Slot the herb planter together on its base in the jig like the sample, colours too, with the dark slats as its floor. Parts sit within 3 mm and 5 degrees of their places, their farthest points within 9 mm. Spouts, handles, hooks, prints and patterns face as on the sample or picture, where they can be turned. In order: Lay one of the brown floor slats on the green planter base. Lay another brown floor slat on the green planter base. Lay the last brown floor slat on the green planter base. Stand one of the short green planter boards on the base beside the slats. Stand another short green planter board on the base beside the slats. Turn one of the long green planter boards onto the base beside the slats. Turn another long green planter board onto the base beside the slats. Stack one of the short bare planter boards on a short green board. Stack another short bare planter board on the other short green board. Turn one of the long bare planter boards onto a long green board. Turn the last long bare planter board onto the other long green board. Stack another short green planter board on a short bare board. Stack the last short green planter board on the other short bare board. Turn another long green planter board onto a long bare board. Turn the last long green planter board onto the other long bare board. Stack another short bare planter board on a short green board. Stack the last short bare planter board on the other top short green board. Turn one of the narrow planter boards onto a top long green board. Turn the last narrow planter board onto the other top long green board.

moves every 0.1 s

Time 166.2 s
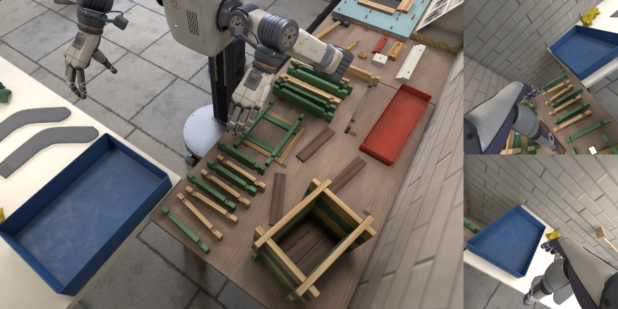C558 R403642400500600500442500418096t515488623i521606624m504606625r487607622l472604602e367619482 L506647373500600500558500582096t515512623i521394624m504394625r487393622l472396602e577648426

hold
B500500502
B500500509
B500500518
B500500528
B500500536
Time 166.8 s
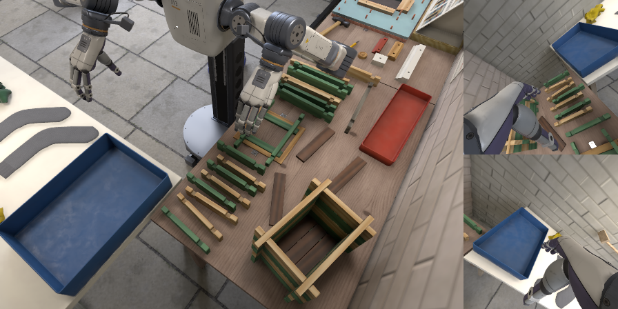C558 R409642397500600500446500416096t515488623i521606624m504606625r487607622l472604602e369619477 L513646374500600500554500584096t515512623i521394624m504394625r487393622l472396602e581648431

B500500545
B500500552
B500500560
B500500567
B500500573
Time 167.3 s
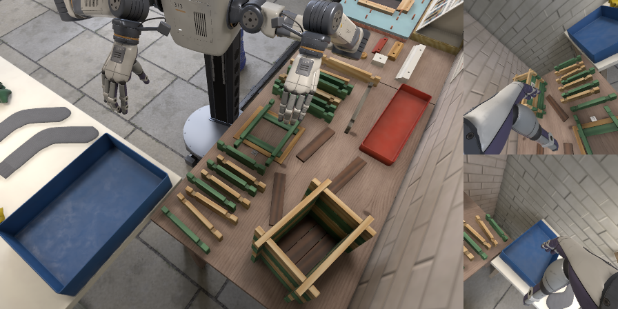C558 R435642387500600500463500407096t515488623i521606624m504606625r487607622l472604602e380619458 L541647385500600500537500593096t515512623i521394624m504394625r487393622l472396602e597649453

B500500577
B500500581
B500500583
B500500586
B500500586
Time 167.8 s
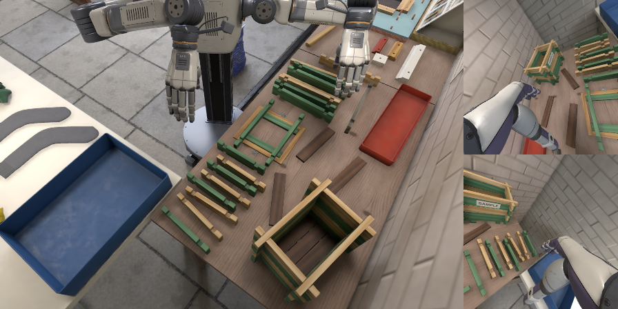C558 R477642381500600500492500400096t515488623i521606624m504606625r487607622l472604602e404619434 L579647410499600500508501600096t515512623i521394624m504394625r487393622l472396602e613649492

B500500586
B500500586
B500500582
B500500579
B500500574
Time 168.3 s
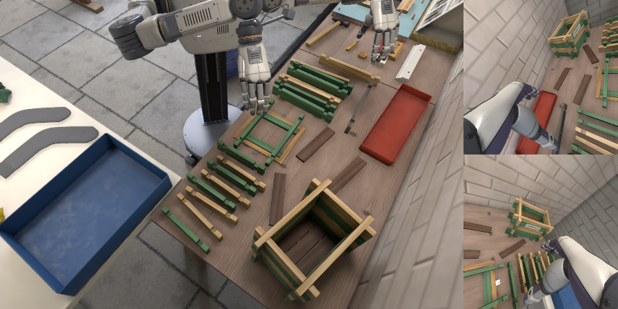C558 R516642388500600500519500402096t515488623i521606624m504606625r487607622l472604602e434619417 L607647443499600499481501598096t515512623i521394624m504394625r487393622l472396602e617649534

B500500571
B500500564
B500500557
B500500550
B500500542
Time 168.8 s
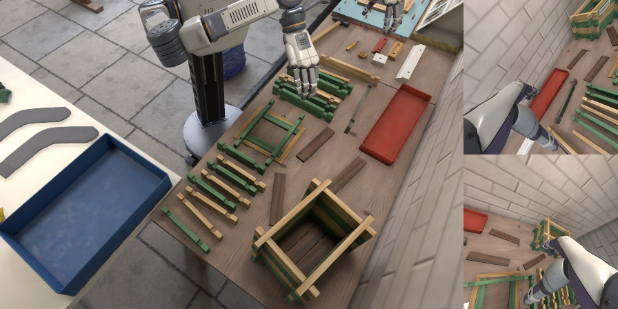C558 R549642402500600500543500410096t515488623i521606624m504606625r487607622l472604602e460619411 L623647479500600499457501590096t515512623i521394624m504394625r487393622l472396602e611649566

B500500533
B500500524
B500500515
hold
hold
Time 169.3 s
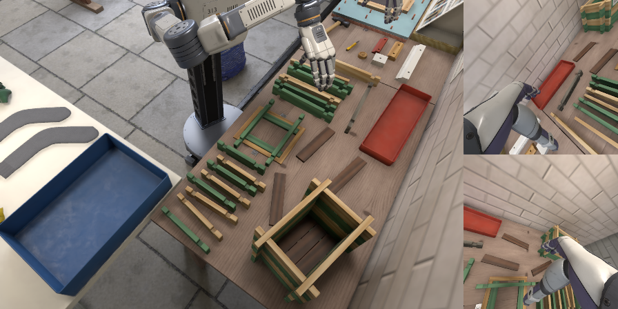C558 R558642409500600500550500413096t515488623i521606624m504606625r487607622l472604602e469619410 L627647491500600499450500587096t515512623i521394624m504394625r487393622l472396602e608649577

B500500500
hold
R501501502501500499500
R502503504504500498500
R502505506507500497500e497502498
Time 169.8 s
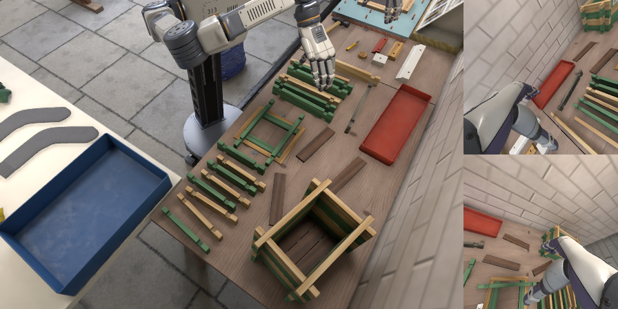C558 R559642409501600502550501413096t515488623i521606624m504606625r487607622l472604602e469620410 L626647491500600500450500587096t515512623i521394624m504394625r487393622l472396602e608648577

R502507508510500496500e495501497
R503508512513501495500e493503496
R504509516516501494500e493505495
R504509519519502493500e492505495
R504508521522503492500e490506494
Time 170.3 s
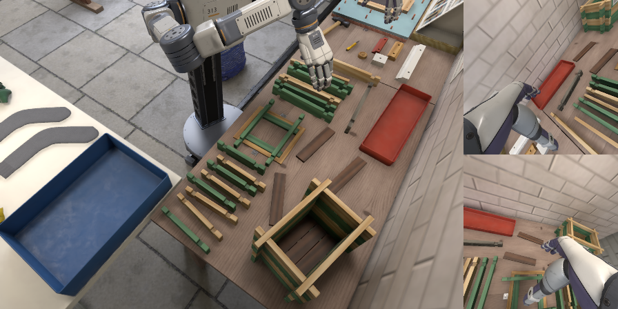C558 R560646415508598520550514414096t515488623i521606624m504606625r487607622l472604602e466621408 L626647491500600500450500587096t515512623i521394624m504394625r487393622l472396602e608649577

R504506524526504491500e488508493
R503503527530505491500e487509492
R503499528533507491500e486509492
R502494529537509491500e485509492
R502489528539510492500e483511492
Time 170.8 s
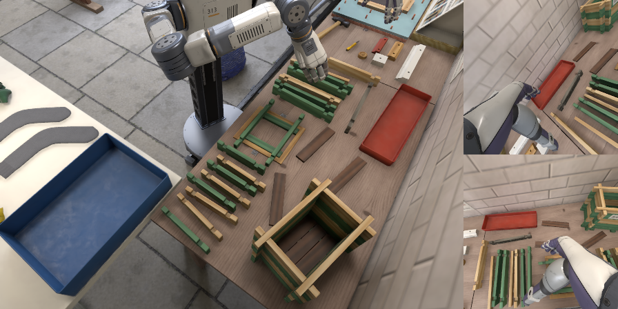C558 R563646431527572564546549426096t515488623i521606624m504606625r487607622l472604602e460625404 L626647491500600500450500587096t515512623i521394624m504394625r487393622l472396602e608649577

R500483527543512493500e483511492
R499476523546514495500e482512492
R499470517549515497500e480514492
R498466510552516499500e479516492
R498463501555517501500e478515493
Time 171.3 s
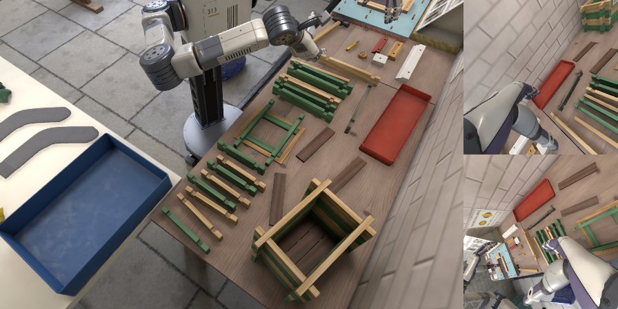C558 R564632442549508587538587470096t515488623i521606624m504606625r487607622l472604602e451631401 L626647491500600500450500587096t515512623i521394624m504394625r487393622l472396602e608648577

R497460491557518503500e477513494
R496461480559518505500e477516494
R495463470561517507500e476516495
R494470460563516509500e476516496
R494477450564516511500e476516497
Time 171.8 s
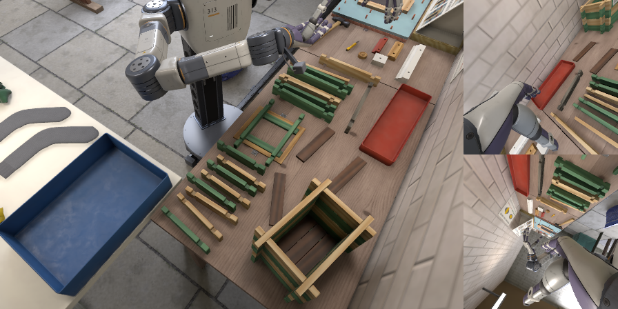C558 R563612430572446543532581549096t515488623i521606624m504606625r487607622l472604602e440638398 L626647491500600500450500587096t515512623i521394624m504394625r487393622l472396602e608649577

R492486444565515513500e475516498
R490496440566514513500e475514499
R488508438566513513500e475515500
R486519438566512514500e474514501
R484530442565511513500e475514502 Le501500500
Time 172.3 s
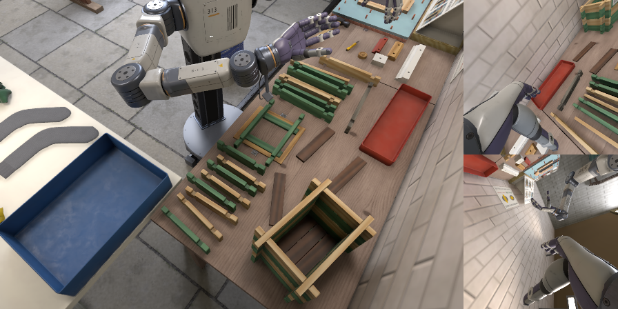C558 R559610402585456472537515592096t515488623i521606624m504606625r487607622l472604602e428644398 L626647491500600499450500587096t515512623i521394624m504394625r487393622l472396602e608649577

R481539447565511513500
R478549451565512514500
R471557456564514515500
R463564460561517517500
R455566467553520518500e465503509
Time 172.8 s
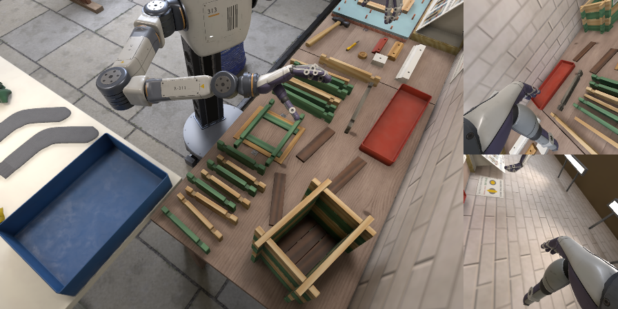C558 R547638375576535444563438547096t515488623i521606624m504606625r487607622l472604602e415648400 L627647491500600500450500587096t515512623i521394624m504394625r487393622l472396602e608649577

R449564473545522520500
R446559480537522520500
R444553486532521519500
R444548492528520518500
R445543496525519517500e474494512 Le500500501
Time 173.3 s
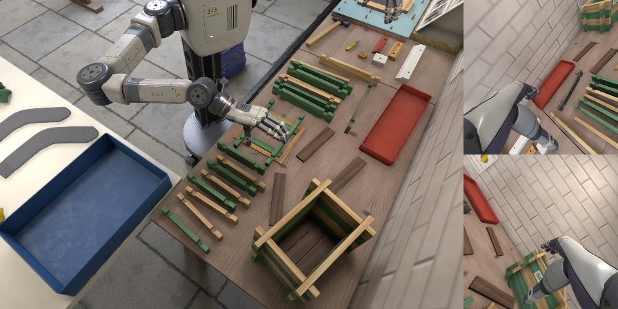C558 R520668366539584462586452482096t515488623i521606624m504606625r487607622l472604602e400648405 L626647491500600500450500587096t515512623i521394624m504394625r487393622l472396602e608649577

R448537501522518515500e476493512
R451533504521517514500
R455529508519516513500
R460524509516514511500
R465520509513512510500
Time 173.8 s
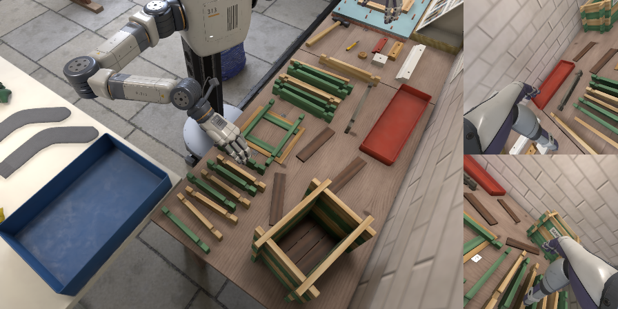C558 R496684369512598486584483448096t515488623i521606624m504606625r487607622l472604602e390647410 L626647491500600500450500587096t515512623i521394624m504394625r487393622l472396602e608649577

R470516508511510508500
R476512508510508507500
R482508506507506505500
R489505504505504503500
R494503502502502502500
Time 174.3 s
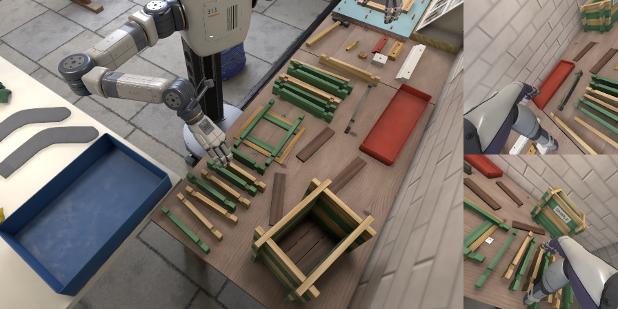C558 R485689373501600499577498437096t515488623i521606624m504606625r487607622l472604602e386647412 L626647491500600500450500587096t515512623i521394624m504394625r487393622l472396602e608649577

hold
hold
hold
hold
Li499500500m500507500r500502500
Li497500500m500533494r500520501l501508504
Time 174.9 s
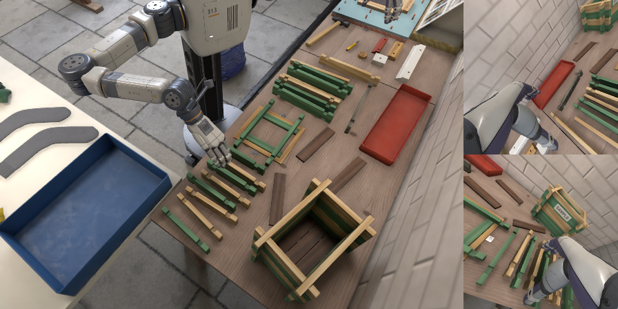C558 R484690373500600500577500436096t515488623i521606624m504606625r487607622l472604602e386647412 L626647491500600500450500587096t515512623i520394624m504399625r487395622l472396602e608649577

Li495500500m501555473r501551487l503537506
Lm502549457r502561457l507561486
Li497500500m502526462r502540448l506552460
Lr502513464l504525456
Lm500502493r501501488l500503472
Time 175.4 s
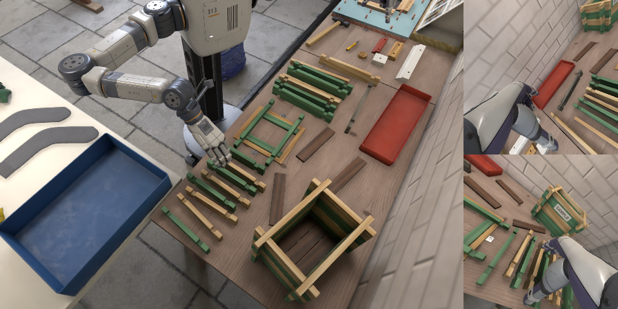C558 R484690373500600500577500436096t515488623i521606624m504606625r487607622l472604602e386647412 L626647491500600500450500587072t515512623i515395624m506456579r490460570l479462566e608649577

Lm500500494r500500498l500500492
Lm500500496r500500498l501500498
Lr500499497l501500498
Lr500500498e502505497
Lr500500498e504509493
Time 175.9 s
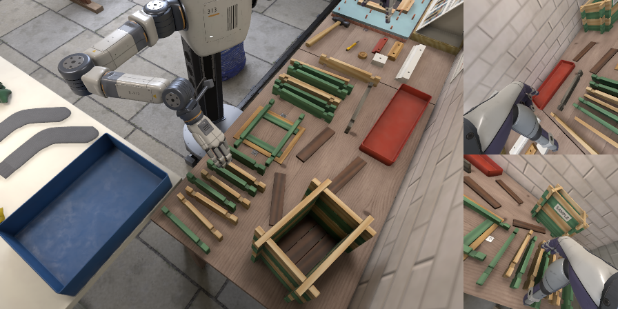C558 R484690373500600500577500436096t515488623i521606624m504606625r487607622l472604602e386647412 L626646491500600500450500587072t515512623i515395624m506456575r490460567l479462560e608649577

Ll500499499e505514489
Le506519485
Le507522479
Le508526472
Le507527469
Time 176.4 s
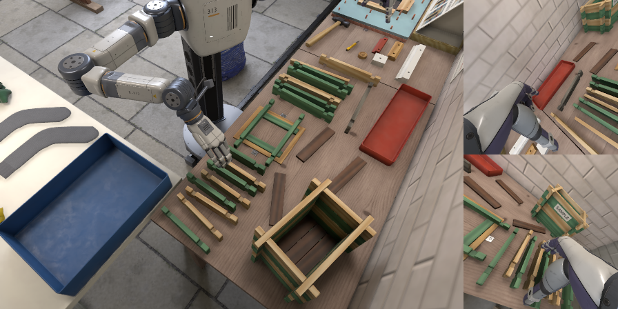C558 R484690373500600500577500436096t515488623i521606624m504606625r487607622l472604602e386647412 L626646491500600499450501587072t515512623i515395624m506456575r490460566l479461559e611658568

Le506527466
Le504524468
hold
hold
hold
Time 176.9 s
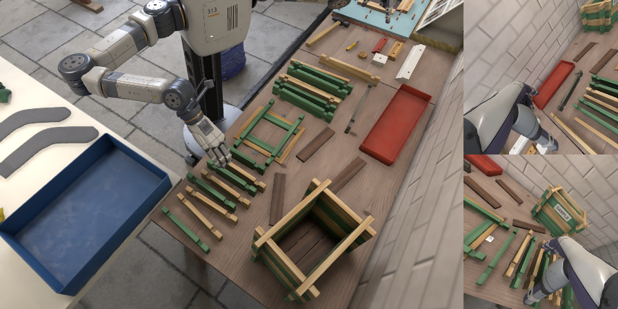C558 R484690373500600500577500436096t515488623i521606624m504606625r487607622l472604602e386646412 L626647490500600499450500587072t515512623i515395624m506456575r490460566l479461559e613667557

hold
Rm500497500
Ri498500500m500480498r500487501l500497502
Ri496500500m500453483r500460494l502476507
Ri495500500m502445459r502440468l506444494
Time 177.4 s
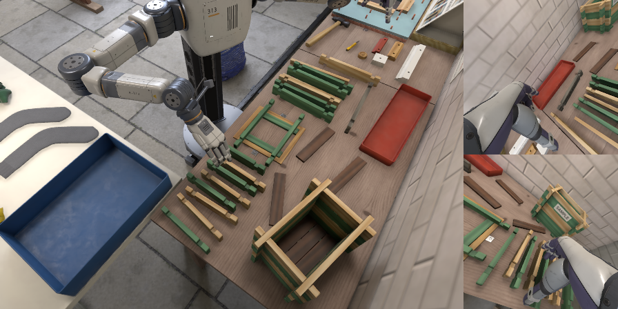C558 R484690373500600500577500436084t515488623i518605624m504568615r487576619l473587609e386646412 L626647491500600500450500587072t515512623i515395624m506456575r490460566l479461559e613667557

Rm503463455r503451451l507440465
Ri498500500m502486469r503478455l504465454
Rl501493468
Rl500501487
Rt500502501i500498501m500500499r500500497l501501495 Lt500498500i500504501
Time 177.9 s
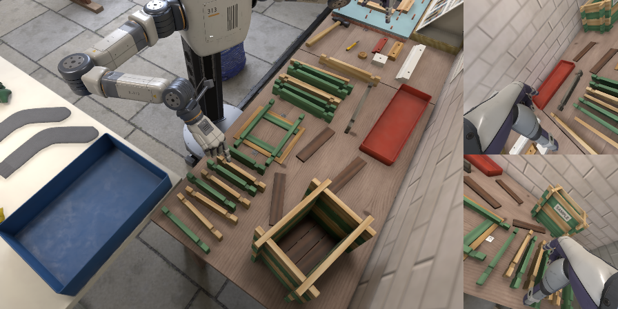C558 R484690373500600500577500436071t515488623i515605624m506543575r490540567l478539562e386646412 L626647491500600499450500587072t515512623i515395624m506456575r490460566l479461559e613667557

R502502497500498500500t500512501i500489501 L499503494t500488501i500516501
R504504492500495500500i500488501 L497507485500499500500t500486501i500516501e501494503
R508509484500490500500t500513501i500487500e510501495 L493514469t500485501i500512500e501488508
R512513476500485500500i500488500 L490520456500498500500t500487500i500505500e503484502
R515515471500481500500t500506499i500494500 L488525447500498500500t500494500i500506500e504489489
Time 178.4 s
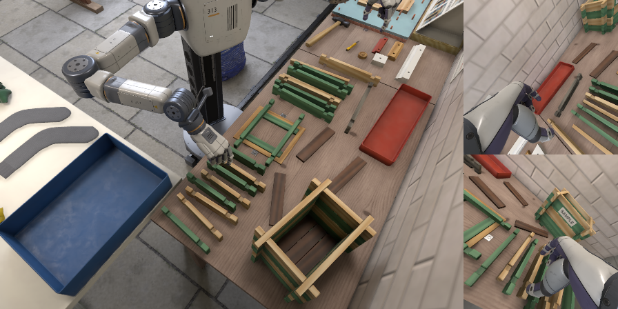C558 R487693367500600500585500448046t515504625i515586625m506543575r490540566l479539560e389647410 L624652479500600500448500586042t515492624i515414625m506456575r490460566l479461559e613663558

R516517469500480500500t500509499i500494500 L488528444499498500500t500495500i500505500e505501473
R517517469500480499500t500500499i500497500 L488529442499498500500t500498500i500502500
R516517470500480499500t500504500i500491500m500500498r500500499l500500498 L487529442499498500500t500492500i500506500m500500498r500500498l500500499
R513513475500483500500t500504500i500498500m500500499r499500500l500500499 L487527443500497500500t500501500i500501500m500500499r499500500l500500501
R510510481500487500500t500508500i500495500 L487527444t500494500i500507500m500500499r500500499l500501500
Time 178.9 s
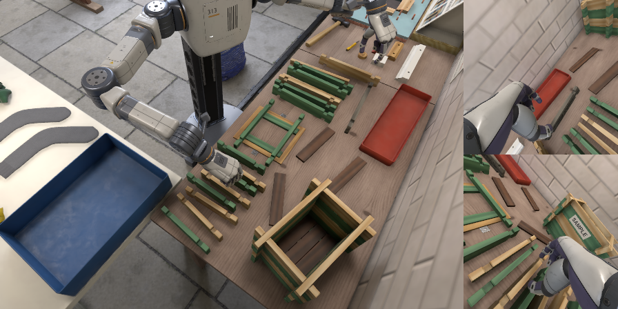C558 R495701353500600501597501476035t515511624i515579625m506543573r490540566l479539559e403652403 L618666452500600500445499584034t515487624i515420625m506456573r490460566l479461559e615667539

R506506488499492500500t500503500i500502500 L487527444500497500500t500501500i500499500m500500501r500500501l500500501
R503503494499495500500m500500501l500500501 L487527444
R501501498 L487527444499497499500t500502500
Rr501500500 L487528444
R500500499 L487528444499497499500
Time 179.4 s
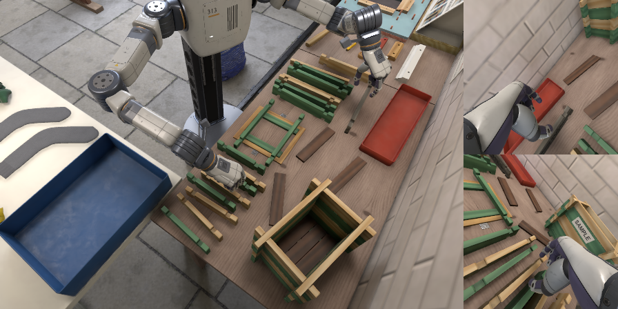C558 R496702351500600500598500482033t515513624i515580625m506543574r490540566l478539560e407653402 L612679425500600500442500582034t515487624i515420625m506456574r490460566l479461560e610674516

L488527444
L488527444499497500500
L488528443
L487528443500498500500
L488528444500498500500
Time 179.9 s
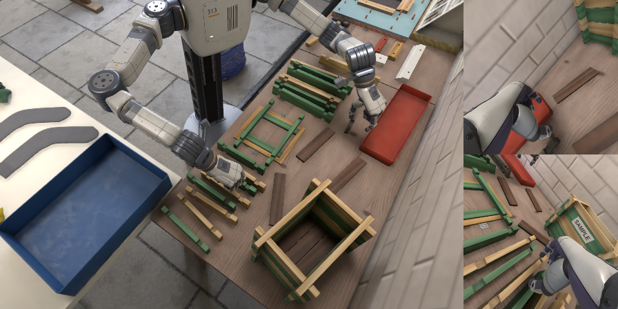C558 R496702351500600500598500482033t515513624i515580625m506543574r491540566l479539560e407653402 L606692398500600501439499579034t515487624i515420625m506456574r490460566l479461560e599676496

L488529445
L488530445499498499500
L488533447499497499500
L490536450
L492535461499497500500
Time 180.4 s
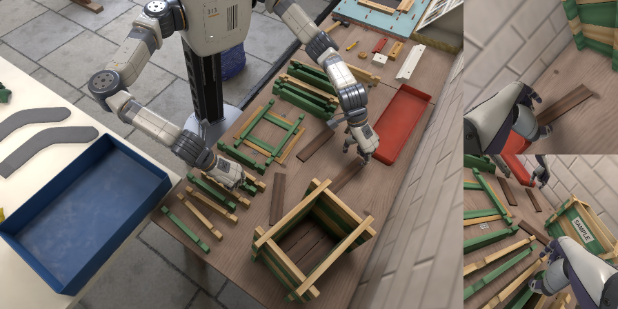C558 R496702351500600500598500482033t515513624i515580625m506543574r491540566l479539560e407653402 L601705375500600501437499577034t515487624i515420625m506456574r490460566l479461560e583674475

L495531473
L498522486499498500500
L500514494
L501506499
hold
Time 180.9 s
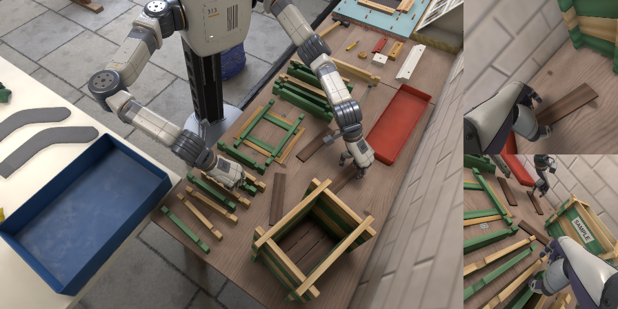C558 R496702351500600500598500482033t515513624i515580625m506543574r491540566l479539560e407653402 L600715368500600500435500576034t515487624i515420625m506456574r490460566l479461560e574672469

hold
hold
L500499500
L500494500500499500500
L499489499
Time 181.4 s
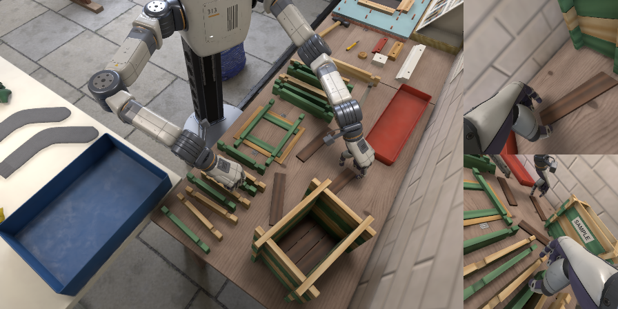C558 R496702351500600500598500482033t515513624i515580625m506543574r491540566l479539560e407653402 L600714368500600500434500575034t515487624i515420625m506456574r490460566l479461560e574672469

L496489496
L492495493
L492503493
L494509495
L497509497
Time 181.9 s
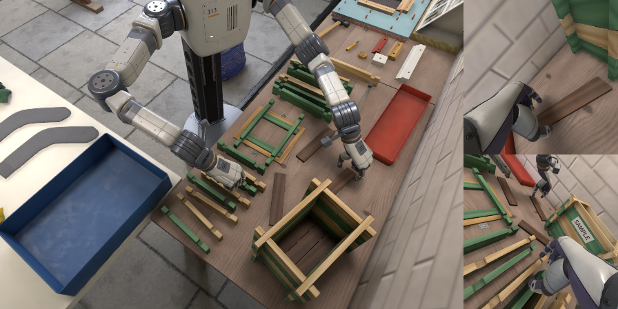C558 R496702351500600500598500482033t515513624i515580625m506543574r491540566l479539560e407653402 L598713365500600500434500575034t515487624i515420625m506456574r490460566l479461560e571670467

L498507498
hold
hold
hold
L500491500t500505500i500494500
L497481500t500517500i500482500
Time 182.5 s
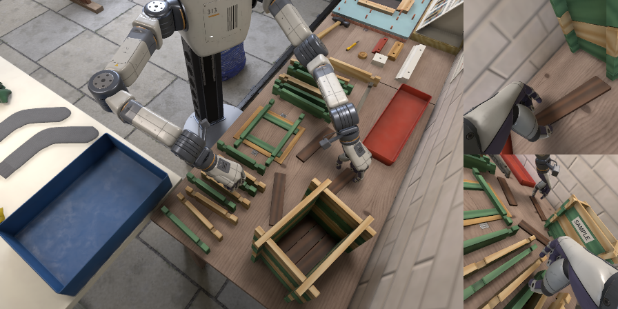C558 R496702351500600500598500482033t515513624i515580625m506543574r491540566l479539560e407653402 L597715365500600500434500575036t515488625i515418625m506456574r490460566l479461560e571670466

L486470498t500523499i500477499e503488498
L474469496
L465487495
L463512495
L474528496
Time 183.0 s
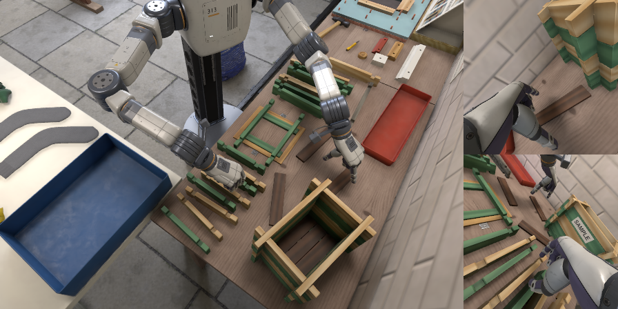C558 R496702351500600500598500482033t515513624i515580625m506543574r491540566l479539560e407653402 L587705363500600500434501575070t515511623i515395624m506456574r490460566l479461560e569668465

L487527497
L497518499
L499511501
Le502500500
L500501500
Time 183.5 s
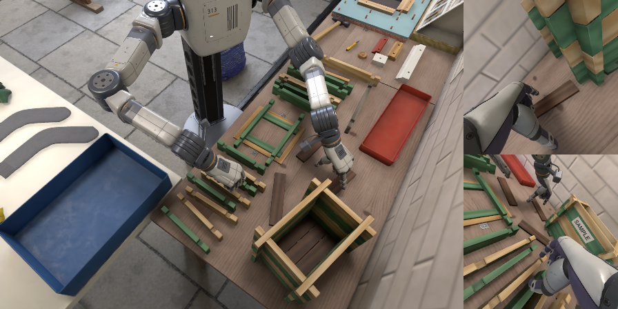C558 R496702351500600500598500482033t515513624i515580625m506543574r491540566l479539560e407653402 L582715363500600500434500575070t515511623i515395624m506456574r490460566l479461560e566672465

hold
hold
L500500500
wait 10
L502507498e499497499
L504515496e496495497
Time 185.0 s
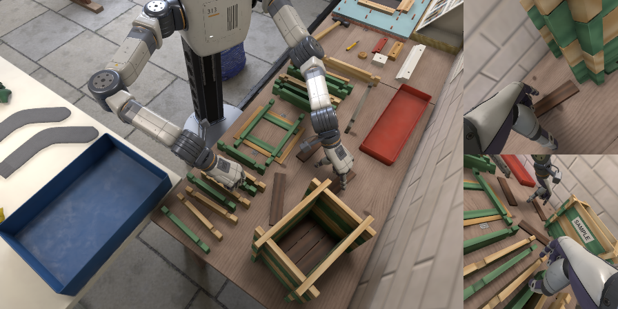C558 R496702351500600500598500482033t515513624i515580625m506543574r491540566l479539560e407653402 L582716362500600500434500575070t515511623i515395624m506456574r490460566l479461560e567671464

L504520497e496496497
L502520498e497498498
L501515500e499499499
L501510500e499500499
hold
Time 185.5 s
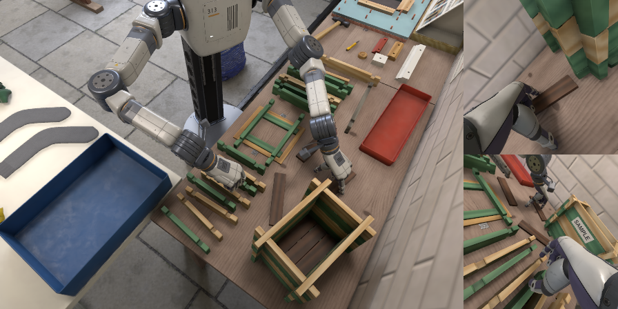C558 R496702351500600500598500482033t515513624i515580625m506543574r491540566l479539560e407653402 L583724361500600500434500575070t515511623i515395624m506456574r490460566l479461560e565670463

L500502500
R500500500
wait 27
Lt500498501i500502501
Lt500492501i500509501
Lt500495501i500507501
Lt500494500i500506500
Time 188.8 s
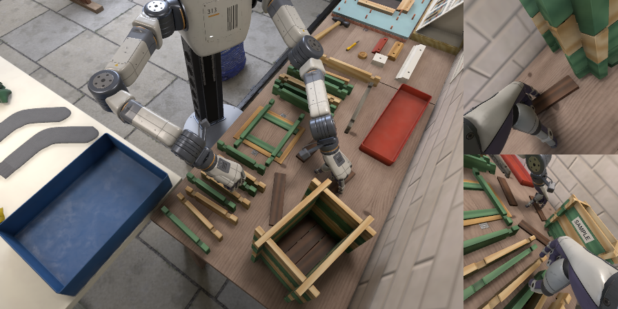C558 R496702351500600500598500482033t515513624i515580625m506543574r491540566l479539560e407653402 L583724361500600500434500575062t515507624i515402625m506456574r490460566l479461560e565670463

Lt500497500i500506500
Li500506500
Li500507500
Lt500498499i500507500
Lt500495500i500507501
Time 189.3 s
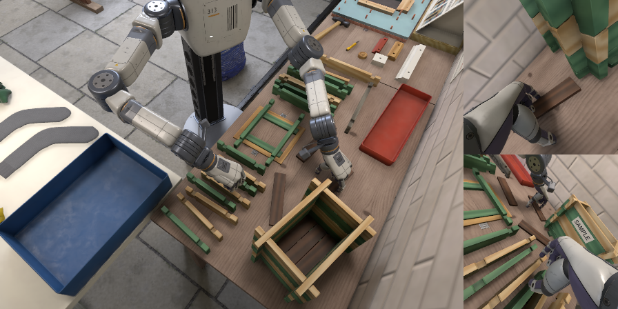C558 R496702351500600500598500482033t515513624i515580625m506543574r491540566l479539560e407653402 L583724361500600500434500575055t515503624i515409625m506456574r490460566l479461560e565670463

Lt500494500i500507500
Lt500494500i500506500
Lt500495500i500506500
Lt500494500i500506500
Lt500494500i500506500
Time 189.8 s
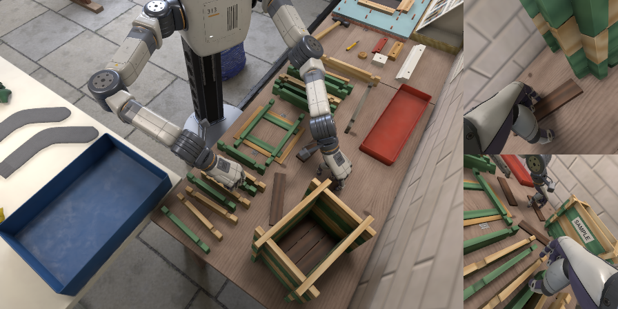C558 R496702351500600500598500482033t515513624i515580625m506543574r491540566l479539560e407653402 L583723361500600500434501575044t515495624i515416625m506456574r490460566l479461560e565670464

Lt500494500i500506500
Lt500495500i500505500
Lt500495500i500505500
Lt500495500i501505500
Li501505500
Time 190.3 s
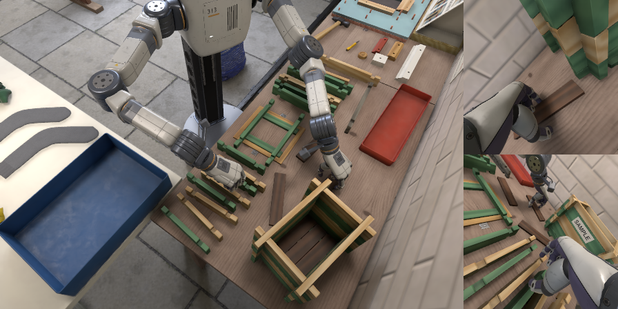C558 R496702351500600500598500482033t515513624i515580625m506543574r491540566l479539560e407653402 L583723361500600500434500575035t515489624i514421625m506456574r490460566l479461560e565670463

Lt500496500i500505500
Lt500496500i500505500
Lt500495500i500499500
hold
Lt500495500
hold
Lt500499500
Lt501494500i501507500m500500499r500500499l500500499
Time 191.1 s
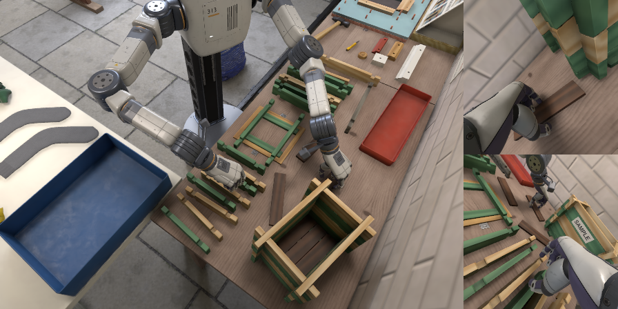C558 R496702351500600500598500482033t515513624i515580625m506543574r491540566l479539560e407653402 L583723362500600500434500575029t515483624i515422625m506456574r490460566l479461560e565670463

Lt501487498i501513498m500500497r500500497l500500497
Lt501482497i502518497l501500497
Lt501484497i502515497m500500497r500500497
Lt501483496m500500497r500500497l501499498
Li501515497m500500497r500500497l501499498
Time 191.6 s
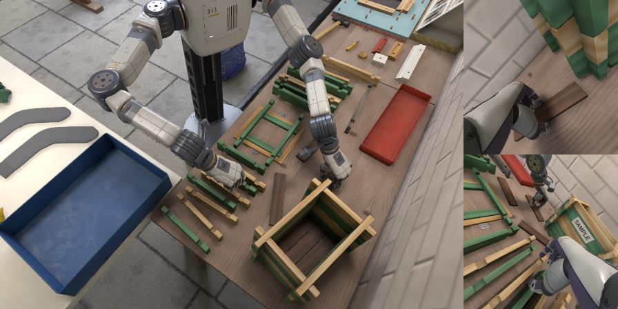C558 R496702351500600500598500482033t515513624i515580625m506543574r491540566l479539560e407653402 L583723361500600500434500575021t515479624i516429625m506456570r490460562l479460556e565670463

Lm500500497r500500497l500500498
Lm500500497r500500497l500500498
hold
L501496500m500500497r500499497l500499498
L501487500e506491500
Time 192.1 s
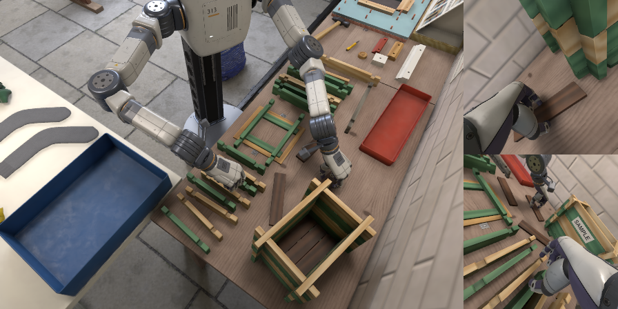C558 R496702351500600500598500482033t515513624i515580625m506543574r491540566l479539560e407653402 L583723361500600500434500575021t515478624i515429625m506456566r490460558l479460553e565670464

L500472500e511484501
L499459503500499500500t502484497m500499498r500499499l500499499
L493453512500497500500
L487457526500495500500
L479469540500494500500r499499499
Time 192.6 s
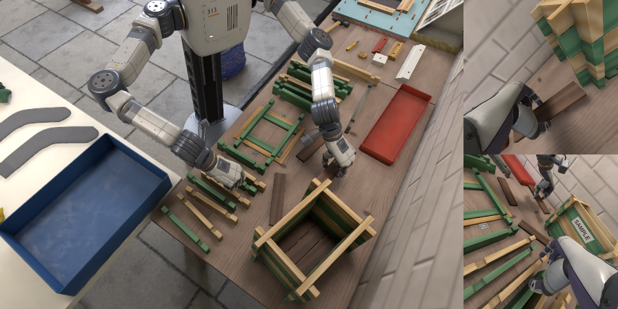C558 R496702351500600500598500482033t515513624i515580625m506543574r491540566l479539560e407653402 L581706365500600500432501573021t515478624i515428625m506455563r490458557l478458551e574664467

L475484550500495500500e538509528
L471496554501495501500
L469502554501496501500
L465505551501495501500
L462505548501495500500
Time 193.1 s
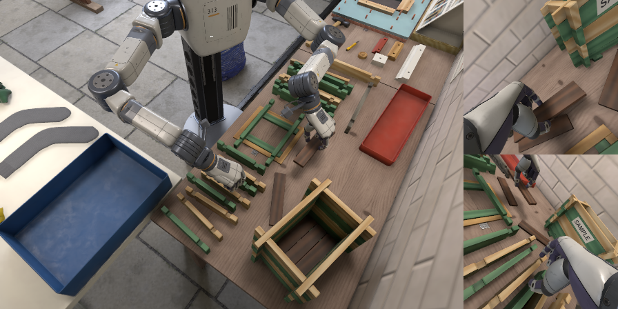C558 R496702351500600500598500482033t515513624i515580625m506543574r491540566l479539560e407653402 L567702389500600499426501567021t515478624i515428625m506455563r490458556l478458551e588670479

L457505545501495500500e501512506
L454505542501496500500e496511501
L451506538501496501500e491509495
L449507536501496501500e489501490
L449511532501496501500t500484496i503516496r500499500e489489485
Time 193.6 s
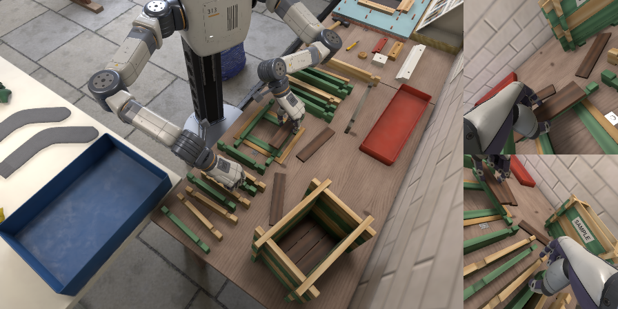C558 R496702351500600500598500482033t515513624i515580625m506543574r491540566l479539560e407653402 L546705409500600499421501562021t515478624i515428625m506455563r490458556l478458551e586675479

L454516529501496500500e490482484
L465523522501496500500e489484485
L482526512501497500500e493489491
L494527504e498492496
L500526500e500497499
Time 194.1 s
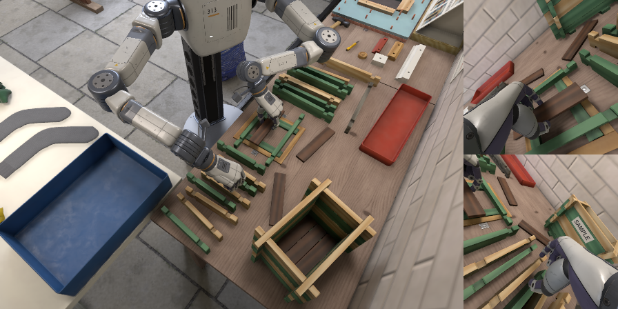C558 R496702351500600500598500482033t515513624i515580625m506543574r491540566l479539560e407653402 L532715417501600500418501557021t514478624i516429625m506455563r490457556l478458551e583669474

L500520500e500501500
L500513500
L500506500
Lt502484497i501516496
hold
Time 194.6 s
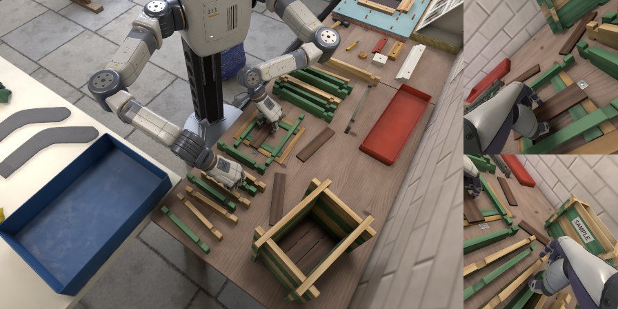C558 R496702351500600500598500482033t515513624i515580625m506543574r491540566l479539560e407653402 L532721417500600500418500558021t514478624i515429625m506455563r490457556l478458551e583669474

hold
L501500501500499500500
Lt503483496
L502500501
hold
hold
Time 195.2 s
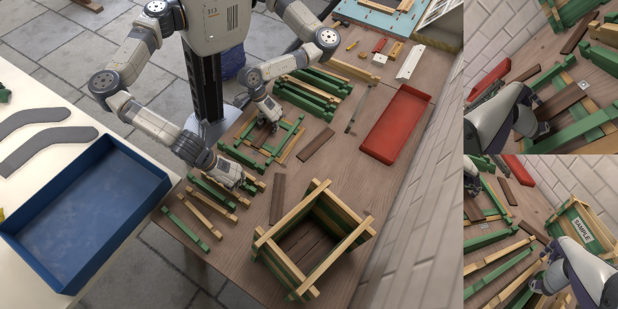C558 R496702351500600500598500482033t515513624i515580625m506543574r491540566l479539560e407653402 L533721418500600500418500557021t515478624i515429625m506455563r490457556l478458551e583669474

hold
Lt501487498i501512498
Lt500496499i500504499
Lt500501500i500499500
Lt500503500i500497500
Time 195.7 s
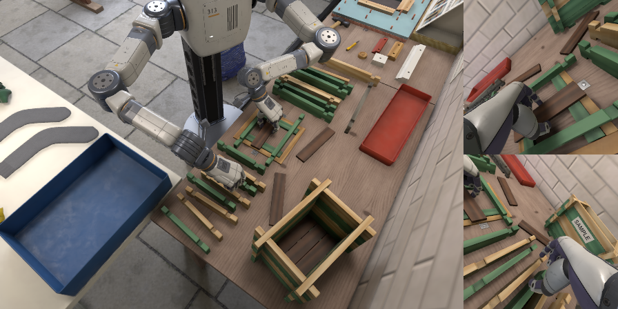C558 R496702351500600500598500482033t515513624i515580625m506543574r491540566l479539560e407653402 L533721418500600500418500557024t515480624i515427625m506455563r490457556l478458551e583669474

Lt500503500i500497500
hold
Lt500502500m500501503r500501502l500501501
Lm500501506r500500504l501502505
L500499500501500501500i500499500m500500507r500501503l500501504
L501498500505500506500m500500506r500502506
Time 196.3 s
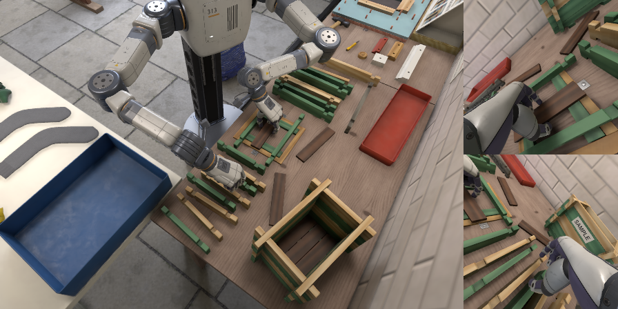C558 R496702351500600500598500482033t515513624i515580625m506543574r491540566l479539560e407653402 L533721418500600500418500557028t515483624i515424625m506456568r490458560l478460555e583669474

L503497499509500512500m500500505l501502503
L503496498511501516500m500500504r500501505l501502503
L502495498512501517500r500500502l501501503
L501495499512500517500r500500502
L499496500512500517500r500500501
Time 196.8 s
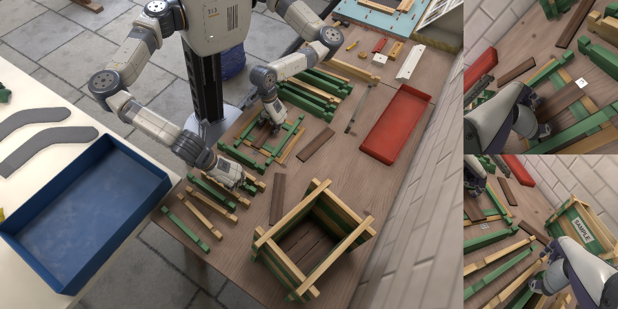C558 R496702351500600500598500482033t515513624i515580625m506543574r491540566l479539560e407653402 L533719418480597515421475556028t515483624i515424625m506456574r490460565l479461559e587671478

L496497503510500515500e504503505
L493498505508500512500e502502503
L490499506
L490500506
L492500505
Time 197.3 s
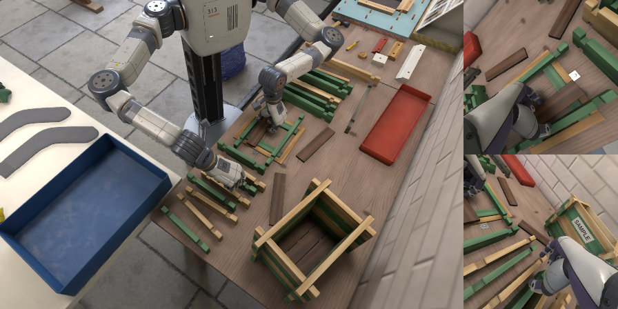C558 R496702351500600500598500482033t515513624i515580625m506543574r491540566l479539560e407653402 L529717420462588527428453551028t515483624i515423625m506456574r490460566l479461559e587672479

L495500503
hold
L499501501
hold
hold
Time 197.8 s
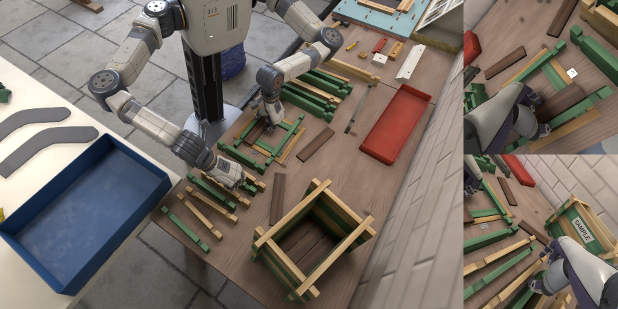C558 R496702351500600500598500482033t515513624i515580625m506543574r491540566l479539560e407653402 L527718421462589527428453551028t515483624i515423625m506456574r490460566l479461559e587672479

hold
R508498499
R518495498
R534490496
R546488494e541492490
R554489493
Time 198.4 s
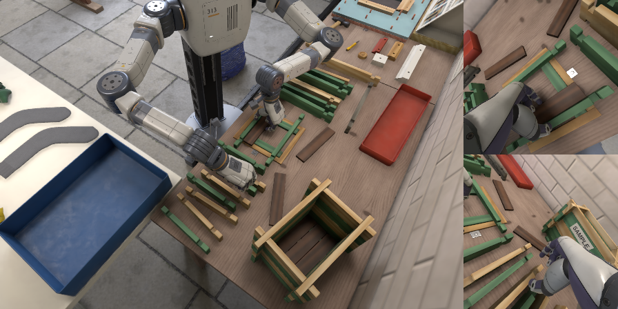C558 R507699349500600500598500482033t515513624i515580625m506543574r491540566l479539560e417652399 L527718421462589527427454551028t515483624i515423625m506456574r490460566l479461559e587672479

R557493493
R557503493 L500500500
R554514493
R544529494
R532539496
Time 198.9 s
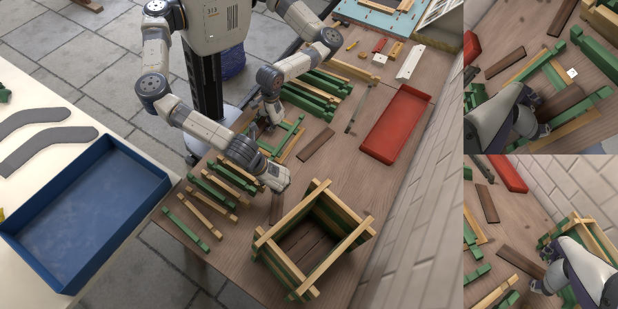C558 R532702346499600501598501482033t515513624i515580625m506543574r491540566l479539560e444653398 L527717421462589527428454551028t515483624i515423625m506456574r490460566l479461559e587672479

R518537497
R508529499e513513503
R502518499e505506501
R500510500
hold
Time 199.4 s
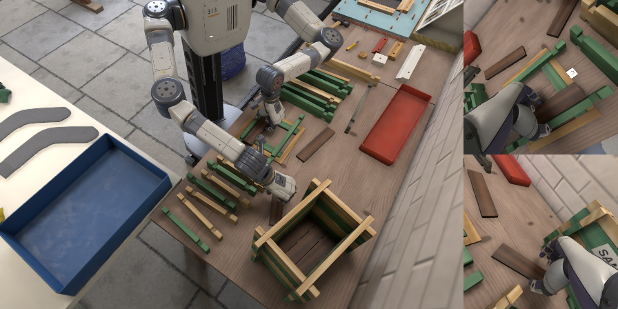C558 R537714346500600500598500482033t515513624i515580625m506543574r491540566l479539560e451659400 L527718421462589527428454551028t515483624i515423625m506456574r490460566l479461559e587672479

hold
hold
R499508500
R499515499
R499521499
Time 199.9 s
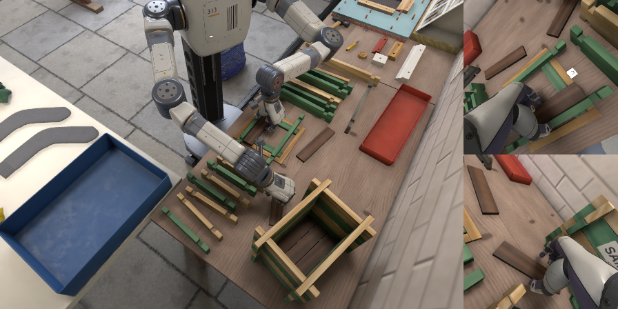C558 R537718346500600500598500482033t515513624i515580625m506543574r491540566l479539560e451661400 L527717421462589527428454551028t515483624i515423625m506456574r490460566l479461559e587672479

R500520499
R500516500
R500510500
hold
hold
Ri499501500
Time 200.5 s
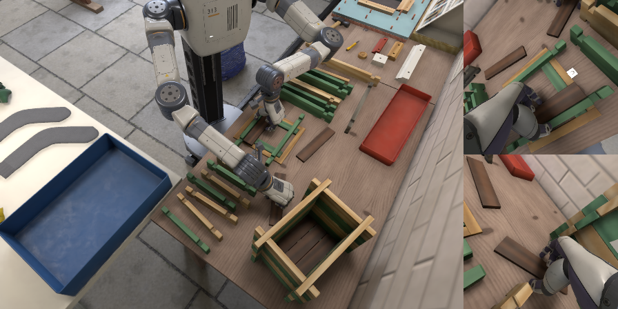C558 R537723346500600500598500482033t515513624i515580625m506543574r491540566l479539560e453664401 L527717421462589527428454551028t515483624i515423625m506456574r490460566l479461559e587672479

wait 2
R500501500t500505500i500495500 Lt500504500i500496500
hold
Rt500505500
Rt499504500i500495500
Rt499504500i500495500
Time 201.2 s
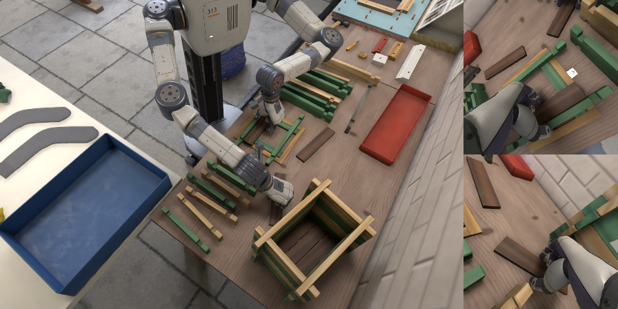C558 R537723346500600500598500482026t515519624i515576625m506543574r491540566l479539560e453664401 L527717421462589527428454551034t515487624i515420625m506456574r490460566l479461559e587672479

Rt500504500i500495500
Rt500504500i500495500
Rt500505500i500494500
Rt501503499i501496499
Rt501509498i502489498m500500498r500500498l500500498
Rt501515496i502483496m500500497r500500497
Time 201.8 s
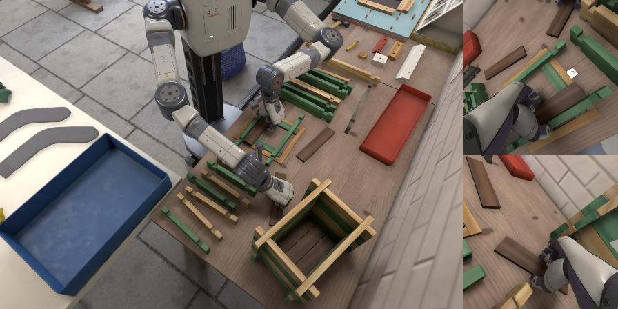C558 R537723346500600500598500482021t515523624i515573625m506543573r491540565l479539559e453664401 L527717421462589527428454551034t515487624i515420625m506456574r490460566l479461559e587672479

Rt501517496i502482496m500500497l501500497
Ri502482496m500500497r500500497 L501495499
Rm500500497r500500497l501501498 L501487499
R499496500m500500497l500500498 L503474499499501499500e505479497
R499487500m500500497r499500497l500500498 L506462501497502497500e509463497
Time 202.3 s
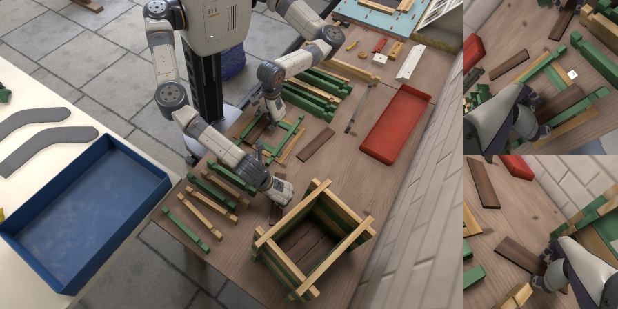C558 R537723346500600500598500482020t515523624i515572625m506544568r491540561l479540555e452664401 L528711421463589526428454552034t515487624i515420625m506456574r490460566l479461559e588670478

R500472500500501500500 L516458506495503495500e517451504
R501458501500502500500m500500497r500501497l500501498 L530464515494504492500e527456518
R501452510500505500500 L544476522493504492500
R502452526500510500500m500500497r500501498l500501498e471468492 L552486525493504492500
R502461542500512500500e463466494 L554493525495503494500
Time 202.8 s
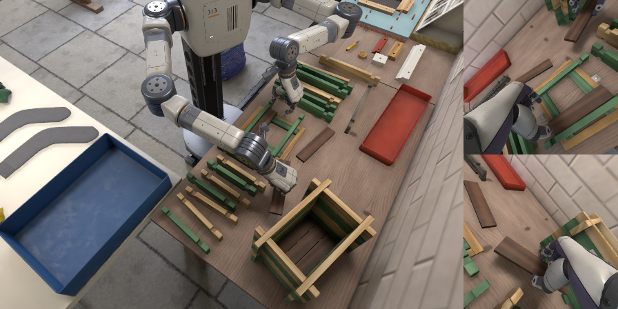C558 R537703351500600500596500473020t515523624i515572625m506544564r490541557l478541552e445654398 L546698429475595518426469560034t515487624i515420625m506456574r490460566l479461559e600653488

R502476555500512500500 L554497526496503494500
R501491561501510500500m500501499r500502499l500501499 L554501526496503495500
R502499563501509500500 L554502525495503494500
R503505563501508500500 L554504525495503494500
R503508564501507500500 L553504526495503493500
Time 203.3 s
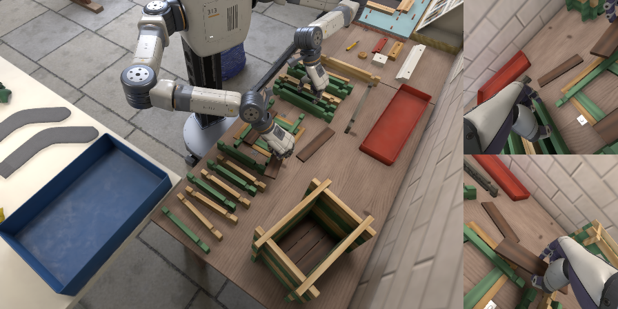C558 R537700377500600499592500460020t515523624i515572625m506545563r490543556l478542551e433645397 L569699439484598513427480565034t515487624i515420625m506456574r490460566l479461559e613653514

R502510563501506500500e500497500 L553504526494503493500
R502512563501506500500e507498500 L553503526494503493500
R503516561501508500500e514502500 L553503526494503494500
R503520558501510500500 L552504526495503494500
R502524546501510500500 L547503522495503494500
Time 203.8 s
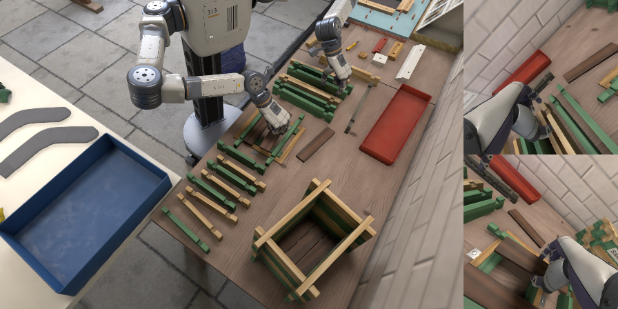C558 R538708409500600500585500448020t515523624i515572625m506545563r490543556l478542551e437645397 L597701453496600503429495571034t515487624i515420625m506456574r490460566l479461559e617653543

R501525527500508500500 L537502517496502495500
R500527510500505500500 L523501510498502497500
R499527501 L513501506499501498500
R500522500 L506500502
R500514500
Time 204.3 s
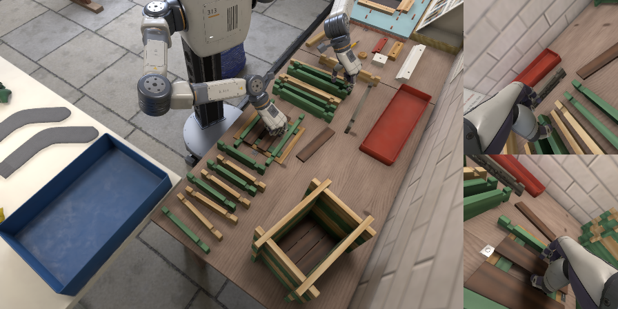C558 R538719413500600500582500443020t515523624i515572625m506545563r490543556l478542551e441653398 L606701457500600500431500572034t515487624i515420625m506456574r490460566l479461559e615652555

R500507500
hold
hold
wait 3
R499500499
hold
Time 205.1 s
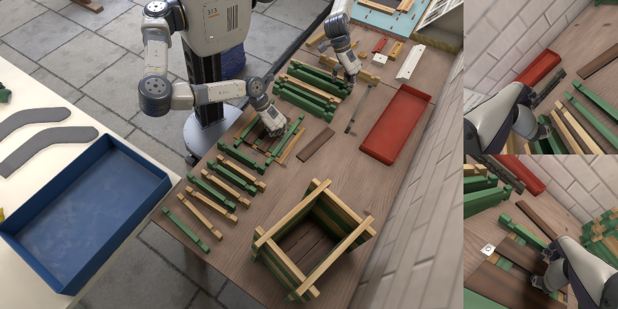C558 R538721413500600500582500443020t515523624i515572625m506545563r490543556l478542551e441655398 L606701457500600500431500572034t515487624i515420625m506456574r490460566l479461559e615652555

hold
hold
Rt501513497i501487497
Rt500504499i500495499
Rt500499500i500501500
Rt500497500i501503500
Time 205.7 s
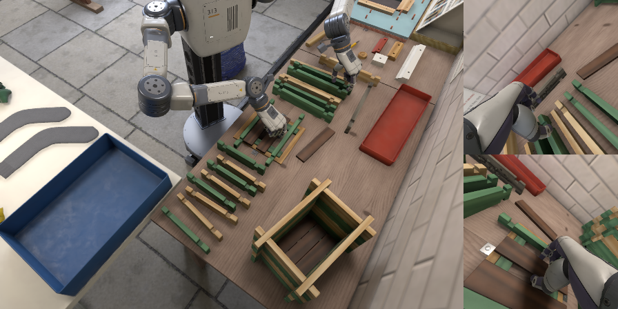C558 R538721413500600500582500443022t515521624i515573625m506545563r490543556l478542551e441655398 L606701457500600500431500572034t515487624i515420625m506456574r490460566l479461559e615652555

Rt500497500i500504500
hold
Rt500498500i500501500m500499503r500499502l500499502
Rt500498500m500499507r500499504
R500500500499501499500m500499508r500497505l501498505
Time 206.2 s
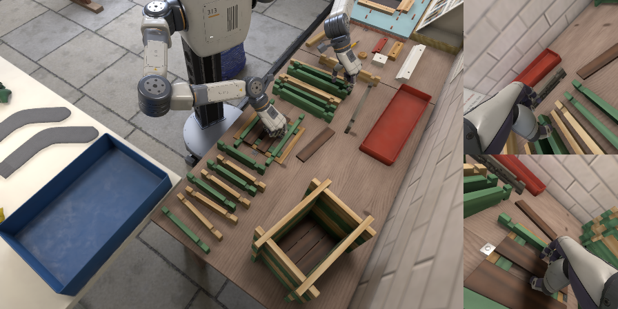C558 R538721413500600500582500443027t515518624i515577625m506543566r490542558l478541553e441655398 L606701457500600500431500572034t515487624i515420625m506456574r490460566l479461559e615652555

R499498501496500494500m500500506r500499506l500499504e494501500
R497497502492500488500m500500504l500500503
R497495502489499484500m500500503r499501503l500500502
R497496502488500483500r500500503l501499503
R499496501488500483500r500500502
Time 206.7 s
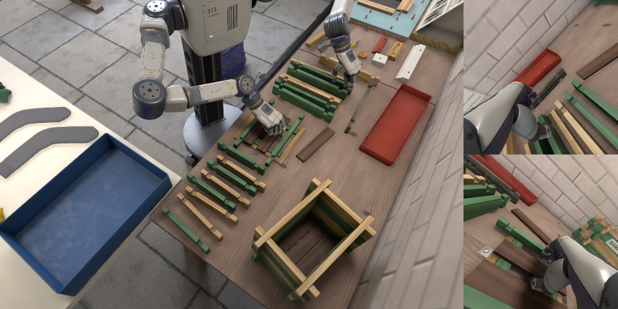C558 R538719413518598488580478444027t515518624i515577625m506543574r490541565l478540558e435659398 L606701457500600500431500572034t515487624i515420625m506456574r490460566l479461559e615652555

R500497500488500483500
R503497497489500486500e490519504
R506498495492500489500
R508499494495500493500
R508501494
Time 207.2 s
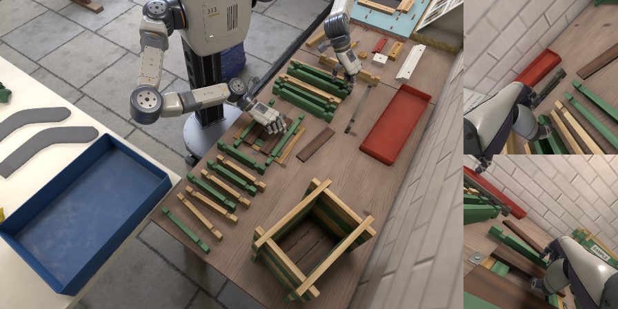C558 R540717411538589474573454449028t515517624i515577625m506543574r490541566l479539559e431668400 L606701457500600500431500572034t515487624i515420625m506456574r490460566l479461559e615652555

R507500495
R504500497
R502500499
hold
hold
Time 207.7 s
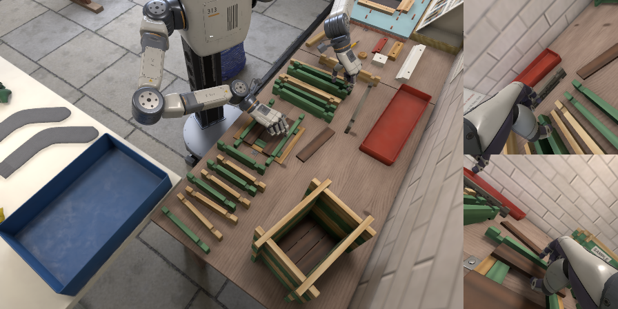C558 R542717410539588473572453449028t515517624i515577625m506543574r490541566l479539559e432668400 L606701457500600500431500572034t515487624i515420625m506456574r490460566l479461559e615652555

hold
R499490500 L496500492
R498480501500501500500e500487497 L491499482
R497469500501504500500e502481496 L483499467
R496466499503508500500e505480496 L477498455
R493469494505514501500 L473498448
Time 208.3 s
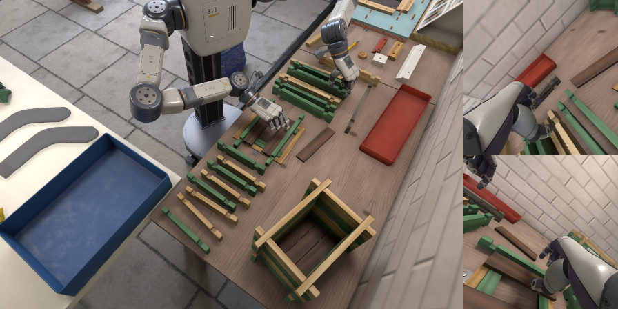C558 R541708410537589473570454445028t515517624i515577625m506543574r490541566l479539559e432663399 L601701446500600500431500572034t515487624i515420625m506456574r490460566l479461559e617654542

R489475487506518501500 L472498445
R482482478507520501500 L471499445
R475486470507521501500e489491499 L471500445e486502438
R467491462507521501500e479490500 L471504446e482502440
R462494457507520501500e472491501 L472509447e479504445
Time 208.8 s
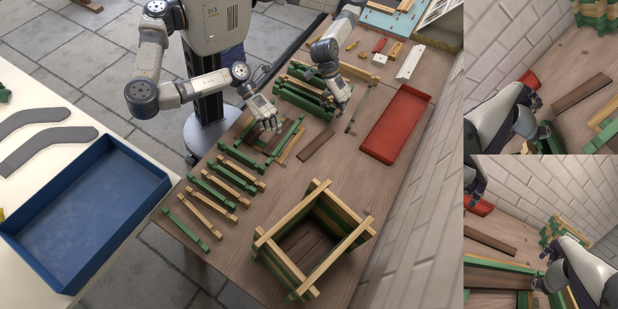C558 R532699399527592472549462422028t515517624i515577625m506543574r490541566l479539559e430658398 L588701420500600501431499572034t515487624i515420625m506456574r490460566l479461559e612656511

R459498453506519501500e467494503 L474519450e477510450
R459501453506518501500e468496504 L477526456e477513459
R460503454506519501500e472497505 L484529470e482514472
R461504455506520501500e477497505 L492526484e489512485
R461504455507521501500e481496504 L498519494
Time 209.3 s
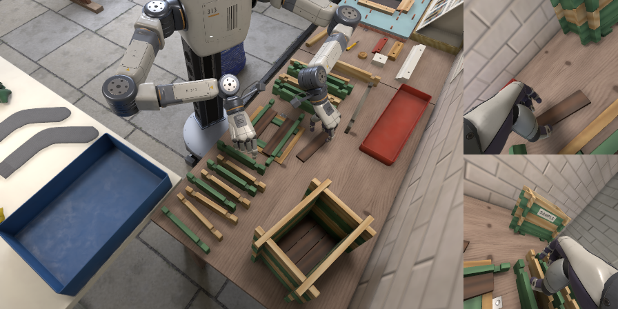C558 R514699379519595475525471408028t515517624i515577625m506543574r490541566l479539559e415656400 L579711403500600501431499572034t515487624i515420625m506456574r490460566l479461559e603661493

R461504455507521501500 L499511499
R461503455507521501500 L500505500
R461504455506521501500
R461504455506521501500e493497502
R461505454507521501500e496496501
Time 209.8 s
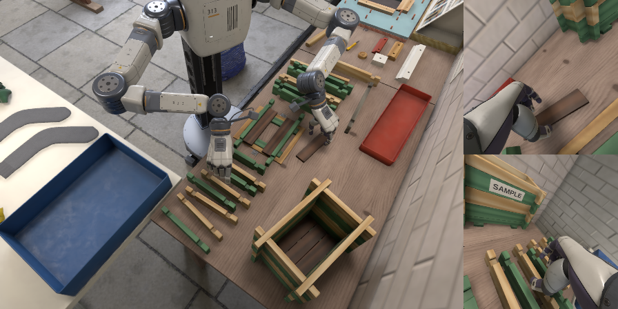C558 R495701357510598481492482402028t515517624i515577625m506543574r490541566l479539559e409655401 L578715402500600500431500572034t515487624i515420625m506456574r490460566l479461559e602663493

R461504454507521501500
R461504455507521501500
R461503455506521501500
R462504455506521501500
R461504455506521501500e516497495
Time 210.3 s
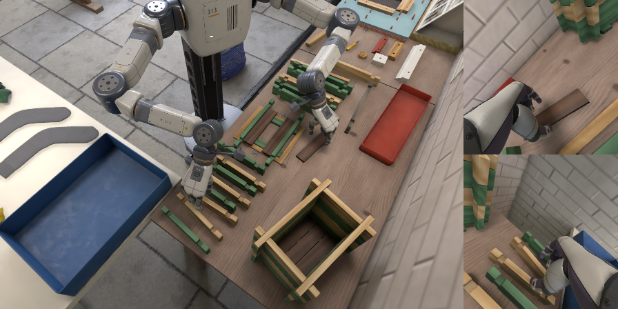C558 R475704334503600492456494410028t515517624i515577625m506543574r490541566l479539559e411655401 L578715402500600500431500572034t515487624i515420625m506456574r490460566l479461559e602663493

R463504457506520501500
R468503463505517501500
R476503473504513501500
R485501483502508501500
R492500491501504501500
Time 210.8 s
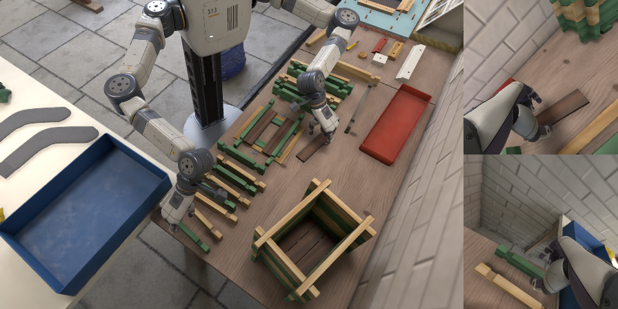C558 R461705318501600500435500424028t515517624i515577625m506543574r490541566l479539559e420654399 L578715402500600500431500572034t515487624i515420625m506456574r490460566l479461559e602662493

hold
hold
hold
L500508500
L500515500
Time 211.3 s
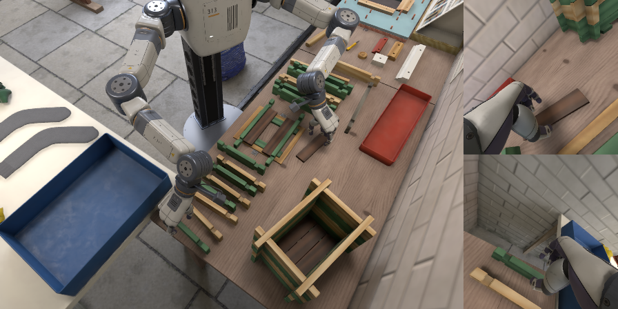C558 R460705318500600500434500425028t515517624i515577625m506543574r490541566l479539559e420654399 L578715402500600500431500572034t515487624i515420625m506456574r490460566l479461559e602663493

L500521501
L500520500
L500515500
L500510500
hold
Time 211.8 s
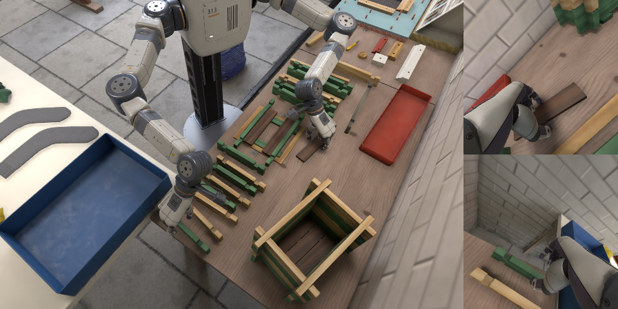C558 R460705318500600500434500425028t515517624i515577625m506543574r490541566l479539559e420654399 L578723402500600500431500572034t515487624i515420625m506456574r490460566l479461559e601667493

hold
hold
Li501500500
Lt500494500i501505500
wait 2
R500500499 Lt500496500i500504500
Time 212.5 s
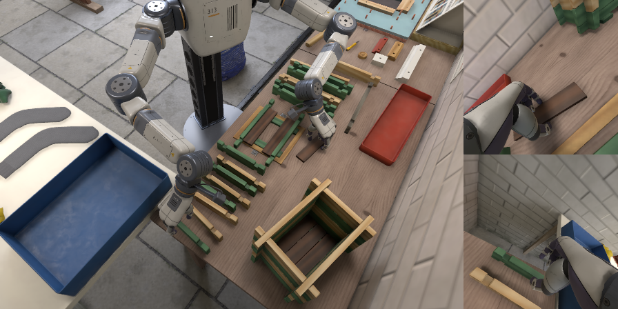C558 R460705318500600500434500425028t515517624i515577625m506543574r490541566l479539559e420654399 L578723402500600500431500572028t515482624i515423625m506456574r490460566l479461559e601667493

Lt500496500i500504500
Li500504500
Lt500496500i500504500
Lt500496500i500504500
Lt500499500i500501500
Lt501494499i501507499m500500499r500500499
Lt501487497i501513497m500500497r500500497l500499498
Lt501483496i502517496l501500497
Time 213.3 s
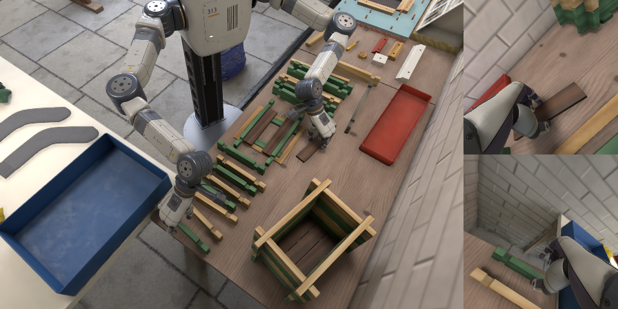C558 R460705317500600500434500425028t515517624i515577625m506543574r490541566l479539559e421654399 L578723402500600500431500572021t515478624i515427625m506456573r490460565l479461559e601667493

L500500500m500500497r500500497l501499497
L500493500t501483496i502517496m500500497r500500497l501499498
L500483500m500500497r500500497l500500498
L499469500499499500500m500500497r500500497l500500498e503485499
L496459501500498500500e502479496
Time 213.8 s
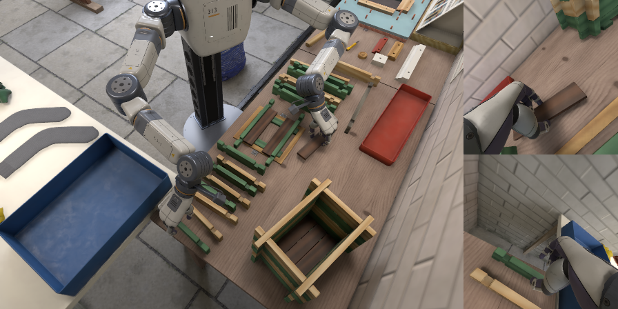C558 R460705317500600500434500425028t515517624i515577625m506543574r490541566l479539559e421654399 L578718402500600500431500572021t515477624i515428625m506456568r490460560l479460554e602665493

L484456504500496500500m500500497r500499497l500499498e499478492
L471461508500494500500
L457474512500493500500m500500497r500499498l500499498
L449487514500494500500
L445499515501495500500
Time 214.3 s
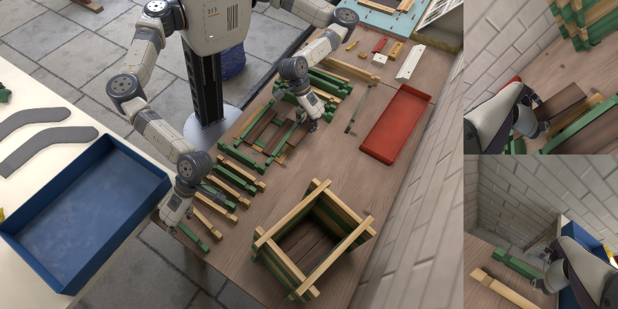C558 R460705317500600500434500425028t515517624i515577625m506543574r490541566l479539559e421654399 L561703407500600499424500565021t515477624i515428625m506456564r490459557l478459552e599658487

L445506515501496500500m500499499r500499499l500499499e477507475
L447512515501495500500e474508474
L450517514500495500500e475505476
L463521510500495500500r499498499e480501481
L478524506500496500500e486503488
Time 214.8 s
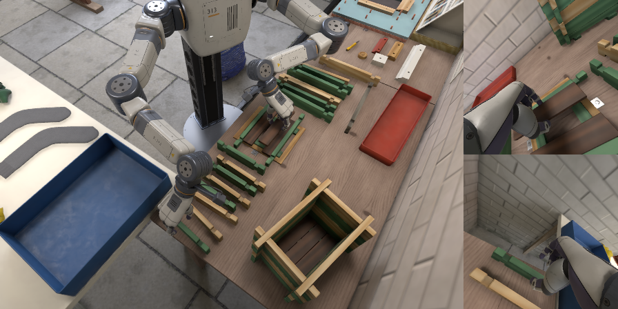C558 R460705317500600500434500425028t515517624i515577625m506543574r490541566l479539559e421654399 L539710413500600500419501559021t515477624i515428625m506455563r490457556l478458551e588661476

L492524503e492508495
L497522501e496511499
L500515500e499507501
L500509500
L500504500
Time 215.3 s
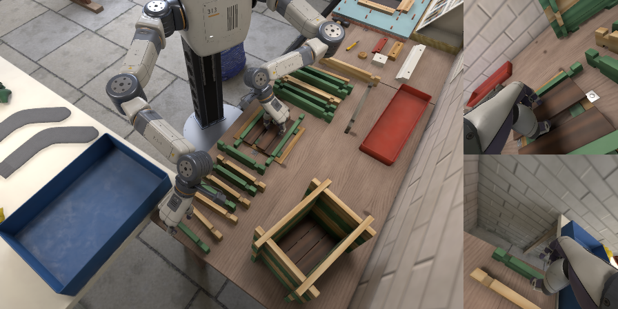C558 R460705317500600500434500425028t515517624i515577625m506543574r490541566l479539559e421654399 L538718413500600500418500558021t515477624i515428625m506455563r490457556l478458551e586664475

hold
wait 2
L501499500
L501499501
hold
hold
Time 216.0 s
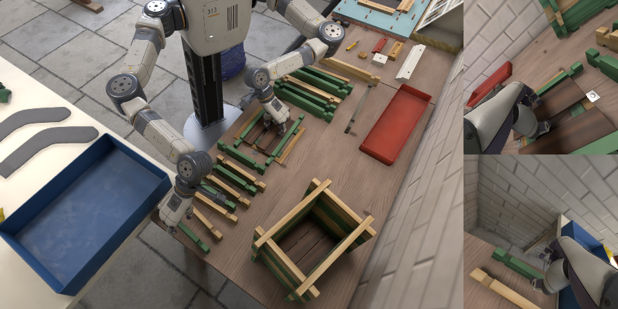C558 R460705317500600500434500425028t515517624i515577625m506543574r490541566l479539559e421654399 L538718413500600500418500558021t515477624i515428625m506455563r490457556l478458551e586664475

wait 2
Rt500497501i501504501m500500504
Rt500488502i503514502m499505523
Rt500478501i505521501m498528544
Rt501476498i506520498m498552543
Rt501483497i506514497m499551525
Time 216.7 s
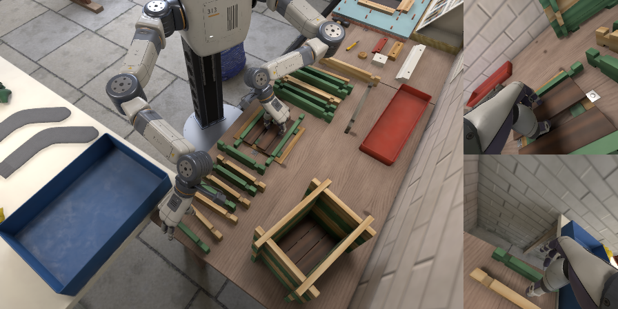C558 R460705317500600500434500425074t515496625i520599626m504570619r490541566l479539559e421654399 L538718413500600500418500558021t515477624i515428625m506455563r490457556l478458551e586664475

Rm503536506
Rt500497499m502517500
hold
hold
Rt500502501i500499501m500499500 Lt501484497i502516497
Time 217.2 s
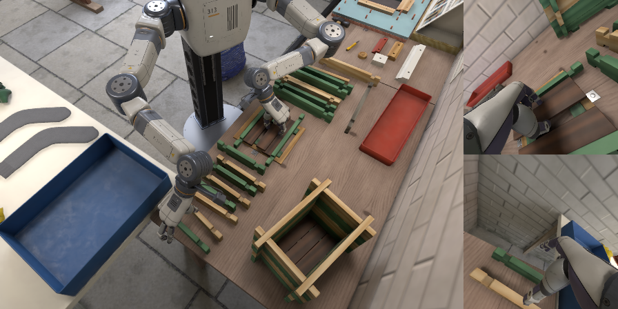C558 R460705317500600500434500425096t515488623i524604625m506606625r490541566l479539559e421654399 L538718413500600500418500558021t515477624i515428625m506455563r490457556l478458551e586664475

Rt500516502i500488501m500488500 Lt501492499i501508499
Lt500501500i500499500
Ri500489500m500489500 Lt500502500i500498500
Rt500505500i500491500m500488500 Lt500503500i500497500
Ri500490500m500488500
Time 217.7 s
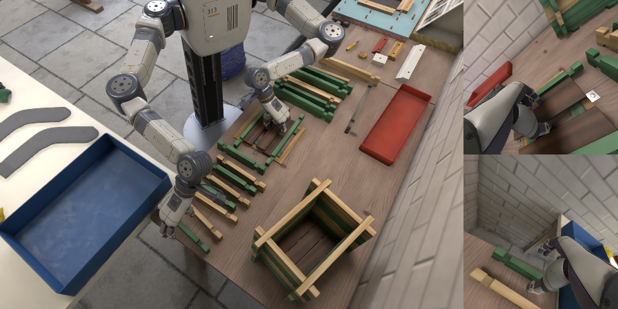C558 R460705317500600500434500425067t516505626i524587626m506588626r490541566l479539559e421654399 L538718413500600500418500558026t515480624i515425625m506455563r490457556l478458551e586664475

Rt499501498i500490500m500488500 Li500499500
Rt499506499i500490500m500488500 Lt500502500m500501504r500501502l500501501
Rt500509500i500488500m500488500 Lm500502507r500502506l501502505
Rt500510500i500488500m500488500 Lm500502507r500501504l500501504
Rt500511500i500493500m500494500 Lm500500506r501503504l501502504
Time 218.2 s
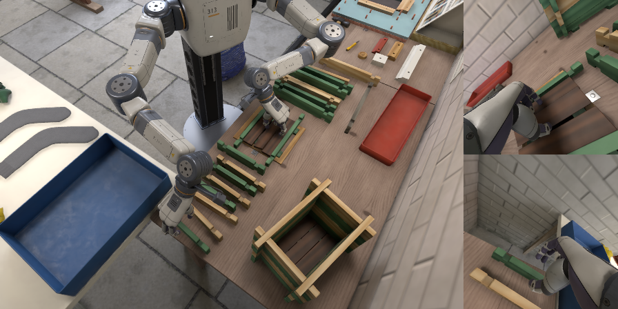C558 R460705317500600500434500425039t515515625i524569626m506569626r490541566l479539559e421654399 L538717413500600500418500558027t515482624i515424625m506457570r490458560l478460555e586664475

Rt500511500i500496500m500496500 Li500499500m500499504r500502504l501502503
Rt500511500 Lm500499503l501501503
Rt500503499i500497499m500496499 Lr500500502
Rt500504500i500500499m500499500 Lm500500501r500500502l500500502
Rt500502500 L499499501
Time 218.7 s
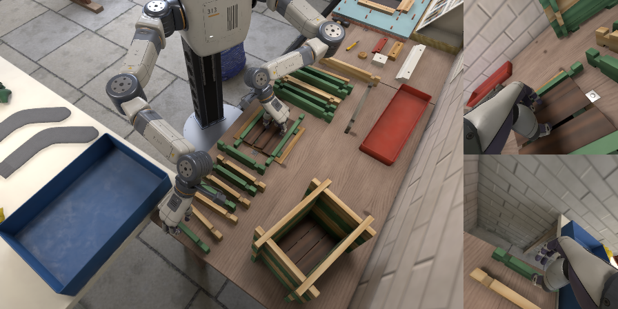C558 R460705317500600500434500425025t515526625i524566625m506565625r490541566l479539559e421654399 L538717413500600500418500558028t515482624i515423625m506456574r490460565l479461559e586664475

Ri500501500 L497498502l500500501
L494498504r500499501
L493499505
R500504500 L493500505
R500510499 L494501504
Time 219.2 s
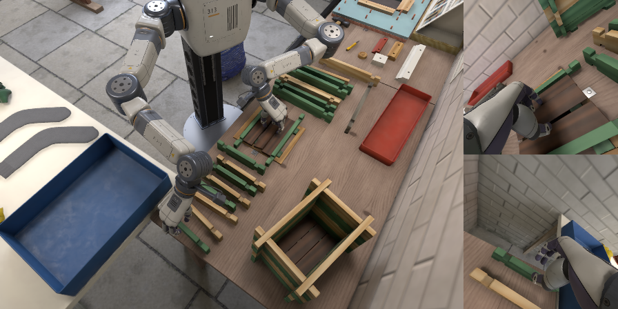C558 R460706317500600500434500425024t515527625i524566625m506566626r490541566l479539559e421654399 L536717415500600500418500558028t515482624i515423625m506456574r490460566l478461560e585665475

R500517499 L494501503
R499520499 L495501503
R499520500 L496501503
R499517500 L497501503
R500513500
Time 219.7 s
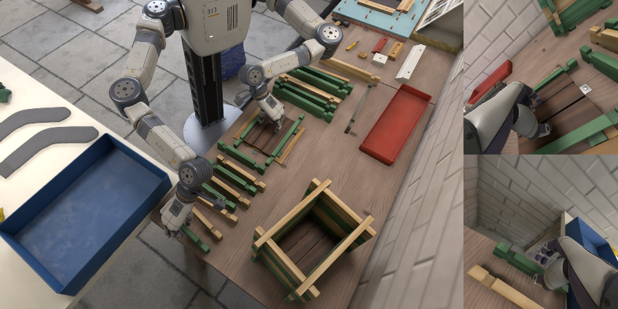C558 R460714317500600500434500425024t515527625i524566625m506566626r490541566l479539559e421658399 L533717417500600500418500558028t515482624i515423625m506456574r490460566l478461560e584665474

R500509500 L499500501
hold
R501501500
hold
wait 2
Rt500506500i500496500m500494500
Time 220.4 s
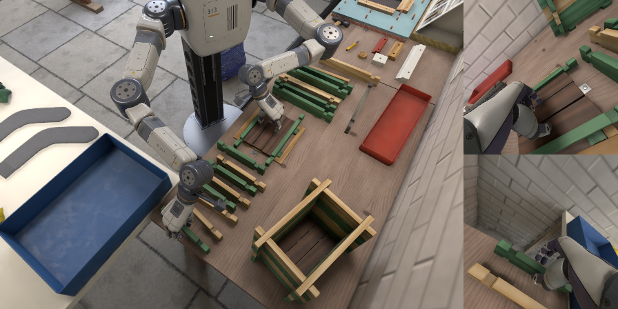C558 R460716317500600500434500425024t515527625i524566625m506566626r490541566l479539559e422659399 L533717417500600500418500558028t515482624i515423625m506456574r490460566l478461560e584666474

hold
Rt500506499i500496500m500494499
Rt500505499i500496500m500494499
Rt499500500i500496500m500499500
Rt500499500i500495500
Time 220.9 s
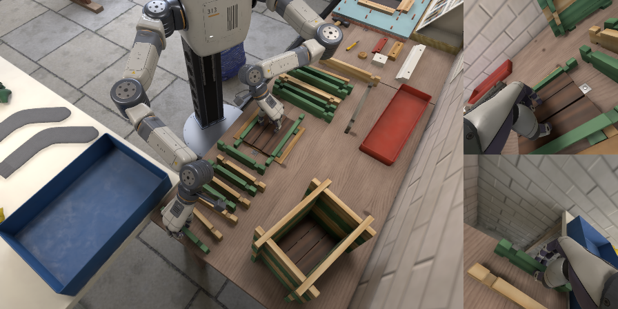C558 R460716317500600500434500425013t515532625i524560625m506559626r490541566l479539559e422659399 L533717417500600500418500558028t515482624i515423625m506456574r490460566l478461560e584666474

Ri500495500
Rt501506499i500499500m500497499
Rt501516496i499496498m500493497r500500498l500500498
Rt502524492i498492496m500490495r500500497
R500498500t502523491i498490496m500489495l501500497 L500498500
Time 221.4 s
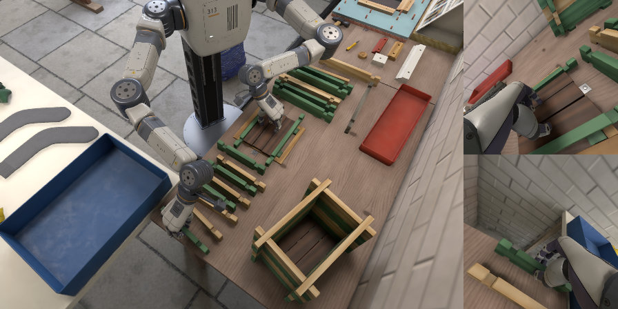C558 R460716317500600500434500425010t515534624i524559625m506558625r490541564l479539558e422659399 L533717417500600500418500558028t515482624i515423625m506456574r490460566l478461560e584666474

R500490500i498488496m499488495r500500497 L500489500e500487497
R500478500r500500497l501501498 L500480500500501500500e502480497
R502464502t502522492r500500497l500500498e495482500 L500474501500505500500
R505457508500499500500r500500497l500500498e494479499 L502475502500511500500
R517458521e492481501 L505478505500516500500
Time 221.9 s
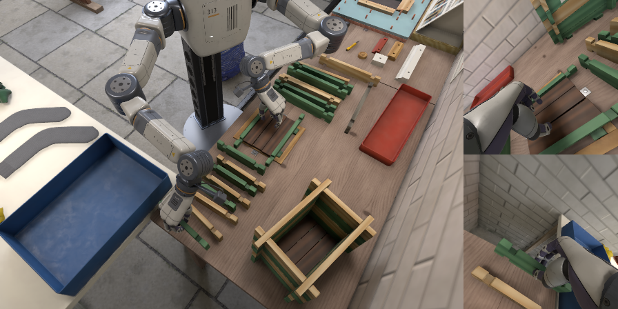C558 R461703319500600500435500424009t515534624i524558625m506558625r490540560l479539554e420654399 L534708417500600500424500565028t515482624i515423625m506456574r490460566l478461560e586658474

R527467534500498500500r500501497l500501498e493488501 L508483508500520500500
R536479544500498500500e496493501 L511487512500522500500
R537487548500498500500e500497500 L515489515500522500500
R538494549t502523491r499501499l500501499e508499498 L519492520500522500500
R540497550501499500500e512501498 L523492524500522501500
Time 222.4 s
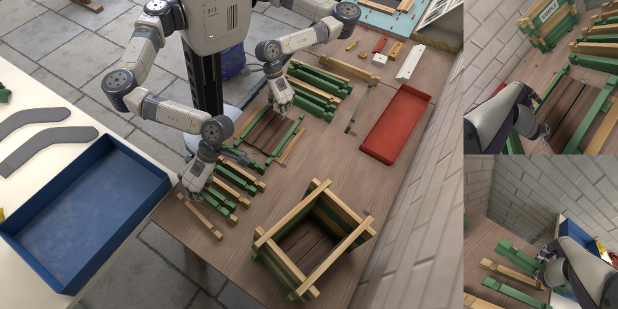C558 R477694339500600499437499423009t515533624i524558625m506558625r490542557l478541552e419650399 L540702424501600500451501587028t515482624i515423625m506456574r490460566l478461560e598653486

R540499550501498500500e517502497 L527494528500522501500
R541499551r500501499l500501499e520500497 L530495532500522501500
R540500550501498500500e522491497 L533497536501522500500
R540500550501498500500 L536498538500522500500
R539500550 L535499537500522500500
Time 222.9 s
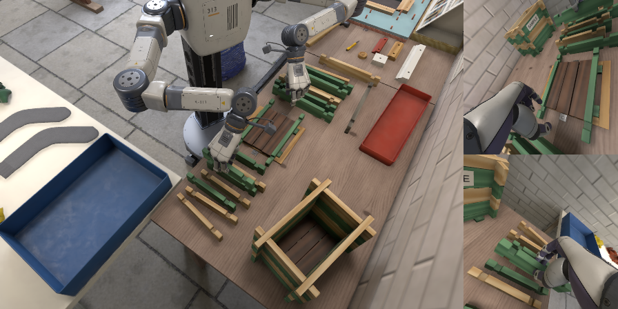C558 R496694363500600499439500421009t515534624i524558625m506558625r490543556l478542551e428648397 L555700440500600500485500599028t515482624i515423625m506456574r490460566l478461560e614650516

R539502550501499500500 L533501534500521500500
R539503549501499500500 L530501531500521500500
R539506548501498500500e543436507 L529501530501522500500e502498542
R538510547500498500500e545424511 L528501530501523500500e498498557
R532512543500499500500e546433515 L528500530500523501500
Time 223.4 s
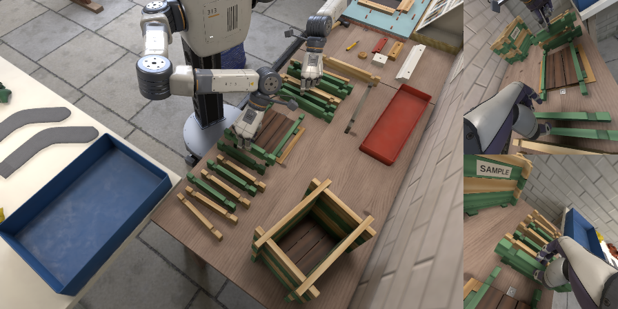C558 R512697383500600500442500419009t515534624i524558625m506558625r490543556l478542551e446637399 L567701453501600501517499599028t515482624i515423625m506456574r490460566l478461560e616649546

R523517533e537471512 L529500531499522501500
R512521517501499500500 L528501529500522500500
R504517504 L526501526500522500500
R501511500 L524501525500521500500
L521500522500518500500
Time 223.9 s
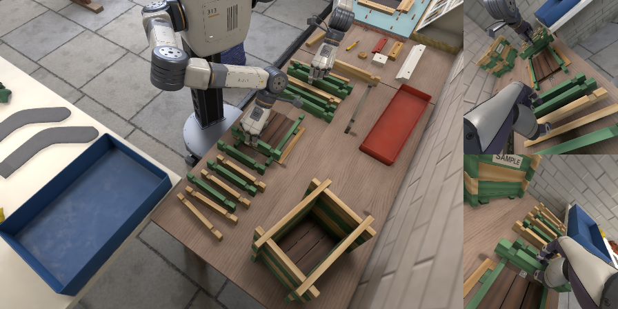C558 R519704392500600500442500418009t515534624i524558625m506558625r490543556l478542551e456631402 L580701466500600500550501587028t515482624i515423625m506456574r490460566l478461560e612649566

L516500518500513500500
L509501510500508500500
L505501505501504500500
hold
hold
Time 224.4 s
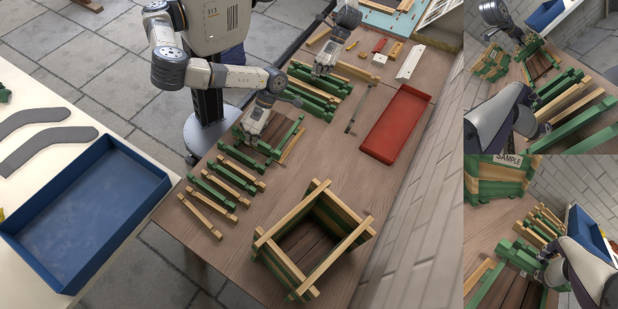C558 R519705392500600500442500418009t515534624i524558625m506558625r490543556l478542551e456632402 L585701472499600500561500580028t515482624i515423625m506456574r490460566l478461560e611649570

hold
R500500500l501498502
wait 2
Rl501498501
hold
Rl501499501
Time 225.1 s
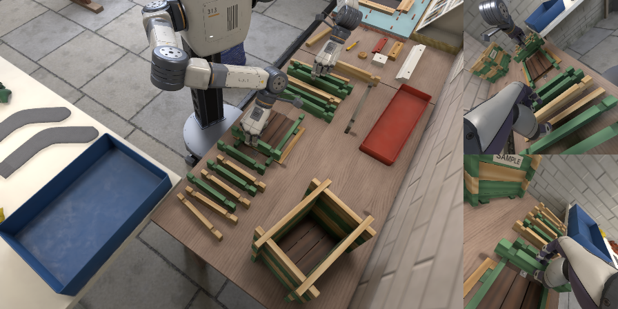C558 R519705392500600500442500418009t515534624i524558625m506558625r490543556l479539553e456632402 L585701472500600500560500580028t515482624i515423625m506456574r490460566l478461560e611649570

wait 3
Lt500501500i500499500m500500501
Lt500507501i501491502m499499512
Lt500518501i504481501m498486535
Lt500525499i506479500m499463546
Lt501522497i506481497m500443535
Li505489498m502454515
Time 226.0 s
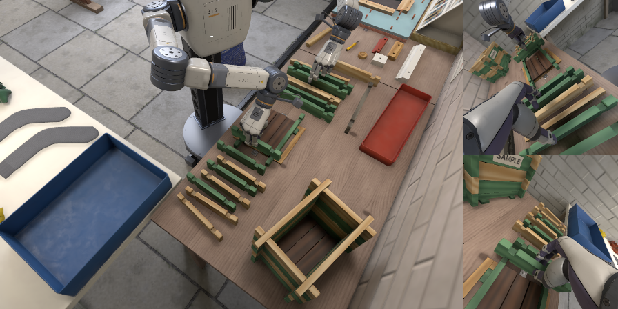C558 R519705392500600500442500418009t515534624i524558625m506558625r490543556l479539553e456632402 L585701472500600500561500580082t515507624i521399626m505421624r490460566l478461560e611649570

Lt500505499m502473502
Lm501490499
hold
Lt500499500i500501500m500500499
R500501501499500501500 Lt500489502i500512501m500512500
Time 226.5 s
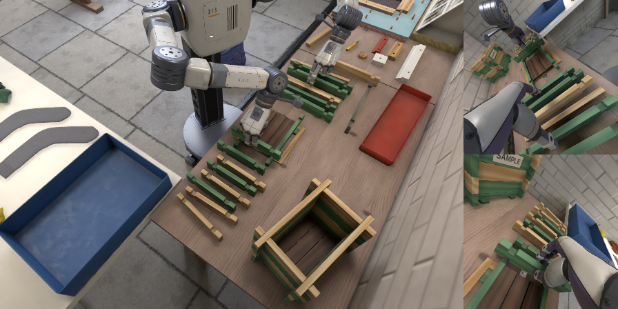C558 R519705393500600500442500418009t515534624i524558625m506558625r490543556l479539553e456632402 L585701472500600500561500580096t515512623i524397625m506394625r490460566l478461560e611649570

R501502502498499502500 Lt500484501i500511500m500512500
R502503503497499503500 Lt500486501i500508499m500512500
R503504503497498503500 Lt500490500i500508499m500512500
R502507502497499502500 Lt500488500i500511500m500512500
R501510501 Lt500487500i500512500m500512500
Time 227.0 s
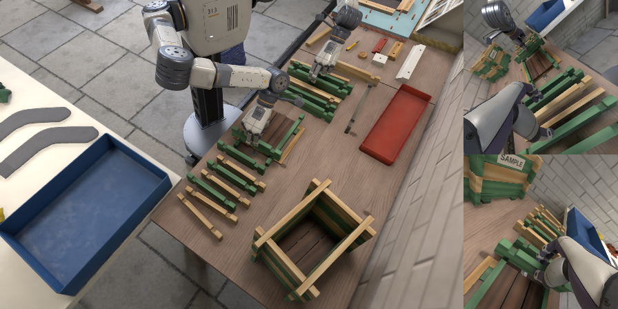C558 R520706393497600496444495417009t515534624i524558625m506558625r490543556l479539553e459632403 L585701472500600500560500580066t515493625i524412625m506412625r490460566l478461560e611649570

R500511500 Lt500490500i500512500m500512500
R500512500 Lt500491500i500512500m500512500
R500512500 Lt500501500i500501500m500501500
R500512500 Lt501493498i500503499m500503499r500500499l501499499
R500510500 Lt500496500i500503500m500503500r500501500l501500500
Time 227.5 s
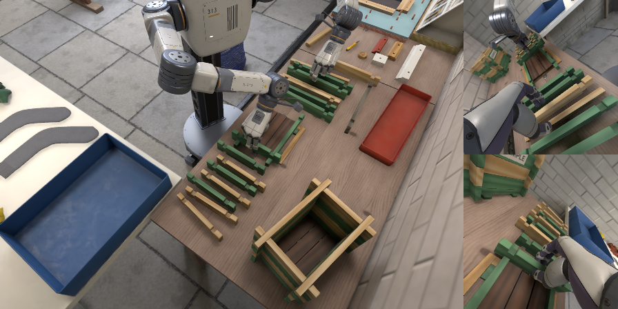C558 R520712393496600495444494417009t515534624i524558625m506558625r490543556l479539553e460636402 L585701472500600500561500580039t515480624i524426625m506426625r490460566l479461559e611649570

R500508500 Lt500496500r500501500
R500505500 Lt500496500i500502500m500502500r500500499
Lt501486497i499507499m500507498r500500498l500500498
Lt499500500i500501500m500501500r500499500l500499500
Lt499504501i500498501r500500501l500500501
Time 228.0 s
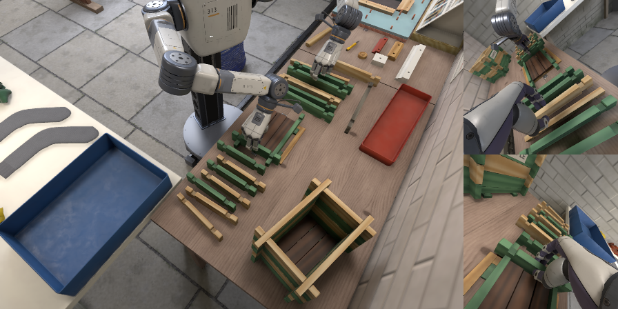C558 R520713393497600495444494418009t515534624i524558625m506558625r490543556l479539553e461637402 L585701472500600500561500580020t516469623i523434625m506434624r490460565l479461558e611649570

Li501497500m500497501
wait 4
R500503500t501516494i498492497m500492496l500499501
R500502500t500505499i500498499m500498499l500500501
R500501500t500499500i500501500m500501500l500501500
R500500500t500497500i500503500m500503500l500501500
R500493500t500495500i500506500m500506500r500500501 L500500499
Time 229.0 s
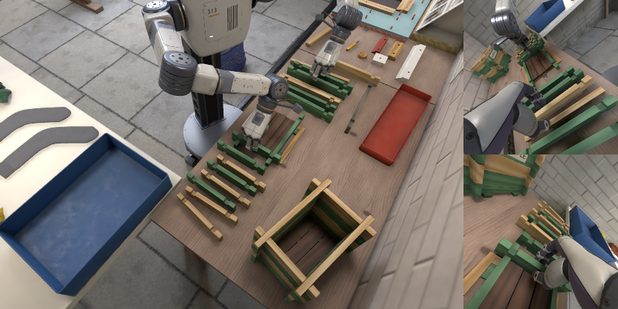C558 R520714393497600495444494417013t515531624i524560626m506560625r490543556l478539553e460637402 L585701472500600500560500580030t515475625i524431625m506431625r490460566l479461560e611649570

R499483500t500490500i500511500m500512500r500498504l500500502e497487501
R495470497501500500500t500493500i500508500m500509500r500499503l501500504e489480500
R489466493502501499500t500497500m500504500r500498506e482478499
R477480485503501498500r500499505l501500503
R467499479503502497500r500499505 L500500500
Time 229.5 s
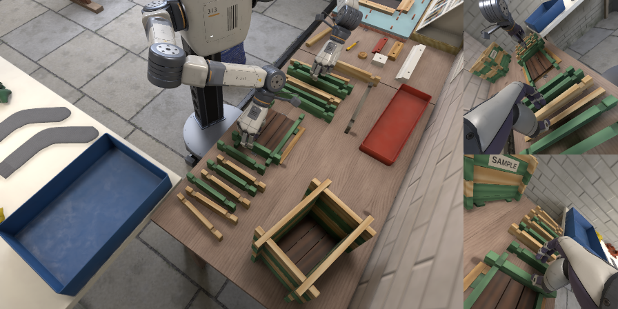C558 R516702391498600497443496418031t515524624i524570625m506570625r490540563l479539558e454630402 L585701472500600500560500580030t515475625i524431625m506431625r490460566l479461560e611649570

R468512479r500500502l500500502
R476513485502501498500r500500502
R488509492
R494505496
hold
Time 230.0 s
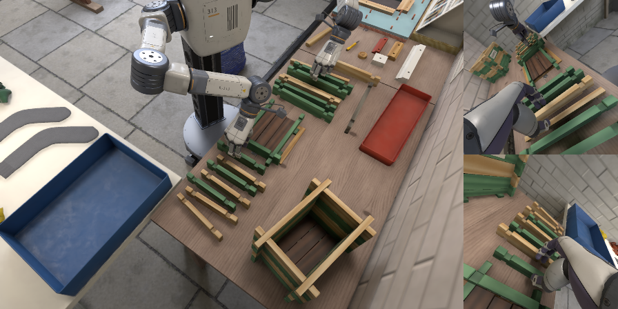C558 R506707385500600500442500418031t515524624i524570625m506570625r490540566l479539560e442632399 L585701472500600500560500580030t515475625i524431625m506431625r490460566l479461560e611649570

R499501499
R499501500
hold
hold
R500507500t500505500i500495500m500495500
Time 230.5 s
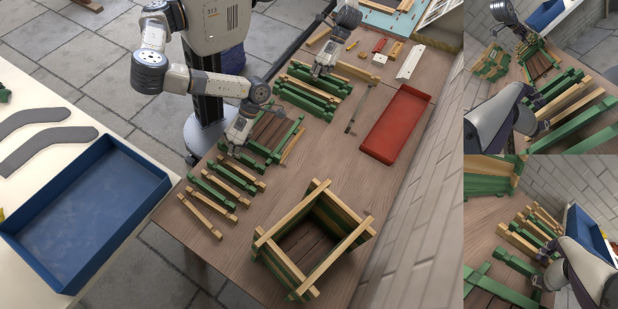C558 R506707384500600500442500418031t515524624i524570625m506570625r490540566l479539560e442632399 L585701472500600500560500580030t515475625i524431625m506431625r490460566l479461560e611649570

R500515500
R500521500t500505500i500495500m500495500e505508499
R500520500t500505500i500495500m500495500
R500515500t500504500i500495500m500495500
R500510500t500504500i500494500m500495500
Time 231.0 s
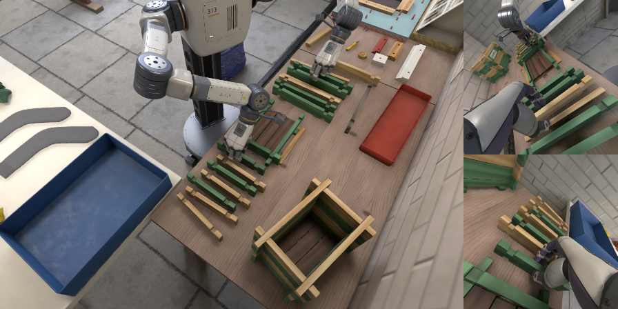C558 R506716384500600500442500418014t515532625i524561626m506561626r490540566l479539560e444636399 L585701472500600500561500580030t515475625i524431625m506431625r490460566l479461560e611648570

R500504500t500505500i500494500m500495500
Rt500500499i500494500m500494500
R500501500t500506498i499497499m500498499
Rt501516495i498494497m500495497r500500497l500500498
Rt503525491i498492496m500492495l501500497
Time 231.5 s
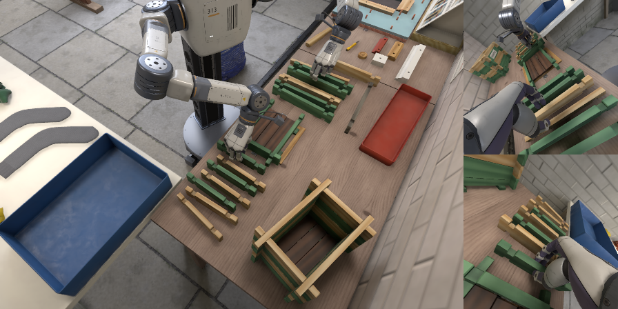C558 R506716384500600500442500418010t515533624i524558626m506558625r490540564l479539559e444637399 L585701472500600500561500580030t515475625i524431625m506431625r490460566l479461560e611648570

R500499500t503524491i498490496m499491495r500500497
R500491500i498489496m499489495r500500497l501501497
R500481500i497488496r500500497
R502466501r500500497l500500498
R505458506i498488495r500500497l500500498e498477504
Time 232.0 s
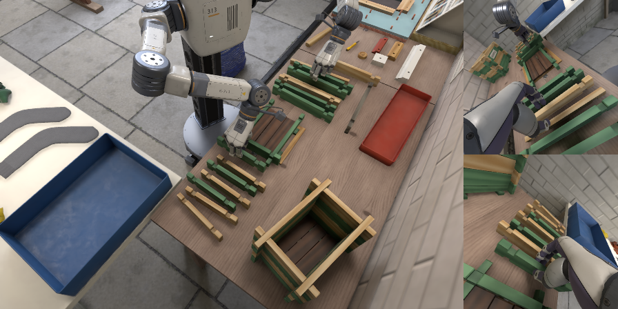C558 R506708385500600500442500419009t515534624i523558626m506558625r490540560l479540555e443634399 L585701472500600500561500580030t515475625i524431625m506431625r490460566l479461560e611648570

R515458518e511477506
R526466531r500501498l500501498e525480508
R535477540e539477513
R539486544e547478517
R540492546r499501499l500501499e551477522
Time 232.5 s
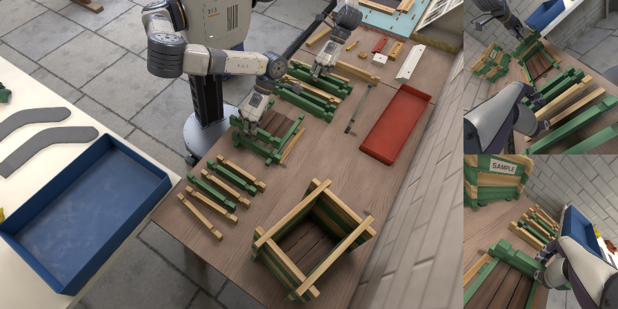C558 R520695401500600500442500418009t515534624i524558625m506558625r490541558l479541552e455623404 L585701472500600500560500580030t515475625i524431625m506431625r490460566l479461560e611649570

R540496547e550485523
R539498546e548494523
R540501546m499489494r500501499e547502523
R540503546e545513521
R540505546500499500500e543530517
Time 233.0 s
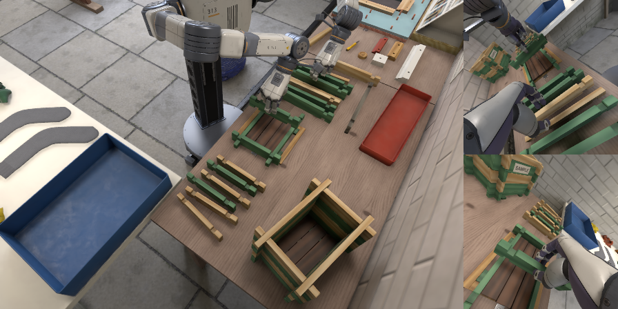C558 R538695423500600500442500419009t515534624i524558625m506558625r490542556l478542552e478621415 L585701472500600500561500580030t515475625i524431625m506431625r490460566l479461560e611649570

R538510545e540545515
R535515541e538546518
R524520528e528534516
R513521516e515525509
R504517505e504520501
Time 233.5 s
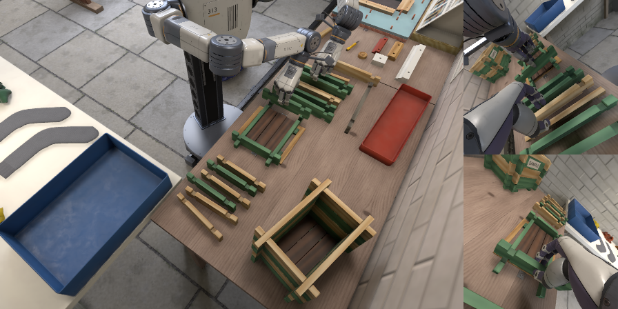C558 R550703437500600500443500418009t515534624i524558625m506558625r490542556l478542552e493638422 L585701472500600500561500580030t515475625i524431625m506431625r490460566l479461560e611649570

R501510501e501516499
R500504499e499509498
hold
hold
hold
hold
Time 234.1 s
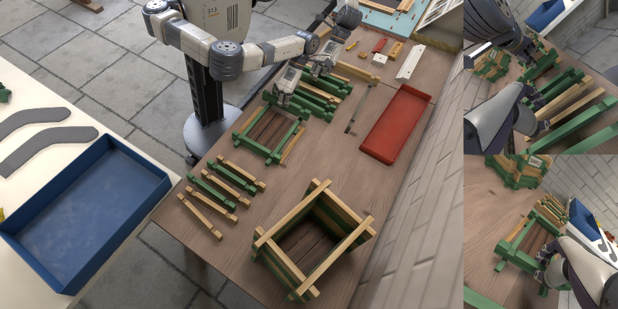C558 R550705437500600500443500418009t515534624i524558625m506558625r490542556l478542552e494642422 L585701472500600500560500580030t515475625i524431625m506431625r490460566l479461560e611648570

Rr500501499l501498501
hold
Rl501498502
Rl501499502
Rl501499502
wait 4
R500504500499501500500
R500508501499502501500
R500512501
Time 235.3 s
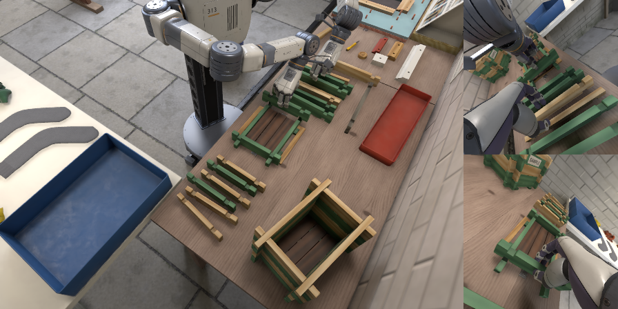C558 R550706437500600499442499419009t515534624i524558625m506558625r490543556l479538554e494643422 L585701472500600500561500580030t515475625i524431625m506431625r490460566l479461560e611648570

R500512500
R500512499
R500512500e500512499
R500512500e500515500
R500511501e500516500
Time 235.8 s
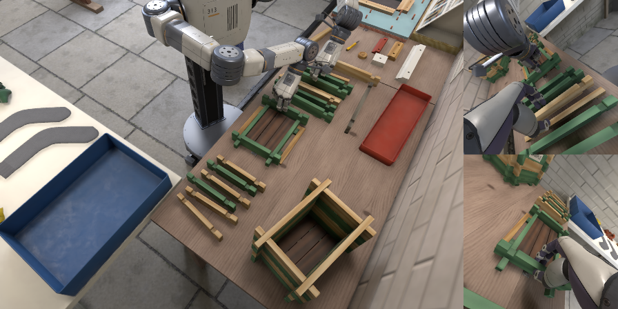C558 R550712437499600499441499419009t515534624i524558625m506558625r490543556l479538554e495648422 L585701472500600500561500580030t515475625i524431625m506431625r490460566l479461560e611648570

R500509500e500511500
R500506500
R500504500
hold
R500504500500500500500
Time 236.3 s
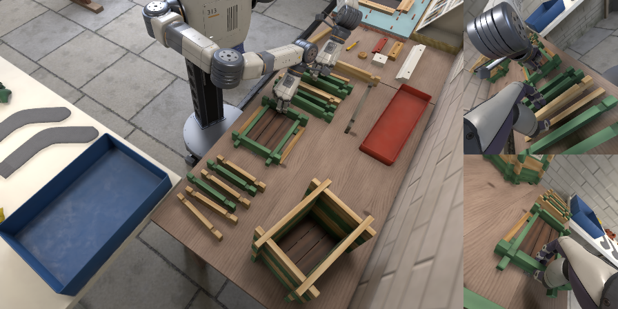C558 R550714437499600499441499419009t515534624i524558625m506558625r490543556l479538554e494651422 L585701472500600500560500580030t515475625i524431625m506431625r490460566l479461560e611649570

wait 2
R500503500t501511497i499494498m500494498
R500502500t500499500i500499500m500499500
Rt500498500i500502500m500502500
R500500500t500496500i500504500m500504500
R500491500t500492500i501511500m500510500r500499502l500500501
R500480500500499500500t500492500i499510500m500510500r500497503l500500503e500485499
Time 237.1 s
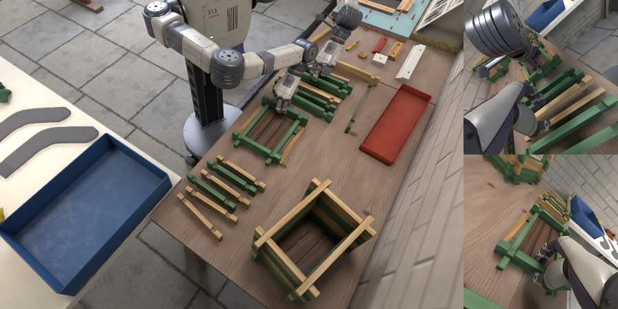C558 R550712437499600499441499419024t515526624i525566625m506566625r490542557l479538555e494651422 L585701472500600500560500580030t515475625i524431625m506431625r490460566l479461560e611649570

R500477500499494500500t500496500m500506500r500498506e499479499
R499480499499487501500i499502500r500499504l500500503
R498487497499482502500l500501503
R497489495499479502500r500500502l500500501
R495493493498478502500r500500502l500500501
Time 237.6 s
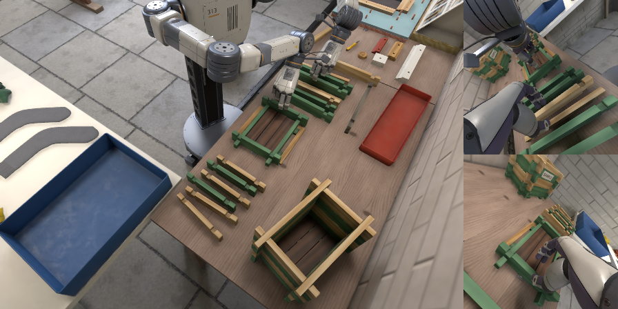C558 R550705436498600497459497409030t515524624i524570625m506569625r490540562l478539559e492642420 L585701472500600500561500580030t515475625i524431625m506431625r490460566l479461560e611649570

R493494491498478501500r500500502e484499486
R492495489498478501500r500500502e479499483
R491496487499478501500r500500502e477504482 L499501499
R489496484498479501500r500500502e472504480 L495502493501500499500
R487497483498479502500 L490503486502501497500
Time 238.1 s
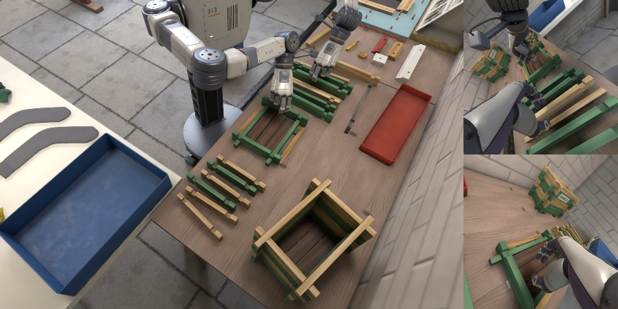C558 R546702431498600493495493400030t515524624i524570625m506569625r490540565l478539559e482642412 L585701471500600500560500580030t515476625i524431625m506431625r490460566l479461560e611649569

R485498480498478502500 L482507474505501495500
R484499477498478502500 L475510464508500494500
R483500474499478501500 L471512458509500494500e513499430
R481501472499478501500 L471511459508500494500
R479501471498478501500 L478509468506500494500
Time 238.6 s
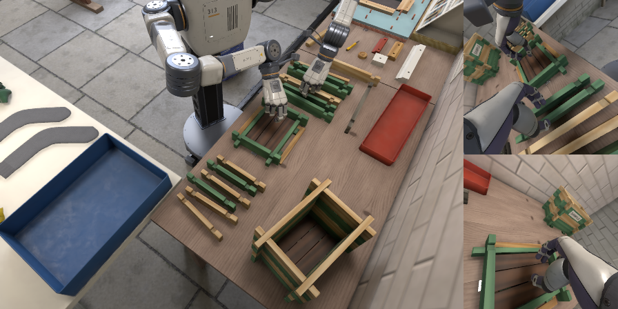C558 R537702418498599489534491406030t515524624i524570625m506569625r490540566l478539559e464639403 L573706454509599513560484578030t515476625i524431625m506431625r490460566l479461560e617649543

R477501470498478501500 L484506478504500496500
R478502471498479501500e445493489 L491504488502500497500
R479502472498478502500 L495502494501500499500
R482502475498478502500
R483502477499478501500 L500500499
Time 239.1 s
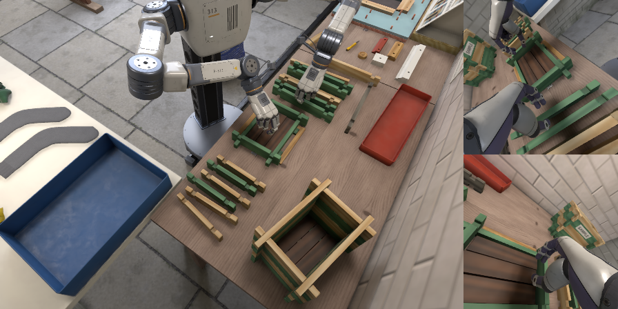C558 R528703405500599486565489425030t515524624i524570625m506569625r490540566l478539559e439636398 L570707449513598516560480577030t515476625i524431625m506431625r490460566l479461560e616649532

R484502477499479501500 L500500500500500500500
R484502477498479501500
R484502478498478501500e462497505
R484502478498478501500
R484502478499478502500
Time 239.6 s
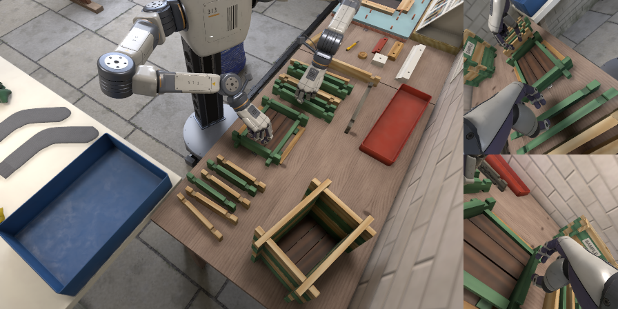C558 R521703395503599484586489450030t515524624i524570625m506569625r490540566l478539559e419636399 L570707449513598516560480578030t515476625i524431625m506431625r490460566l479461560e616649531

R484503478499478502500
R484502478499478502500
R483502478498478501500
R484502478498478501500
R484502477498478501500
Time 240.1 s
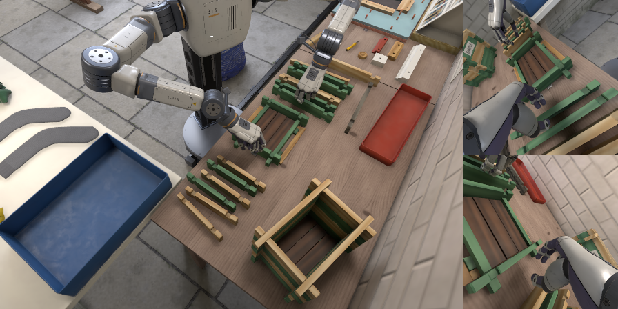C558 R513705384507598483599491487030t515524624i524570625m506569625r490540566l478539559e409633403 L570707449513598516560480577030t515476625i524431625m506431625r490460566l479461560e616649531

R484502477498478502500
R484502477498477502500
R484503478498477502500
R484503478498477501500
R485502479498477501500
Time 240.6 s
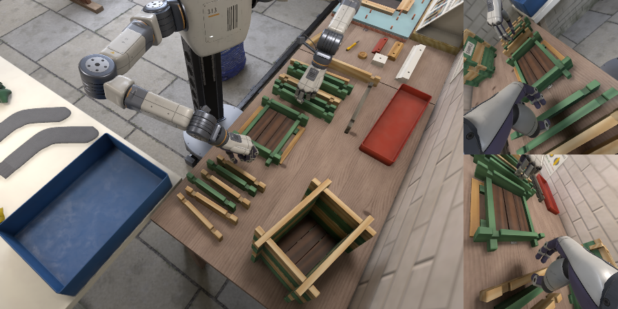C558 R506706373511598483597493523030t515524624i524570625m506569625r490540566l478539559e404640403 L569707449513598516560479577030t515476625i524431625m506431625r490460566l479461560e616649531

R484502479498477501500
R485502479498477501500e509512496
R484502478498478501500e513507495
R485502477498478502500
R484503477498478502500
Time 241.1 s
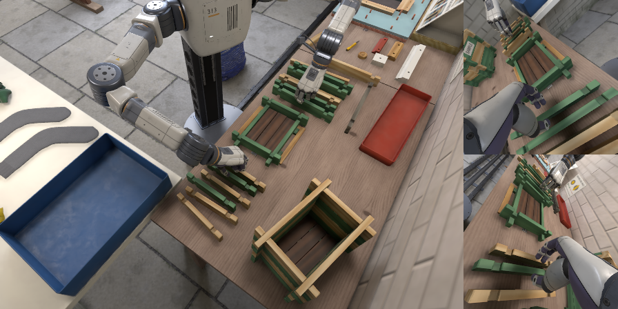C558 R498707362514598485583496556030t515524624i524570625m506569625r490540566l478539559e409646401 L569708449513598516560479577030t515476625i524431625m506431625r490460566l479461560e616649531

R485502477498477502500
R485502479498479502500
R488501483498482501500
R490502487499487501500
R494501492499492501500
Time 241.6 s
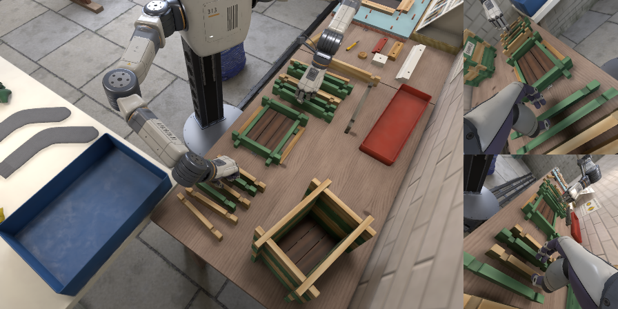C558 R492707354517598488563499578030t515524624i524570625m506569625r490540566l478539559e419649399 L570707449513598516560479577030t515476625i524431625m506431625r490460566l479461560e616649531

R497501495499495501500
R499500498
hold
hold
hold
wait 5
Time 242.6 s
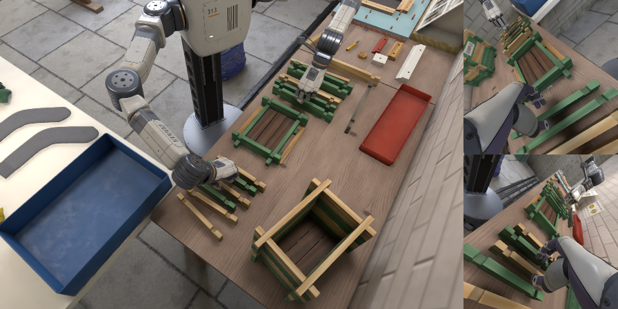C558 R492707353517598487560500580030t515524624i524570625m506569625r490540566l478539559e421650398 L570708449513598516560479577030t515476625i524431625m506431625r490460566l479461560e616649531

L500508501t500493500i500504501m500505500
L501515502
L501521502t500493500i500505500m500505500
L501520501t500495500i500507500m500505500
L500515500t500495500i500506500m500505500
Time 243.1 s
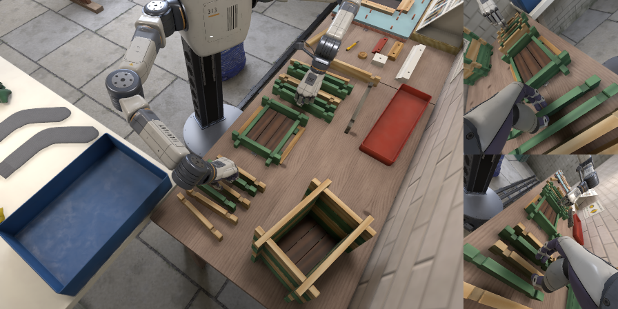C558 R492707353517598487560500580030t515524624i524570625m506569625r490540566l478539559e421650398 L570715450512598516560479577014t515467625i524438626m506438625r490460566l479461560e616652532

L500510500t500495500i500506500m500505500
Lt500498499i499502499m500501500
L500503500t501489496i499505498m500503498r500500499l500500499
Lt502480493i498508497m500506497r500500497l500500497
Lt503475490i498511496m499509495l501500497
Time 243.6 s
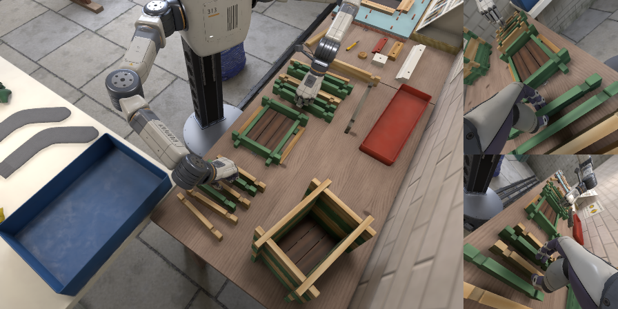C558 R492707353517598487560500580030t515524624i524570625m506569625r490540566l478539559e421650398 L570716450513598516560480578010t514466624i524440625m507440625r490460564l479461558e616653531

Li498512496m499509496r500500497l501499497
L500499500r500500497l501499497
L500492500t503478492m500510496r500500497
L500483500r500500497l500500498
L500472500500497500500e501486502
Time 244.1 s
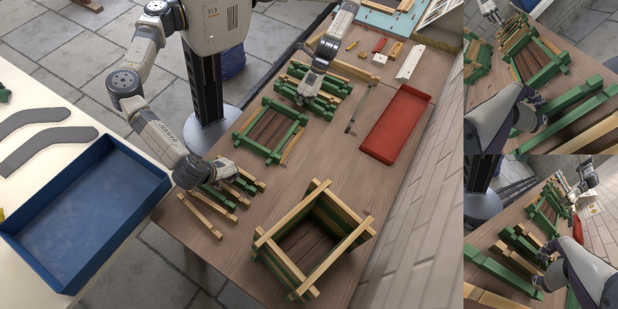C558 R492708353517598487560500580030t515524624i524570625m506569625r490540566l478539559e421650398 L570713450512598516560479578010t514464624i524440626m507439625r490460560l479460554e616652532

L500467499500494500500t503479492m499511495r500499497l500500498
L499470498500488500500
L499476496499483500500
L498482493499480500500r499499499l500499499
L496485490499479499500
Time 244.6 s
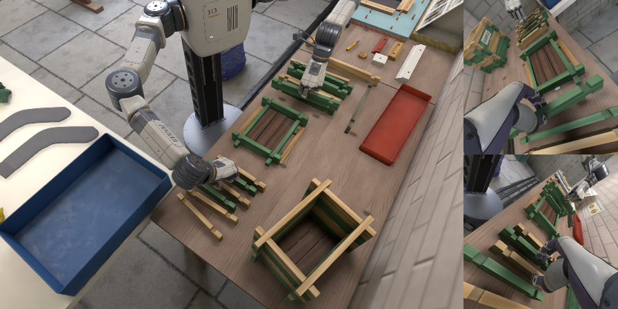C558 R492707353517598487560500580030t515524624i524570625m506569625r490540566l478539559e421650398 L569701448508598518540480590010t514464624i524440626m507439625r490459557l479460552e617646532

L494487487499479499500
L493487484499479499500t504479492r500499499l500499499
L492489481499479500500
L491490479499479500500
L489492476499479500500
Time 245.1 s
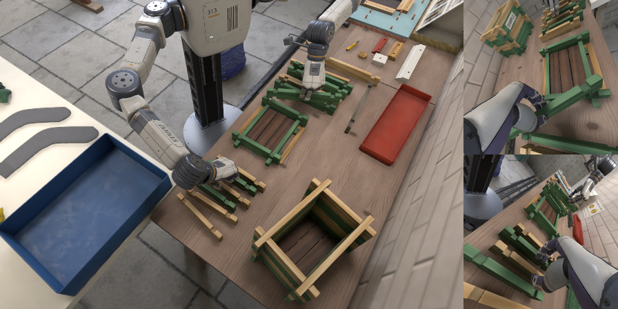C558 R492707353517598487560500580030t515524624i524570625m506569625r490540566l478539559e421650398 L566696441503598518510481598010t515464624i524440626m507439625r490458556l478458551e615643524

L488493473499479500500e492490467
L487494470499479500500
L485495468499479500500
L484497465499479499500
L483498463499479499500
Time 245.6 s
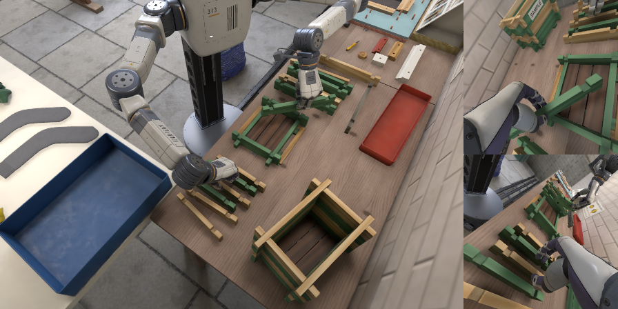C558 R492707353517598487560500580030t515524624i524570625m506569625r490540566l478539559e421649398 L559693425497598517473483595010t515464624i524440626m507439625r490458556l478458551e610640505

L483499464499479499500
L485500467499479500500
R500500500 L487501471499479500500
L489503475498479500500e478498470
L490504480498479499500e479497474
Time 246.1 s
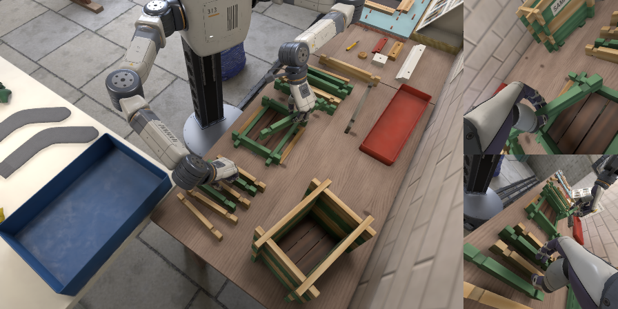C558 R492708353517598487560500580030t515524624i524570625m506569625r490540566l478539559e421649398 L552694411492599514445484582010t515464624i524440626m507439625r490458556l478458551e599639487

L493505484499479499500e481498478
L495506488499480500500
L497507492499481500500
L498507496499485500500
L499506498499489499500
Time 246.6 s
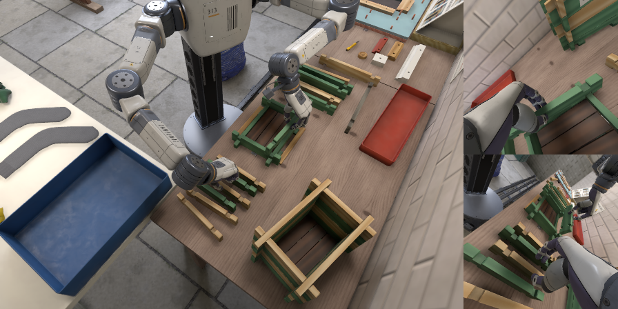C558 R492708353517598487560500580030t515524624i524570625m506569625r490540566l478539559e421650398 L550697405488599509421485560010t515464624i524440626m507439625r490458556l478458551e592640479

L500506500500494500500
L500506500
hold
L500501500
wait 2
Lm499512494r500499500l501501502
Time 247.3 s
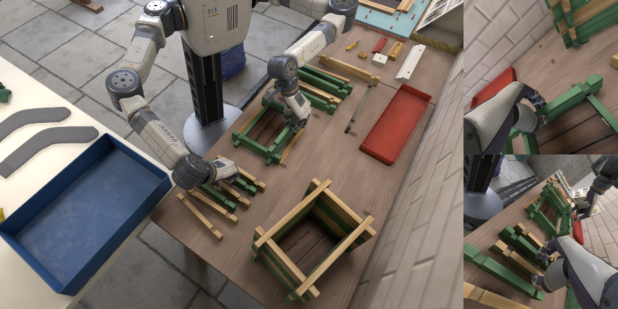C558 R492708353517598487560500580030t515524624i524570625m506569625r490540566l478539559e421650398 L550699405488599508419485557010t515464624i524440626m507440625r490458556l478458551e591641478

hold
Ll501501502
Ll501502501
Ll501502501
Ll501502501
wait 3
L499501501499499498500
L498502501497499497500
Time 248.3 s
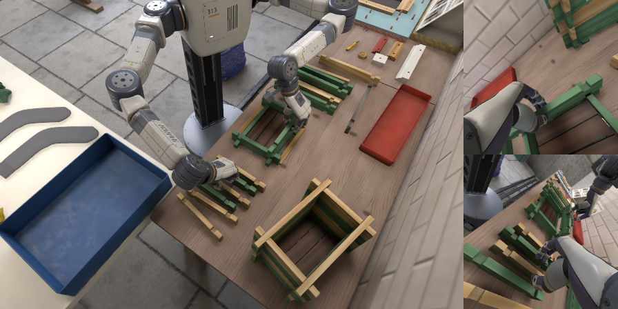C558 R492708353517598487560500580030t515524624i524570625m506569625r490540566l478539559e421650398 L550699405488599508419486557010t515465624i524440626m507440625r490457556l479462554e591641478

L498503501496499496500
L499503500496499496500
L499506501
L499510501499499499500
L499513500
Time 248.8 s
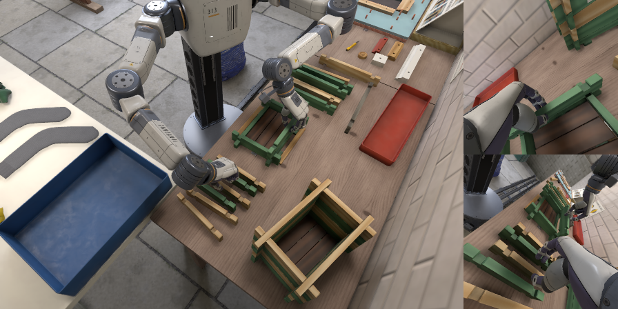C558 R492708353517598487560500580030t515524624i524570625m506569625r490540566l478539559e421650398 L549702405493600503417493556010t515465624i524440626m507440625r490457556l479462554e590642477

L500513500
L500513500
L500513500e499503499
L500511500
L500508500
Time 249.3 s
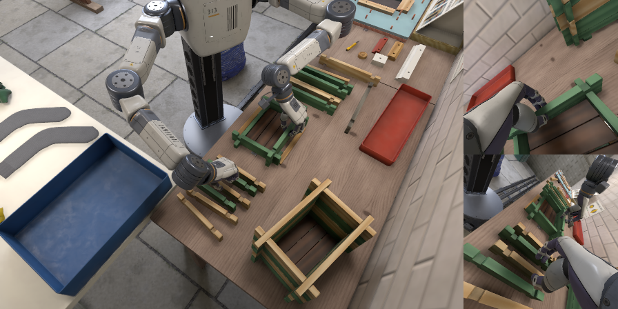C558 R492708353517598487560500580030t515524624i524570625m506569625r490540566l478539559e421650398 L549708405493600503417493555010t515465624i524440626m507440625r490457556l479462554e590645476

hold
L500505500500500500500
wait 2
L500504500t503484494i498509497m499509496l500500501
L500503500t501494498i499503499m500503499l500500501
L500502500t500501500i500499500m500499500l501500500
L500500500t500503500i500497500m500497500l500500499
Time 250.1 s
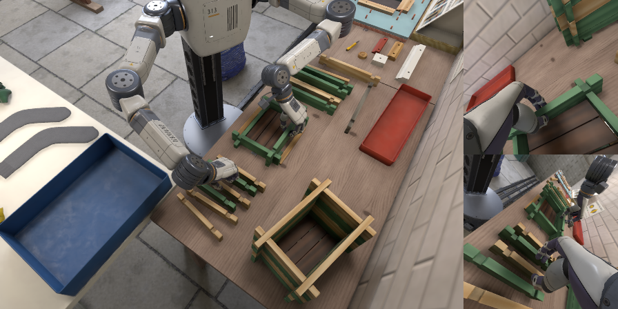C558 R492708353517598487560500580030t515524624i524570625m506569625r490540566l478539559e421650398 L549708405493600503417493555013t515467624i524439626m507439625r490457556l479462554e590645476

L500491501t500504500i500495500m500495500
L500482501500501500500t500510500i500490500m500490500r500502503l500500503
L500478501501507500500t500508500i500492500m499493501r500503504
L501483503501513500500t500505500i500496500r500502506
L503488506502518500500m499500500l501500502
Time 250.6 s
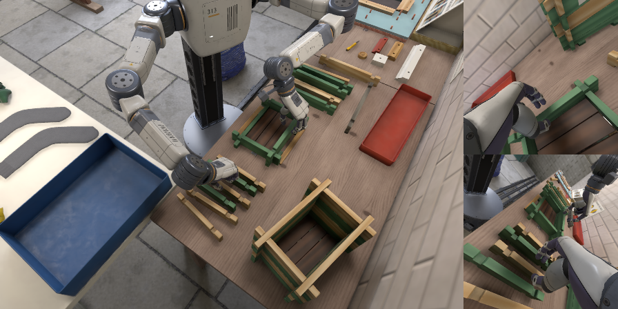C558 R492707353517598487560500580030t515524624i524570625m506569625r490540566l478539559e421650398 L549701406494600504424492564031t515476624i524430626m506430625r490460562l479462557e591642478

L505491510502520500500
L508493515502521500500r500500502e520494523
L509494520502522501500r500500502l500499501e522495527
L512496526502522501500r500500502e524494533
L513497530502521501500r500500502l500499501e525497537
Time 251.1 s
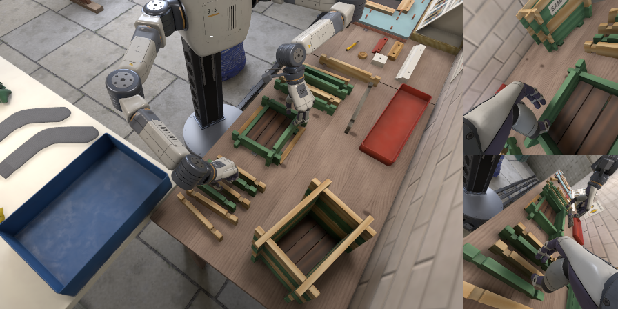C558 R492708353517598487560500580030t515524624i524570625m506569625r490540566l478539559e421649398 L554698415496599510450490586031t515476624i524430626m506431625r490460565l479461559e601639490

L516499535502521500500
L517498538502521500500l500500501
L520500542503521500500
L520501545503521501500
L520503544503521501500
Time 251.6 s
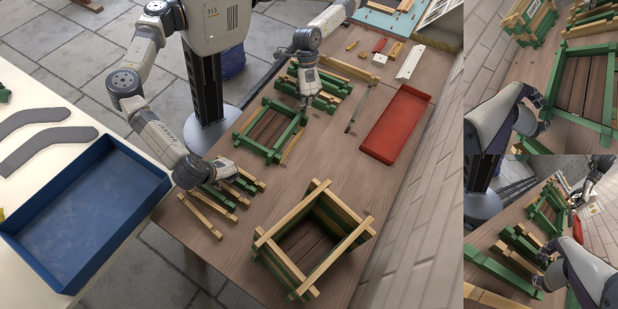C558 R492708353517598487560500580030t515524624i524570625m506569625r490540566l478539559e421650398 L562698434500599514482486597031t515476624i524430626m506431625r490460566l479461560e612640512

L518504542502521501500
L517505537502521500500
L515506533502521500500e506503544
L513508529503522500500
L511508525503522500500
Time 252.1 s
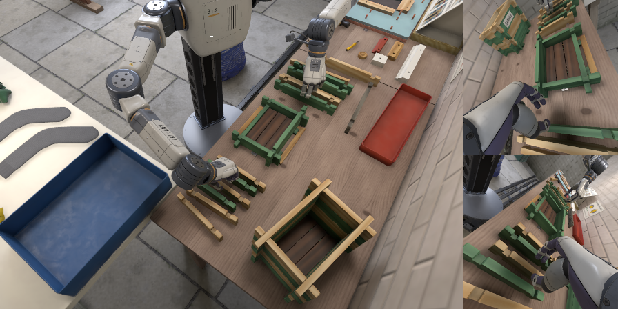C558 R492707353517598487560500580030t515524624i524570625m506569625r490540566l478539559e421649398 L569700450505599516513484598031t515476624i524430626m506431625r490460566l479461560e617642535

L509510521503522501500
L508511517502521501500
L506512513502521500500
L504512509502520500500
L502510505502516500500
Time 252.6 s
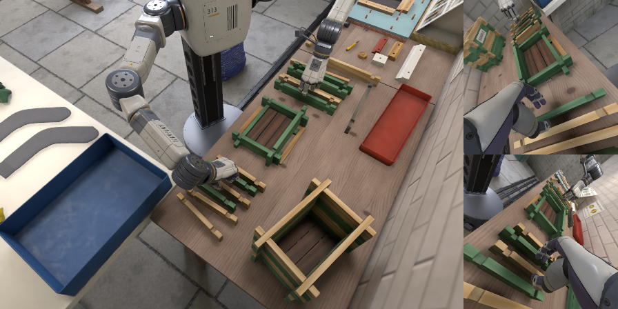C558 R492708353517598487560500580030t515524624i524570625m506569625r490540566l478539559e421649398 L573706458510598517548480585031t515476624i524430626m506431625r490460566l479461560e617645543

L501507502501512500500
L500505501501508500500
hold
hold
L500500500
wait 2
L500508500t500495500i500506499m500504500
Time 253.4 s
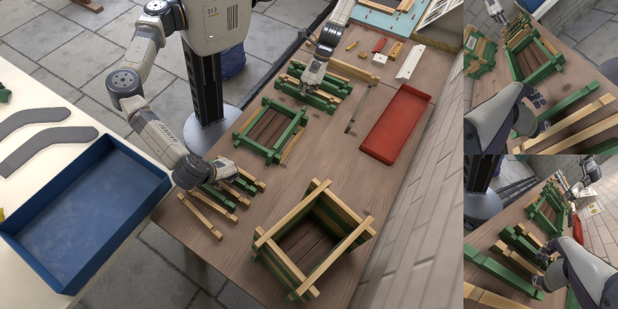C558 R492708353517598487560500580030t515524624i524570625m506569625r490540566l478539559e421649398 L573707458512598517556479580031t515476624i524430626m506431625r490460566l479461560e617646542

L501516501
L501521501500501500500t500495500i500506500m500504500
L501520501t500496500i500504500m500504500
L500515500t500496500i500504500m500504500e501501499
L500510500t500496500i500505500m500504500
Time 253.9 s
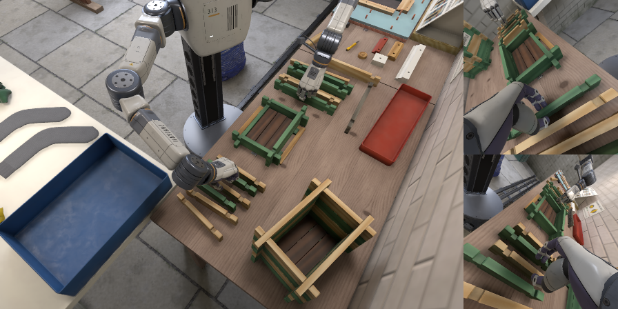C558 R492708353517598487560500580030t515524624i524570625m506569625r490540566l478539559e421649398 L573715459512598517557479580016t515469624i524438625m506437625r490460566l479461560e617649542

Lt500496500m500504500
L500502500t500501500i499499500m500504500
Lm500505500
Lt501494498i499503499m500501499
Lt502484496i499508498m500503498r500500498l500499498
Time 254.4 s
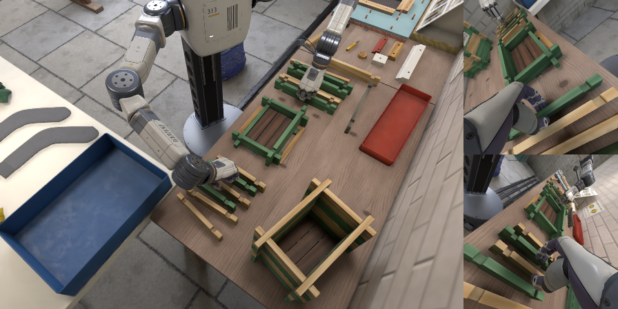C558 R492708353517598487560500580030t515524624i524570625m506569625r490540566l478539559e421649398 L573716459512598517557479580014t515470625i523440625m506442625r490460566l479461560e617648541

L500499500t502476492i499512496m500507496r500500497l501500497
L500491500t502477491i498512496m499510495r500500497l501499497
L500482500t502478492r500500497l501499497
L500469500500499500500t502479492r500500497
L500463500500497500500i498513495r500500497l500500498
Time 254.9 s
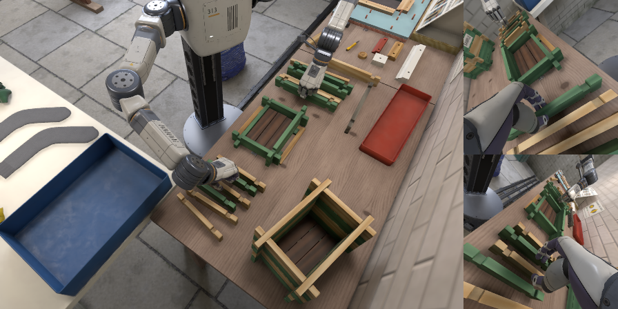C558 R492708353517598487560500580030t515524624i524570625m506569625r490540566l478539559e421650398 L573711459512598517556479580010t515466624i523441625m506441625r490460561l479460555e617647542

L498465499500490500500r500500497l500500498
L497473497499484500500
L494479495499480499500r500499498l500499498
L491482493499479500500
L487484491499480500500e500489488
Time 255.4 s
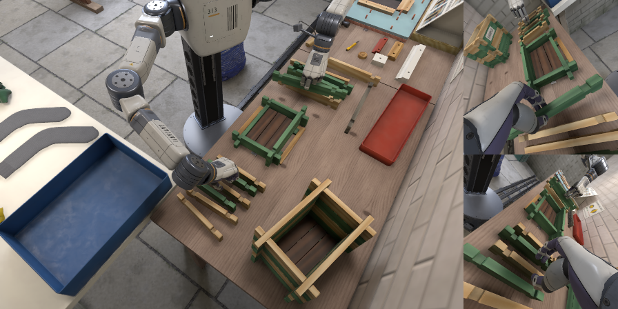C558 R492708353517598487560500580030t515524624i524570625m506569625r490540566l478539559e421649398 L571698457508598518535480592010t514466624i524441625m506441625r491459558l479459552e617643542

L484486489499480500500r499499498l500499499
L480487487499479499500
L477489485499479500500
L473492483499479500500r500498499
L470494481499479500500
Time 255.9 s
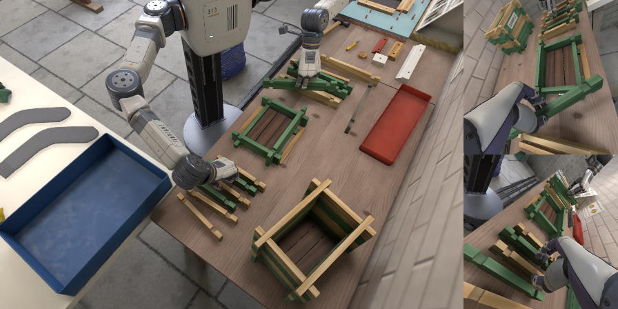C558 R492708353517598487560500580030t515524624i524570625m506569625r490540566l478539559e421650398 L561692451502598518503482598010t514466624i524441625m506441625r490458556l478458551e616638530

L466496479499479499500e487485446
L462497476499479500500e482486441
L458499473499479500500e476487436
L455501471499479500500e469490433
L456503472499479500500e463490436
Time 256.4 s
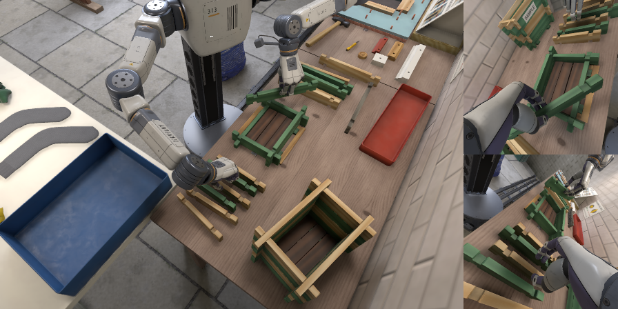C558 R492707353517598487560500580030t515524624i524570625m506569625r490540566l478539559e421649398 L543691439496599516470483594010t514466624i524441625m506441625r490457556l478458551e607632501

L459504474499479500500
L464504478499479500500
L468505481499479500500
L474506484499479500500
L479507487499479500500t503480493i498513495
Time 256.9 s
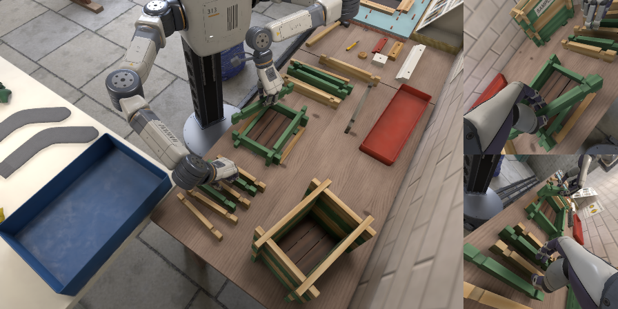C558 R492708353517598487560500580030t515524624i524570625m506569625r490540566l478539559e421650398 L526694428491599513440484578010t514466624i524441625m506441625r490457556l478458551e590631479

L485508490499480500500
L489509493498481500500
L494508497499485500500
L498507499499489500500
L500505500500494500500
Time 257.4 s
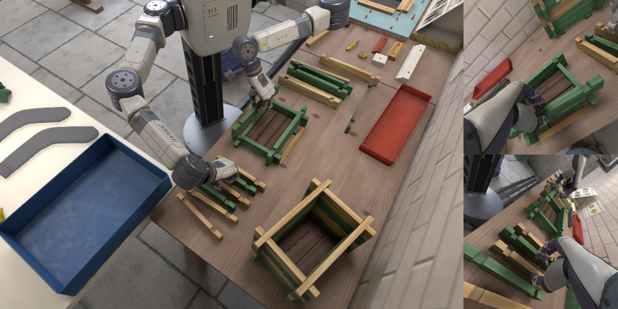C558 R492708353517598487560500580030t515524624i524570625m506569625r490540566l478539559e421650398 L521698425488599509420485559010t515466624i524442625m506441625r490457556l478458551e581634471

L500505500
hold
hold
L500500500
hold
hold
Ll501502502
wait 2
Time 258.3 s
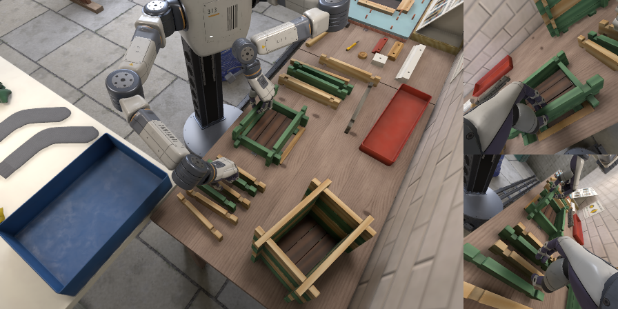C558 R492708353517598487560500580030t515524624i524570625m506569625r490540566l478539559e421650398 L521699425488599508419485557010t515466624i524442625m506441625r490457556l479460553e581634470

Ll501502501
hold
Ll501501501
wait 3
R500506500t501503500i500498500m500499500 L499501500499499498500
R500513499t501510498i499495499m500496499r500500498l501501499 L499502501498498497500
R500516499t501504500i500498500m500498500r499500500l501501500 L498503501497497497500e493496496
R499515499t501510498i499495499m500494499r500500498l500501499 L499505501497497497500
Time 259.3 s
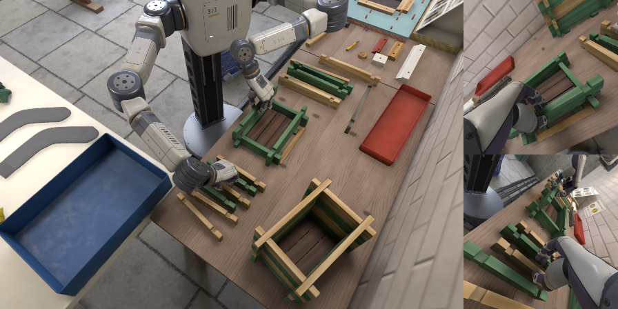C558 R492711353517598487561500580021t516531623i523566625m506567625r490540565l479539559e422651398 L521700425490599506418489556010t515466624i524442625m506441625r490457556l479462554e579634469

R500512500t499500500i500499500m500499500r500500501l500500501 L499508500
R500511501t499496501i500501501m500501501 L500510501
R500509500t499493502i501502501 L500512500
R500507500t500496501 L500513500
L500513500
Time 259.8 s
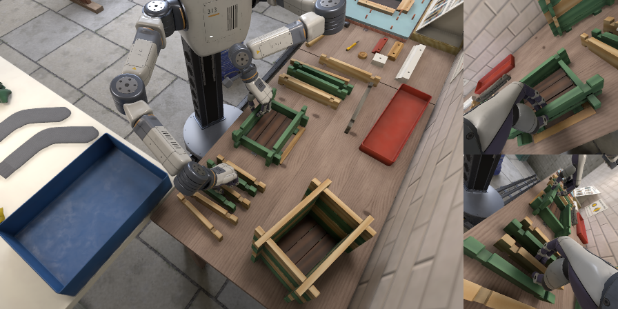C558 R492716353517598487561500580023t515528624i524566626m506566625r490540566l479539560e422654398 L521705425492600504417491554010t515466624i524442625m506441625r490457556l479462554e578636468

L500512500
L500511500
L500508500
hold
hold
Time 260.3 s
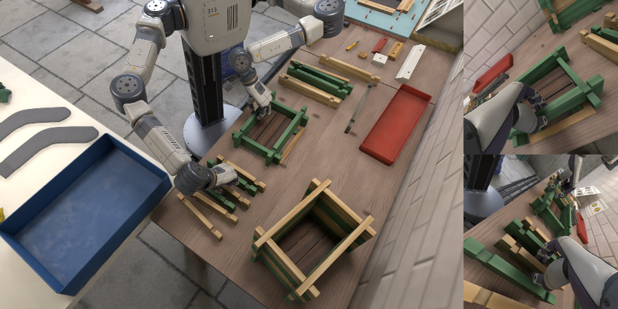C558 R492716353517598487560500580024t515528624i524566626m506566626r490540566l479539560e422654398 L521708425492600504416491554010t515466624i524442625m506441624r490457556l479462554e578638468

hold
hold
Rt500505500i500494500m500494500 Lt502484495i498509497m500507497l500501501
Lt501495499i499503499m500503499l500500501
Rt500505500i500493500m500494500 Lt500501500i500499500m500499500l500499500
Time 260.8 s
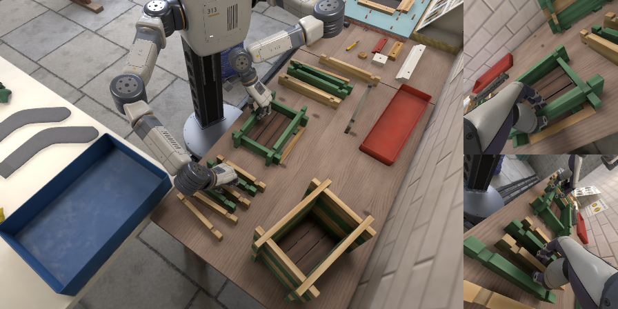C558 R492716353517598487560500580016t515531624i524562626m506562626r490540566l479539560e422654398 L521708425492600504416491554010t514467624i524442625m506441624r490457556l479462554e578638468

Rt500504500i500493500m500494500 Lt500503500i500497500m500497500l500499499
Rt500502500i499497500m500494500 Lt500504500i500495500m500495500
Rt500505498i499496498m500498498 Lt500509500i500489500m500490501r500502504l500500502
Rt501515495i498493497m499495497r500500498l500500498 L500500500t501506500i500491500m500492501r500501503l501500504
Rt502523491i498490496m499492495r500500497l501500497 Li500495500r500502507
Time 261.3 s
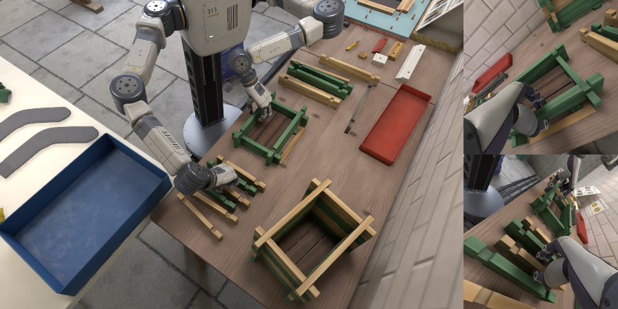C558 R492716353517598487561500580011t515533624i524558626m506559625r490540565l479539559e422654398 L521709425492600504417491554029t515475624i524431625m506431625r490458558l478461555e578639468

Rt503523491i498489496m499490495r500500497 Lr500501504
Rt503522492i498488496m500489495r500500497l501501497 Lr500500504l500500502
R500498500r500500497 Lr500500502
R500490500r500500497l500500498e501492498 L500499500m501500500r500500502
R501480500r500500497l500500498e499486499 L500498500r500500502l500500501
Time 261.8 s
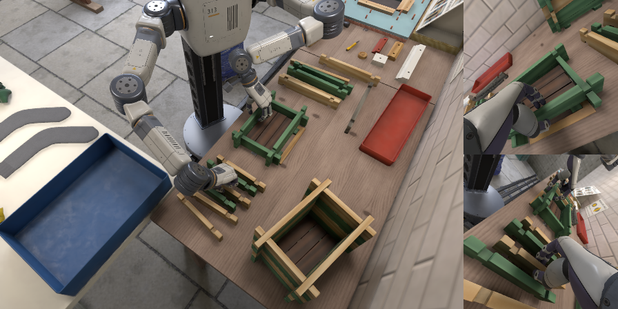C558 R492716353517598487560500580009t515534624i524558626m507559625r490540561l479540555e422653398 L521709425492600504417491554031t515476624i524430625m506430625r490459564l479461559e578639468

R502465502 L500497500r500500502
R504455506r500501497l500501498 L500496500r500501501
R512452518500499500500 L500490500r500501501
R521458531 L500482501500501500500
R529468543r500501499l500501499e492480502 L503478503499506500500
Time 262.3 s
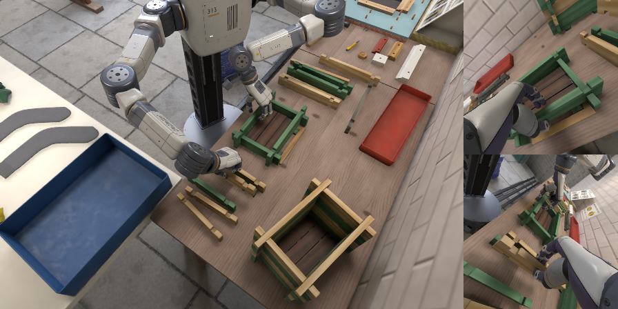C558 R495699357517598487560500580009t515534624i524558626m507559625r490541557l478541552e419645399 L521706425492600504417491554031t515476624i524430625m507430625r490460566l478461559e578637468

R533477548500499500500 L508480506499512499500
R535484551 L518485512499518499500e526484523
R536489552501499500500r499501499 L529490519499520500500
R536493551501499500500 L540495527499520500500
R534497549e513494498 L547499532499518500500
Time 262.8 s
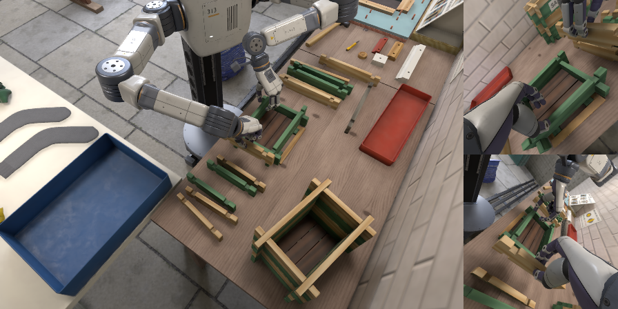C558 R512689382516598488559500581009t515534624i524558626m507559625r490542556l478542551e419639399 L531699432494600504434493575031t515476624i524430625m507430625r490460566l478461559e592631481

R527504539500498500500e511495499 L550501534499516500500
R517511526 L551503535500515500500
R508513512 L550504534499516500500e540508581
R503509504 L550504534499518499500e533508589
R500504500 L550504534499519500500
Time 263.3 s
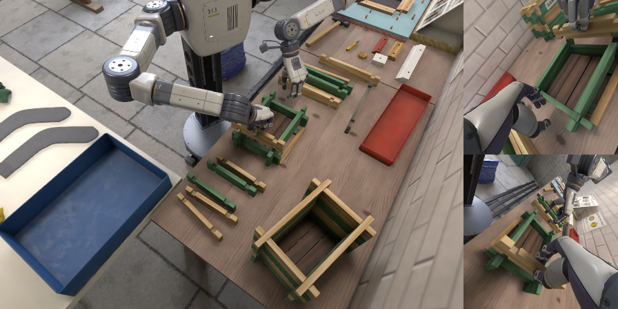C558 R520693394516598488557500582009t515534624i524558626m507559625r490542556l478542551e423638399 L554700448496600504457495590031t515476624i524430625m507430625r490460566l478461559e613634517

L550505535499520500500
L551505534499520500500
L551505534499520499500
L551505534499521499500
L550505534499521499500
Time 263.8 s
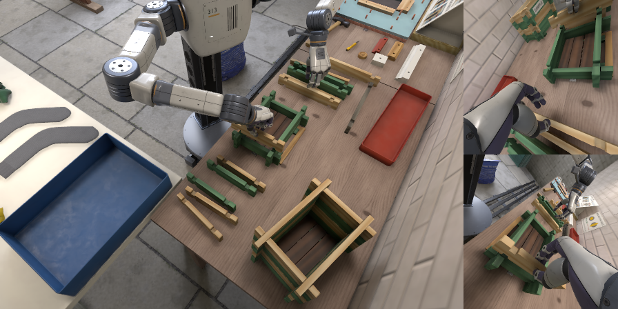C558 R520693394517598488557500582009t515534624i524558626m507559625r490542556l478542551e423639399 L578702465497600503488496599031t515476624i524430625m507430625r490460566l478461559e614644561

L551505535499521500500
L552505535499521500500
L551505534499521499500
L550505534499521499500
L550505534499522499500e487509519
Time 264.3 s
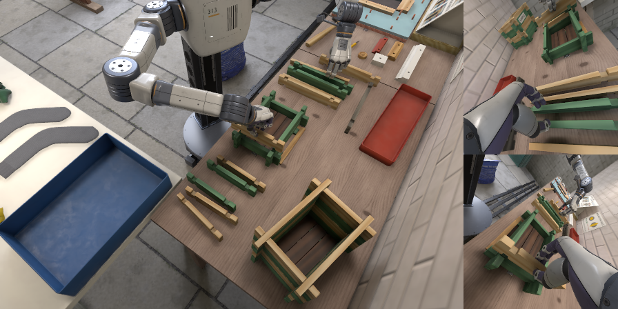C558 R520693394517598488557500582009t515534624i524558626m507559625r490542556l478542551e423639399 L600704479498600502518498598031t515476624i524430625m507430625r490460566l478461559e603651584

Rt504522492r500501500 L550505534499522500500e492508512
L550504533498521499500
L548505532499520499500
L538504526499516499500
R500500500 L528503518500512500500
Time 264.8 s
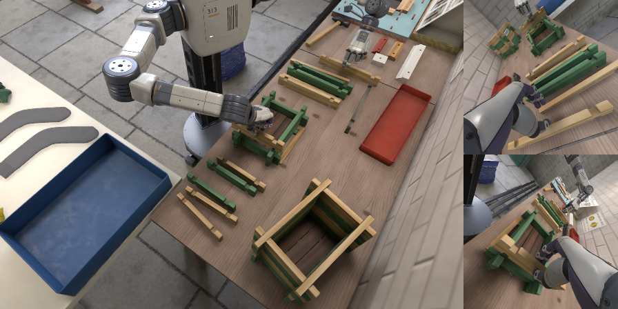C558 R520693394517598488557500582009t515534624i524558626m507558625r490543556l478542551e423639399 L623707495499600500549500587031t515476624i524430625m507430625r490460566l478461559e602653587

L517501511500508500500
L509501506
L503501503500502499500
L501500501
hold
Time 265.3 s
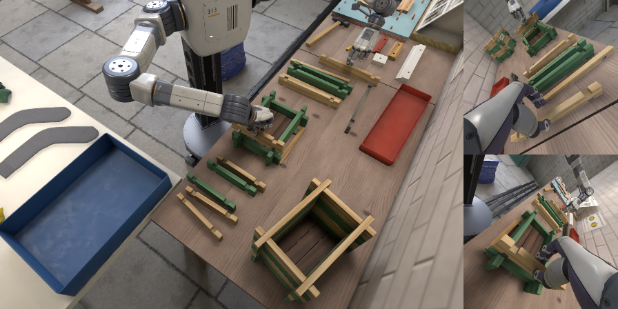C558 R520693394517598488557500582009t515534624i524558626m507558625r490543556l478542551e423639398 L629707500500600499557500582031t515476624i524430625m507430625r490460566l478461559e603652585

hold
hold
Rl501498501
hold
Rl501498502
Rl501499502
Rl501499502
Rl501499501
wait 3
R500502499502500500500
R500504499504500499500
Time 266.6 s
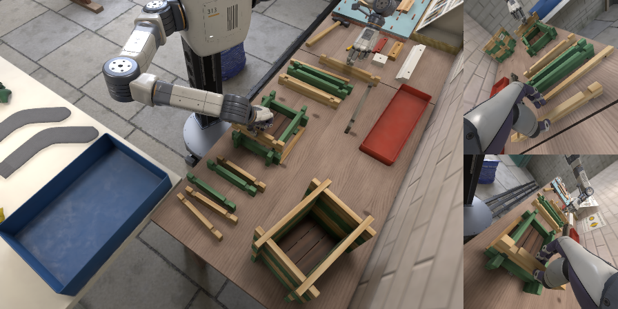C558 R520693394517598489557500582009t515534624i524558626m507558625r490543556l479538554e423639398 L629707499500600500557500582031t515476624i524430625m507430625r490460566l478461559e603652585

R500508499
R499511499502500500500
R499513500
R500513500
R500514501
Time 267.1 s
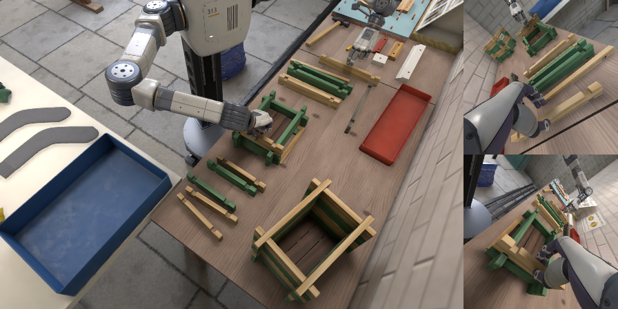C558 R520698394517598492557497582009t515534624i524558626m507558625r490543556l479538554e423642398 L629707499500600500557500582031t515476624i524430625m507430625r490460566l478461559e603652585

R500514500
R500511500
R499509500
R500506499
hold
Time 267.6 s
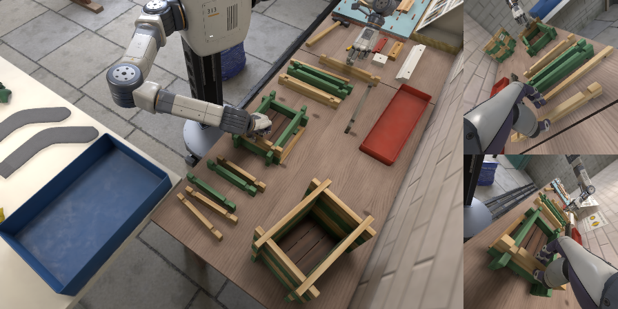C558 R520702394517598492557497582009t515534624i524558626m507558625r490543556l479538554e424645398 L629707500500600499557500582031t515476624i524430625m507430625r490460566l478461559e603652585

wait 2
Rt502511497i499494498m499495498
R500502499t500499500i500499500m500499500
Rt500498500i500502500m500502500
R500500499t500496500i500504500m500504500
R499493500t500491500i500512499m500511499r500499502l500500501e500494500
R500481500i499511499m500510499r500497503l500500502e498489501
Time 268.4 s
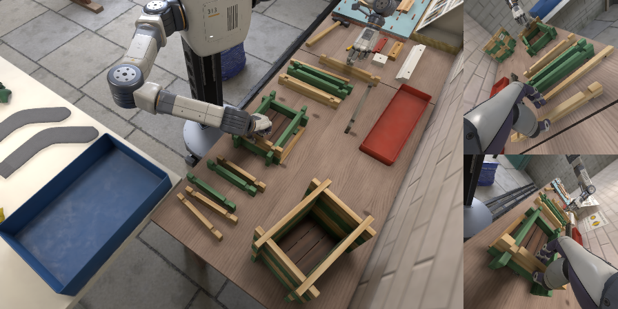C558 R520702394517598492557497582020t515528624i524564626m507564625r490543557l479538554e424644398 L629707499500600500557500582031t515476624i524430625m507430625r490460566l478461559e603652585

R500469500499501502500t500496500i499507500m500506500r500499503l500501504e502481501
R499465497499501505500i500501500r500497504e504477502
R493475486497502510500i500499500r500499506l500501503
R487493473496502514500l500500502
R482514463496503515500r500501503
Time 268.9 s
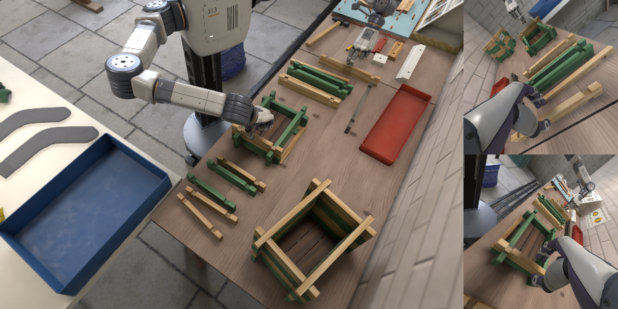C558 R517690389506599488559506580031t515524624i524570625m507570625r490540565l478539559e426636399 L629707500500600500557500582031t515476624i524430625m507430625r490460566l478461559e603652585

R480527460497502512500
R479534462498502509500r500500501
R480534464498501508500e510511499
R485528472498501506500
R490520481498501505500
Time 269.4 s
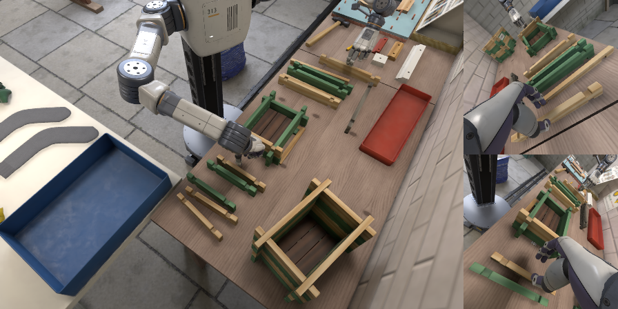C558 R507704371490598485560518578031t515524624i524570625m507570625r490540566l478539559e432640398 L629707499500600500557500582031t515476624i524430625m507430625r490460566l478461559e603652585

R495512489
R497507494
hold
hold
hold
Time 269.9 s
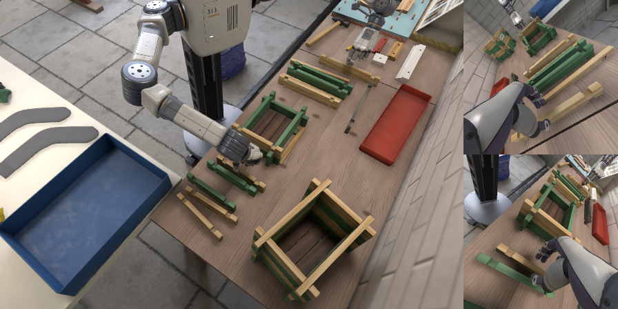C558 R506708368488598484560520578031t515524624i524570625m507570625r490540566l478539559e434642398 L629707499500600500557500582031t515476624i524430625m507430625r490460566l478461559e603652585

R499507499t500504500i500495500m499495500
R499515498
R498521498t500504500i500495500m500495500
R500520499t500504500i500495500m500495500
R500515499i500495500m500495500
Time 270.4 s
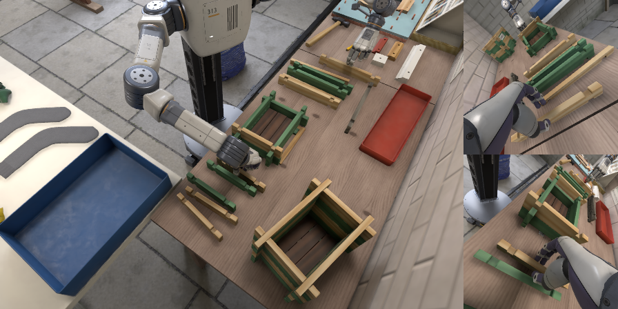C558 R505715368488598484560520578018t516530624i524563626m506563625r490540566l478539559e434645397 L629707499500600500557500582031t515476624i524430625m507430625r490460566l478461559e603652585

R500510500t499503500i500495500m500495500
Rt499503500i500495500m500495500
Rt500503499i500498499m500499499
Rt501512497i499495498m500496498r500500498l501500499
Rt502520493i498492497m499492496r500500497l501500497
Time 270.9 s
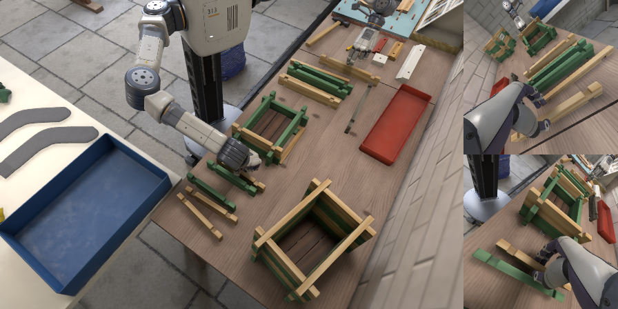C558 R505716368488598484560520578012t515533624i524560625m506560625r490540565l479539559e434647397 L629707499500600500557500582031t515476624i524430625m507430625r490460566l478461559e603652585

Rt503521492i498490496m499490495r500500497
R500499500t503520493i498488496m499489495r500500497l501501497
R500492500r500500497
R500482500r500500497l500501498e500487500
R500468500r500500497l500500498
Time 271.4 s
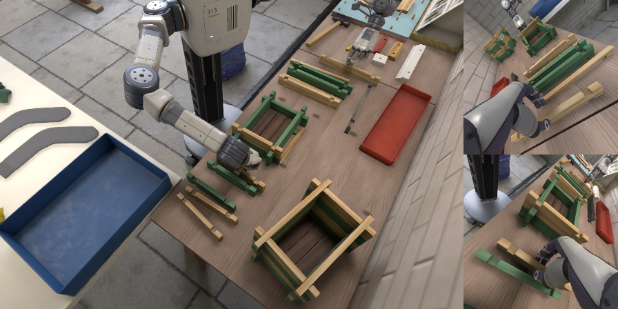C558 R505713368488598484560520578010t515534624i524559626m506559625r490540560l479540554e434645397 L629707499500600500557500582031t515476624i524430625m507430625r490460566l478461559e603652585

R501457501
R504450506r500501497l500501498
R508450513501499500500e499476503
R516457525e502478503
R524465536501499499500r500501499l500501499e504480503
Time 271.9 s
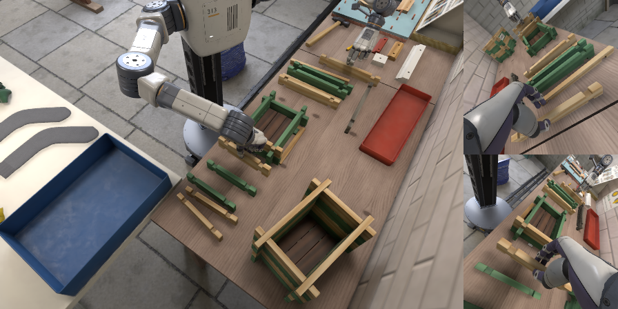C558 R509691374488598484559520578010t515534624i524559626m506559625r490541557l478541552e433634398 L629707499500600500557500582031t515476624i524430625m507430625r490460566l478461559e603652585

R530477545501499499500e507484503
R531485547
R532493549501499500500r499501499
R533497549e518494502
R533499549501499499500e521493503
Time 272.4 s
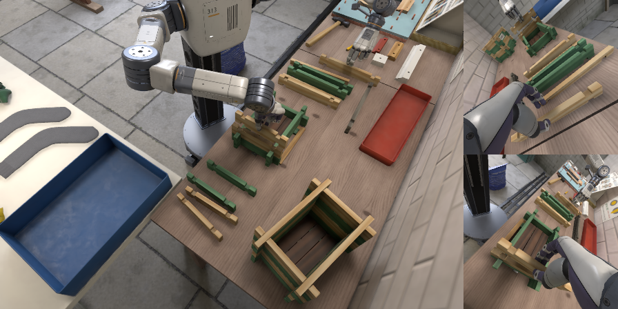C558 R524686397489598485558519579010t515534624i524559626m506559625r490542556l478542551e439629399 L629707499500600500557500582031t515476624i524430625m507430625r490460566l478461559e603652585

R533499550e522492504
R533500551501500499500e525495504
R532501550501500499500e528495505
R532503550e531494507
R532504549501499499500e532496508
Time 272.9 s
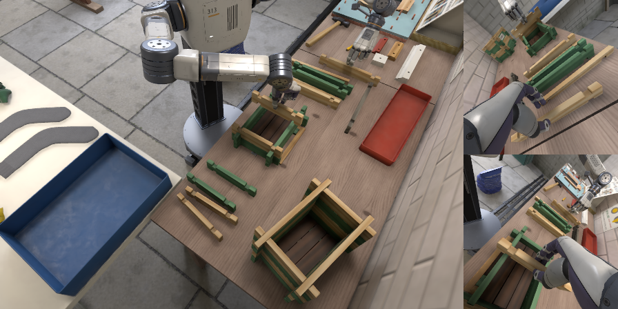C558 R539686421490599486558517580010t515534624i524559626m506559625r490542556l478542551e451626402 L629707499500600500557500582031t515476624i524430625m507430625r490460566l478461559e603652585

R532506549e534499509
R530509546502499499500e533501510
R522512535
R514514521
R506512509501500499500t502519493i498487495r500501500
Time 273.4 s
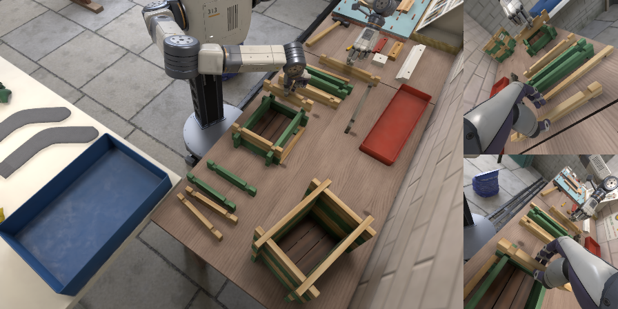C558 R550692438491599488557515581010t515534624i524559626m506559625r490542556l478542551e465626406 L629707500500600500557500582031t515476624i524430625m507430625r490460566l478461559e603652585

R502509503
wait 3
Rl501498501
hold
Rl501498502
hold
Rl501499502
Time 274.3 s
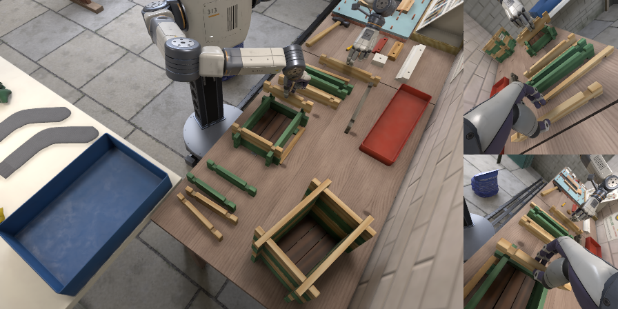C558 R551693438491599488557514581010t515534624i524559625m506559625r490543556l479539553e465628406 L629707499500600500557500582031t515476624i524430625m507430625r490460566l478461559e603652585

Rl501499501
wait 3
R500504500500499500500
R501509500
R501512500500499501500
R501512500
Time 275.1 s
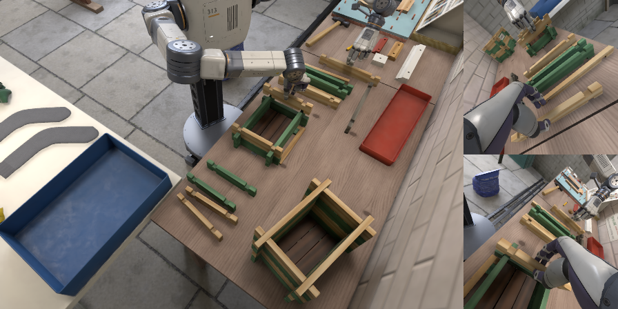C558 R551696438491599488556515582010t515534624i524559625m506559625r490543556l479539553e466630406 L629707499500600500557500582031t515476624i524430625m507430625r490460566l478461559e603652585

R500512500
R499512500
R499513500e502503500
R500512500
R500510500
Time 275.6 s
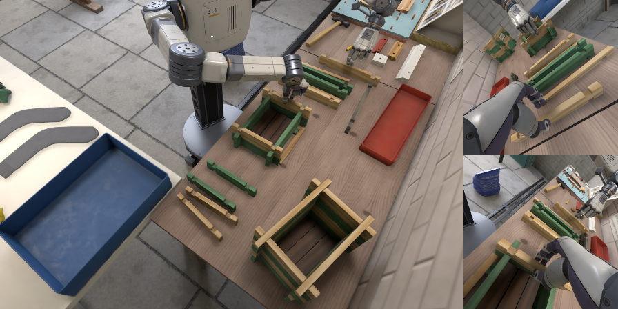C558 R551702438491599488556515582010t515534624i524559625m506559625r490543556l479539553e467632406 L629707499500600500557500582031t515476624i524430625m507430625r490460566l478461559e603652585

R500507500
hold
hold
hold
R500503499t501510497i499494498m500495498 L501508500t500495500i500504500m500505500
R500502499t500501500i500501500m500500501 L501516500
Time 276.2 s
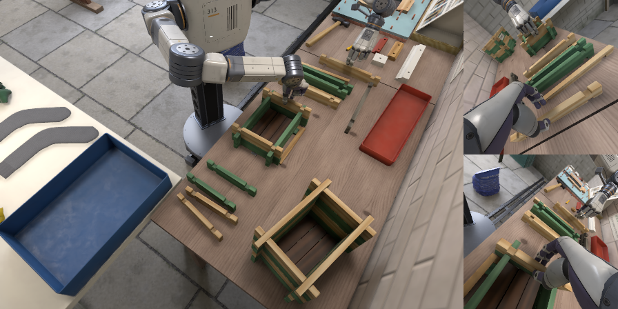C558 R551702438491599488556515582010t515533624i524558625m506558624r490543556l479539553e467632405 L629708500500600499557500582028t515475624i524431625m507431625r490460566l478461559e603652585

Rt500498500i500502500m500502500 L501521500t500495500i500504500m500505500
R499499498t500497500i500504500m500504500 L500520499t500496500i500504500m500505500
R499490499t500492500i500510500m500509500r500499502l500500502 L500515500t500496500i500504500m500505500
R499479499t500493500i500510500m500510500r500500503 L500510501t500496500i500504500m500505500
R495467495499500498500t500496500i500506500r500499504l500501504 Lt500496500i500505500m500505500
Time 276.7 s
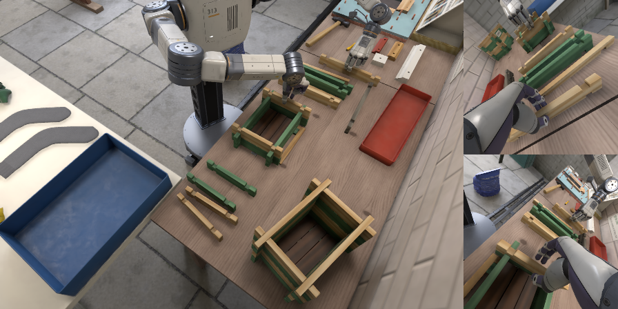C558 R551698437491599488556515582029t515524624i524569625m506568624r490543559l479539555e467631405 L629716500500600500557500582013t515467625i524439625m507440626r490460566l478461559e603652584

R489461487499500497500m501502500r500500504e479480497 L500502500t500498500i500505500m500501500
R477468473498500497500m501500501r500500503l500501503e467483493 Lt500501500i500503500
R468481461499500497500r500500502l500500502e459492490 Lt500491497i499503499m499505498r500500499
R461495453499501497500r500500502e453502488 Lt501481494i498506497m499509496r500500497l501499498
R460501451 L500499500t502475491i498510496m499512495
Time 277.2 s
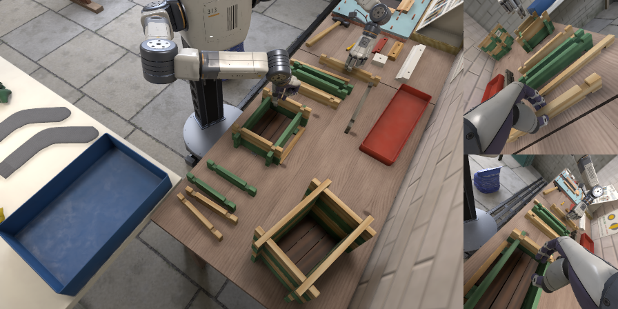C558 R538687422496599486557514581030t515524624i524569625m507569625r490542563l478539559e451626402 L629716500500600500557500582010t515466624i523441625m506441626r490460564l479461558e603651584

R460505452499500498500r500499501 L500491500t503477491r500500497l501499497
R460507453499500498500r500499501e458512494 L500481500m499512494r500500497
R460508453498500498500e459509497 L500470499500497500500i498511496r500500497l500500498
R460508453499500498500r500499501e462509499 L498464498500494500500t502479492r500500497l500500498
R460508452499500498500 L494463493500488500500
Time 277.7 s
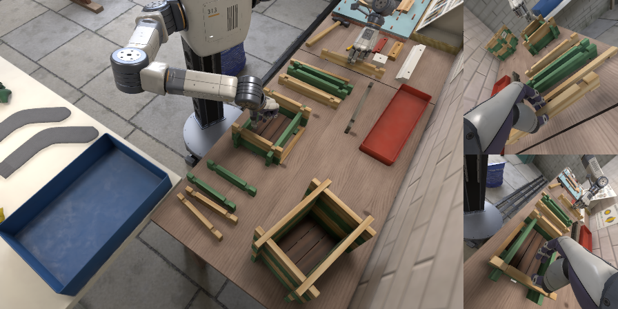C558 R521690401500599484558513581030t515524624i524569625m507569625r490541565l478539559e431631399 L629707499500600500554500584009t515465624i523441625m506441625r490460560l479460555e602652586

R460508452499500498500r500499501 L488468486500483500500r500499497l500499498
R460508452498500498500e471511502 L479473476501479500500
R460508452498500498500e474509503 L472477467500479500500l500499498
R460509452498501498500e478509503 L466480460500480500500r499499498l500499498
R460509452499501498500e483510502 L463484457500482500500
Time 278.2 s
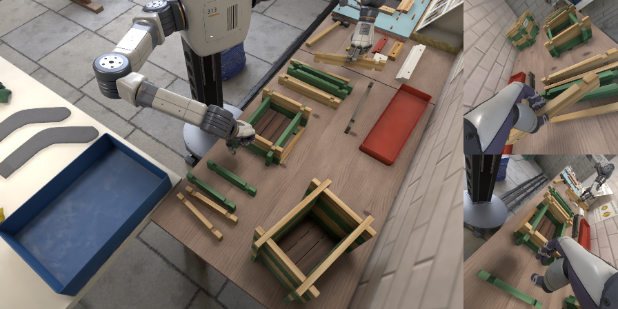C558 R501694376504598482559512580030t515524624i524569625m507569625r490540566l478539559e417637400 L618693486500600500524500597010t515465624i523441625m506441625r490459557l478459552e602652587

R460511453499500498500e488510501 L461488455500483500500
R461512453499500498500e491511501 L460490454500484500500r500498499
R462517454499500498500e496513500 L460492454499483501500
R465520457498500497500e499512499 L460492454499481501500
R473522468498500497500 L460493454499480501500
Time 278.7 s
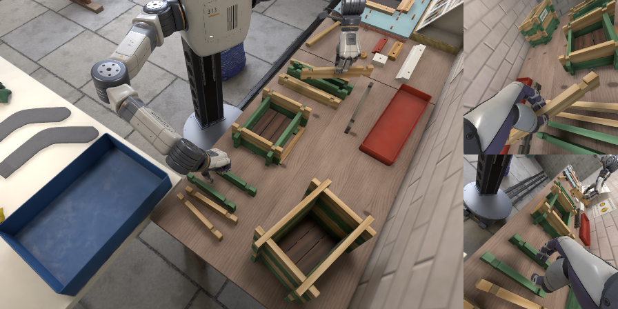C558 R483702354509598481559511580030t515524624i524569625m507569625r490540566l478539559e413642400 L599689464500600500496500600010t515465624i523441625m506441625r490457556l478458551e610646572

R482521479 L460492453500480500500e517473439
R491517490499501499500 L460492453500480500500e513471431
R497510496499500499500 L460492453500480500500e508469427
R499504499 L461493455499480500500e500472424
L460492454499480500500
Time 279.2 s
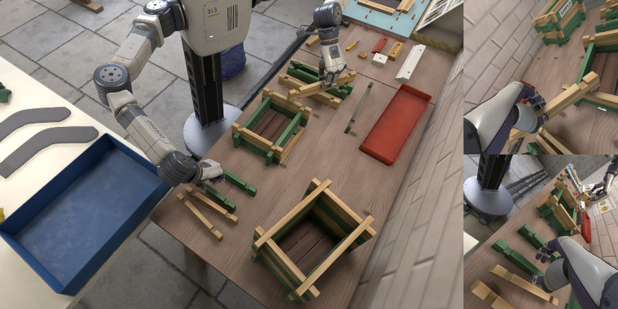C558 R480707350510597480559510580030t515524624i524569625m507569625r490540566l478539559e413646400 L580686442500600500465500594010t515465624i523441625m506441625r490457556l478458551e615632540

R500500500 L461492454500481500500
L460492453500482501500
L460494454500484500500e473481427
L459494454499485500500t501479492m500512495
L460496455499484500500
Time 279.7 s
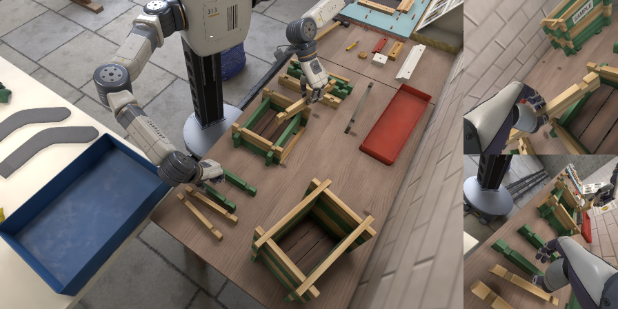C558 R480707350510597480559510580030t515524624i524569625m507569625r490540566l478539559e413646400 L562683420500600500441500580010t515465624i523441625m507441626r490457556l478458551e605623504

L462499457500482500500
L468503463500481500500
L475506472500481500500e463500457
L486508484499484500500e474500473
L494508493499489499500
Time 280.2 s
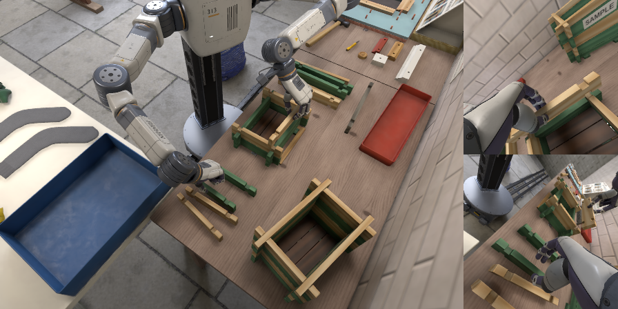C558 R480708350510597480559510580030t515524624i524569625m507569625r490540566l478539559e413646400 L549685406500600500420500560010t515465624i523441625m507441626r490457556l478458551e588622480

L499507499499494500500
L500506500500498500500
L501504500
hold
hold
hold
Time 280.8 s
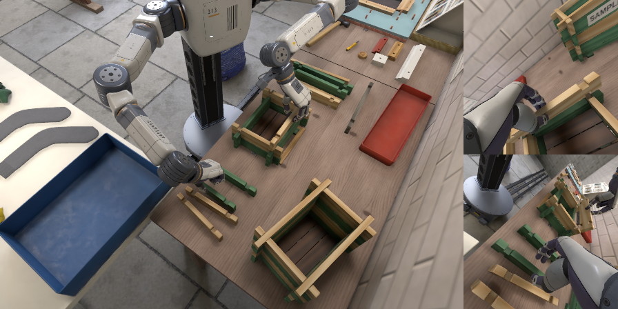C558 R480707351510597480559510580030t515524624i524569625m507569625r490540566l478539559e413646400 L549687405500600500418500557010t515465624i523441625m507441626r490457556l478458551e587624478

Ll501502502
hold
hold
Ll501501502
Ll501501501
Ll502501501
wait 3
L499502500501500499500
L499506500501501497500
L498510500
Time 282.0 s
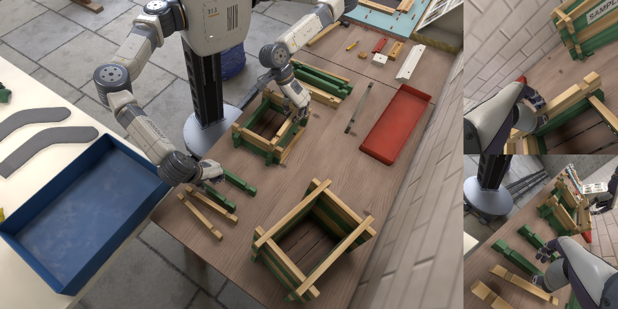C558 R480707351510597480559510580030t515524624i524569625m507569625r490540566l478539559e413646400 L549689405502600501418501558010t515465624i523441625m507441626r490457556l480461554e586624478

L499512500
L499512500
L500513500
L500513500
L500512500
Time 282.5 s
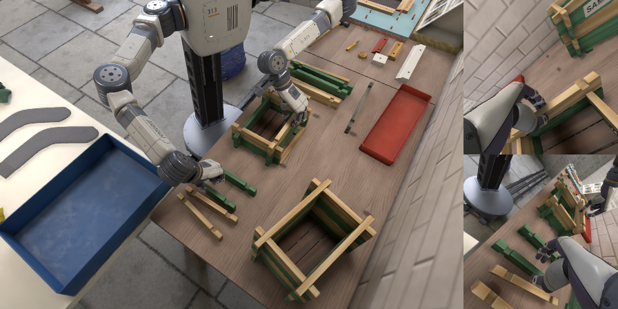C558 R480707351510597480559510580030t515524624i524569625m507569625r490540566l478539559e413646400 L549695405503600501419502558010t515465624i523441625m507441626r490457556l480461554e586627476

L500510500
L500507500
L500505500
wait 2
L500504500t501489497i499505499m499506498l500501500
L500503500t500499500i500500501m500500501l500500501
L500502500t500502500i500498500m500498500l500499500
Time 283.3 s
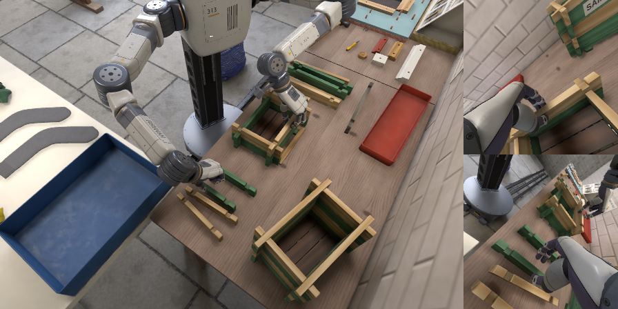C558 R480707351510597479559510580030t515524624i524569625m507569625r490540566l478539559e413646400 L549696405503600500419502558010t515466624i523440626m507441626r490457556l480462554e586628476

L500500500t500504499i500496499m500496499l501499500
L500491500t500509500i500490499m500489499r500501502l500500501
L500482501500501500500t500509500r500502506e500488504
L501479502500506500500t500506500i500495500m499495499r500501504l500500502
L503482505500513500500t500502500m499500500r500503504l500500502
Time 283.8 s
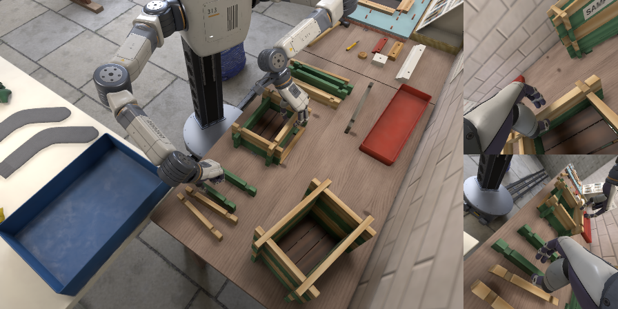C558 R480707351510597480559510580030t515524624i524569625m507569625r490540566l478539559e413646400 L549691406503600501420502560031t515476624i524430625m507430625r490458560l479462555e586625477

L505487510500518500500r500502504
L509490516500520501500l500500502
L512493524500521501500
L515494531501521501500r500500502l501500502e532498542
L519496539501521500500e534498551
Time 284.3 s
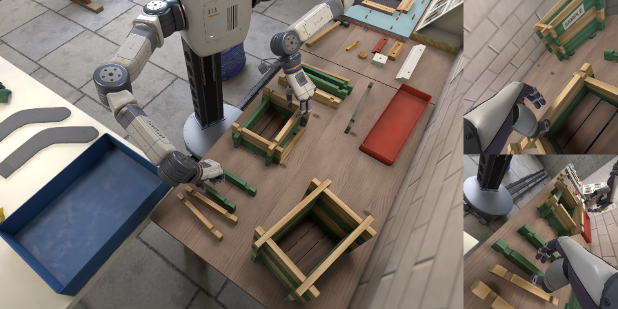C558 R480707350510597480559510580030t515524624i524569625m507569625r490540566l478539559e413646400 L553686414502600500443501582031t515476624i524430625m506431626r490460565l479462558e598623491

L522497544500521500500
L525500550500520501500r500499501l500499501
L526501553501519501500
L526503552501520501500
L523504548501521501500e517517574
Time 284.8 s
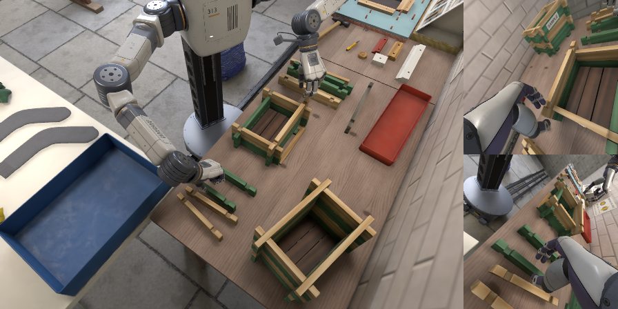C558 R480707351510597480559510580030t515524624i524569625m507569625r490540566l478539559e413646400 L563686435502600500470501595031t515476624i523430625m506431626r490460566l479461560e613628523

L521506543500521501500e510519570
L519508539500521500500e504518564
L518511535500521500500e500520558
L516513532501521500500e497521550
L514516528501521501500
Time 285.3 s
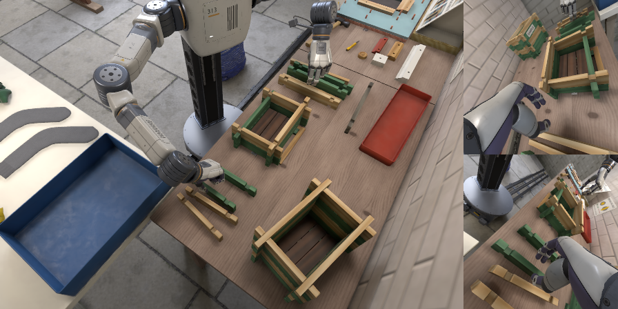C558 R480707351510597480559510580030t515524624i524569625m507569625r490540566l478539559e413646400 L573690455501600499507501600031t515476624i523430625m506431626r490459566l479461560e615637553

L512517524501521501500
L510520520501521500500
L508522516501521500500
L506524512500521500500
L505525509500520500500
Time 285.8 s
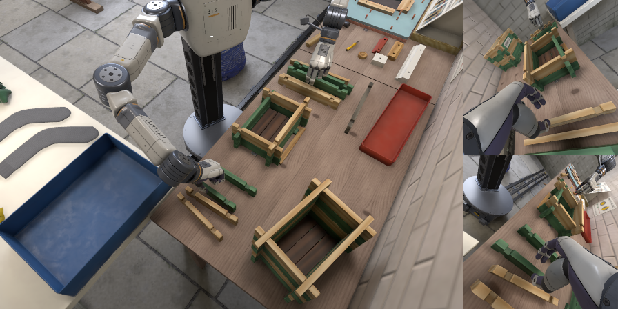C558 R480707351510597480559510580030t515524624i524569625m507569625r490540566l478539559e413646400 L578700465500600500540500592031t515476624i523430625m506431626r490459566l479461560e613644564

L503522506500517500500
L502517503500512500500
L501510500500508500500
L500506500500504500500
hold
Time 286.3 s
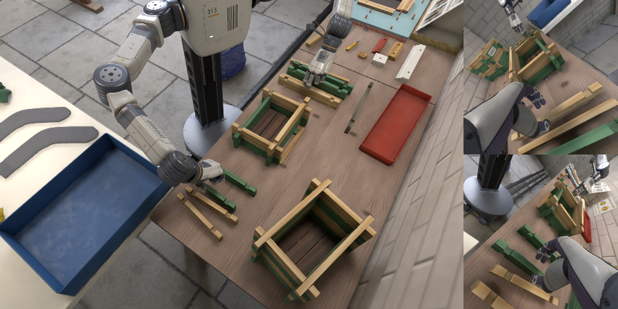C558 R480707350510597480559510580030t515524624i524569625m507569625r490540566l478539559e413646400 L579707466500600500557500582031t515476624i523430625m506431626r490459566l479461560e613645563

hold
hold
L500507500t500495500i500504500m500506499
L500515500
L500521500t500495500i500504500m500505500
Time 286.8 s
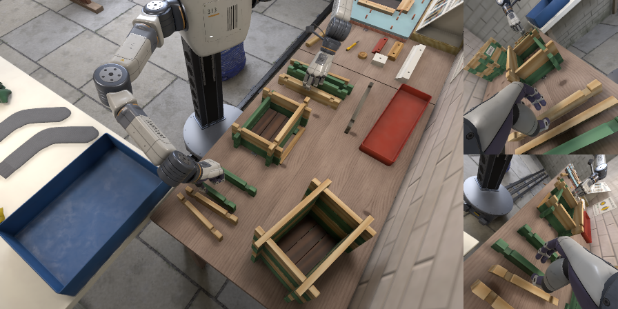C558 R480707351510597480559510580030t515524624i524569625m507569625r490540566l478539559e413646400 L578711466500600500557500582022t515472624i523434625m506436625r490459566l479461560e613646563

L500520500t500496500i500504500m500504500
L500515500t500496500i500504500m500504500
L500509500t500496500i500504500m500505500
L500505500t500496500i500504500m500505500
Lt500498500i500504500m500499500
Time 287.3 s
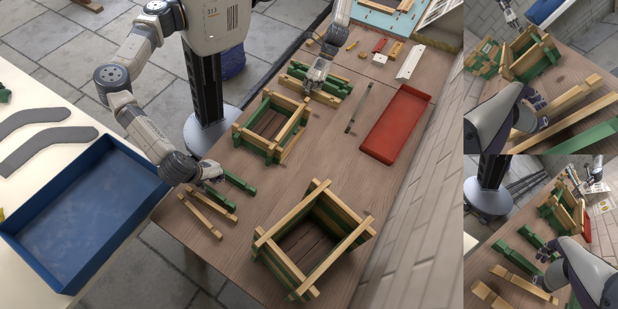C558 R480707351510597480559510580030t515524624i524569625m507569625r490540566l478539559e413646400 L578716466500600500557500582013t515468625i524440625m506440626r490459566l479461560e614647561

Lt500501500i500504501
Lt500496499i500501500m500503499
Lt501487496i499505498m500508498r500500498l500500498
L500498500t502478493i498508496m499511496r500500497
L500491500t503477492i498510496m499512495r500500497l501500497
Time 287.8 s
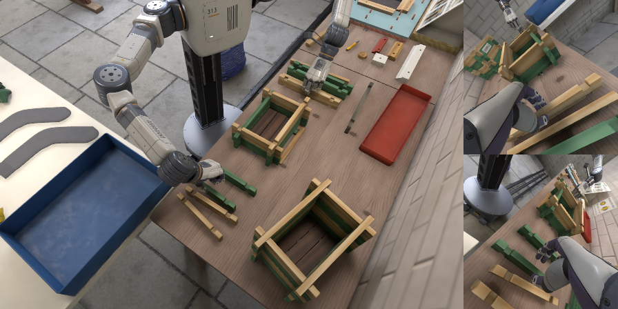C558 R480707351510597480559510580030t515524624i524569625m507569625r490540566l478539559e413646400 L579716466500600500557500582010t515466624i523441625m506441626r490459564l479461558e614647561

L500480500i498511496r500500497
L500467500r500500497l501499497e497492505
L499459500r500500497
L499460499500493500500r500500497l500500498
L497467498500486500500t502478491r500500497l500500498
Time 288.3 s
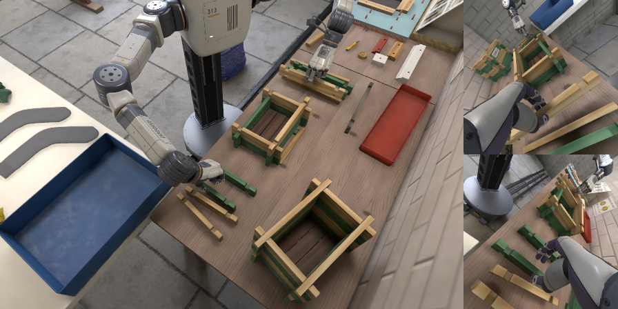C558 R480707350510597480559510580030t515524624i524569625m507569625r490540566l478539559e413646400 L578700466500600500553500585010t515466624i523441625m506442626r490460560l479460554e613644564

L494473496500480500500
L490476493500479500500r500499498l500499498
L486478490500479500500
L483479487500479500500
L479481485500478500500t501478492m499512494r499499499l500499499
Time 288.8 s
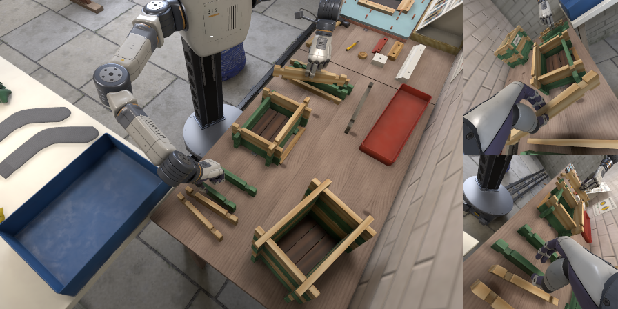C558 R480707351510597480559510580030t515524624i524569625m507569625r490540566l478539559e413646400 L573690462500600500521500598009t515465624i523441625m506441626r491459557l479459552e613641562

L475483482500478500500e506477463
L470486479500479500500e504471451
L467488477500479500500m500512494r500499499
L463490474500478500500
L459491471500478501500
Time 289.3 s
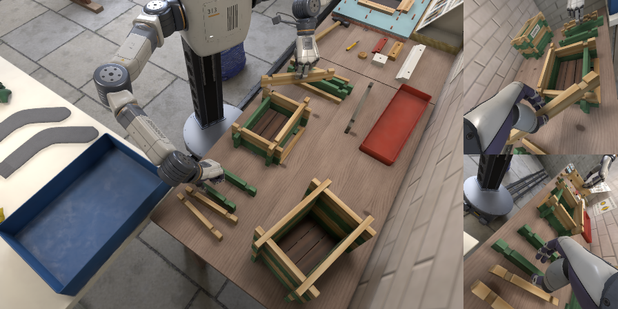C558 R480707351510597480559510580030t515524624i524569625m507569625r490540566l478539559e413646400 L558684452501600500487500599010t515466624i523441625m506442625r490457556l478458551e615629538

L456493469500479501500
L453495467500480500500e468469414
L451496466500480500500e459472416
L451498467499479500500e451477421
L454499469499479500500e449485431
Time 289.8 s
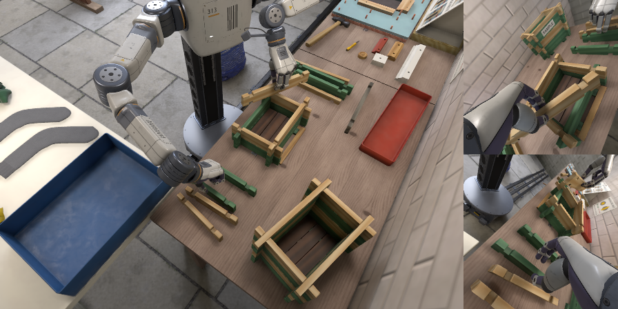C558 R480707350510597480559510580030t515524624i524569625m507569625r490540566l478539559e413646400 L538682437500600500458500591010t515466624i523441625m506442625r490457556l478458551e600615499

L460501473499479500500e450490443
L467502477500479500500e454494453
L474504482500479500500e459498462
L480506487500479500500e465501470
L486507491499480500500e471503477
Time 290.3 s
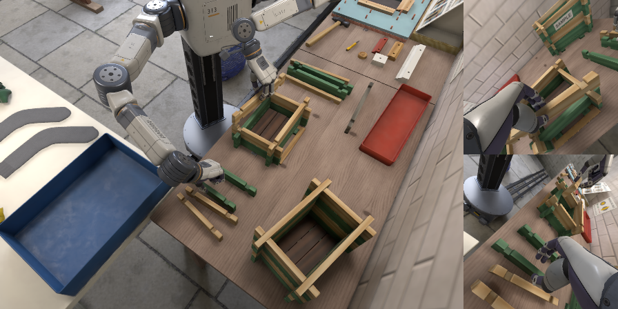C558 R480708350510597480559510580030t515524624i524569625m507569625r490540566l478539559e413646400 L522684427500600500427500568010t515466624i523441625m506442625r490457556l478458551e579613477

L492507494499484500500e480503485
L497506498500488500500
L500506500
L500506500
hold
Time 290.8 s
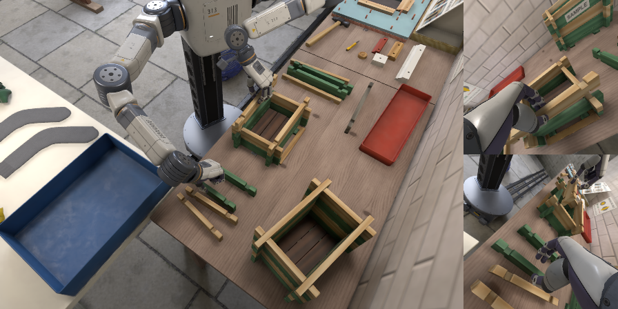C558 R480707351510597480559510580030t515524624i524569625m507569625r490540566l478539559e413646400 L521687425500600500418500557010t515466624i523441625m506442625r490457556l478458551e573615472

hold
hold
hold
Lt501479492l501502502
hold
hold
Ll501501502
Ll501501502
Ll501502501
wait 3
L500503500500501500500
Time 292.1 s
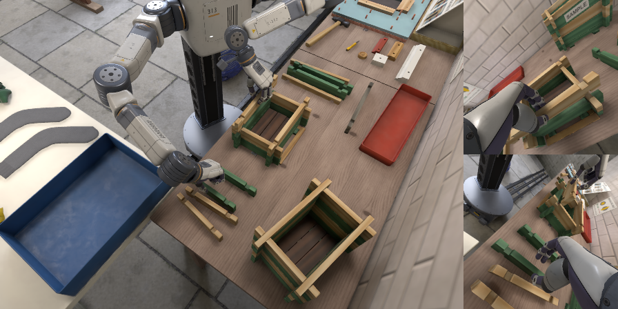C558 R480707350510597480559510580030t515524624i524569625m507569625r490540566l478539559e413646400 L521687425500600500418500558010t515466624i523441625m506442625r490457556l479462554e573615472

L499507500501503500500
L499511500
L499512500
L500512500
L500513500
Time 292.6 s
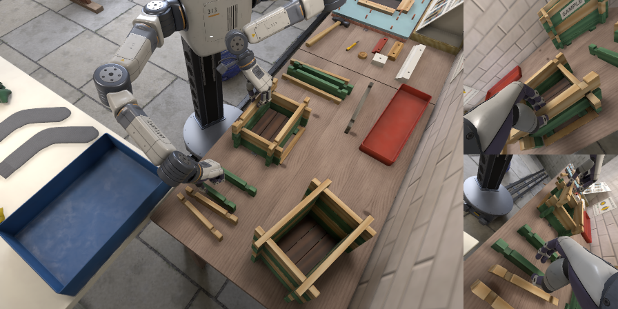C558 R480707350510597480559510580030t515524624i524569625m507569625r490540566l478539559e413646400 L520691425500600501420500560010t515466624i523441625m506442625r490457556l479462554e573618470

L500513500
L500513500
L500510500
L500508501
hold
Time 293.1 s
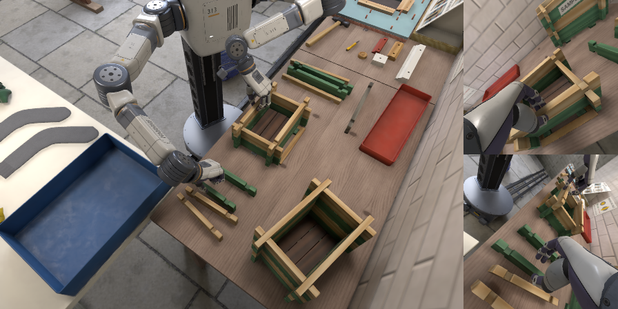C558 R480707351510597479559510580030t515524624i524569625m507569625r490540566l478539559e413646400 L520696425500600500420500560009t515466624i523441625m506442625r490457556l479462554e573620469

L500505500
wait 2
R500508499t500504500i500496500m500495500 L500504500t501489497i499505499m500506498
R499516498 L500503500t501500500i500500501m500501500
R499522498t500504500i500496500m500495500 L500502500t500502500i500498500m500498500
R500520499t500504500i500496500m500495500 L500500500t500504500i500496500m500496500
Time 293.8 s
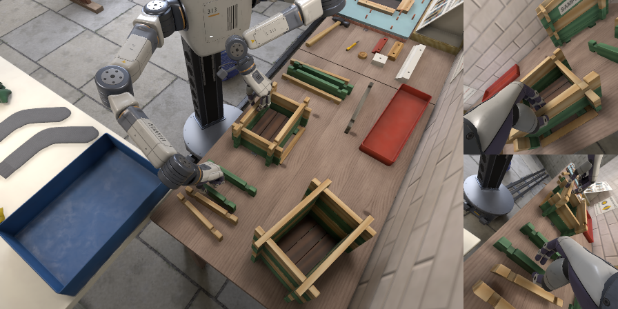C558 R480712350510597480559510580022t515528624i524565625m507564625r490540566l478539559e414648400 L520696425500600501420500560013t515468625i523440626m506440626r490457556l479462554e573621469

R500515500i500496500m500495500 L500490501t500509499i500490499m500490499r500501502l500500501
R500509500t500503500i500496500m500494500 L500479501m500490500r500503503l500500503
R500504500t500504500i500496500m500494499 L500470501500503500500t500505500i501495500m500494500r500502506e503481510
Ri500496500m500499499 L501468501500507500500r500501504
Rt500499500i500496500 L505472503500513500500l500500501
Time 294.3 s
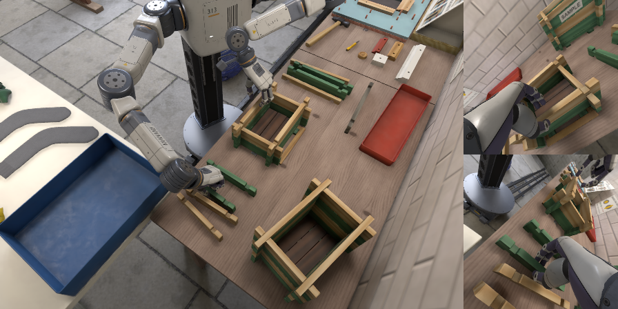C558 R480716350511597480559510580013t515531625i524560625m507559625r490540566l478539559e414650400 L521687426500600501422500563031t515476624i524430626m506430625r490460561l479462557e574615472

Rt500502500i499500500m500498500 L509480506500518500500r500500502l500500501
Rt501511497i499497498m499494498r500500499l501500499 L516488511500521500500
R500499500t502520493i498493497m499491496r500500497l501500497 L521493516500522500500r500500502l501499501
R500491500t502524491i498490496m499489494 L527499521500522500500r500500502
R501480501t502522492m499488495r500500497l501500497 L532504525500522500500r500500502l500499501e546508547
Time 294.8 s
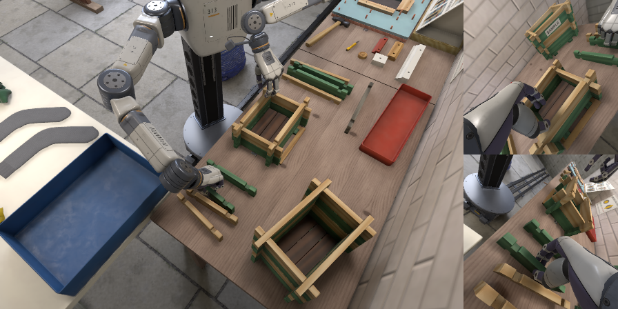C558 R479716350510597480559510580010t515534624i523559625m506558625r490540563l479539557e414650400 L528681431501600500446500584031t515476624i524431626m506430625r490460564l479462558e589613486

R504465503t502520492i499489496r500500497 L538510530500521501500r500500502e549514557
R508456509m499488494l500501498e496479502 L542514534500521501500l500499501e549520566
R517454519501499500500r500500497l500500498e495477503 L544517535500520500500
R526458529e496479503 L543519534500521500500
R534464536501499499500r500501497l500501498e499482502 L541518532500521500500
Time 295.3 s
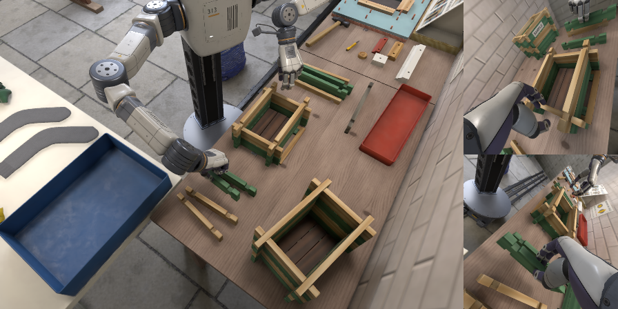C558 R485698356511597480559510580009t515534624i524559625m505557625r490540559l479540554e412642400 L547687446501600500478500598031t515476624i524431626m506430625r490460566l479461559e610623517

R537469539 L539518530501521500500
R538473541 L538518530501521500500
R539475542501499500500r500501499l500501499 L537518530500521500500
R540477542e514485499 L538518530500522500500
R540478542e517484499 L538517529500522500500
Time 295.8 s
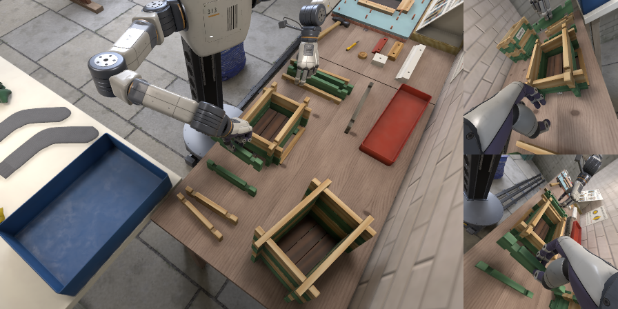C558 R503684376511598481558509581009t515534624i524559625m505557625r490541557l478542552e415635400 L565696461500600500513500599031t515476624i524431626m506430625r490460566l479461559e615638553

R539481542501499499500t501520493r499501499e518485499 L538517529500522500500
R538485541e521489498 L538517529500522500500
R530495533501498499500e518494498 L538517529500522500500
R521503522 L536517528500521500500
R510508510 L529514523500518500500
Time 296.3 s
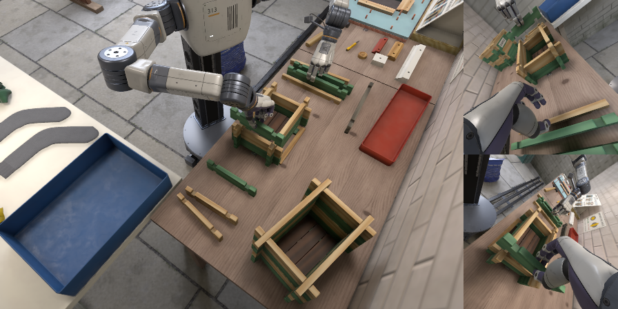C558 R519679393512598482557508582010t515533624i524559625m505557625r490542556l478542551e424630400 L583704475500600500546500589031t515476624i524431626m506430625r490460566l479461559e608648575

R503507503 L521510516500513500500
R500504500 L513506509500508499500
L507504505500505499500
L503501502
R500500500
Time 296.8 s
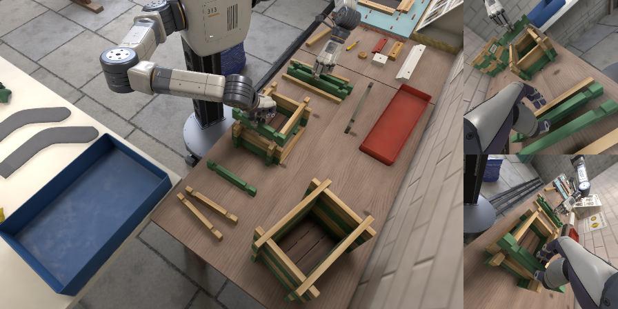C558 R520681394513598482557508582010t515533624i524559625m505557625r490542556l478542551e424631399 L589707480500600500557500582031t515476624i524431626m506430625r490460566l479461559e607649579

hold
hold
Rt501521493m500488494r500501499l501498501
hold
Rl501498502
Rl501499502
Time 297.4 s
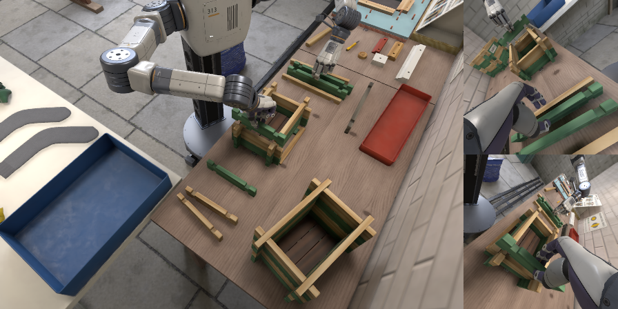C558 R520681394513598482557508582010t515533624i524558625m506557625r490543556l479540553e424631399 L589707480500600500557500582031t515476624i524431626m506430625r490460566l479461559e607649579

Rl501499502
Ri498491497l502499501
hold
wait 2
R500503501499499500500
R500507501498498501500
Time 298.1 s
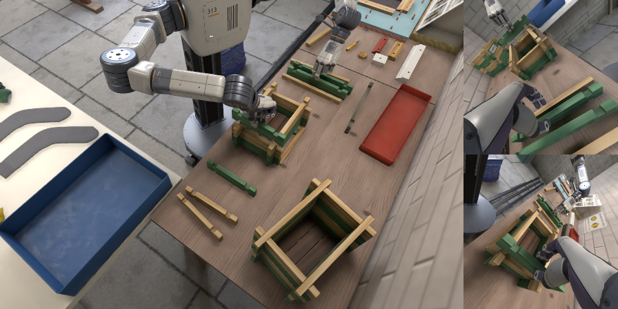C558 R520681394513598482557508582010t515533624i524558625m506557625r490543556l480538554e424631399 L589707480500600500557500582031t515476624i524431626m506430625r490460566l479461559e607649579

R500511501
R500512501
R500513501
R500513500
R500513500
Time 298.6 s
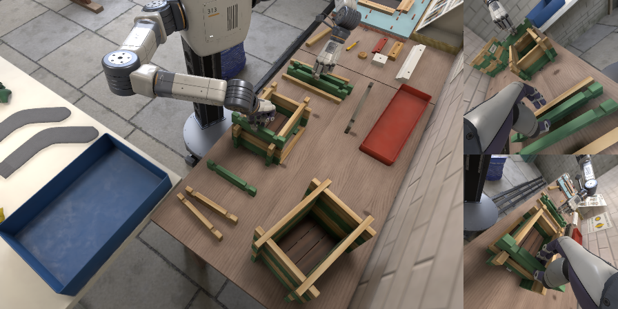C558 R520687394512597481555510583010t515533624i524558625m506557625r490543556l480538554e425634399 L589707480500600500557500582031t515476624i524431626m506430625r490460566l479461559e607649579

R500513500e499503500
R500510500
R500507500
hold
hold
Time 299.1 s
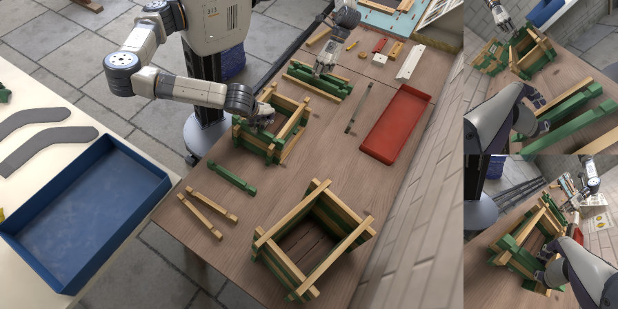C558 R520690394513597481555509583009t515533624i524558625m506557625r490543556l480538554e425634399 L589707480500600500557500582031t515476624i524431626m506430625r490460566l479461559e607649579

R500505499
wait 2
R500504499t501511497i499496499m500494498l500500501
R500502499t500501500i500500501m500499500l500500501
Rt500498500i500502500m500502500l501500500
R500500499t500496500i500504500m500504500l501500500
R500491499t500491499i500510499m500512499r500499502l500500501
R500479500t500493500i500510500m500512500r500497503l500500503
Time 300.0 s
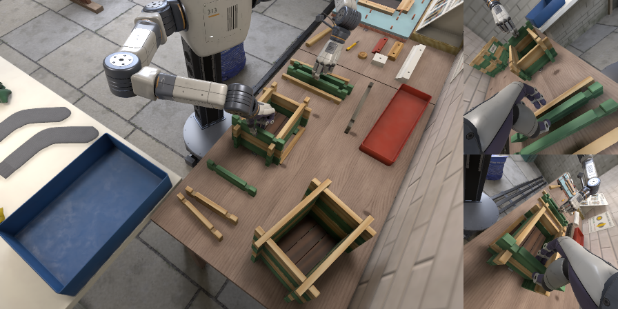C558 R520689394512597481555509583025t514526624i524566625m507566625r490542557l479538555e425634399 L589707479500600500557500582031t515476624i524431626m506430625r490460566l479461559e607649579

R500465500501500500500i500506500m500507500r500498506e500484503
R498460497502500501500t501499500r500499504e503482503
R489470484505501503500l500500502e502488502
R479491470508502505500r500500502
R472516461509502506500r500500502
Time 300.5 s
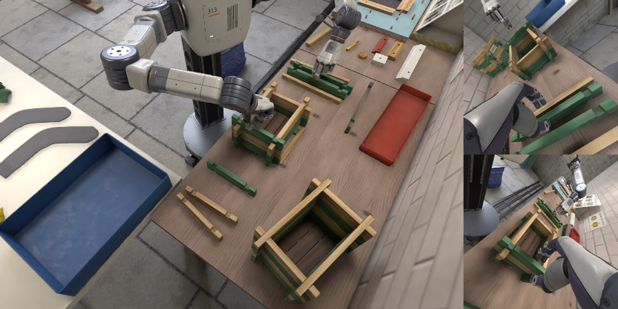C558 R515677387508599488556506583031t515524624i524569625m507570625r490540562l478538558e425630400 L589707480500600500557500582031t515476624i524431626m506430625r490460566l479461559e607649579

R472533461507502504500r500500502l501501501
R474543464505501503500r500500502
R475545466504501503500r500500502l500501501e502522497
R475546467504501503500r500500502e506521497
R477543468504501503500e511520497
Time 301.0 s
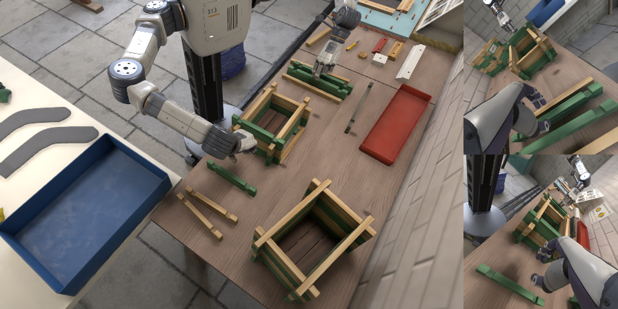C558 R502697371503600497557501582031t515524624i524569625m507570625r490540565l478539560e426640398 L589707480500600500557500582031t515476624i524431626m506430625r490460566l479461559e607649579

R481536474504501503500
R486526481
R492516489
R495509494500500501500
hold
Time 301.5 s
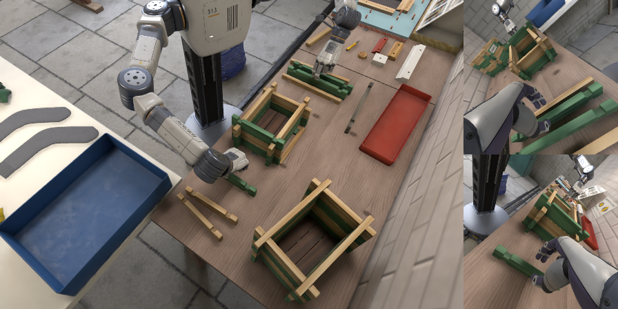C558 R497707364500600500558500582031t515524624i524569625m507570625r490540566l478539560e430647397 L589707480500600500557500582031t515476624i524431626m506430625r490460566l479461559e607649579

R500501499
hold
hold
hold
R500507500t500504500i500496500m500495500
R500515499
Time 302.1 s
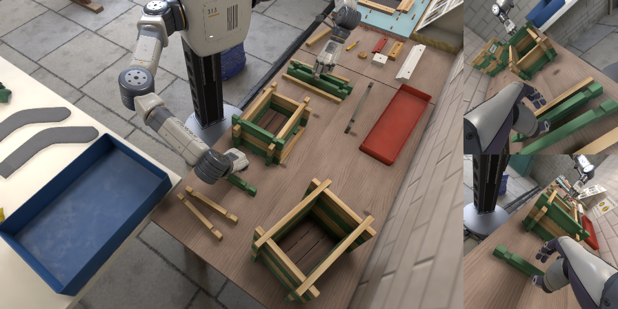C558 R497708363500600500558500582029t515524624i524569625m507569625r490540566l478539560e430647397 L589707480500600500557500582031t515476624i524431626m506430625r490460566l479461559e607649579

R500521499t500504500i500496500m500495500
R500520499t500503500i500496500m500495500
R500515500t500503500i500496500m500495500
R500509500t500503500i500496500m500495500
Rt500503500i500496500m500495500
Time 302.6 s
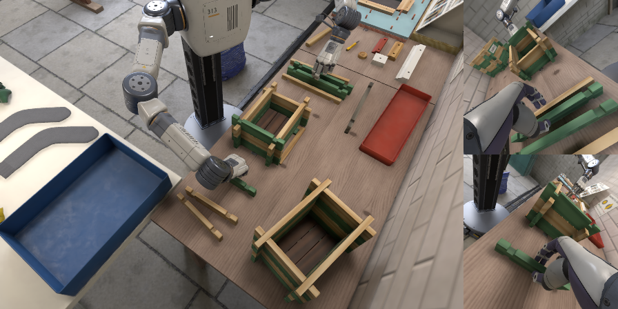C558 R497716363500600500558500582016t516530624i524562625m507561625r490540566l478539560e432652397 L589707480500600500557500582031t515476624i524431626m506430625r490460566l479461559e607649579

R500502500t499504500i500496500m500495500
Rt499501500i500496500m499500500
Rt500499500i500495500
Rt500505498i500498499m500496498
R500499500t501515496i499495498m500492497r500500498l501500498
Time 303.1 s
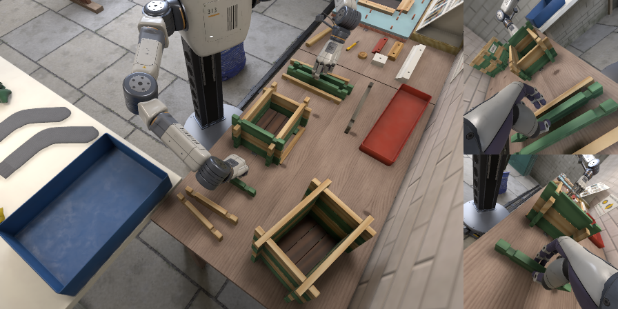C558 R497716363500600500558500582013t515530624i524557626m506558625r490540566l478539560e432652397 L589707480500600500557500582031t515476624i524431626m506430625r490460566l479461559e607649579

R500490500t502523492i498492496m499489495r500500497
R500479500t502523492i498490496m499489495r500500497l501500497e497486500
R500465500m499488495r500500497e496481500
R500456501r500500497l501500498e495477501
R501449501r500500497l500500498e497476501
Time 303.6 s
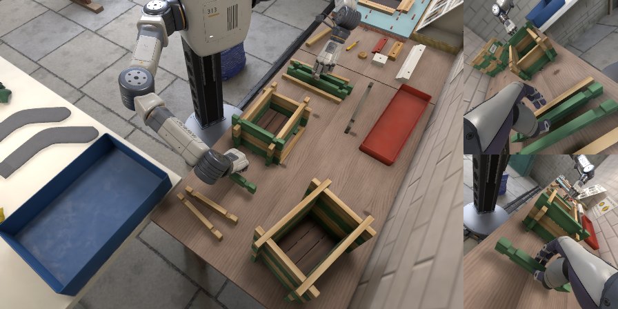C558 R497707363500600500558500582010t515533624i524558625m506557625r490540562l479539556e430646397 L589707480500600500557500582031t515476624i524431626m506430625r490460566l479461559e607649579

R502446502r500500497l500500498e498474502
R507445509e498474503
R512446517r500501497l500501498e498475503
R521451529e498476504
R528461538
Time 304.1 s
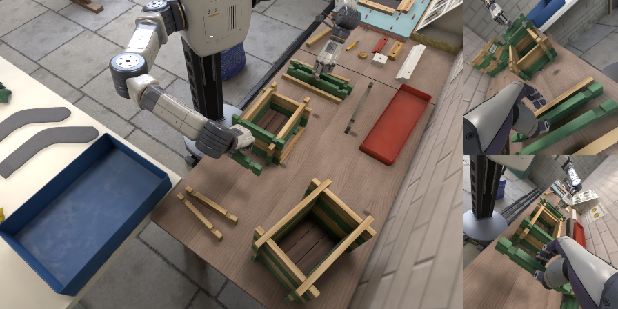C558 R501680369500600500558500582009t515533624i524558625m506557626r490541557l478540553e429634399 L589707480500600500557500582031t515476624i524431626m506430625r490460566l479461559e607649579

R533474546r500501499l500501498
R536484549e505489502
R537492551e508489502
R537497551m500488494r499502499l500501500e513492501
R537500551e516494501
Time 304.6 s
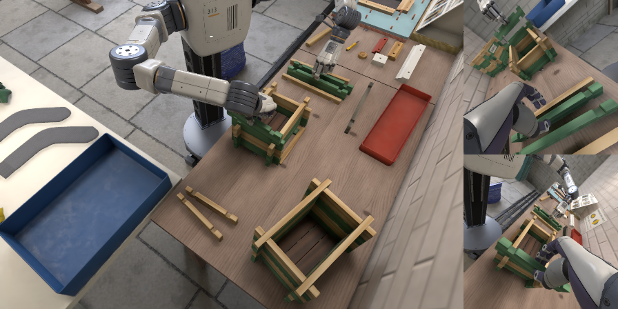C558 R516672389499600500558501582009t515533624i524558625m506557626r490542556l478541551e432628400 L589707480500600500557500582031t515476624i524431626m506430625r490460566l479461559e607649579

R538501551e520496501
R538502551e524494502
R538502552e528494503
R537503551e529492505
R537504552e532494506
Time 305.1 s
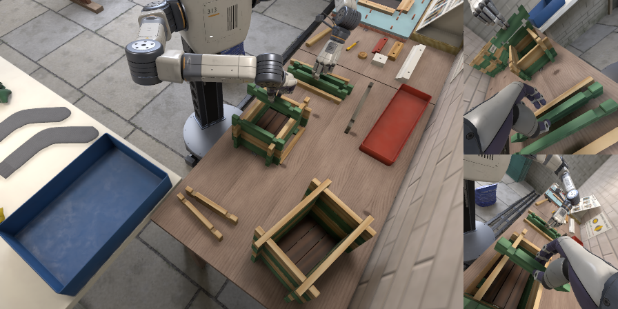C558 R535673417499600500558501582009t516533624i524558625m507557625r490543556l478542551e444625401 L589707480500600500557500582031t515476624i524431626m506430625r490460566l479461559e607649579

R536507550e534495507
R535510548e535497508
R527514537e529500507
R518515525e520504504
R508513511e510505501
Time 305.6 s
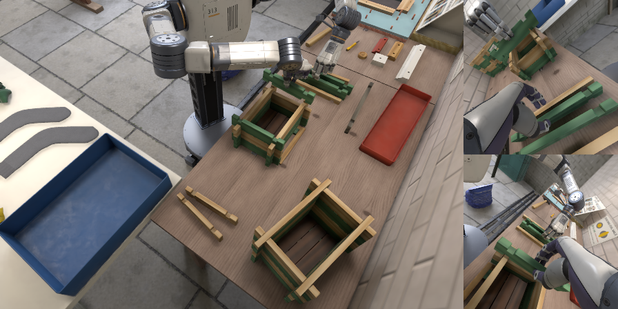C558 R550678436499600500558501582009t516533624i524558625m507557625r490543556l478542551e458624404 L590707480500600500557500582031t515476624i524431626m506430625r490460566l479461559e607649579

R503509504e504504500
Re500504499
hold
R500500500
hold
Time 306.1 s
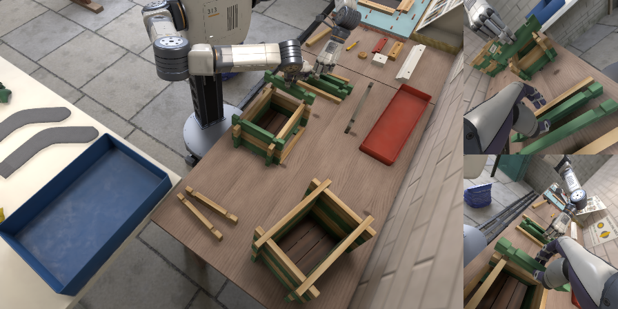C558 R550681437500600500558500582009t516533624i524558625m507557625r490543556l478542551e459626404 L589707480500600500557500582031t515476624i524431626m506430625r490460566l479461559e607649579

R500500500500499500500
hold
R500499500
hold
Rt503521492m498487493l501498502
hold
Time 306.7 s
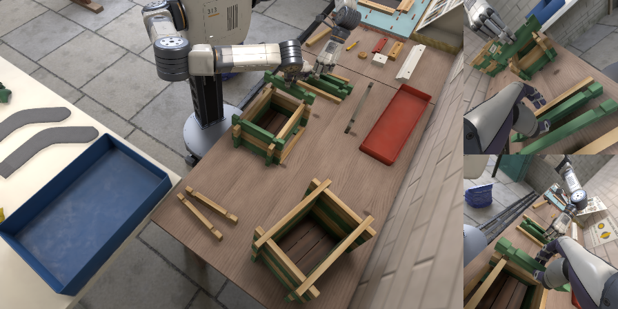C558 R550681437500600500557500582009t516533624i524558625m507557625r490543556l478542551e459626404 L589707480500600500557500582031t515476624i524431626m506430625r490460566l479461559e607649579

hold
Rt502521492l502499501
Rm500488494l502499501
Rl501499501
hold
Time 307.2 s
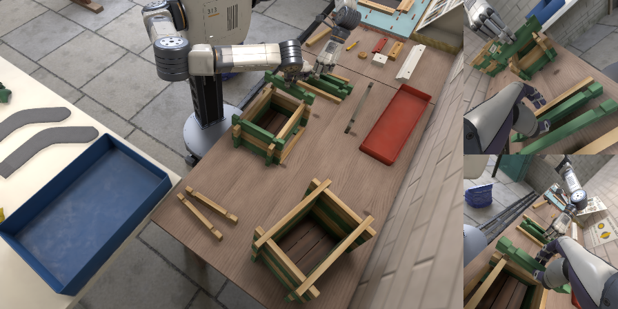C558 R550681437500600500557500582009t516533624i524558625m507557625r490543556l479539553e459626404 L589707480500600500557500582031t515476624i524431626m506430625r490460566l479461559e607649579

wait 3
R501502501499499500500
R501503501498497501500
R502504501497496501500
R502505501497496501500
R502508501498497501500e507499503
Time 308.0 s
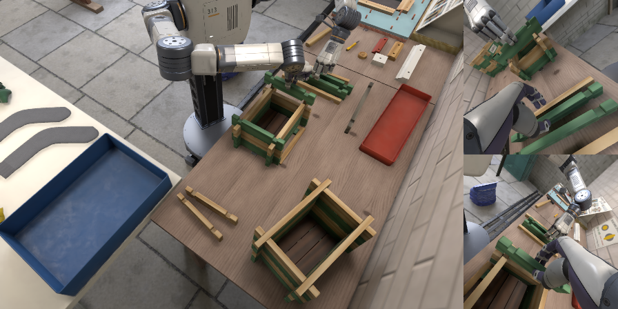C558 R551682438499600497554503584009t517533624i524558625m507557625r490543556l479539553e461626405 L589707480500600500557500582031t515476624i524431626m506430625r490460566l479461559e607649579

R501511501
R501513500
R500513501
R500513500
R500513500
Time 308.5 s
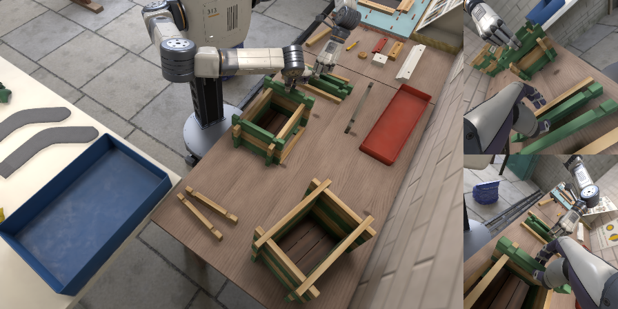C558 R551688438498600496552504585009t517533624i524558625m507557625r490543556l479539553e463628405 L589707480500600500557500582031t515476624i524431626m506430625r490460566l479461559e607649579

R500512500
R500508500
R500505500
hold
hold
R500504500t501511497i499495499m499494498 L501508500t500495500i500506500m500505500
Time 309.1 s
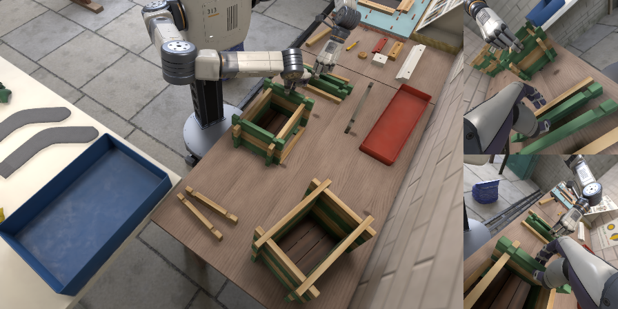C558 R551690438499600496553504585009t517533624i524557625m507556625r490543556l479539553e463630404 L589707480500600500557500582031t515476624i524431626m506430625r490460566l479461559e607649579

R500502500t500501500i500501500m500500501 L501516501
Rt500498500i500502500m500502500 L501522501t500495500i500506500m500505500
R500499499t500497500i500504500m500504500 L501520500t500496500i500506500m500505500
R499491500t500491500i500510500m500513499r500499502l500500502e499493501 L500515500t500496500i500506500m500505500
R499479500t499491500r500498505e499485503 L500509500t500496500i500506500m500505500
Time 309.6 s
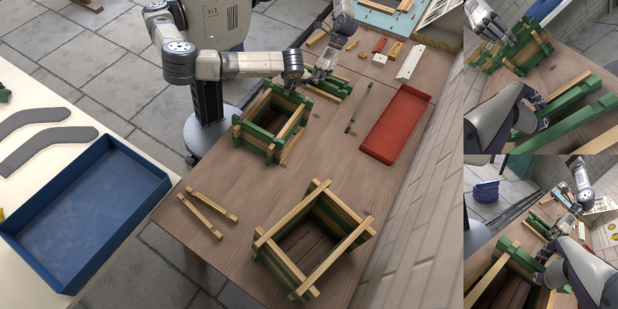C558 R551690438498600496552504585020t517527624i524563625m507563625r490543557l479539554e463629405 L590715480500600500557500582015t515469624i524440626m506439625r490460566l479461559e607650578

R500466500t499496500m499507500r500499504l500501504 L500504500t500496500i500505500m500505500
R500457500r500497504l501500503 Lt500501500i499501499m500505500
R498451497498501498500t499502500r500498504l500500503 Lt501495498i499505498m500501499
R494449492497502496500r500499505e484474504 Lt502485495i498508497m500504497r500499498l500500498
R484455480496503494500l500500502e471477500 Lt502477492i498511496m500507496r500500497
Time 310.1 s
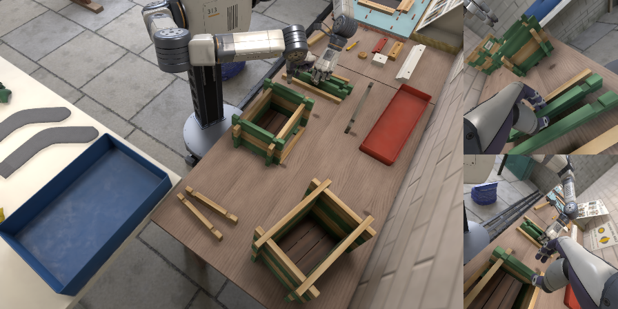C558 R550670437501600494553505584030t515524624i524569625m506570625r490540564l478539559e460619406 L590716480500600500557500582011t515468624i524442626m506442625r490460566l479461559e607649577

R474467469495503493500e460486495 L499499500t502477492i497513496m500509496r500500497l501500497
R467484458495503493500e453498491 L499491500i497513495r500500497
R464499453496503494500e453507490 L499481499m499510495r500500497l501499498
R463511451497503495500e455514490 L500468499i498513495r500500497l500500498
R464516453497502496500e457517492 L501459499500499500500r500500497l500500498
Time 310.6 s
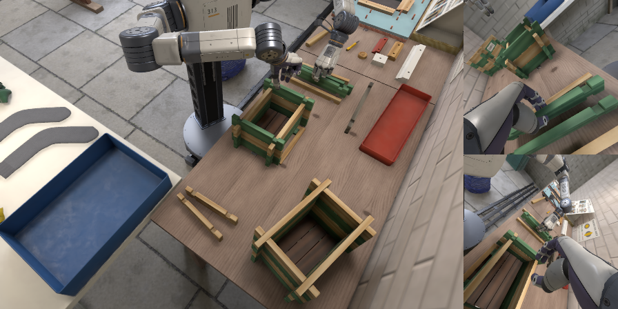C558 R538662420510599487558505581030t515524624i524569625m506570625r490540566l478539560e439618403 L589712480500600500557500582010t514467624i523443626m506442625r490460561l479460555e607649579

R464520454497502496500e459519494 L500455499500495500500
R465521455497502496500e462520496 L499457498501490500500r500499497l500499498
R465522454497502496500e463520498 L497461495500485500500
R465521454496502495500e465519500 L495464490500481500500
R465522454496502495500e468519501 L491467484500479500500t504478492r499499499l500499498
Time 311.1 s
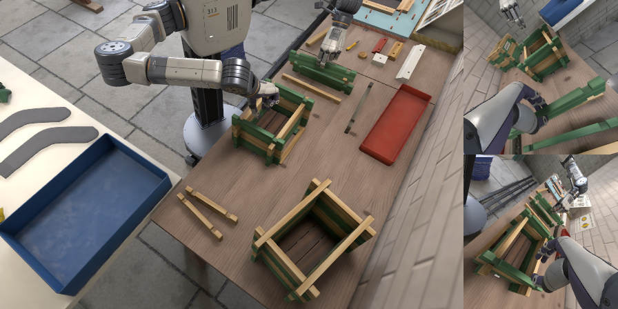C558 R520672395518597482561504579030t515524624i524569625m506570625r490540566l478539560e421627401 L589691478500600500542500591010t514467624i524443626m506442625r491459557l479459552e606649580

R465521454497502495500e470520502 L489469479500479500500
R465521454497502496500e474518503 L486472473500479500500
R465521454497502496500e476517504 L483474469500479500500r500499499
R465521454496503496500e479516504 L480477463500479500500
R466522454497503495500e482516504 L477479459500479500500e512462445
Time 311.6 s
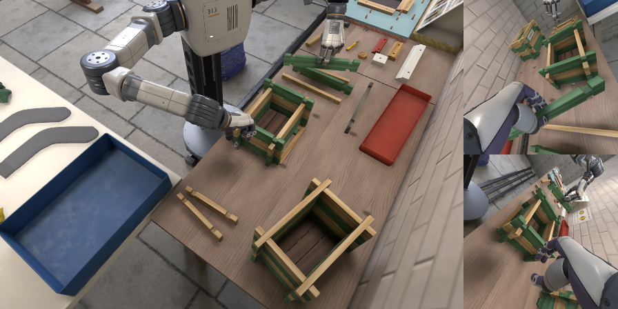C558 R504682373524594476564503577030t515524624i524569625m506570625r490540566l478539560e408636402 L582678465501600500509500600010t515467624i524443626m506442625r490458556l478458551e612641567

R465522454497502495500 L475482454500479500500
R465522454497502496500 L473484451500479500500
R465521454496502496500 L473487450500479501500
R466521454497502496500 L474488452499479501500e489464430
R466522455497502497500 L474489453499480500500e483466432
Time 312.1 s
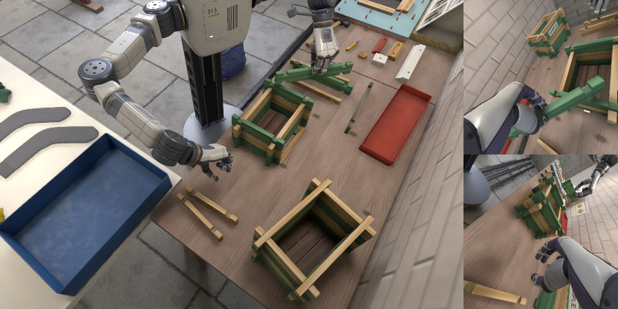C558 R488692351531591471567502574030t515524624i524569625m506570625r490540566l478539560e404644403 L570670443500600501475499597010t515467624i524443626m506442625r490458556l478458551e613622535

R466523456497502497500 L474488452499481499500e476468432
R467526457497502496500 L472490449500481500500e471473432
R469527459497502496500 L472491448500481500500e466478434
R476525468497502496500 L473495451500481500500e463483439
R483520479496502496500 L475498456499480500500e461487444
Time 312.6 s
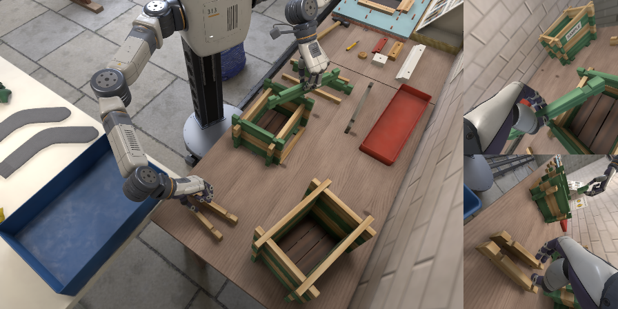C558 R473704331535587466569500572030t515524624i524569625m506570625r490540566l478539560e410652401 L557666419500600501447500585010t515467624i524443626m506442625r490458556l478458551e599610503

R492514490497502497500 L480502464499479500500
R496507496 L483506472499479500500
R499504499499501499500 L489511481500480500500
L493514487500482499500
L498516493500487499500
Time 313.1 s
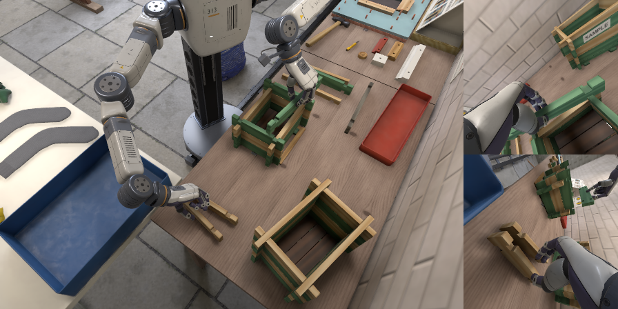C558 R471708328538585463571500571030t515524624i524569625m506570625r490540566l478539560e410655401 L550670406500600500422500562010t515467624i524443626m506442625r490458556l478458551e584608484

L499517498499493500500
L500513500
L500508501500500500500
hold
L500502500
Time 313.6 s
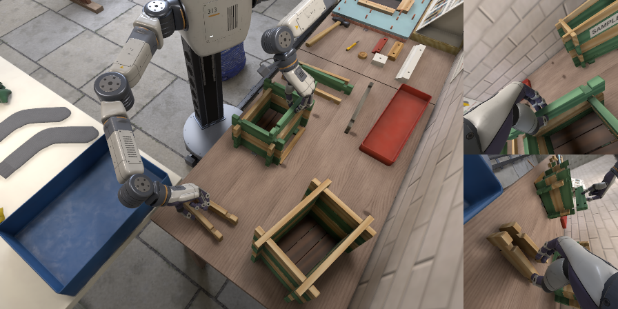C558 R471708328538585463571500571030t515524624i524569625m506570625r490540566l478539560e410655401 L550675405500600500418500557010t515467624i524443626m506442625r490458556l478458551e583611482

L500500500
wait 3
Lt504478492r500499500l501501502
hold
Ll501501502
Ll501502502
hold
hold
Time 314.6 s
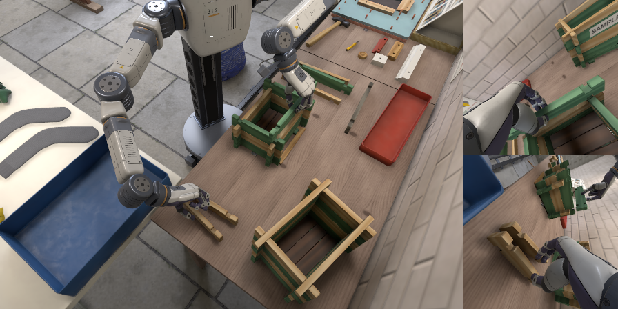C558 R471708328538585463571500571030t515524624i524569625m506570625r490540566l478539560e410655401 L550675405500600500418500558010t515467624i524443626m506442625r490457556l479461554e583611482

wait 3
L500502500500498501500
L500504499499496502500e498500499
L500508499499496502500
L500510499
L500512500
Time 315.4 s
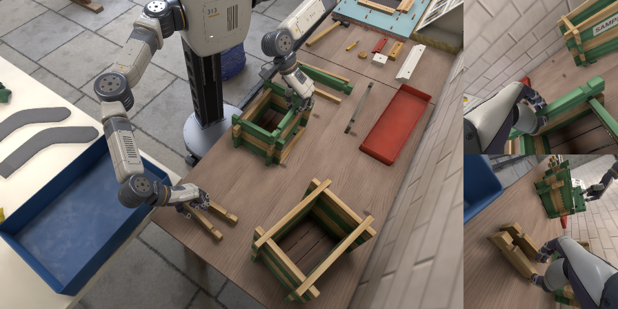C558 R471708328538585463571500571030t515524624i524569625m506570625r490540566l478539560e410655401 L549678405498600499416499554010t515467624i524443626m506442625r490457556l479461554e583612481

L500513501
L500514501
L500514500
L500512500
L500508500
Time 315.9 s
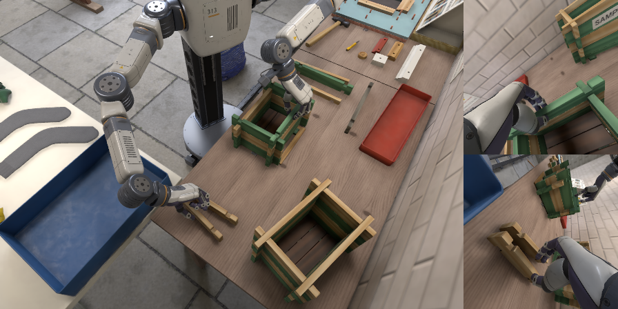C558 R471708328538585463571500571030t515524624i524569625m506570625r490540566l478539560e410655401 L549684405498600499416499554010t515467624i524443626m506442625r490457556l479461554e583615480

L500505500
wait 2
Lt503483495i498509497m500507497l500501501
L500503500t501494499i499503499m500503499l500500501
L500502500t500501500i500499500m500499500l500499500
L500500500t500503500i500497500m500497500l500499499
L500491500t500504500i500495500m500495500
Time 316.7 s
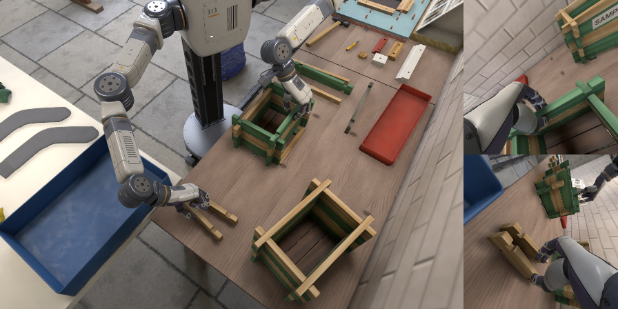C558 R471708328538585463571500571030t515524624i524569625m506570625r490540566l478539560e410655401 L549684405498600499416499554014t514469624i524441626m506440625r490457556l479461554e583615479

L501480500t500510499i500487499m500490500r500502503l500500502e499489505
L503474501500506500500t500506500i500490500r500501503l500500503e504486511
L507476504500512500500i500494500r500502506
L518484508500518500500r500501504l501500502
L530492512500520500500l501500502
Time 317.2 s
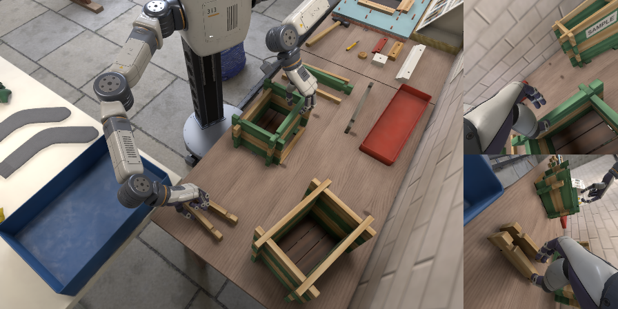C558 R471708328538585463571500571030t515524624i524569625m506570625r490540566l478539560e410655401 L552675406498600499424499565031t514477624i524430626m506430625r490459562l478461556e587611486

L543502518500521500500r500500502
L551509522500521500500r500500502l500500502e543515552
L555515524500520500500r500500502e540519555
L554517524500518500500r500500502e534521554
L550518526500519500500e530524554
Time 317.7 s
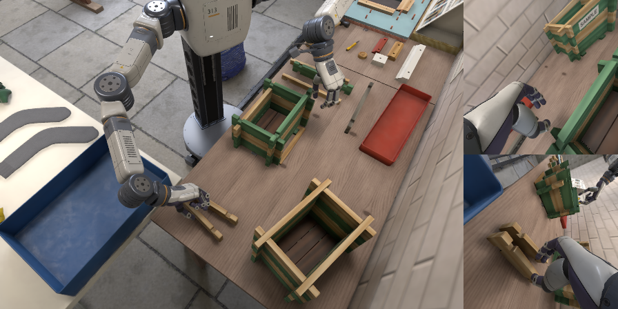C558 R471708328538585463571500571030t515524624i524569625m506570625r490540566l478539560e410655401 L573678415498600500446499584031t514476624i524430626m506430625r490459564l478461559e606618509

L547518527500521500500r500501501e525524554
L541518530500522500500
L536519534500522500500
L530519538500522499500
L525519541500523499500
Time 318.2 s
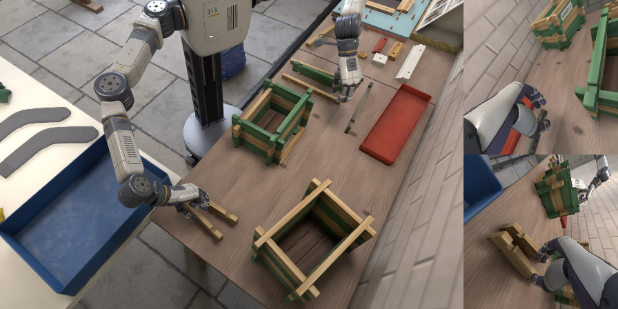C558 R471708328538585463571500571030t515524624i524569625m506570625r490540566l478539560e410655401 L594687431499600500481500598031t514476624i524430626m506430625r490460566l479461559e615630534

L519520545500523500500
L515519548500523500500
L509519552500522500500
L504519555500522500500
L499520558500523500500
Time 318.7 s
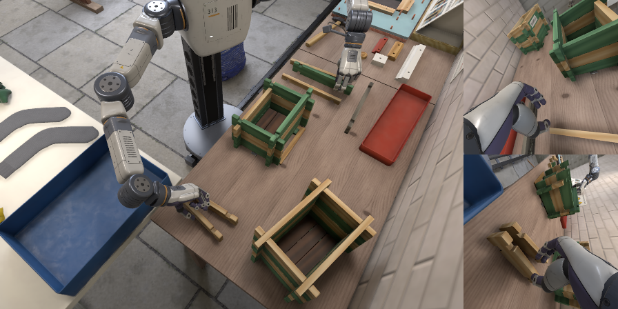C558 R471708328538585463571500571030t515524624i524569625m506570625r490540566l478539560e410655401 L600697454499600500517500598031t514476624i524430626m506430625r490460566l479461559e614642559

L496519559500523499500
L495519559500523499500
L494518557500522500500
L495515547500518500500
L496512536500514500500
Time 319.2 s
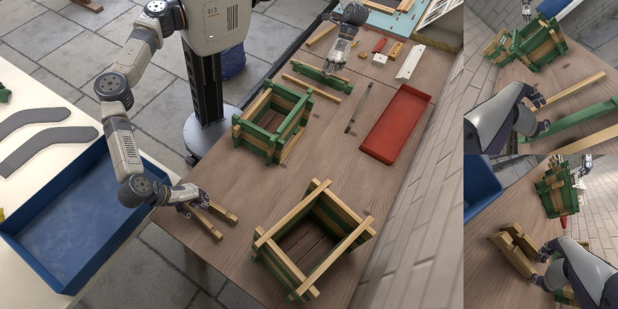C558 R471708328538585463571500571030t515524624i524569625m506570625r490540566l478539560e410655401 L598705481500600499550501587031t514476624i524430626m506430625r490460566l479461559e605650581

L498507521501508500500e490508513
L499504511501505500500
L500501504
hold
hold
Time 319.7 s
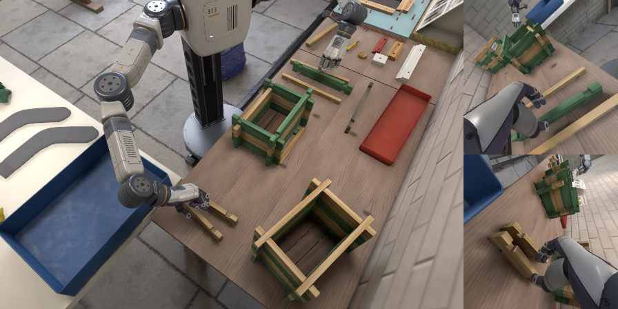C558 R471708328538585463571500571030t515524624i524569625m506570625r490540566l478539560e410655401 L597707487500600500557500582031t514476624i524430626m506430625r490460566l479461559e603652586

hold
L500508500t501495500i500506500m500504501
L500516501
L500521501t500495500i500507500m500505500
L501519500t500496500i500507500m500506500
L501515500t500496500i500507500m500506500
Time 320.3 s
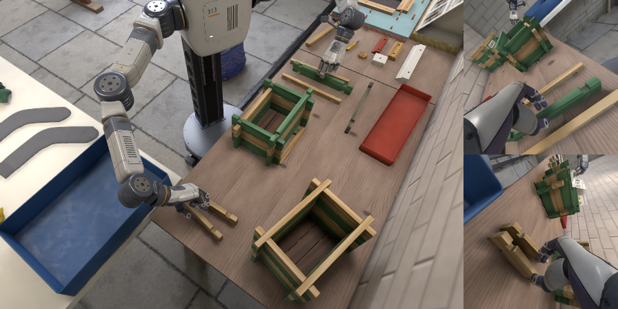C558 R471708328538585463571500571030t515524624i524569625m506570625r490540566l478539560e410655401 L597713487500600500557500582020t515471624i524437626m506435625r490460566l479461559e603652585

L500510500t500496500i499507500m500505500
L500505500t500496500i499503500m500506500
Lt500501500i499501499m500506500
Lt500497499i500505498m500501499
Lt501488496i499509497m500503497r500499499l500500499
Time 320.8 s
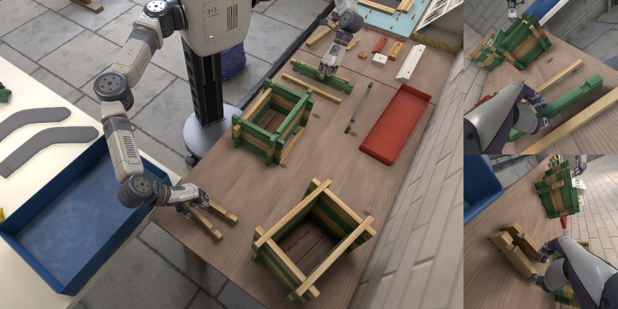C558 R471708328538585463571500571030t515524624i524569625m506570625r490540566l478539560e410655401 L597716487500600500557500582013t515470625i524443626m506443626r490460566l479461559e603651584

Lt502479493i498511497m499506496r500500497l501500497
L500499500t502475491i497513495m499510495
L500490501i497514495r500500497l501499497
L500479500t503477492r500500497
L500465500r500500497l500500498
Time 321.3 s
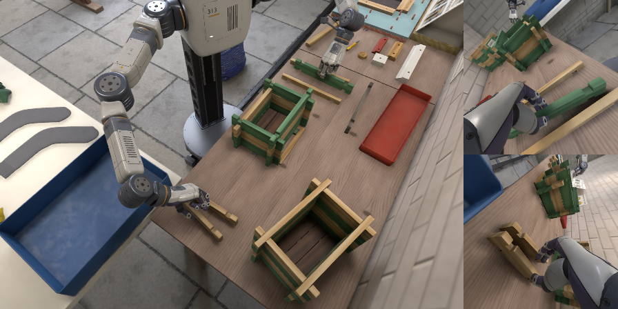C558 R471708328538585463571500571030t515524624i524569625m506570625r490540566l478539560e410655401 L597714487500600500557500582010t514467624i524444626m506442625r490460562l479460556e603652585

L500456499500499500500r500500497l500500498
L498450498500494500500
L496449496500488500500r500499497l500499498
L493453492500483500500
L488457486500480500500
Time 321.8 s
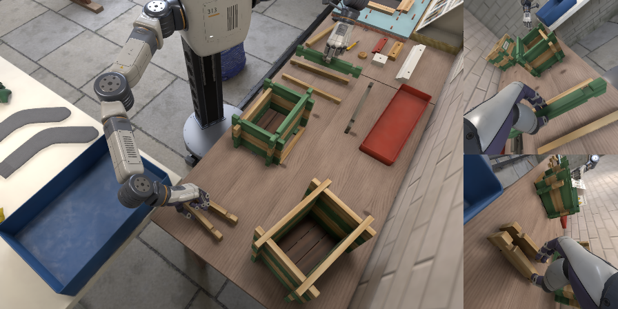C558 R471708328538585463571500571030t515524624i524569625m506570625r490540566l478539560e410655401 L597693486500600500549500587010t514467624i524444626m506442625r491459558l479460552e602652587

L482463478500478500500t504477491r499499499l500499499
L477468472500478500500
L471475465500478500500
L466480459500478500500r500498499
L462486455500478501500e522468443
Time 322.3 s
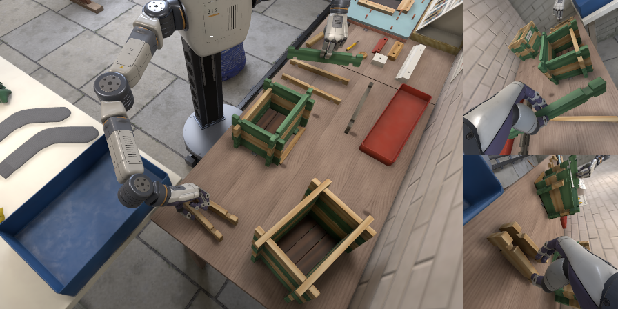C558 R471708328538585463571500571030t515524624i524569625m506570625r490540566l478539560e410655401 L587677474501600500516500599009t514467624i524444626m506442625r490458557l478459551e609645574

L459488454500477501500e518460432
L457490455500477500500e513456427
L455491457500477500500e505456420
L453492459499478500500e494457415
L452491462499477500500e484458414
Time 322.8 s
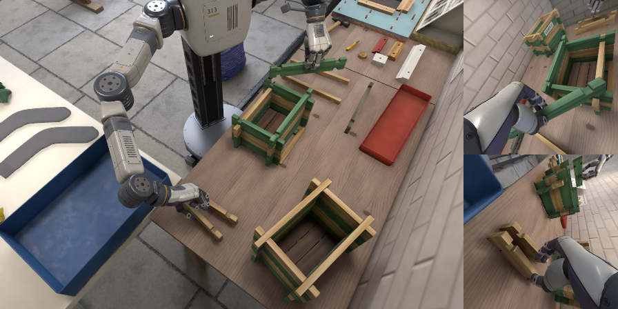C558 R471708328538585463571500571030t515524624i524569625m506570625r490540566l478539560e410655401 L567672453500600501480499598009t514467624i525444626m506442625r490457556l478459551e614625539

L449491464499477500500e473459414
L447490466499477501500t505477492e463461417
L446491468500480500500e455465423
L444492470500481500500e448470428
L445496471500481500500e443477434
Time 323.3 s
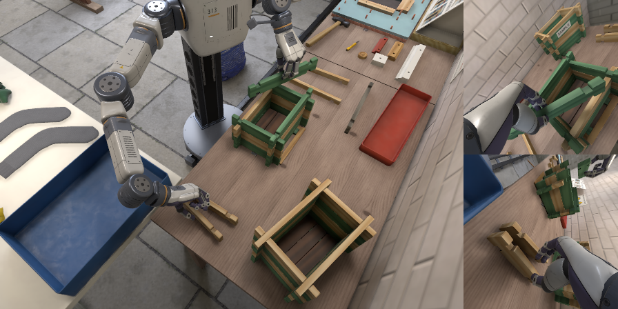C558 R471708328538585463571500571030t515524624i524569625m506570625r490540566l478539560e410655401 L540668435500600500445500583010t515467624i525444626m506442625r490457556l478459551e596608500

L447499473499480500500e441484442
L456506478499479500500e446492452
L467511484500480500500e454498462
L482515491500483501500
L493516496500489501500
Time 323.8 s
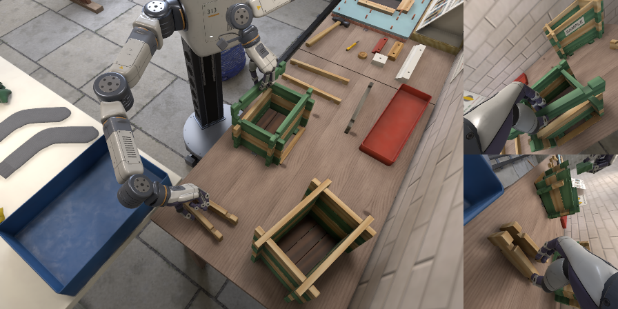C558 R471708328538585463571500571030t515524624i524569625m506570625r490540566l478539560e410655401 L521671425500600500421500561010t515467624i525444626m506442625r490457556l478459551e573604478

L499514500i496515494
L500509500500498500500
L500504500
hold
hold
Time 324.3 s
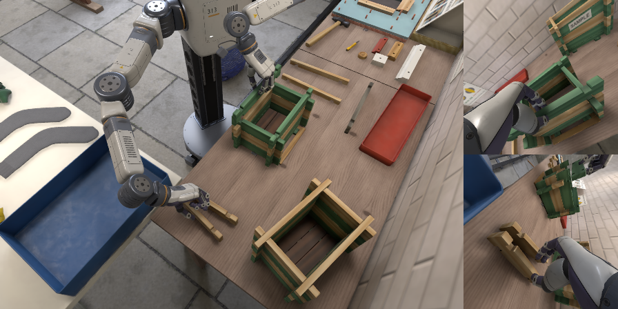C558 R471708328538585463571500571030t515524624i524569625m506570625r490540566l478539560e410655401 L521675425500600500418500557010t515467624i523443626m506442625r490457556l478459551e572606476

hold
Ll501501502
Li498512495
Ll501502502
hold
Li497513495l501502501
hold
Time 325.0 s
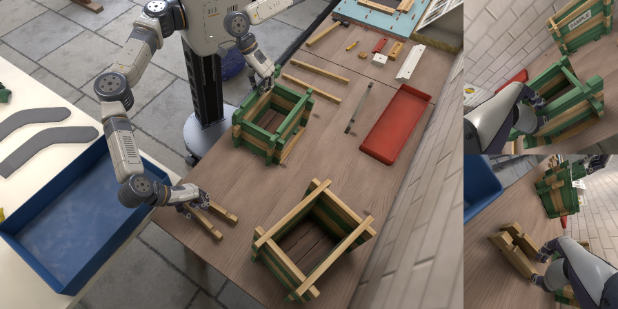C558 R471708328538585463571500571030t515524624i524569625m506570625r490540566l478539560e410655401 L521675425500600500418500557010t515467624i524443626m506442625r490457556l479461553e572606476

hold
hold
hold
L500502501499499501500
L500506501499499503500
L500510500
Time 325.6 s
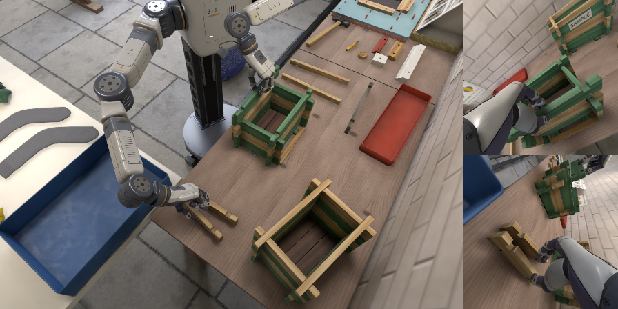C558 R471708328538585463571500571030t515524624i524569625m506570625r490540566l478539560e410655401 L521677425498600499418499557010t515467624i523443626m506442625r490457556l479462554e572607476

L501512500
L500513500
L500513500
L499513500
L500514500
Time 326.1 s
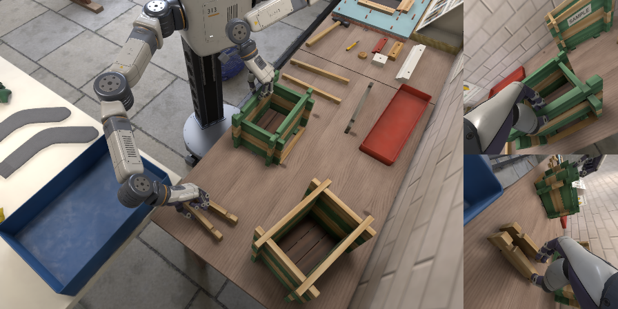C558 R471708329538585463571500571030t515524624i524569625m506570625r490540566l478539560e410655401 L521682425497600499418498556010t515467624i523443626m506442625r490457556l479462554e573610475

L500513500
L500509500500499500500
hold
hold
hold
R500508499t500505500i499496500m500495500 L500504500t502488497i499507498m500505498
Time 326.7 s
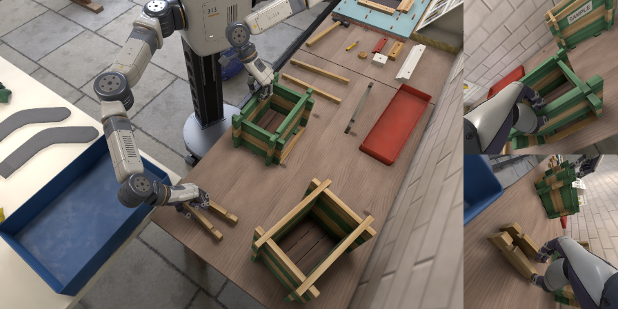C558 R471708329538585462571500571030t515524624i524569625m506570625r490540566l478539560e410655401 L521684425497600498417499556009t515467624i523443626m506443625r490457556l479462554e573611474

R500516499 L500503500t501500500i500499500m500500501
R500522500i500496500m500495500 L500502500t500502500i500498500m500498500
R501521500t500504500i500496500m500495500 L500500500t500504500i500496500m500496500
R500515500t500504500i500496500m500495500 L500490500t500509499i501486499m500490499r500501502l500500501
R500509500t500504500i500496500m500495500 L500479501t500509500i500488499m500490500r500500504l500500502e500487508
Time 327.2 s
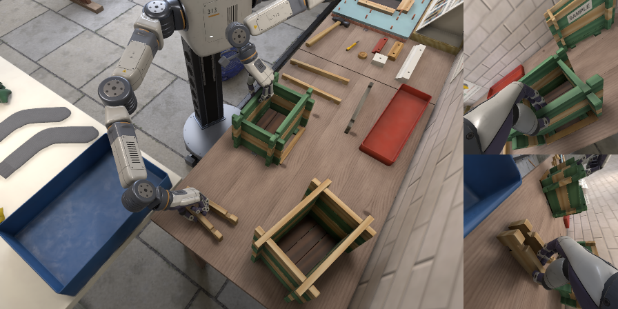C558 R471716328538585463571500571017t515530624i524563625m506562625r490540566l478539560e412659401 L521684425497600499417498556017t515471625i524439626m506439625r490457556l479462554e573611474

R500504500t500504500i500496500m500495500 L500468500500502500500t500504500i500493499r500501504l500499504
Rt500499500i500495500m499500500 L501463501500505500500r500503504
Rt500501500i500499500m500499500 L503466502500510500500t500498500i500501500r500503504l500500503
Rt501510497i499497499m500495498r500500499l501500499 L507474504500516500500r500501505
Rt502519494i499494497m500491496r500500497l501500497 L512484509500520500500l500500502
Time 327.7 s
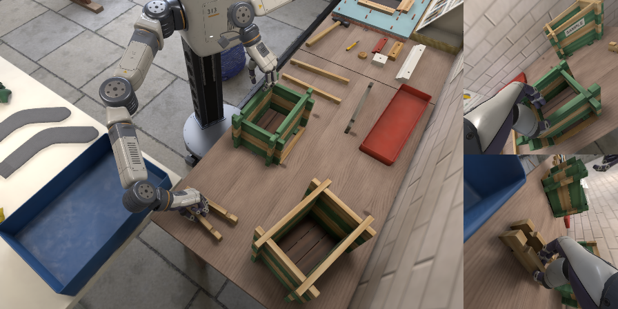C558 R471717328538585463571500571013t515531625i524559626m506559626r490540566l478539560e412659401 L521670426497600499422499563031t515476624i524430625m506430625r490460563l479461558e576604481

R500499500t503523491i498490496m499489495 L516490513500522500500r500500502
R500490500r500500497l501500497 L522498517500521499500r500500501e536505531
R500479500i498490496m499488494r500500497l501501497 L527503520500521499500e541510537
R502464502500499500500t502521492i498489496 L534511525500521500500e545517545
R505454507500498500500r500500497l500500498 L538517530500521500500
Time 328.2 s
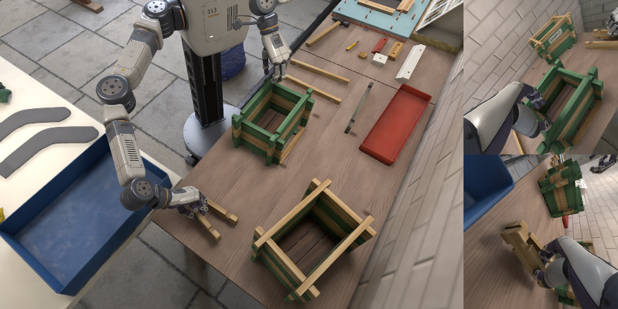C558 R471711328538585463570500571009t516535624i523560625m506559625r490540561l479540555e411656401 L532668434498600500451499587031t515476624i524430625m506430625r490460566l478461560e594608497

R513450517500497500500r500501497l500500498 L542523533500520500500
R521453528500497500500 L542525533500520500500
R528459538500496500500m499489495r500501498l500501498 L540526531500520500500
R532464543500497500500 L539526530500521500500
R534470545500497500500e485486506 L538526529500520500500e518536572
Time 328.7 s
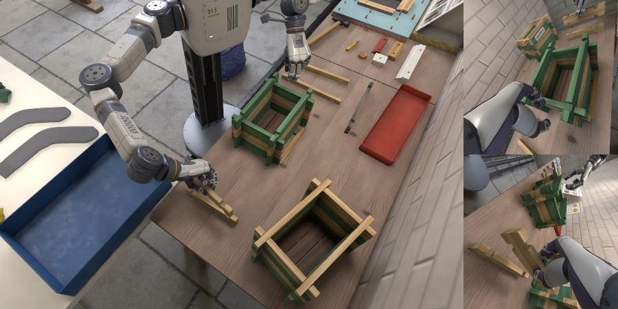C558 R481690342539585464567500574009t515535624i523560625m505558625r490541557l478540552e402648404 L552679449498600500483500599031t515476624i524430625m506430625r490460566l478461560e613626527

R534473546501497500500r500501499l500501499e490486505 L539527530500520499500e511535575
R535475547501497500500e494488503 L540529531500520499500e502534573
R535476547501497500500e499490501 L541531532500519499500
R536476547500497500500t501521492m500489495r499501499e502489500 L540532530500520500500
R536476547500497499500e506488498 L537533529500521500500
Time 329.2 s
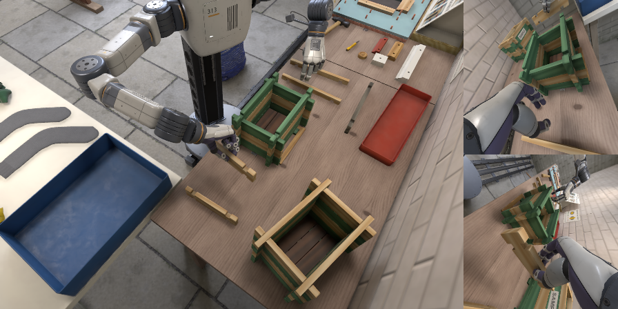C558 R497678364540585466563500577009t515535624i523560625m505558625r490542556l478541551e399642405 L570693464499600500515500599031t515476624i524430625m506430625r490460566l478461560e614642561

R536478547e507488498 L532533524499521500500
R536479547501498499500e510487497 L527532520499521499500
R535481547500497500500 L520530515499521499500
R534484546500496500500 L514528511500521499500
R528494537500496500500 L509523506500517499500
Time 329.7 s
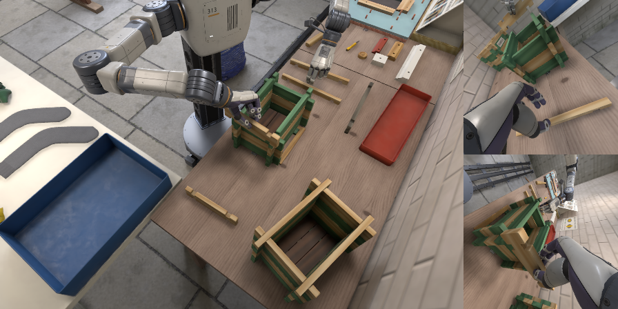C558 R514668387542585468560501580009t515535624i523560625m506559625r489542556l478542551e405636403 L582708473499600500547501588031t515476624i524430625m506430625r490460566l478461560e610647573

R519502525501496500500 L504516503500513499500
R509508512 L501509501500508499500
R503507505 L500505500
L500502500
R500502500
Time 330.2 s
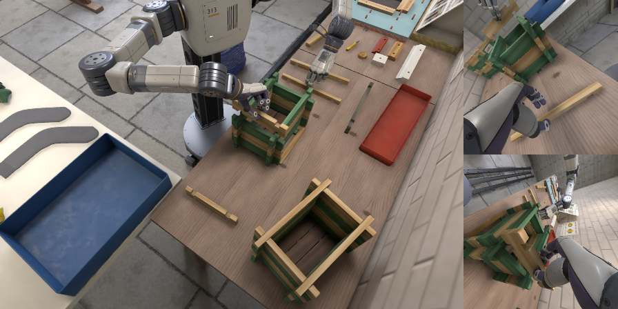C558 R519670394543585470557500582009t515535624i523560625m506559625r489542556l478542551e408636402 L583713474500600500558500582031t515476624i524430625m506430625r490460566l478461560e610648571

hold
hold
hold
Ri499489496r500501500l501499502
hold
Rl501499502
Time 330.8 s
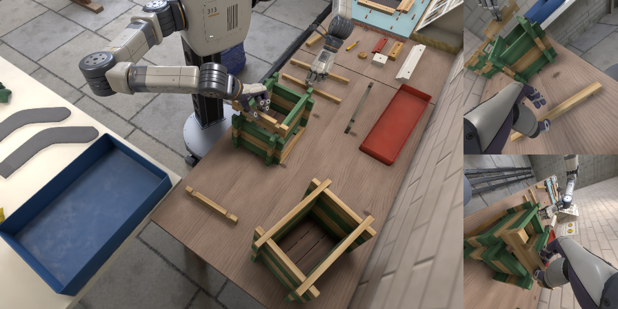C558 R519670393543585470557500582009t515535624i523559625m506559625r490543556l478541552e408637402 L583713474500600500558500582031t515476624i524430625m506430625r490460566l478461560e610648571

Rl501498501
hold
Rl501498501
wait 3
R500502501498499500500
R500505502497497500500
R500508502e500500500
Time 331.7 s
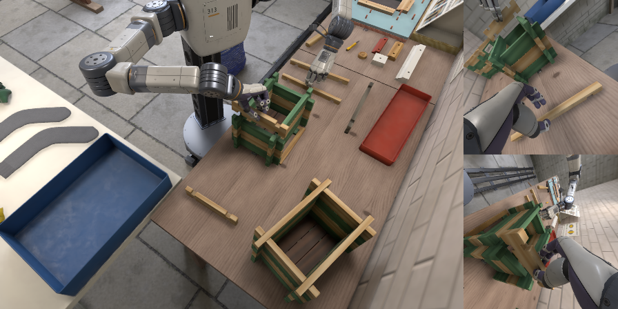C558 R520672394544584469555502583009t515535624i524559625m506559625r490543557l479538554e408637402 L583713474500600500557500582031t515476624i524430625m506430625r490460566l478461560e610648571

R500511500499498500500e500501500
R500512500
R500514500
R500514500
R500514500
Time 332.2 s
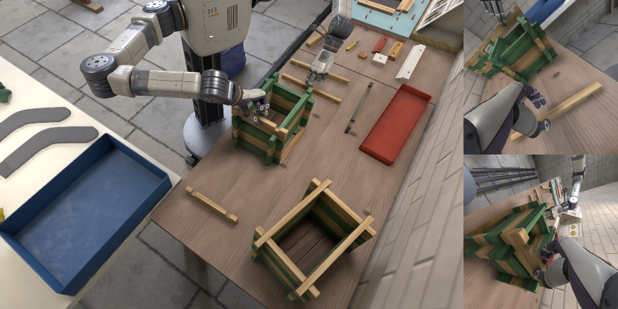C558 R520677394544584469555502584009t515535624i524559625m506559625r490543557l479538554e408638402 L583713474500600500558500582031t515476624i524430625m506430625r490460566l478461560e610648571

R500512500
R500509500
R500505500
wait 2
R500503499t502516494i499492497m500491496
R500502499t500505498i500497499m500497499
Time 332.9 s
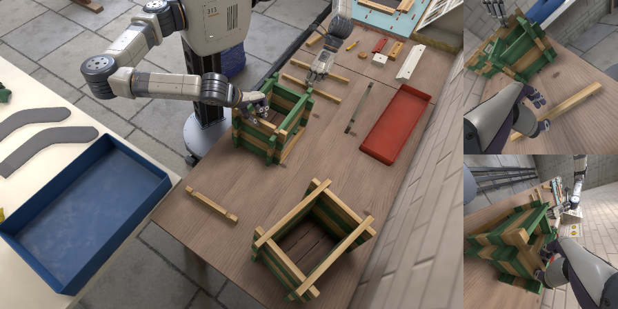C558 R520679394545584469555502584009t514534624i524559625m506559625r490543557l479538554e408640402 L583713474500600500557500582031t515476624i524430625m506430625r490460566l478461560e610648571

Rt500499500i500501500m500501500
R500500499t500497500i500503500m500503500
R500493499t500496500i500505500m500505500
R500481500t501491500i500510500m500511499r500499502l500500503
R500468500t501493501i500507501m500508500r501497504e503485501
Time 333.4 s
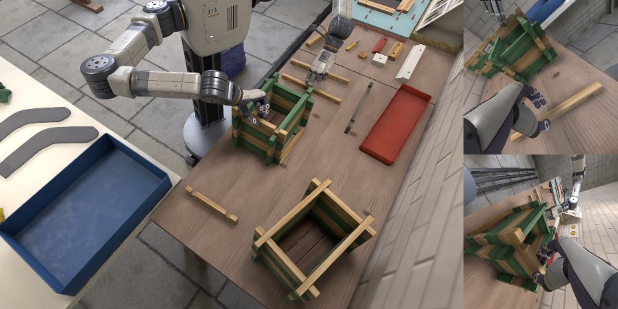C558 R519675394544584469555502584026t514527624i524568625m506568625r490542558l479538555e408639402 L583713474500600500558500582031t515476624i524430625m506430625r490460566l478461560e610648571

R497462497i500504500r500498506e501483502
R488472483r500499504l501500502e496489503
R478490468501500500500
R471511458r500500502
R470523457r500500502l500501501
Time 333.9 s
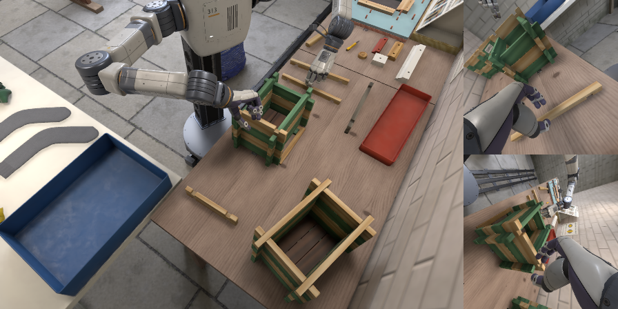C558 R511669382544584470555501584031t515524625i524570625m506570625r490540564l479538558e406637403 L583713474500600500557500582031t515476624i524430625m506430625r490460566l478461560e610648571

R471531459r500500502
R472533460500501500500r500500502l500501501e491515502
R473535462e493513502
R473535462e496514501
R472535462e501515499
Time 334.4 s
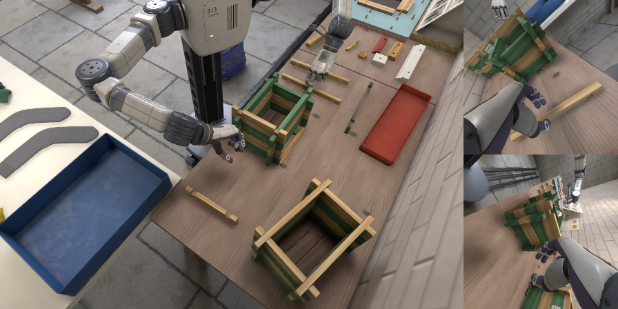C558 R498685364544585470555501583031t515524625i524570625m506570625r490540566l479539559e402644404 L583713474500600500557500582031t515476624i524430625m506430625r490460566l478461560e610647571

R473535462501500500500e504514498
R473535462
R474535462
R473535462
R475532465
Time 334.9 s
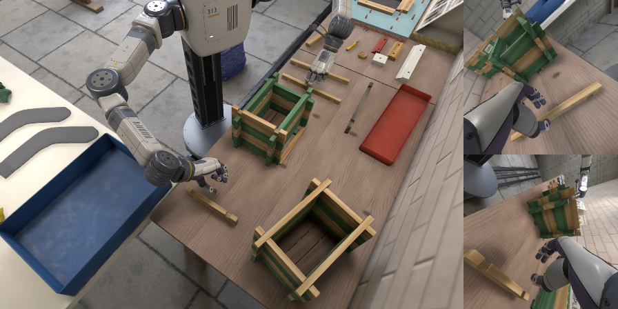C558 R486701345545585471555500584031t515524625i524570625m506570625r490540566l479539559e406652402 L583713474500600500558500582031t515476624i524430625m506430625r490460566l478461560e610648571

R480525472
R486518480
R493510489
R496505494
R499502497
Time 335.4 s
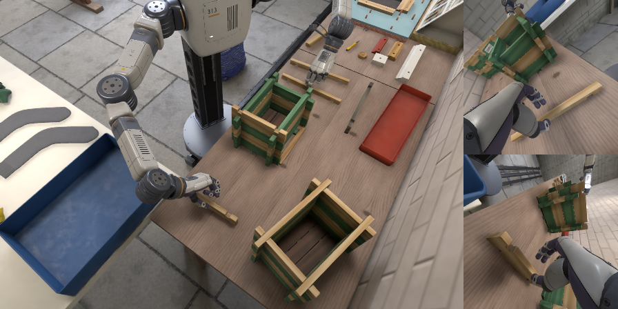C558 R480708338544585471555500583031t515524625i524570625m506570625r490540566l479539559e412656401 L583713474500600500557500582031t515476624i524430625m506430625r490460566l478461560e610648571

hold
hold
hold
R499507500t500506500i500496500m500495500
R499515499e503503500
R499521499t500506500i500496501m500495500
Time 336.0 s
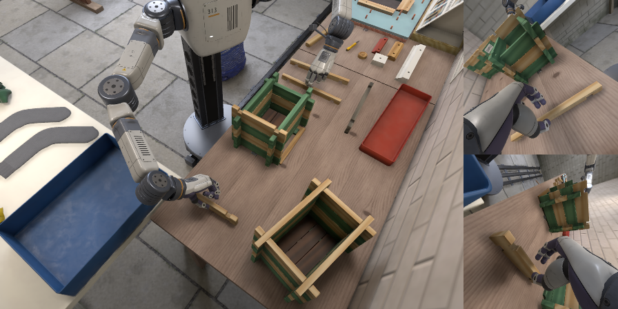C558 R480711338544585471555500583023t515528625i524567625m506566626r490540566l479539559e413657400 L583713474500600500558500582031t515476624i524430625m506430625r490460566l478461560e610648571

R500520499t500505500i500496501m500495500
R500516500t500505500i500495500m500495500
R500510500t500505500i500493500m500494500
Rt500505500i500493500m500494500
Rt500505499i499497499m500498499
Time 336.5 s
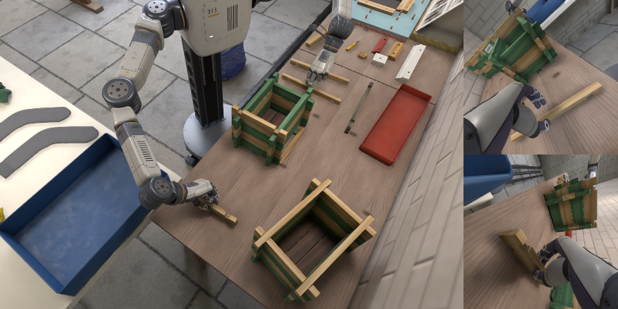C558 R480717338544585471555500583012t515533625i524560627m506560626r490540566l479539559e415660400 L583713474500600500558500582031t515476624i524430625m506430625r490460566l478461560e610648571

Rt502514495i498494497m500495497r500500498l500500499
Rt503523491i498491496m500492495r500500497l501500497
Rt503523490i498488495m499490494r500500497
R500499500t503523491i498487496m499488495r500500497l501501497
R500490501t503522491i498487495r500500497
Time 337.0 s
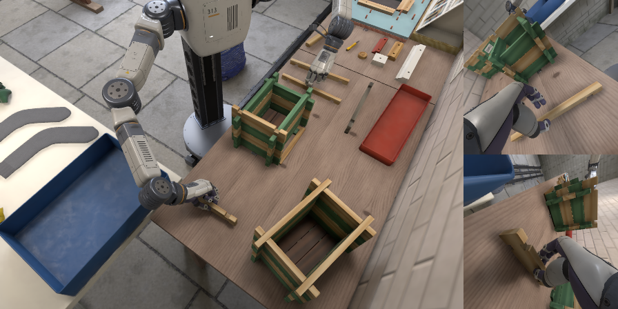C558 R480717337544585471555500583009t515536624i524560626m506560625r490540562l479539556e415660400 L583713474500600500558500582031t515476624i524430625m506430625r490460566l478461560e610648571

R501479501r500500497l500500498
R503464504r500500497l500500498
R507454510e485478503
R515450520r500501497l500501498e480477505
R522453531e479477505
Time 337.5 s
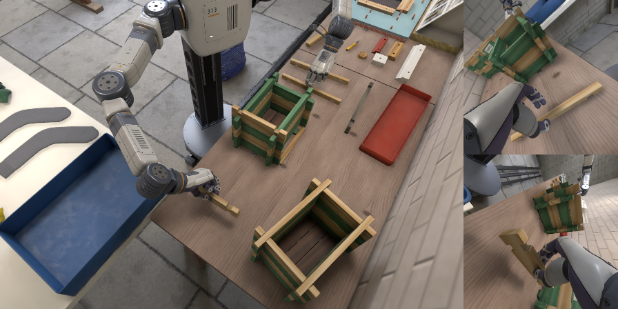C558 R483701341544585470555500583009t515535624i524560625m506560625r490541558l479540553e409652401 L583713474500600500557500582031t515476624i524430625m506430625r490460566l478461560e610647571

R527459539501500500500
R529462542r499501499l500501499
R531464544
R532466545e492485504
R532467544r500502499e497485502
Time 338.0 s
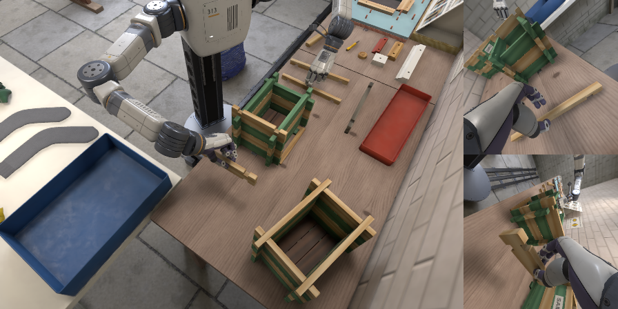C558 R496683361544585471556500583009t515535624i524560625m506560625r490542556l478541551e402645404 L583713474500600500557500582031t515476624i524430625m506430625r490460566l478461560e610648571

R532468545500501500500e500485501
R532469545e504484500
R532468546e507483499
R532469545e511482498
R532469545e515482497
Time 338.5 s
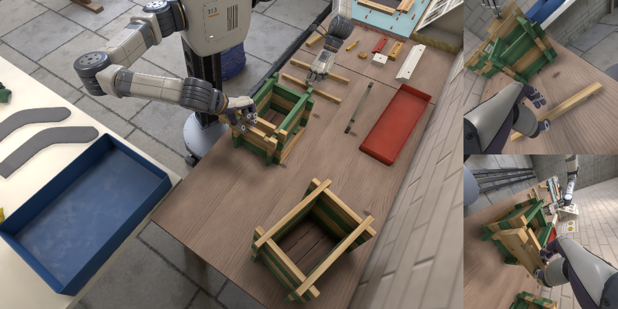C558 R511668382543585470556500583009t515535624i524560625m506560625r490543556l478541551e405637403 L583713474500600500558500582031t515476624i524430625m506430625r490460566l478461560e610648571

R532469545e518480497
R533468545e522478497
R532468545e523477498
R532468546e526473500
R532469545
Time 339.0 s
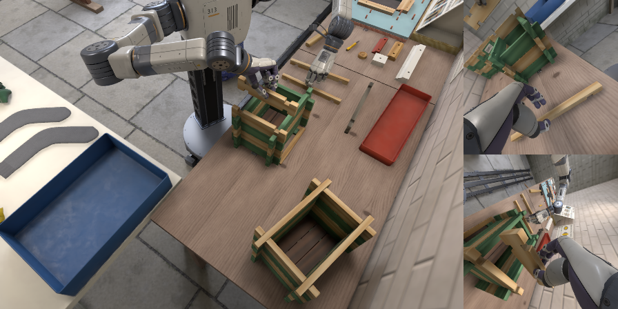C558 R526653404543585470556500583009t515535624i524560625m506560625r490543556l478541551e415626402 L583713474500600500558500582031t515476624i524430625m506430625r490460566l478461560e610648571

R532470545
R533472546
R534475548500501499500e534471507
R534487549e535472509
R533501547e534477509
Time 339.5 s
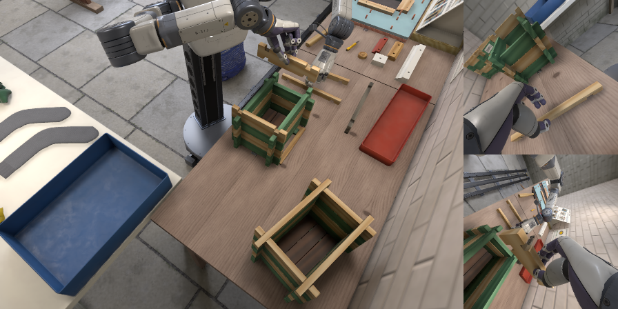C558 R542641426543585470557500582009t515535624i524560625m506560625r490543556l478541551e431613405 L583713474500600500558500582031t515476624i524430625m506430625r490460566l478461560e610648571

R526524538e528490505
R518540525e520500501
R509545512
R503539504
R500532501
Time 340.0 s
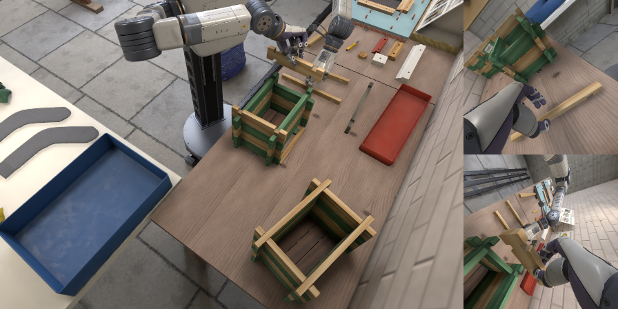C558 R550655438543585470557500582009t515536624i524560625m506560625r490543556l478541551e440612405 L583713474500600500558500582031t515476624i524430625m506430625r490460566l478461560e610648571

R499529500
R500527500e502506497
R500524500
R500518500
R499511500
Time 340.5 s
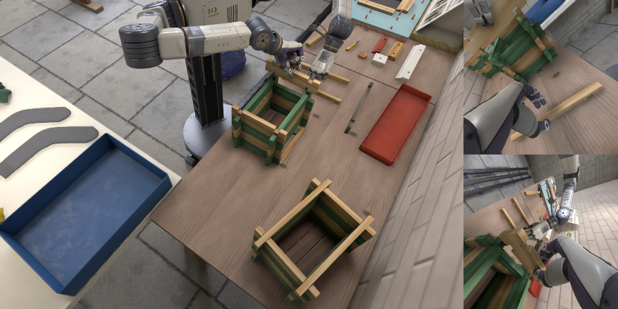C558 R550669438543585470557500582009t515535624i524560625m506560625r490543556l478541551e441616404 L583713474500600500557500582031t515476624i524430625m506430625r490460566l478461560e610648571

R500505500
hold
R500500500
hold
hold
Rt504522491m500488494l501499502
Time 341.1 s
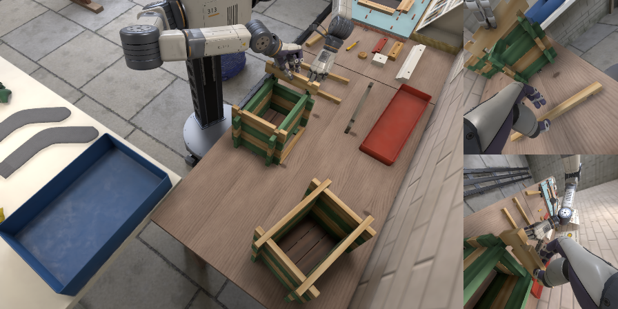C558 R550670438544585470557500582009t515536624i524560625m506560625r490543556l478541551e441616404 L583713474500600500558500582031t515476624i524430625m506430625r490460566l478461560e610648571

hold
Rm499488494l501499502
Rl501498501
Ri497488496
Rl501498501
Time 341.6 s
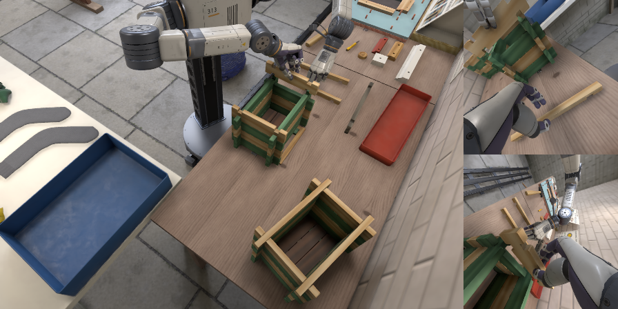C558 R550670438544585470557500582009t516535624i524560626m506559625r490543556l479539553e441616404 L583713474500600500558500582031t515476624i524430625m506430625r490460566l478461560e610648571

hold
hold
hold
R500502500499499501500
R501504500498498502500
R501508500498498502500
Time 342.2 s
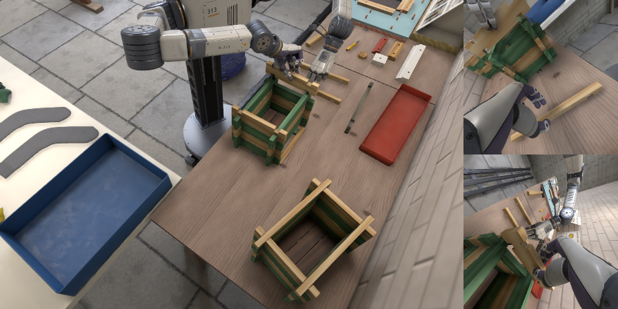C558 R550671437543585469556502583009t516536624i523560626m506559625r490543556l479538554e442616404 L583713474500600500558500582031t515476624i524430625m506430625r490460566l478461560e610648571

R501510500498498501500
R500513500
R500514501
R500515501
R500515500e503501500
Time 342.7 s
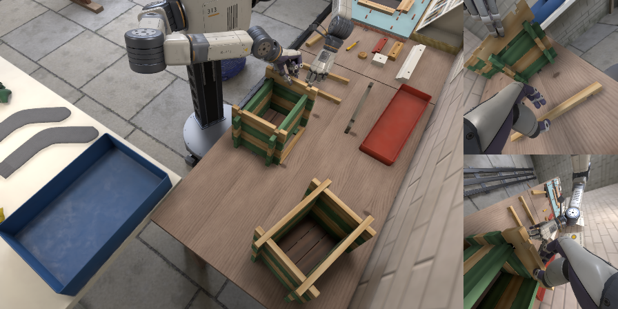C558 R551676438543584468555503584009t515535624i523560626m506559625r490543556l479538554e444618403 L583713474500600500558500582031t515476624i524430625m506430625r490460566l478461560e610648571

R500513500e503501500
R500514499
R500513499
hold
hold
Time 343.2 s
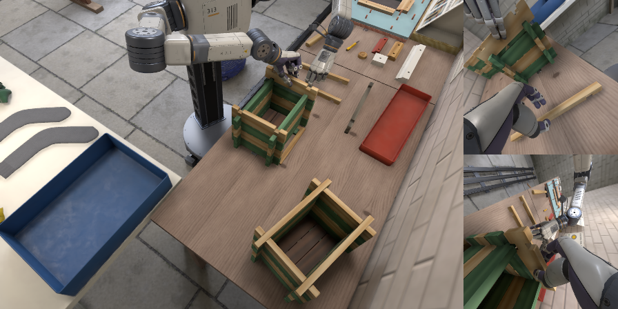C558 R551678438544584468555503584009t514535624i523559625m506558624r490543556l479538554e444618403 L583713474500600500557500582031t515476624i524430625m506430625r490460566l478461560e610647571

R500503498
R500499498
R500497498
R500496499
hold
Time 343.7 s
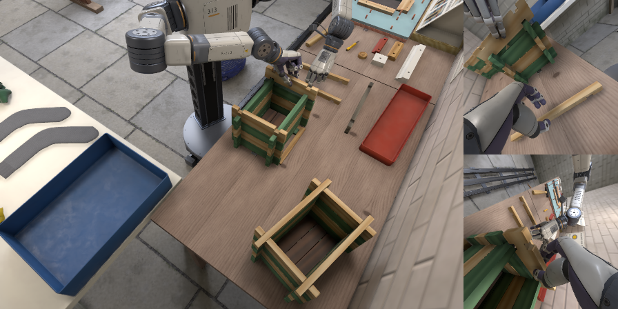C558 R550677438543585468554504584009t515535624i523559626m506559624r490543556l479538554e444618403 L583713474500600500558500582031t515476624i524430625m506430625r490460566l478461560e610648571

hold
hold
R499500500501499499500
R499502500
R499507500501499499500
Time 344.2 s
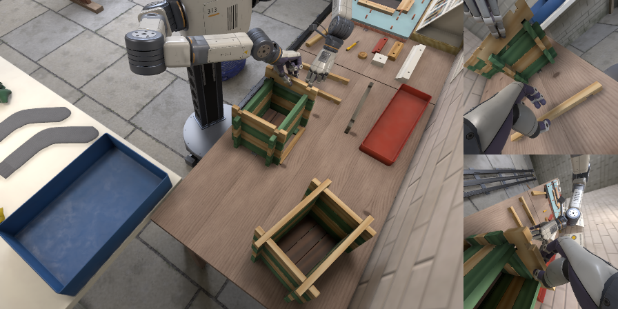C558 R550677438544585470554502584009t515535624i523559626m506559624r490543556l479538554e443619403 L583713474500600500558500582031t515476624i524430625m506430625r490460566l478461560e610648571

R499510500
R499511500
R500509499
hold
R500504500500500500500
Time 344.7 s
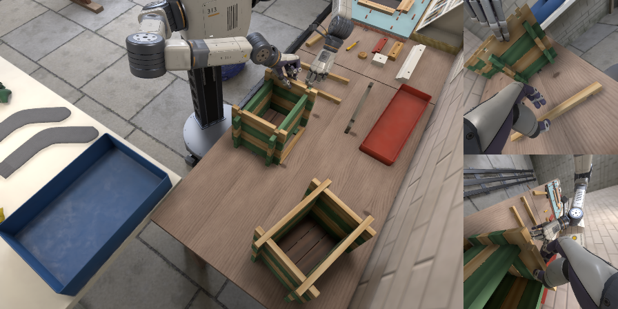C558 R550680438545584470553502585009t515534624i523559626m506558624r490543556l479538554e443621402 L583713474500600500557500582031t515476624i524430625m506430625r490460566l478461560e610647571

hold
hold
R500502499t503518494i499491497m500492497 L500508500t500495500i500505500m500505500
R500501499t501506498i500497499m500497499 L500516500
Rt500499500i500501500m500501500 L501521500t500495500i500505500m500505500
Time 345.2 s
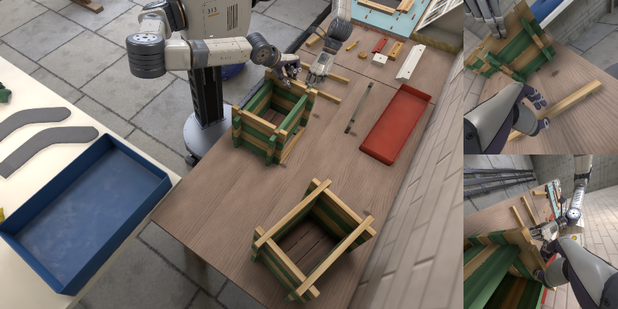C558 R550680438545584470553502585011t514533624i523560626m506559624r490543556l479538554e443621402 L583716474500600500557500582022t515472624i524435625m506435625r490460566l478461560e611648570

R500499499t500497500i500503500m500503500 L501520499t500496500i500505500m500505500
R500492500t500495500i499505500m500505500e499494502 L500515499t500496500i500505500m500505500
R500482499t501483499i500517499m500518500r500498503l500500502e497491503 L500510500t500496500i500505500m500505500
R498469496501500502500t501474500i500526500m500526501r500499503l500501504e494491503 Lt500496500i500505500m500505500
R493463490503500505500t500478500i501522500m500522501r500498506e490495501 Lt499500500i500501500m500501500
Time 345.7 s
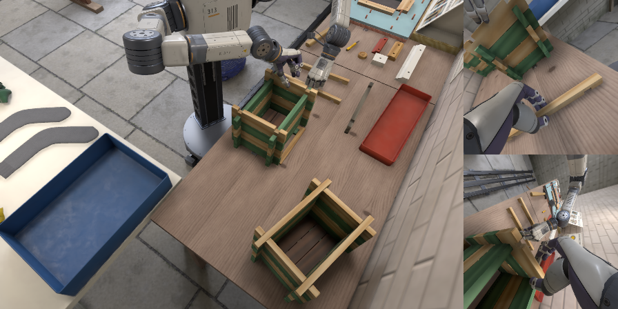C558 R550673437543585471553502585055t515512624i523583626m506582625r490542559l479538556e442619403 L583722474500600500558500582012t515468625i524441626m506441626r490460566l478461560e611649569

R482467477505500507500m500512500r500499503l500501503e481503498 Lt500492497i499504498m500503498r500500499l500500499
R472479464506500508500e473510495 Lt502482494i498507497m499507496r500500497l501500497
R464490454505500508500r500500502l500500502e467516494 Lt503477491i498510496m499510495
R462497452504500506500r500500503e467516496 L499498499r500500497l501499497
R462500452504500505500r500500502e467515498 L499491500i498511496r500500497l501499497
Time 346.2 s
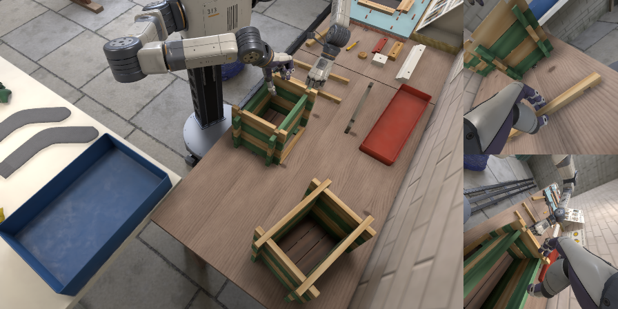C558 R535665419533592478553501585070t515504624i524589626m506589625r490541564l478539560e430623401 L583722474500600500558500582010t515465624i524441625m506441625r490460562l479461556e611649569

R463502454504500505500r500500502 L500479500r500500497
R463503454504500506500 L500466500t502480492r500500497l500500498
R463504453504500507500e482511500 L500457500
R463504453504500507500r500499501e485507501 L500452499500497500500r500499497l500500498
R463504453504500507500e489504501 L500451498500493500500
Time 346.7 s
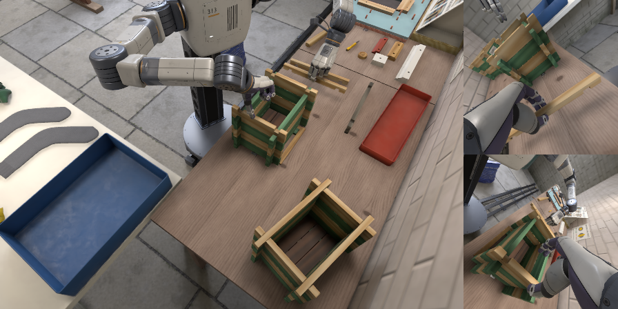C558 R517667397525596484553500585070t515504624i524589626m506589625r490540566l478539560e419629401 L583704474500600500556500583010t515465624i523441625m506441625r491459558l479460553e610648572

R463504453504500507500e491505501 L498452496500486500500
R463504454504500507500e496505500 L496454492500481500500r499499499l500499499
R463505453503500506500e499505499 L493456486500478500500
R463508453503500506500e501505499 L491458481501478500500
R464512453504500506500e508504497 L488461476501478501500r500499499l500499499
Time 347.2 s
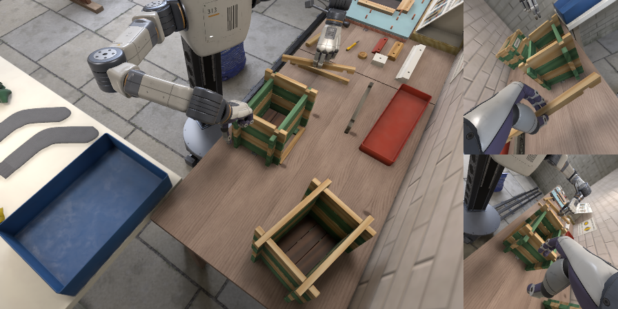C558 R501669377516598490553500585070t515504624i524589626m506589625r490540566l478539560e416632401 L581685469501600500531500595010t515465624i523441625m506441625r490459557l478459552e610644571

R465517454504500507500 L485463470500478500500
R469525459505500509500 L482466465500478500500e509467453
R474531465505500509500 L480468460500478500500
R483532476505500508500 L478470455500477500500
R491526487503500506500 L476473452500478500500
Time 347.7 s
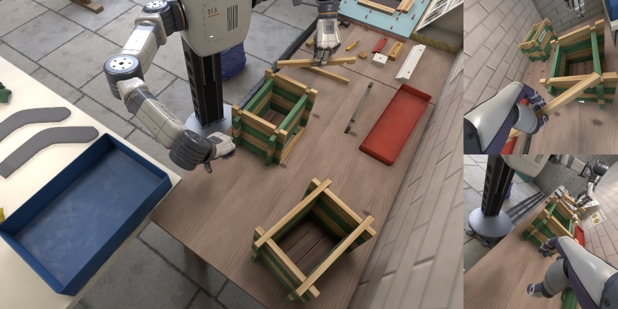C558 R487682359503600499553499585070t515504624i524589626m506589625r490540566l478539560e425637399 L572667450500600500492500600010t515465624i523441625m506441625r490458556l478458551e614629548

R497518495501500504500 L474475450499478500500
R499510498500500503500 L474478451499478500500e481461433
R500504500 L473478449499478500500e474462433
L473479447500479500500e468465434
L473483448500479500500e464472437
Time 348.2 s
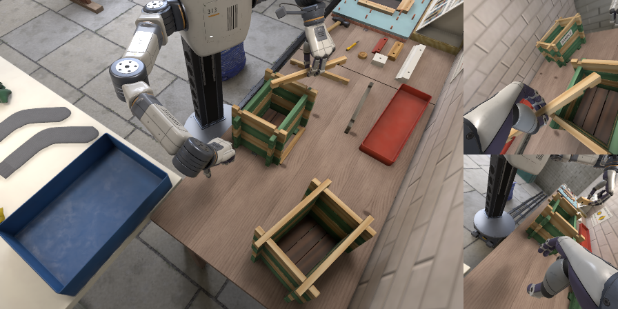C558 R486686358500600500552500585070t515504624i524589626m506589625r490540566l478539560e428639398 L561658428500600500461500592010t515465624i523441625m506441625r490458556l478458551e605611515

L474487450500479500500e461477442
L478495458499479500500e461484450
L482500464499478500500
L487509473499478499500
L490514480499478499500
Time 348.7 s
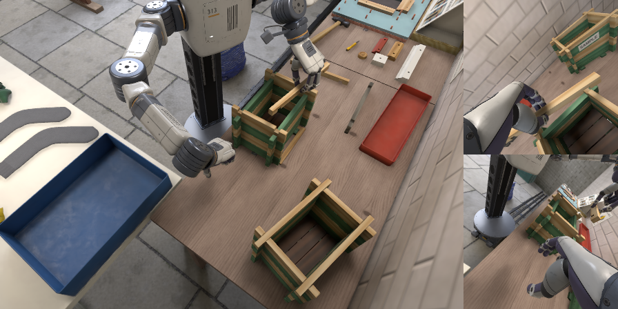C558 R486686358500600500552501585070t515504624i524589626m506589625r490540566l478539560e428639398 L551656409500600500431500573010t515465624i523441625m506441625r490458556l478458551e587604491

L494520488500482500500
L497523494500486500500
L499524498500492500500
L500523500e499506494
L500518501t501480493m500510495r500499500
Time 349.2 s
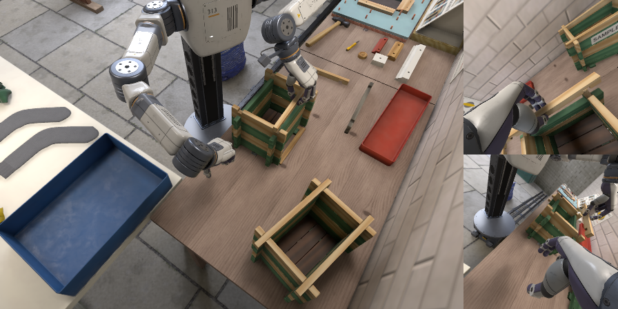C558 R486686358500600500552501585070t515504624i524589626m506589625r490540566l478539560e428639398 L549667405500600500418500557010t515465624i523441625m506441625r490458556l478458551e582607483

L500511500
L500505500
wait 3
Ll501501502
hold
Ll501501502
Ll501502501
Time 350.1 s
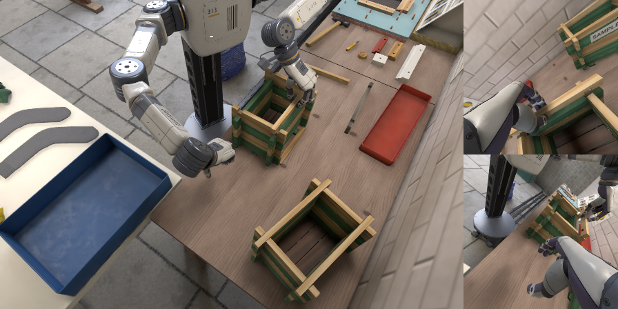C558 R486686358500600500552500585070t515504624i524589626m506589625r490540566l478539560e428639398 L549669405500600500418500557010t515466624i523441625m507441625r490457556l479461553e582608483

Ll501502501
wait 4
L500504500499499500500
L500507500498498500500
L500511500
L500512500
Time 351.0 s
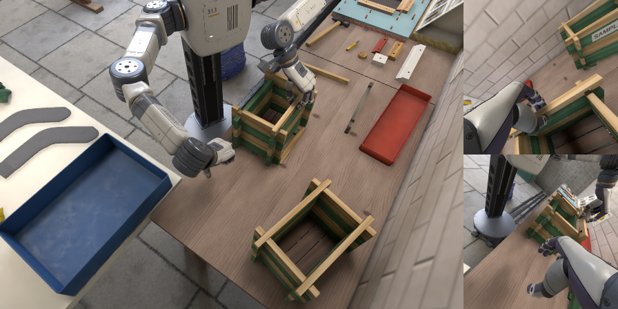C558 R486686358500600500552500585070t515504624i524589626m506589625r490540566l478539560e428639398 L549672405500600498417501556010t515466624i523441625m507441625r490457556l479461553e583609482

L500513500
L500513500
L500513500
L500513500
L500512501
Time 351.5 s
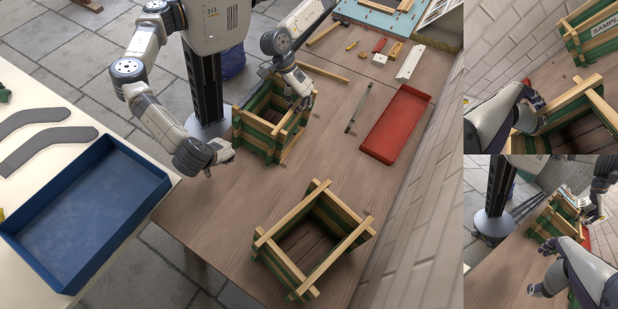C558 R486686358500600500552501585070t515504624i524589626m506589625r490540566l478539560e428639398 L549678405500600498417501556010t515466624i523442625m507441624r490457556l479461553e583612481

L500508500
L501505500
hold
L501505500
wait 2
L500504500t501489497i499505498m500505498
L501502500t500501500i500501500m500501500
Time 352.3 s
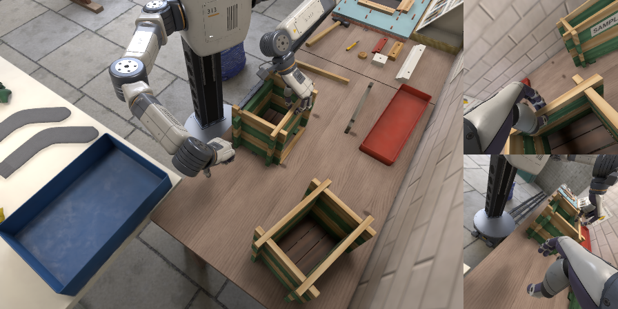C558 R486686358500600500552501585070t515504624i524589626m506589625r490540566l478539560e428639398 L549678405500600498417501556010t515466624i523441625m507441624r490457556l479461553e583613481

Lt500502500i500498500m500498500
L500500500t500504500i500496500m500496500
L500491500t500508500i500490500m500490500r500501502l500500502e498492503
L500478500t500508500r500502504
L500465501500502500500t500505500m499495501l500499504
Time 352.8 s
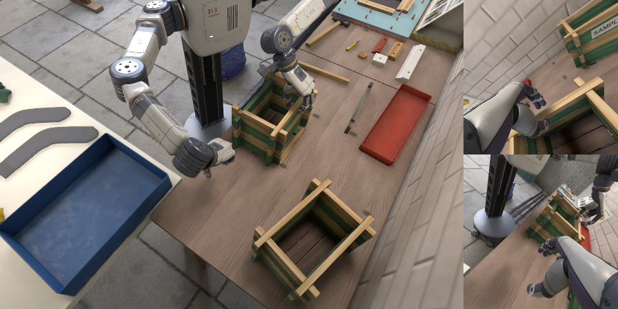C558 R486686358500600500552500585070t515504624i524589626m506589625r490540566l478539560e428639398 L549673405500600498417501556029t514476624i523432625m507432624r490459559l479461555e583610482

L501459502500506500500m499498501r500503504l500500503
L508462506500512500500t501500500r500502504l500500503
L516470513500518500500
L527484523500521500500r500500502e535500542
L536496532500522500500r500500502l500500501e542507552
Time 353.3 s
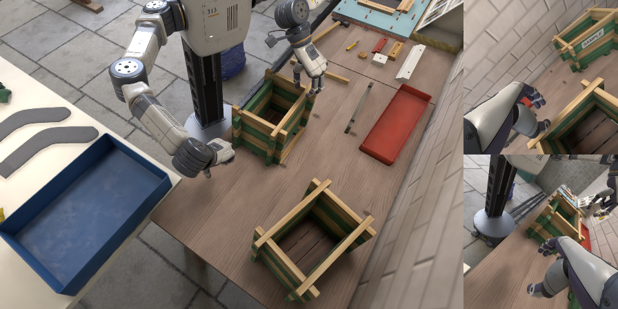C558 R486686358500600500552500585070t515504624i524589626m506589625r490540566l478539560e428639398 L556660411500600498433501574031t515476624i523431625m506431625r490461564l478461559e591606493

L542508537501520500500e544516557
L544517540501518500500r500499501e542524559
L544523540501517500500r500499501e538530561
L543525541500517500500e533533564
L540525543500518500500e526535566
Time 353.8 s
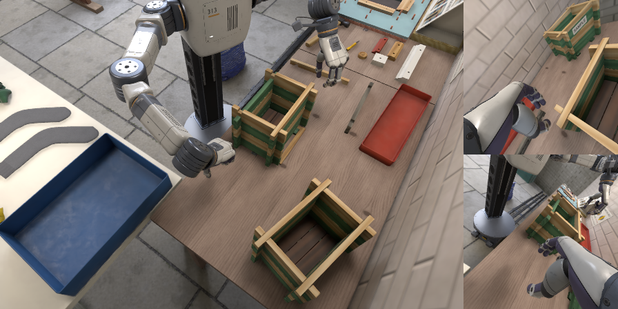C558 R486686358500600500552500585070t515504624i524589626m506589625r490540566l478539560e428639398 L576668430500600499458501591031t515476624i523431625m506431625r490460566l478461560e609617522

L537526546500519500500e520537569
L533527549501520500500e512537569
L529526550501520500500
L524527552501520500500
L520527555500520500500
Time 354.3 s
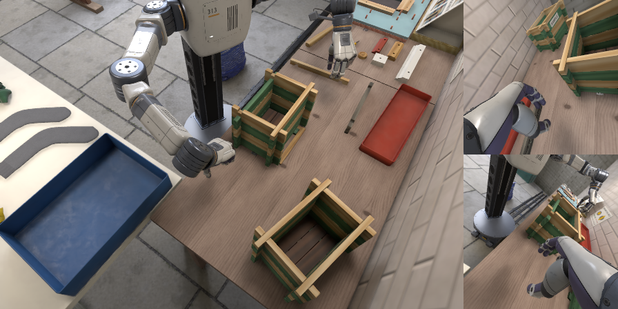C558 R486686358500600500552500585070t515504624i524589626m506589625r490540566l478539560e428639398 L590679451500600499486501599031t515476624i523431625m506431625r490460566l478461560e614635554

L515526557500520500500
L512526558500519500500
L509526557501518500500
L507527557501516500500
L505529556501516500500e466529550
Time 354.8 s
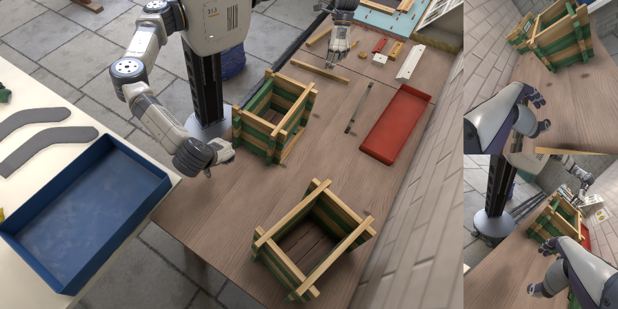C558 R486686358500600500552500585070t515504624i524589626m506589625r490540566l478539560e428639398 L595693481500600499518501598031t515476624i523431625m506431625r490460566l478461560e604651584

L505533554500518500500e465527543
L504537547500520500500e470521532
L504539539501521500500e478513523
L502533525501517499500
L501525513501514499500
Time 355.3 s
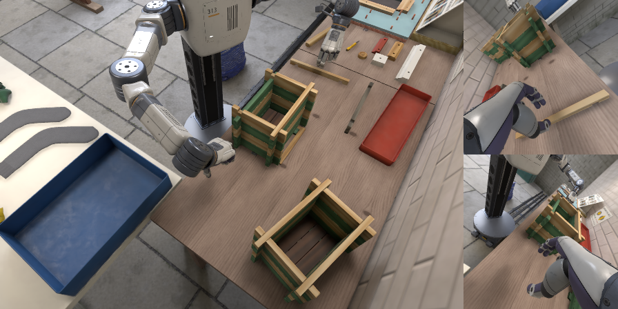C558 R486686358500600500552500585070t515504624i524589626m506589625r490540566l478539560e428639398 L597710500500600500546500589031t515476624i523431625m506431625r490460566l478461560e591660599

L501516505500509500500
L501508501500505500500
L500504500
hold
hold
hold
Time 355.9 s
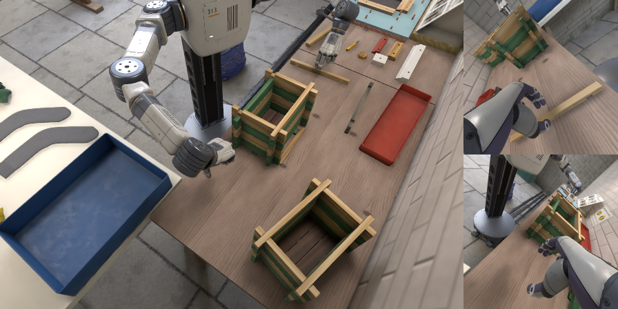C558 R486686358500600500552501585070t515504624i524589626m506589625r490540566l478539560e428639398 L597713501500600500552500586031t515476624i523431625m506431625r490460566l478461560e591659598

L501507500t500495500i500504500m500505500
L501515500
L501520500t500495500i500504500m500505500
L500520500t500496500i500504500m500505500
L500515500t500496500i500504500m500505500
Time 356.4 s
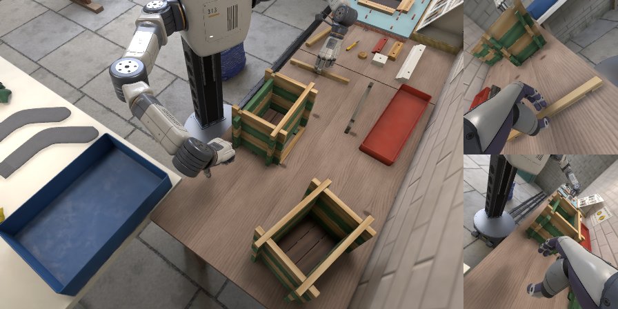C558 R486686358500600500552501585070t515504624i524589626m506589625r490540566l478539560e428639398 L597719500500600500552500586019t515470624i523436625m506437625r490460566l478461560e592659597

L500509500t500496500i500504500m500505500
L500504500t500496500i500504500m500505500
Lt500501500i500504500m500500499
Li500504500m500499499
Lt500495499i500501500m500503499
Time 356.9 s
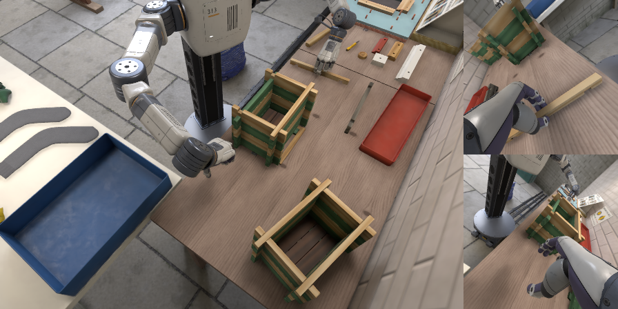C558 R486686358500600500552500585070t515504624i524589626m506589625r490540566l478539560e428639398 L597722500500600500551500586014t515469625i523441626m506440625r490460566l478461560e593658597

Lt501484496i499504498m500508498r500500498l501499498
L500499500t502477492i499508497m499511496r500500497
L500491500t502476491i498510496m499512495l501499497
L500480500i498511496r500500497e496505503
L500466500t502478492r500500497l500500498e496506502
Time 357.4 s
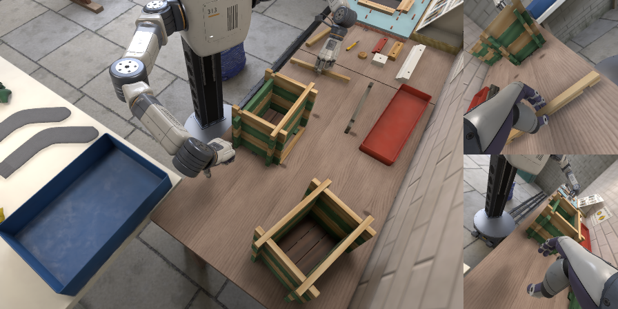C558 R486686358500600500552500585070t515504624i524589626m506589625r490540566l478539560e428639398 L597719501500600500552500586010t516466624i523441625m506442626r490460563l479460556e592659598

L500457500m499512494r500500497l500500498e497504502
L499452500r500500497l500500498e500501499
L500451499e502502498
L500449499500496500500r500499497l500499498e503502496
L499447499500492500500e504499495
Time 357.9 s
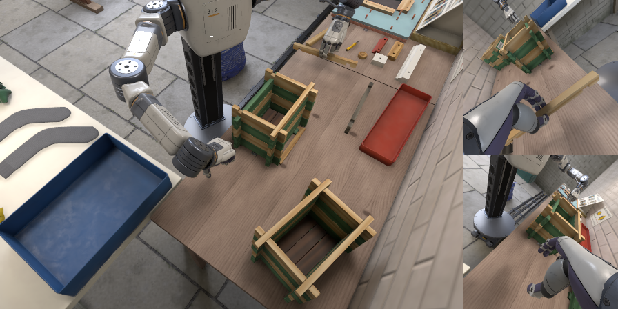C558 R486686358500600500552500585070t515504624i524589626m506589625r490540566l478539560e428639398 L597697500500600499550500586009t516466624i523441625m505442625r491460559l479460553e592660598

L496444497501486500500e506498494
L492442493501482500500r499499499l500499498e510496491
L487446487500479500500
L482452482500479500500
L477460476500478501500r500499499
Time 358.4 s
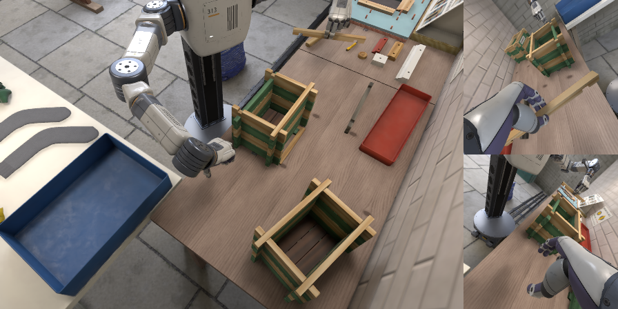C558 R486686358500600500552501585070t515504624i524589626m506589625r490540566l478539560e428639398 L593671496501600500524500597009t516466624i523441625m505442625r490458557l478458551e597657593

L472466471500478501500
L465475466500478501500
L461483462500478500500
L457491459500479500500
L456496457499480500500e521452432
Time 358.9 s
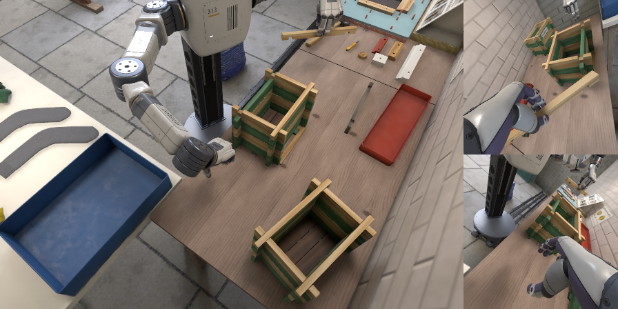C558 R486686358500600500552501585070t515504624i524589626m506589625r490540566l478539560e428639398 L576660480501600500489500599009t516466624i523441625m505442625r490458556l478458551e609642573

L455500456499481500500e515449424
L455501456499481500500e506447417
L454502456500481501500e496448411
L455502455500481501500t501478492m500512494r500499500e484450409
L455502455500482500500e474456411
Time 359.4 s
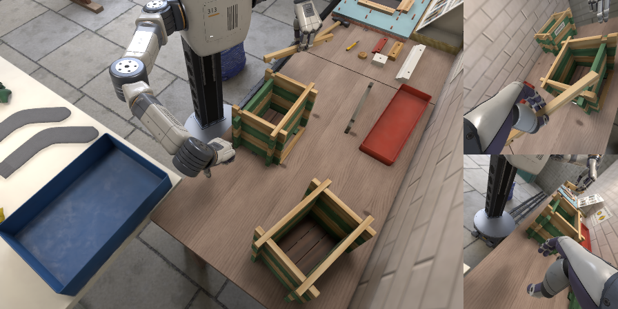C558 R486686358500600500552501585070t515504624i524589626m506589625r490540566l478539560e428639398 L555660459500600501460500592009t516466624i523441625m506442625r490458556l478458551e611617534

L455502456499483500500e465463417
L454503456499484500500e458470422
L454504456499486500500e454476429
L454505456500486500500e450483434
L456507458500485500500e447489440
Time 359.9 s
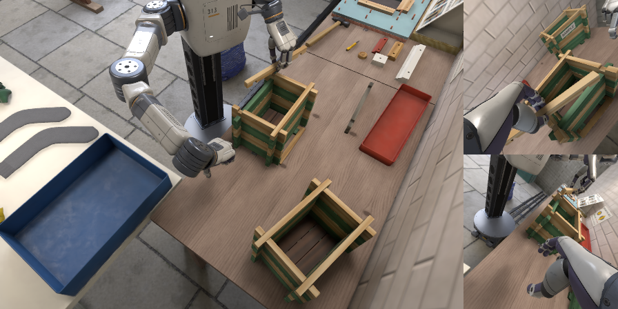C558 R486686358500600500552501585070t515504624i524589626m506589625r490540566l478539560e428639398 L536662440500600500440500580009t516466624i523441625m506442625r490457556l478458551e592604497

L460510462499482500500e448494447
L468513470499481500500e453499457
L480512481499483500500
L490511491500488500500
L498508498500494500500
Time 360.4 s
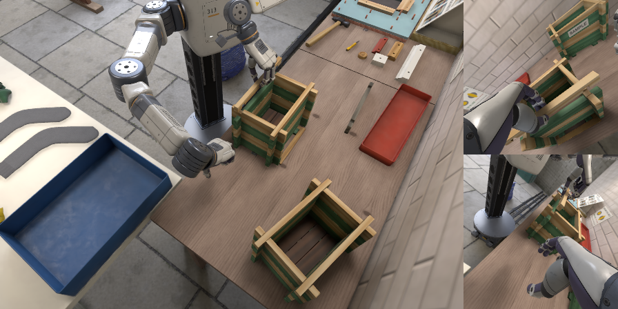C558 R486686358500600500552500585070t515504624i524589626m506589625r490540566l478539560e428639398 L521667425501600500419500559009t516466624i523441625m506442625r490457556l478458551e572603479

L500507500
hold
L500502500
hold
hold
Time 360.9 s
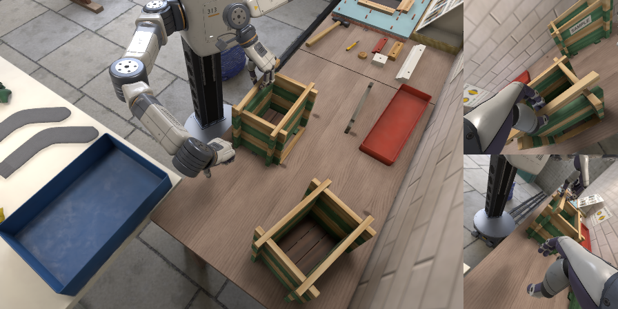C558 R486686358500600500552500585070t515504624i524589626m506589625r490540566l478539560e428639398 L521669425500600500418500558009t516466624i523441625m506442625r490457556l478458551e572604478

hold
Lt500478492m499513494l501501502
hold
Ll501501502
Lt501478492i499510496l501502501
Ll501502501
Ll501502501
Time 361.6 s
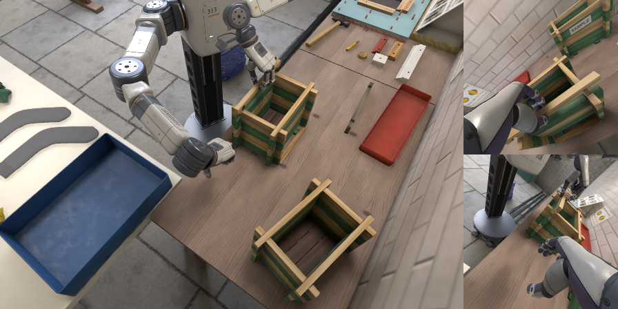C558 R486686358500600500552500585070t515504624i524589626m506589625r490540566l478539560e428639398 L521669425500600500418500558009t515466624i524442625m506442625r490457556l479461553e572604478

hold
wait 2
L500503500500501499500
L499506500499502498500
L499510500
L499512500
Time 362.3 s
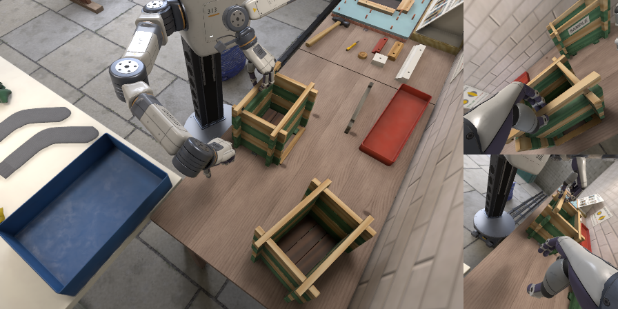C558 R486686358500600500552500585070t515504624i524589626m506589625r490540566l478539560e428639398 L521672425502600499419502559009t515466624i524442625m506442625r490457556l479462553e572604477

L500513501
L500513500
L500513500
L500513500
L500512500
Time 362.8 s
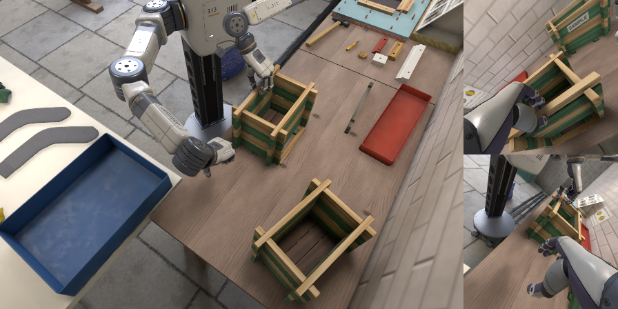C558 R486685358500600499552501585070t515504624i524589626m506589625r490540566l478539560e428639398 L521676425502600499419503559009t515467624i524442625m506443625r490457556l479462553e572607475

L500513500
L500513499
hold
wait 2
L501507500t501483494i499507497m500507497l500500501
L501505500t500494498i500502499m500502499
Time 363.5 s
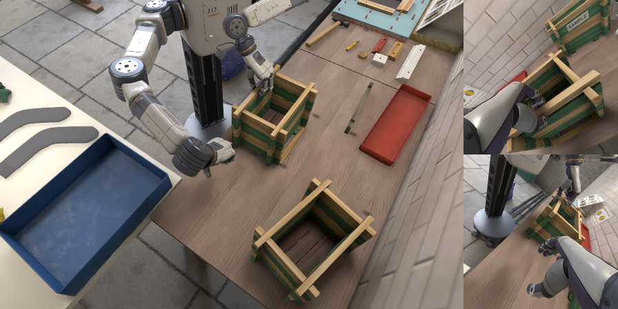C558 R486686358500600500552501585070t515504624i524589626m506589625r490540566l478539560e428639398 L521677425502600499419503559010t514467624i524442624m506443625r490457556l479462554e572608475

L500503500t500501500i500499500m500499500l501500500
L500500500t500503500i500497500m500497500l500500499
L500491500t500504500i500495500m500495500e499493504
L500481501t501509500i500489501m500488500r500502503l500500503e499488507
L498469502500499501500t501506500i500492501m500491500r500501503e499484510
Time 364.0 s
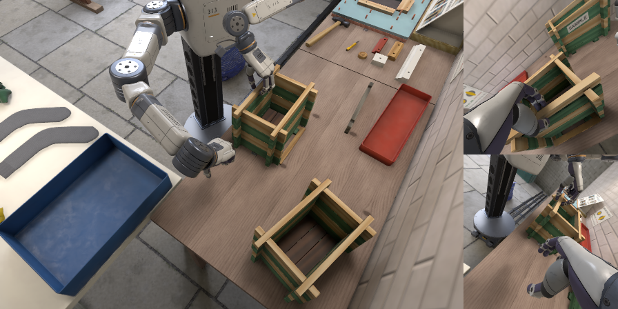C558 R486686358500600500552500585070t515504624i524589626m506589625r490540566l478539560e428639398 L521673426502600499419502559027t514475624i524433625m506433625r490458558l479462555e571606476

L495466504r500502507
L491478506501499501500r500500504l500499503
L489497508501499501500r500500504l500499503
L490508507r500500502
L494508504500499501500r500500502
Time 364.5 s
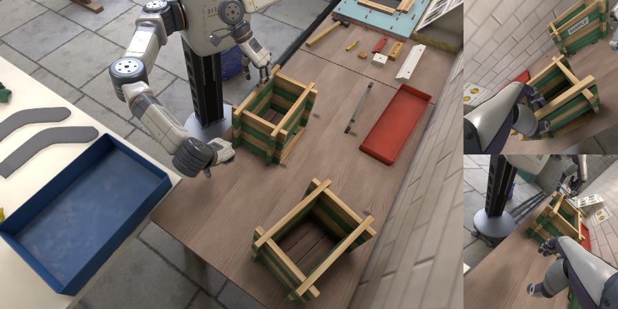C558 R486686358500600500552500585070t515504624i524589626m506589625r490540566l478539560e428639398 L516668428500600500418500558031t515476624i524431625m506430625r490459564l478461559e569602477

L498508502
L500511501r500501501
L500512501
L501511500r500501501
L500509500i500499500
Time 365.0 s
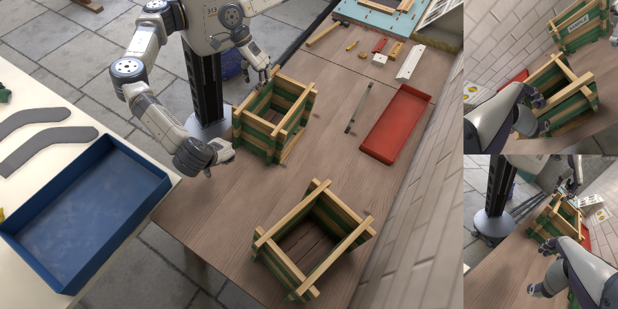C558 R486685358500600500552501585070t515504624i524589626m506589625r490540566l478539560e428639398 L516671429500600499418501557030t515476624i524432625m506431625r490460566l478461559e569604476

L500512501
L500513500i500498501
L499514500i500497501m501499501
L499514500
L499514500i500496502m501498502
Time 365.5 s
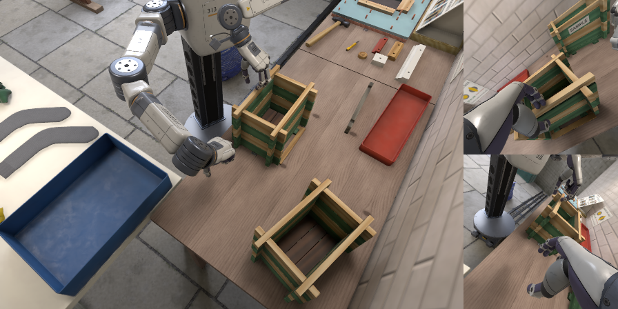C558 R486685358500600499552501585070t515504624i524589626m506589625r490540566l478539560e428639398 L516672429501600497418502557029t515476624i524433624m506432624r490460566l479461559e569604476

Li500495502
R501501498501500500500
Li500497501
hold
hold
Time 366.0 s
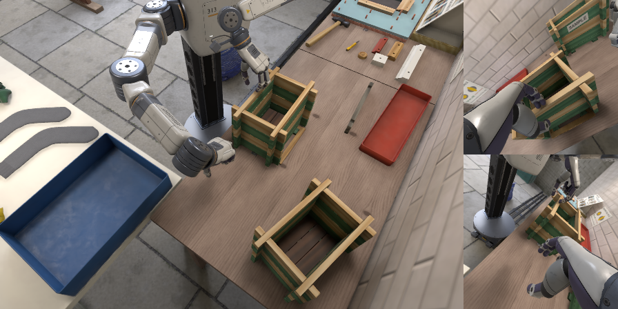C558 R486685358500600500552500585070t515504624i524589626m506589625r490540566l478539560e428639398 L516673429501600499418501557031t515476624i523431626m507430625r490460566l479461559e569605475

L503495500m500499501
L509485500
L527480500
L546484502i500502499m500501499e536496529
L560492503e544501535
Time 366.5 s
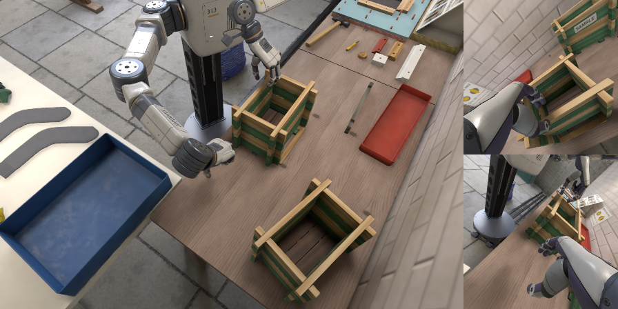C558 R486686358500600500552500585070t515504624i524589626m506589625r490540566l478539560e428639398 L528668429500600500418500557032t515476624i524429626m507430626r490460566l479461559e576603481

L565498503i500502499e545506538
L564502502
L560504502
L550504502
L538503502
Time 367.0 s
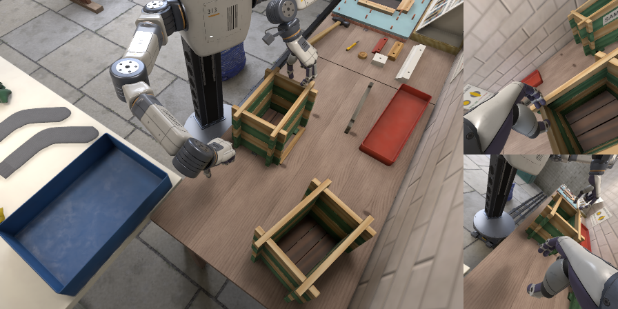C558 R486686358500600500552500585070t515504624i524589626m506589625r490540566l478539560e428639398 L555668430499600500418500557031t515476624i524430625m507431625r490460566l479461559e596608499

L523502501
L512501500
L504504499
L501507500
L500510500
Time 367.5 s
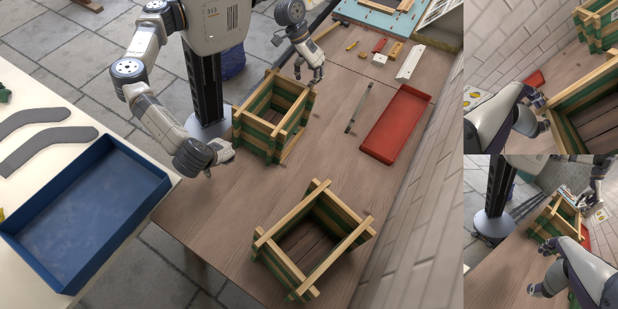C558 R486686358500600500552500585070t515504624i524589626m506589625r490540566l478539560e428639398 L560670431500600500418500557031t515476624i524430625m507431625r490460566l479461559e599611502

L500510500e499501498
L500510500
L500510500
L499508500
L500508500
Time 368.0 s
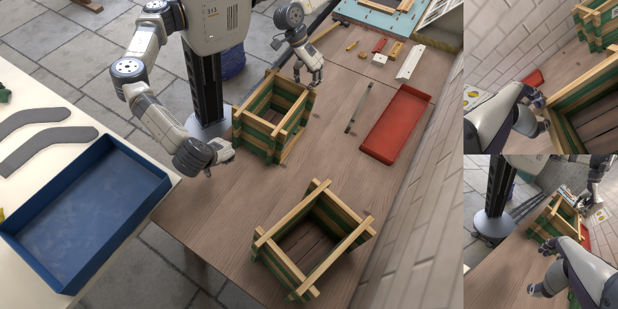C558 R486685358500600500552500585070t515504624i524589626m506589625r490540566l478539560e428639398 L560673431500600499418500557031t515476624i523430625m507431625r490460566l479461559e599612502

hold
Lt501500500m499500500
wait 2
L500501500t501514500i501486500m500485500
L501492501t501524500i501475500m500475500
L506479507t501526499i500473499m500474499
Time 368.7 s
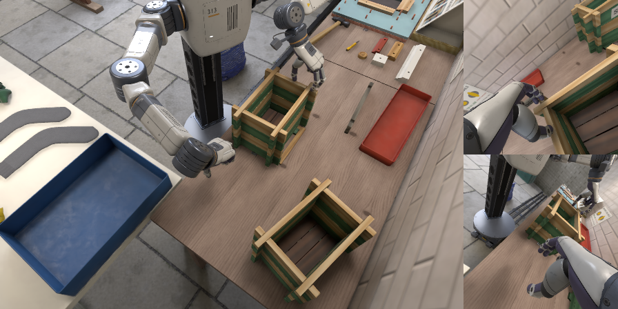C558 R486686358500600500552500585070t515504624i524589626m506589625r490540566l478539560e428639398 L560672431500600500418500557067t515493625i524412626m506412625r490460566l479461559e599612502

L511467515t500510499i499489499m500489499
L518464526t499499500i499502500m500502500e510488536
L523468533i500506501m500506501
L525473536
L524478533
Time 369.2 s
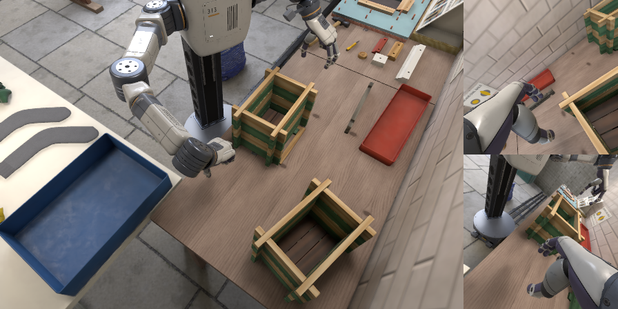C558 R486685358500600500552500585070t515504624i524589626m506589625r490540566l478539560e428639398 L569657444500600500418500557072t515497624i524410625m506410625r490460566l479461559e604608518

L519484526t500499500
L513489518
L507494510
L504497505
L502499502
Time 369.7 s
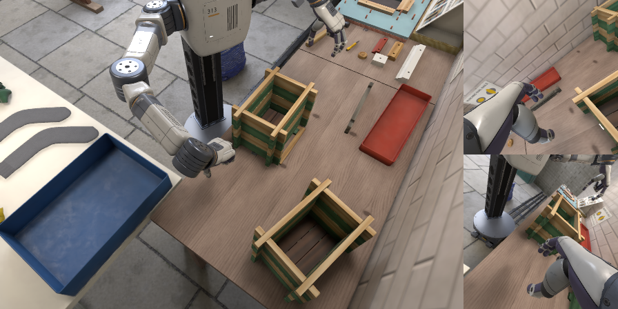C558 R486686358500600500552500585070t515504624i524589626m506589625r490540566l478539560e428639398 L574653451500600500418500557071t515496624i524410625m506410625r490460566l479461559e607610529

hold
hold
hold
hold
hold
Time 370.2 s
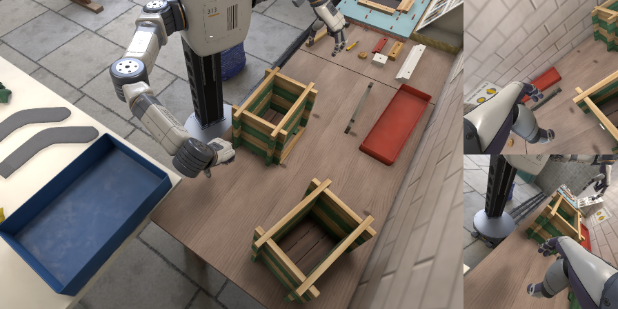C558 R486686358500600500552500585070t515504624i524589626m506589625r490540566l478539560e428639398 L575653451500600500418500557071t515496624i524410625m506410625r490460566l479461559e608610529

hold
hold
hold
hold
hold
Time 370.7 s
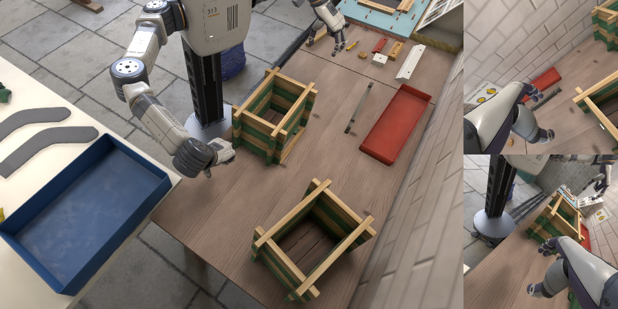C558 R486686358500600500552500585070t515504624i524589626m506589625r490540566l478539560e428639398 L575653451500600500418500557071t515496624i524410625m506410625r490460566l479461559e608610529

done
